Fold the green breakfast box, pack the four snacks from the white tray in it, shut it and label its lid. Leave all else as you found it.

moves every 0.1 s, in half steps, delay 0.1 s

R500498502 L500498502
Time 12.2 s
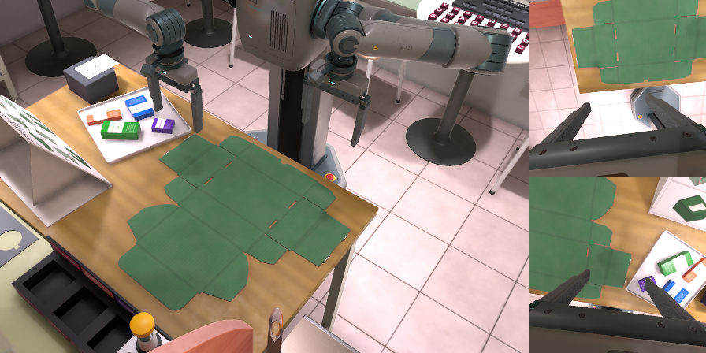C548 R448716499500600500418500558128e397660565 L545706478500600500418500558128e627654492

R499494504 L500494502
R499484504e502488498 L499482504e498484498
R499468504e500472498 L499466504e498468498
R499448504e502454498 L499448504e498450498
R499434504e502444498 L499436504e496442499
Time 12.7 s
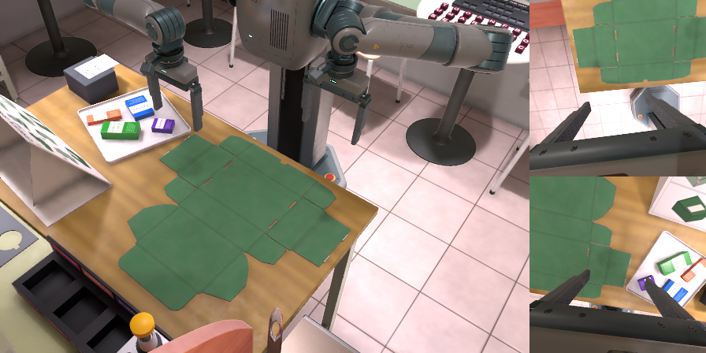C548 R448714499500600500418500558128e397658565 L545704478500600500418500558128e627652492

R500432502e504442499 L499432504e496442499
R500440502e505446497 L500438502e496446499
R500444502e503450496 L500444502e496448497
R500446502e501450496 L500446502e498446498
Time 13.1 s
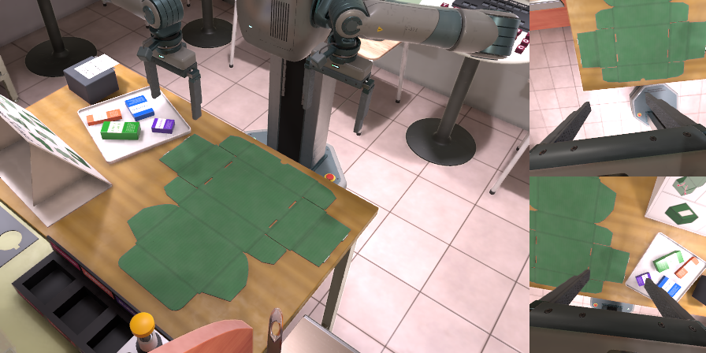C548 R448704499500600500418500558128e397649566 L545694478500600500418500558128e627643492

R500440502e501444496 L499440504e498442498
R501440504e500444498 L499440504e498440498
R501438504e502442498 L499438504e496440497
R499442504e502446498 L499440504e496442497
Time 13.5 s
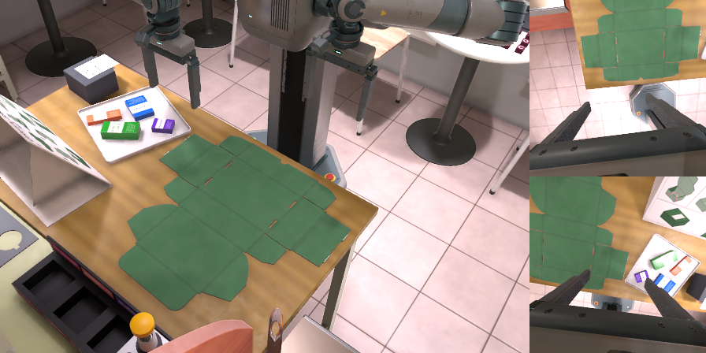C548 R448695498500600500418500558128e397640565 L545685478500600500418500558128e627634492

R499448504e500450498 L500448502e498446498
R500460502e500458498 L500460502e498454498
hold
L499488504
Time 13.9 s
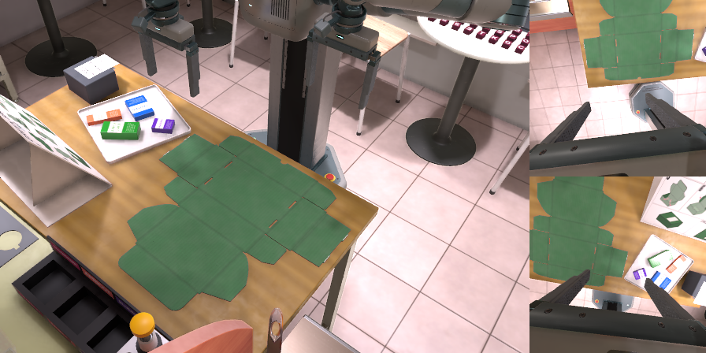C548 R448687499500600500418500558128e397631565 L545677478500600500418500558128e627625492

R499496504
hold
hold
B500501500
B498507499
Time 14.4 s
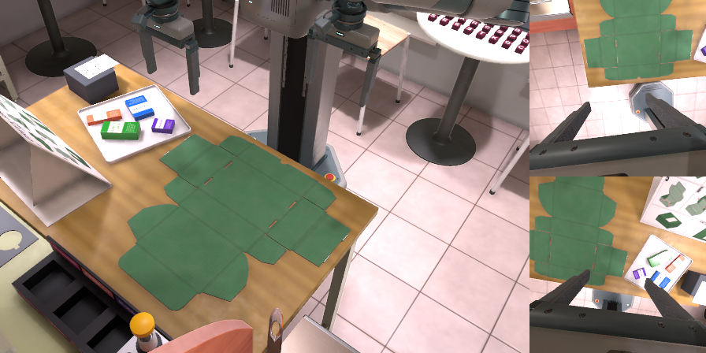C548 R448686499500600500418500558128e397630565 L545676478500600500418500558128e627623492

B496518498
B493531496
B491542495
B489551495
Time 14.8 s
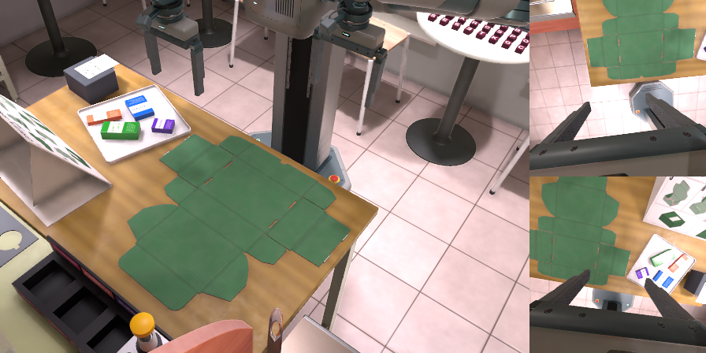C548 R453686497501600500419501558128e403630563 L549675476501600500419501558128e633623489

L506500499 B487557494
B487559493
B487559493
B488557494
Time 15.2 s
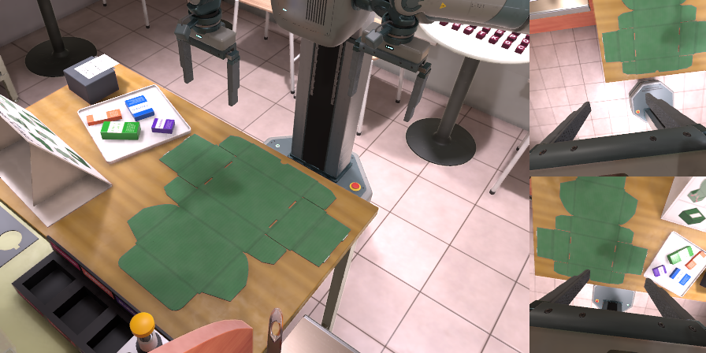C548 R475686488500600500420500560128e424630556 L571676465500600500420500560128e653623477

B488552494
B490545495
B492535496
B495524497
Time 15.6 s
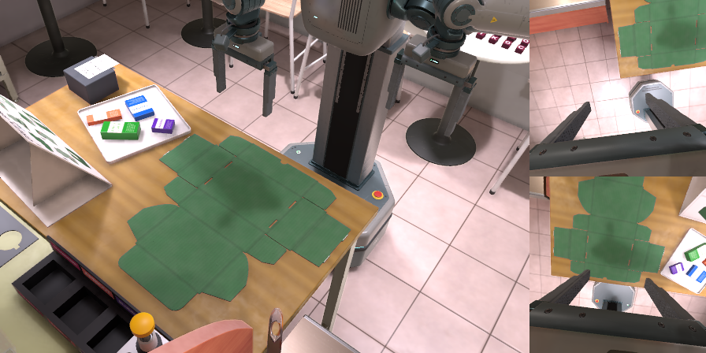C548 R494686480500600500421500561128e445630549 L589676455500600500421500561128e672623466

B498511499
hold
hold
hold
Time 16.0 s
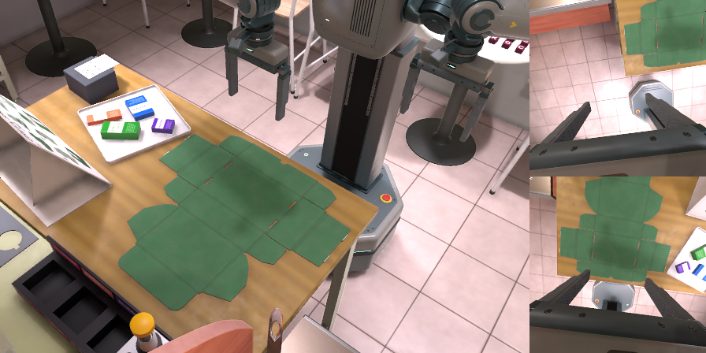C548 R499686477500600500421500562128e450630547 L594676452500600500421500562128e677623462

hold
hold
hold
hold
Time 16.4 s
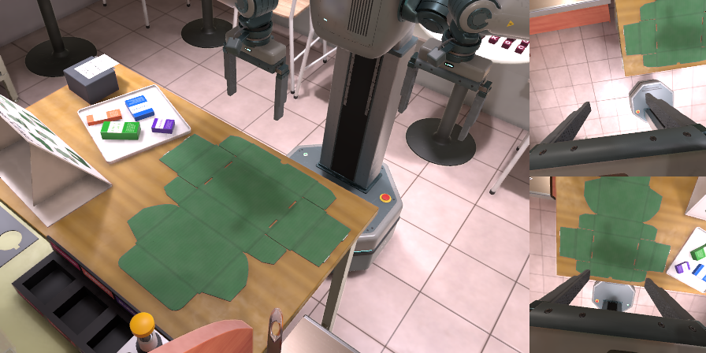C548 R499686477500600500421500562128e450630547 L594676452500600500421500562128e677623462

hold
R499498504
R504498503
R509500504501502496500
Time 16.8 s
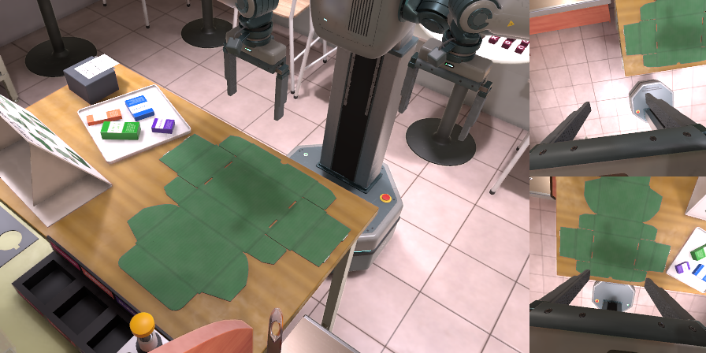C548 R498686477500600500421500562128e450630547 L594676452500600500421500562128e677623462

R515502507501504492500 L502498502
R523504510502508486500e496508501
R528504511503510482500e496508501
R538504513504514478500e493508505
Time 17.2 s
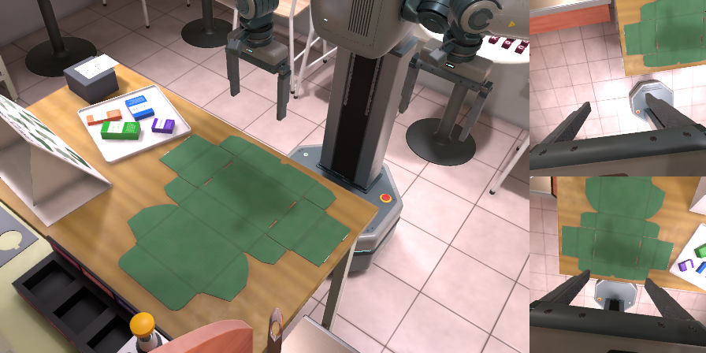C548 R501686478504600501423502563128e450631547 L594676452500600500421500562128e677623462

R548502515505516472500e491512505
R558500516506520468500e489516506
R564498517509524463500e486518508
R572492519511528459500e486520508
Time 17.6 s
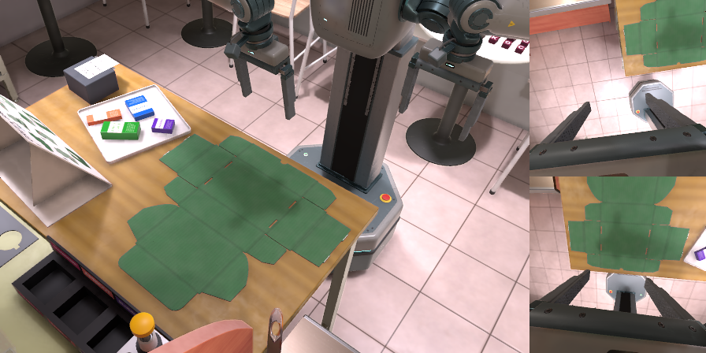C548 R508687480517598503429511570128e448632548 L594676452500600500421500562128e677623462

R576486519516532456500e484522511
R582478521519536451500e484524509
R584468519524540447500e481526513
R585456515526542444500e479528517
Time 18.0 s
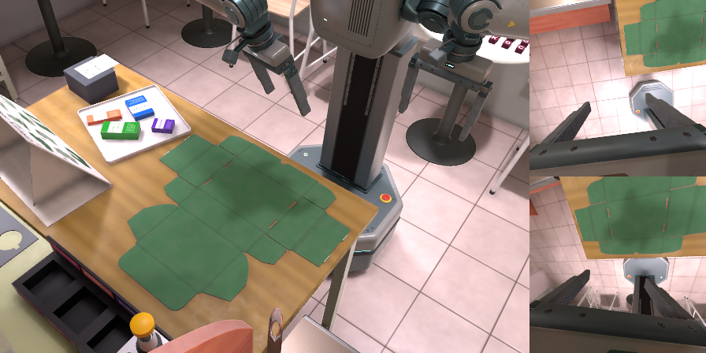C548 R520686482540591505446519582128e446634550 L594676452500600500421500562128e677623462

R583444513533546441500e479530517
R580432508537550438500e479534515
R573422501544552435500e476534520
R565410491551554432500e476534522
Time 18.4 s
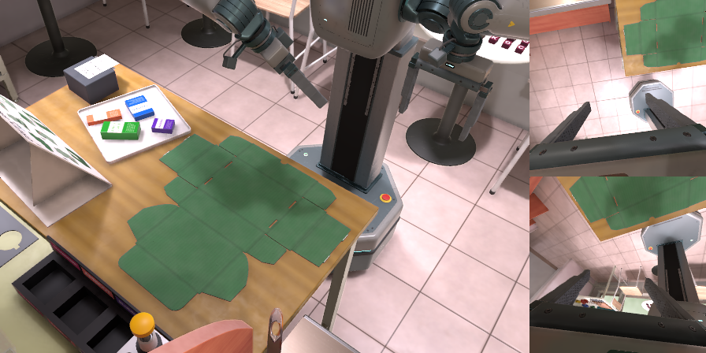C548 R533678484568573505474517595128e443638552 L594676452500600500421500562128e677623462

R550400480557556429500e476538522
R535394472564556428500e475540524
R516390458570556425500e475540526
R497390449576556424500e475540528
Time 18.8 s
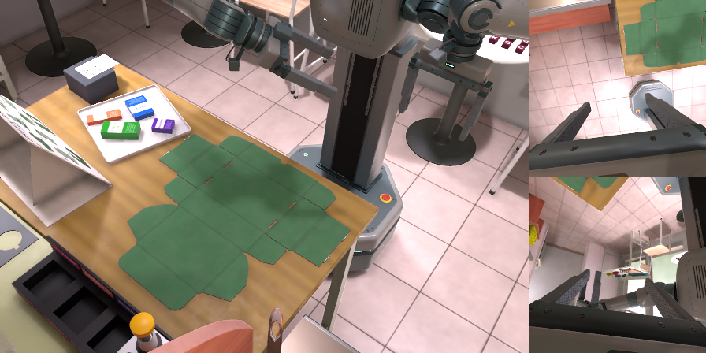C548 R543663481591542498507491599128e439643556 L594676452500600500421500562128e677623462

R477396437583556421500e474542530
R454404425589554420500e474546532
R434418415594552417500e476548530
R412438409598550416500e476546534
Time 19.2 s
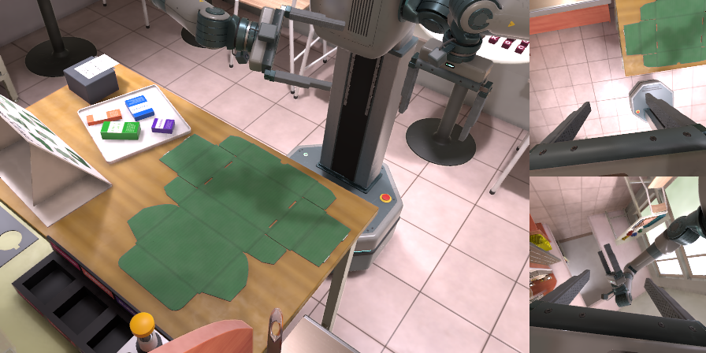C548 R541647471597507478522442579128e435648561 L594676452500600500421500562128e677623462

R397462407601548412500e478544533 Le496498499
R381488406605544411500
R370516408607542409500
R363546415610540408500
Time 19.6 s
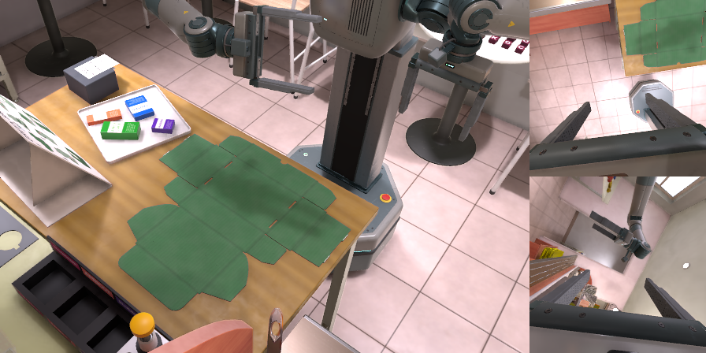C548 R526639456585483449499405530128e431654567 L594676452500600500421500562128e677623462

R361574423610540406500
R361606435612540406500
R363634447612542406500
R367660460614546408500e486524532
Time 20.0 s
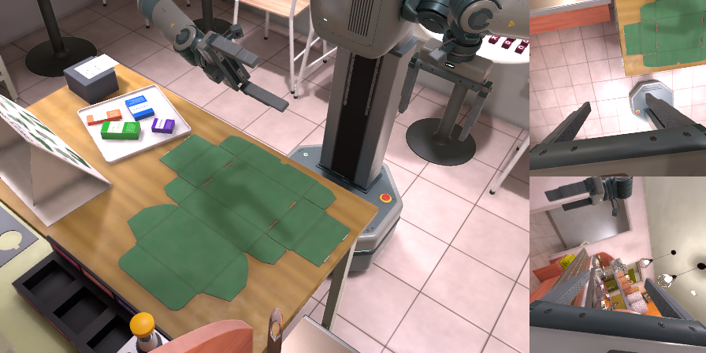C548 R504649442561485422450416477128e428661573 L594676452500600500421500562128e677623463

R374676476612548416500e492524521
R384680492608550428500e496514511
R395674506600548440500
R403662519592548451500
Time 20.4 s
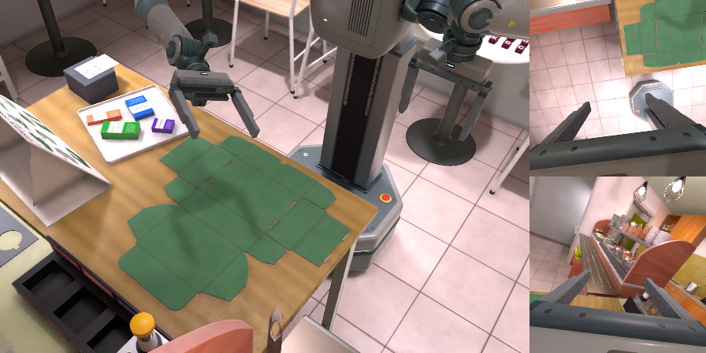C548 R483675436538515409413473459128e426665577 L594675452500600500421500562128e677623463

R410646529584548464500
R414628536578546473500e507488481
R417610542573544480500e510488475
R422596551568544486500e513490470
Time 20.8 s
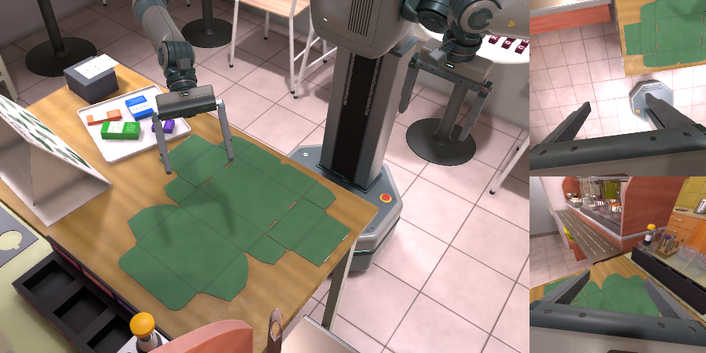C548 R468700439523551417403511480128e426664576 L594676452500600500421500562128e677623463

R427580558565542489500e513486472 Le496498497
R434570563561540490500e513486472
R439558568556538492500e513486470
R447546570554536493500e513482474
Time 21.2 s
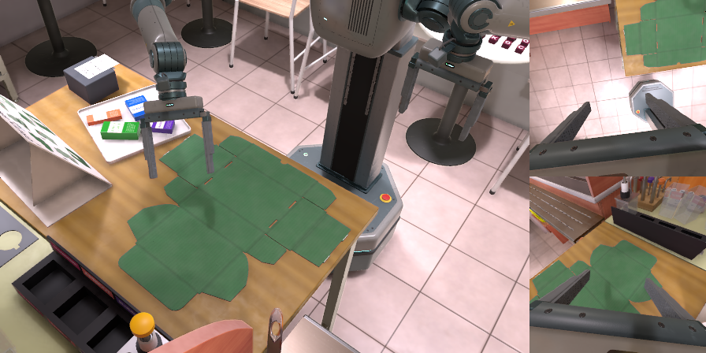C548 R455715447511577437403521509128e428663573 L594676452500600500421500562128e677623462

R453536573552534495500e515484474
R458528574547534496500e512486476
R465518573543530497500e513490474
R471514572541528497500
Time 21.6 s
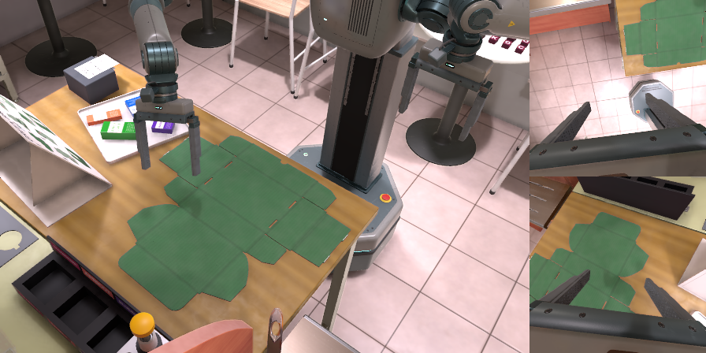C548 R447722458504591460408519534128e429660570 L594675452500600500421500562128e677623462

R474506566537526496500
R479502561535524498500
R484500556531522499500
R489496551527518499500e509496481
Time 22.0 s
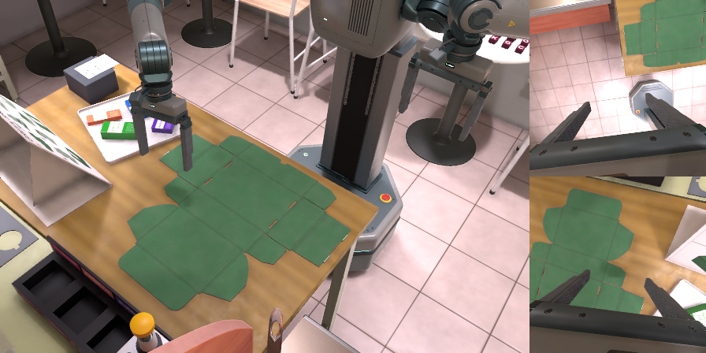C548 R443724469501598480415511551128e430658567 L594676452500600500421500562128e677623462

R490494545524516500500e509500485
R491494539520514500500
R492494533516510499500
R493494527512508500500
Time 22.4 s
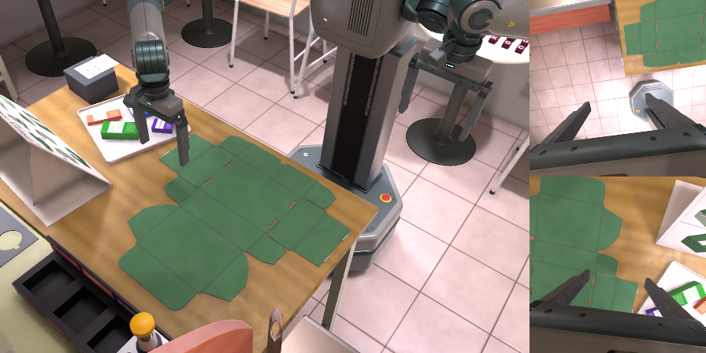C548 R441724476500600494420504560128e432657565 L594676452500600500421500562128e677623463

R497496520508506499500
hold
hold
hold
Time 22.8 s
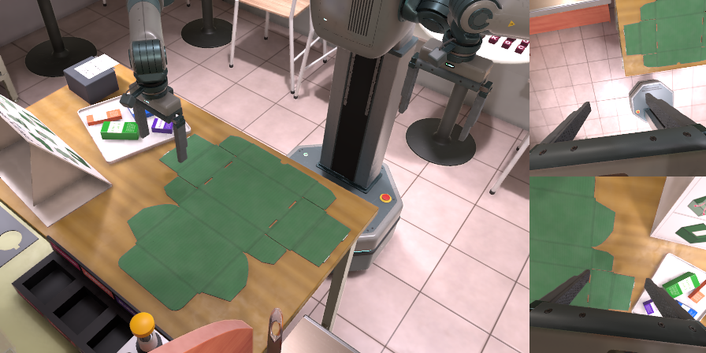C548 R440723479500600499422500563128e432656565 L594676452500600500421500562128e677623462

hold
hold
R501496504
R501496506
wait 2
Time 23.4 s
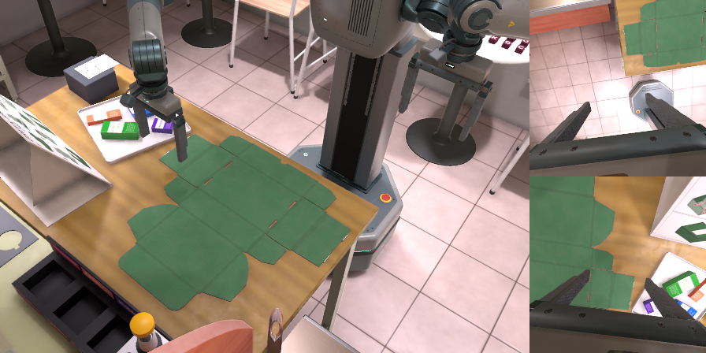C548 R441723479500600500423500563128e432656565 L594676452500600500421500562128e677623462

hold
R500506502 L468528486
R500516502500500500460 L436556470500500500460
R500524502500500500460 L410580458500500500460
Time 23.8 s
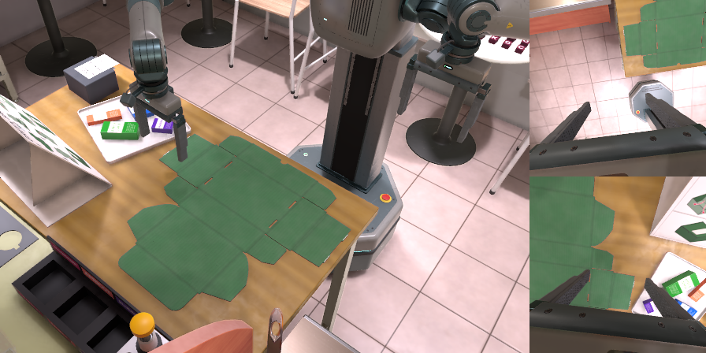C548 R441723480500600500423500563128e432656565 L592678451500600500421500562126e677623462

R498528502500500500460 L399588452500500500460
R500528502500500500460 L397592451498502502460
R501526504500500500460 L399592452498502502460e395498453
R501526504500500500460 L399592452498502502460e390502456
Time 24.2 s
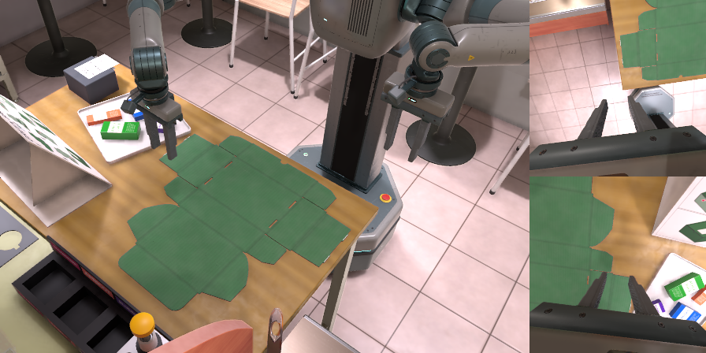C548 R440728479500600500423500563040e432659565 L576692443501600501421500562034e663621455

R501526504500500500460 L397592449498500502469e384510457
R499528504 L397594449e381520459
R500528502 L395592449e383530461
R500528502 L397592449e380536465
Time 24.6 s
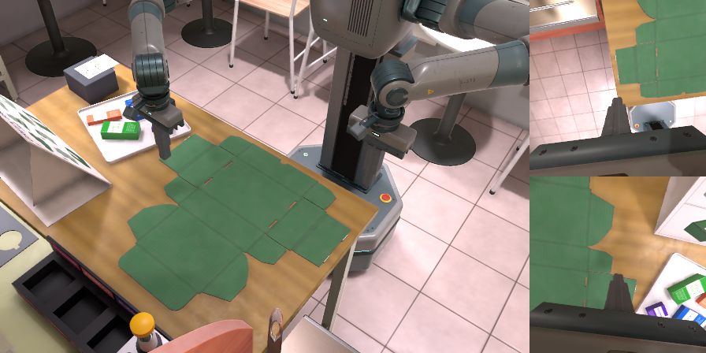C548 R440732480500600500423500563000e432661565 L560707435501600501422500562000e645622448

R502526502 L397592449e377542470
R501526504 L397592449498502502500e379550474
R499526504 L397592449e376556480
R499526504 L395592449e375560486
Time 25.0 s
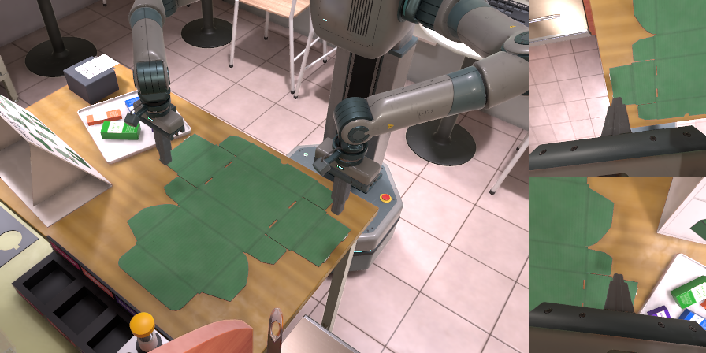C548 R441737480500600500423500563000e432664565 L544722426501600501422501562000e626628443

R500526502 L395592449e373568492
R502526502 L395592449e374576498
R502526502 L403588452e382582503
R502518502 L429564467e410562506
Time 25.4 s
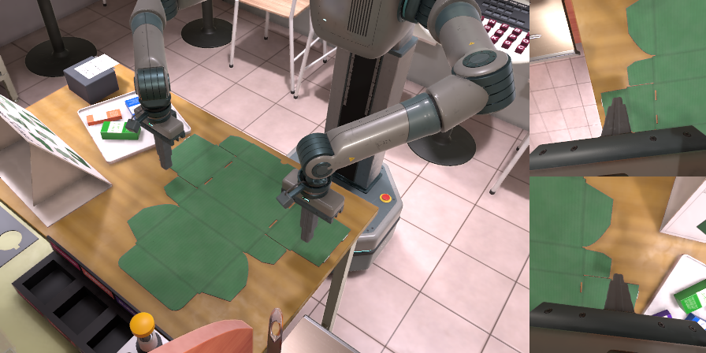C548 R440742480500600500423500563000e432666565 L528737418501600501422501563000e606638441

Le450538505
R502502502500500502500
L496498499
L500498500500500502500
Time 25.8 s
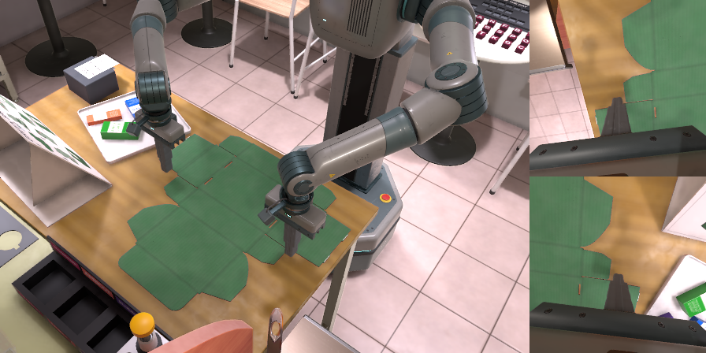C548 R440744480500600500423500563000e432667565 L521744414501600500422501563000e596645441

hold
hold
hold
hold
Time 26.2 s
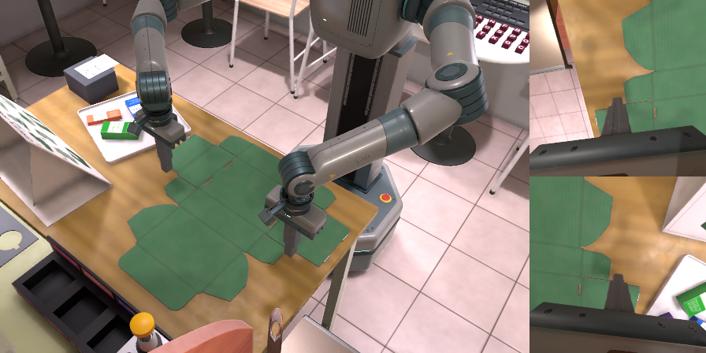C548 R440744480499600500423499563000e432667564 L521744414500600500422500563000e596645441

hold
L503494505
hold
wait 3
R502516502 L502518500
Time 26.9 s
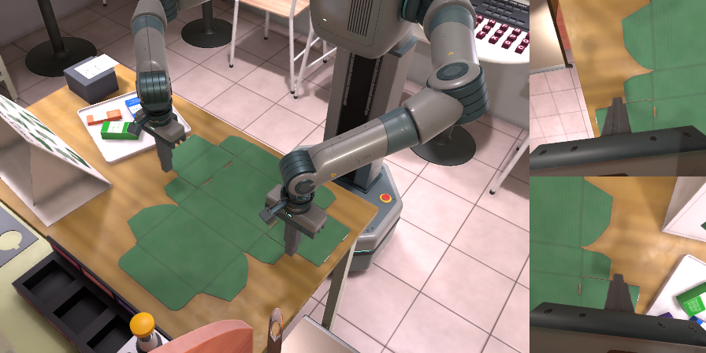C548 R440744480499600500423499563000e432667564 L521743414500600500422500563000e597645441

R504534503500498498500 L502536500500502500500
R504544503 L502546500
R504538501 L500540502e486528502
R514526502 L500524512e487512502
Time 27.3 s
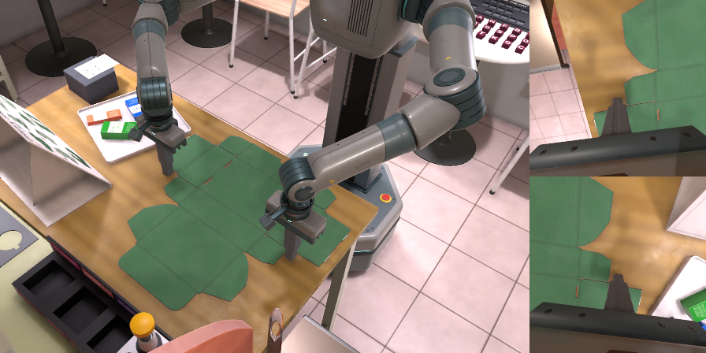C548 R441749480500600500422500563000e433670564 L521749414500600500423500563000e596648441

R523512506 L502512525
R530502511 L509502530
R537502519 L523502532
R544502526 L540502536500498500500
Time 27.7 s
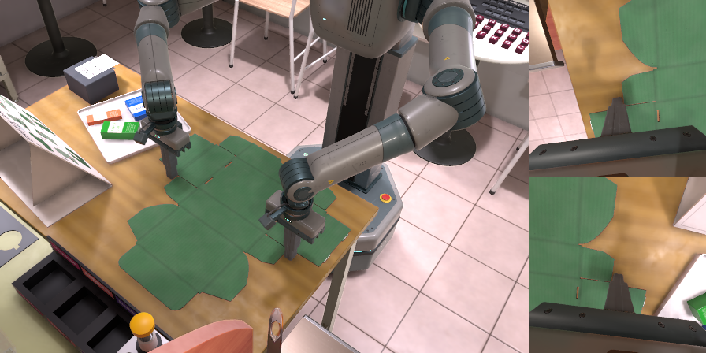C548 R443751480500600500422500563000e433672564 L521751417500600500423500564000e596648441

R555502532500498500500 L556502540
R562502539 L565502544
R564502542e494504511 L569502547
R557502536502498498500e494502509 L564502542502498498500e558508492
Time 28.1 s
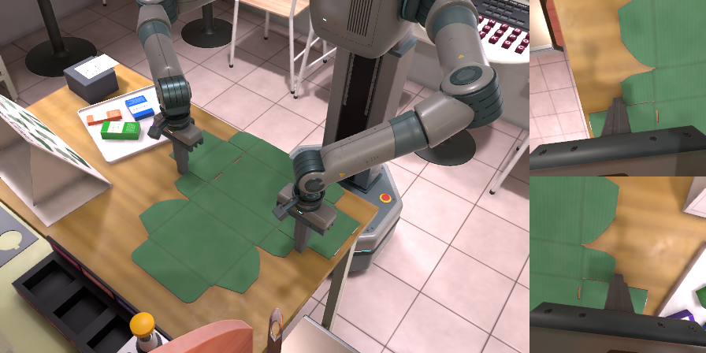C548 R451751485499600499422500562000e432672567 L529751423499600499422500563000e603646440

R545502530e497502504 L553502534e546512494
R529502519e500504502 L535502522e533518496
Le513512498
hold
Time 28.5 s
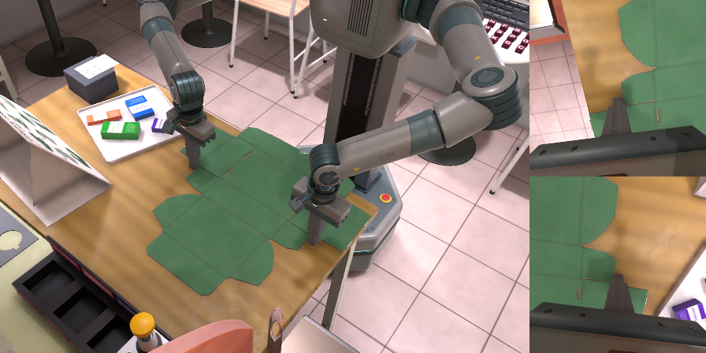C548 R457751489499600500421499562000e430672569 L536751427499600499422500562000e612646439

R505502505
R505502505500498498500
hold
hold
hold
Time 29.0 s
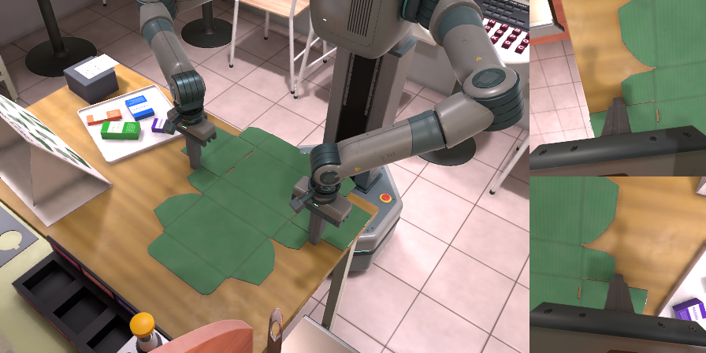C548 R458751489500600500421500562000e430672569 L536751427499600500422500562000e613646439

hold
R498490502 L504490499
R500478502 L502478490500498500500
R521460506495500503500 L490464466501494508500
R552448515488500508500 L473458444503490519500
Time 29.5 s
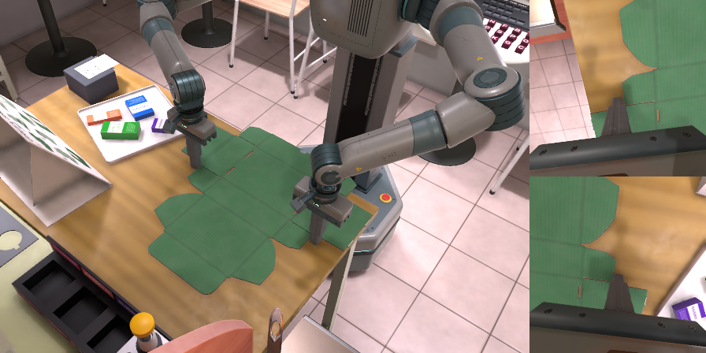C548 R458749489500600500421500561000e430671569 L537749427500600500421500562000e614646439

R587458526481500515500 L457466432507486532500
R614476532476500518500e503490492 L446480427509484540500e521532498
R630490535474500520500 L438490426510480544500e519544497
R638496537472500521500 L434494427510480546500
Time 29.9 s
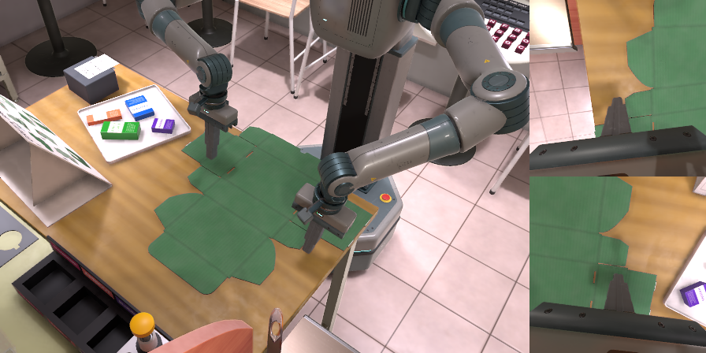C548 R472744493492599490421500561000e430669570 L530745416483599504418484556000e617648439

R637498539472500521500 L434494427508478548500
R639500539470500519500 L433494429508478548500
R639500539472500519500 L436494428508478548500
R639500539472500519500 L433494429510478548500
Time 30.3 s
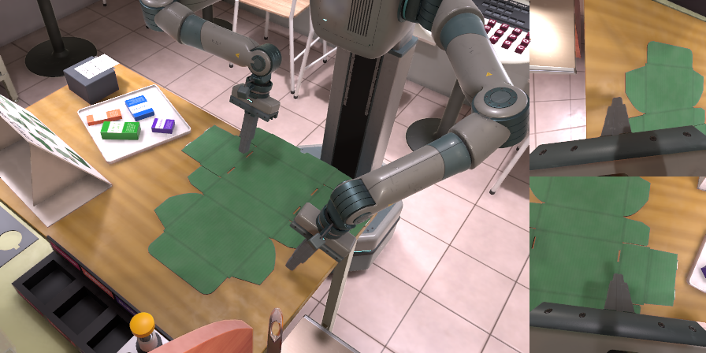C548 R494744499479594474421499561000e435671562 L519744404458591506420460544000e620657438

R639498539472502521500e609526377 L431496431510478548500
R635500538472502519500e632492365 L428498435510478548500
R614512532477500516500e634470375 L416500447510478546500
R585526525481500513500e617460399 L399502462510480544500
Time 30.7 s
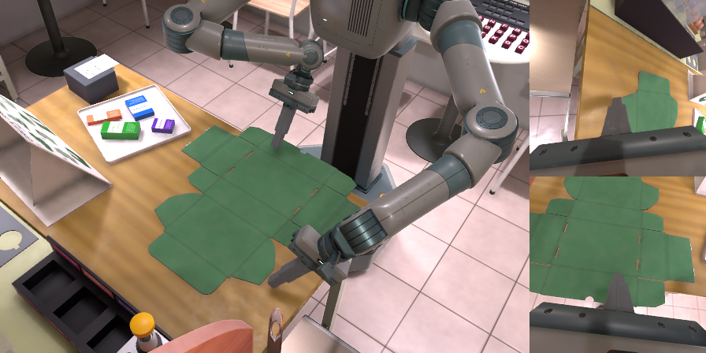C548 R516744504469586460421500562000e451675543 L508744393436577505428438532000e619669439

R548532517e580476439 L377508482511482541500
R521530510e544492471 L369510497512484537500
R505526507 L399510507
R501520504500500500500 L440504508505494515500
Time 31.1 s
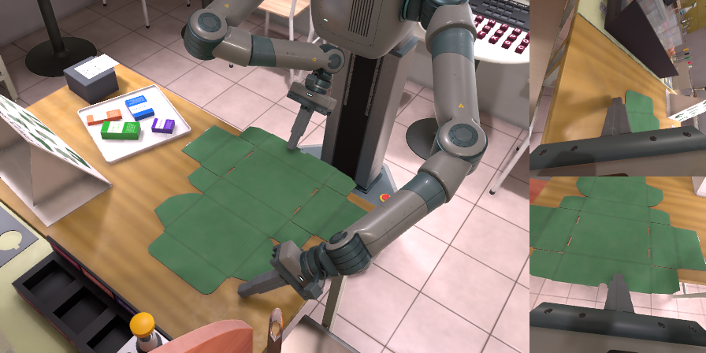C548 R524749506465582455421500562000e467671530 L490745389421561503441422521000e607681442

R501516504
hold
L499498506
L499498506
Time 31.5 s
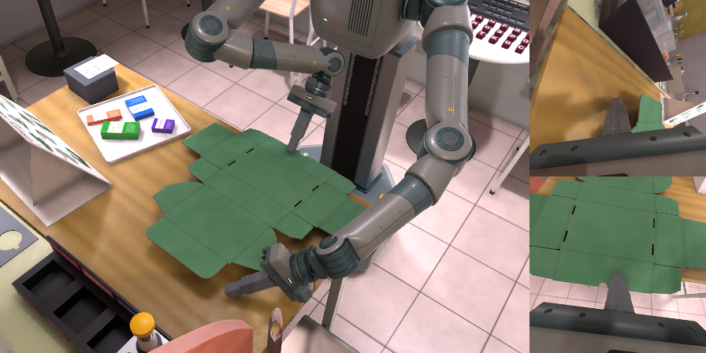C548 R524751506464582455421500562000e468672529 L485746389418557502444419519000e602686443

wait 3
L499496504
L497496504
hold
hold
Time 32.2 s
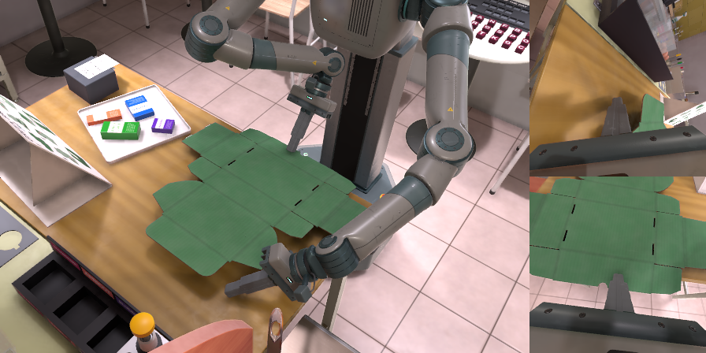C548 R524751506464582455421500562000e468672529 L485746390418557502444419519000e602686444

L499496504
hold
hold
L477496516
R499500504 L454496528
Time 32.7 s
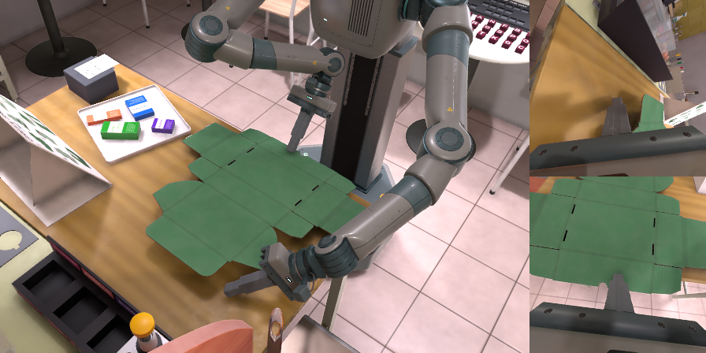C548 R524751506464582455421500562000e468672529 L484746390418557502444419519000e602686444

L434496539
L432498539e441492510
R500496502 L450496530e454494508
R498488498 L473496517e469496505
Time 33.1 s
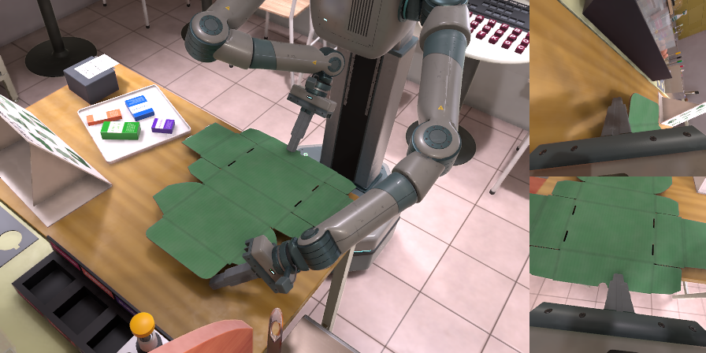C548 R524751507465582455421500562000e468672529 L475746395418557502444419519000e596686445

R499466471500500500500 Le485502505
R501448437498500502500
R501450401495500503500
R503466381495500503500e514460488
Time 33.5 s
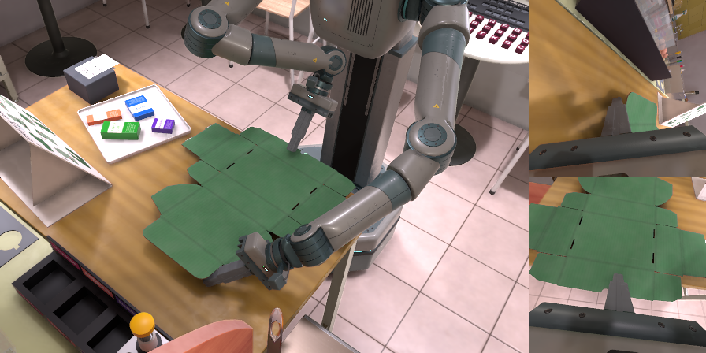C548 R524746501464582455421500562000e468669529 L473746396418557502444419519000e594685445

R503488370493500505500e519474485
R502504374e527492484
R502516411e520506489
R500524451e513514494
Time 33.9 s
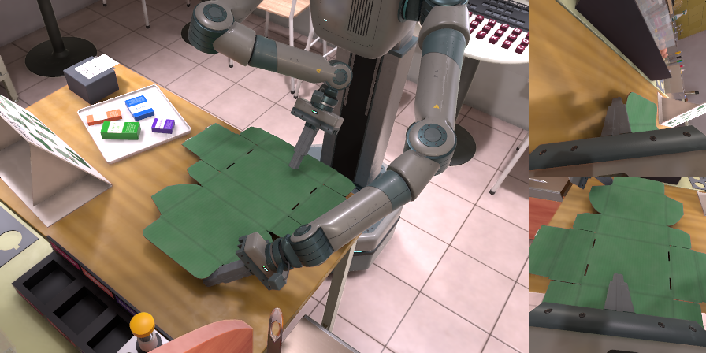C548 R525744480462580453422499562000e471664526 L473746396418557502444419519000e594685445

R501526484
R501524496 L499492506
R500524500 L503472507
R502524502 L508446512
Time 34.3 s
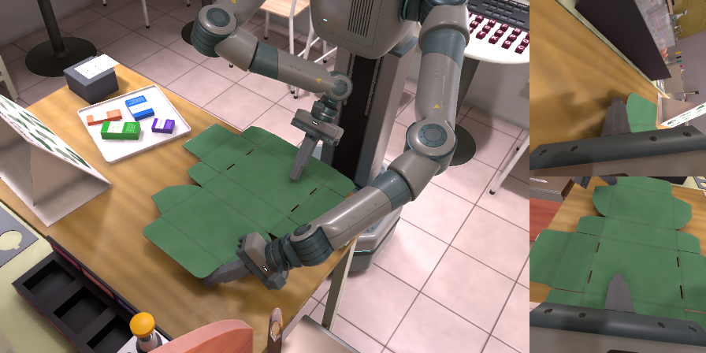C548 R525748476462579452422500562000e473666526 L473746396418557502444419519000e594685445

R501522504 L517410521
L523384530
L529370542e570402474
L536366551e575394479
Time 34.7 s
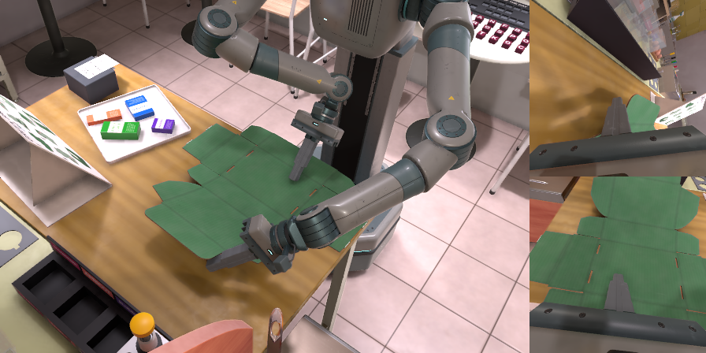C548 R525748476461578451422500562000e473667525 L475732399418557502444419519000e601677442

L542370560500504500500e572396482
L549374568500508498500
L555384577502514498500
L560390584502518500500
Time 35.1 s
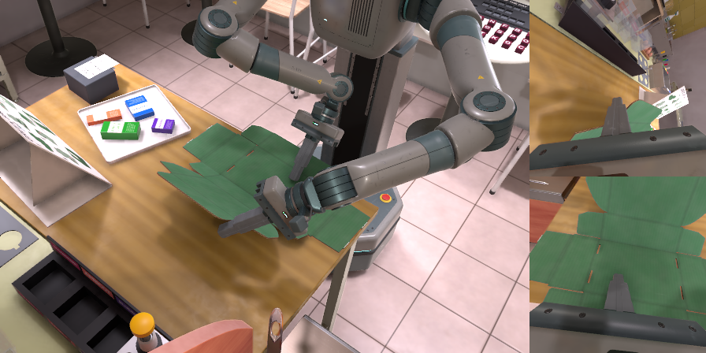C548 R525748476461578451422500562000e473667525 L483712408418557503444419521000e614660438

L567400593502522500500
L572408600500524500500e584456509
L577420605500524500500e585462511
L580434610500524500500e585474513
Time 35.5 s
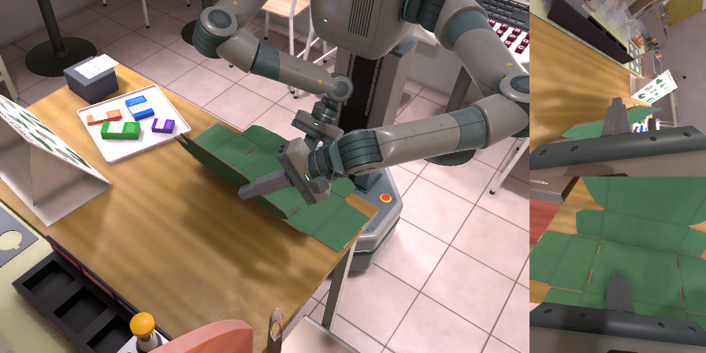C548 R525748476461578451422500562000e473667525 L494697422419557512447420526000e628651439

L583448614502524500500e585486515
L587462619502524500500e586490519
L588478621502526500500
L590490622502526498500
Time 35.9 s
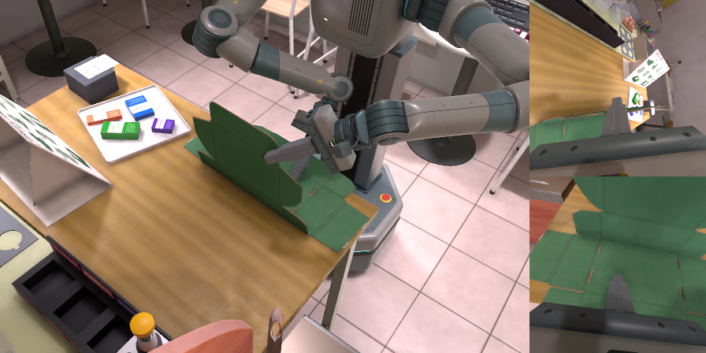C548 R525748476461578451422500562000e473667525 L507689439421557521451419532000e642646442

L591506620500526498500
L589518617500524500500
L587534615500520500500e572520527
L586548611502516500500
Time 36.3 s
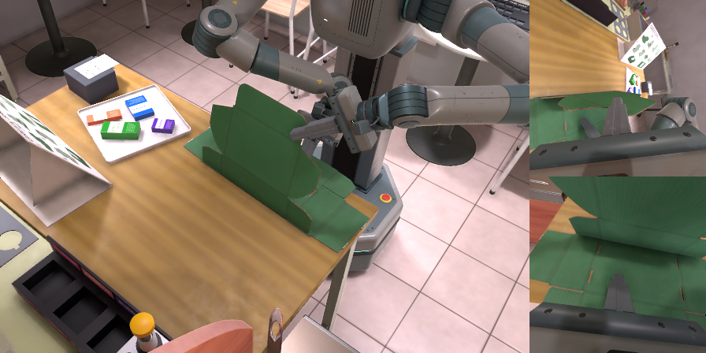C548 R525748476461578451422500562000e473667525 L522690458424557531455419539000e656648445

L584560608502512498500
L576564599
L551544568
L519514528
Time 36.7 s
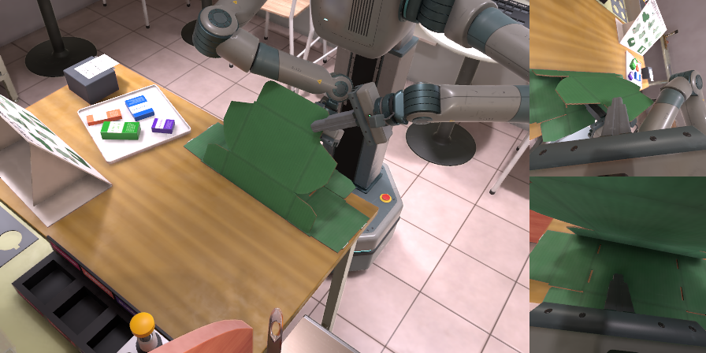C548 R525748476461578451422500562000e473667526 L535699475426557536457419541000e668652451

L484480477
L461456434e459480481
L454444403
L463444388
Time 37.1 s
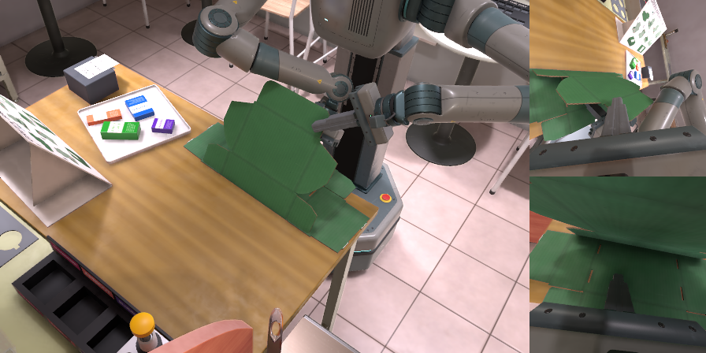C548 R525748476461578451422500562000e473667526 L533696471427557537457419541000e668652451

L487458380
L508482386
L514530431
L508574487
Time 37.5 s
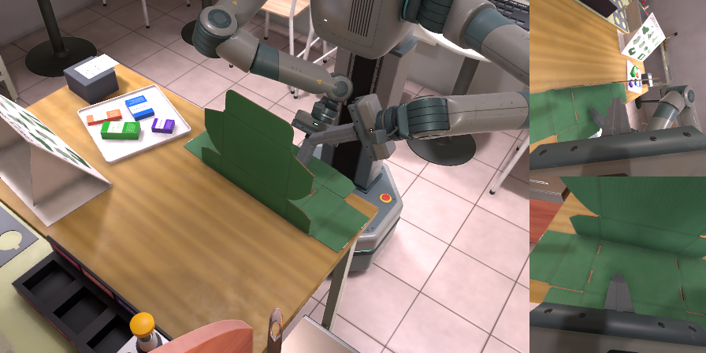C548 R525748476461578451422500562000e473667525 L531691452427557537457419541000e663651448

L496608534e500534498
L484618554e489532494
L469620560497502491500
L453616561497504483500
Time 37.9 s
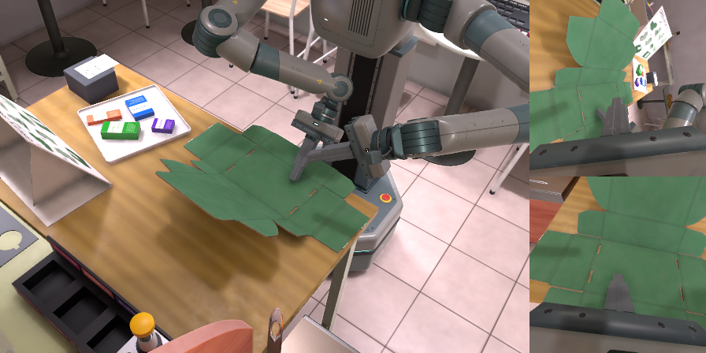C548 R525748476461578451422500562000e473667526 L531707456427557537457419541000e663656448

L435608558496506477500
L423602555497508473500e367498458
L418598552497508471500e350492463
L414598550495508471500
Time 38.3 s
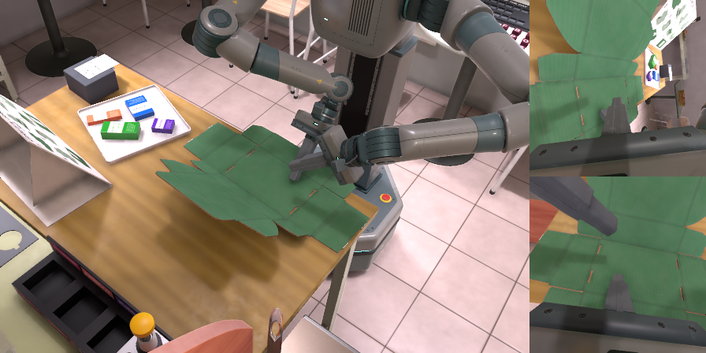C548 R525748476461578451422500562000e473667526 L520725465436566539449426544000e648658443

L418602549497508473500
L427602546496506477500
L449586534
L472562519
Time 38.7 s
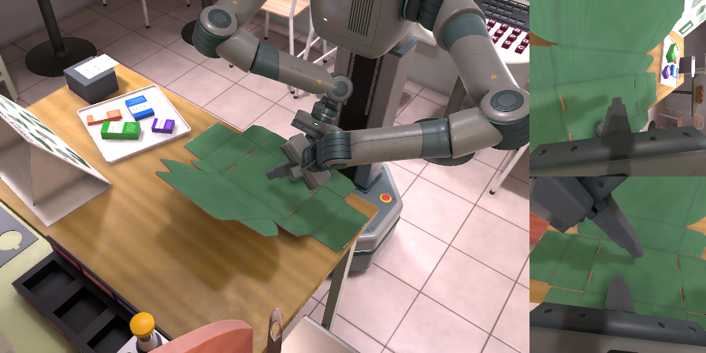C548 R525748476461578451422500562000e473667525 L508741472448575540441434547000e624659438

L491542506498500498500
L498528502e484516501
L498524502e492512501
L498524502e492510501
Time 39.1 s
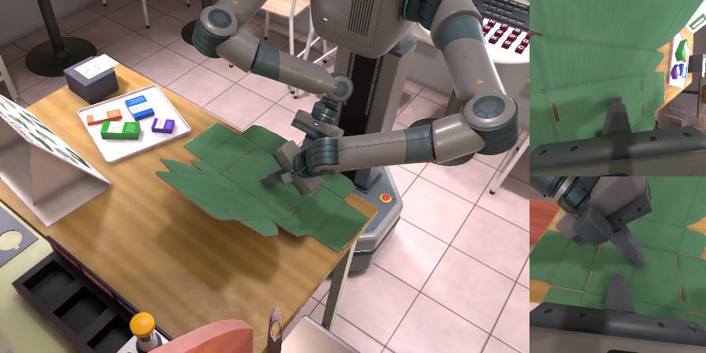C548 R525748476461578451422500562000e473667525 L506748474450577540440436548000e617662438

L500520502
hold
hold
hold
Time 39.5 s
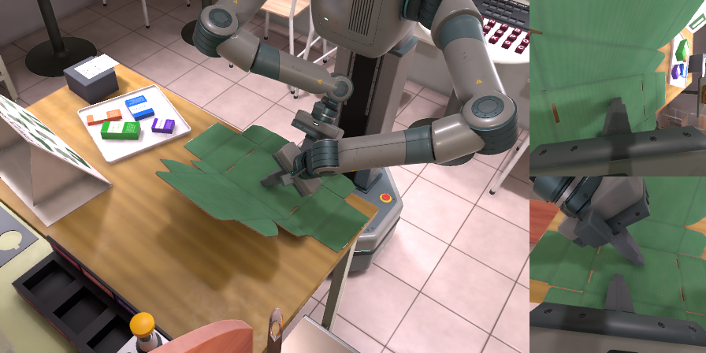C548 R525748476461578451422500562000e473667525 L505749474449576540441435548000e617663438

R512494524514504488500 L500524502
R524470549524510480500 L500530502
R548464584529510475500e487484506
R563466601527506476500
R575484615527502476500
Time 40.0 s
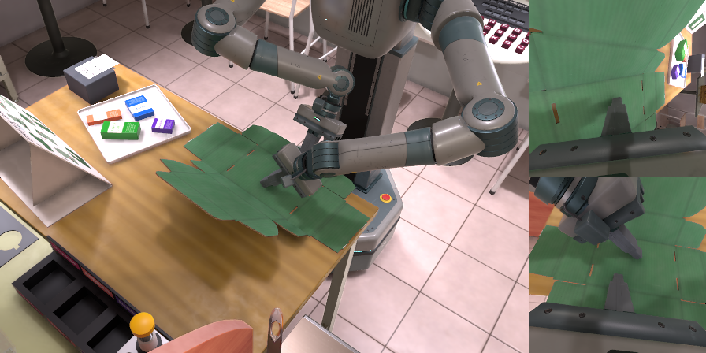C548 R528745482466585459424500565000e472666526 L505749474449575541441434547000e617664439

R581498616526502478500
R575514607522502481500e524538492
R559532590516500489500e528542491
R533562553505500497500e530548493
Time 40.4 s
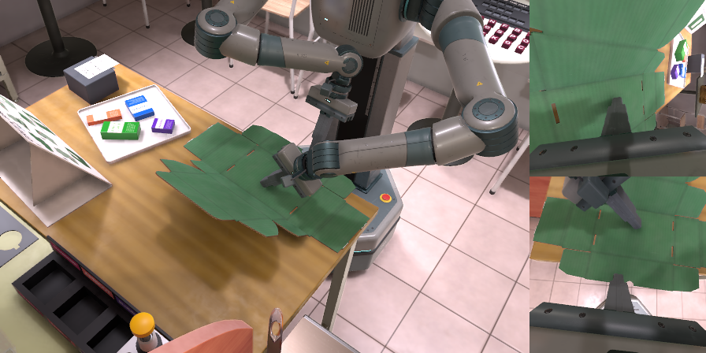C548 R541744500476593472425501566000e474669526 L505749474448575541441434547000e617664439

R505582517493500507500
R486566487483500515500
R474530473476500520500
R474484473474500522500
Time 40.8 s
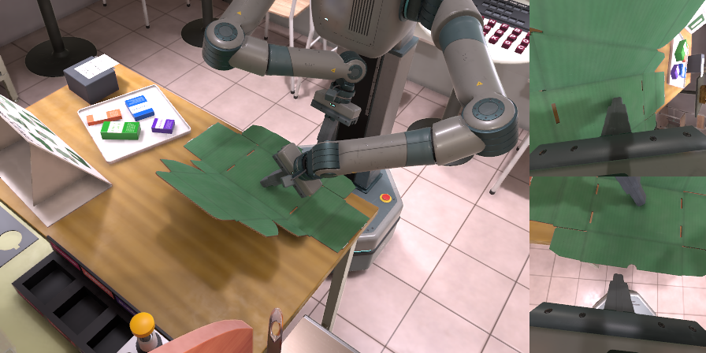C548 R544755505474592471425500566000e478677524 L505749474448575541441434547000e617664439

R476448475474500522500
R476426473481500517500e515448484
R467416466e491434494
R452418449e462426508 L500530502
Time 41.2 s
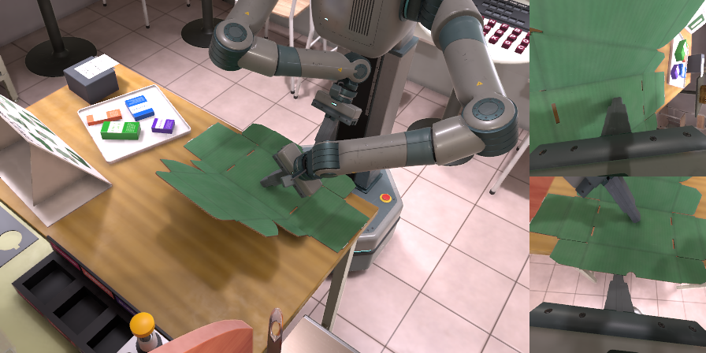C548 R541750502464584459425500566000e483673522 L505749474448575541441434547000e617664439

R439430434e444428519
R430454425498500502500
R426478422
R430500425
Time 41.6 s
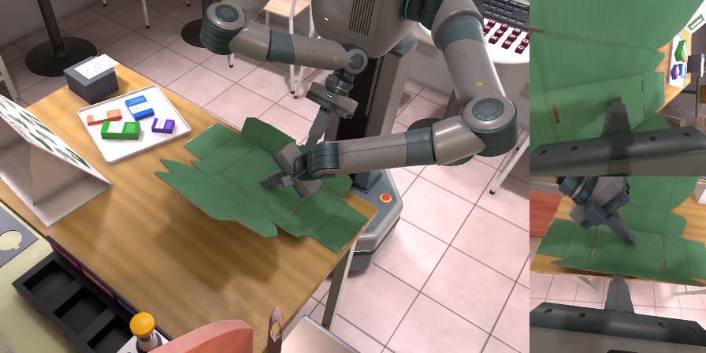C548 R534739493463582458425500566000e476663523 L505749474448575541441434547000e617664439

R437516432
R449524444
R461526459e479508513
R472520473e491506506
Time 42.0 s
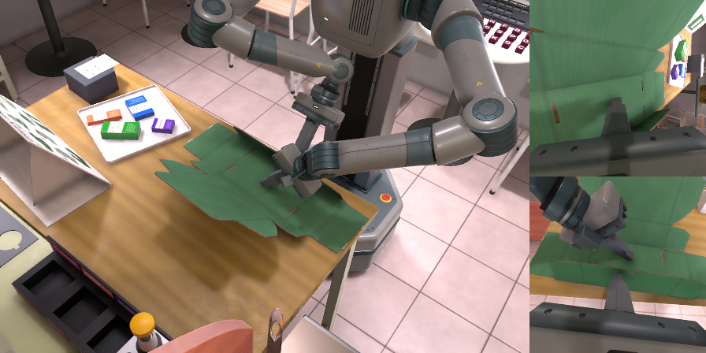C548 R524740482463582457425500566000e469662527 L505749474448575541441434547000e617664439

R484510489500500498500e493498505
R499490526510500492500
R511474565518500481500
R507474599522498467500
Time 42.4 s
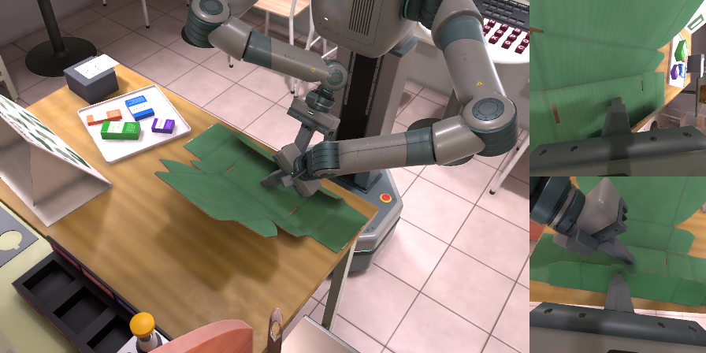C548 R522741481464583458424500565000e468661528 L505749474448575541441434547000e617664439

R496482615522496457500
R479496618519494453500e375520608
R469504616517494450500e367526631
R460510613513492449500
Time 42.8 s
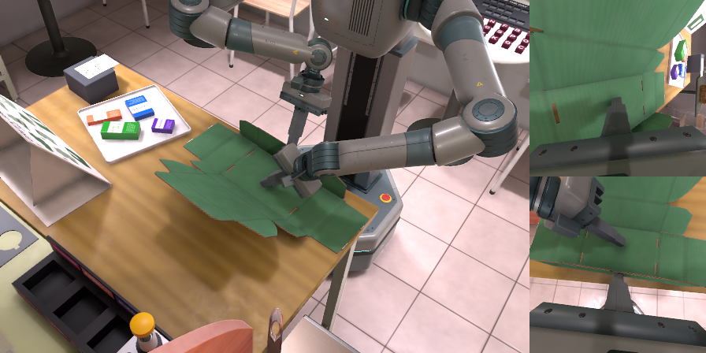C548 R522738497482593467424508564000e453662539 L505749474448575541441434547000e617664439

R451512607507494450500e364536683
R438518599496494453500e371532711
R427522589488494455500e385534738
R421524581481494456500e405536761
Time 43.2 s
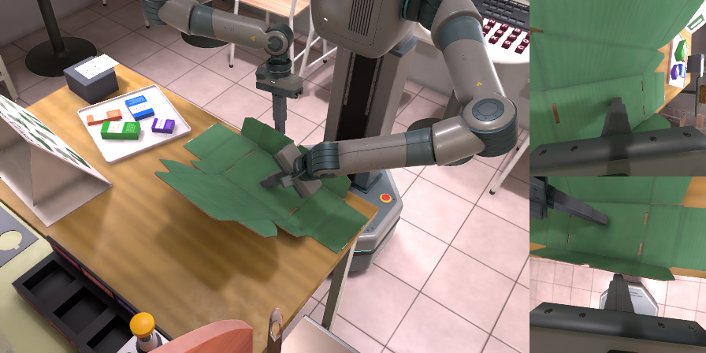C548 R515740514509595471426526562000e432667566 L505749474448575541441434547000e617664439

R417524577477496457500e432532770
R430518561480498466500e463520719
R455512537e484512637
Re495504560
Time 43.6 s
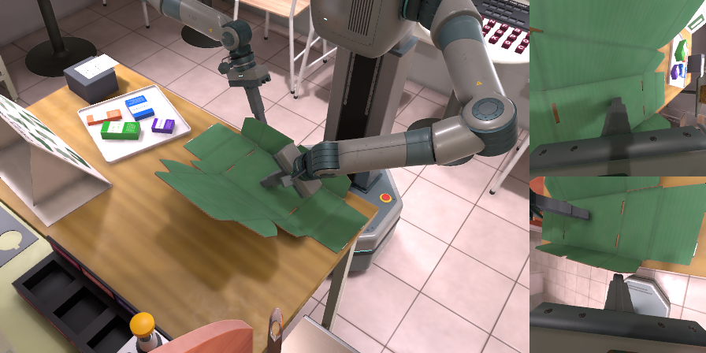C548 R503744526531587462433549556000e419672606 L505749474448575541441434547000e617664439

R493502503
hold
hold
R476496475
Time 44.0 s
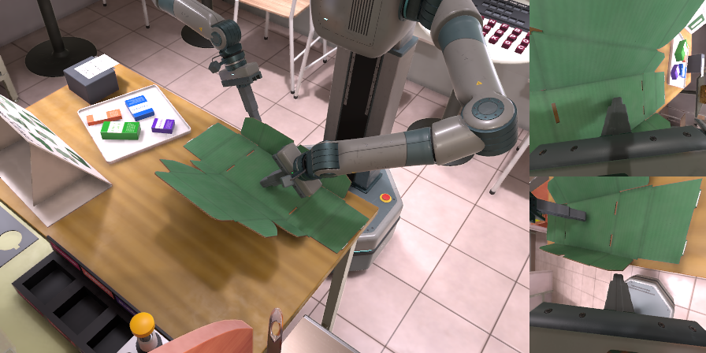C548 R500745528535585460435553555000e418673614 L505749474448575541441434547000e617664439

R454490449
R441478422500500502500
R447470407
R476468396e506472420
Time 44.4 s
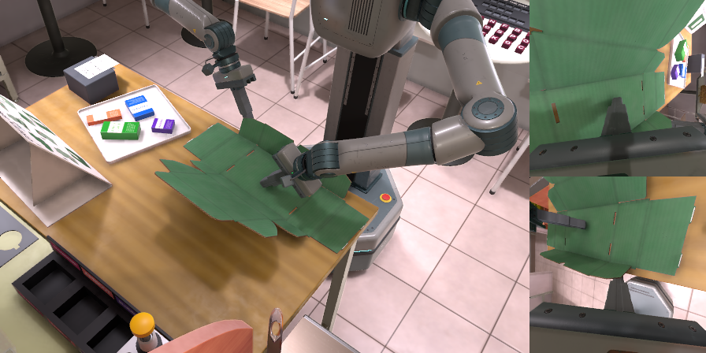C548 R495743522535585460435552555000e418671613 L505749474448576541441434547000e617664439

R507474392498500502500e511482402
R544486400e520498388
R571502419e528514385
R588518449498502502500e530530400
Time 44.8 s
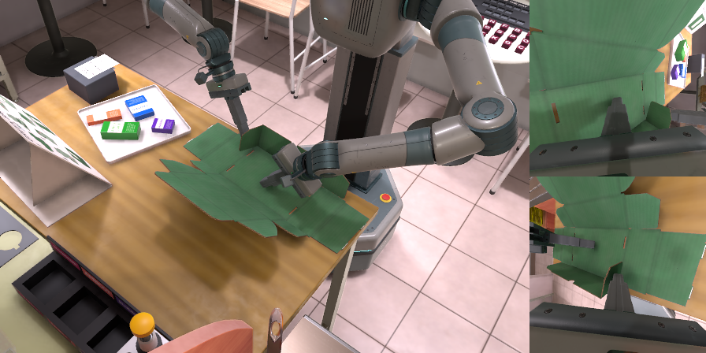C548 R494739506534585460434552554000e419667598 L505749474449576541441434547000e617664439

R592528474e531540416
R576526495e524536443
R550520505
R525512506
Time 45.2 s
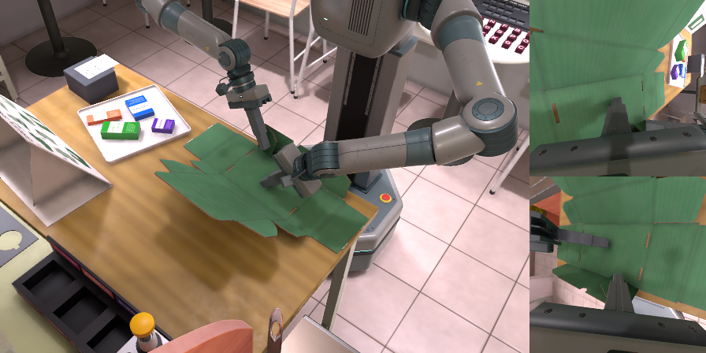C548 R508743499533585459434552554000e424672584 L505749474448575541441434547000e617664439

R505504507
R466488510
R424474515
R390468515
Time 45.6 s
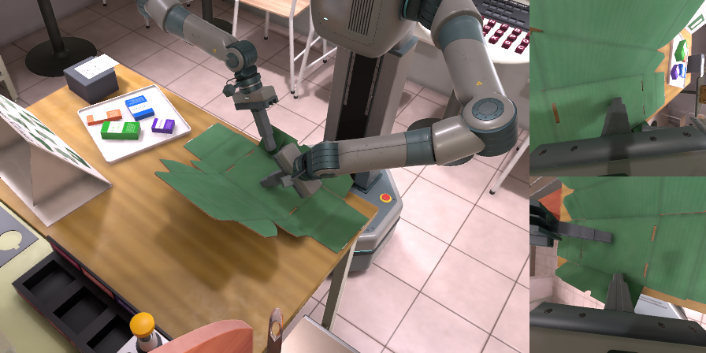C548 R510743500533585459434552554000e424673583 L505749474448575541441434547000e617664439

R374476512500500502500
R367490505497502504500e477468583
R366502499497502506500
R365510494497502508500
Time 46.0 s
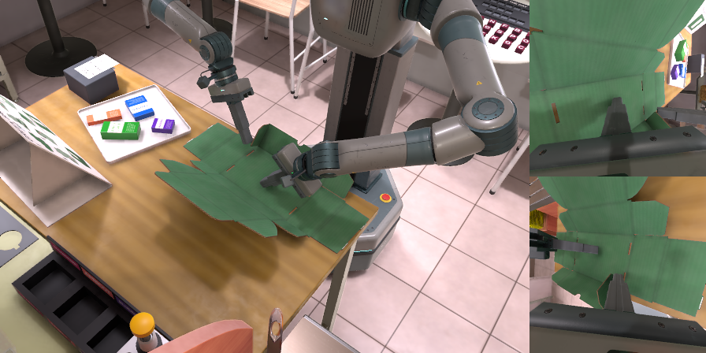C548 R492739502532585458434552554000e420667597 L505749474448575541441434547000e617664439

R365514492495502507500
R367518485
R369518473497502506500
R381518449497502504500e502506486
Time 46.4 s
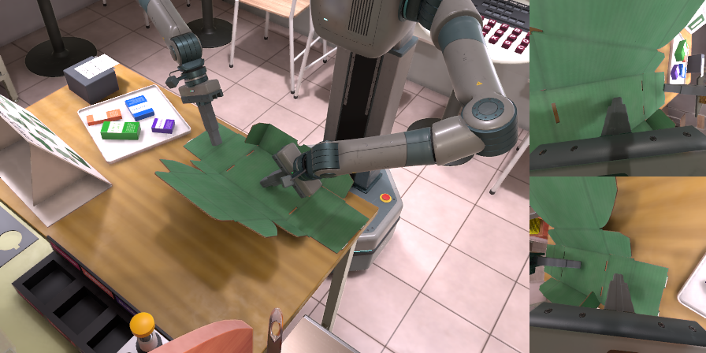C548 R470741501529585456433551554000e418666607 L505749474448575541441434547000e617664439

R395518427e508510457
R411520407e513514429
R431520398
R483518400
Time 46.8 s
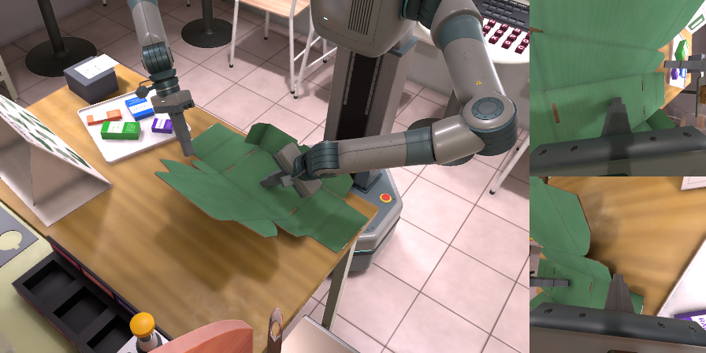C548 R452744491528585455432551553000e419668603 L505749474449576541441434547000e617664439

R534510411
R561504454
R563500501499502504500e502488488
R554496540e492484523
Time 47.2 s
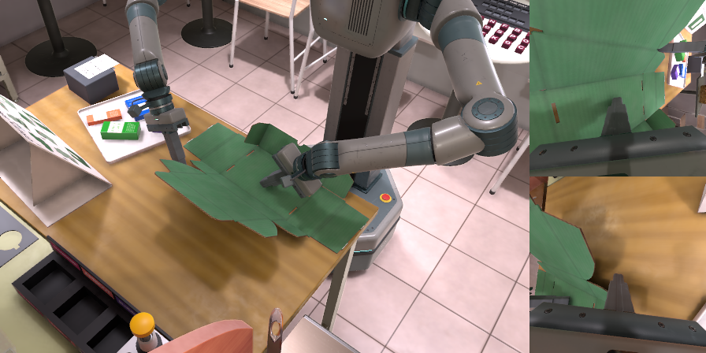C548 R453746477528585455432551554000e422670589 L505749474449575541441434547000e617664439

R553492556e487480538
R566482562500500500500
R575458548500500502500
R588444522
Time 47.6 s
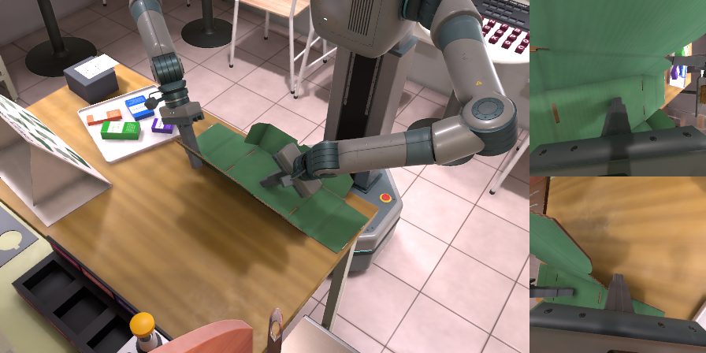C548 R461745484526585454432550554000e420667594 L505749474449576541441434547000e617664439

R596450495499500504500
R598472462
R590498439498500502500e528500410
R570524425e535520405
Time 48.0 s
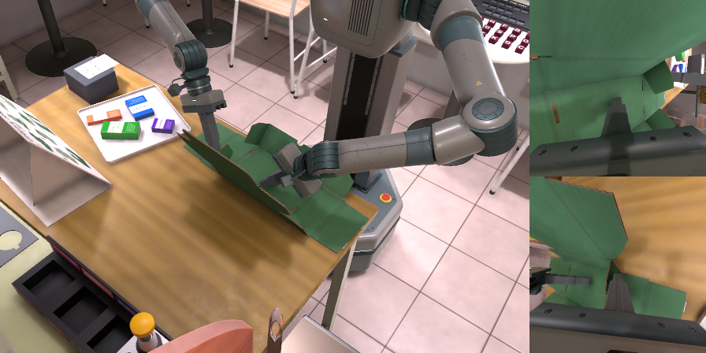C548 R476737485524585454431549554000e421663590 L505749474448576541441434547000e617664439

R548542421e535530415
R525542437e530532436
R509534459e519522461
R500520480
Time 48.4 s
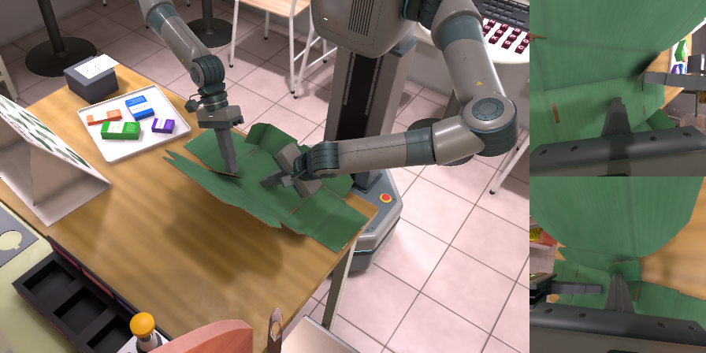C548 R485742474524585453431549554000e426666576 L505749474448575541441434547000e617664439

R494506497498500502500
R481482529497502508500
R467458561495504515500
R465442583492508523500
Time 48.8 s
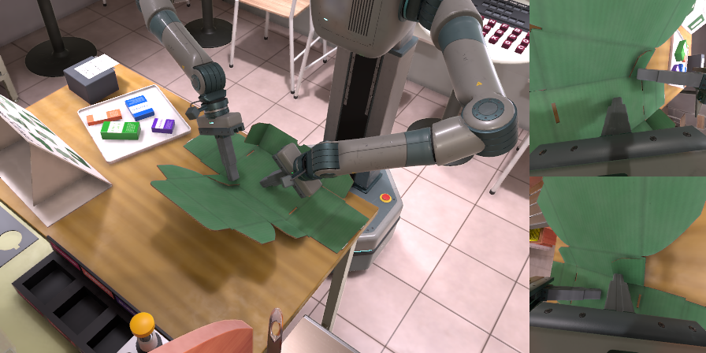C548 R485743472523585452431549553000e427667575 L505749474448575541441434547000e617664439

R476438589491508529500
R495440586488510534500
R508442579487512540500
R520446573484514542500
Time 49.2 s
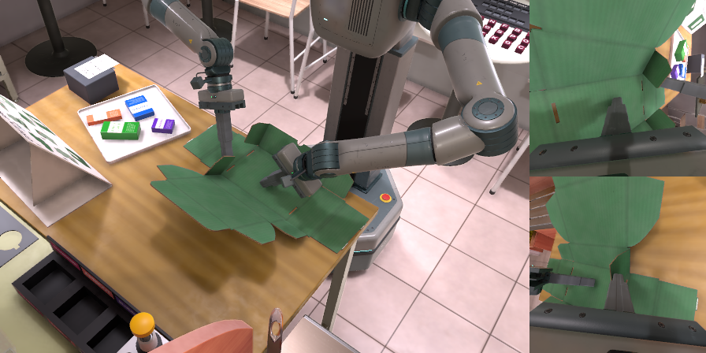C548 R481734486508585448426541554000e422661585 L505749474448575541441434547000e617664439

R523452563484514544540e516482456 Le484508501
R523466545484514544540e527492428 Le484508501
R520478526484514544540e539504405 Le484508501
R518490511484514544540e552518389
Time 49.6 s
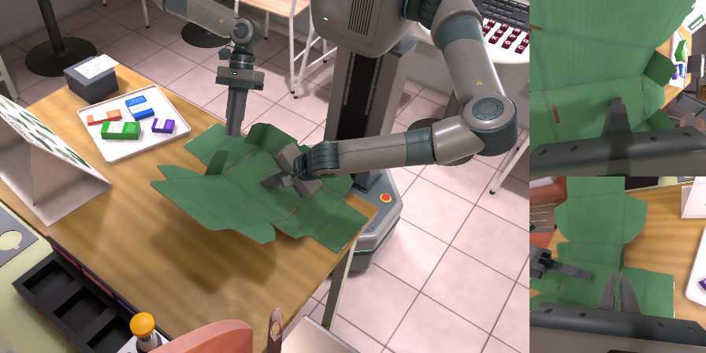C548 R484727496485579441422527557027e424659581 L505749474448575541441434547000e617664439

R518496503484514544528e561530383
R518498499484512544500e572532381
R518500499484512544500e582540382
R520500500484512542500e587532385
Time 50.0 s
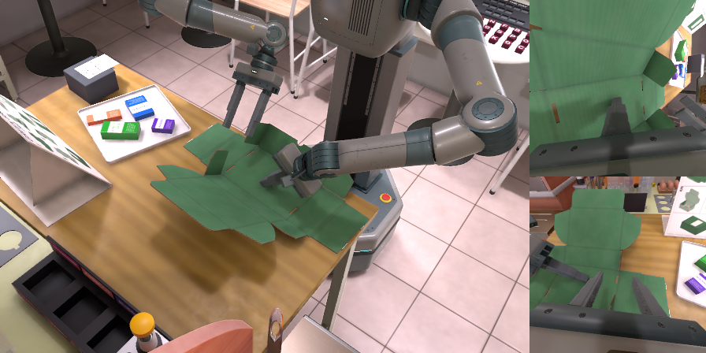C548 R487726498462567436422513561068e433662563 L505749474448575541441434547000e617664439

R520502500485512540500e610476369
R513498498487510530500e601448390
Re568448427
hold
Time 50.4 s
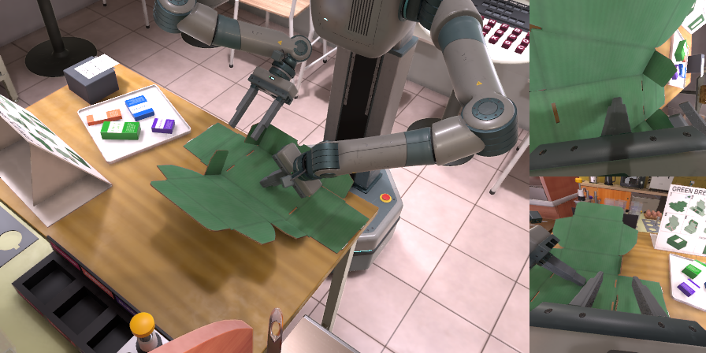C548 R490726497445551434424502565068e448662544 L505749474448575541441434547000e617664439

hold
hold
hold
hold
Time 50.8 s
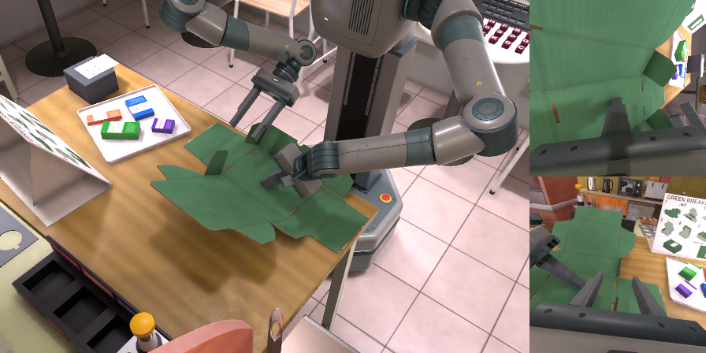C548 R490725497442548434425500566068e452659540 L505749474448575541441434547000e617664439

hold
R496502499500500500500
R496504499
hold
R498502500
hold
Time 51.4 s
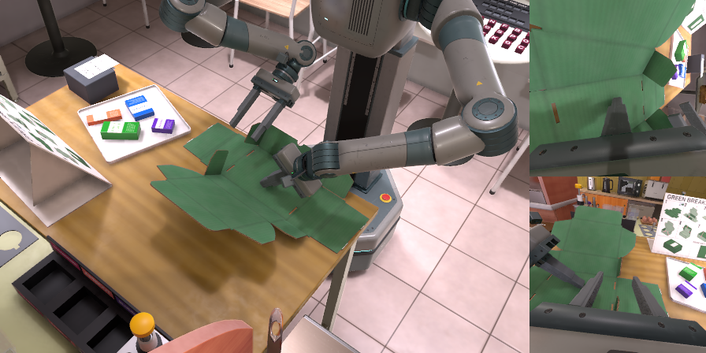C548 R490726497442548434425500566068e452659540 L505749474448575541441434547000e617664439

hold
R501534504497500504500e524510480 L501528504
R503570509495502507500e553516454 L501526504
R504598511492502509500e582528437
R504602511490502508500e586532436 L502524502
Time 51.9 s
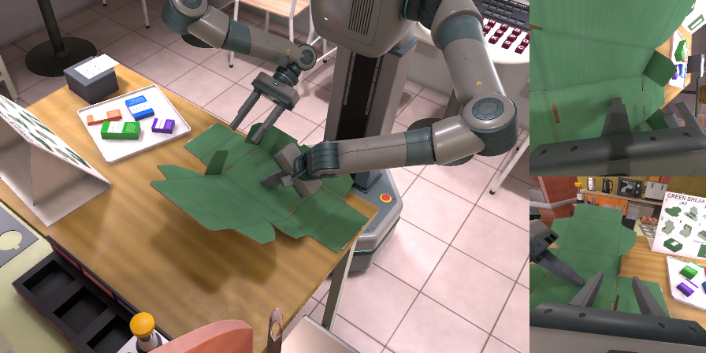C548 R490730498441547434425500566068e455660538 L505749474448575541441434547000e617664439

R497582504e555536463
R491558494e513540494
R484534487e481530515
R482518485502500498500e467520525
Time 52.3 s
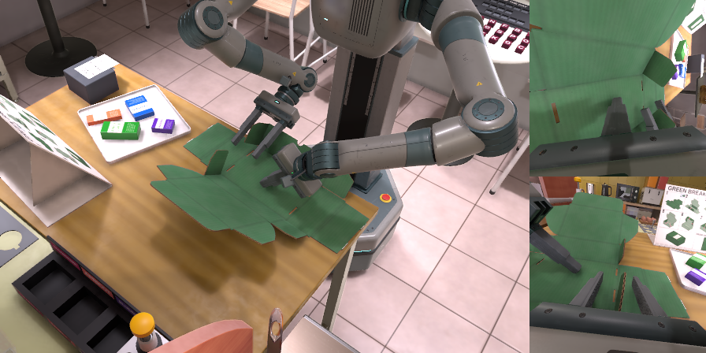C548 R490744498439541432426500567068e465666530 L505749474448575541441434547000e617664439

R481508482507500493500e454500532
R481502480512500488500e451484536
R480502478515500484500e451466534
R476500475517500487500
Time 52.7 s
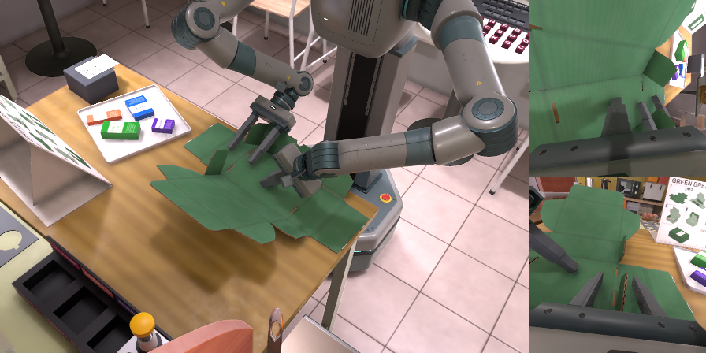C548 R488746495440545434426500567068e459667535 L505749474448575540441434547000e617664439

R474500475514498488500
R472502473512500490500
R479512480510500490500
R488520490510500492500 L504520499
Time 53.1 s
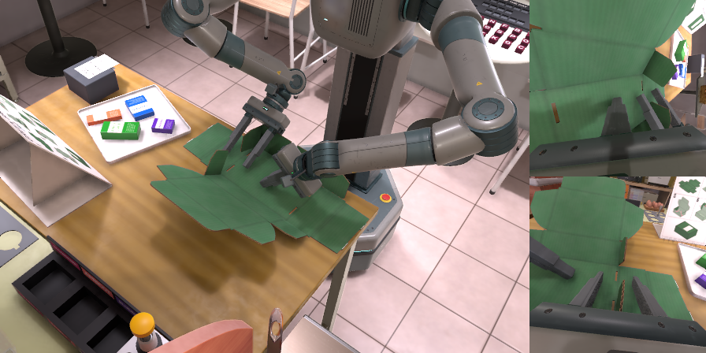C548 R484746491444555438426499567068e453661539 L505749474448575541441434547000e617664439

R494518497 L518490481
R496512499 L533460453498500498500
R498512502502500498500 L541446416495502503500
L538438389494504511500e562498503
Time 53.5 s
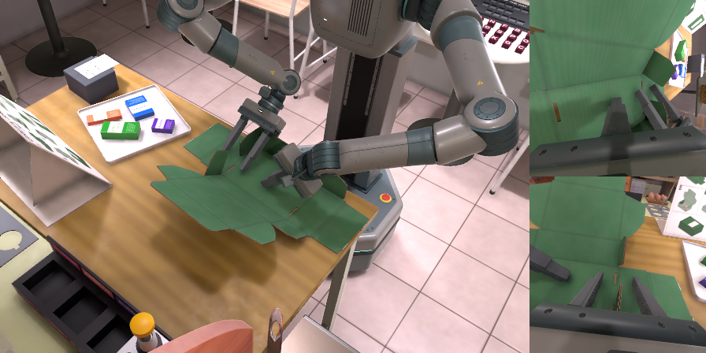C548 R482748490446559440426500567068e451660541 L507748471449576540440435547000e619663438

R501512504 L532448378496506513500e554510505
L527456371495506515500e544518506
L523460368495504517500e528518503
L524462366495504517500e522522504
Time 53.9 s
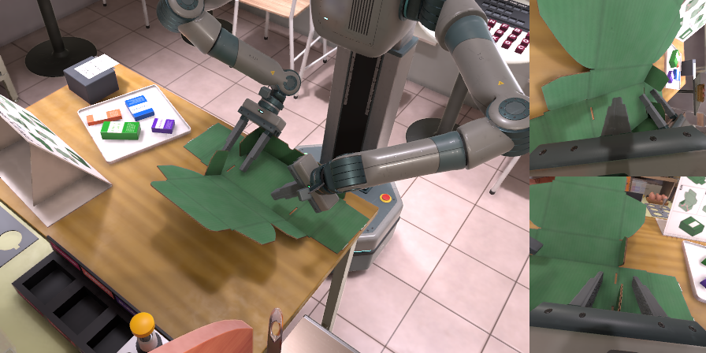C548 R483748489446559440425500567068e451660541 L513739452445574540446433550000e629663439

L522458364495504517500e504518501
L524460366495504517500
L522466366495506517500
L517476369493506517500
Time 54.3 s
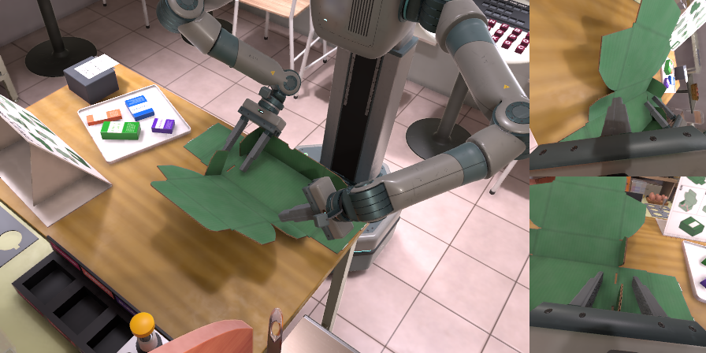C548 R483748489446559439425500567068e450660541 L516733430440569540454429553000e632666440

L498514384493506517500
L475550412495504517500
L443562466496504513500e415558509
L422546519498502510500e428538506
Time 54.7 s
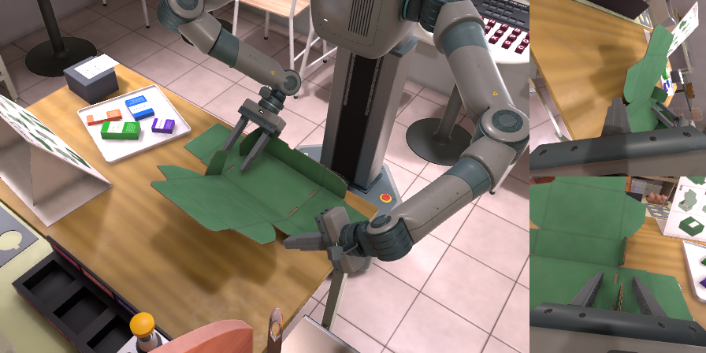C548 R483748489446559440425500567068e450660542 L517733411434564540463427557000e624673439

L425508556504504501500
L447472572509506494500
L482438570517510487500
L513420565524514482500
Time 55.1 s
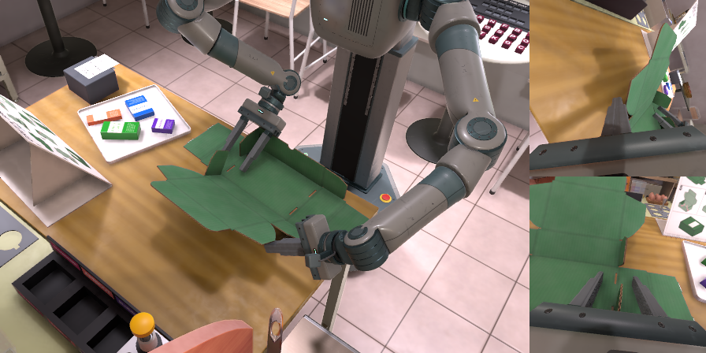C548 R483748489446559440425500567068e450660541 L507737415434562543467425557000e615676440

L537418565524516480500
L551422568524516480500e513452494
L558434571517512483500
L560446572512508488500
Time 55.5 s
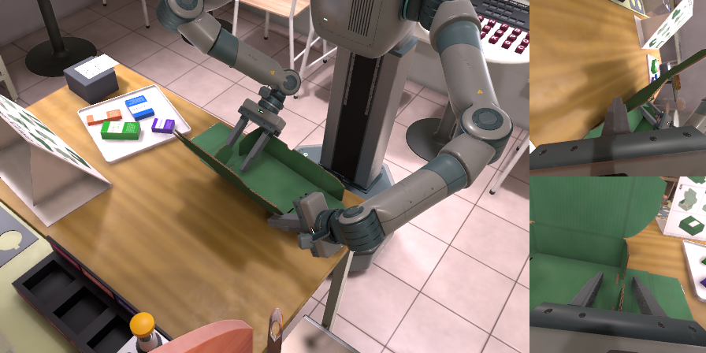C548 R483748489446559440426501567068e450660542 L510725425443562555463422550000e616669439

L550464560
L537478545
L521488528
hold
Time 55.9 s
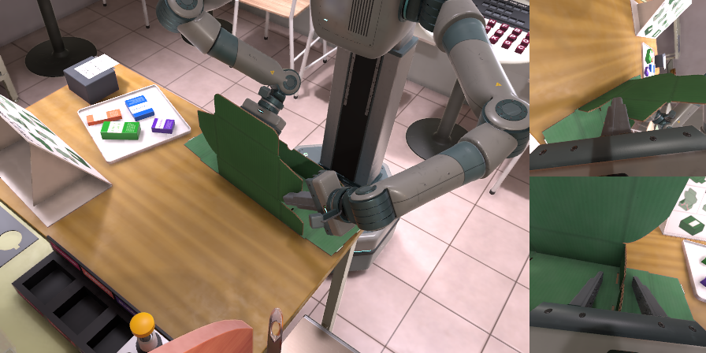C548 R483748489446559440426501567068e450660542 L519718435448562559461421547000e626664439

hold
R499512504502500498460
R499512504502500498460
R499512504502500498460
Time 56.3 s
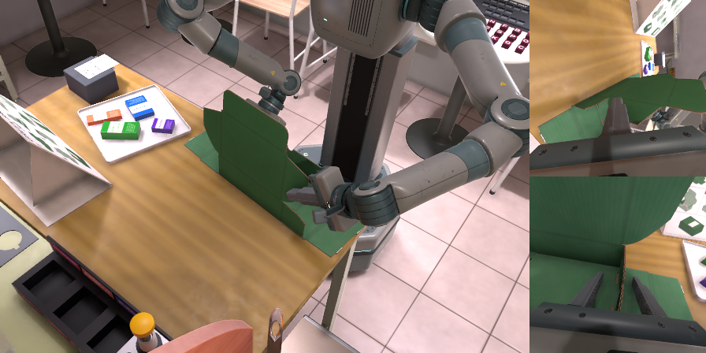C548 R483748489446559440426500567067e450660541 L520717436449561560461421547000e628664439

R499512504502500498464
hold
L500500502
hold
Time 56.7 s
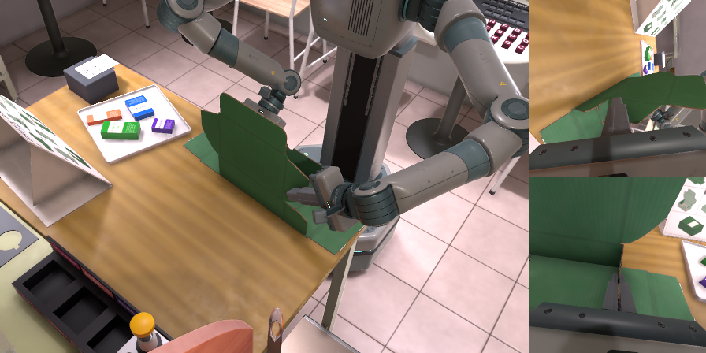C548 R483748489446559440426500567002e450660541 L520717436449561560461421547000e628664439

hold
hold
hold
L498502500
hold
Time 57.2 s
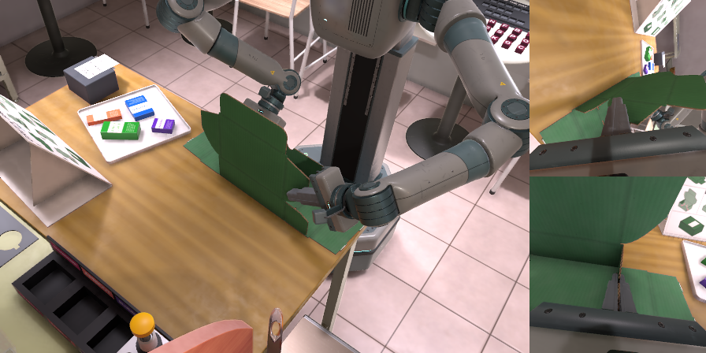C548 R483748489446559440426500567003e450660542 L520718436449561560461421547000e628664439

hold
hold
hold
hold
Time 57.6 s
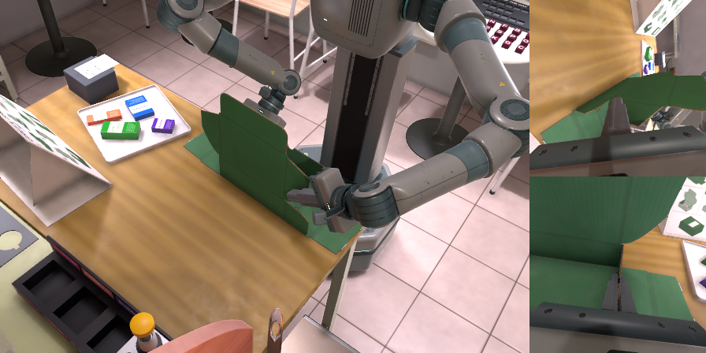C548 R483748489446559440426500567003e450660541 L520718436449561560461421547000e627664439

hold
L505530497
L510562490
R499512504502500498500 L513590484e480542500
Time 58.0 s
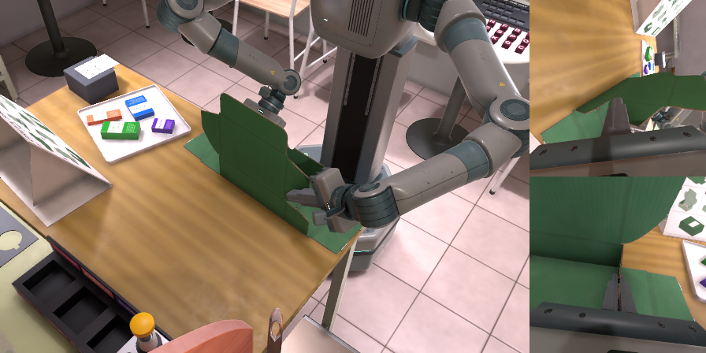C548 R483748489446559440425500567003e450660541 L520719436449561560461421547000e627665439

L516598480
L515600482
L517594485498498500500
L525570498490490500500
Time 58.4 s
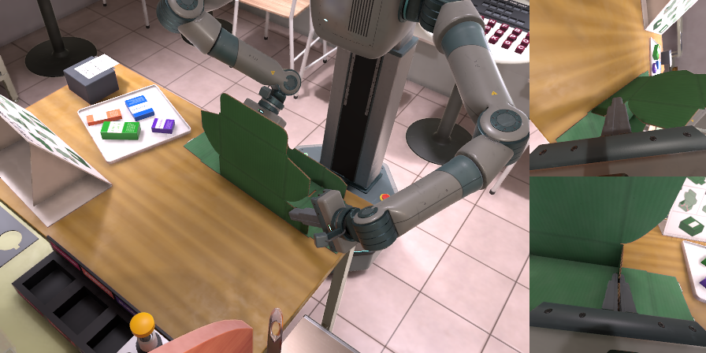C548 R483748490446559440425500567003e450660541 L523734433449561560461421547000e625672439

L534538516480478500500
L541514544473470501500
L545504569473468503500e640462523
L529504590473468503500e614458522
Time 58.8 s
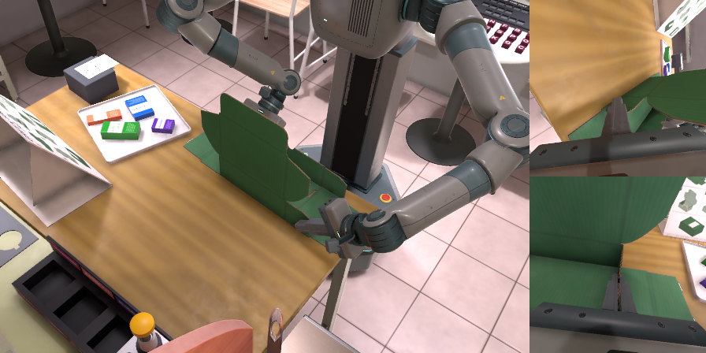C548 R483748490446559439425500566003e450660542 L527743434444566550456425550000e636674441

L507504601473468503500e576450516
L483502597475470504500
L466500575481476505500
Re502508498 L458498555485482503500e464450487
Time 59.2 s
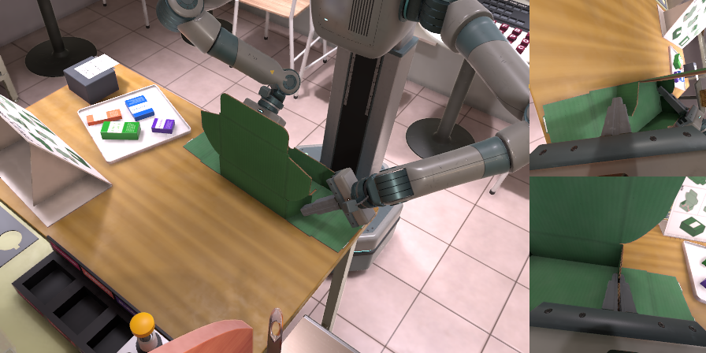C548 R483748490447558439425500566003e450660542 L530744448436572528448433552000e651666444

L454500541487484504500e448454483
Re507504495 L453500534489486502500e446474484
Re507502495 L439500526491490503500e438498485
L425500513e426508485
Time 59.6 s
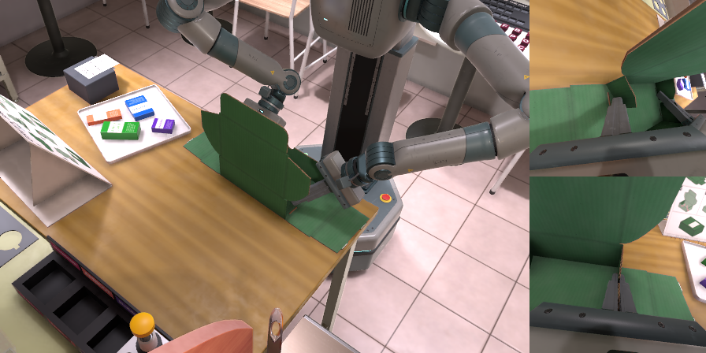C548 R483748490446559439425500566003e450660542 L523745455432572515444436552000e645659442

L428500504
L448500497
L470498497
L492498499
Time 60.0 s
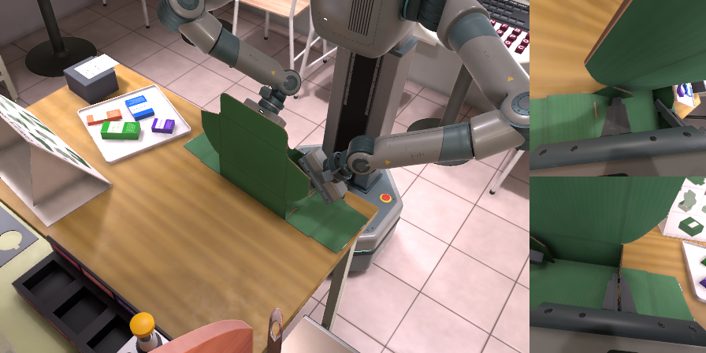C548 R483748490446559440425500567003e451659541 L513745456432572512443437552000e635660440

L531494495
L571490488
L604488486502502498500
L620488487505504497500
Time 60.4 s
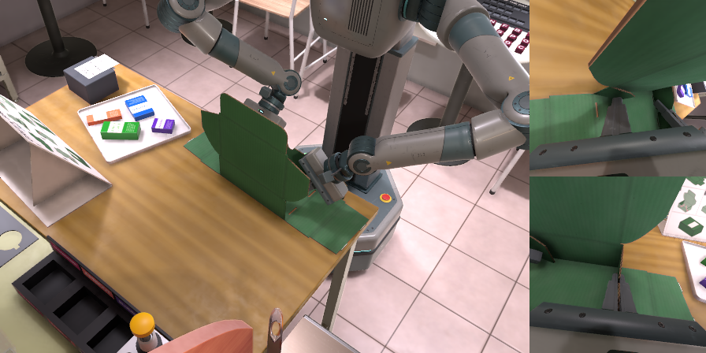C548 R483748490446559440426500567003e451659541 L516744455432572512443437552000e638659440

L624490489507506493500
L625492492510508490500
L625494494510510488500
L625494496512512488500
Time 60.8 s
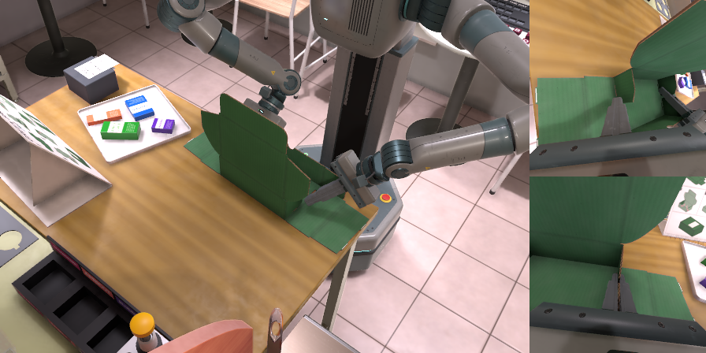C548 R483748490446558439425500567003e451659541 L536743453434573516442437552000e657657445

L625496506510512490500
L620496521510510492500
L601500548
L572502574e566502542
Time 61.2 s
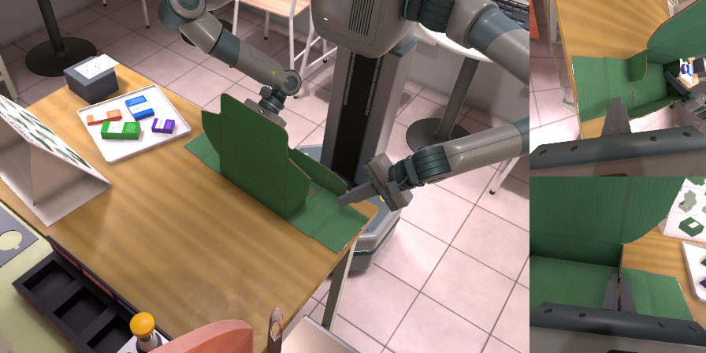C548 R483748489446559439425500566003e451659541 L556742453439576524441437551000e673659453

L516504584e516496511
L462504577500502498500
L438500542500504498500
L439496501503506496500
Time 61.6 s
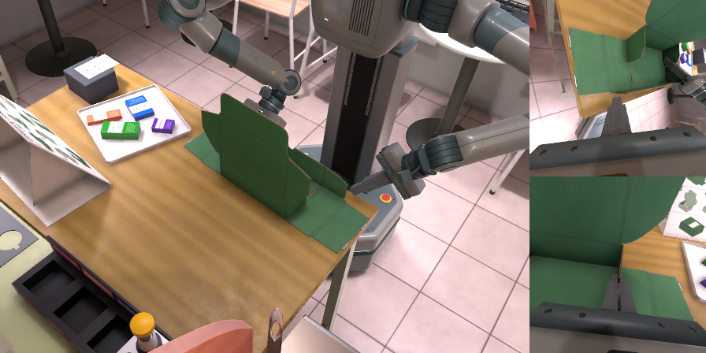C548 R483748489446558439425500566003e451659541 L562743464441576525441437551000e679658457

L437494466503508496500
L423496452501510496500
L403498465501510496500
L390500493501508496500e377494448
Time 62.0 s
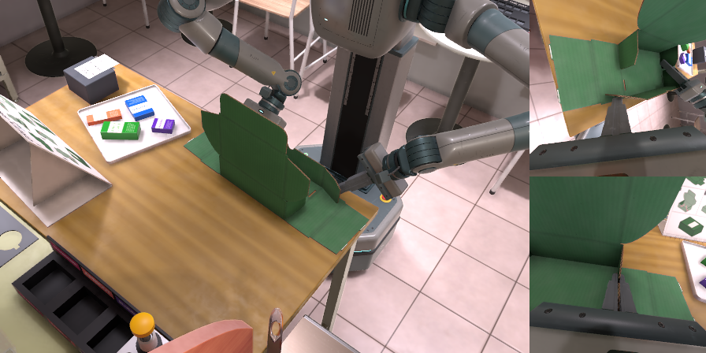C548 R483748489445558440426500567003e451660541 L552743462443577529442438553000e668658450

L393504530501508496500e378488456
L406506563501506496500
L434508584498506498500
L463508593
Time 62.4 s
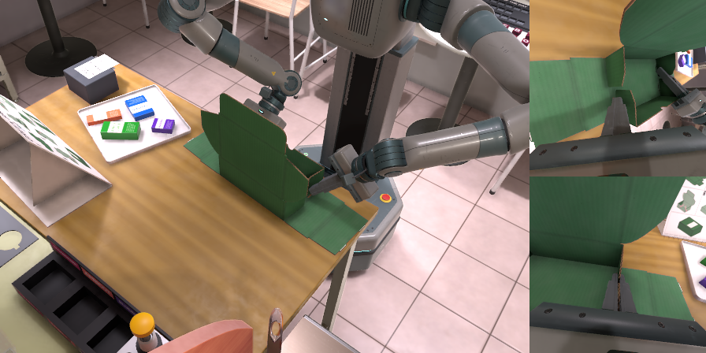C548 R483748489445558440426500567003e451659541 L535743463447578532443439555000e649656443

L486506579
L498502557
hold
L504498511
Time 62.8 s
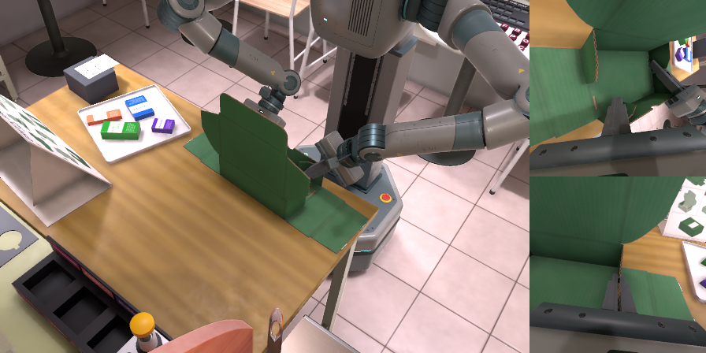C548 R483748489446558439425500566003e451659541 L531745476448579532444440557000e641654441

L513490470
L527478428
L547470395504498501500e570504518
L563470383506498501500
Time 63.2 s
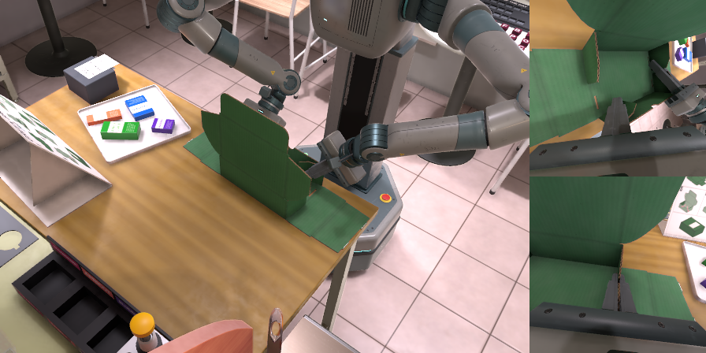C548 R483748489447559439425500566003e451659541 L532743473448579532444440557000e644655442

L579476386510498502500
L590482392512498502500
L598486395514498502500
L600486396516498503500
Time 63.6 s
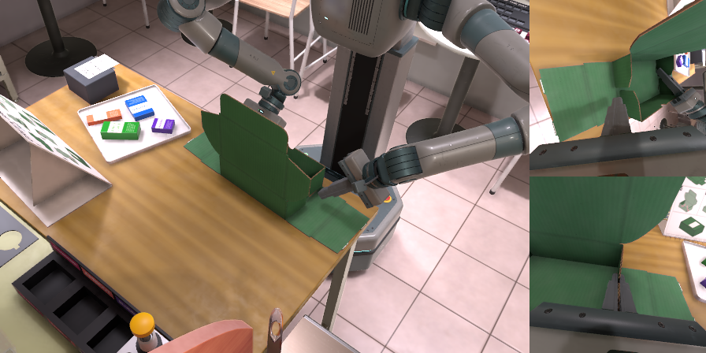C548 R483748489446558439425500566003e451659541 L544740454447577535444437553000e657657446

L599486398516498503500
R497512504 L599490400513498504500e530510513
R496504501502500498500 L586520414511498504500
R493494495504498499500 L569556433
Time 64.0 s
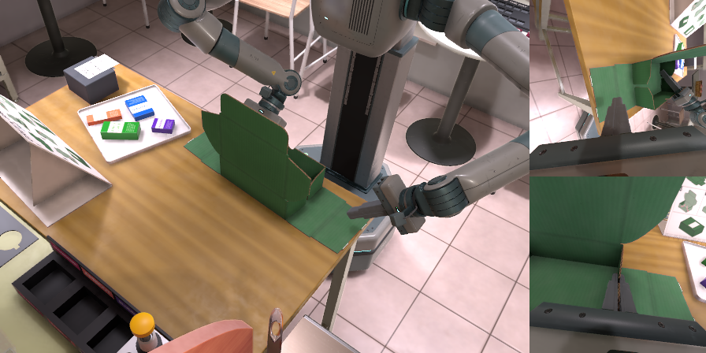C548 R483748489446558439425500566003e451659541 L560738437445573541444431547000e666660450

R490478488502496498500 L544560459
R487460479502494498500e478470522
R490446478500494500500e473476528
R492442478498492500500
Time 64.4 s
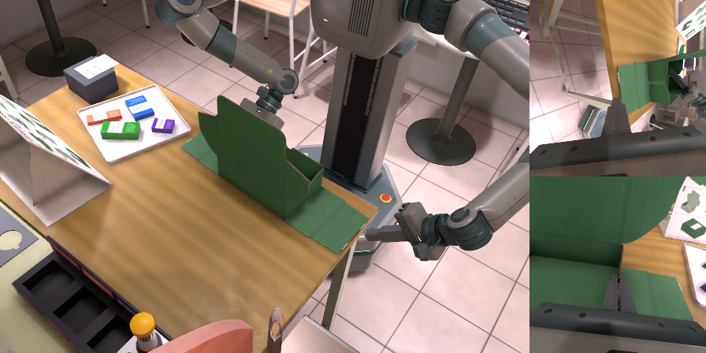C548 R482746487448560440424499565002e449656543 L569746428444570544445429544000e667664450

R491446480498492500500
R493456484
R494470489498496500500 L500500502
hold
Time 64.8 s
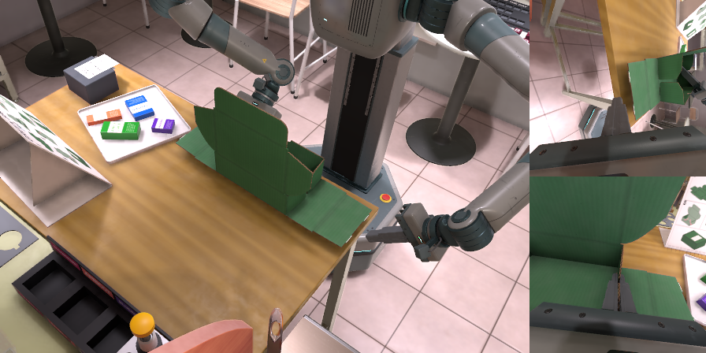C548 R480737484450560437422499562002e445651547 L570746428444571543445429544000e667664450

hold
hold
hold
hold
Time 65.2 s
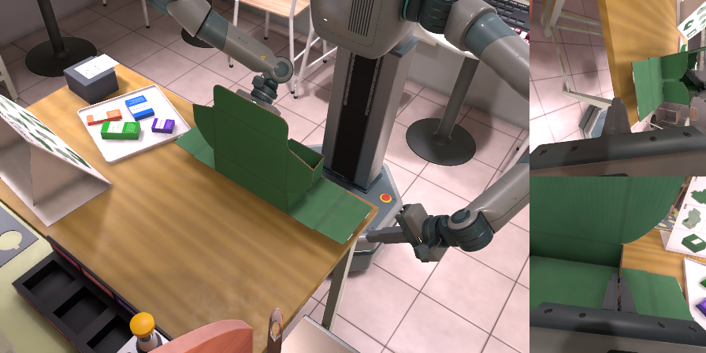C548 R480735483451560437421500561002e445650548 L570746428444571543445429544000e667664450

hold
R501498504
R501498506
L499496504
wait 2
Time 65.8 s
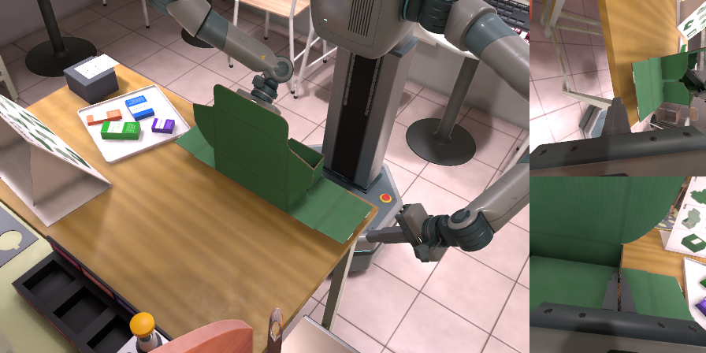C548 R480735483451560437421500561002e445650548 L569746428444571543445429544000e667664450

hold
L480496521
L459496539
L441496557
R500500502 L437490560500500498500
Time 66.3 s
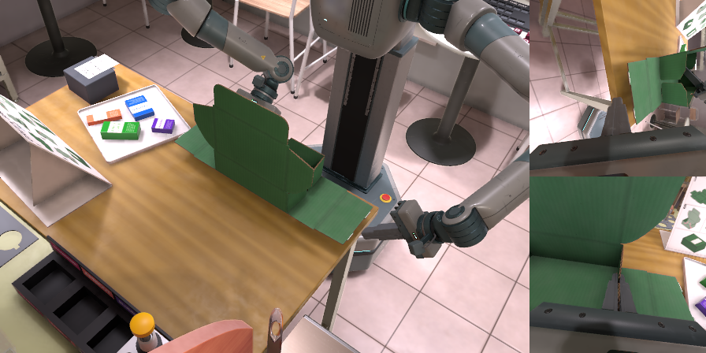C548 R480735483451560437421500561002e445650548 L566746431444571543445429544000e666664450

R500516502 L449468550497500495500e483480491
R502534502 L461440536493498493500e487462492
R508548499 L457412537492500488500
R504558501e508548489 L454402541488500486500
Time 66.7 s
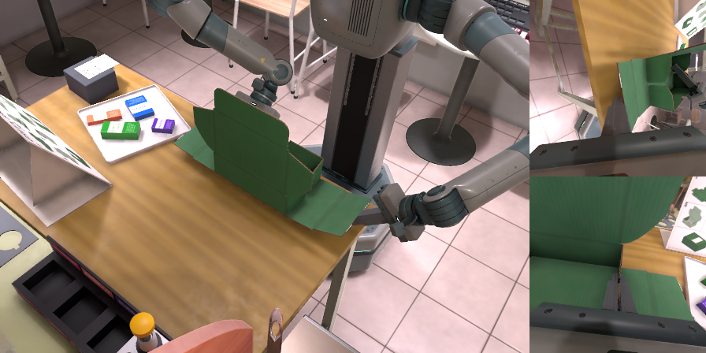C548 R480739483451560437421499561003e445652547 L558741438446573542442432545000e664661449

R502556502 L445400547487500483500
R499550504 L436408554487500483500
R497534504 L428422560487500483500
L426438562489500484500
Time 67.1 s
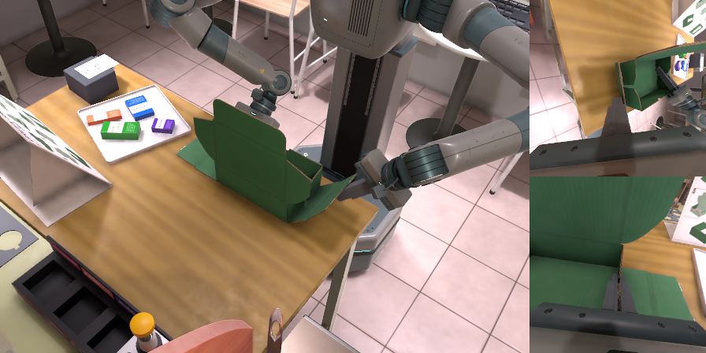C548 R480747483452559436421501561003e445659547 L549726445453580536437441550000e661652447

L426456560490500486500e421448478
L431472555490500488500e414450481
L436494550488500486500
L446514543485500481516
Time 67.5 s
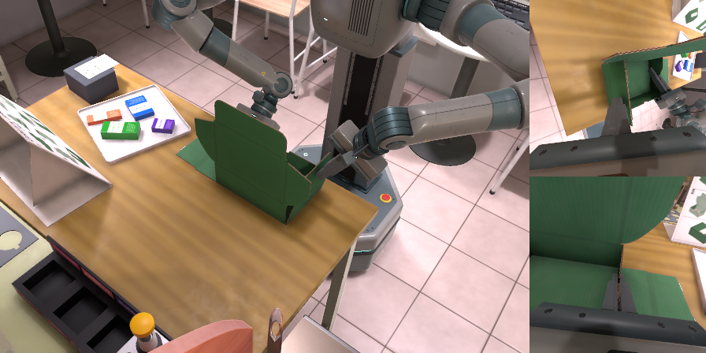C548 R480748483450558436421500561003e446661546 L538719455460586531432449553000e648643444

L462536534480500474500
L474550522477500470540
L485562514481500478540
L486566512490500488513e436504493
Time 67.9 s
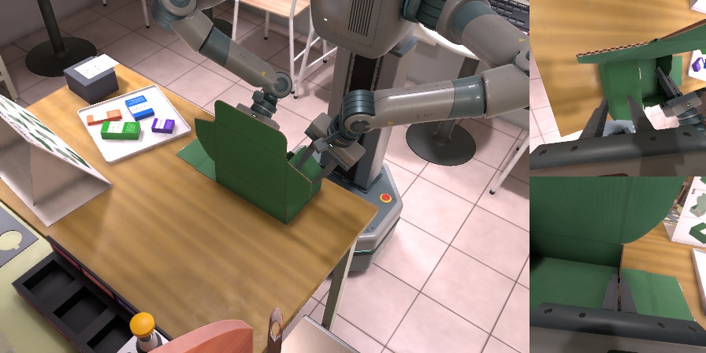C548 R480748483451558435421501561003e446661546 L531725460473594521426465557056e633636441

L493566507490500486500
L500562502484500477500
L504548499475500469500
L507536493471500468484e408482506
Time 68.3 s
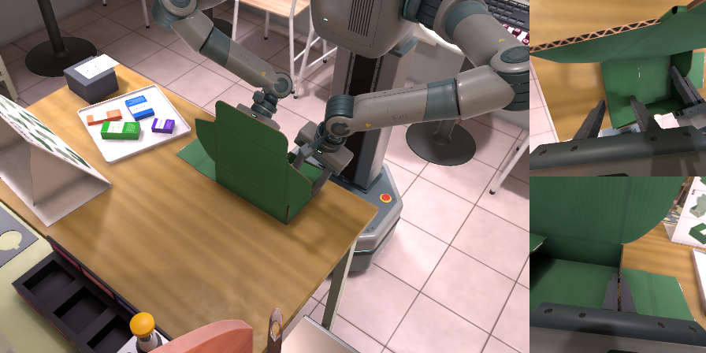C548 R480748483450558436421500561003e446661546 L530735460481597515423476559058e622636441

L500524486466500484500e438496503
R499508504 L494522477463498502492e474522497
L483518471458498517500e499528494
L479518470457498525500e501532494
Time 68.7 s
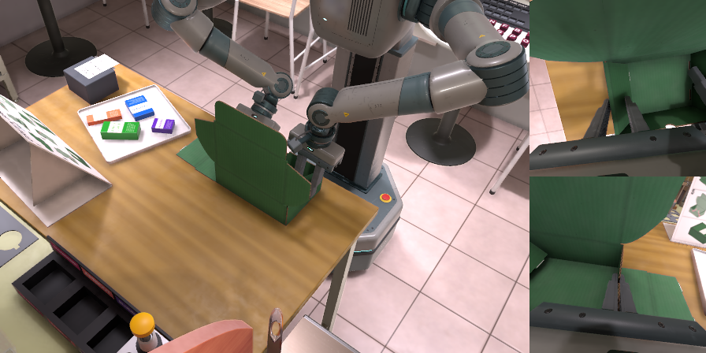C548 R480748483450558436421500562003e446661546 L530740458489599497422493562035e611634441

L475516469457498527500e503530492
L475516469458498529500e499536494
L475514469458498529500
L475514471458498529500
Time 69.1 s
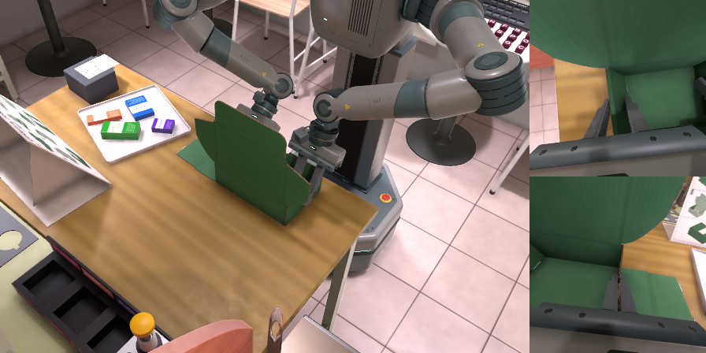C548 R480748483449558436422500562003e446661545 L527742453475593474422497562035e611639440

L475514471456498529500
L475516471456498529500
L475516471456498529500
L479514472459498527500
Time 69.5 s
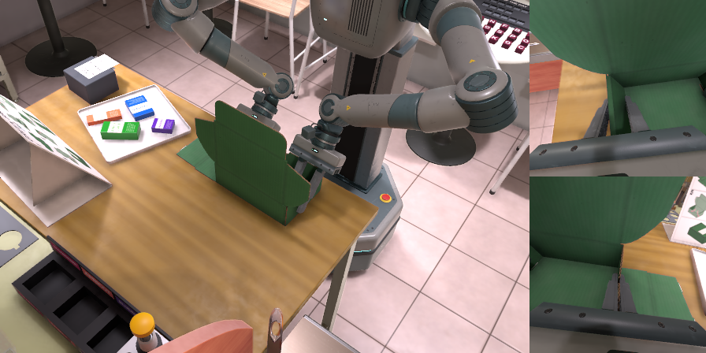C548 R480748483450558436422500562003e447661545 L523745448462580453422499562035e610648439

L492508474470498521500e511576498
L508504477e529556499
L520500477
L527500474
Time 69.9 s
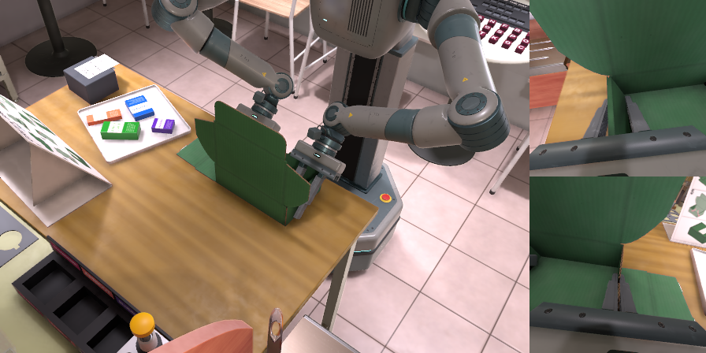C548 R480748483449558436422500562003e447661545 L521747445454567443422499562036e610660439

L525500476
L520500481496496497463
L503502492
L494502501
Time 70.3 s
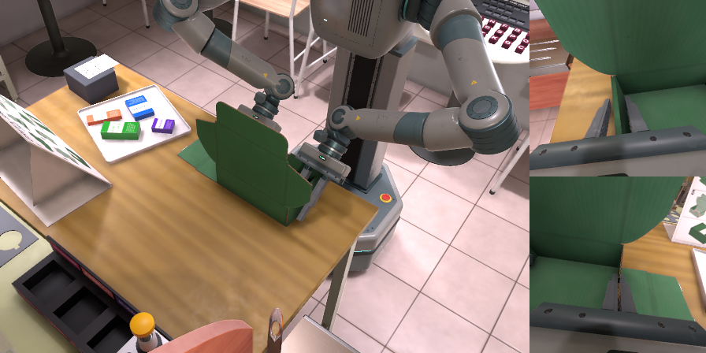C548 R481748482450558436422500562002e447661545 L523746444452567443422498563018e616662438

L491502503
hold
L494502501
hold
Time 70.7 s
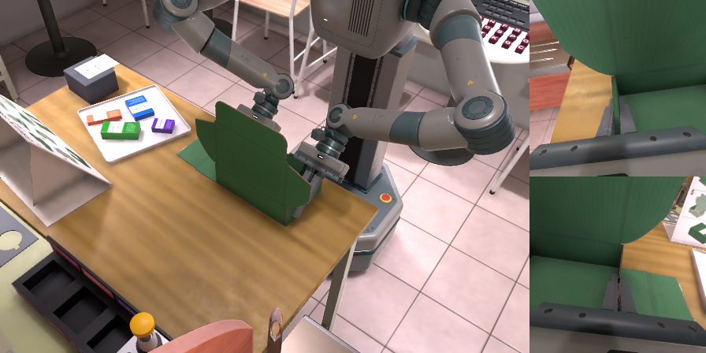C548 R480748483449558436422500562003e447661545 L523746444454566441421500562009e614662439

hold
hold
hold
hold
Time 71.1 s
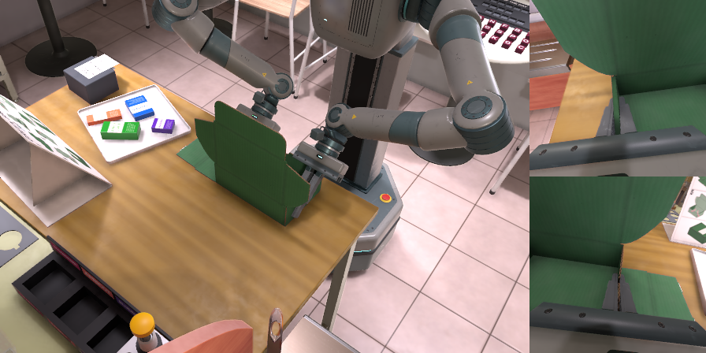C548 R480748483449558436422500562003e446661545 L522746444454566441422500562009e613662439

R500498502500500500500 L498502500
hold
hold
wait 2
R500498502
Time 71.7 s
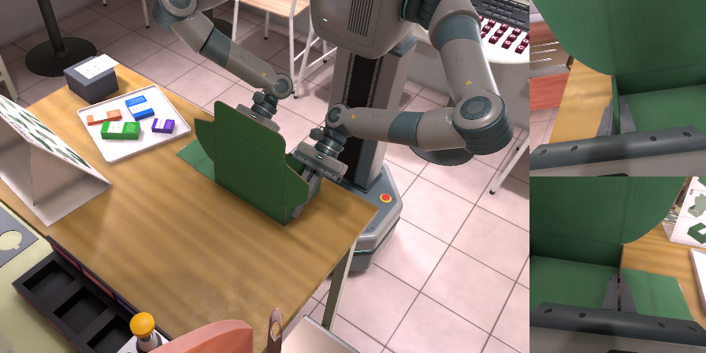C548 R479748483449558436422500562003e446661546 L522746444454567442422500562009e613662439

hold
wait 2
R502498502500500500537
hold
hold
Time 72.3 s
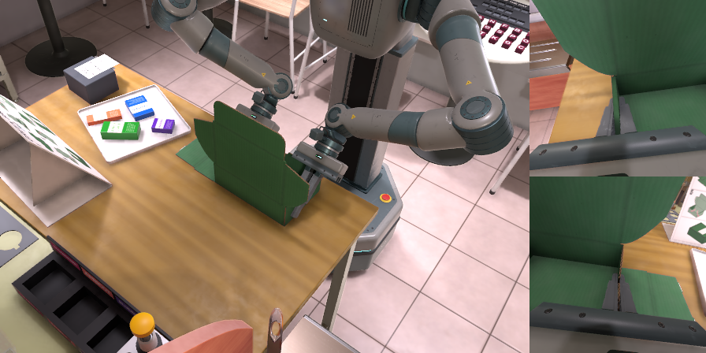C548 R479748483449558436422500562010e446661546 L522746444453566441422500562009e613662439

hold
R501494504500500500500
R515466521502498498500
R528432535503496494500e490450508 Le498506500
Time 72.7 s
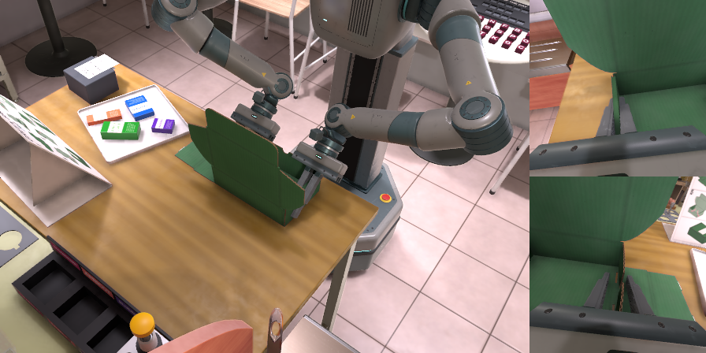C548 R480747483449558436422500562040e446661546 L522746444454567441421500561009e613662439

R531414544507494483500e469424535
R525412543507490471500e447412568
R517416542509488461500
R509422542510486455500
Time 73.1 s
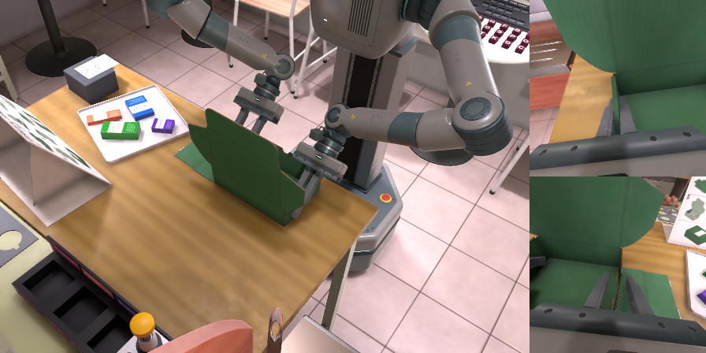C548 R484736488456564437420504560040e443651550 L522746444454567441421500561009e613662439

R492442543510484453500
R474464546511484451500
R457484549511484451500e423474685
R444496551509484451500e436480688
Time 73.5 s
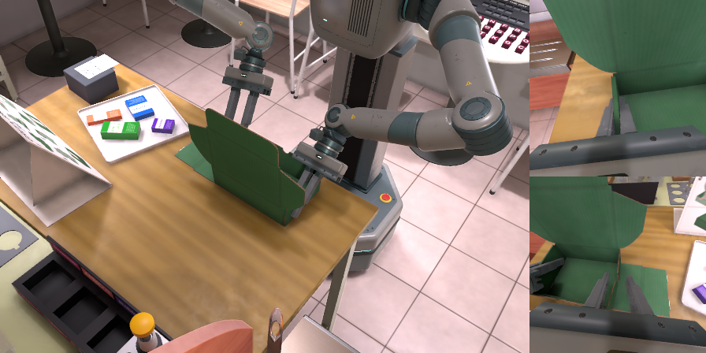C548 R483727495478576438419521554040e429640572 L522746444454566441421500561009e613663439

R433506545509484451500e453484676
R426514538509486451460e467492655
R428516526508488457500e482492613
R434516517507488463500e490498578
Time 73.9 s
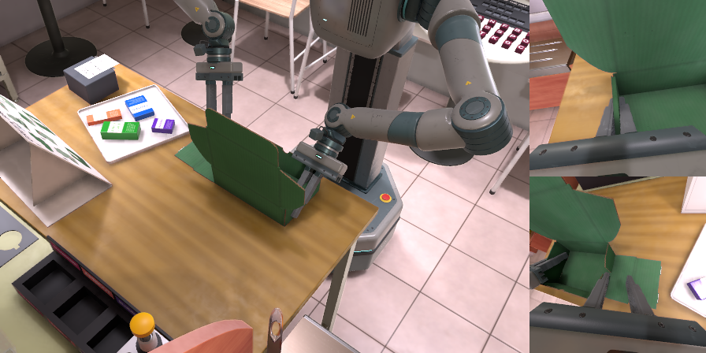C548 R473728503505582443422539549035e420638601 L522746444454566441421500561009e613663439

R439514512506490467500e492512555
R439514510506490468500e489542553
R441516510506490468500e488568547
R441518512506490467500e487594549
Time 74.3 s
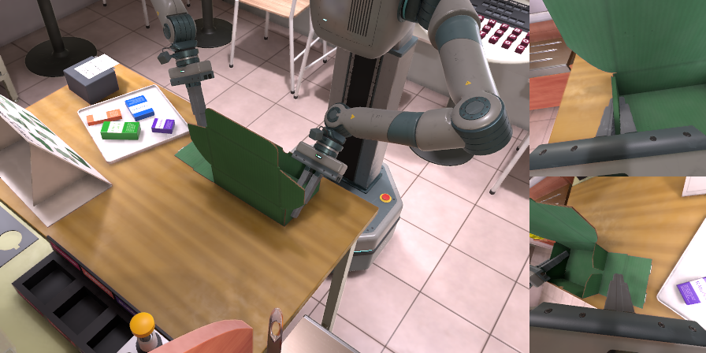C548 R462731505524581447428552547000e419639613 L522746444454566441421500561009e613663439

R434522515507488463500e491610537 Le498504502
R427528520507486459500
R427544524505486462500 L497492493
R437558525504490468500 L493482484e496478499
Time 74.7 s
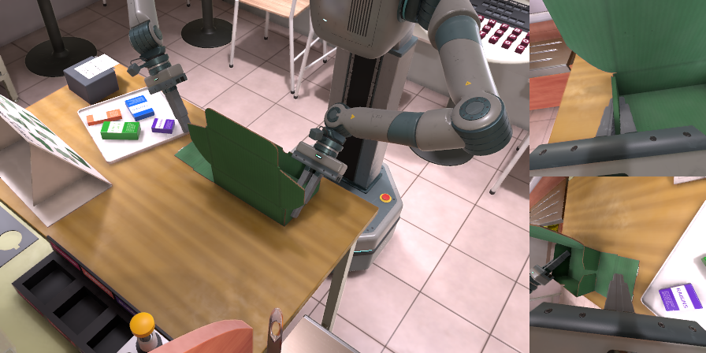C548 R451735507543577453437563546000e417655620 L522746444454566441421500561009e613663439

R458548519502494480500 L483466473
R480528511 L477452468
L474442463
L474440461
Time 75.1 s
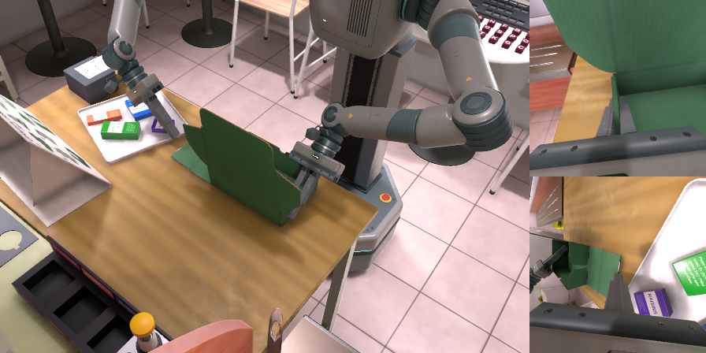C548 R442743510556571456445571544000e417666620 L519743440455567441421501561009e613659438

L476448463502498502500e498458502
L481458472
L487472481
hold
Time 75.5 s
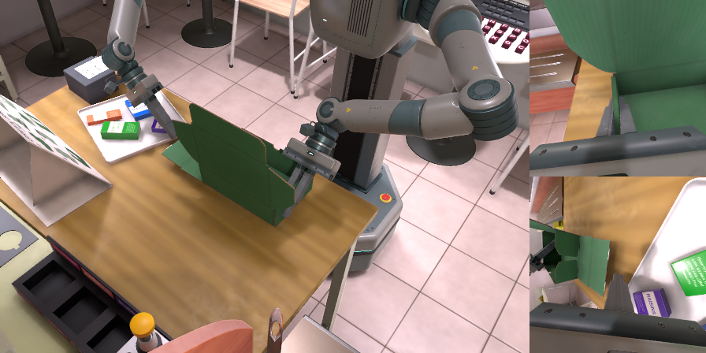C548 R442743510556570456445571544000e417666619 L515734434455567441421500561009e613652439

hold
hold
hold
hold
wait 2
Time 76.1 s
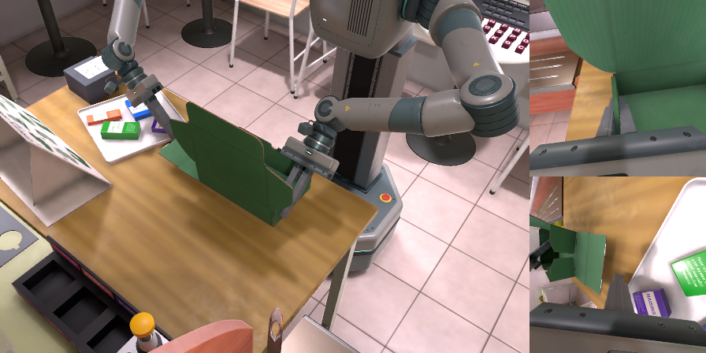C548 R442743510556571456445571544000e417666619 L514733433455567441420500561009e613650439

R504496501 L504500501
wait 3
R521498483
R541496465
R558496447e502496445
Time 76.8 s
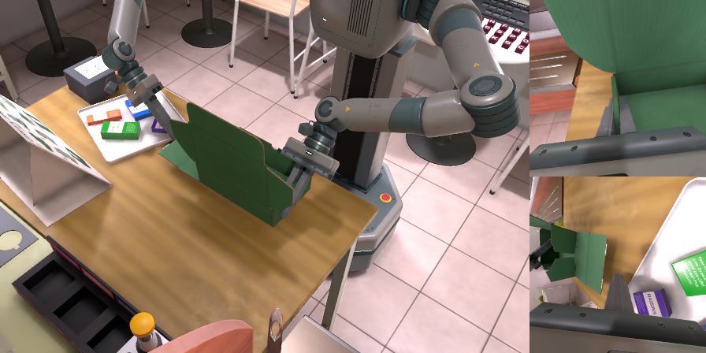C548 R443743510556571456445571544000e417666619 L514733433455567441420500561009e613651439

R561492444 L502502500
R553480454503498505500 L502518500
R545460465505496509500 L497536508
R542436469510498514500 L499556506e486544500
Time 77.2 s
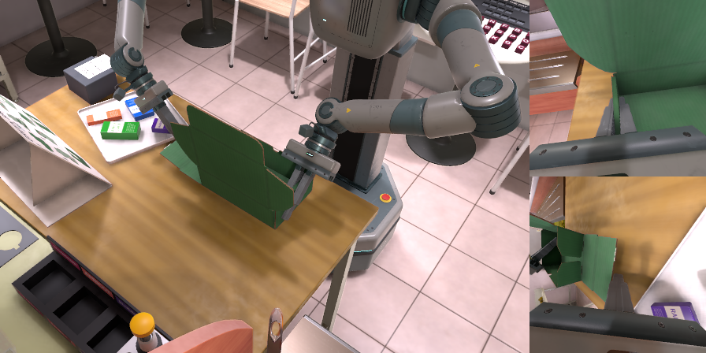C548 R451742502556571457444570544000e417665612 L515734433455567441421501561009e613651439

R544416467511498516500 L502566502e480544500
R558406459513500517500 L502562502e479544502
R568410451513500517500 L502554500
R575422446513500517500e526412411 L504536501498500498500
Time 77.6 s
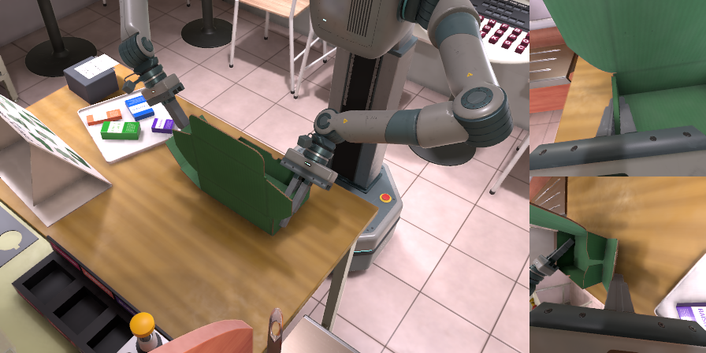C548 R458731496550577462439563547000e418653604 L514743433454567441421499561009e612658439

R579438443511500516500e533420404
R577456445510500514500e537432403
R572474448510500514500e541444404
R563494452511500516500e546454402
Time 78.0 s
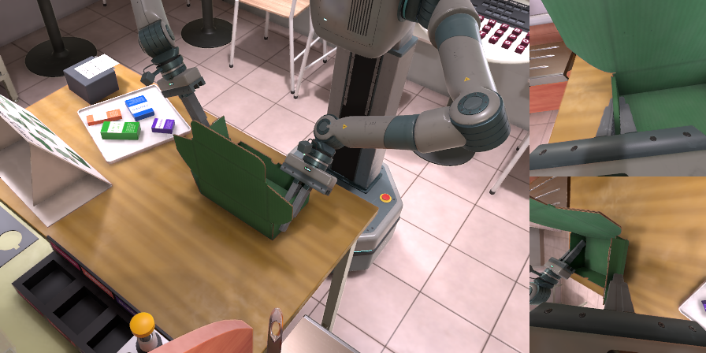C548 R470720488543584467433554551000e423640589 L514746433454566441421499561009e611660439

R554514459515500521516e552456400
R540534470521500528500
R525550482523500530540
R516560489517500521540
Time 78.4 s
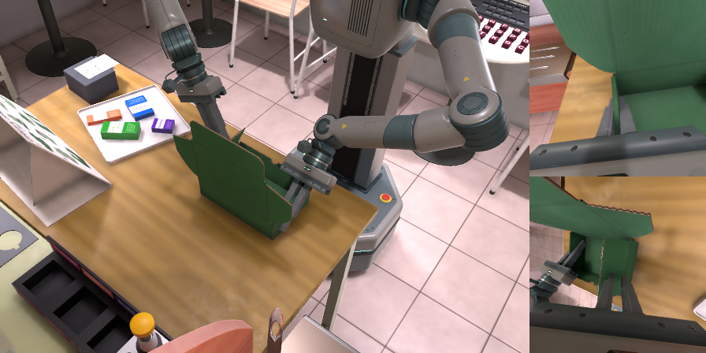C548 R479721481534591474428542555016e431631574 L514746433454566441421500561009e611660439

R514568492508500512513
R507568495510500514500e532516443
R502564502518500524500
R495550505523498530500
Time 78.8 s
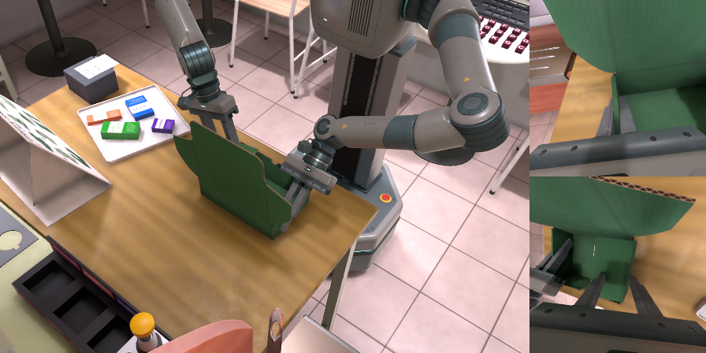C548 R482731479524595482425530558058e437631563 L514746433454566440421500561009e611661439

R491534506524500535484e560492427
R484526497508500536500e539502452
R480522488489502537477e521504473
R475520479473502536500e503510492
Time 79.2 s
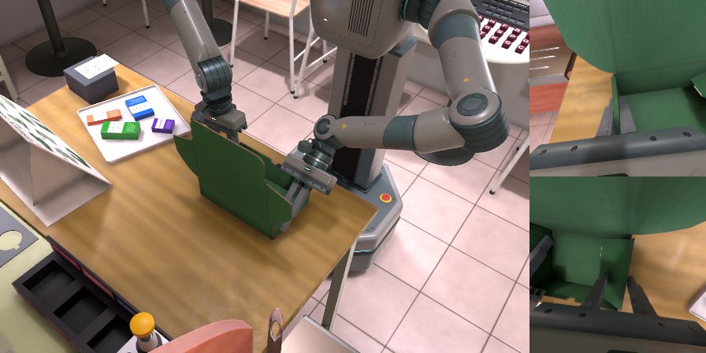C548 R481738479507599492421510560042e445629552 L514746433454566440421500561009e610660439

R476518473465502535500e492522501
R475518469462502534500e488538500
R475518469462502534500
R475516467460502533500
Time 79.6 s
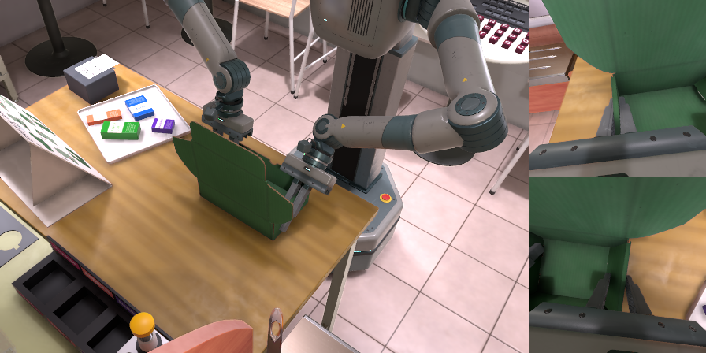C548 R477741476488597477420504560035e445632551 L514746433455566440420500560009e610661439

R477516470460502533500
R479516468460502533500
R477516470462502534500e494578487
R477516470462502534500e494590487
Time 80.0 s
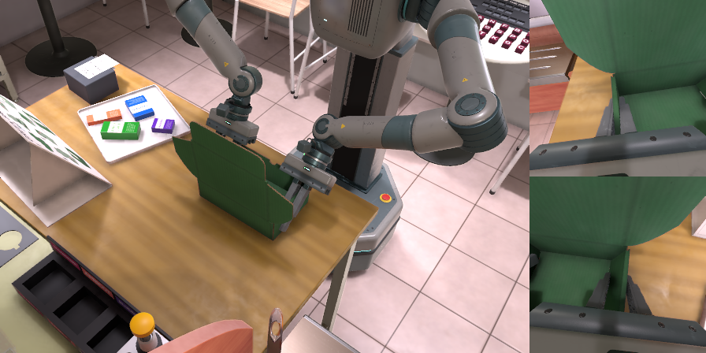C548 R474744471470586458420502560035e446637549 L514746433455565439420500560009e610661439

R474514473464502532500
R474510487471502523500
R473506503e483546513
R471502515e470534531
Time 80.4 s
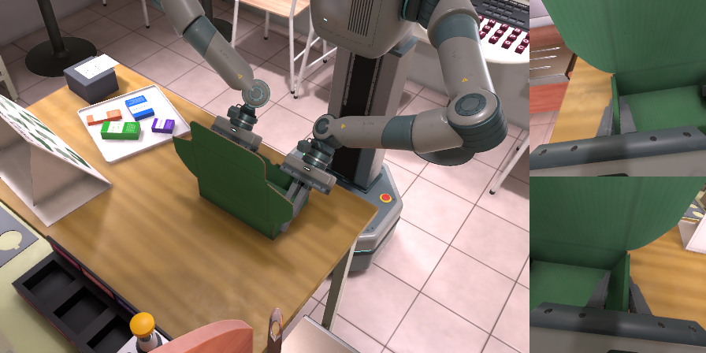C548 R470746466457570443420500561035e445650547 L514746433455565439420500560009e610661439

R470500519e467528537
R473500517
R479500513502502502463
R496500501
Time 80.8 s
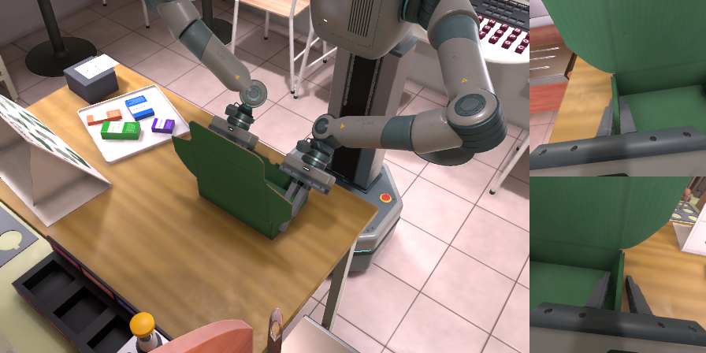C548 R467747468456567440420502560036e441654552 L514746433454565440420500560009e610661439

R508500491
R505500493
hold
hold
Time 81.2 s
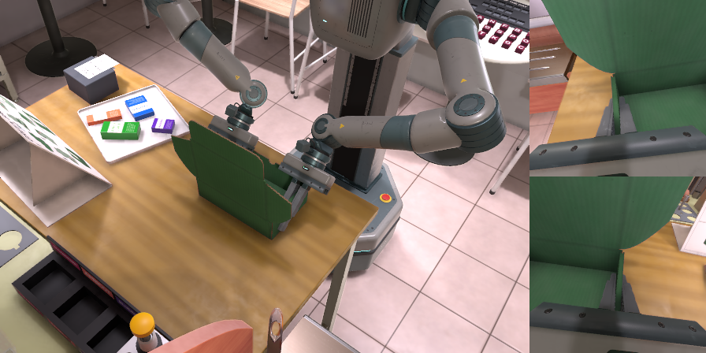C548 R467747468455567441420500560009e441655551 L513746433454565439420500560009e610661439

hold
hold
hold
hold
R503498496500502500507 L506504503503502496507
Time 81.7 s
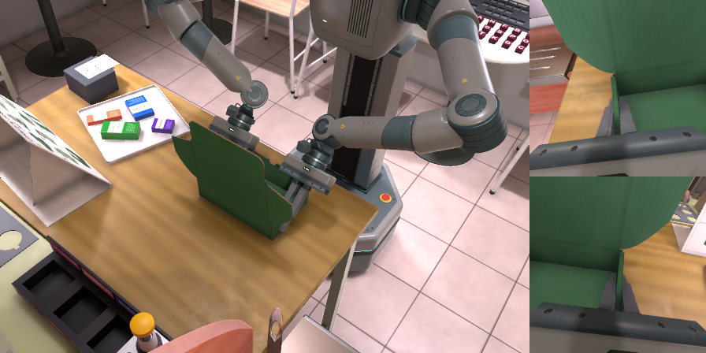C548 R467747467455567441420500560009e442655551 L514746433454565439420500560009e610661439

R499494496 L502498502
R485492493 L486494500
R465490492e490488510 L467490494e469482501
R439490487e484488520 L439490489502504498500e450484505
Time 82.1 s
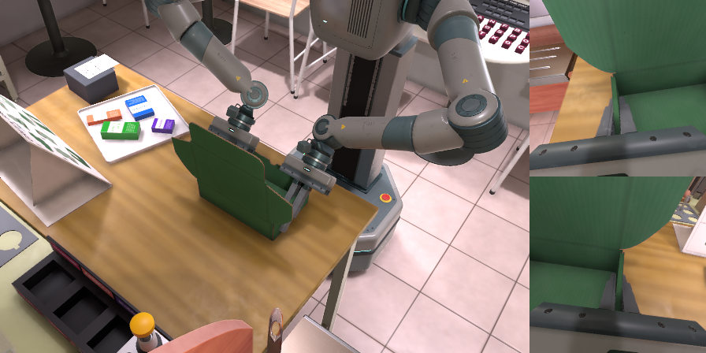C548 R467747467455567441420500560009e442655551 L514746432455566440420500560009e610661439

R420492482498504500500e479490525 L418492483e434486507
R406496481e479494529 L406496481502504498500e427494511
R404496479498506502500 L402496479500506498500e422498515
R416498481 L414498481e430498514
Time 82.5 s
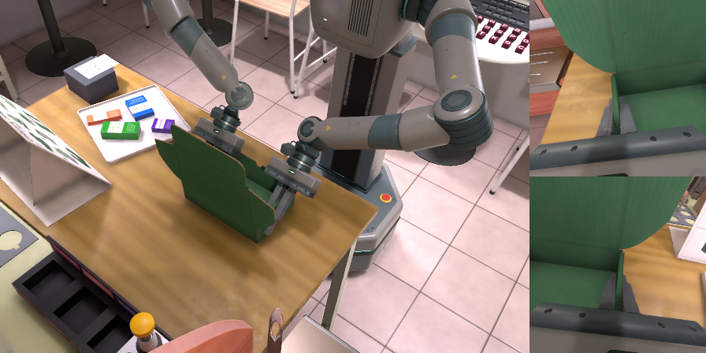C548 R456746464455568441420500561009e438652555 L503746429454566440420500561009e601659440

R431500486 L430502484500504500500
R457506490486502512500e487546514 L457508492488502508500
R476508496476502518500e486580520 L478510498479500517500e477526506
R492512501476500518500e489586516 L493514503479500517500e495554505
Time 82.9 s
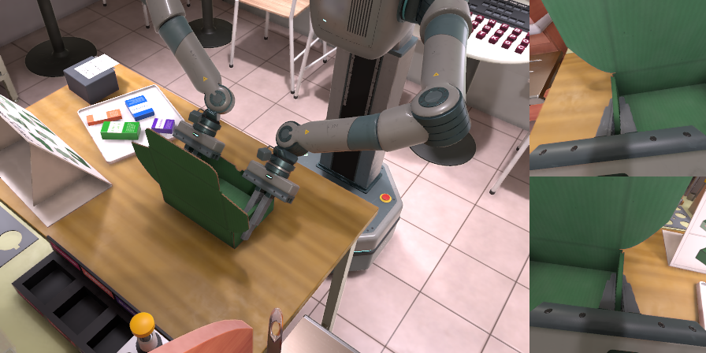C548 R444746461454566441421500562009e436653558 L490746426453565440421500562009e592660442

R496518501 L497524504
R498528500 L499532504
R500534500 L500536502
R500536502 L500540502
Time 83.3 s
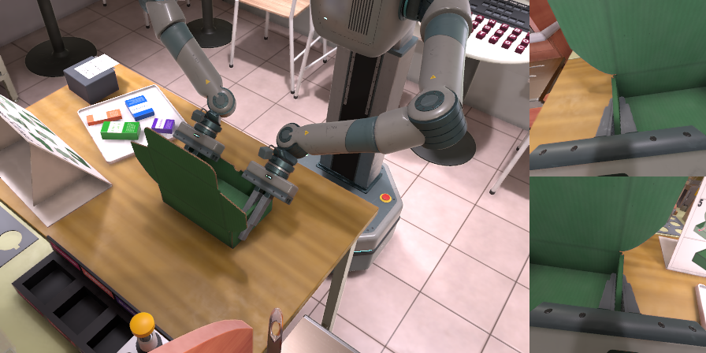C548 R444746461451559437421500562010e434660561 L489746426450559436421500561010e591663442

R500538502493500507514 L500540502493502505514
hold
R498536502 L500536500
hold
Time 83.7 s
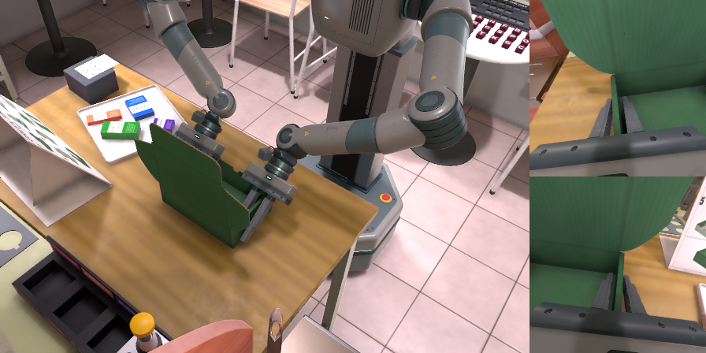C548 R444747461451561437421500561024e434661561 L489747426450561438422499562024e591664442

hold
L501528496
hold
L501528496484498509500
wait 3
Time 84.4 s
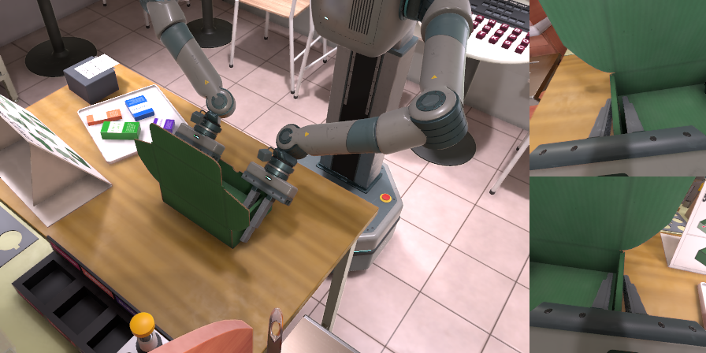C548 R444747461452562438421501561024e434661561 L489747427450562439422499562024e591664442

R497504504 L504498501
R501478508e497504506 L509466506484498507500e504498499
R506452513490502508500e494480509 L517434517491498505500e513462494
R513428521495500505500e492458513 L525404529500498498500e509464495
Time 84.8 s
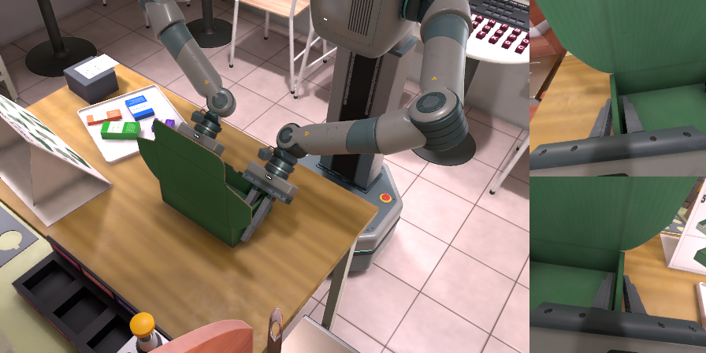C548 R444746461451561437421500562024e434660561 L490746427451561438422500562024e592663442

R525408533505500495500e496464509 L537386543515498486500e523398496
R534406547517500487500e492406521 L546390551524500478500e522378502
R531414552524502478500 L546414541521512473500
R524424557527504474540 L543446524511524470497
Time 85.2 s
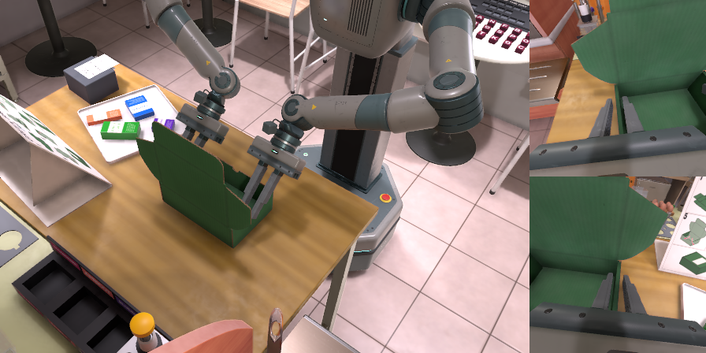C548 R447733466453565440421500562024e432652565 L495729433456569443421501562024e596650441

R506446560525512474500 L542470505501534470500
R487464563519522473500 L539482497495540471500
R470482566517528473500e484468544 L540488491493542472497
R460488566513532474500e481476547 L540492491491542472500
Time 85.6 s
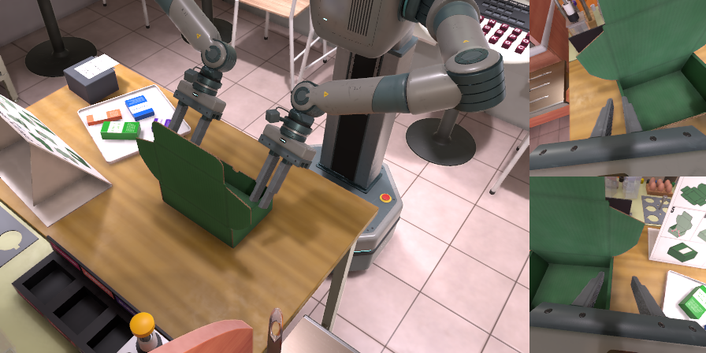C548 R448725476459578452426503568064e431638570 L502724434458577451435512575018e602637441

R456490565513532474500 L541492489491542472497
R454494567513532474500 L541492489490544474500e538474503
R449496568513532474500 L541492489490544474497e543488499
R443500567513532474500 L541492489488544474500e543488499
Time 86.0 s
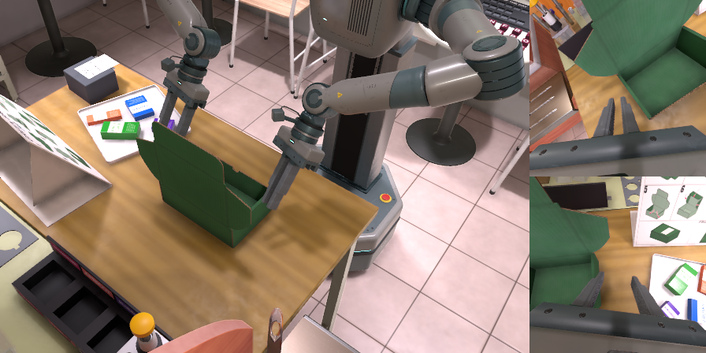C548 R440723486464586465440508580064e428634579 L508723432459581457457525587012e609631442

R439502566512534476500 L541492489489544472497e537500498
R436506564512534476500 L541492489489544472500e537502498
R434508563512534476500 L541492489491544472497e530494501
R430510563513532474500 L541492489491542472500e528496501
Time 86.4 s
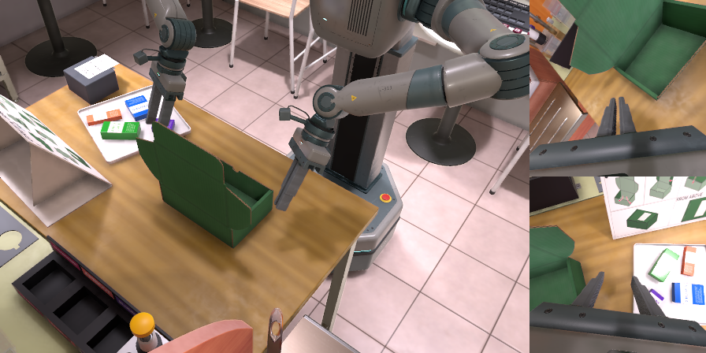C548 R431724496471593477457509590064e424634588 L514722430462584462484535593000e616630442

R428512564513532474500 L541492489488542474500e526500501
R424514564512532476500 L541494489488544474500e526500501
R424514564512532476500 L541494489489544472500e522494502
R424514562512532476500 L541492489491544472500e520498502
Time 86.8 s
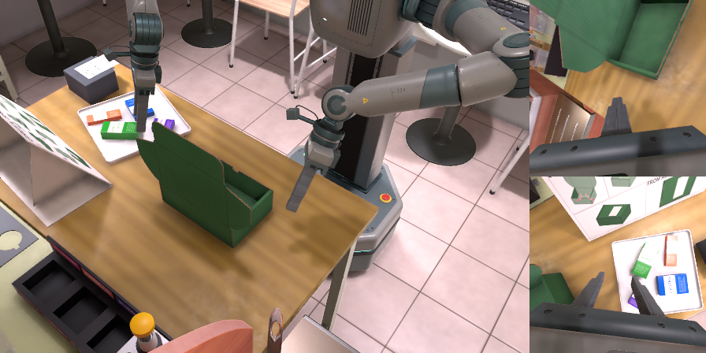C548 R419726506482598488475507597064e421637595 L521721428466587466512540591000e622629442

R424514564512532476500 L543492489491544472500e520506500
R424518560512532476500 L543490489491544472500e522504500
R436536554510528479500 L541492489488544474500e514496502
R452552542507522485500 L539492489488540474500
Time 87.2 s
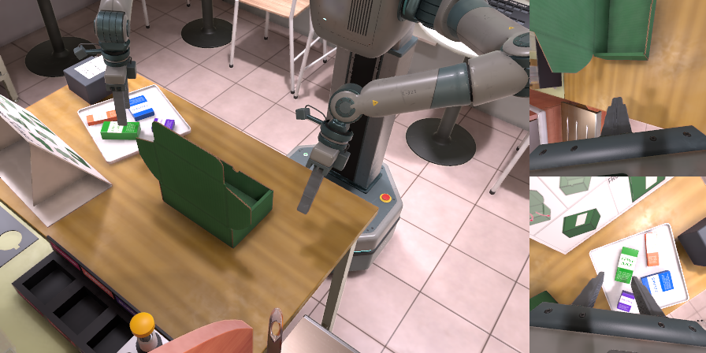C548 R406729516495600497494503600064e420640600 L527720426472591469540541582000e626629442

R471544527 L528494493491530480500
R485526514503506496500 L517496497
hold
hold
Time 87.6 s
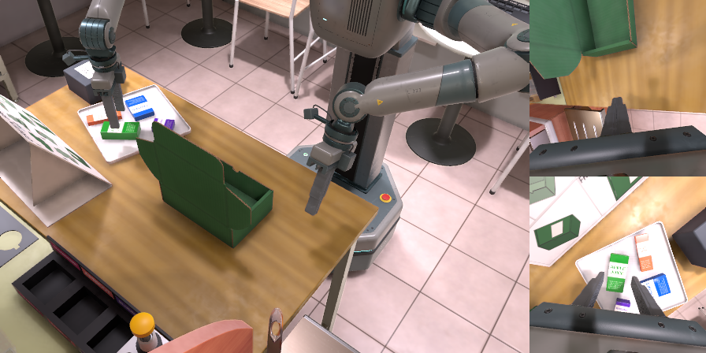C548 R401735520500600500501500600064e419645601 L531719425476592469556539573000e628627443

hold
hold
R502536498500498500496
R505568497500496500500
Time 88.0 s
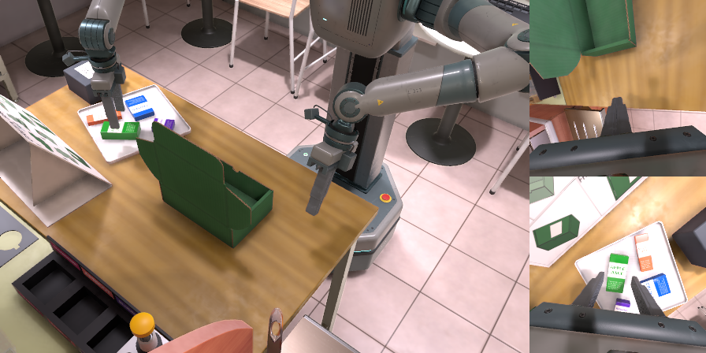C548 R401735520500600500501500600062e419645601 L531719425476592469557539572000e627627443

R505576497500496500496
R504556499
R502532498500498502496
hold
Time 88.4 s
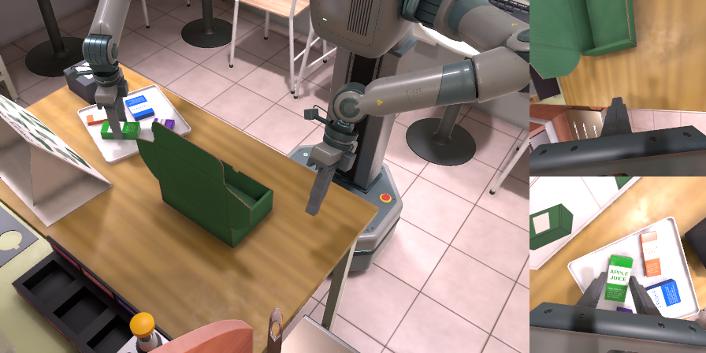C548 R401746519500600500500500600051e419651599 L531719425476592469557539572000e627627443

R502506500498500502496
hold
R502500502500500500496
hold
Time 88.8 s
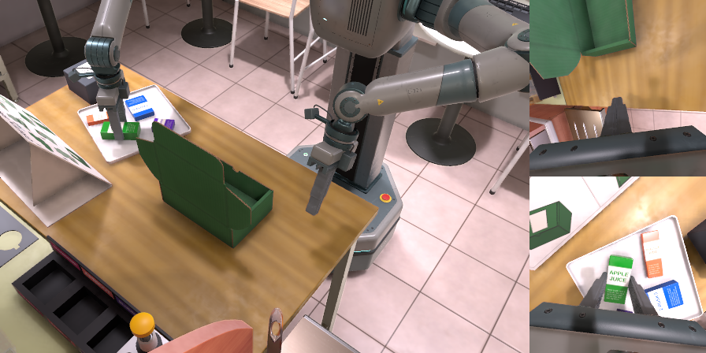C548 R401747519500600500499500600048e419652599 L531719425476592469557539572000e627627443

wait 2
R502488502e502494490
R502468502e503480496
R504428499
R512394492498498500500
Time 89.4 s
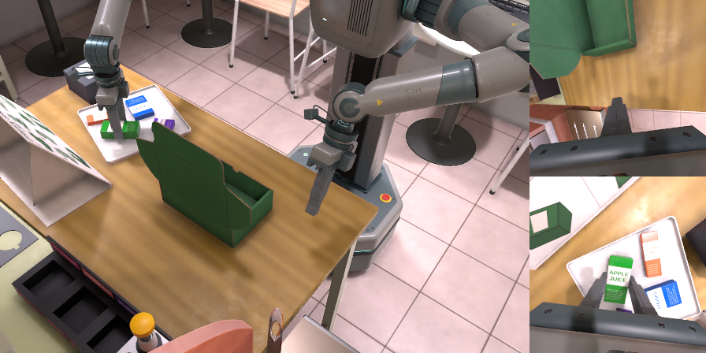C548 R401746519500600500499500600048e419651599 L531719425476592469557539572000e627627443

R534388478498488500500
R558404459500474500500
R582432439500462500500e516468444
R599454424502454500500e521476425
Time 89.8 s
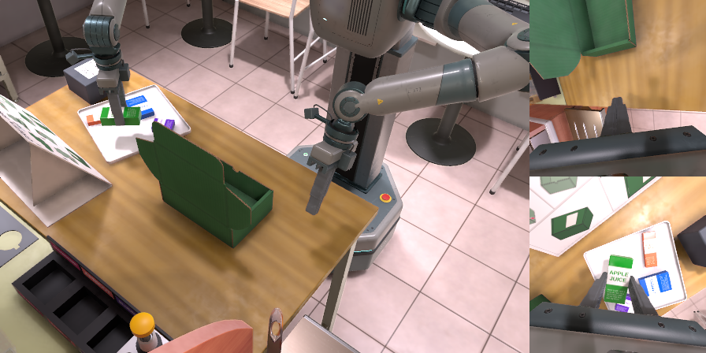C548 R407730515500600500491500600048e420644599 L531719425476592469557539572000e627627443

R608466418500450500500e525482417
R614472417500450500500e530482412
R615474415498450500500e532490408
R613478414498450500500e537492407
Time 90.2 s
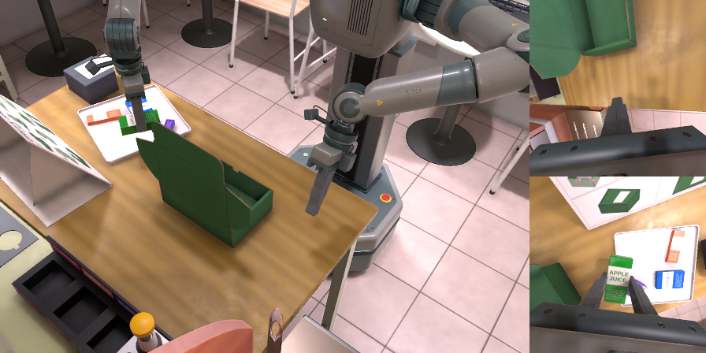C548 R424725502500600500465500594048e423640588 L531719425476592469557539572000e627627443

R613482410500456500500e544498400
R612486408500466500500e551498393
R610490406500474498500e558502390
R608492405498478500500
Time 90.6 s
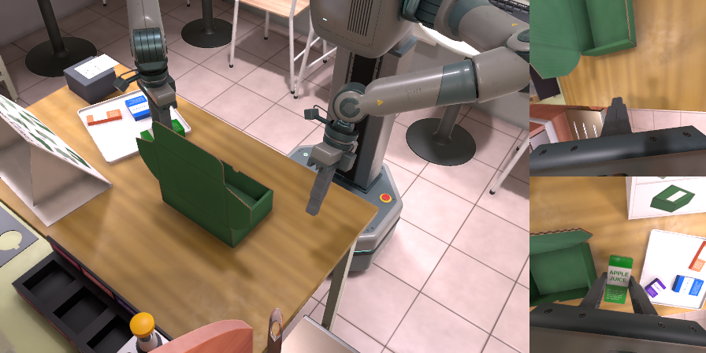C548 R441722487500600500444500583048e429638573 L531719425476592469557539572000e627627443

R606496405498478500500
R607496403498478500500
R605496403498480500500e582514391
R605498403500480500500e589518396
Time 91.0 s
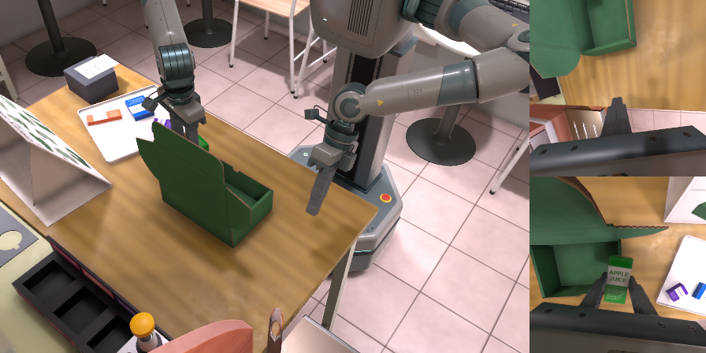C548 R458722471500600500434500575048e440639556 L531719425476592469557539572000e627627443

R607498403498480500500e598518393
R607498403498480500500e606524397
R605496403498480500500e615526401
R600504408498480500500e618536407
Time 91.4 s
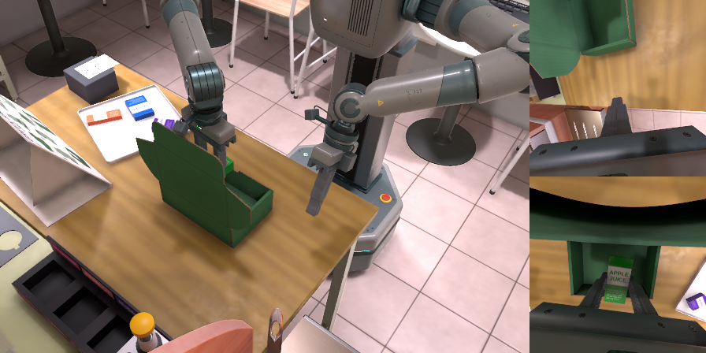C548 R475722455501600501426500568048e454641540 L532719424476592469557539572000e627627443

R579540431e598548426
R553580454498490502500
R526614480
R509626495
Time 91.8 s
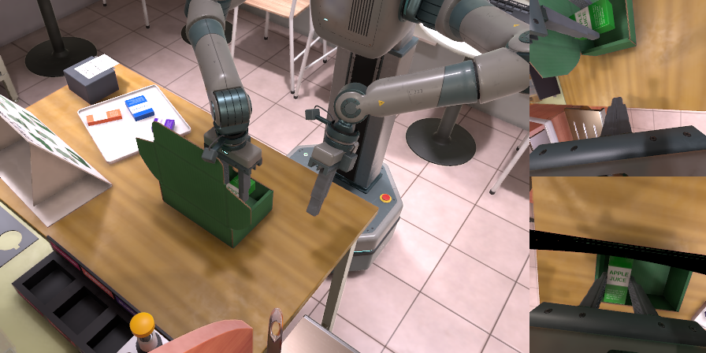C548 R488730443500600501421500561048e470647527 L532719424476592469557539572000e627627443

R502606502
R499572504
R502536502
R501514504
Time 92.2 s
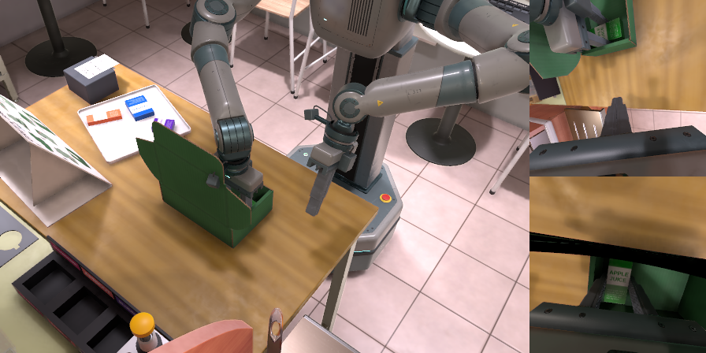C548 R488746443500600500421500561048e473659525 L531719424476592469557539572000e627627443

hold
hold
hold
hold
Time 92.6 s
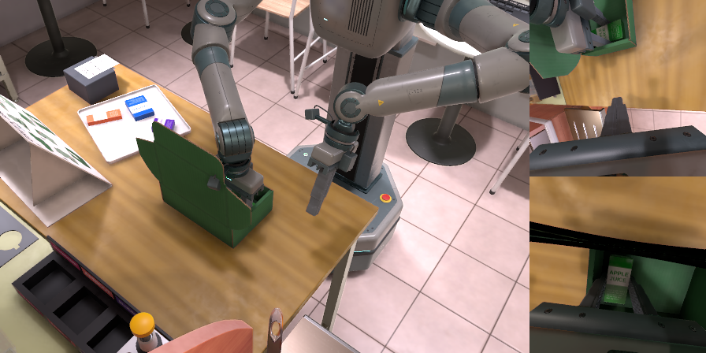C548 R488748443500600500421500561048e473661525 L532719424476592469557539572000e627627443

R499498504500500498510
R499498504500500500506
hold
hold
R501494504
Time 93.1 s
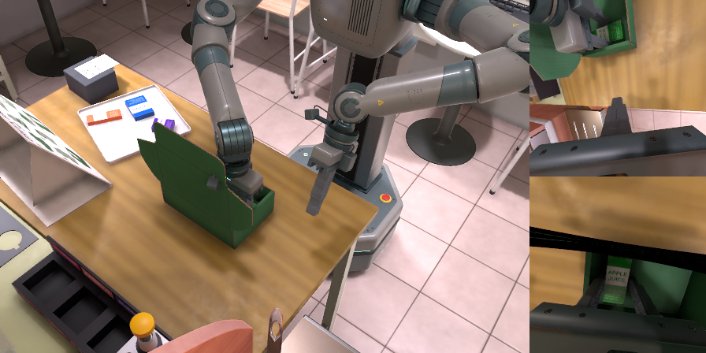C548 R488748443500600500421500561054e473661525 L532719424476592469557539572000e627627443

R501474504e507486493
R501448504e503470494
R501414504e500450498
R500388510e493438503
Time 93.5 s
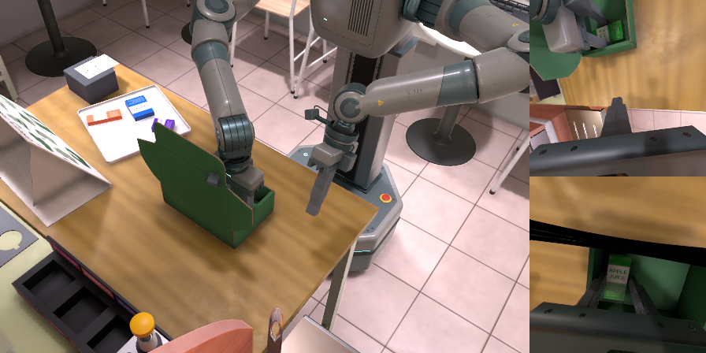C548 R488743443500600500421500561054e472658525 L532719424476592469557539572000e627627443

R488380524500502498500e477428516
R472388542500504498496
R445422568500508498500
R424456586500510500500
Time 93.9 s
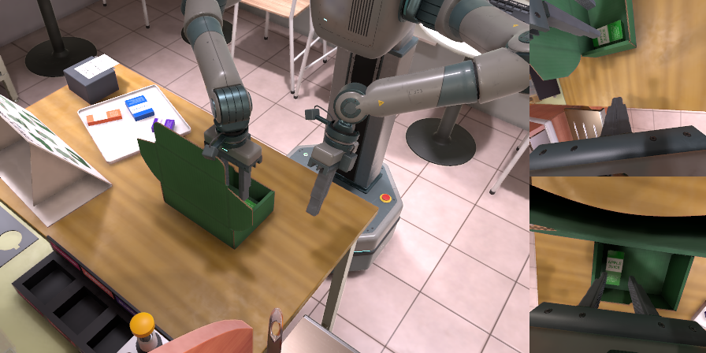C548 R486726446500600500421500562050e468646529 L532719424476592469557539572000e627627443

R407484599502512500500
R400494604502514500500e403484588
R400498606502514498500e409486591
R400498606500514498500e412488598
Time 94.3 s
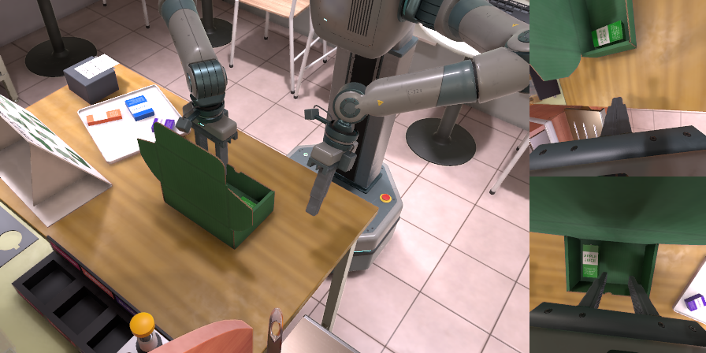C548 R471722461500600500426500567050e452641542 L531719425476592469557539572000e627627443

R402498609500514498500e418494597
R400500608500514500500e426494599
R400500606502514500500
R398500604502514500500
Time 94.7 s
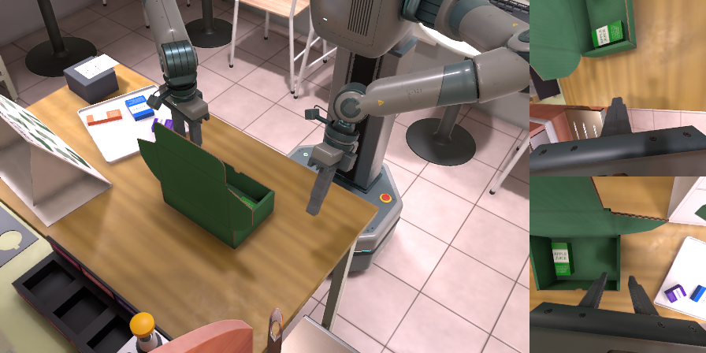C548 R455722478500600499431501573050e438638558 L532719425476592469557539572000e628627443

R398502604502514500500
R397504602502514500500e450508599
R395508599500516500500e457506596
R392510597500518500500
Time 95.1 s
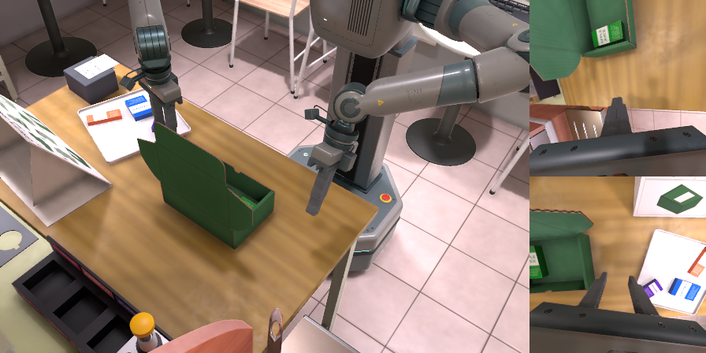C548 R439723494500600500437500578050e428638575 L531719425476592469557539572000e628627443

R390514594500518500500
R388514592502518500500
R389516590502520500500e477520575
R389516590502520500500e481516572
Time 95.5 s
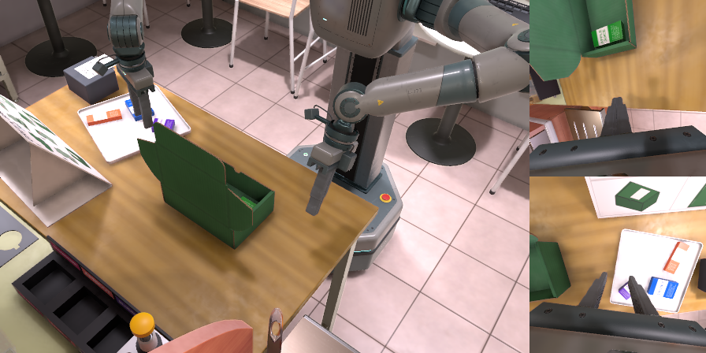C548 R421725509500600500445500584050e422640591 L531719425476592469557539572000e628627443

R389516590500520500500e484514568
R389516590500520500500
R389516590500520500500
R391520588502518502500
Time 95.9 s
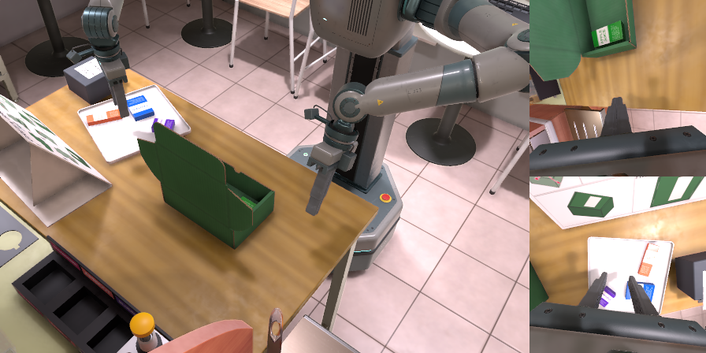C548 R403728523501600500455501589050e419643604 L531719425476592469557539572000e627627443

R403538578502516502500
R419552565502514502500e496530524
R450546544
R473528524
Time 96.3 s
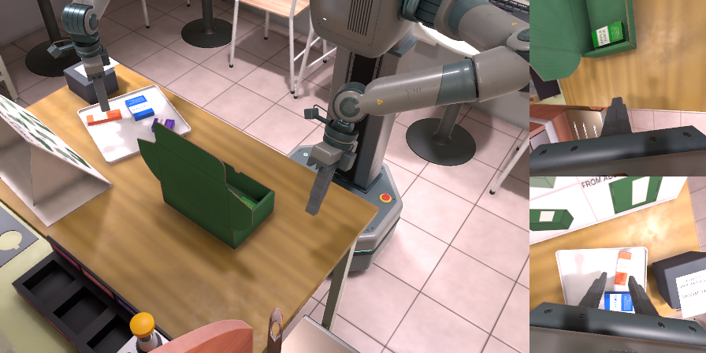C548 R387735535501600500463500593050e417647612 L531719425476592469557539572000e627627443

hold
hold
hold
R507498497
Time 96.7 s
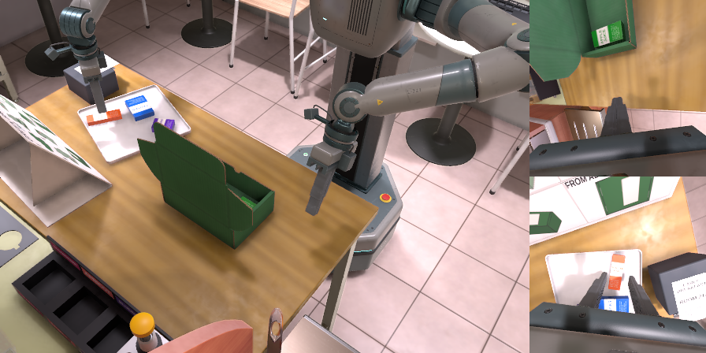C548 R385737537500600501464499593050e417649613 L531719425476592469557539572000e627627443

R509504494498500502497
R509532494
R507560497498500502497
R504566501
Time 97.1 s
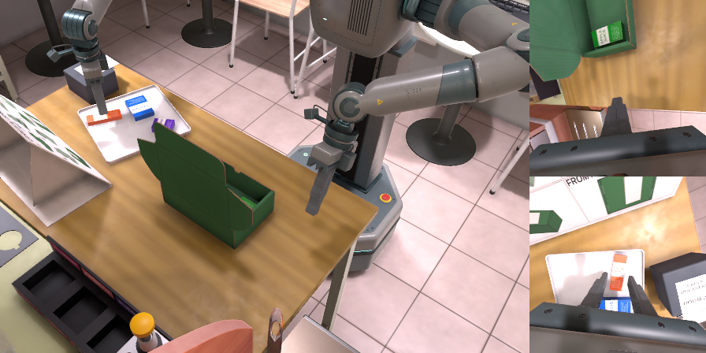C548 R386740536500600500464500593044e417649613 L531719425476592469557539572000e627627443

R502550500500500500497
R502528500
R502514500500500500497
hold
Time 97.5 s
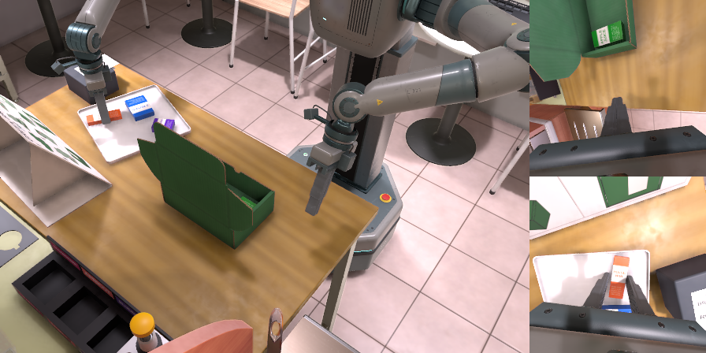C548 R386748536500600500464500593038e417654611 L531719425476592469557539572000e627627443

R502500502500500500497
hold
R502498502500500500497
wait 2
R502484500
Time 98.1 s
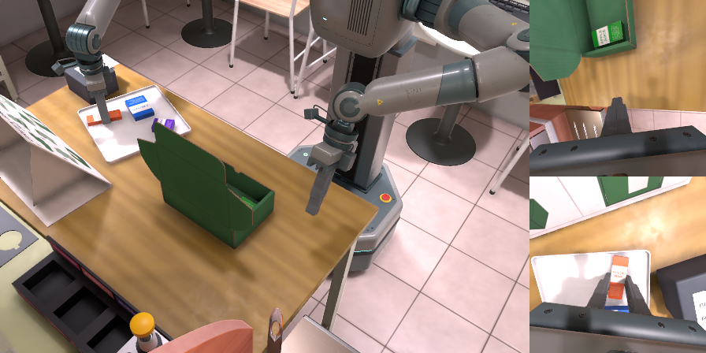C548 R386749536500600500464500593034e417654611 L531719425476592469557539572000e627627443

R502466500e501482494
R504428499e502462500
R511398494
R537394474500494500500
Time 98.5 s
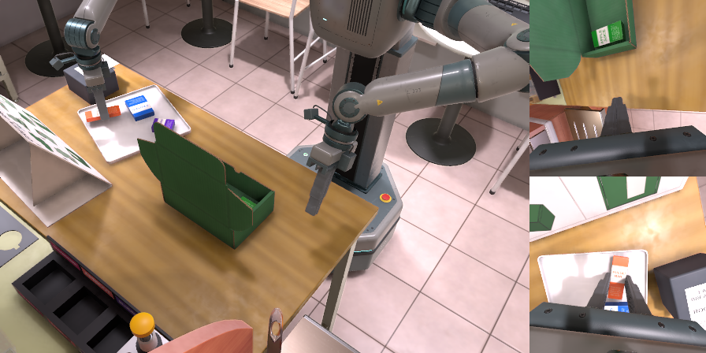C548 R386743536500600500464500593034e417652612 L531719425476592469557539572000e627627443

R565410455500488500500
R589438434500484500500
R603458423500482500500e509474439
R610472418500480500500e512476433
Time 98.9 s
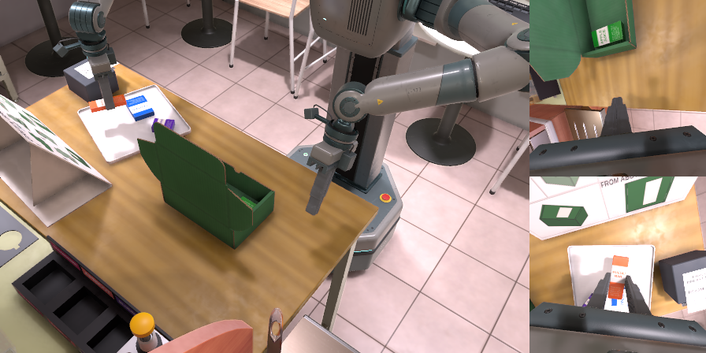C548 R396729528500600500459500591034e418645610 L531719425476592469557539572000e627627443

R613478414500480500500e514482421
R614480417500480500500e517486416
R614480417500480500500e521484416
R615480415500480500500e524488409
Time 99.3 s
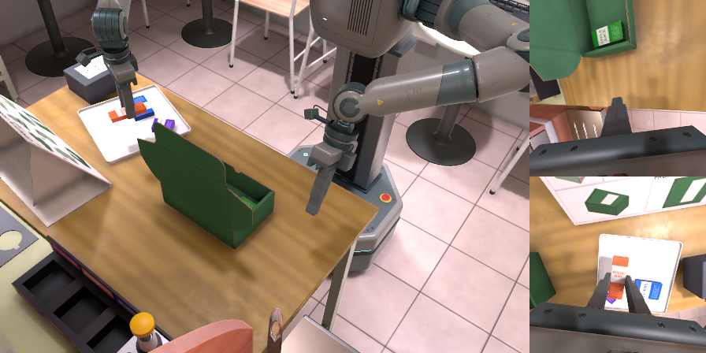C548 R413726514499600500449500586034e420641600 L531719425476592469557539572000e627627443

R613480414500480500500e529488408
R611482412500480498500e533490404
R609486412498480498500e538492399
R608488407498480498500
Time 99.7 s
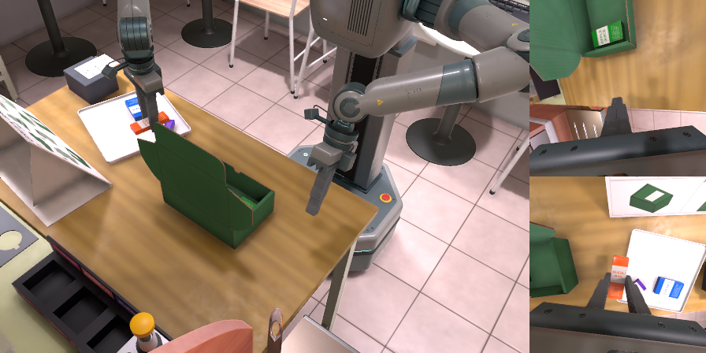C548 R431723500499600500440499580034e424638586 L531719425476592469557539572000e627627443

R604490405498482500500
R601494400500484500500
R597496397500484500500e565508388
R596498395500484500500e573508387
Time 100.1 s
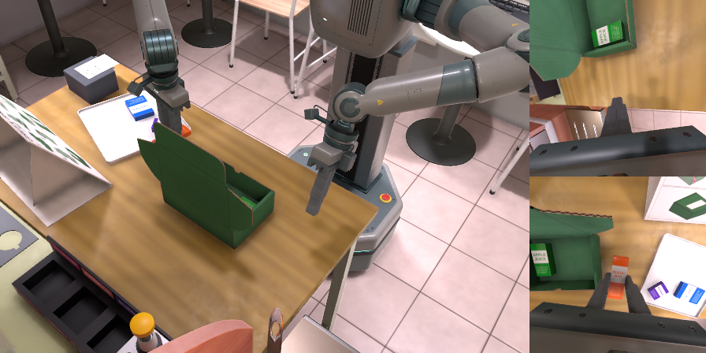C548 R447722484500600500432500573034e431638569 L531719425476592469557539572000e627627443

R596498395498484500500
R593498397498486500500
R593500397498486500500
R591504396498486500500
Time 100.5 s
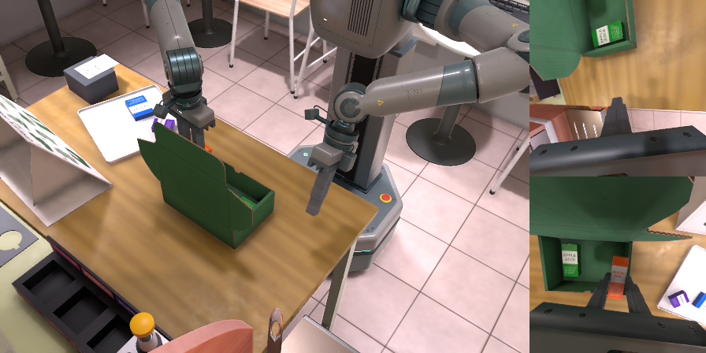C548 R462722467500600500426500567034e443639552 L532719424476592469557539572000e627627443

R588516402498486502500e601532402
R565550428498490502500e581544423
R540590460e552564448
R515620484e528580470
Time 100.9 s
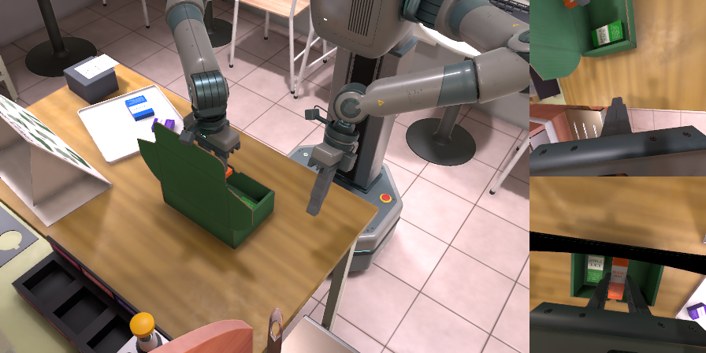C548 R476726452500600500422499562034e458644536 L532719424476592469557539572000e627627443

R503630496498498500500e515586482
R500606502e512572488
R499574504e512548490
R502538502e509530494
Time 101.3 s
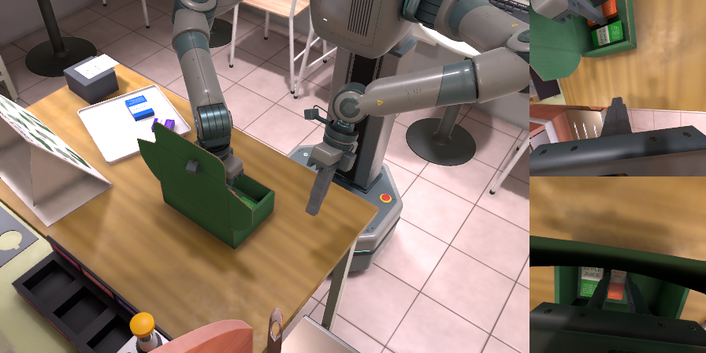C548 R476746451500600500421500561034e461656533 L531719425476592469557539572000e627627443

hold
hold
hold
R499498504
hold
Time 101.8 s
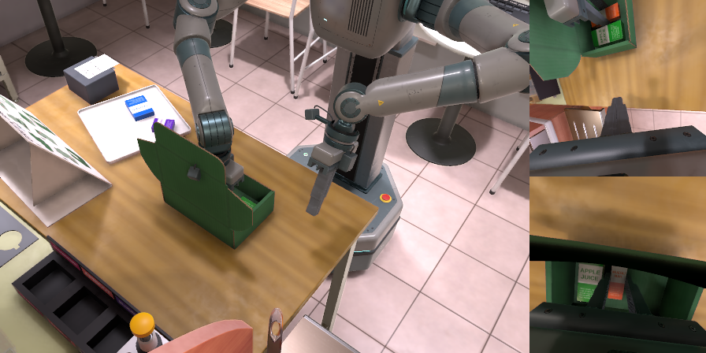C548 R477749451500600500421500561034e461659532 L532719424476592469557539572000e627627443

hold
hold
R497498506
hold
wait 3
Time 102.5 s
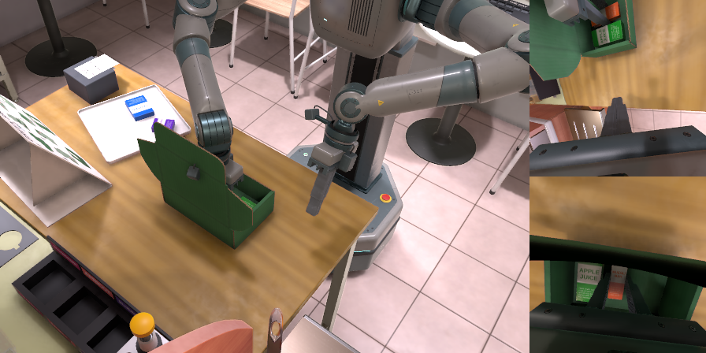C548 R476749451500600500421500561034e461659533 L532719424476592469557539572000e627627443

R499498504500500500506
hold
hold
hold
R500486502
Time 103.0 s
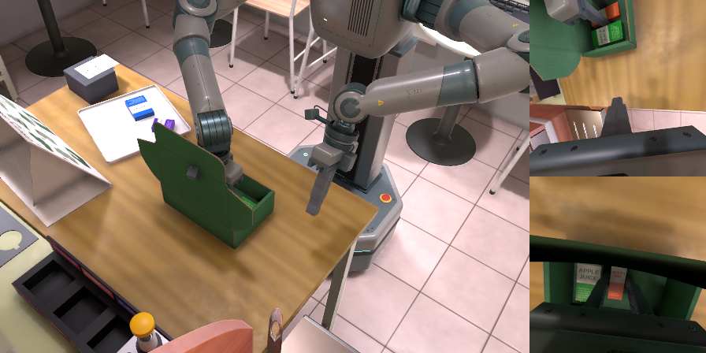C548 R476749451500600500421500561040e461659533 L532719424476592469557539572000e627627443

R500464502
R501432504
R505402507
R503382517e487432514
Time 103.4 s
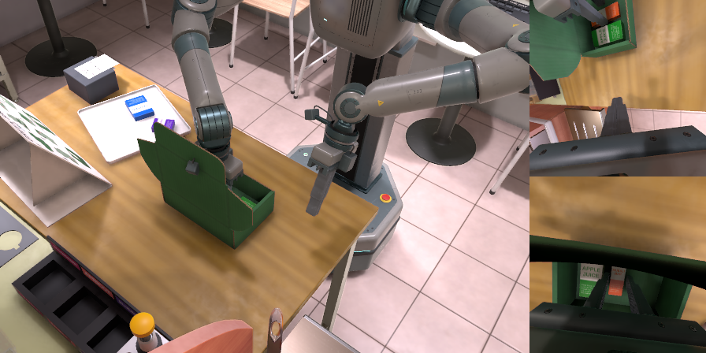C548 R476743451500600500421500561040e460656533 L532719424476592469557539572000e627627443

R501376529500498500500e479424525
R489394553500490500539e460430542
R475430585500482500500e436446564
R460464611500474500500e418462583
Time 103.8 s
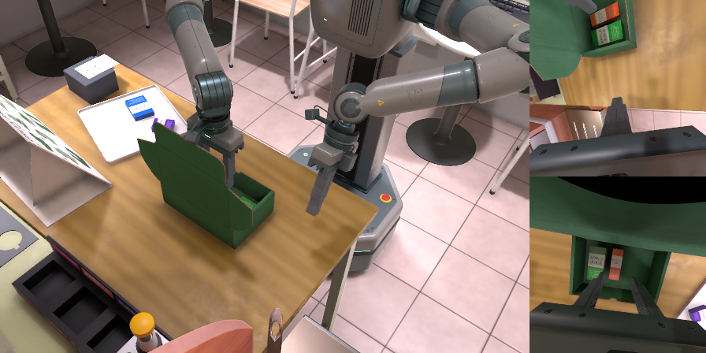C548 R476725456499600499419500559075e456644537 L532719424476592469557539572000e627627443

R453486626500472498500
R450496631502470498500
R450500633502470498500
R450500633502468500500e426492611
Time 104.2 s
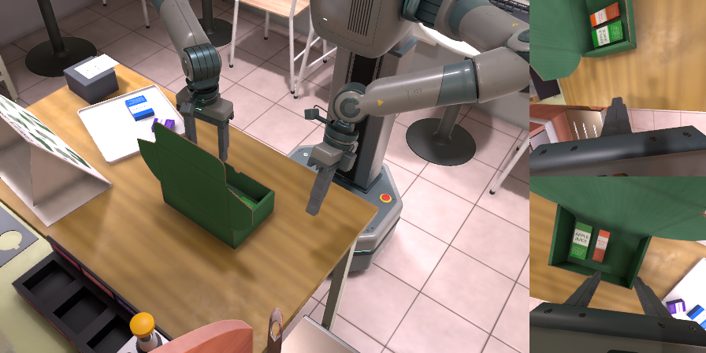C548 R469722475500600499411500546079e442638553 L531719425476592469557539572000e627627443

R450500633502468500500e431494614
R448500633502468500500e436496619
R446502633502468498500e442504620
R439504627502468498500e448508621
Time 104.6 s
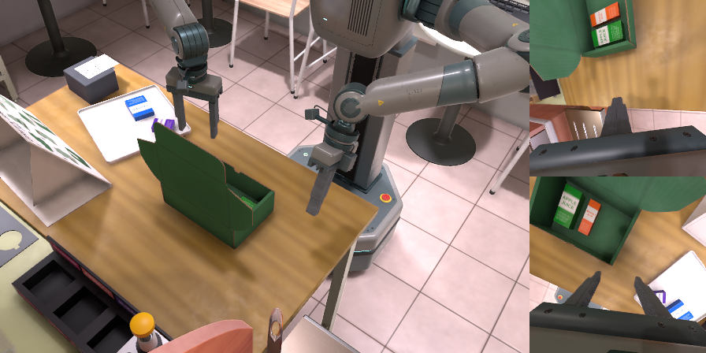C548 R460722496499600499404500529079e430637571 L532719425476592469557539572000e627627443

R432506622502464500500e454512620
R423510614502460500500e461518617
R414512605502456500500e468520614
R408516597502454500500e475520607
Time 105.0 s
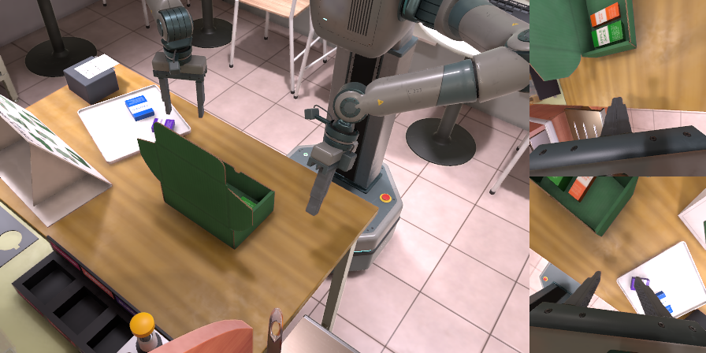C548 R449723515500600499400500509079e422638592 L531719425476592469557539572000e627627443

R400518592502452500500
R397518589500452500500
R393520587500452500500
R393518587500452500500
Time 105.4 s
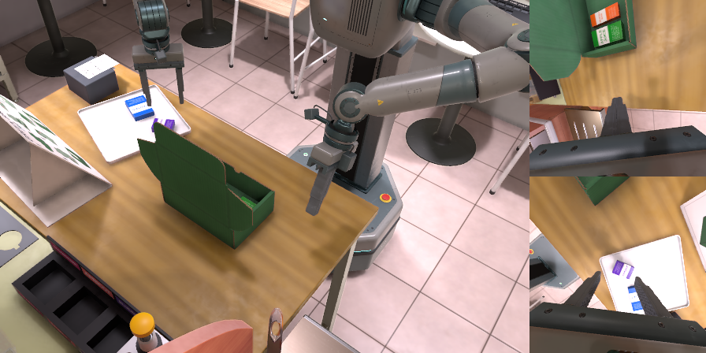C548 R433726530500600499401500483079e418641610 L531719425476592469557539572000e627627443

R393518587502450502500e498522583
R403530580502454502500e500520569
R417550567502462502500
R441554548500472502500
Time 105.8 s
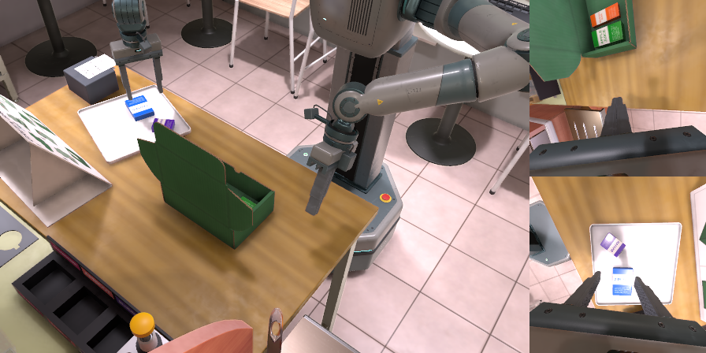C548 R416731543500600500409500458079e417646625 L531719425476592469557539572000e627627443

hold
hold
R497504504
hold
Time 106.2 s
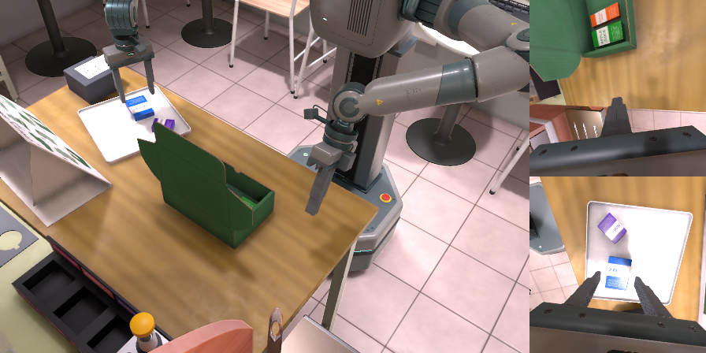C548 R410737547500600500414500449079e418649630 L531719425476592469557539572000e627627443

hold
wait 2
R504496499
R505496497
hold
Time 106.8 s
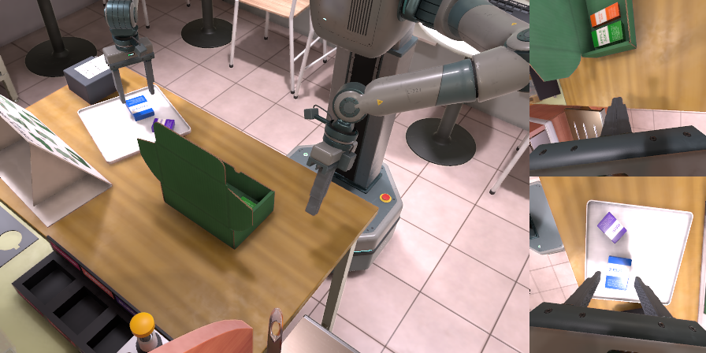C548 R410737547500600500414500450079e418649630 L531719425476592469557539572000e627627443

hold
hold
R499500504
R495506505502500498497
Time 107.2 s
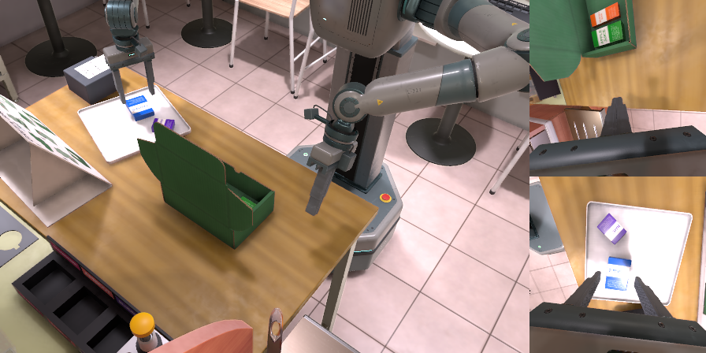C548 R410737547500600500414500450079e418649630 L531719425476592469557539572000e627627443

R495536507
R497562504500500500497
R502566502500500500500
R502552502500500500497
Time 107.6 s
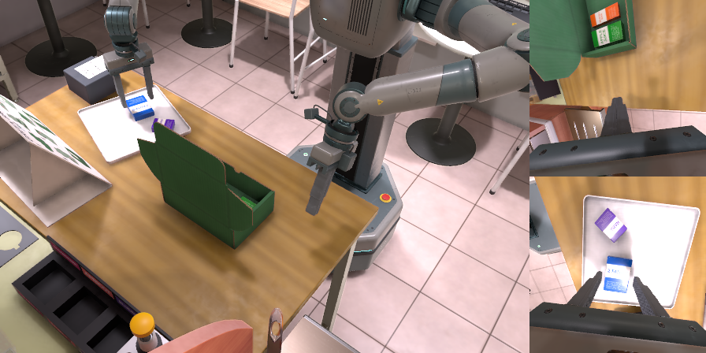C548 R409743547500600500414501450073e417651629 L531719425476592469557539572000e627627443

R502530502
R502516502500500502497
hold
R502500500500500500497
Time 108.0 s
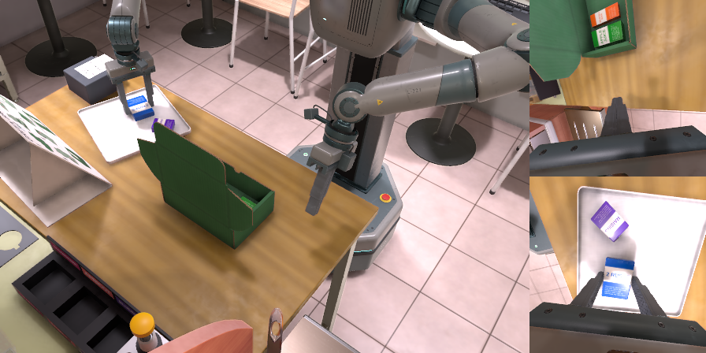C548 R409749548500600501414500450067e417654628 L531719425476592469557539572000e627627443

R502498500
R502498500500500500497
hold
R502498502500500500497
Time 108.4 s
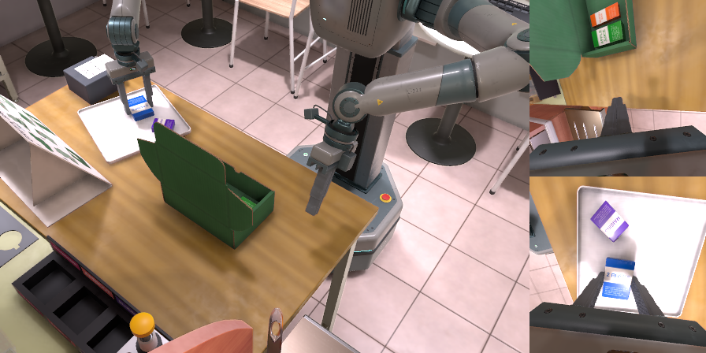C548 R409749547500600501414501450061e417654628 L531719425476592469557539572000e627627443

R502490502
R502478502
R504448499e501476504
R507412497e503460507
R519394487500506500500
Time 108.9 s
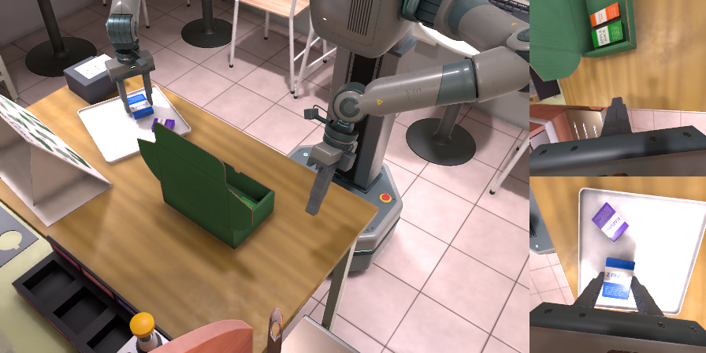C548 R409746548501600501414501450061e417653629 L531719425476592469557539572000e627627443

R541400473500518500500
R565422453500530500500
R586448436500540500500
R598466426500546500500e500472417
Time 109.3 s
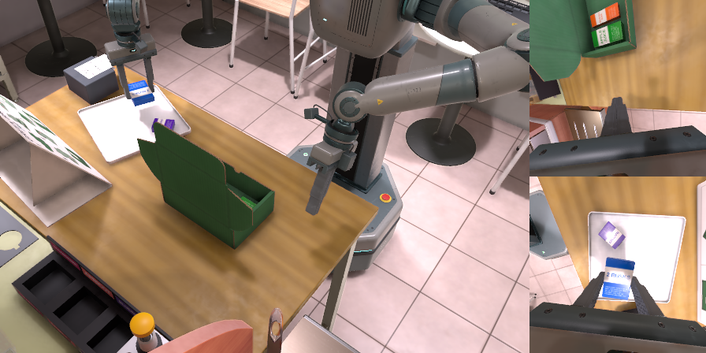C548 R414731544500600500410500456061e418646627 L531719425476592469557539572000e627627443

R605474421500550500500e504470407
R608476420500550500500
R609478422500550500500
R606478419500550500500
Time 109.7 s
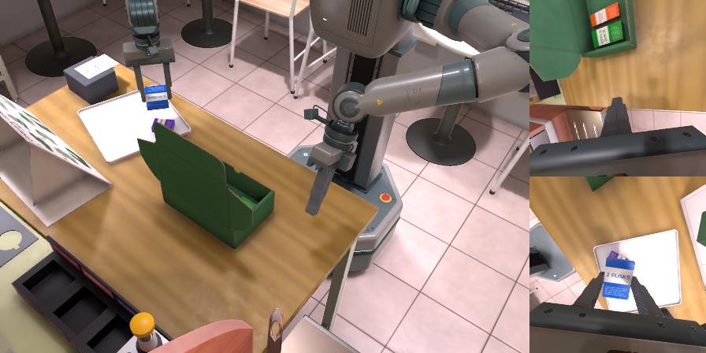C548 R430726531500600500402500481061e418642614 L531719425476592469557539572000e627627443

R600480416498550500500
R593482409498550500500e527480383
R583486401498548498500e531484382
R572488389498544498500e538488375
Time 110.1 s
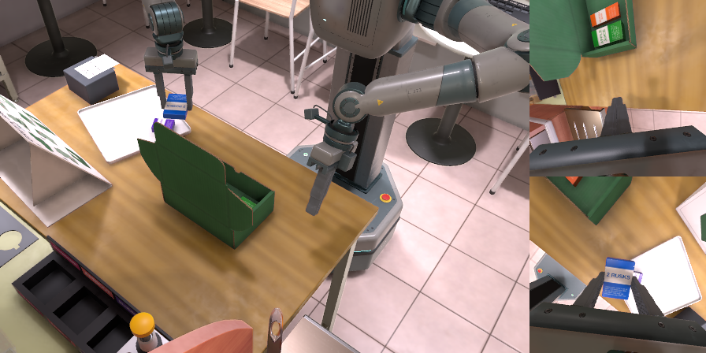C548 R446723518499600500400499509061e421639597 L531719425476592469557539572000e627627443

R558492378498540500500e545496374
R547494372500536500500e554502369
R538496367500536500500e559508374
R532498366498536500500e567510372
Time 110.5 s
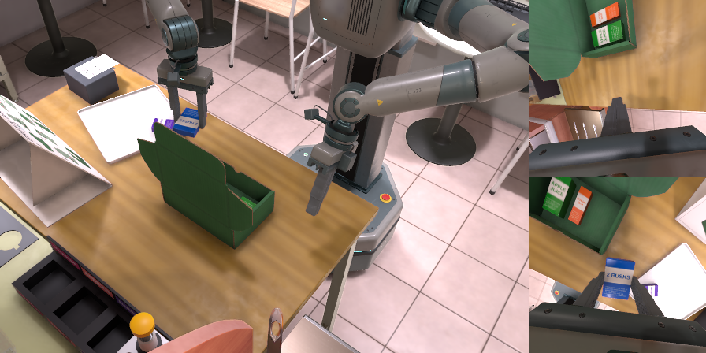C548 R456722499500600500405500532061e428637577 L531719425476592469557539572000e627627443

R530498365498534500500
R528502365498534502500
R528506367498534502500
R522532388498530502500
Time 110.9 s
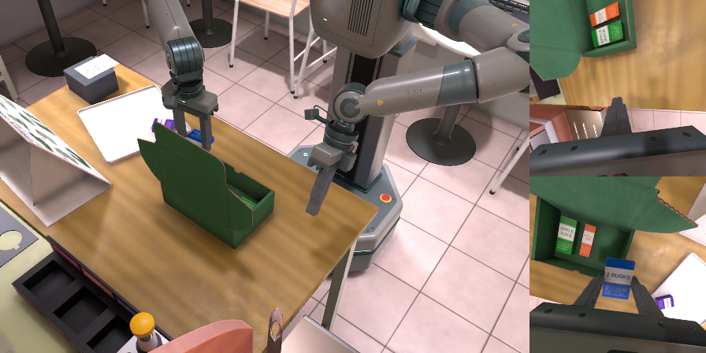C548 R461722477500600501413500550061e439638557 L531719425476592469557539572000e627627443

R515572426
R506608465e530574459
R500630490e517580473
R496620499e511572484
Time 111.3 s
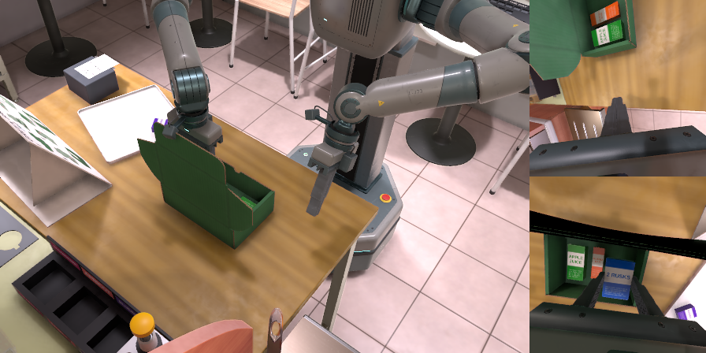C548 R465731462500600501421500561061e449646544 L532719424476592469557539572000e627627443

R498590502
R500554502
hold
R499510504
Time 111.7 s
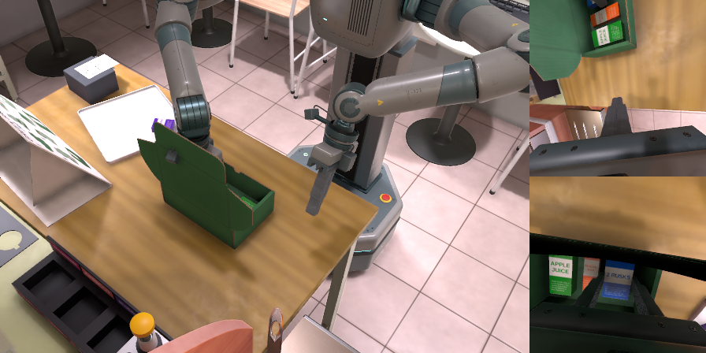C548 R464747461500600500421500561061e450656542 L531719424476592469557539572000e627627443

hold
hold
hold
hold
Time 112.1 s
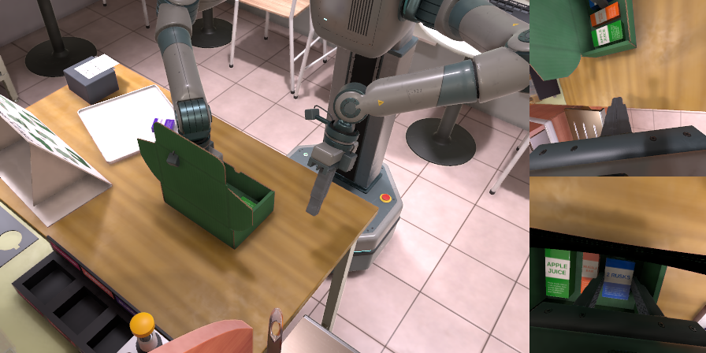C548 R464749461500600500421500561061e450657542 L532719424476592469557539572000e627627443

hold
R499496504
R497496506
hold
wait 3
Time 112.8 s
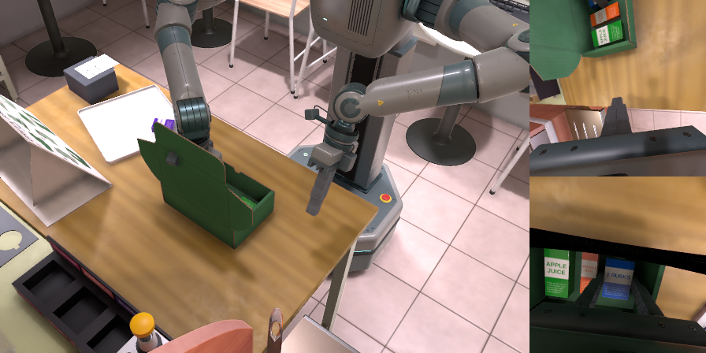C548 R464749462500600500421500561061e449656542 L532719424476592469557539572000e627627443

R501498504500500500507
hold
hold
hold
R500486502
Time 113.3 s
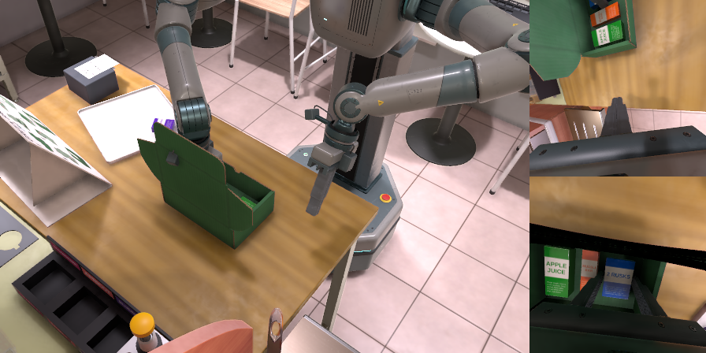C548 R464749462500600500421500561068e449656543 L532719424476592469557539572000e627627443

R500462502
R501428504
R503394507e496440509
R501376518500504500500e488428522
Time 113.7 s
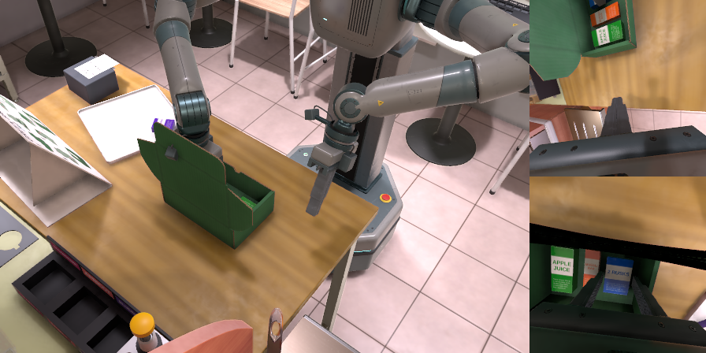C548 R464742462500600500421500561068e449654543 L532719424476592469557539572000e627627443

R497374540500508500500e477420537
R487400571500516500497
R476440603500524500500
R467474628500532498497
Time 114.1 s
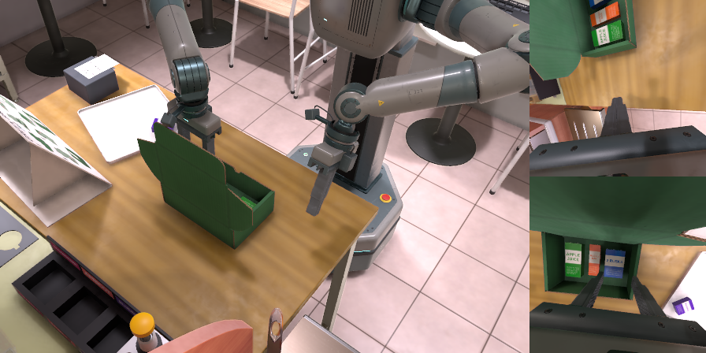C548 R463724468499600499424500565065e445641549 L532719424476592469557539572000e627627443

R463492642500536498500
R462498648500538498500e430480622
R460502647502538498500e438484623
R455506640502540498500e447488619
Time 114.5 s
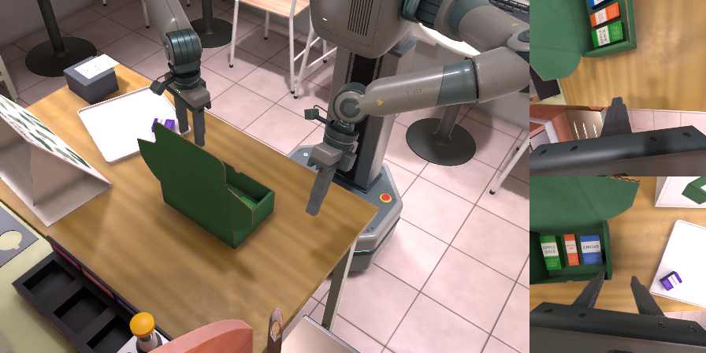C548 R457722490499600499438500578062e433636567 L531719425476592469557539572000e627627443

R450510631502542498500
R446514612502546498500
R444516596502548498500
R442520577500550498500
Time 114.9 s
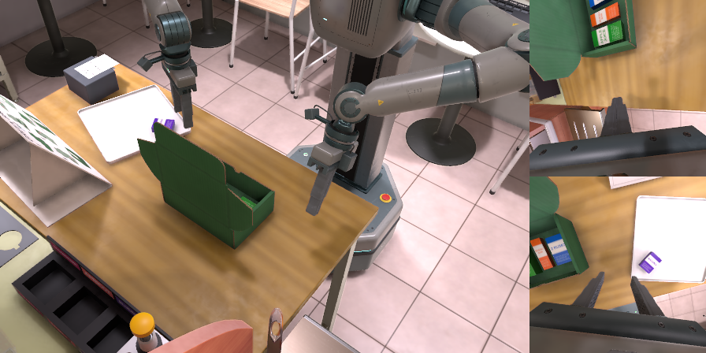C548 R449724510500600499458500591062e424634587 L531719425476592469557539572000e627627443

R439522566500552500500
R437524560500552500500e486512558
R435524558502554500500e488510555
R440534552502548500500
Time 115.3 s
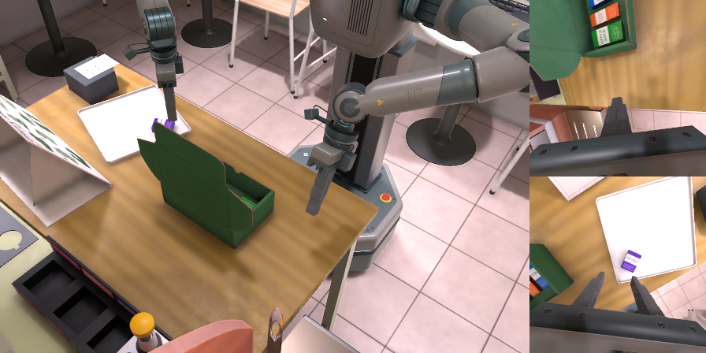C548 R439728520500600499486501599062e421637600 L531719425476592469557539572000e627627443

R450552544500542500500
R464556532500530500500
R478542519
hold
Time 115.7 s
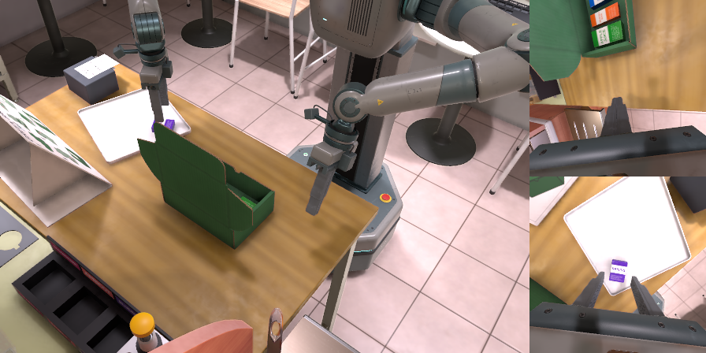C548 R431735527500600500508500600062e419640607 L531719425476592469557539572000e627627443

hold
hold
hold
hold
hold
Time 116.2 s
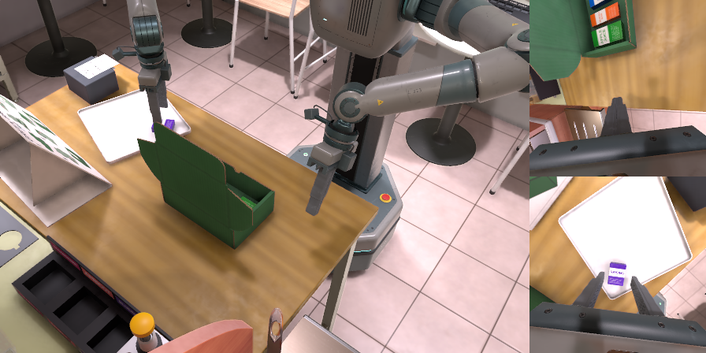C548 R430737528500600500510500600062e419642608 L531719425476592469557539572000e627627443

R504498501
R504498499
hold
hold
hold
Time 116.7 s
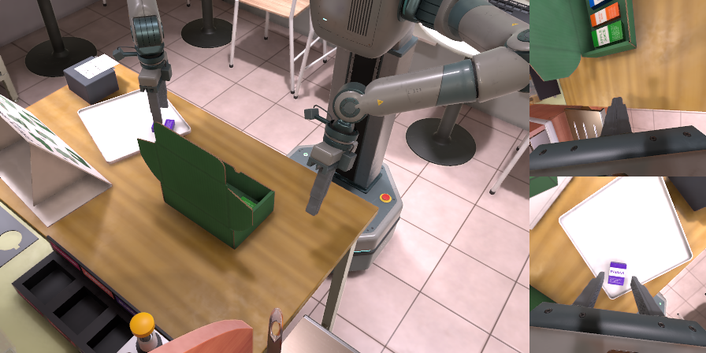C548 R430737527500600500510500600062e419642607 L531719425476592469557539572000e627627443

R502532500
R504564499500502500497
R504572499
R502554498500502500497
R500530500
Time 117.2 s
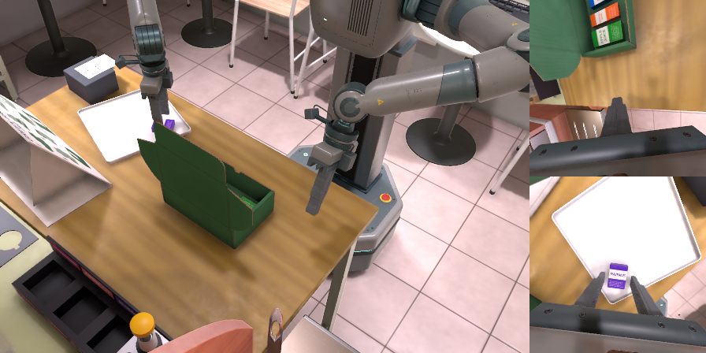C548 R431745527500600500510500599059e418646605 L531719425476592469557539572000e627627443

R502514502500500502497
hold
R502502500500500500497
R502500500500500500500
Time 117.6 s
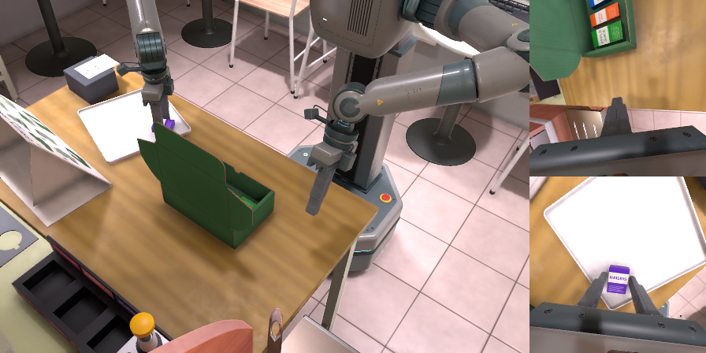C548 R431749527500600500511500599054e418648604 L531719425476592469557539572000e627627443

R500500500500500500497
R502498502
R502498502500500500497
hold
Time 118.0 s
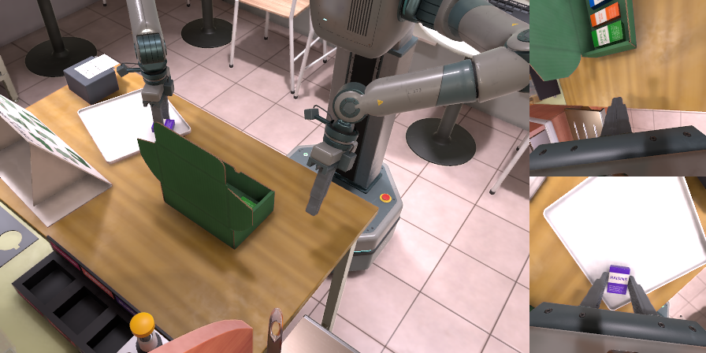C548 R431749527500600500511500599048e418648604 L531719425476592469557539572000e627627443

R502498502500500500497
R502496502
R502486502e501492496
R502472500500500500497e502480498
R502438500
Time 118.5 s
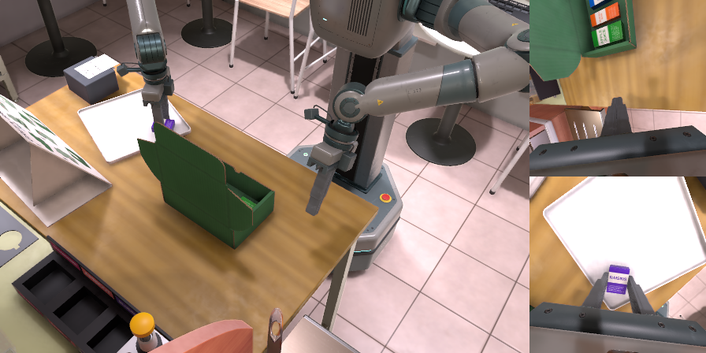C548 R431749527500600500511500599043e418648604 L531719425476592469557539572000e627627443

R507406497
R514396490500492500500
R527406483500480500500
R539430474500468500500
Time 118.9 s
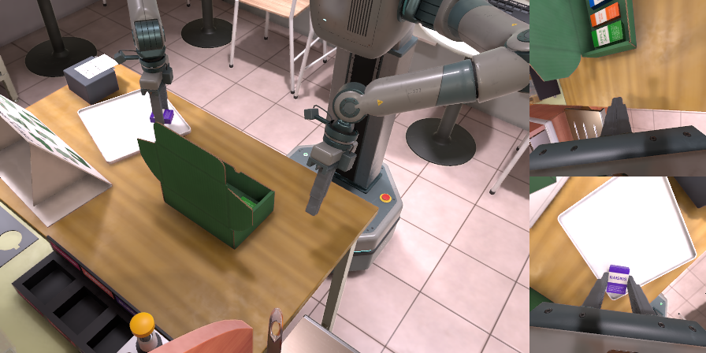C548 R431737526500600500510500600043e419642606 L531719425476592469557539572000e627627443

R546450468500458500500e511470459
R553464463500454500500e513476449
R556472459500452500500
R557474455500452500500
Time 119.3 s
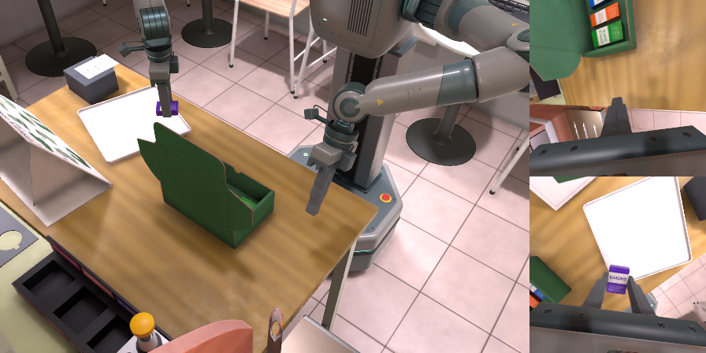C548 R438727521500600500490500599043e420636601 L531719425476592469557539572000e627627443

R555478453500452500500
R552480446498452500500
R549482440498452500500
R548484423498456500500
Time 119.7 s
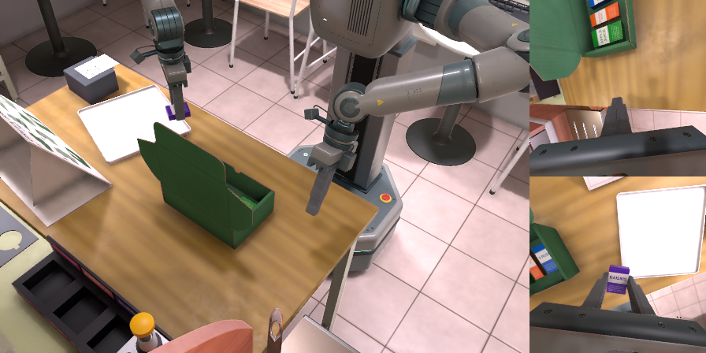C548 R447724514500600500463500593043e423635592 L531719425476592469557539572000e627627443

R552486404500460500500e539496395
R549490385500464500500
R544494376500468500500
R539496371498470502500
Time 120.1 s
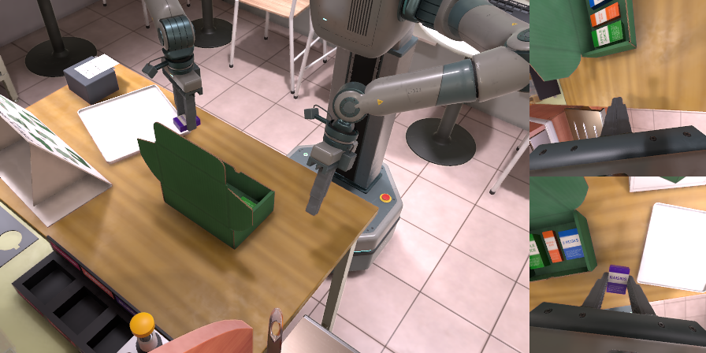C548 R454722499500600500443500582043e428634578 L531719425476592469557539572000e627627443

R535498370498470502500
R533498370498470502500
R533500372498470500500e582528380
R528524389498474500500
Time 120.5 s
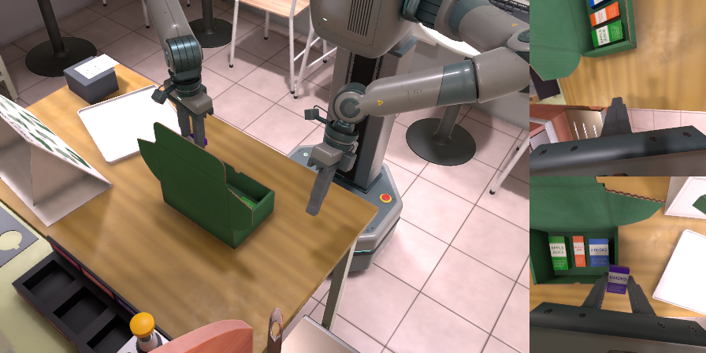C548 R460722478500600500430500571043e438637559 L531719425476592469557539572000e627627443

R521556414498480502500
R513590448498488502500
R505612474
R499602494
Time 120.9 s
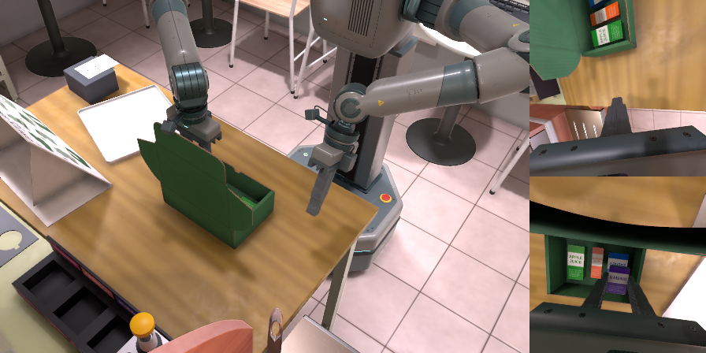C548 R464729462500600501421500562043e448644545 L532719424476592469557539572000e627627443

R500578502
R500544502e508528489
hold
hold
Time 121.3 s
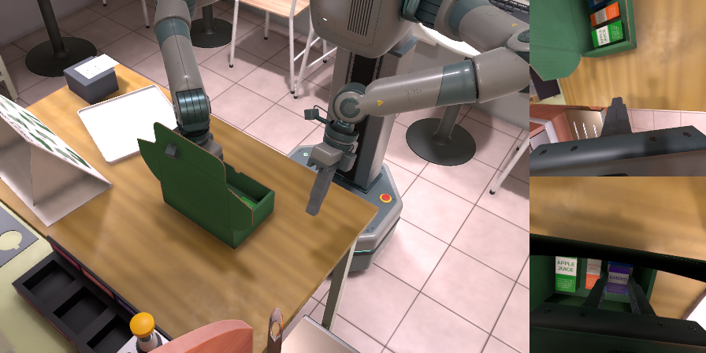C548 R464743461500600500421500561043e449654542 L531719425476592469557539572000e627627443

hold
hold
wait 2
R497498506
hold
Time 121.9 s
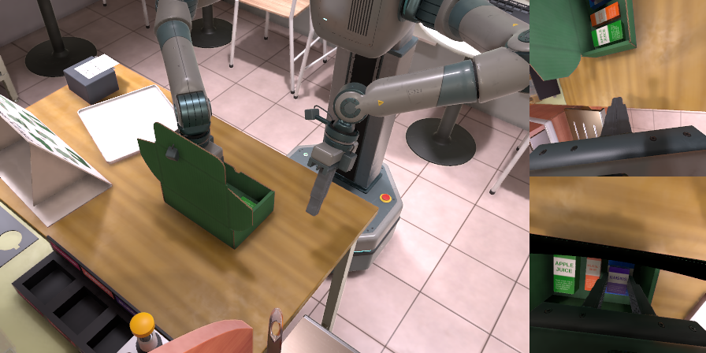C548 R464744461500600500421500561043e450653542 L532719424476592469557539572000e627627443

hold
hold
R499496504
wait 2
R501498504500500500508
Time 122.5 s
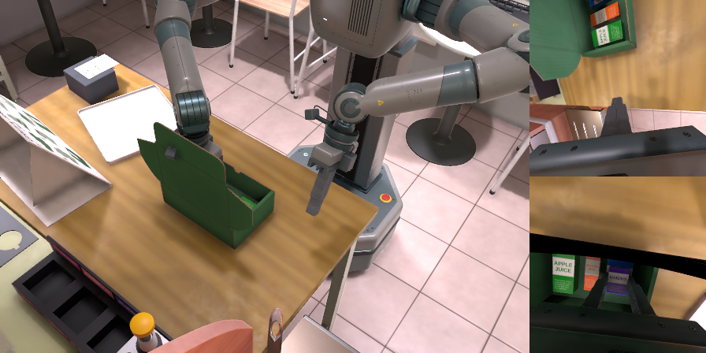C548 R464744461500600500421500561043e449653543 L532719424476592469557539572000e627627443

hold
hold
R500498502
R500490502
R500468502
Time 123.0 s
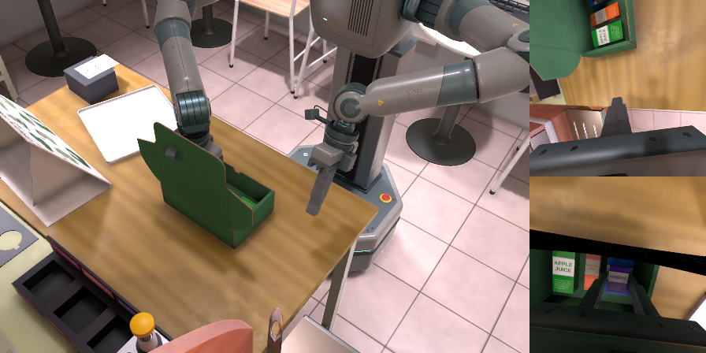C548 R464744461500600500421500561051e449653543 L532719424476592469557539572000e627627443

R501440504
R503408507
R505388509500496500500e498440512
R506382511500490502500e500434512
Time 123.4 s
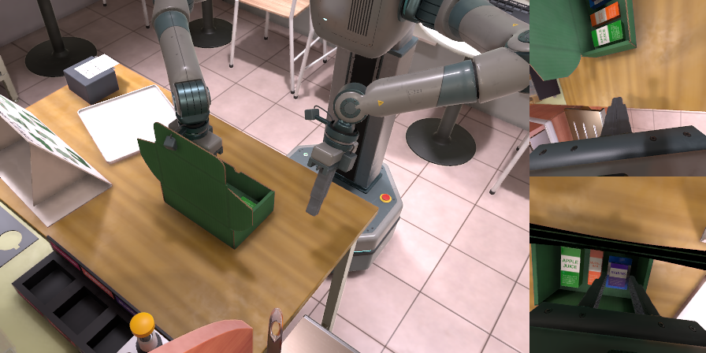C548 R464734461500600500421500561051e449649544 L532719424476592469557539572000e627627443

R508388514499480504497e502436511
R509400516499468504500e502442511
R507410516501460506497
R507418516501454506500
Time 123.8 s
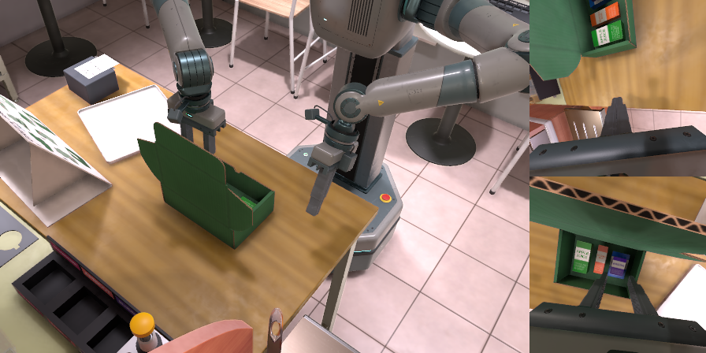C548 R465717463498600499414499551045e448638546 L532719424476592469557539572000e627627443

R509420516501452508497
R509420516499452508500
R510420514499452508497
R508420514499452508500
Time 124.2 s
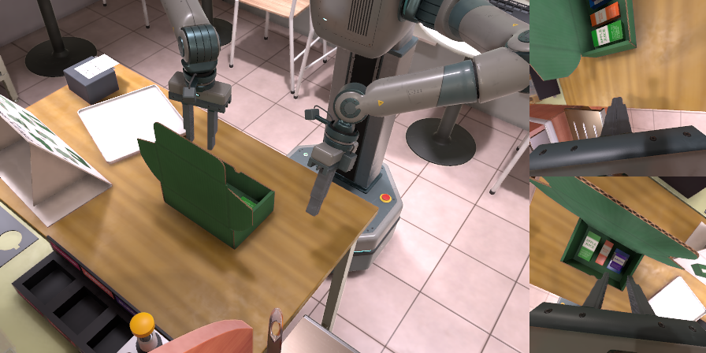C548 R467704465494600498404495527039e448631549 L532719424476592469557539572000e627627443

R505422509499452508497e509460508
R501424504499452508500
R498426498501452508500 L488500512
R495430491501452508500 L457504535
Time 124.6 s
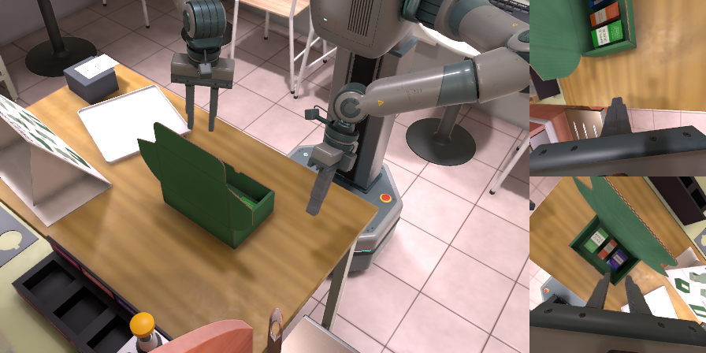C548 R468692466491599495400491500036e448624551 L532719425476592469557539572000e627627443

R492434486499452508500 L427508558
R487436481499452508500 L406512575500500500500e388496501
R484438477499452508500 L396512583e377498505
R484438475498452510500 L396512585502498502500e376500511
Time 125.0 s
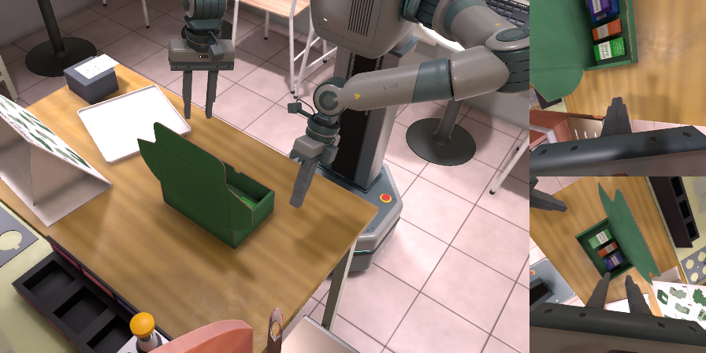C548 R466681463488599491405486474036e450620551 L520721433476592469557539572000e617627443

R485444471498452510500 L409510575
R482450466498452510500 L440508552
R474462461499452508500
R468476454499452508500
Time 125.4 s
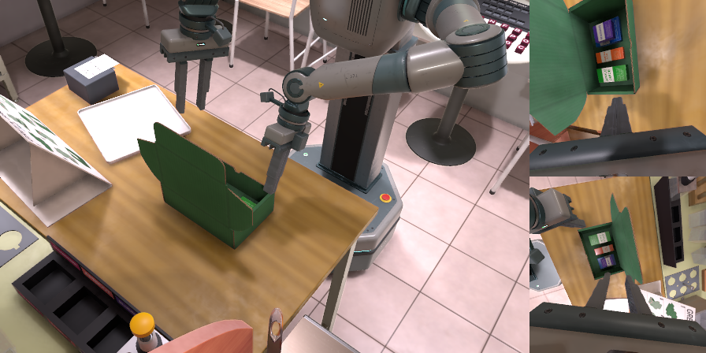C548 R463673458486598487416482449036e453617549 L507723443476592469556539573000e600626444

R460492448498452510500
R455500443498452510500e529522462
R458506448499456508500e531522463
R470504464
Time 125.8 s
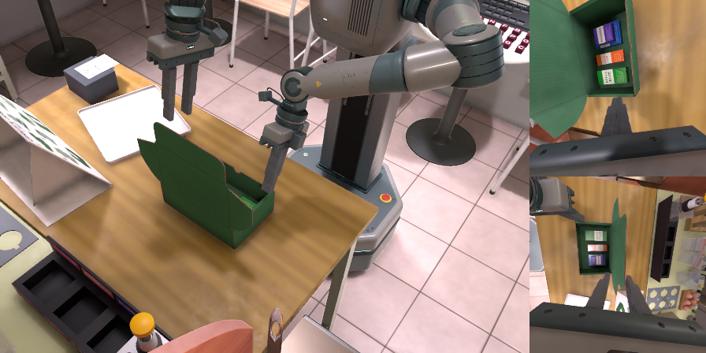C548 R457671449486598484433478429036e457619545 L506723444476592469556539573000e598627445

R487500483497484504500
R494498497
hold
hold
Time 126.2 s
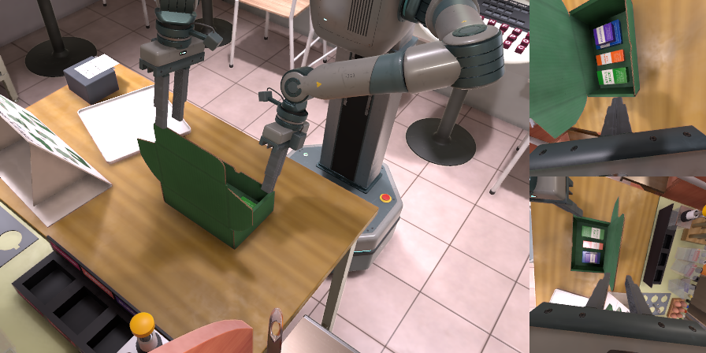C548 R454672445486597482441477423036e459620542 L506723444476592469556539573000e598627445

hold
L500498502
hold
R504498503 L497496504
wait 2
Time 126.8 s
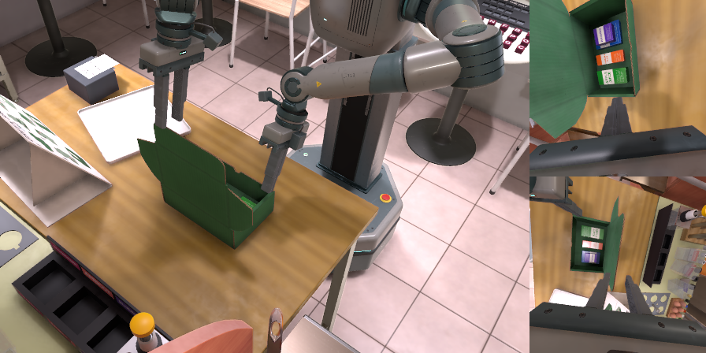C548 R454672445486597481441476423036e459620542 L506723444476592469556539573000e598627445

hold
R497534504510500492500 L497516506498500498500
R495564505521500485500 L497534508
R495570505524500482500 L497542506
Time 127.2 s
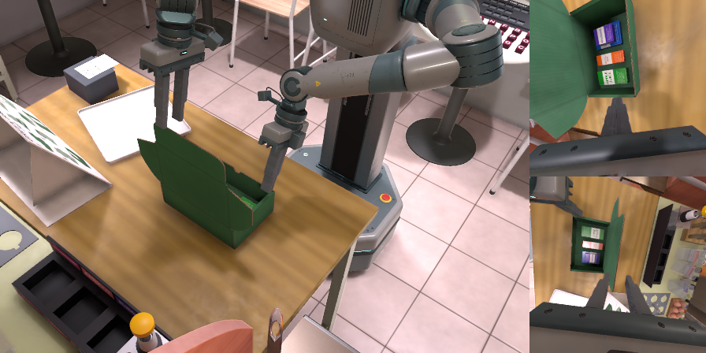C548 R454673445487597482441478423036e460621542 L506723444476592469556539573000e598627445

R499550504521500483500 L498540502
R503524505514500488500 L500530502
R505508507509500494464 L501522504
L501520504
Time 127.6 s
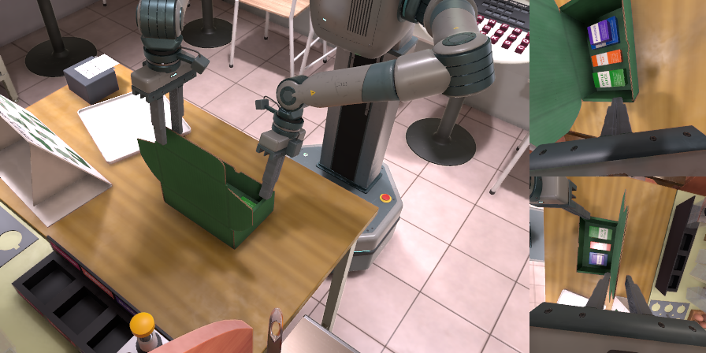C548 R453682445496600494439493421036e467629533 L505730444477592469556539573000e595631444

L501522504
R501500508493500507500 L502522502
R502500511486500512500
R505502515481500517500
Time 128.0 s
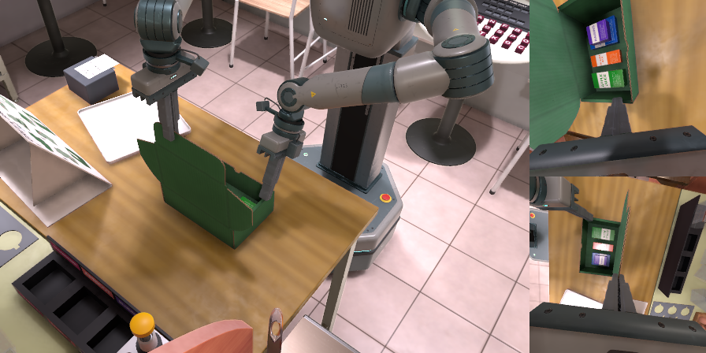C548 R454682445497600495439495421002e468629532 L505731445476592468556540573000e595632444

R507502517474500522500e420474573
R507504517469500525500e426470576
R509506518465500528500
R509506518464500530500
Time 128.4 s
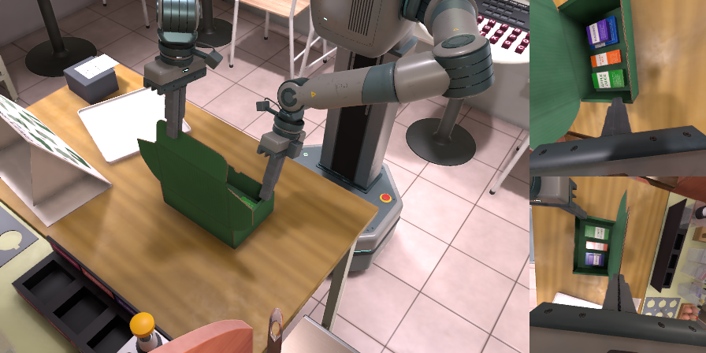C548 R456683447487598483440478423002e455625543 L505731445476592468556540573000e595632444

R507508517464500530500
R507510516464500530500
R505510515462500530500
R505512515462500530500
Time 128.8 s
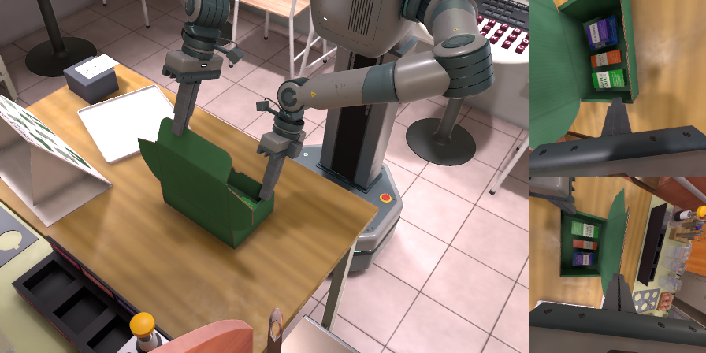C548 R458684450472589464445454430002e447622554 L505731445476592468556540573000e595632444

R506512513464500530500e481498525
R506514513465500528500e487502516
R504514513465500528500
R504516513465500528500
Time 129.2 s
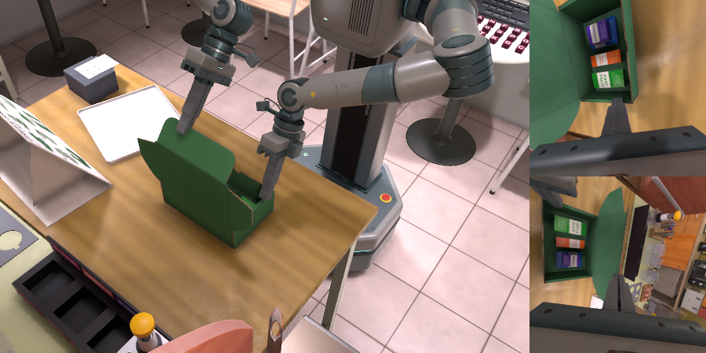C548 R459685452459574446455432442002e443621559 L505731445476592468556540573000e595632444

R502516511465500528500
R502518511465500528500
R501518508465500528500
R501518508465500528500
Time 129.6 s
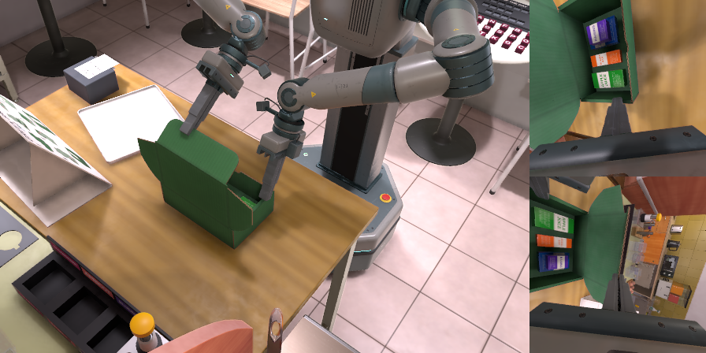C548 R460688453448554433467416458002e442625559 L505731445476592468556540573000e595632444

R502526511474500520500e502546478
R504536511486500512512e503538480
R504548513505500497500e499522492
R504562511523500484518e498508500
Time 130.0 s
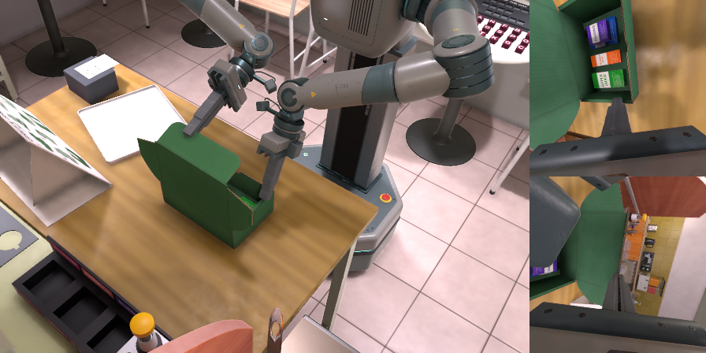C548 R461690455443534426479406473006e442632556 L505731445476592468556540573000e595632444

R501560506535500474500
R497556504540502470505
R497542504542502469500
R497524504542502469500
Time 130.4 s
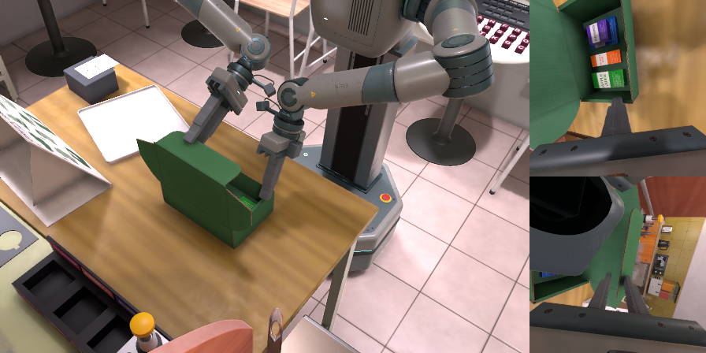C548 R462699456447550431470413460031e441632556 L505731445476592468556540573000e595632444

R504488511540500467500
R511452520540500467500 L504518503
R517428527536500470500e510430522 L506496499e502492502
R521420530531500475500 L512466492e516474503
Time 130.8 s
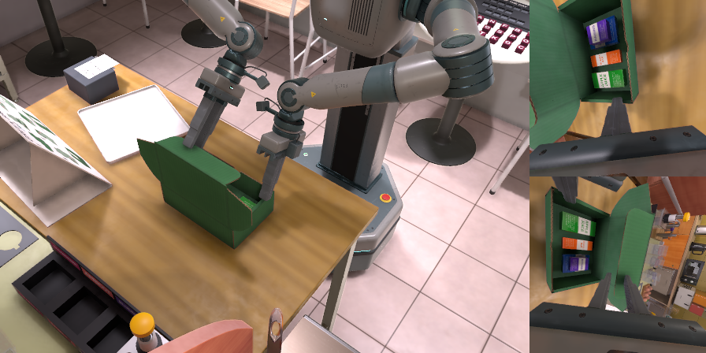C548 R463700457457572445457430443030e441627558 L505731445476592468556540573000e595632444

R523422530524500480500 L514440480508502499500e538466501
R523422530521500483500 L514420466516502503532e555468498
R510424534518498477500 L510414457524504504500
R489432537516496468500 L507416450530504505500
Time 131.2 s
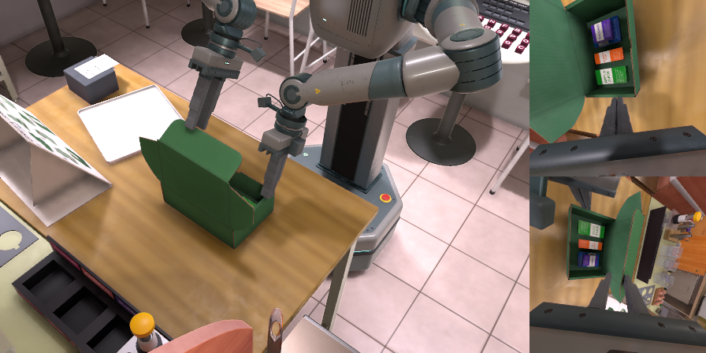C548 R465688461467584457449446433030e443617562 L507724442476593472556537574016e600628444

R461452538511494459500 L503420448532504506500
R440474538510492455500 L499422447532506506500
R428492538510492455500 L499422447532506506500
R423502535510492455500 L502422445532506506500
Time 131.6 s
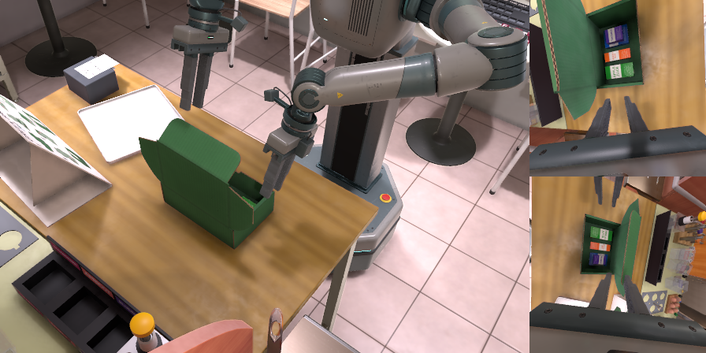C548 R462679467485592464442462428030e438617570 L508711433473596488557526578032e609627443

R414518525509494459500 L504420444532504506500
R403530511507494463500 L504422444532504506500e484512499
R393542497506494467500 L492434442531504508500
R388550488506494468500 L478450441531504508500
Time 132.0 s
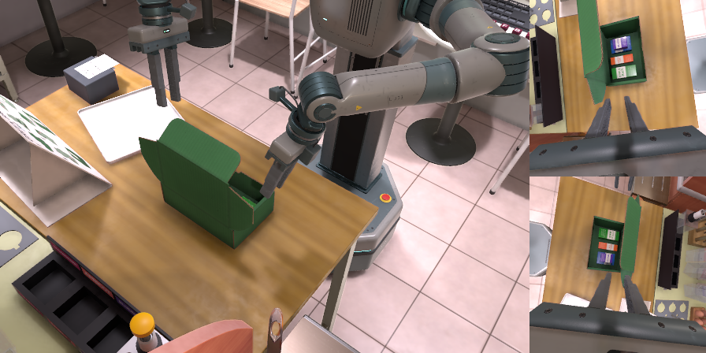C548 R448681471509594469438481424030e431627576 L508699424471595506559513580032e610629442

R404560479508494469500e517568438 L459476444528504505500
R426570469508496469500e534566413 L446500448524504504500
R452560471504496476500 L450510463516502503500
R477540482502498486500 L469510478
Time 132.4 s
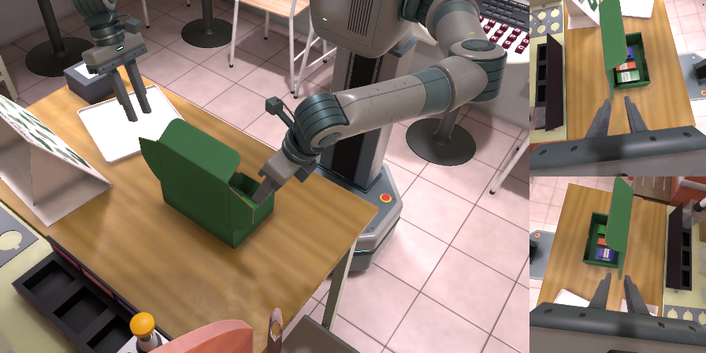C548 R432690468528592473438496421030e431638569 L503693414468592522561502579032e598634443

R493516495 L487502494502500502500
L500498502
hold
hold
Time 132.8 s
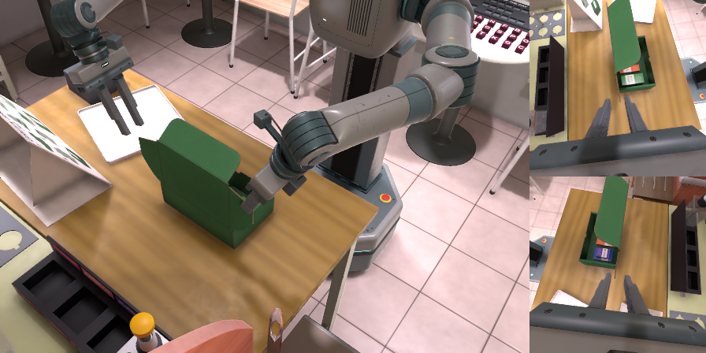C548 R429695465534591475439501421030e434642563 L498695411467591526561499579032e591637444

hold
hold
R502500502 L502500502
hold
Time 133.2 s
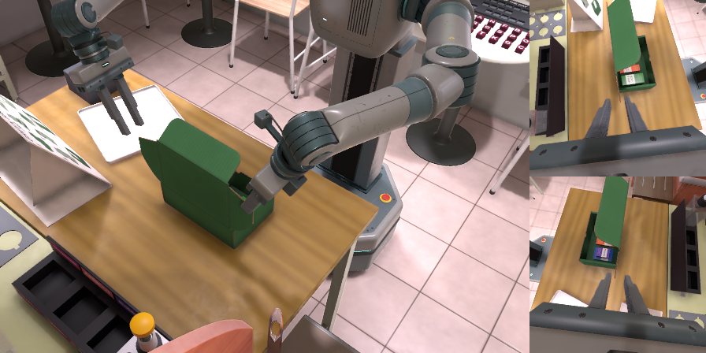C548 R429695465534591475439501421030e434642563 L498695411467591526561500579032e590637444

hold
R513524498 L496524511
R524548492498502502500 L486548520498500502500
R533568487496502501500 L481570527
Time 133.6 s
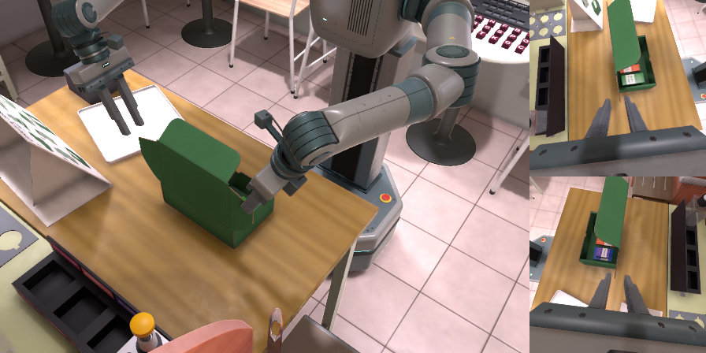C548 R429696465534591475439500421030e434643563 L498696411467591526561500579032e591638444

R535572488495502503500 L479572527497502504500e496534497
R528556491 L484558524e492530499
R521538496 L489536516
R513518498498500500500 L494518511
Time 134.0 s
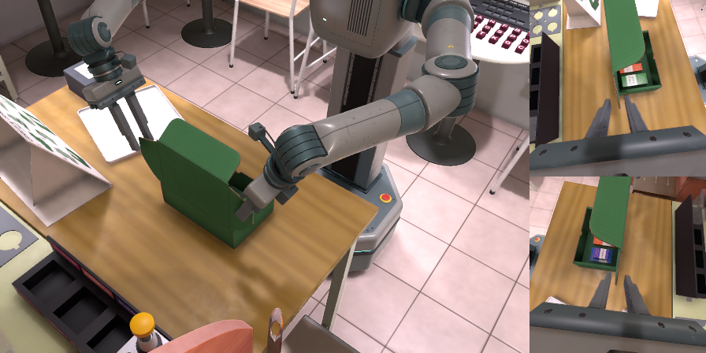C548 R434707462532591473438498421030e432649564 L495707415466591525562501579032e591642443

R506508501498500500470 L499508506498500502468
R504504501 L499504504
R504502503500502500500 L501502504500496500500
R507502505500516500500 L505502509500484500500
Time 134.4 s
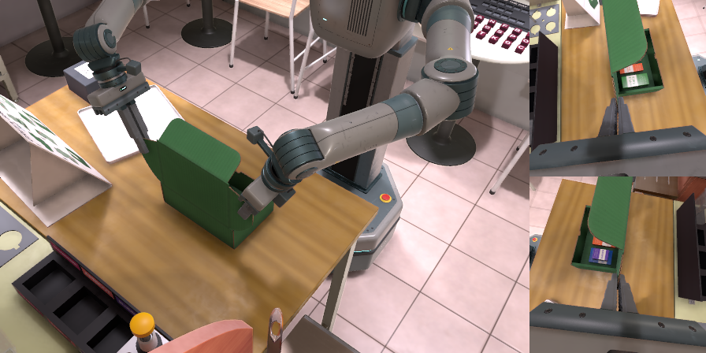C548 R435709462532590472438498421002e432650565 L494709416465591524562502579002e592644443

R510502510500532500500e484488532 L508502514500468500500
R514502513500544500500 L509502518500456500500e546482492
R516502513500550500500 L509502520502450500500e546476494
R518502511500552498500 L508502522502448500500e539468497
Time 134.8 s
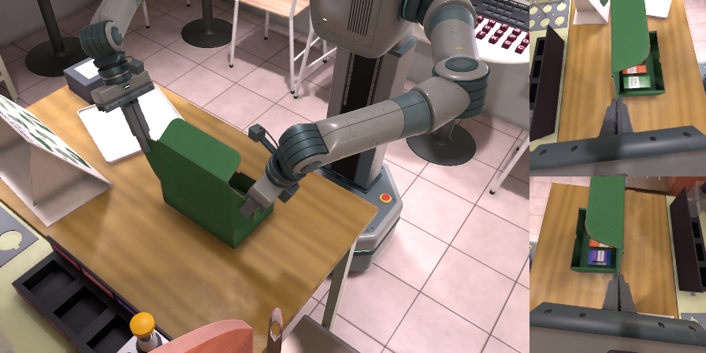C548 R436709463528590468428497430002e429649570 L495709417462590519550503587002e598642441

R518502511500552498500 L506502521502448500500
R521502510500554498500 L504502523502448500500
R521502510500554498500 L504502523502448500500
R521502508500554498500 L502502523502448500500
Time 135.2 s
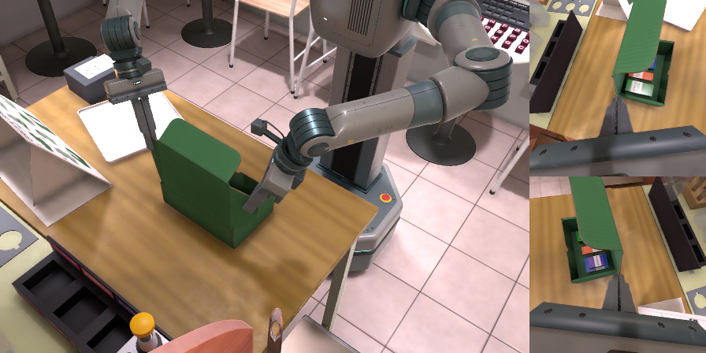C548 R438709465518590460411498454002e426644577 L496710420457590507523503597002e605636441

R521502506500552498500 L500502522502448500500e496454511
R522500504500552498500 L500502522502448500500
R522500504500552498500 L498500522502448498500
R522500502500552498500 L496500522502448498500
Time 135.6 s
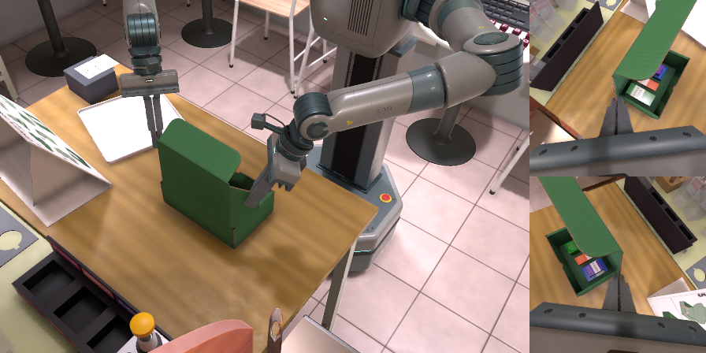C548 R441710466506590456402498482002e426639580 L496710423456590495494502600002e607628443

R522500500500552498500 L494502521502448498500e467466516
R522500500500552498500 L494502521502448500500e465480512
R523500498500552498500 L492500521502448500500
R523500496500552498500 L493500519502448500500
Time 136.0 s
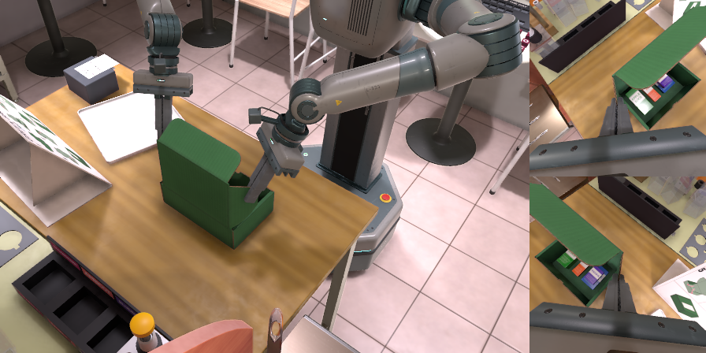C548 R444710466494589455401499512002e428635577 L495710426459589483465502594002e604621445

R521500496500552498500 L491500519502448498500e449494511
R521500494501552496500 L489500518502448498500e450508507
R519500493501552496500e534484445 L487500516502448500500e445508511
R520500491500552498500e539486442 L487500516502448500500e441502514
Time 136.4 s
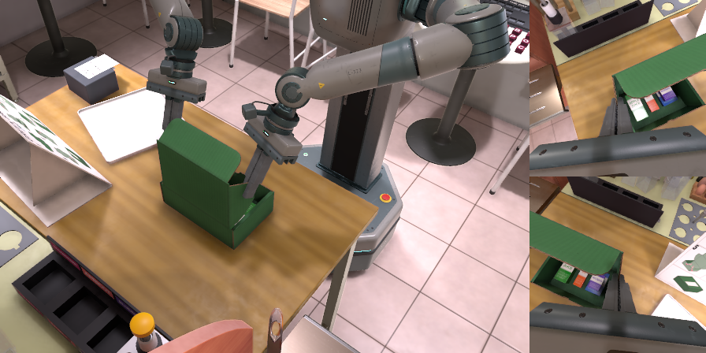C548 R447710465482589459408499540002e432631571 L494710429465589472439501579002e597619448

R517502493498550500500e536488445 L487502514500450502500e440494520
R518506501489536506500 L497508518492464509500
R520512512479520515500 L506514521481480517500e490510498
R520518522472508521500 L516520523472492521500e513532484
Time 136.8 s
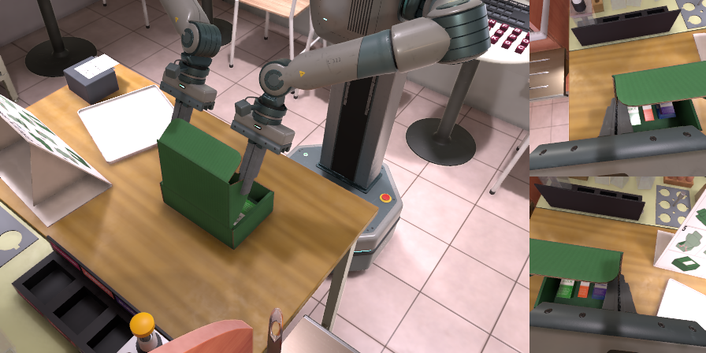C548 R450710464470588464423500563002e437628564 L492710431472589463420500560002e590617450

R522522524470502523500 L520522526469498525500
R520524524469500525500 L518524524467500525500
R518526524469500525500 L517526521467500525500
R519528522469500525500e494550487 L517528521467500525500
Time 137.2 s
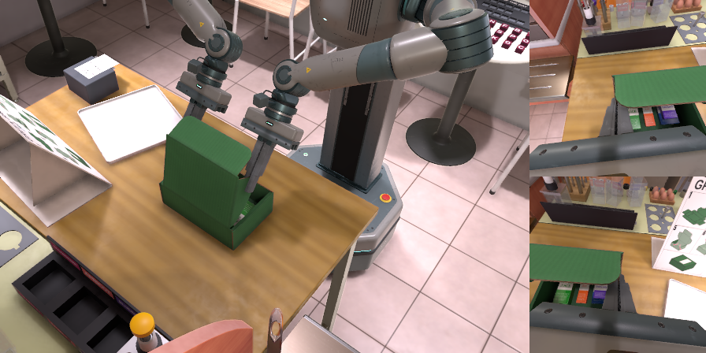C548 R453713467458576450424502566002e435631565 L495713435462576447418499558002e592622448

R517528521467500525500e500556480 L515528521469500525500
R517530519467500525500e503562474 L515530521467500527500e487590481
R515530517467500525500e507570471 L513530519467500527500e487612481
R516532515467500525500e510580467 L511532516467500527500e493630483
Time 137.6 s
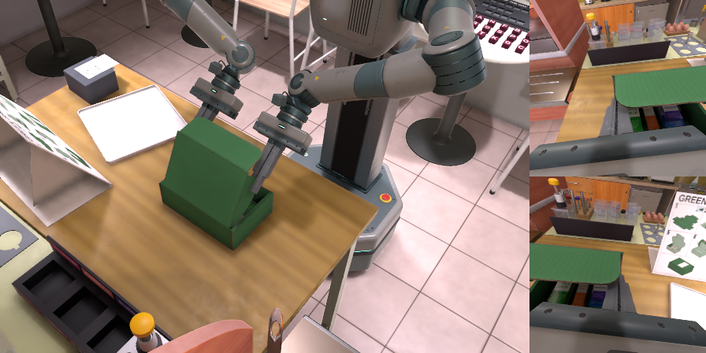C548 R455717470448558437424503565002e435639563 L497718438452558434419498558002e591633445

R514530515469500525500e512580468 L509530516469500525500e498634487
R510522510479500517500 L506522511478500519500
R510510510488500510520
R525490529
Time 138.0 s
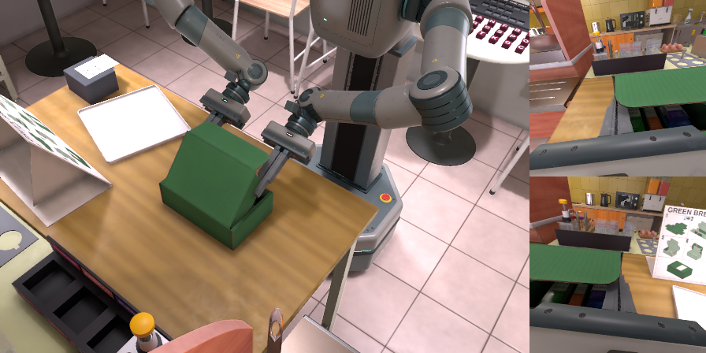C548 R457722472441538429424504565002e436651558 L499723440445538426419497558002e590653442

R541474554e500488498
R542464574506494501500
R527460580512490502500
R497462577519482505500
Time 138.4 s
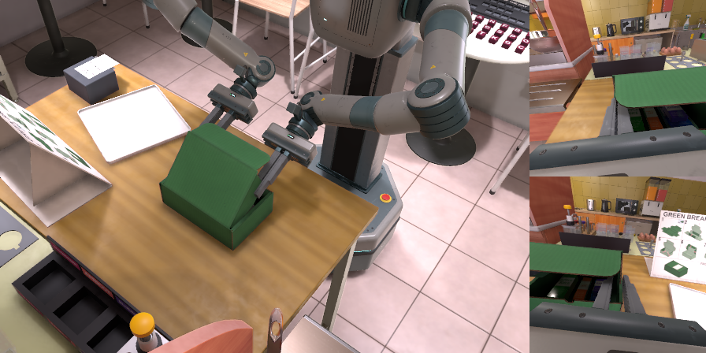C548 R462720479441536427423504564022e437651558 L499723440444536425419496559002e590655442

R472460566527474507540e444440612
R465462547531470508540e439446629
R471462525533466508529e452450622
R483462507533464510500e471436596
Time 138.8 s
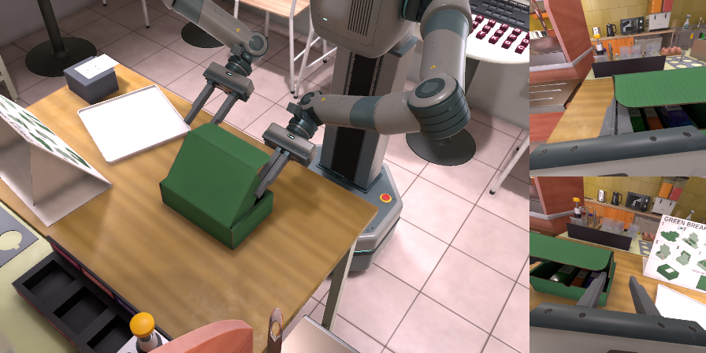C548 R460714489449544426416493554062e429642572 L499723440444536425419496559002e590655442

R491458496533464510500e489418575
R491456492535464510500e501408561
R494456491535466508500e504418556
R492454490535466508500e507426550
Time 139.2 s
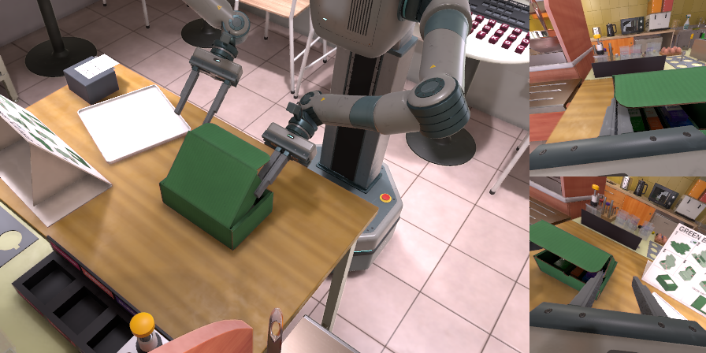C548 R458708490461555426408480534068e426631586 L499723441444536425419497558002e590655442

R496456489533466508500e513430539
R498460487533466508500e518436525
R503466484533464510500e521442510
R512470478533464510500e528442489
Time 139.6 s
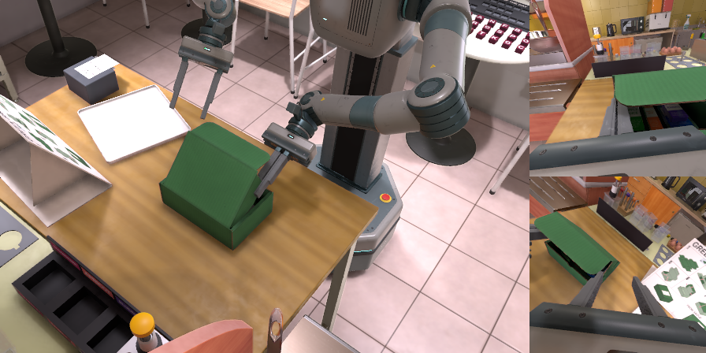C548 R456702488471567432405471511068e427619593 L499723441445536425419497558002e590655442

R519474471533464510500e532450471
R531482463533466508500e535464449
R542490457535466508500e541470430
R551496454535464510500e547472417
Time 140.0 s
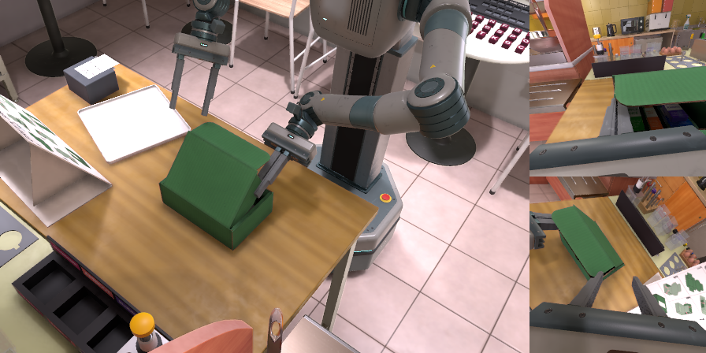C548 R458698484480578441407466487068e432610590 L499723441445536425419497558002e590655442

R555500451535464510500e553476410
R555502451533464510500e553486406
R556504449533466508500e554498404
R555506451533466508500e554508402
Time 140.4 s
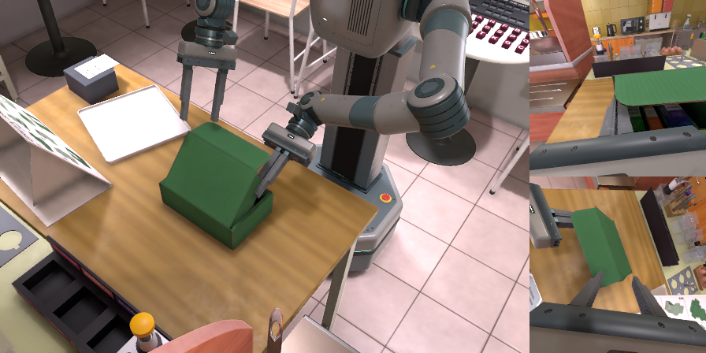C548 R466698476486588454414466462068e440606577 L499723441445536425419497558002e590655442

R555506451533464510500
R557506451533464510500
R555504451533464510500
R553508453533466510500
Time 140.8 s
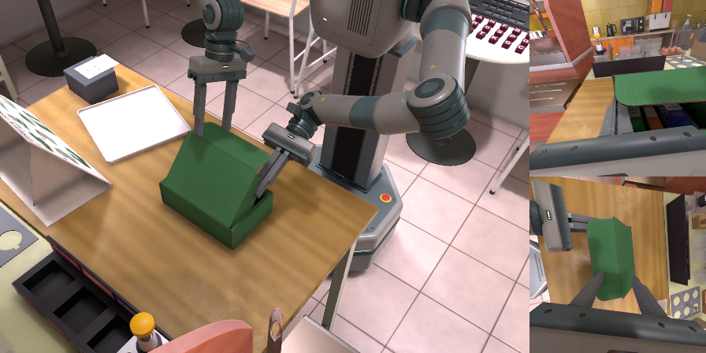C548 R475699467489594469425471441068e449607562 L499723441444536425419497559002e590655442

R548516458531468508500
R536536468521478506500e550542426
R520554481e529542448
R506548491
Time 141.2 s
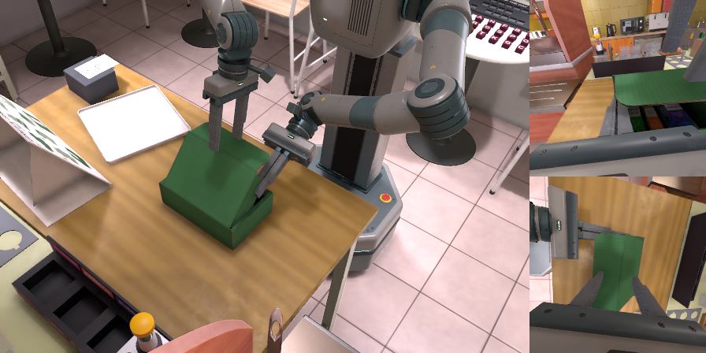C548 R482702460489598484438480424068e458613547 L499723441444536425419497559002e590655442

hold
hold
hold
hold
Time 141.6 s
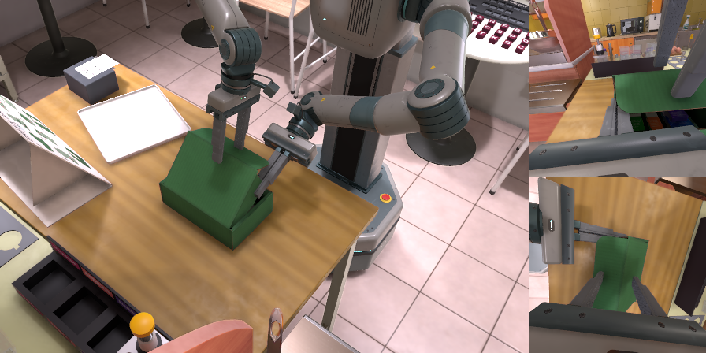C548 R483707458489598485439481423068e460616544 L499723441444536425419497559002e590655442

hold
hold
L502498502
L502496502
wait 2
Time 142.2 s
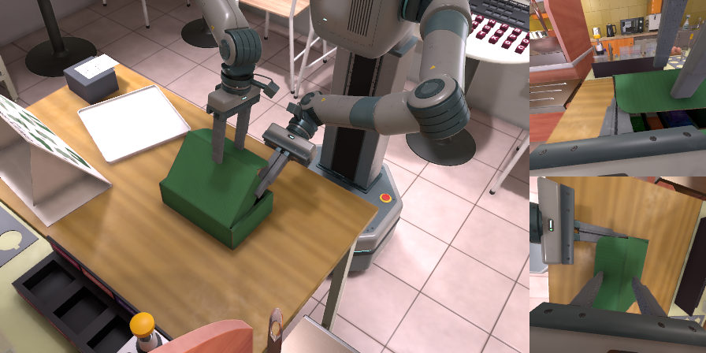C548 R483708458488598485439481423068e460616544 L499723441444536425419497559002e590655442

hold
L505494507500500500520
R501500504 L521484530
L539472554e502490498
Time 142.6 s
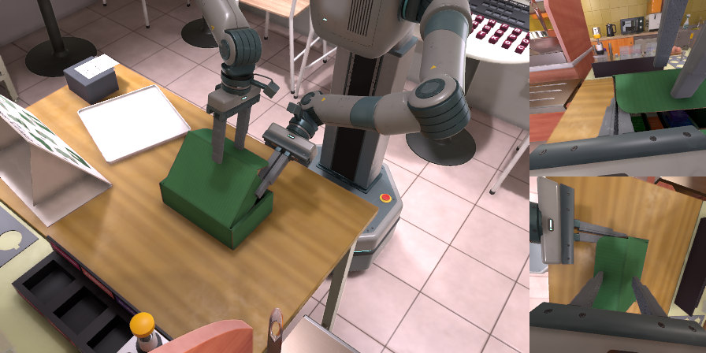C548 R483707458488598485439481423068e460616544 L499723440444536425419497559019e590655442

L563470556504502499500e530484491
L577474538511508498500
L576488497521514494500e640482476
L565500465528520493500e680482479
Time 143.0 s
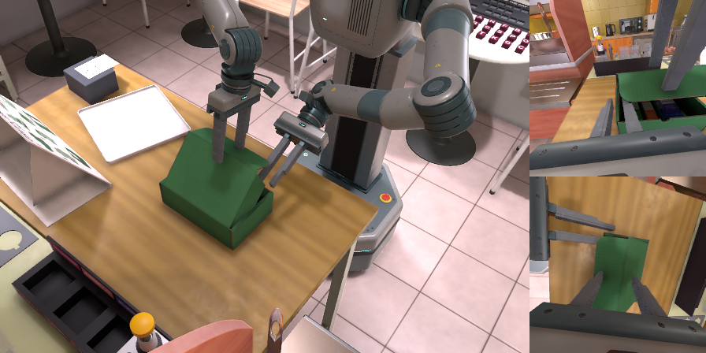C548 R483708459489598485439481423068e460616544 L507719448443538427420496560022e594653441

L543504463521516494500e657510485
L524502478e611542493
Re501506496 L507500495506506499500e567564500
L502500500502502500500e544576504
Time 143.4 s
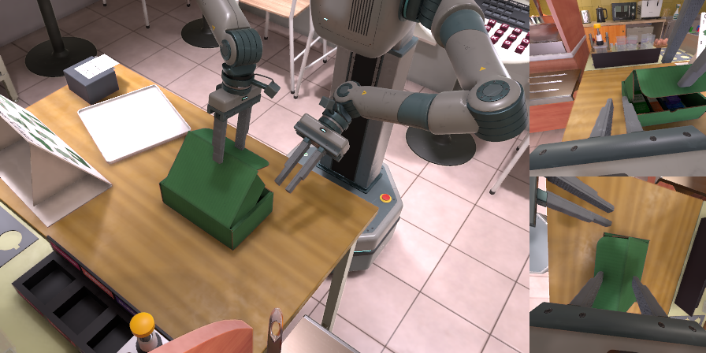C548 R484708458488598485439481423068e460615544 L516719443439548437425491566022e618653438

Le538576505
Le533582508
Le533584510
L500498502e526582513
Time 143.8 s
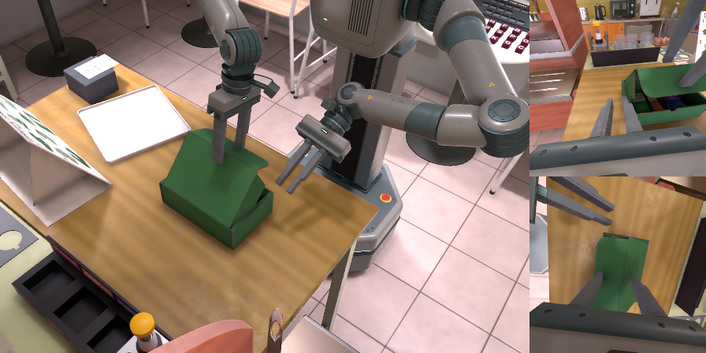C548 R483708458489598485439481423068e460616544 L516720443438549438426490566022e625665439

Le524580514
Le522578516
Le517578519
Le517578521
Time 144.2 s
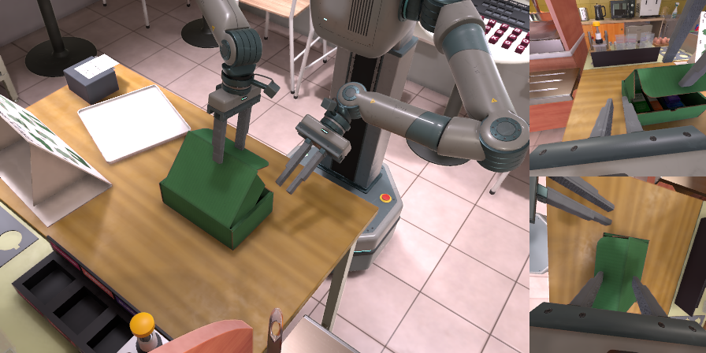C548 R483708458489598485439481423068e460616544 L516720443438549438426490566022e629678441

Le514578523
Le512578526
Le509578528
Le507580532
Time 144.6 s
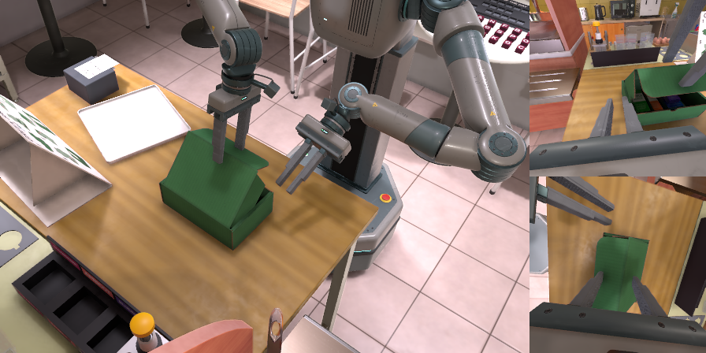C548 R483708458489598485439481423068e460616544 L516720443438549438426490566022e632690444

Le504580533
Le502580537
Le499580540
Le494580544
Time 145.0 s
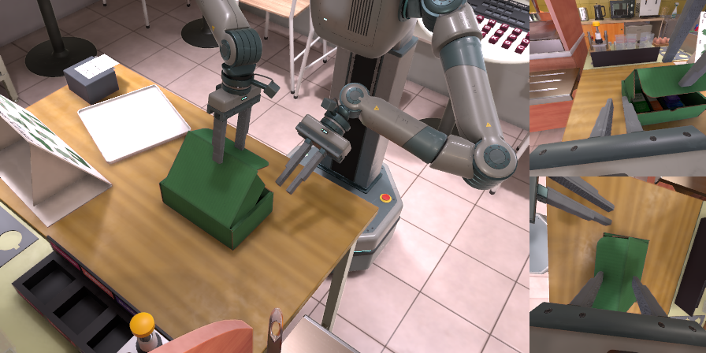C548 R483708458489598485439481423068e460616544 L516720443438549439426490567022e633702449

L498498500500500500478e492578543
L483508479509506497500e497544526
L466518453519516493500
L447524430530524491500
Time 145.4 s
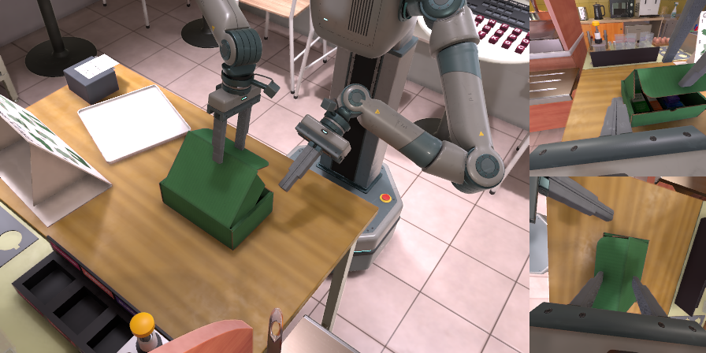C548 R483708458489598485439481423068e460616544 L515720442438550440427490567000e632714456

L437524418534528490500
L434524413538528491500
L434524413538530491500
L432522413538530491500
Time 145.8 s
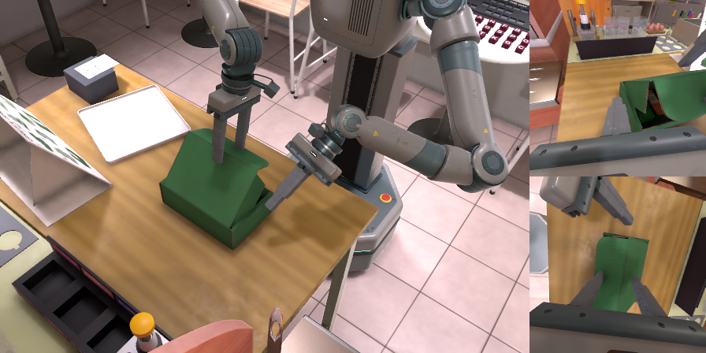C548 R483708458489598485439481423068e460616544 L506725430435563458435482574000e631708452

L432522413538530491500
L431520421538528491500
L431520431538528491500
L422518470536528492500
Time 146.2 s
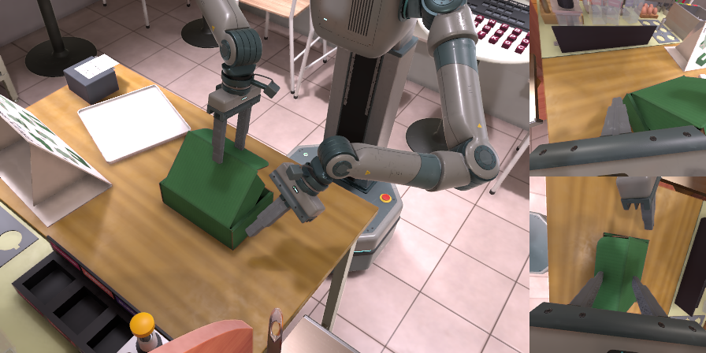C548 R483708458489598485439481423068e460616544 L495730415434573484446469578000e620700447

L410516515534526492500
L400514558534526492500
L396512581532526489500
L402512594530524491500
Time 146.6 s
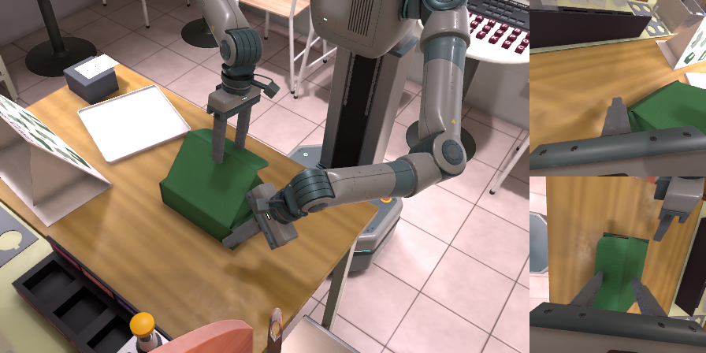C548 R483708458489598485439481423068e460616544 L482733414437577510457455578000e598695447

L409510602528522491500
L432508584519516493500
hold
L486500524
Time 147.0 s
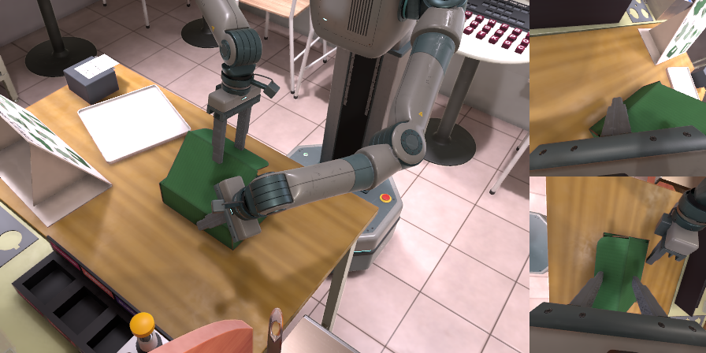C548 R483708458489598485439481423068e460616544 L467735428443577530464444575000e578692453

hold
hold
hold
hold
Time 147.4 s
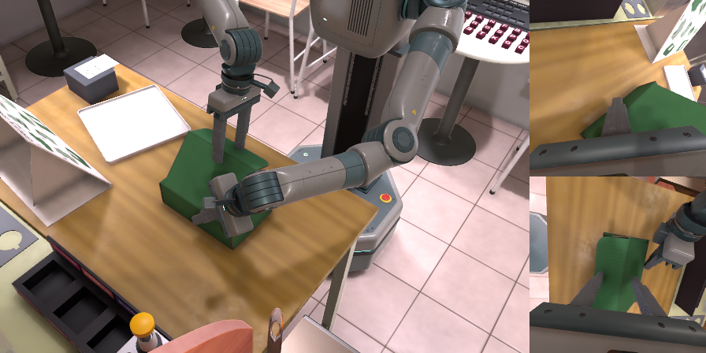C548 R483708458489598485439481423068e460616544 L465736431444577532465443575000e575691454

hold
hold
R499498504
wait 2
R493510503502498500500 L503496509
R487522502504496499500 L504498513
R484536497 L504498513
R483542493505498497500
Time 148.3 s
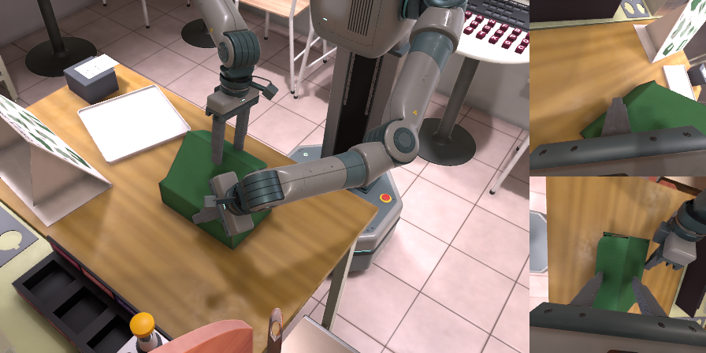C548 R482709458489598486440482422068e459617544 L465736432444577532465443575000e576692454

R484544489505500497500
R486544487505500497500
R489544492502500500500
R494544497497500504500e504526487
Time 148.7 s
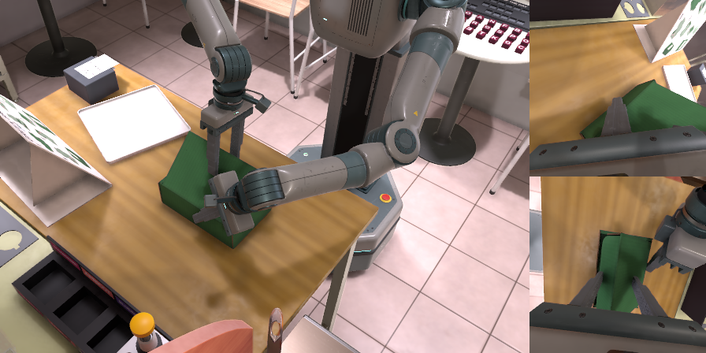C548 R480716456492599489440486421068e459623541 L465736432444577532465443575000e576692453

R499542504493500507500e503510494
R503540509488500510500
R504534511486500512500
R506530513484498511500
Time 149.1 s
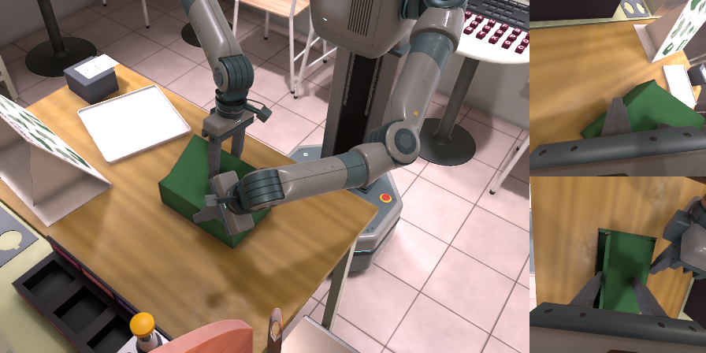C548 R480723457489598486440482422068e459625540 L465736432444577532465443575000e576692453

R506520511488498510500
R506512511
R509508516
R515508521502500500508
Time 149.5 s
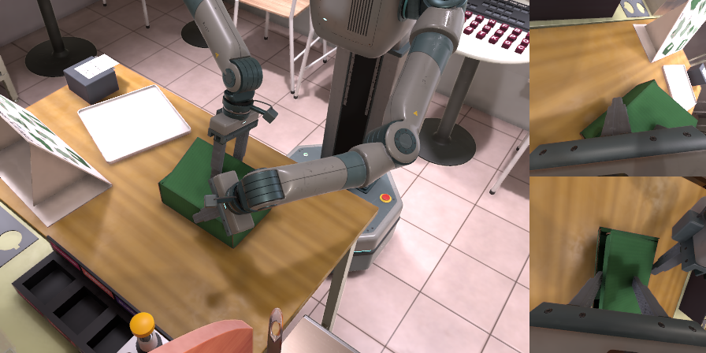C548 R481726458484597479441474423070e459623541 L465736432444577532465443575000e576693453

R521508530509500494500
R525510533517500487526 L499496504500498500500
R523518530522500481500
R518524524524500482508
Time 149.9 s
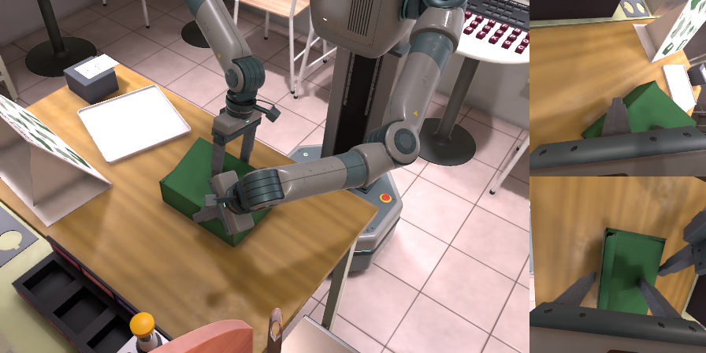C548 R484727462487598484441479422101e458624542 L465736432444577532465443574000e576693453

R513534519519500485500e499548482 L502498502
R506536509514500488500e503542482
R505532507e502534486
R503524505
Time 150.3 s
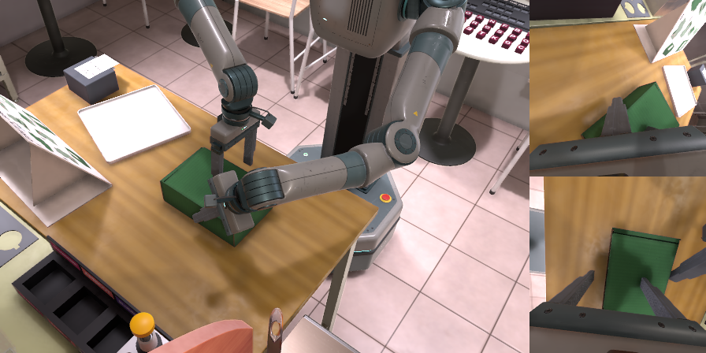C548 R485732464495600493440491421109e457629540 L465736432444577532464443574000e577693453

hold
hold
hold
hold
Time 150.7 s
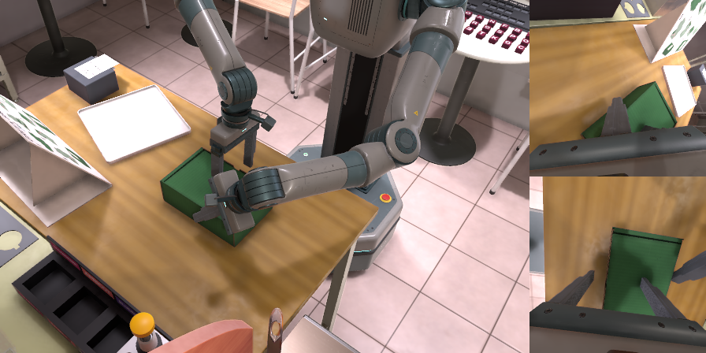C548 R485733464495600493439491421109e457631540 L465735432444577532464443574000e577693453

hold
R489472514497500504500 L500458488
R471438527490500508500 L502422476500502500500
R439424548481502515500e462424568 L510414477492514497500
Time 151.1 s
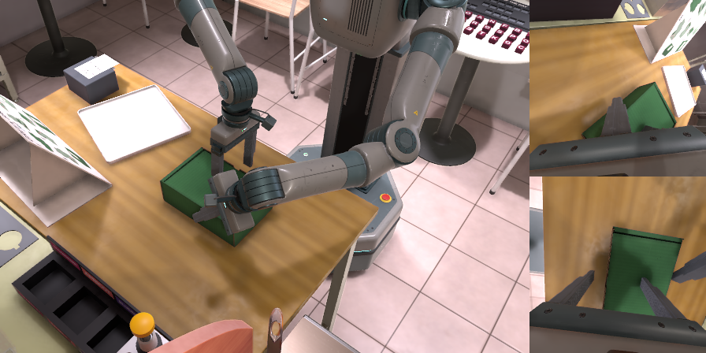C548 R485732465494599492440490421108e457630540 L465733431444577532464443574000e576692453

R415436566474502520500e450422587 L518432491485526493500e467428494
R399462580474502522500e434450598 L526458503479534490500
R390480582474502522500e420482606 L530472503476538488500
R386488581474502522500e409512614 L534480504476540488500
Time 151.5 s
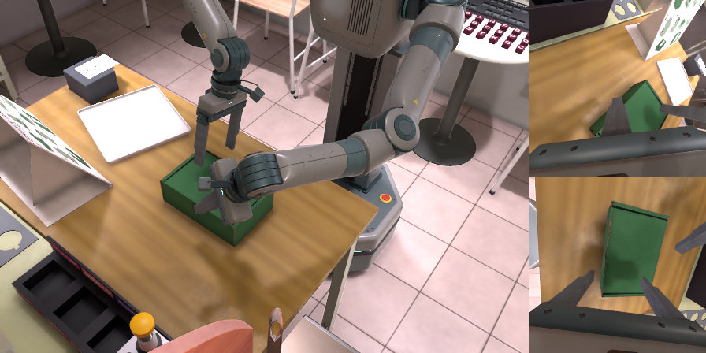C548 R471723474483596479441473424108e450618553 L468723429451581533473450582000e573682452

R386490581471502523500e408530620 L535482506476542488500
R388490582471502523500e406548628 L537482507475542490500
R388490584471502523500e414558633 L539482509474542487500
R388488582471502523500e425554635 L539480509474542487500
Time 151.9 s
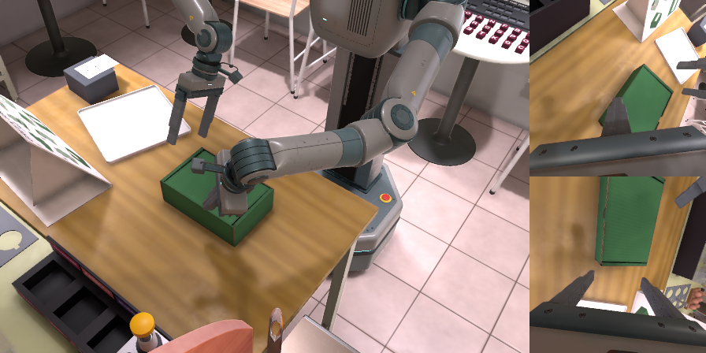C548 R453721487471589465445454430108e435620572 L473720429464588531490464593000e571675451

R388490584471502523500e432568644 L537482509476540488500
R391492586471502523500e439580652 L537482507475540490500
R395492591471502525500 L537484507475540490500
R403496601471502525500e461590666 L537482509476542488500
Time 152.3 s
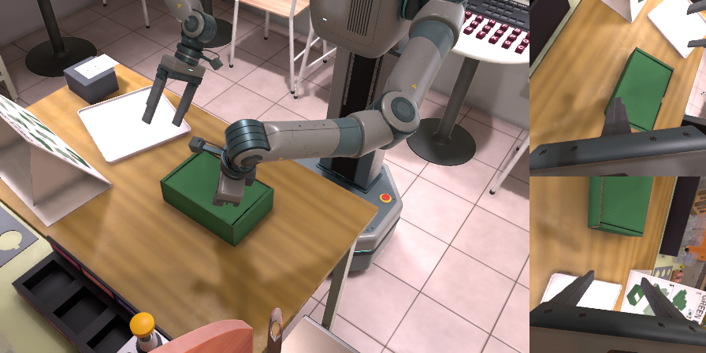C548 R434720500460578452451437439108e423630596 L479718430476594525510477597000e571671451

R412496608473502524460e476596672 L537482507476542488500
R425500617476502522460e488588681 L539482507476542488500
R436502623478502519460 L539482507476542488500
R449506629479502517462e523576683 L537480507475542490500
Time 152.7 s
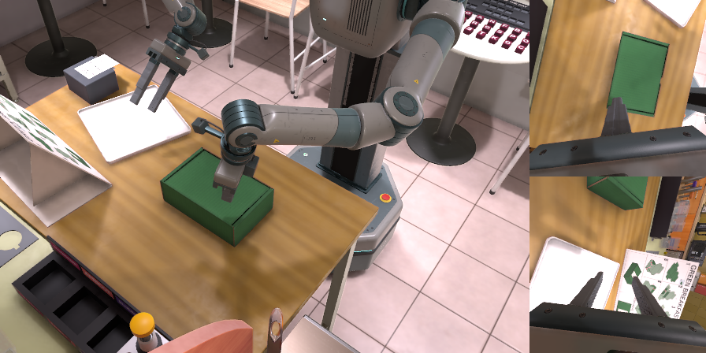C548 R420720518450564442459423450056e418645624 L485715432487598516532489594000e572668450

R458508633481502517500 L539482507475540490500
R464510636481502517500 L537482507475540490500
R468510636483500517500 L537484507478538488500
R470512637483500515500 L528488505483528491500
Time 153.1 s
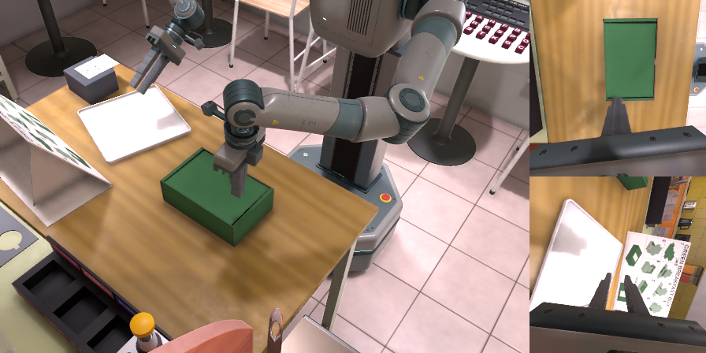C548 R412722539445553436466415459030e422656654 L490712433495600504552499585000e574665448

R470512637481500515500
R470512637481502515500
R470512637481502515500
R470512637483502515500e599496617
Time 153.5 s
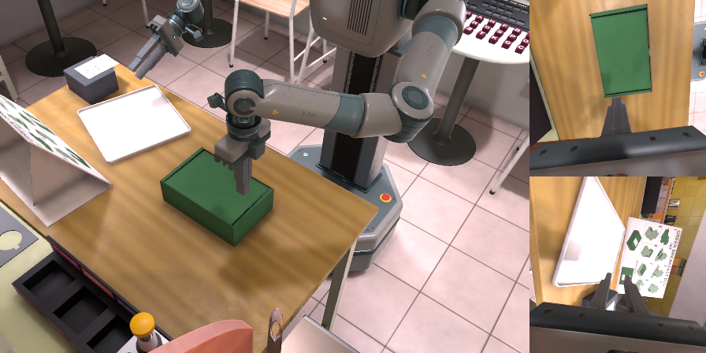C548 R407724561440541431473409469030e437661682 L493711433499600498560502580000e576664448

R468514636483500515500e596490600
R459514631483500515500e583486580
R444518620485500516500e558482553
R421524600488500512500e523484520
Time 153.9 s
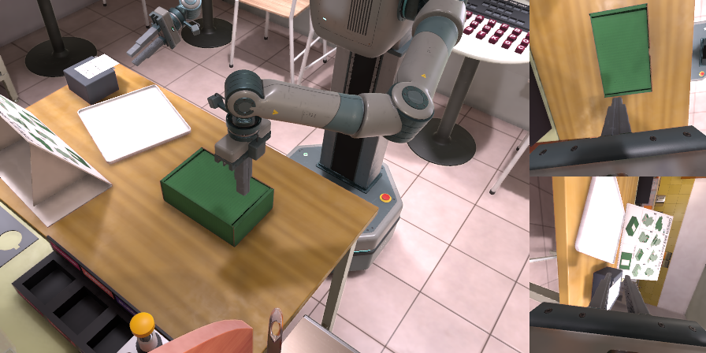C548 R400727582437529428481404479030e453660700 L493712433499600498560502580000e575664448

R408526575490500510500e489486492
R427518546493500507500e479492482
hold
R486500510498500502500
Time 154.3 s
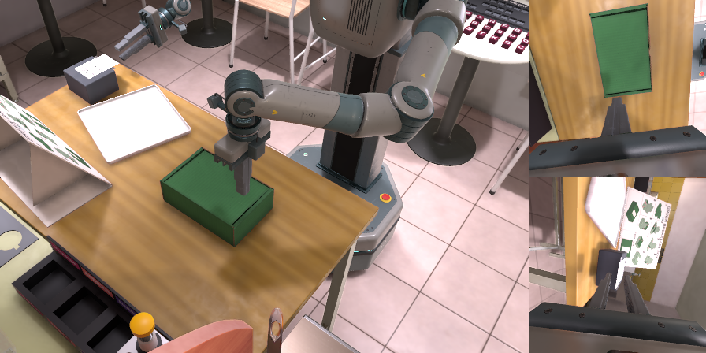C548 R387731594436522427486402484030e455658701 L492712433499600498560502580000e575664448

hold
R502496500
hold
hold
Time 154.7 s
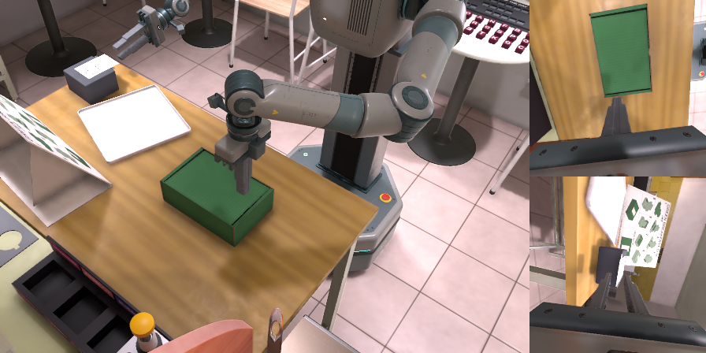C548 R386731595436521426486402484030e454658701 L493712433499600498560502580000e575664448

hold
R505496497 L504498499
hold
hold
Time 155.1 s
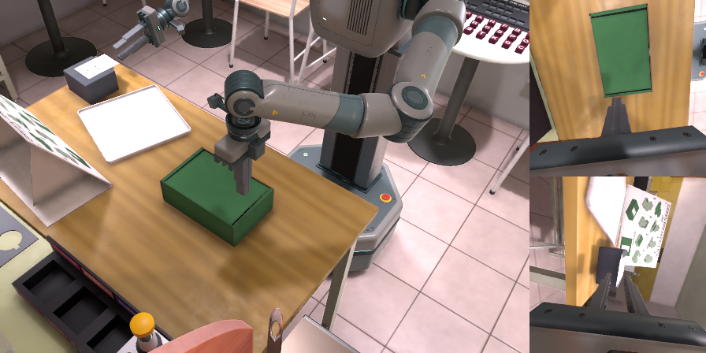C548 R386731594435521426486402484030e454658701 L493712433499600498560502580000e575664448

hold
hold
R483498479 L504498501
R469498460
R465498457
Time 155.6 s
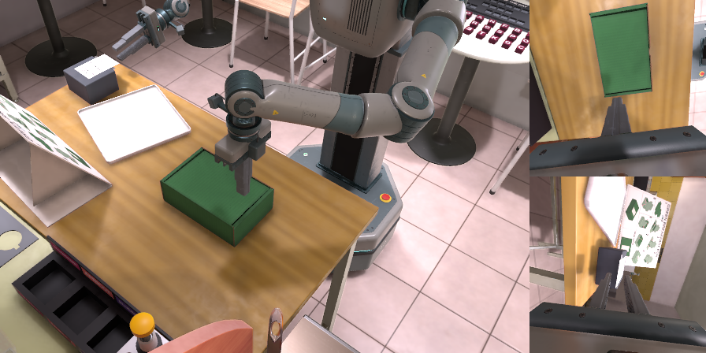C548 R385731593436521426486402484030e453658700 L493711433499600498560502580000e576664447

R473498469500502500500
hold
R497496493
hold
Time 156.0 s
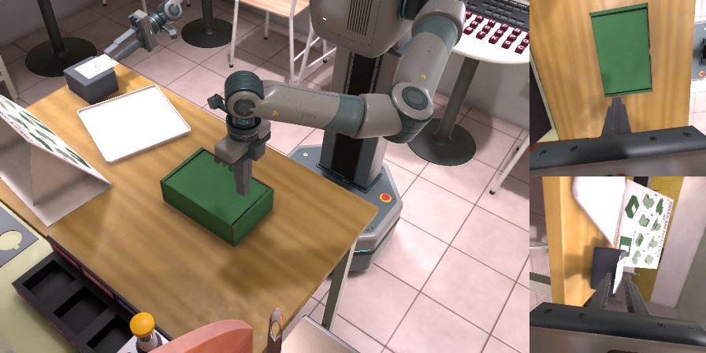C548 R381731588435521427486402484030e448659696 L493712433499600498560502580000e576664447

hold
hold
R502496500500500500470
hold
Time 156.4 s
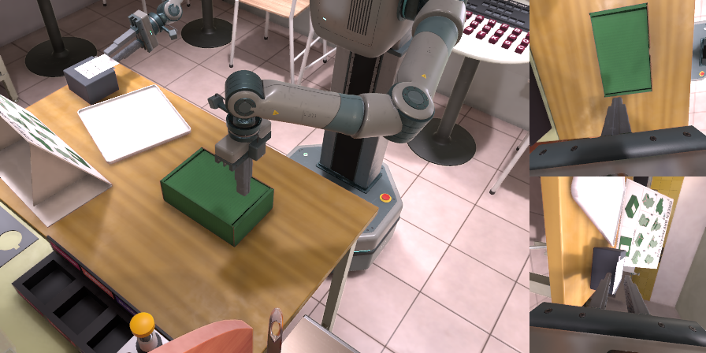C548 R381731587435521427486402484028e448659695 L493712433499600498560502580000e576664447

hold
hold
hold
R502490500
R500476500
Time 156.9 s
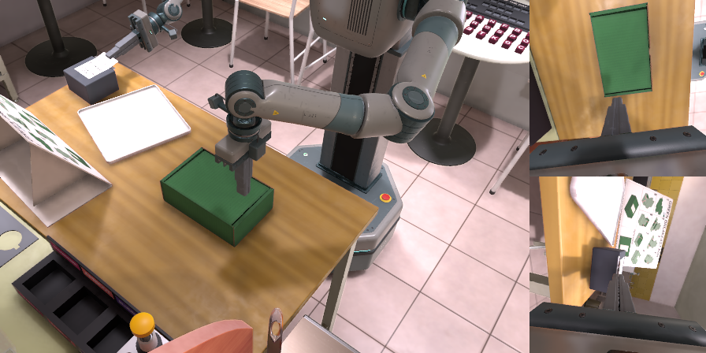C548 R381731587435521427486402485000e448659695 L493712433499600498560502580000e576664447

R497446495
R493422484
R498414465
R507420440
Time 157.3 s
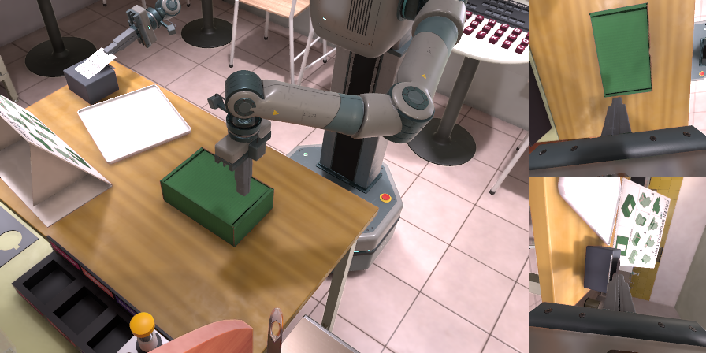C548 R380725587435521427486402484000e451658698 L493712433499600498560502580000e576664447

R522444408500498500500
R534468386
R543484374
R546490368500498502500
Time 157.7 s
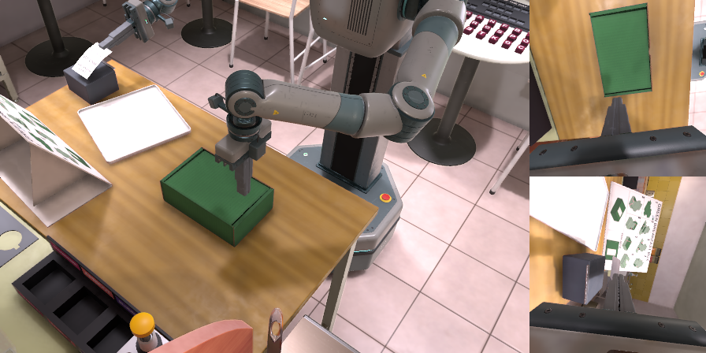C548 R382715574435521427486402484000e447657694 L493712433499600498560502580000e576664447

R548492368
R548492366500498500500
R548494366500498500500
R548494366500496500500e433528374
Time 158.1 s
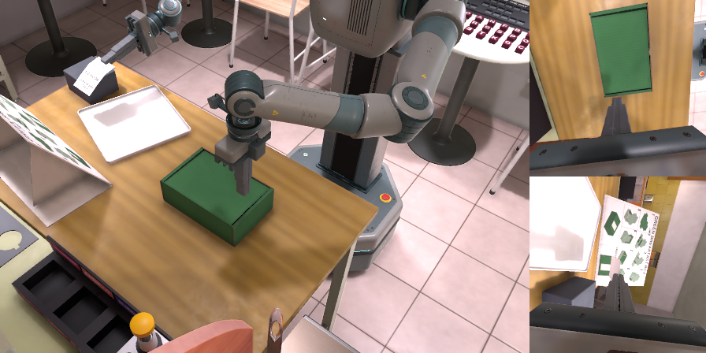C548 R388714553436521426487402484000e435662679 L493712433499600498560502580000e576664447

R548494366e436522367
R550492367
R556492370500498500500
R563492373
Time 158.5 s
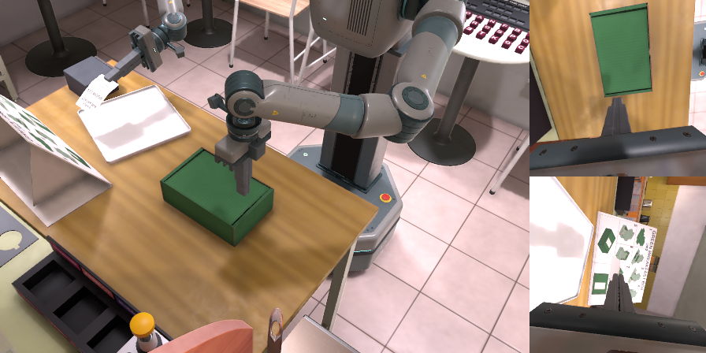C548 R396713531437521425487402484000e425666659 L493712433499600498560502580000e576664447

R572494379500498500500
R581496384e474524357
R591496390500498500500e483522355
R597496397e492522352
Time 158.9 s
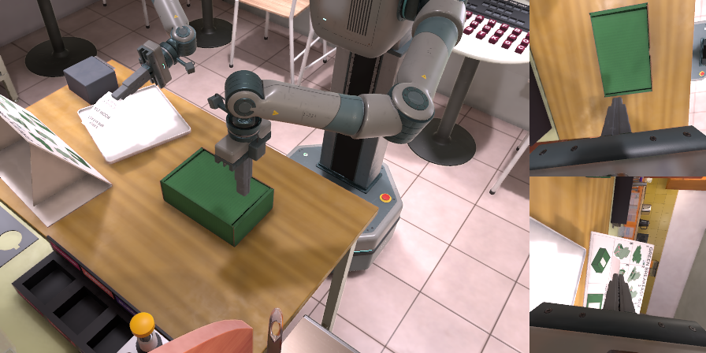C548 R406713511438521424487402484000e419670637 L493712433499600498560502580000e576664447

R606498405500498500500e499522356
R613498412e507526357
R620498420500498500500e517532359
R623500426500496500500e524532364
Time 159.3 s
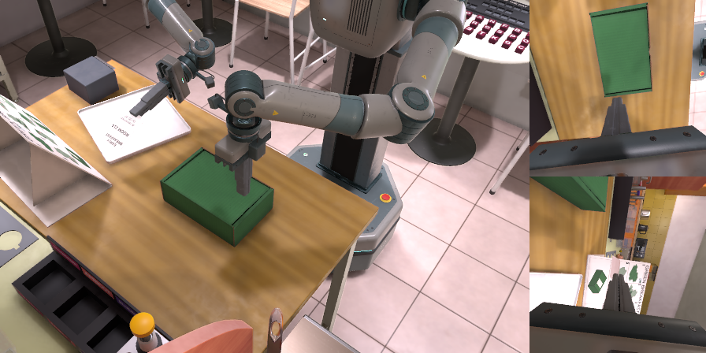C548 R422713495439521424487402484000e418673614 L493712433499600498560502580000e576664447

R626500431e532534366
R625502435e540534365
R627502435500498500500e548536364
R627500435e556534366
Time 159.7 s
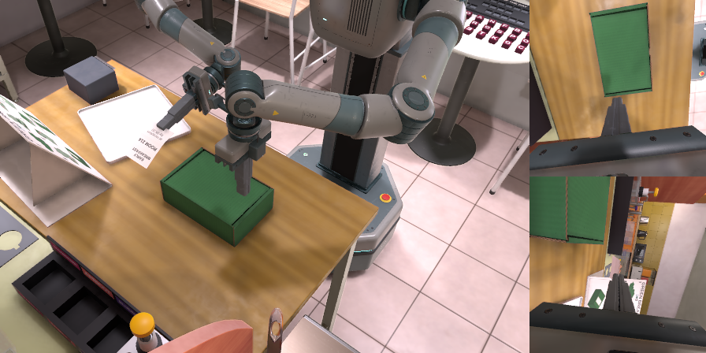C548 R441713484440521423487402483000e422678592 L493712433499600498560502580000e576664447

R628500433e564536369
R627500435500498500500e573534373
R627502435e578530378
R621500438500496500500e578524390
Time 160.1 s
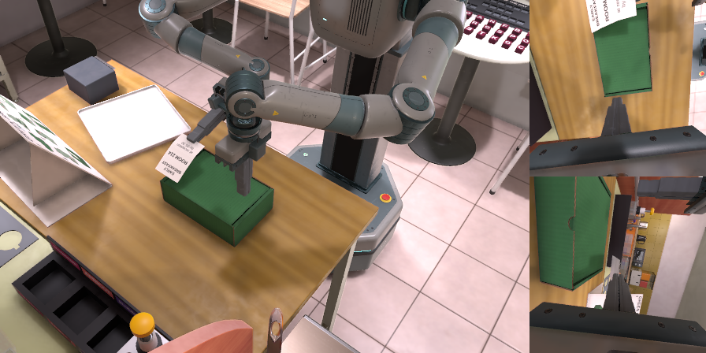C548 R461713473440521423487402483000e432684571 L493712433499600498560502580000e576664447

R589500457e561516421
R551498477
R519498493
hold
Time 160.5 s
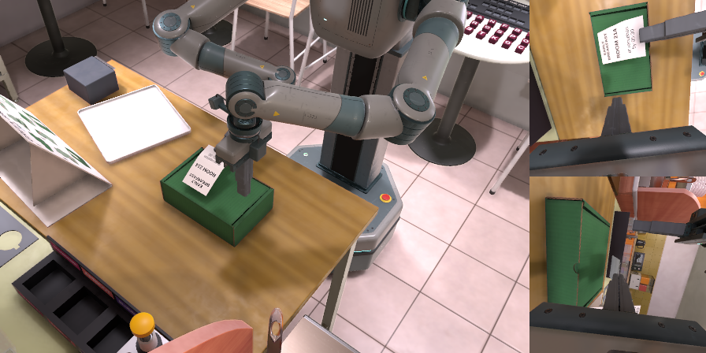C548 R477714465441521422487402483000e442687557 L493712432499600498560502580000e576664447

hold
hold
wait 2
R499498504
hold
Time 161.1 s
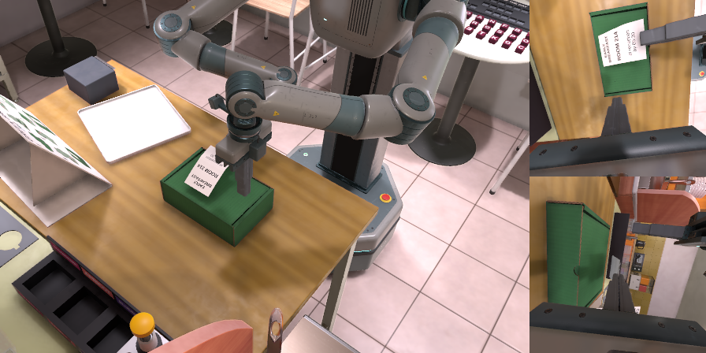C548 R477714464442521422487402483000e443687556 L493712432499600498560502580000e576664447

hold
hold
hold
R499520504498502502500 L474502530498502502500
R497538506 L445508557495502503500
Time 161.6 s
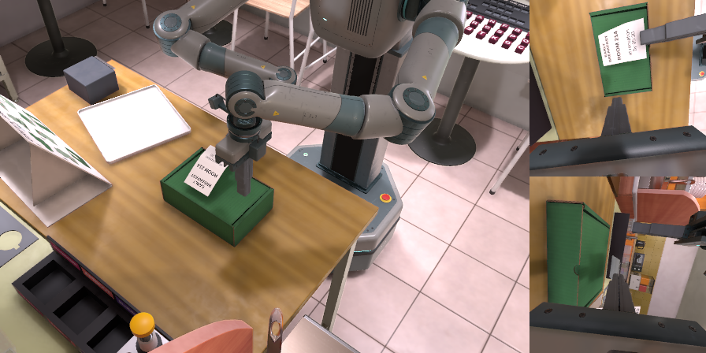C548 R477714465442521422487402483000e443687556 L493712432499600498560502580000e576664447

R497550508 L423514580495502505500
R499546508 L413516588493500505500
R503540509 L413518590493500505500e428508542
R506532509 L418526587493500505500e427510544
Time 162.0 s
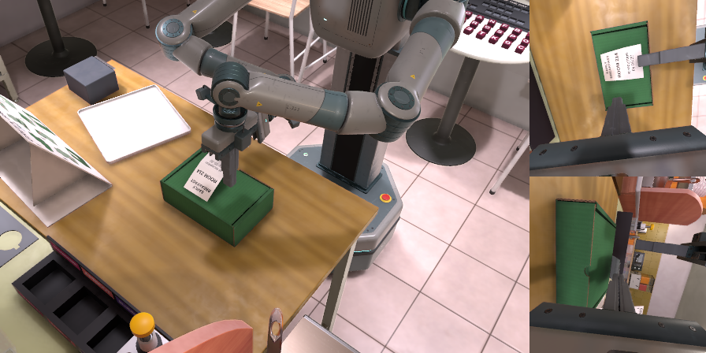C548 R477721465441520422488402484000e444692558 L483714442497600496560505580000e568665451

R506528509 L437552570
R505526507 L458576554
R505522505 L480580531
R504518503e502506500 L493566515
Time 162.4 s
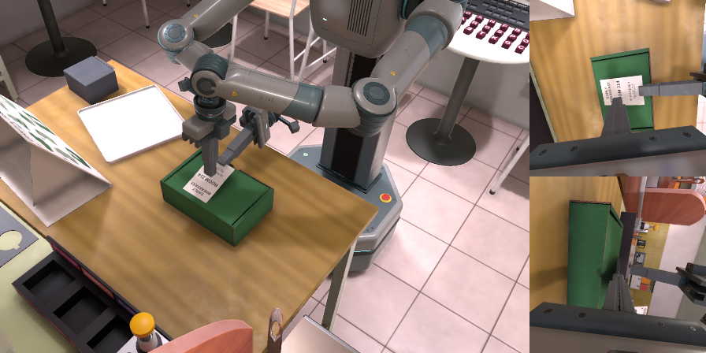C548 R477726466441520422488402484000e445695558 L471721454495600493560509579000e559669457

R504512503 L499548506
R504504503 L501534504
R502496502 L502522502
R503488505500500500514 L502516502
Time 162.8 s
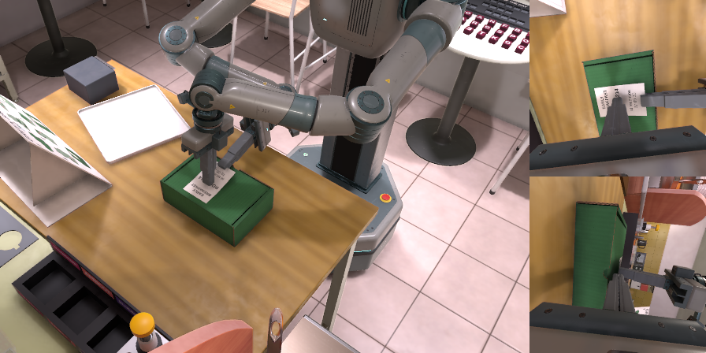C548 R478729467441520422488402484000e445696558 L470730456495600493560509579000e558674458

R508484512 L502514502
R515488521 L502514502
R525494533
R528496535
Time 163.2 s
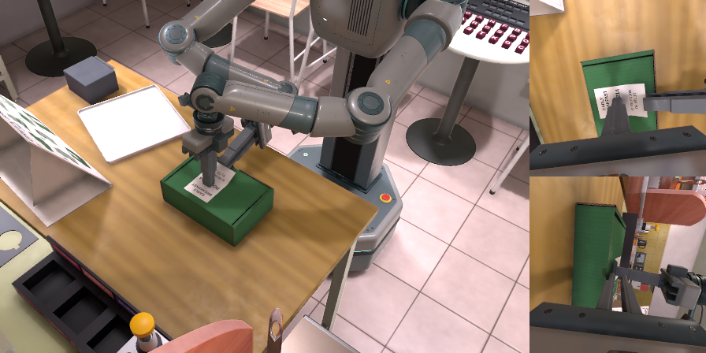C548 R479727468441520422488402484014e445696558 L470732456495600493560509579000e558675459

R518498524
R502498502
R485500481e496490499
R475504469e494486499
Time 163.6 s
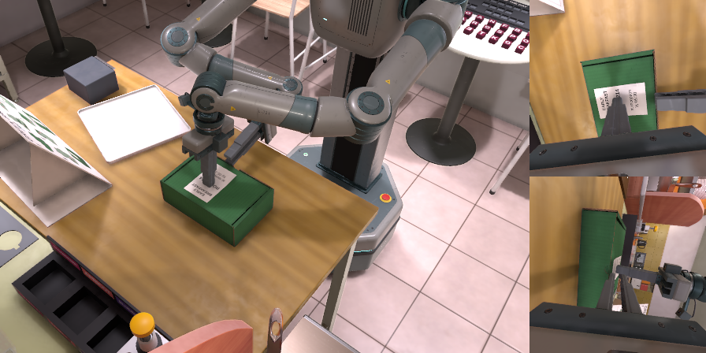C548 R482727472441520422488402484014e446698558 L470732456494600493560509579000e558675459

R480514476
R490522488
R498520498
R500516500
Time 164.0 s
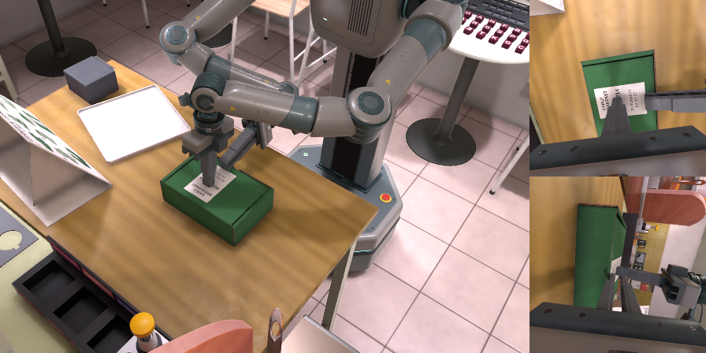C548 R479728468441520422488402484013e445697558 L470732456494600493560509579000e558675459

hold
hold
L502508502
L502508502500500500522
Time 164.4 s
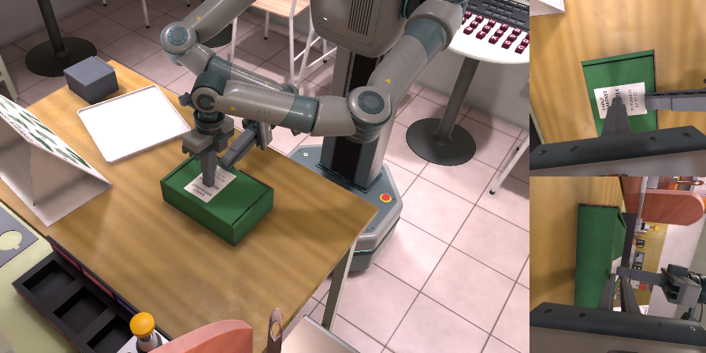C548 R479728468441518422489402486012e445697559 L470732456494600492560510579000e558675459

L502506502
L503508505502500498526
L505508507505500497500
L505512507509500494510
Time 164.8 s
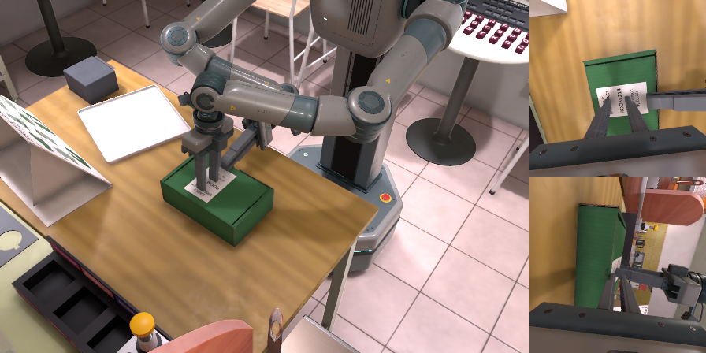C548 R479728468441518422489402486012e445697559 L470731455494599492560510579040e558675458

L505510507514500490500
L503510507514500488509
L503508507512500490500
L503508505507500495507
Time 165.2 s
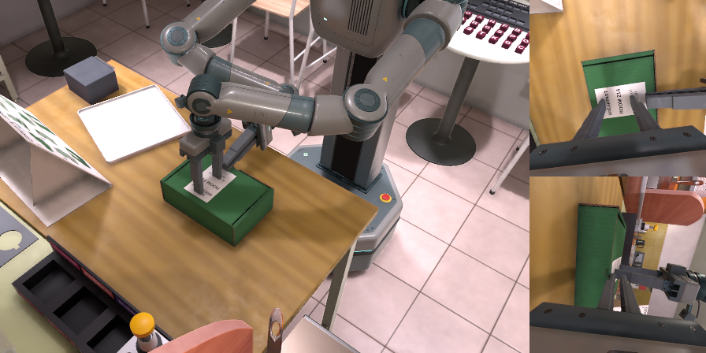C548 R479728468441518422489402486012e445697559 L470732456498600497560503580057e556675460

L502510502500500500500
L500512500495500503500
hold
L500512500
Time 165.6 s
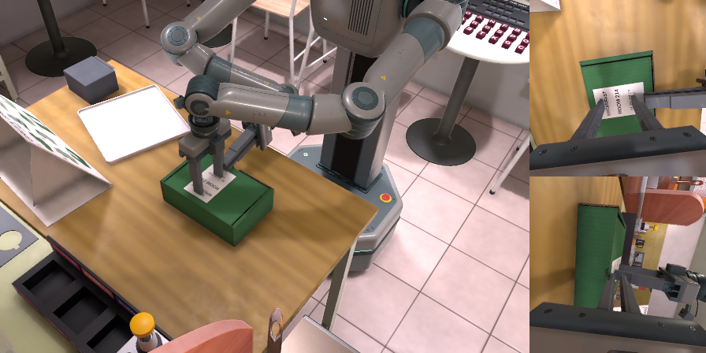C548 R479728468441518422489402486012e445697559 L470732456499600498560502580063e555674461

hold
hold
R495472503 L509468495
R484432509e475452506 L519430487500500500536
R453412524e450434532 L546402468
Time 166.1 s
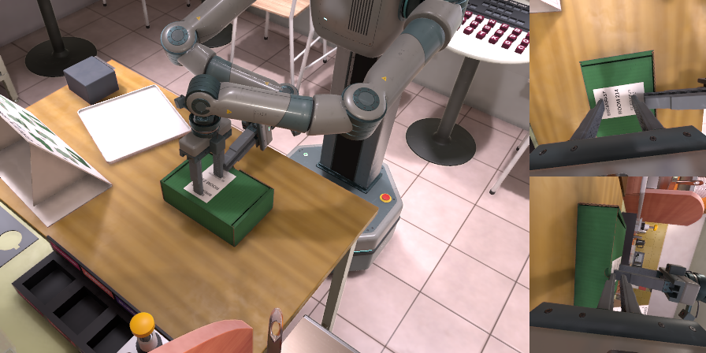C548 R479728468441519422488402485013e445697559 L471732456498600497560503580064e556675460

R425410544e430428563 L572398452
R384430557e416434599 L602412439e583454444
R382446560500502500540e417440615 L604418429e594440441
R381460564500500500540e425444625 L603422425500502500500e592438449
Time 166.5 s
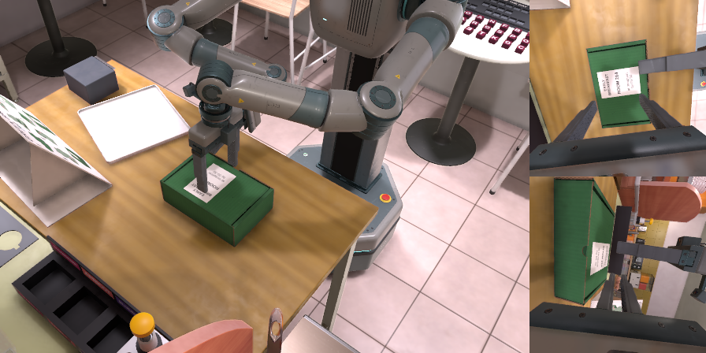C548 R468715473441520422488402484014e435687566 L479717449498600497560504580100e564667454

R381468566500500500540 L598428428e587438456
R380474568500500500540 L572448450e562458472
R385476567500500500540 Le531476487
R416484550500500500540 L517488493
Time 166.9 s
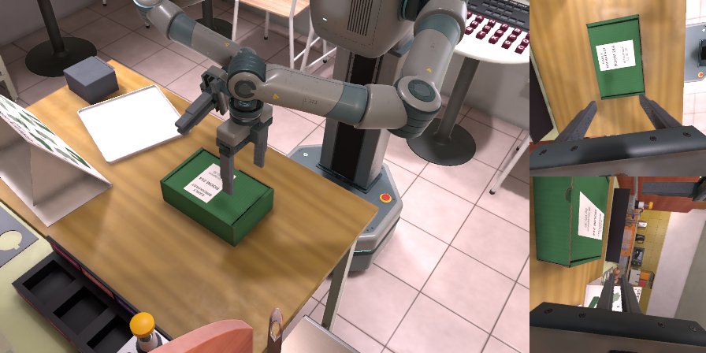C548 R449709483441520422488402484014e424678587 L494706438498600497560504580100e579658446

R452490530500500500540
R484496511500500500525
hold
hold
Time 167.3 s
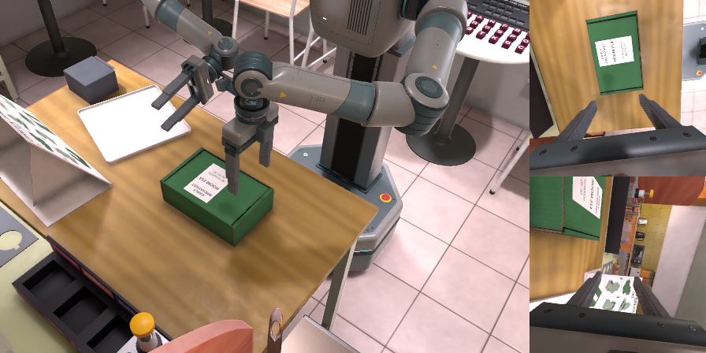C548 R438708489441521422487402484080e420673600 L496704437498600497560504580100e581656445

hold
hold
hold
hold
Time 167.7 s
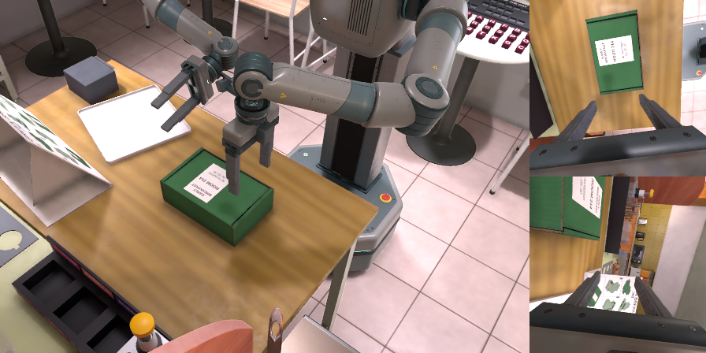C548 R438708489441521422488402484080e420673600 L496705437498600497560503580100e580656445

L502500500
hold
hold
hold
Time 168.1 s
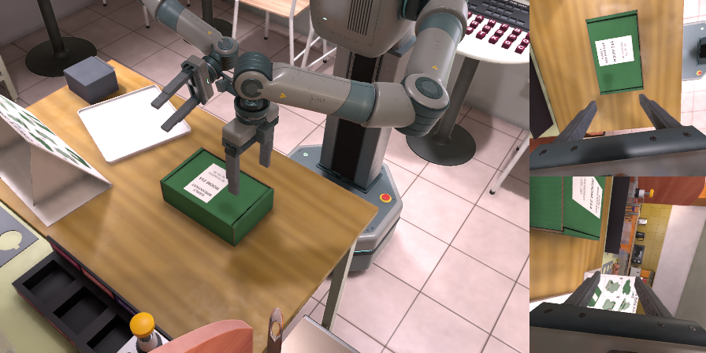C548 R438708489441521422488402484080e420673600 L496705437498600497560503580100e580656445

hold
hold
hold
hold
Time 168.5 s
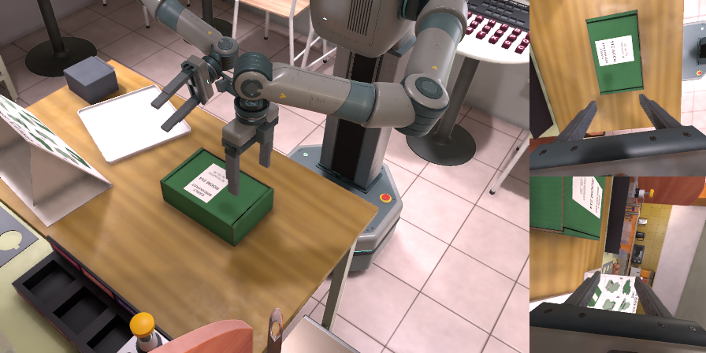C548 R438708489441521422488402484080e420673600 L496705437498600497560503580100e580656445

done
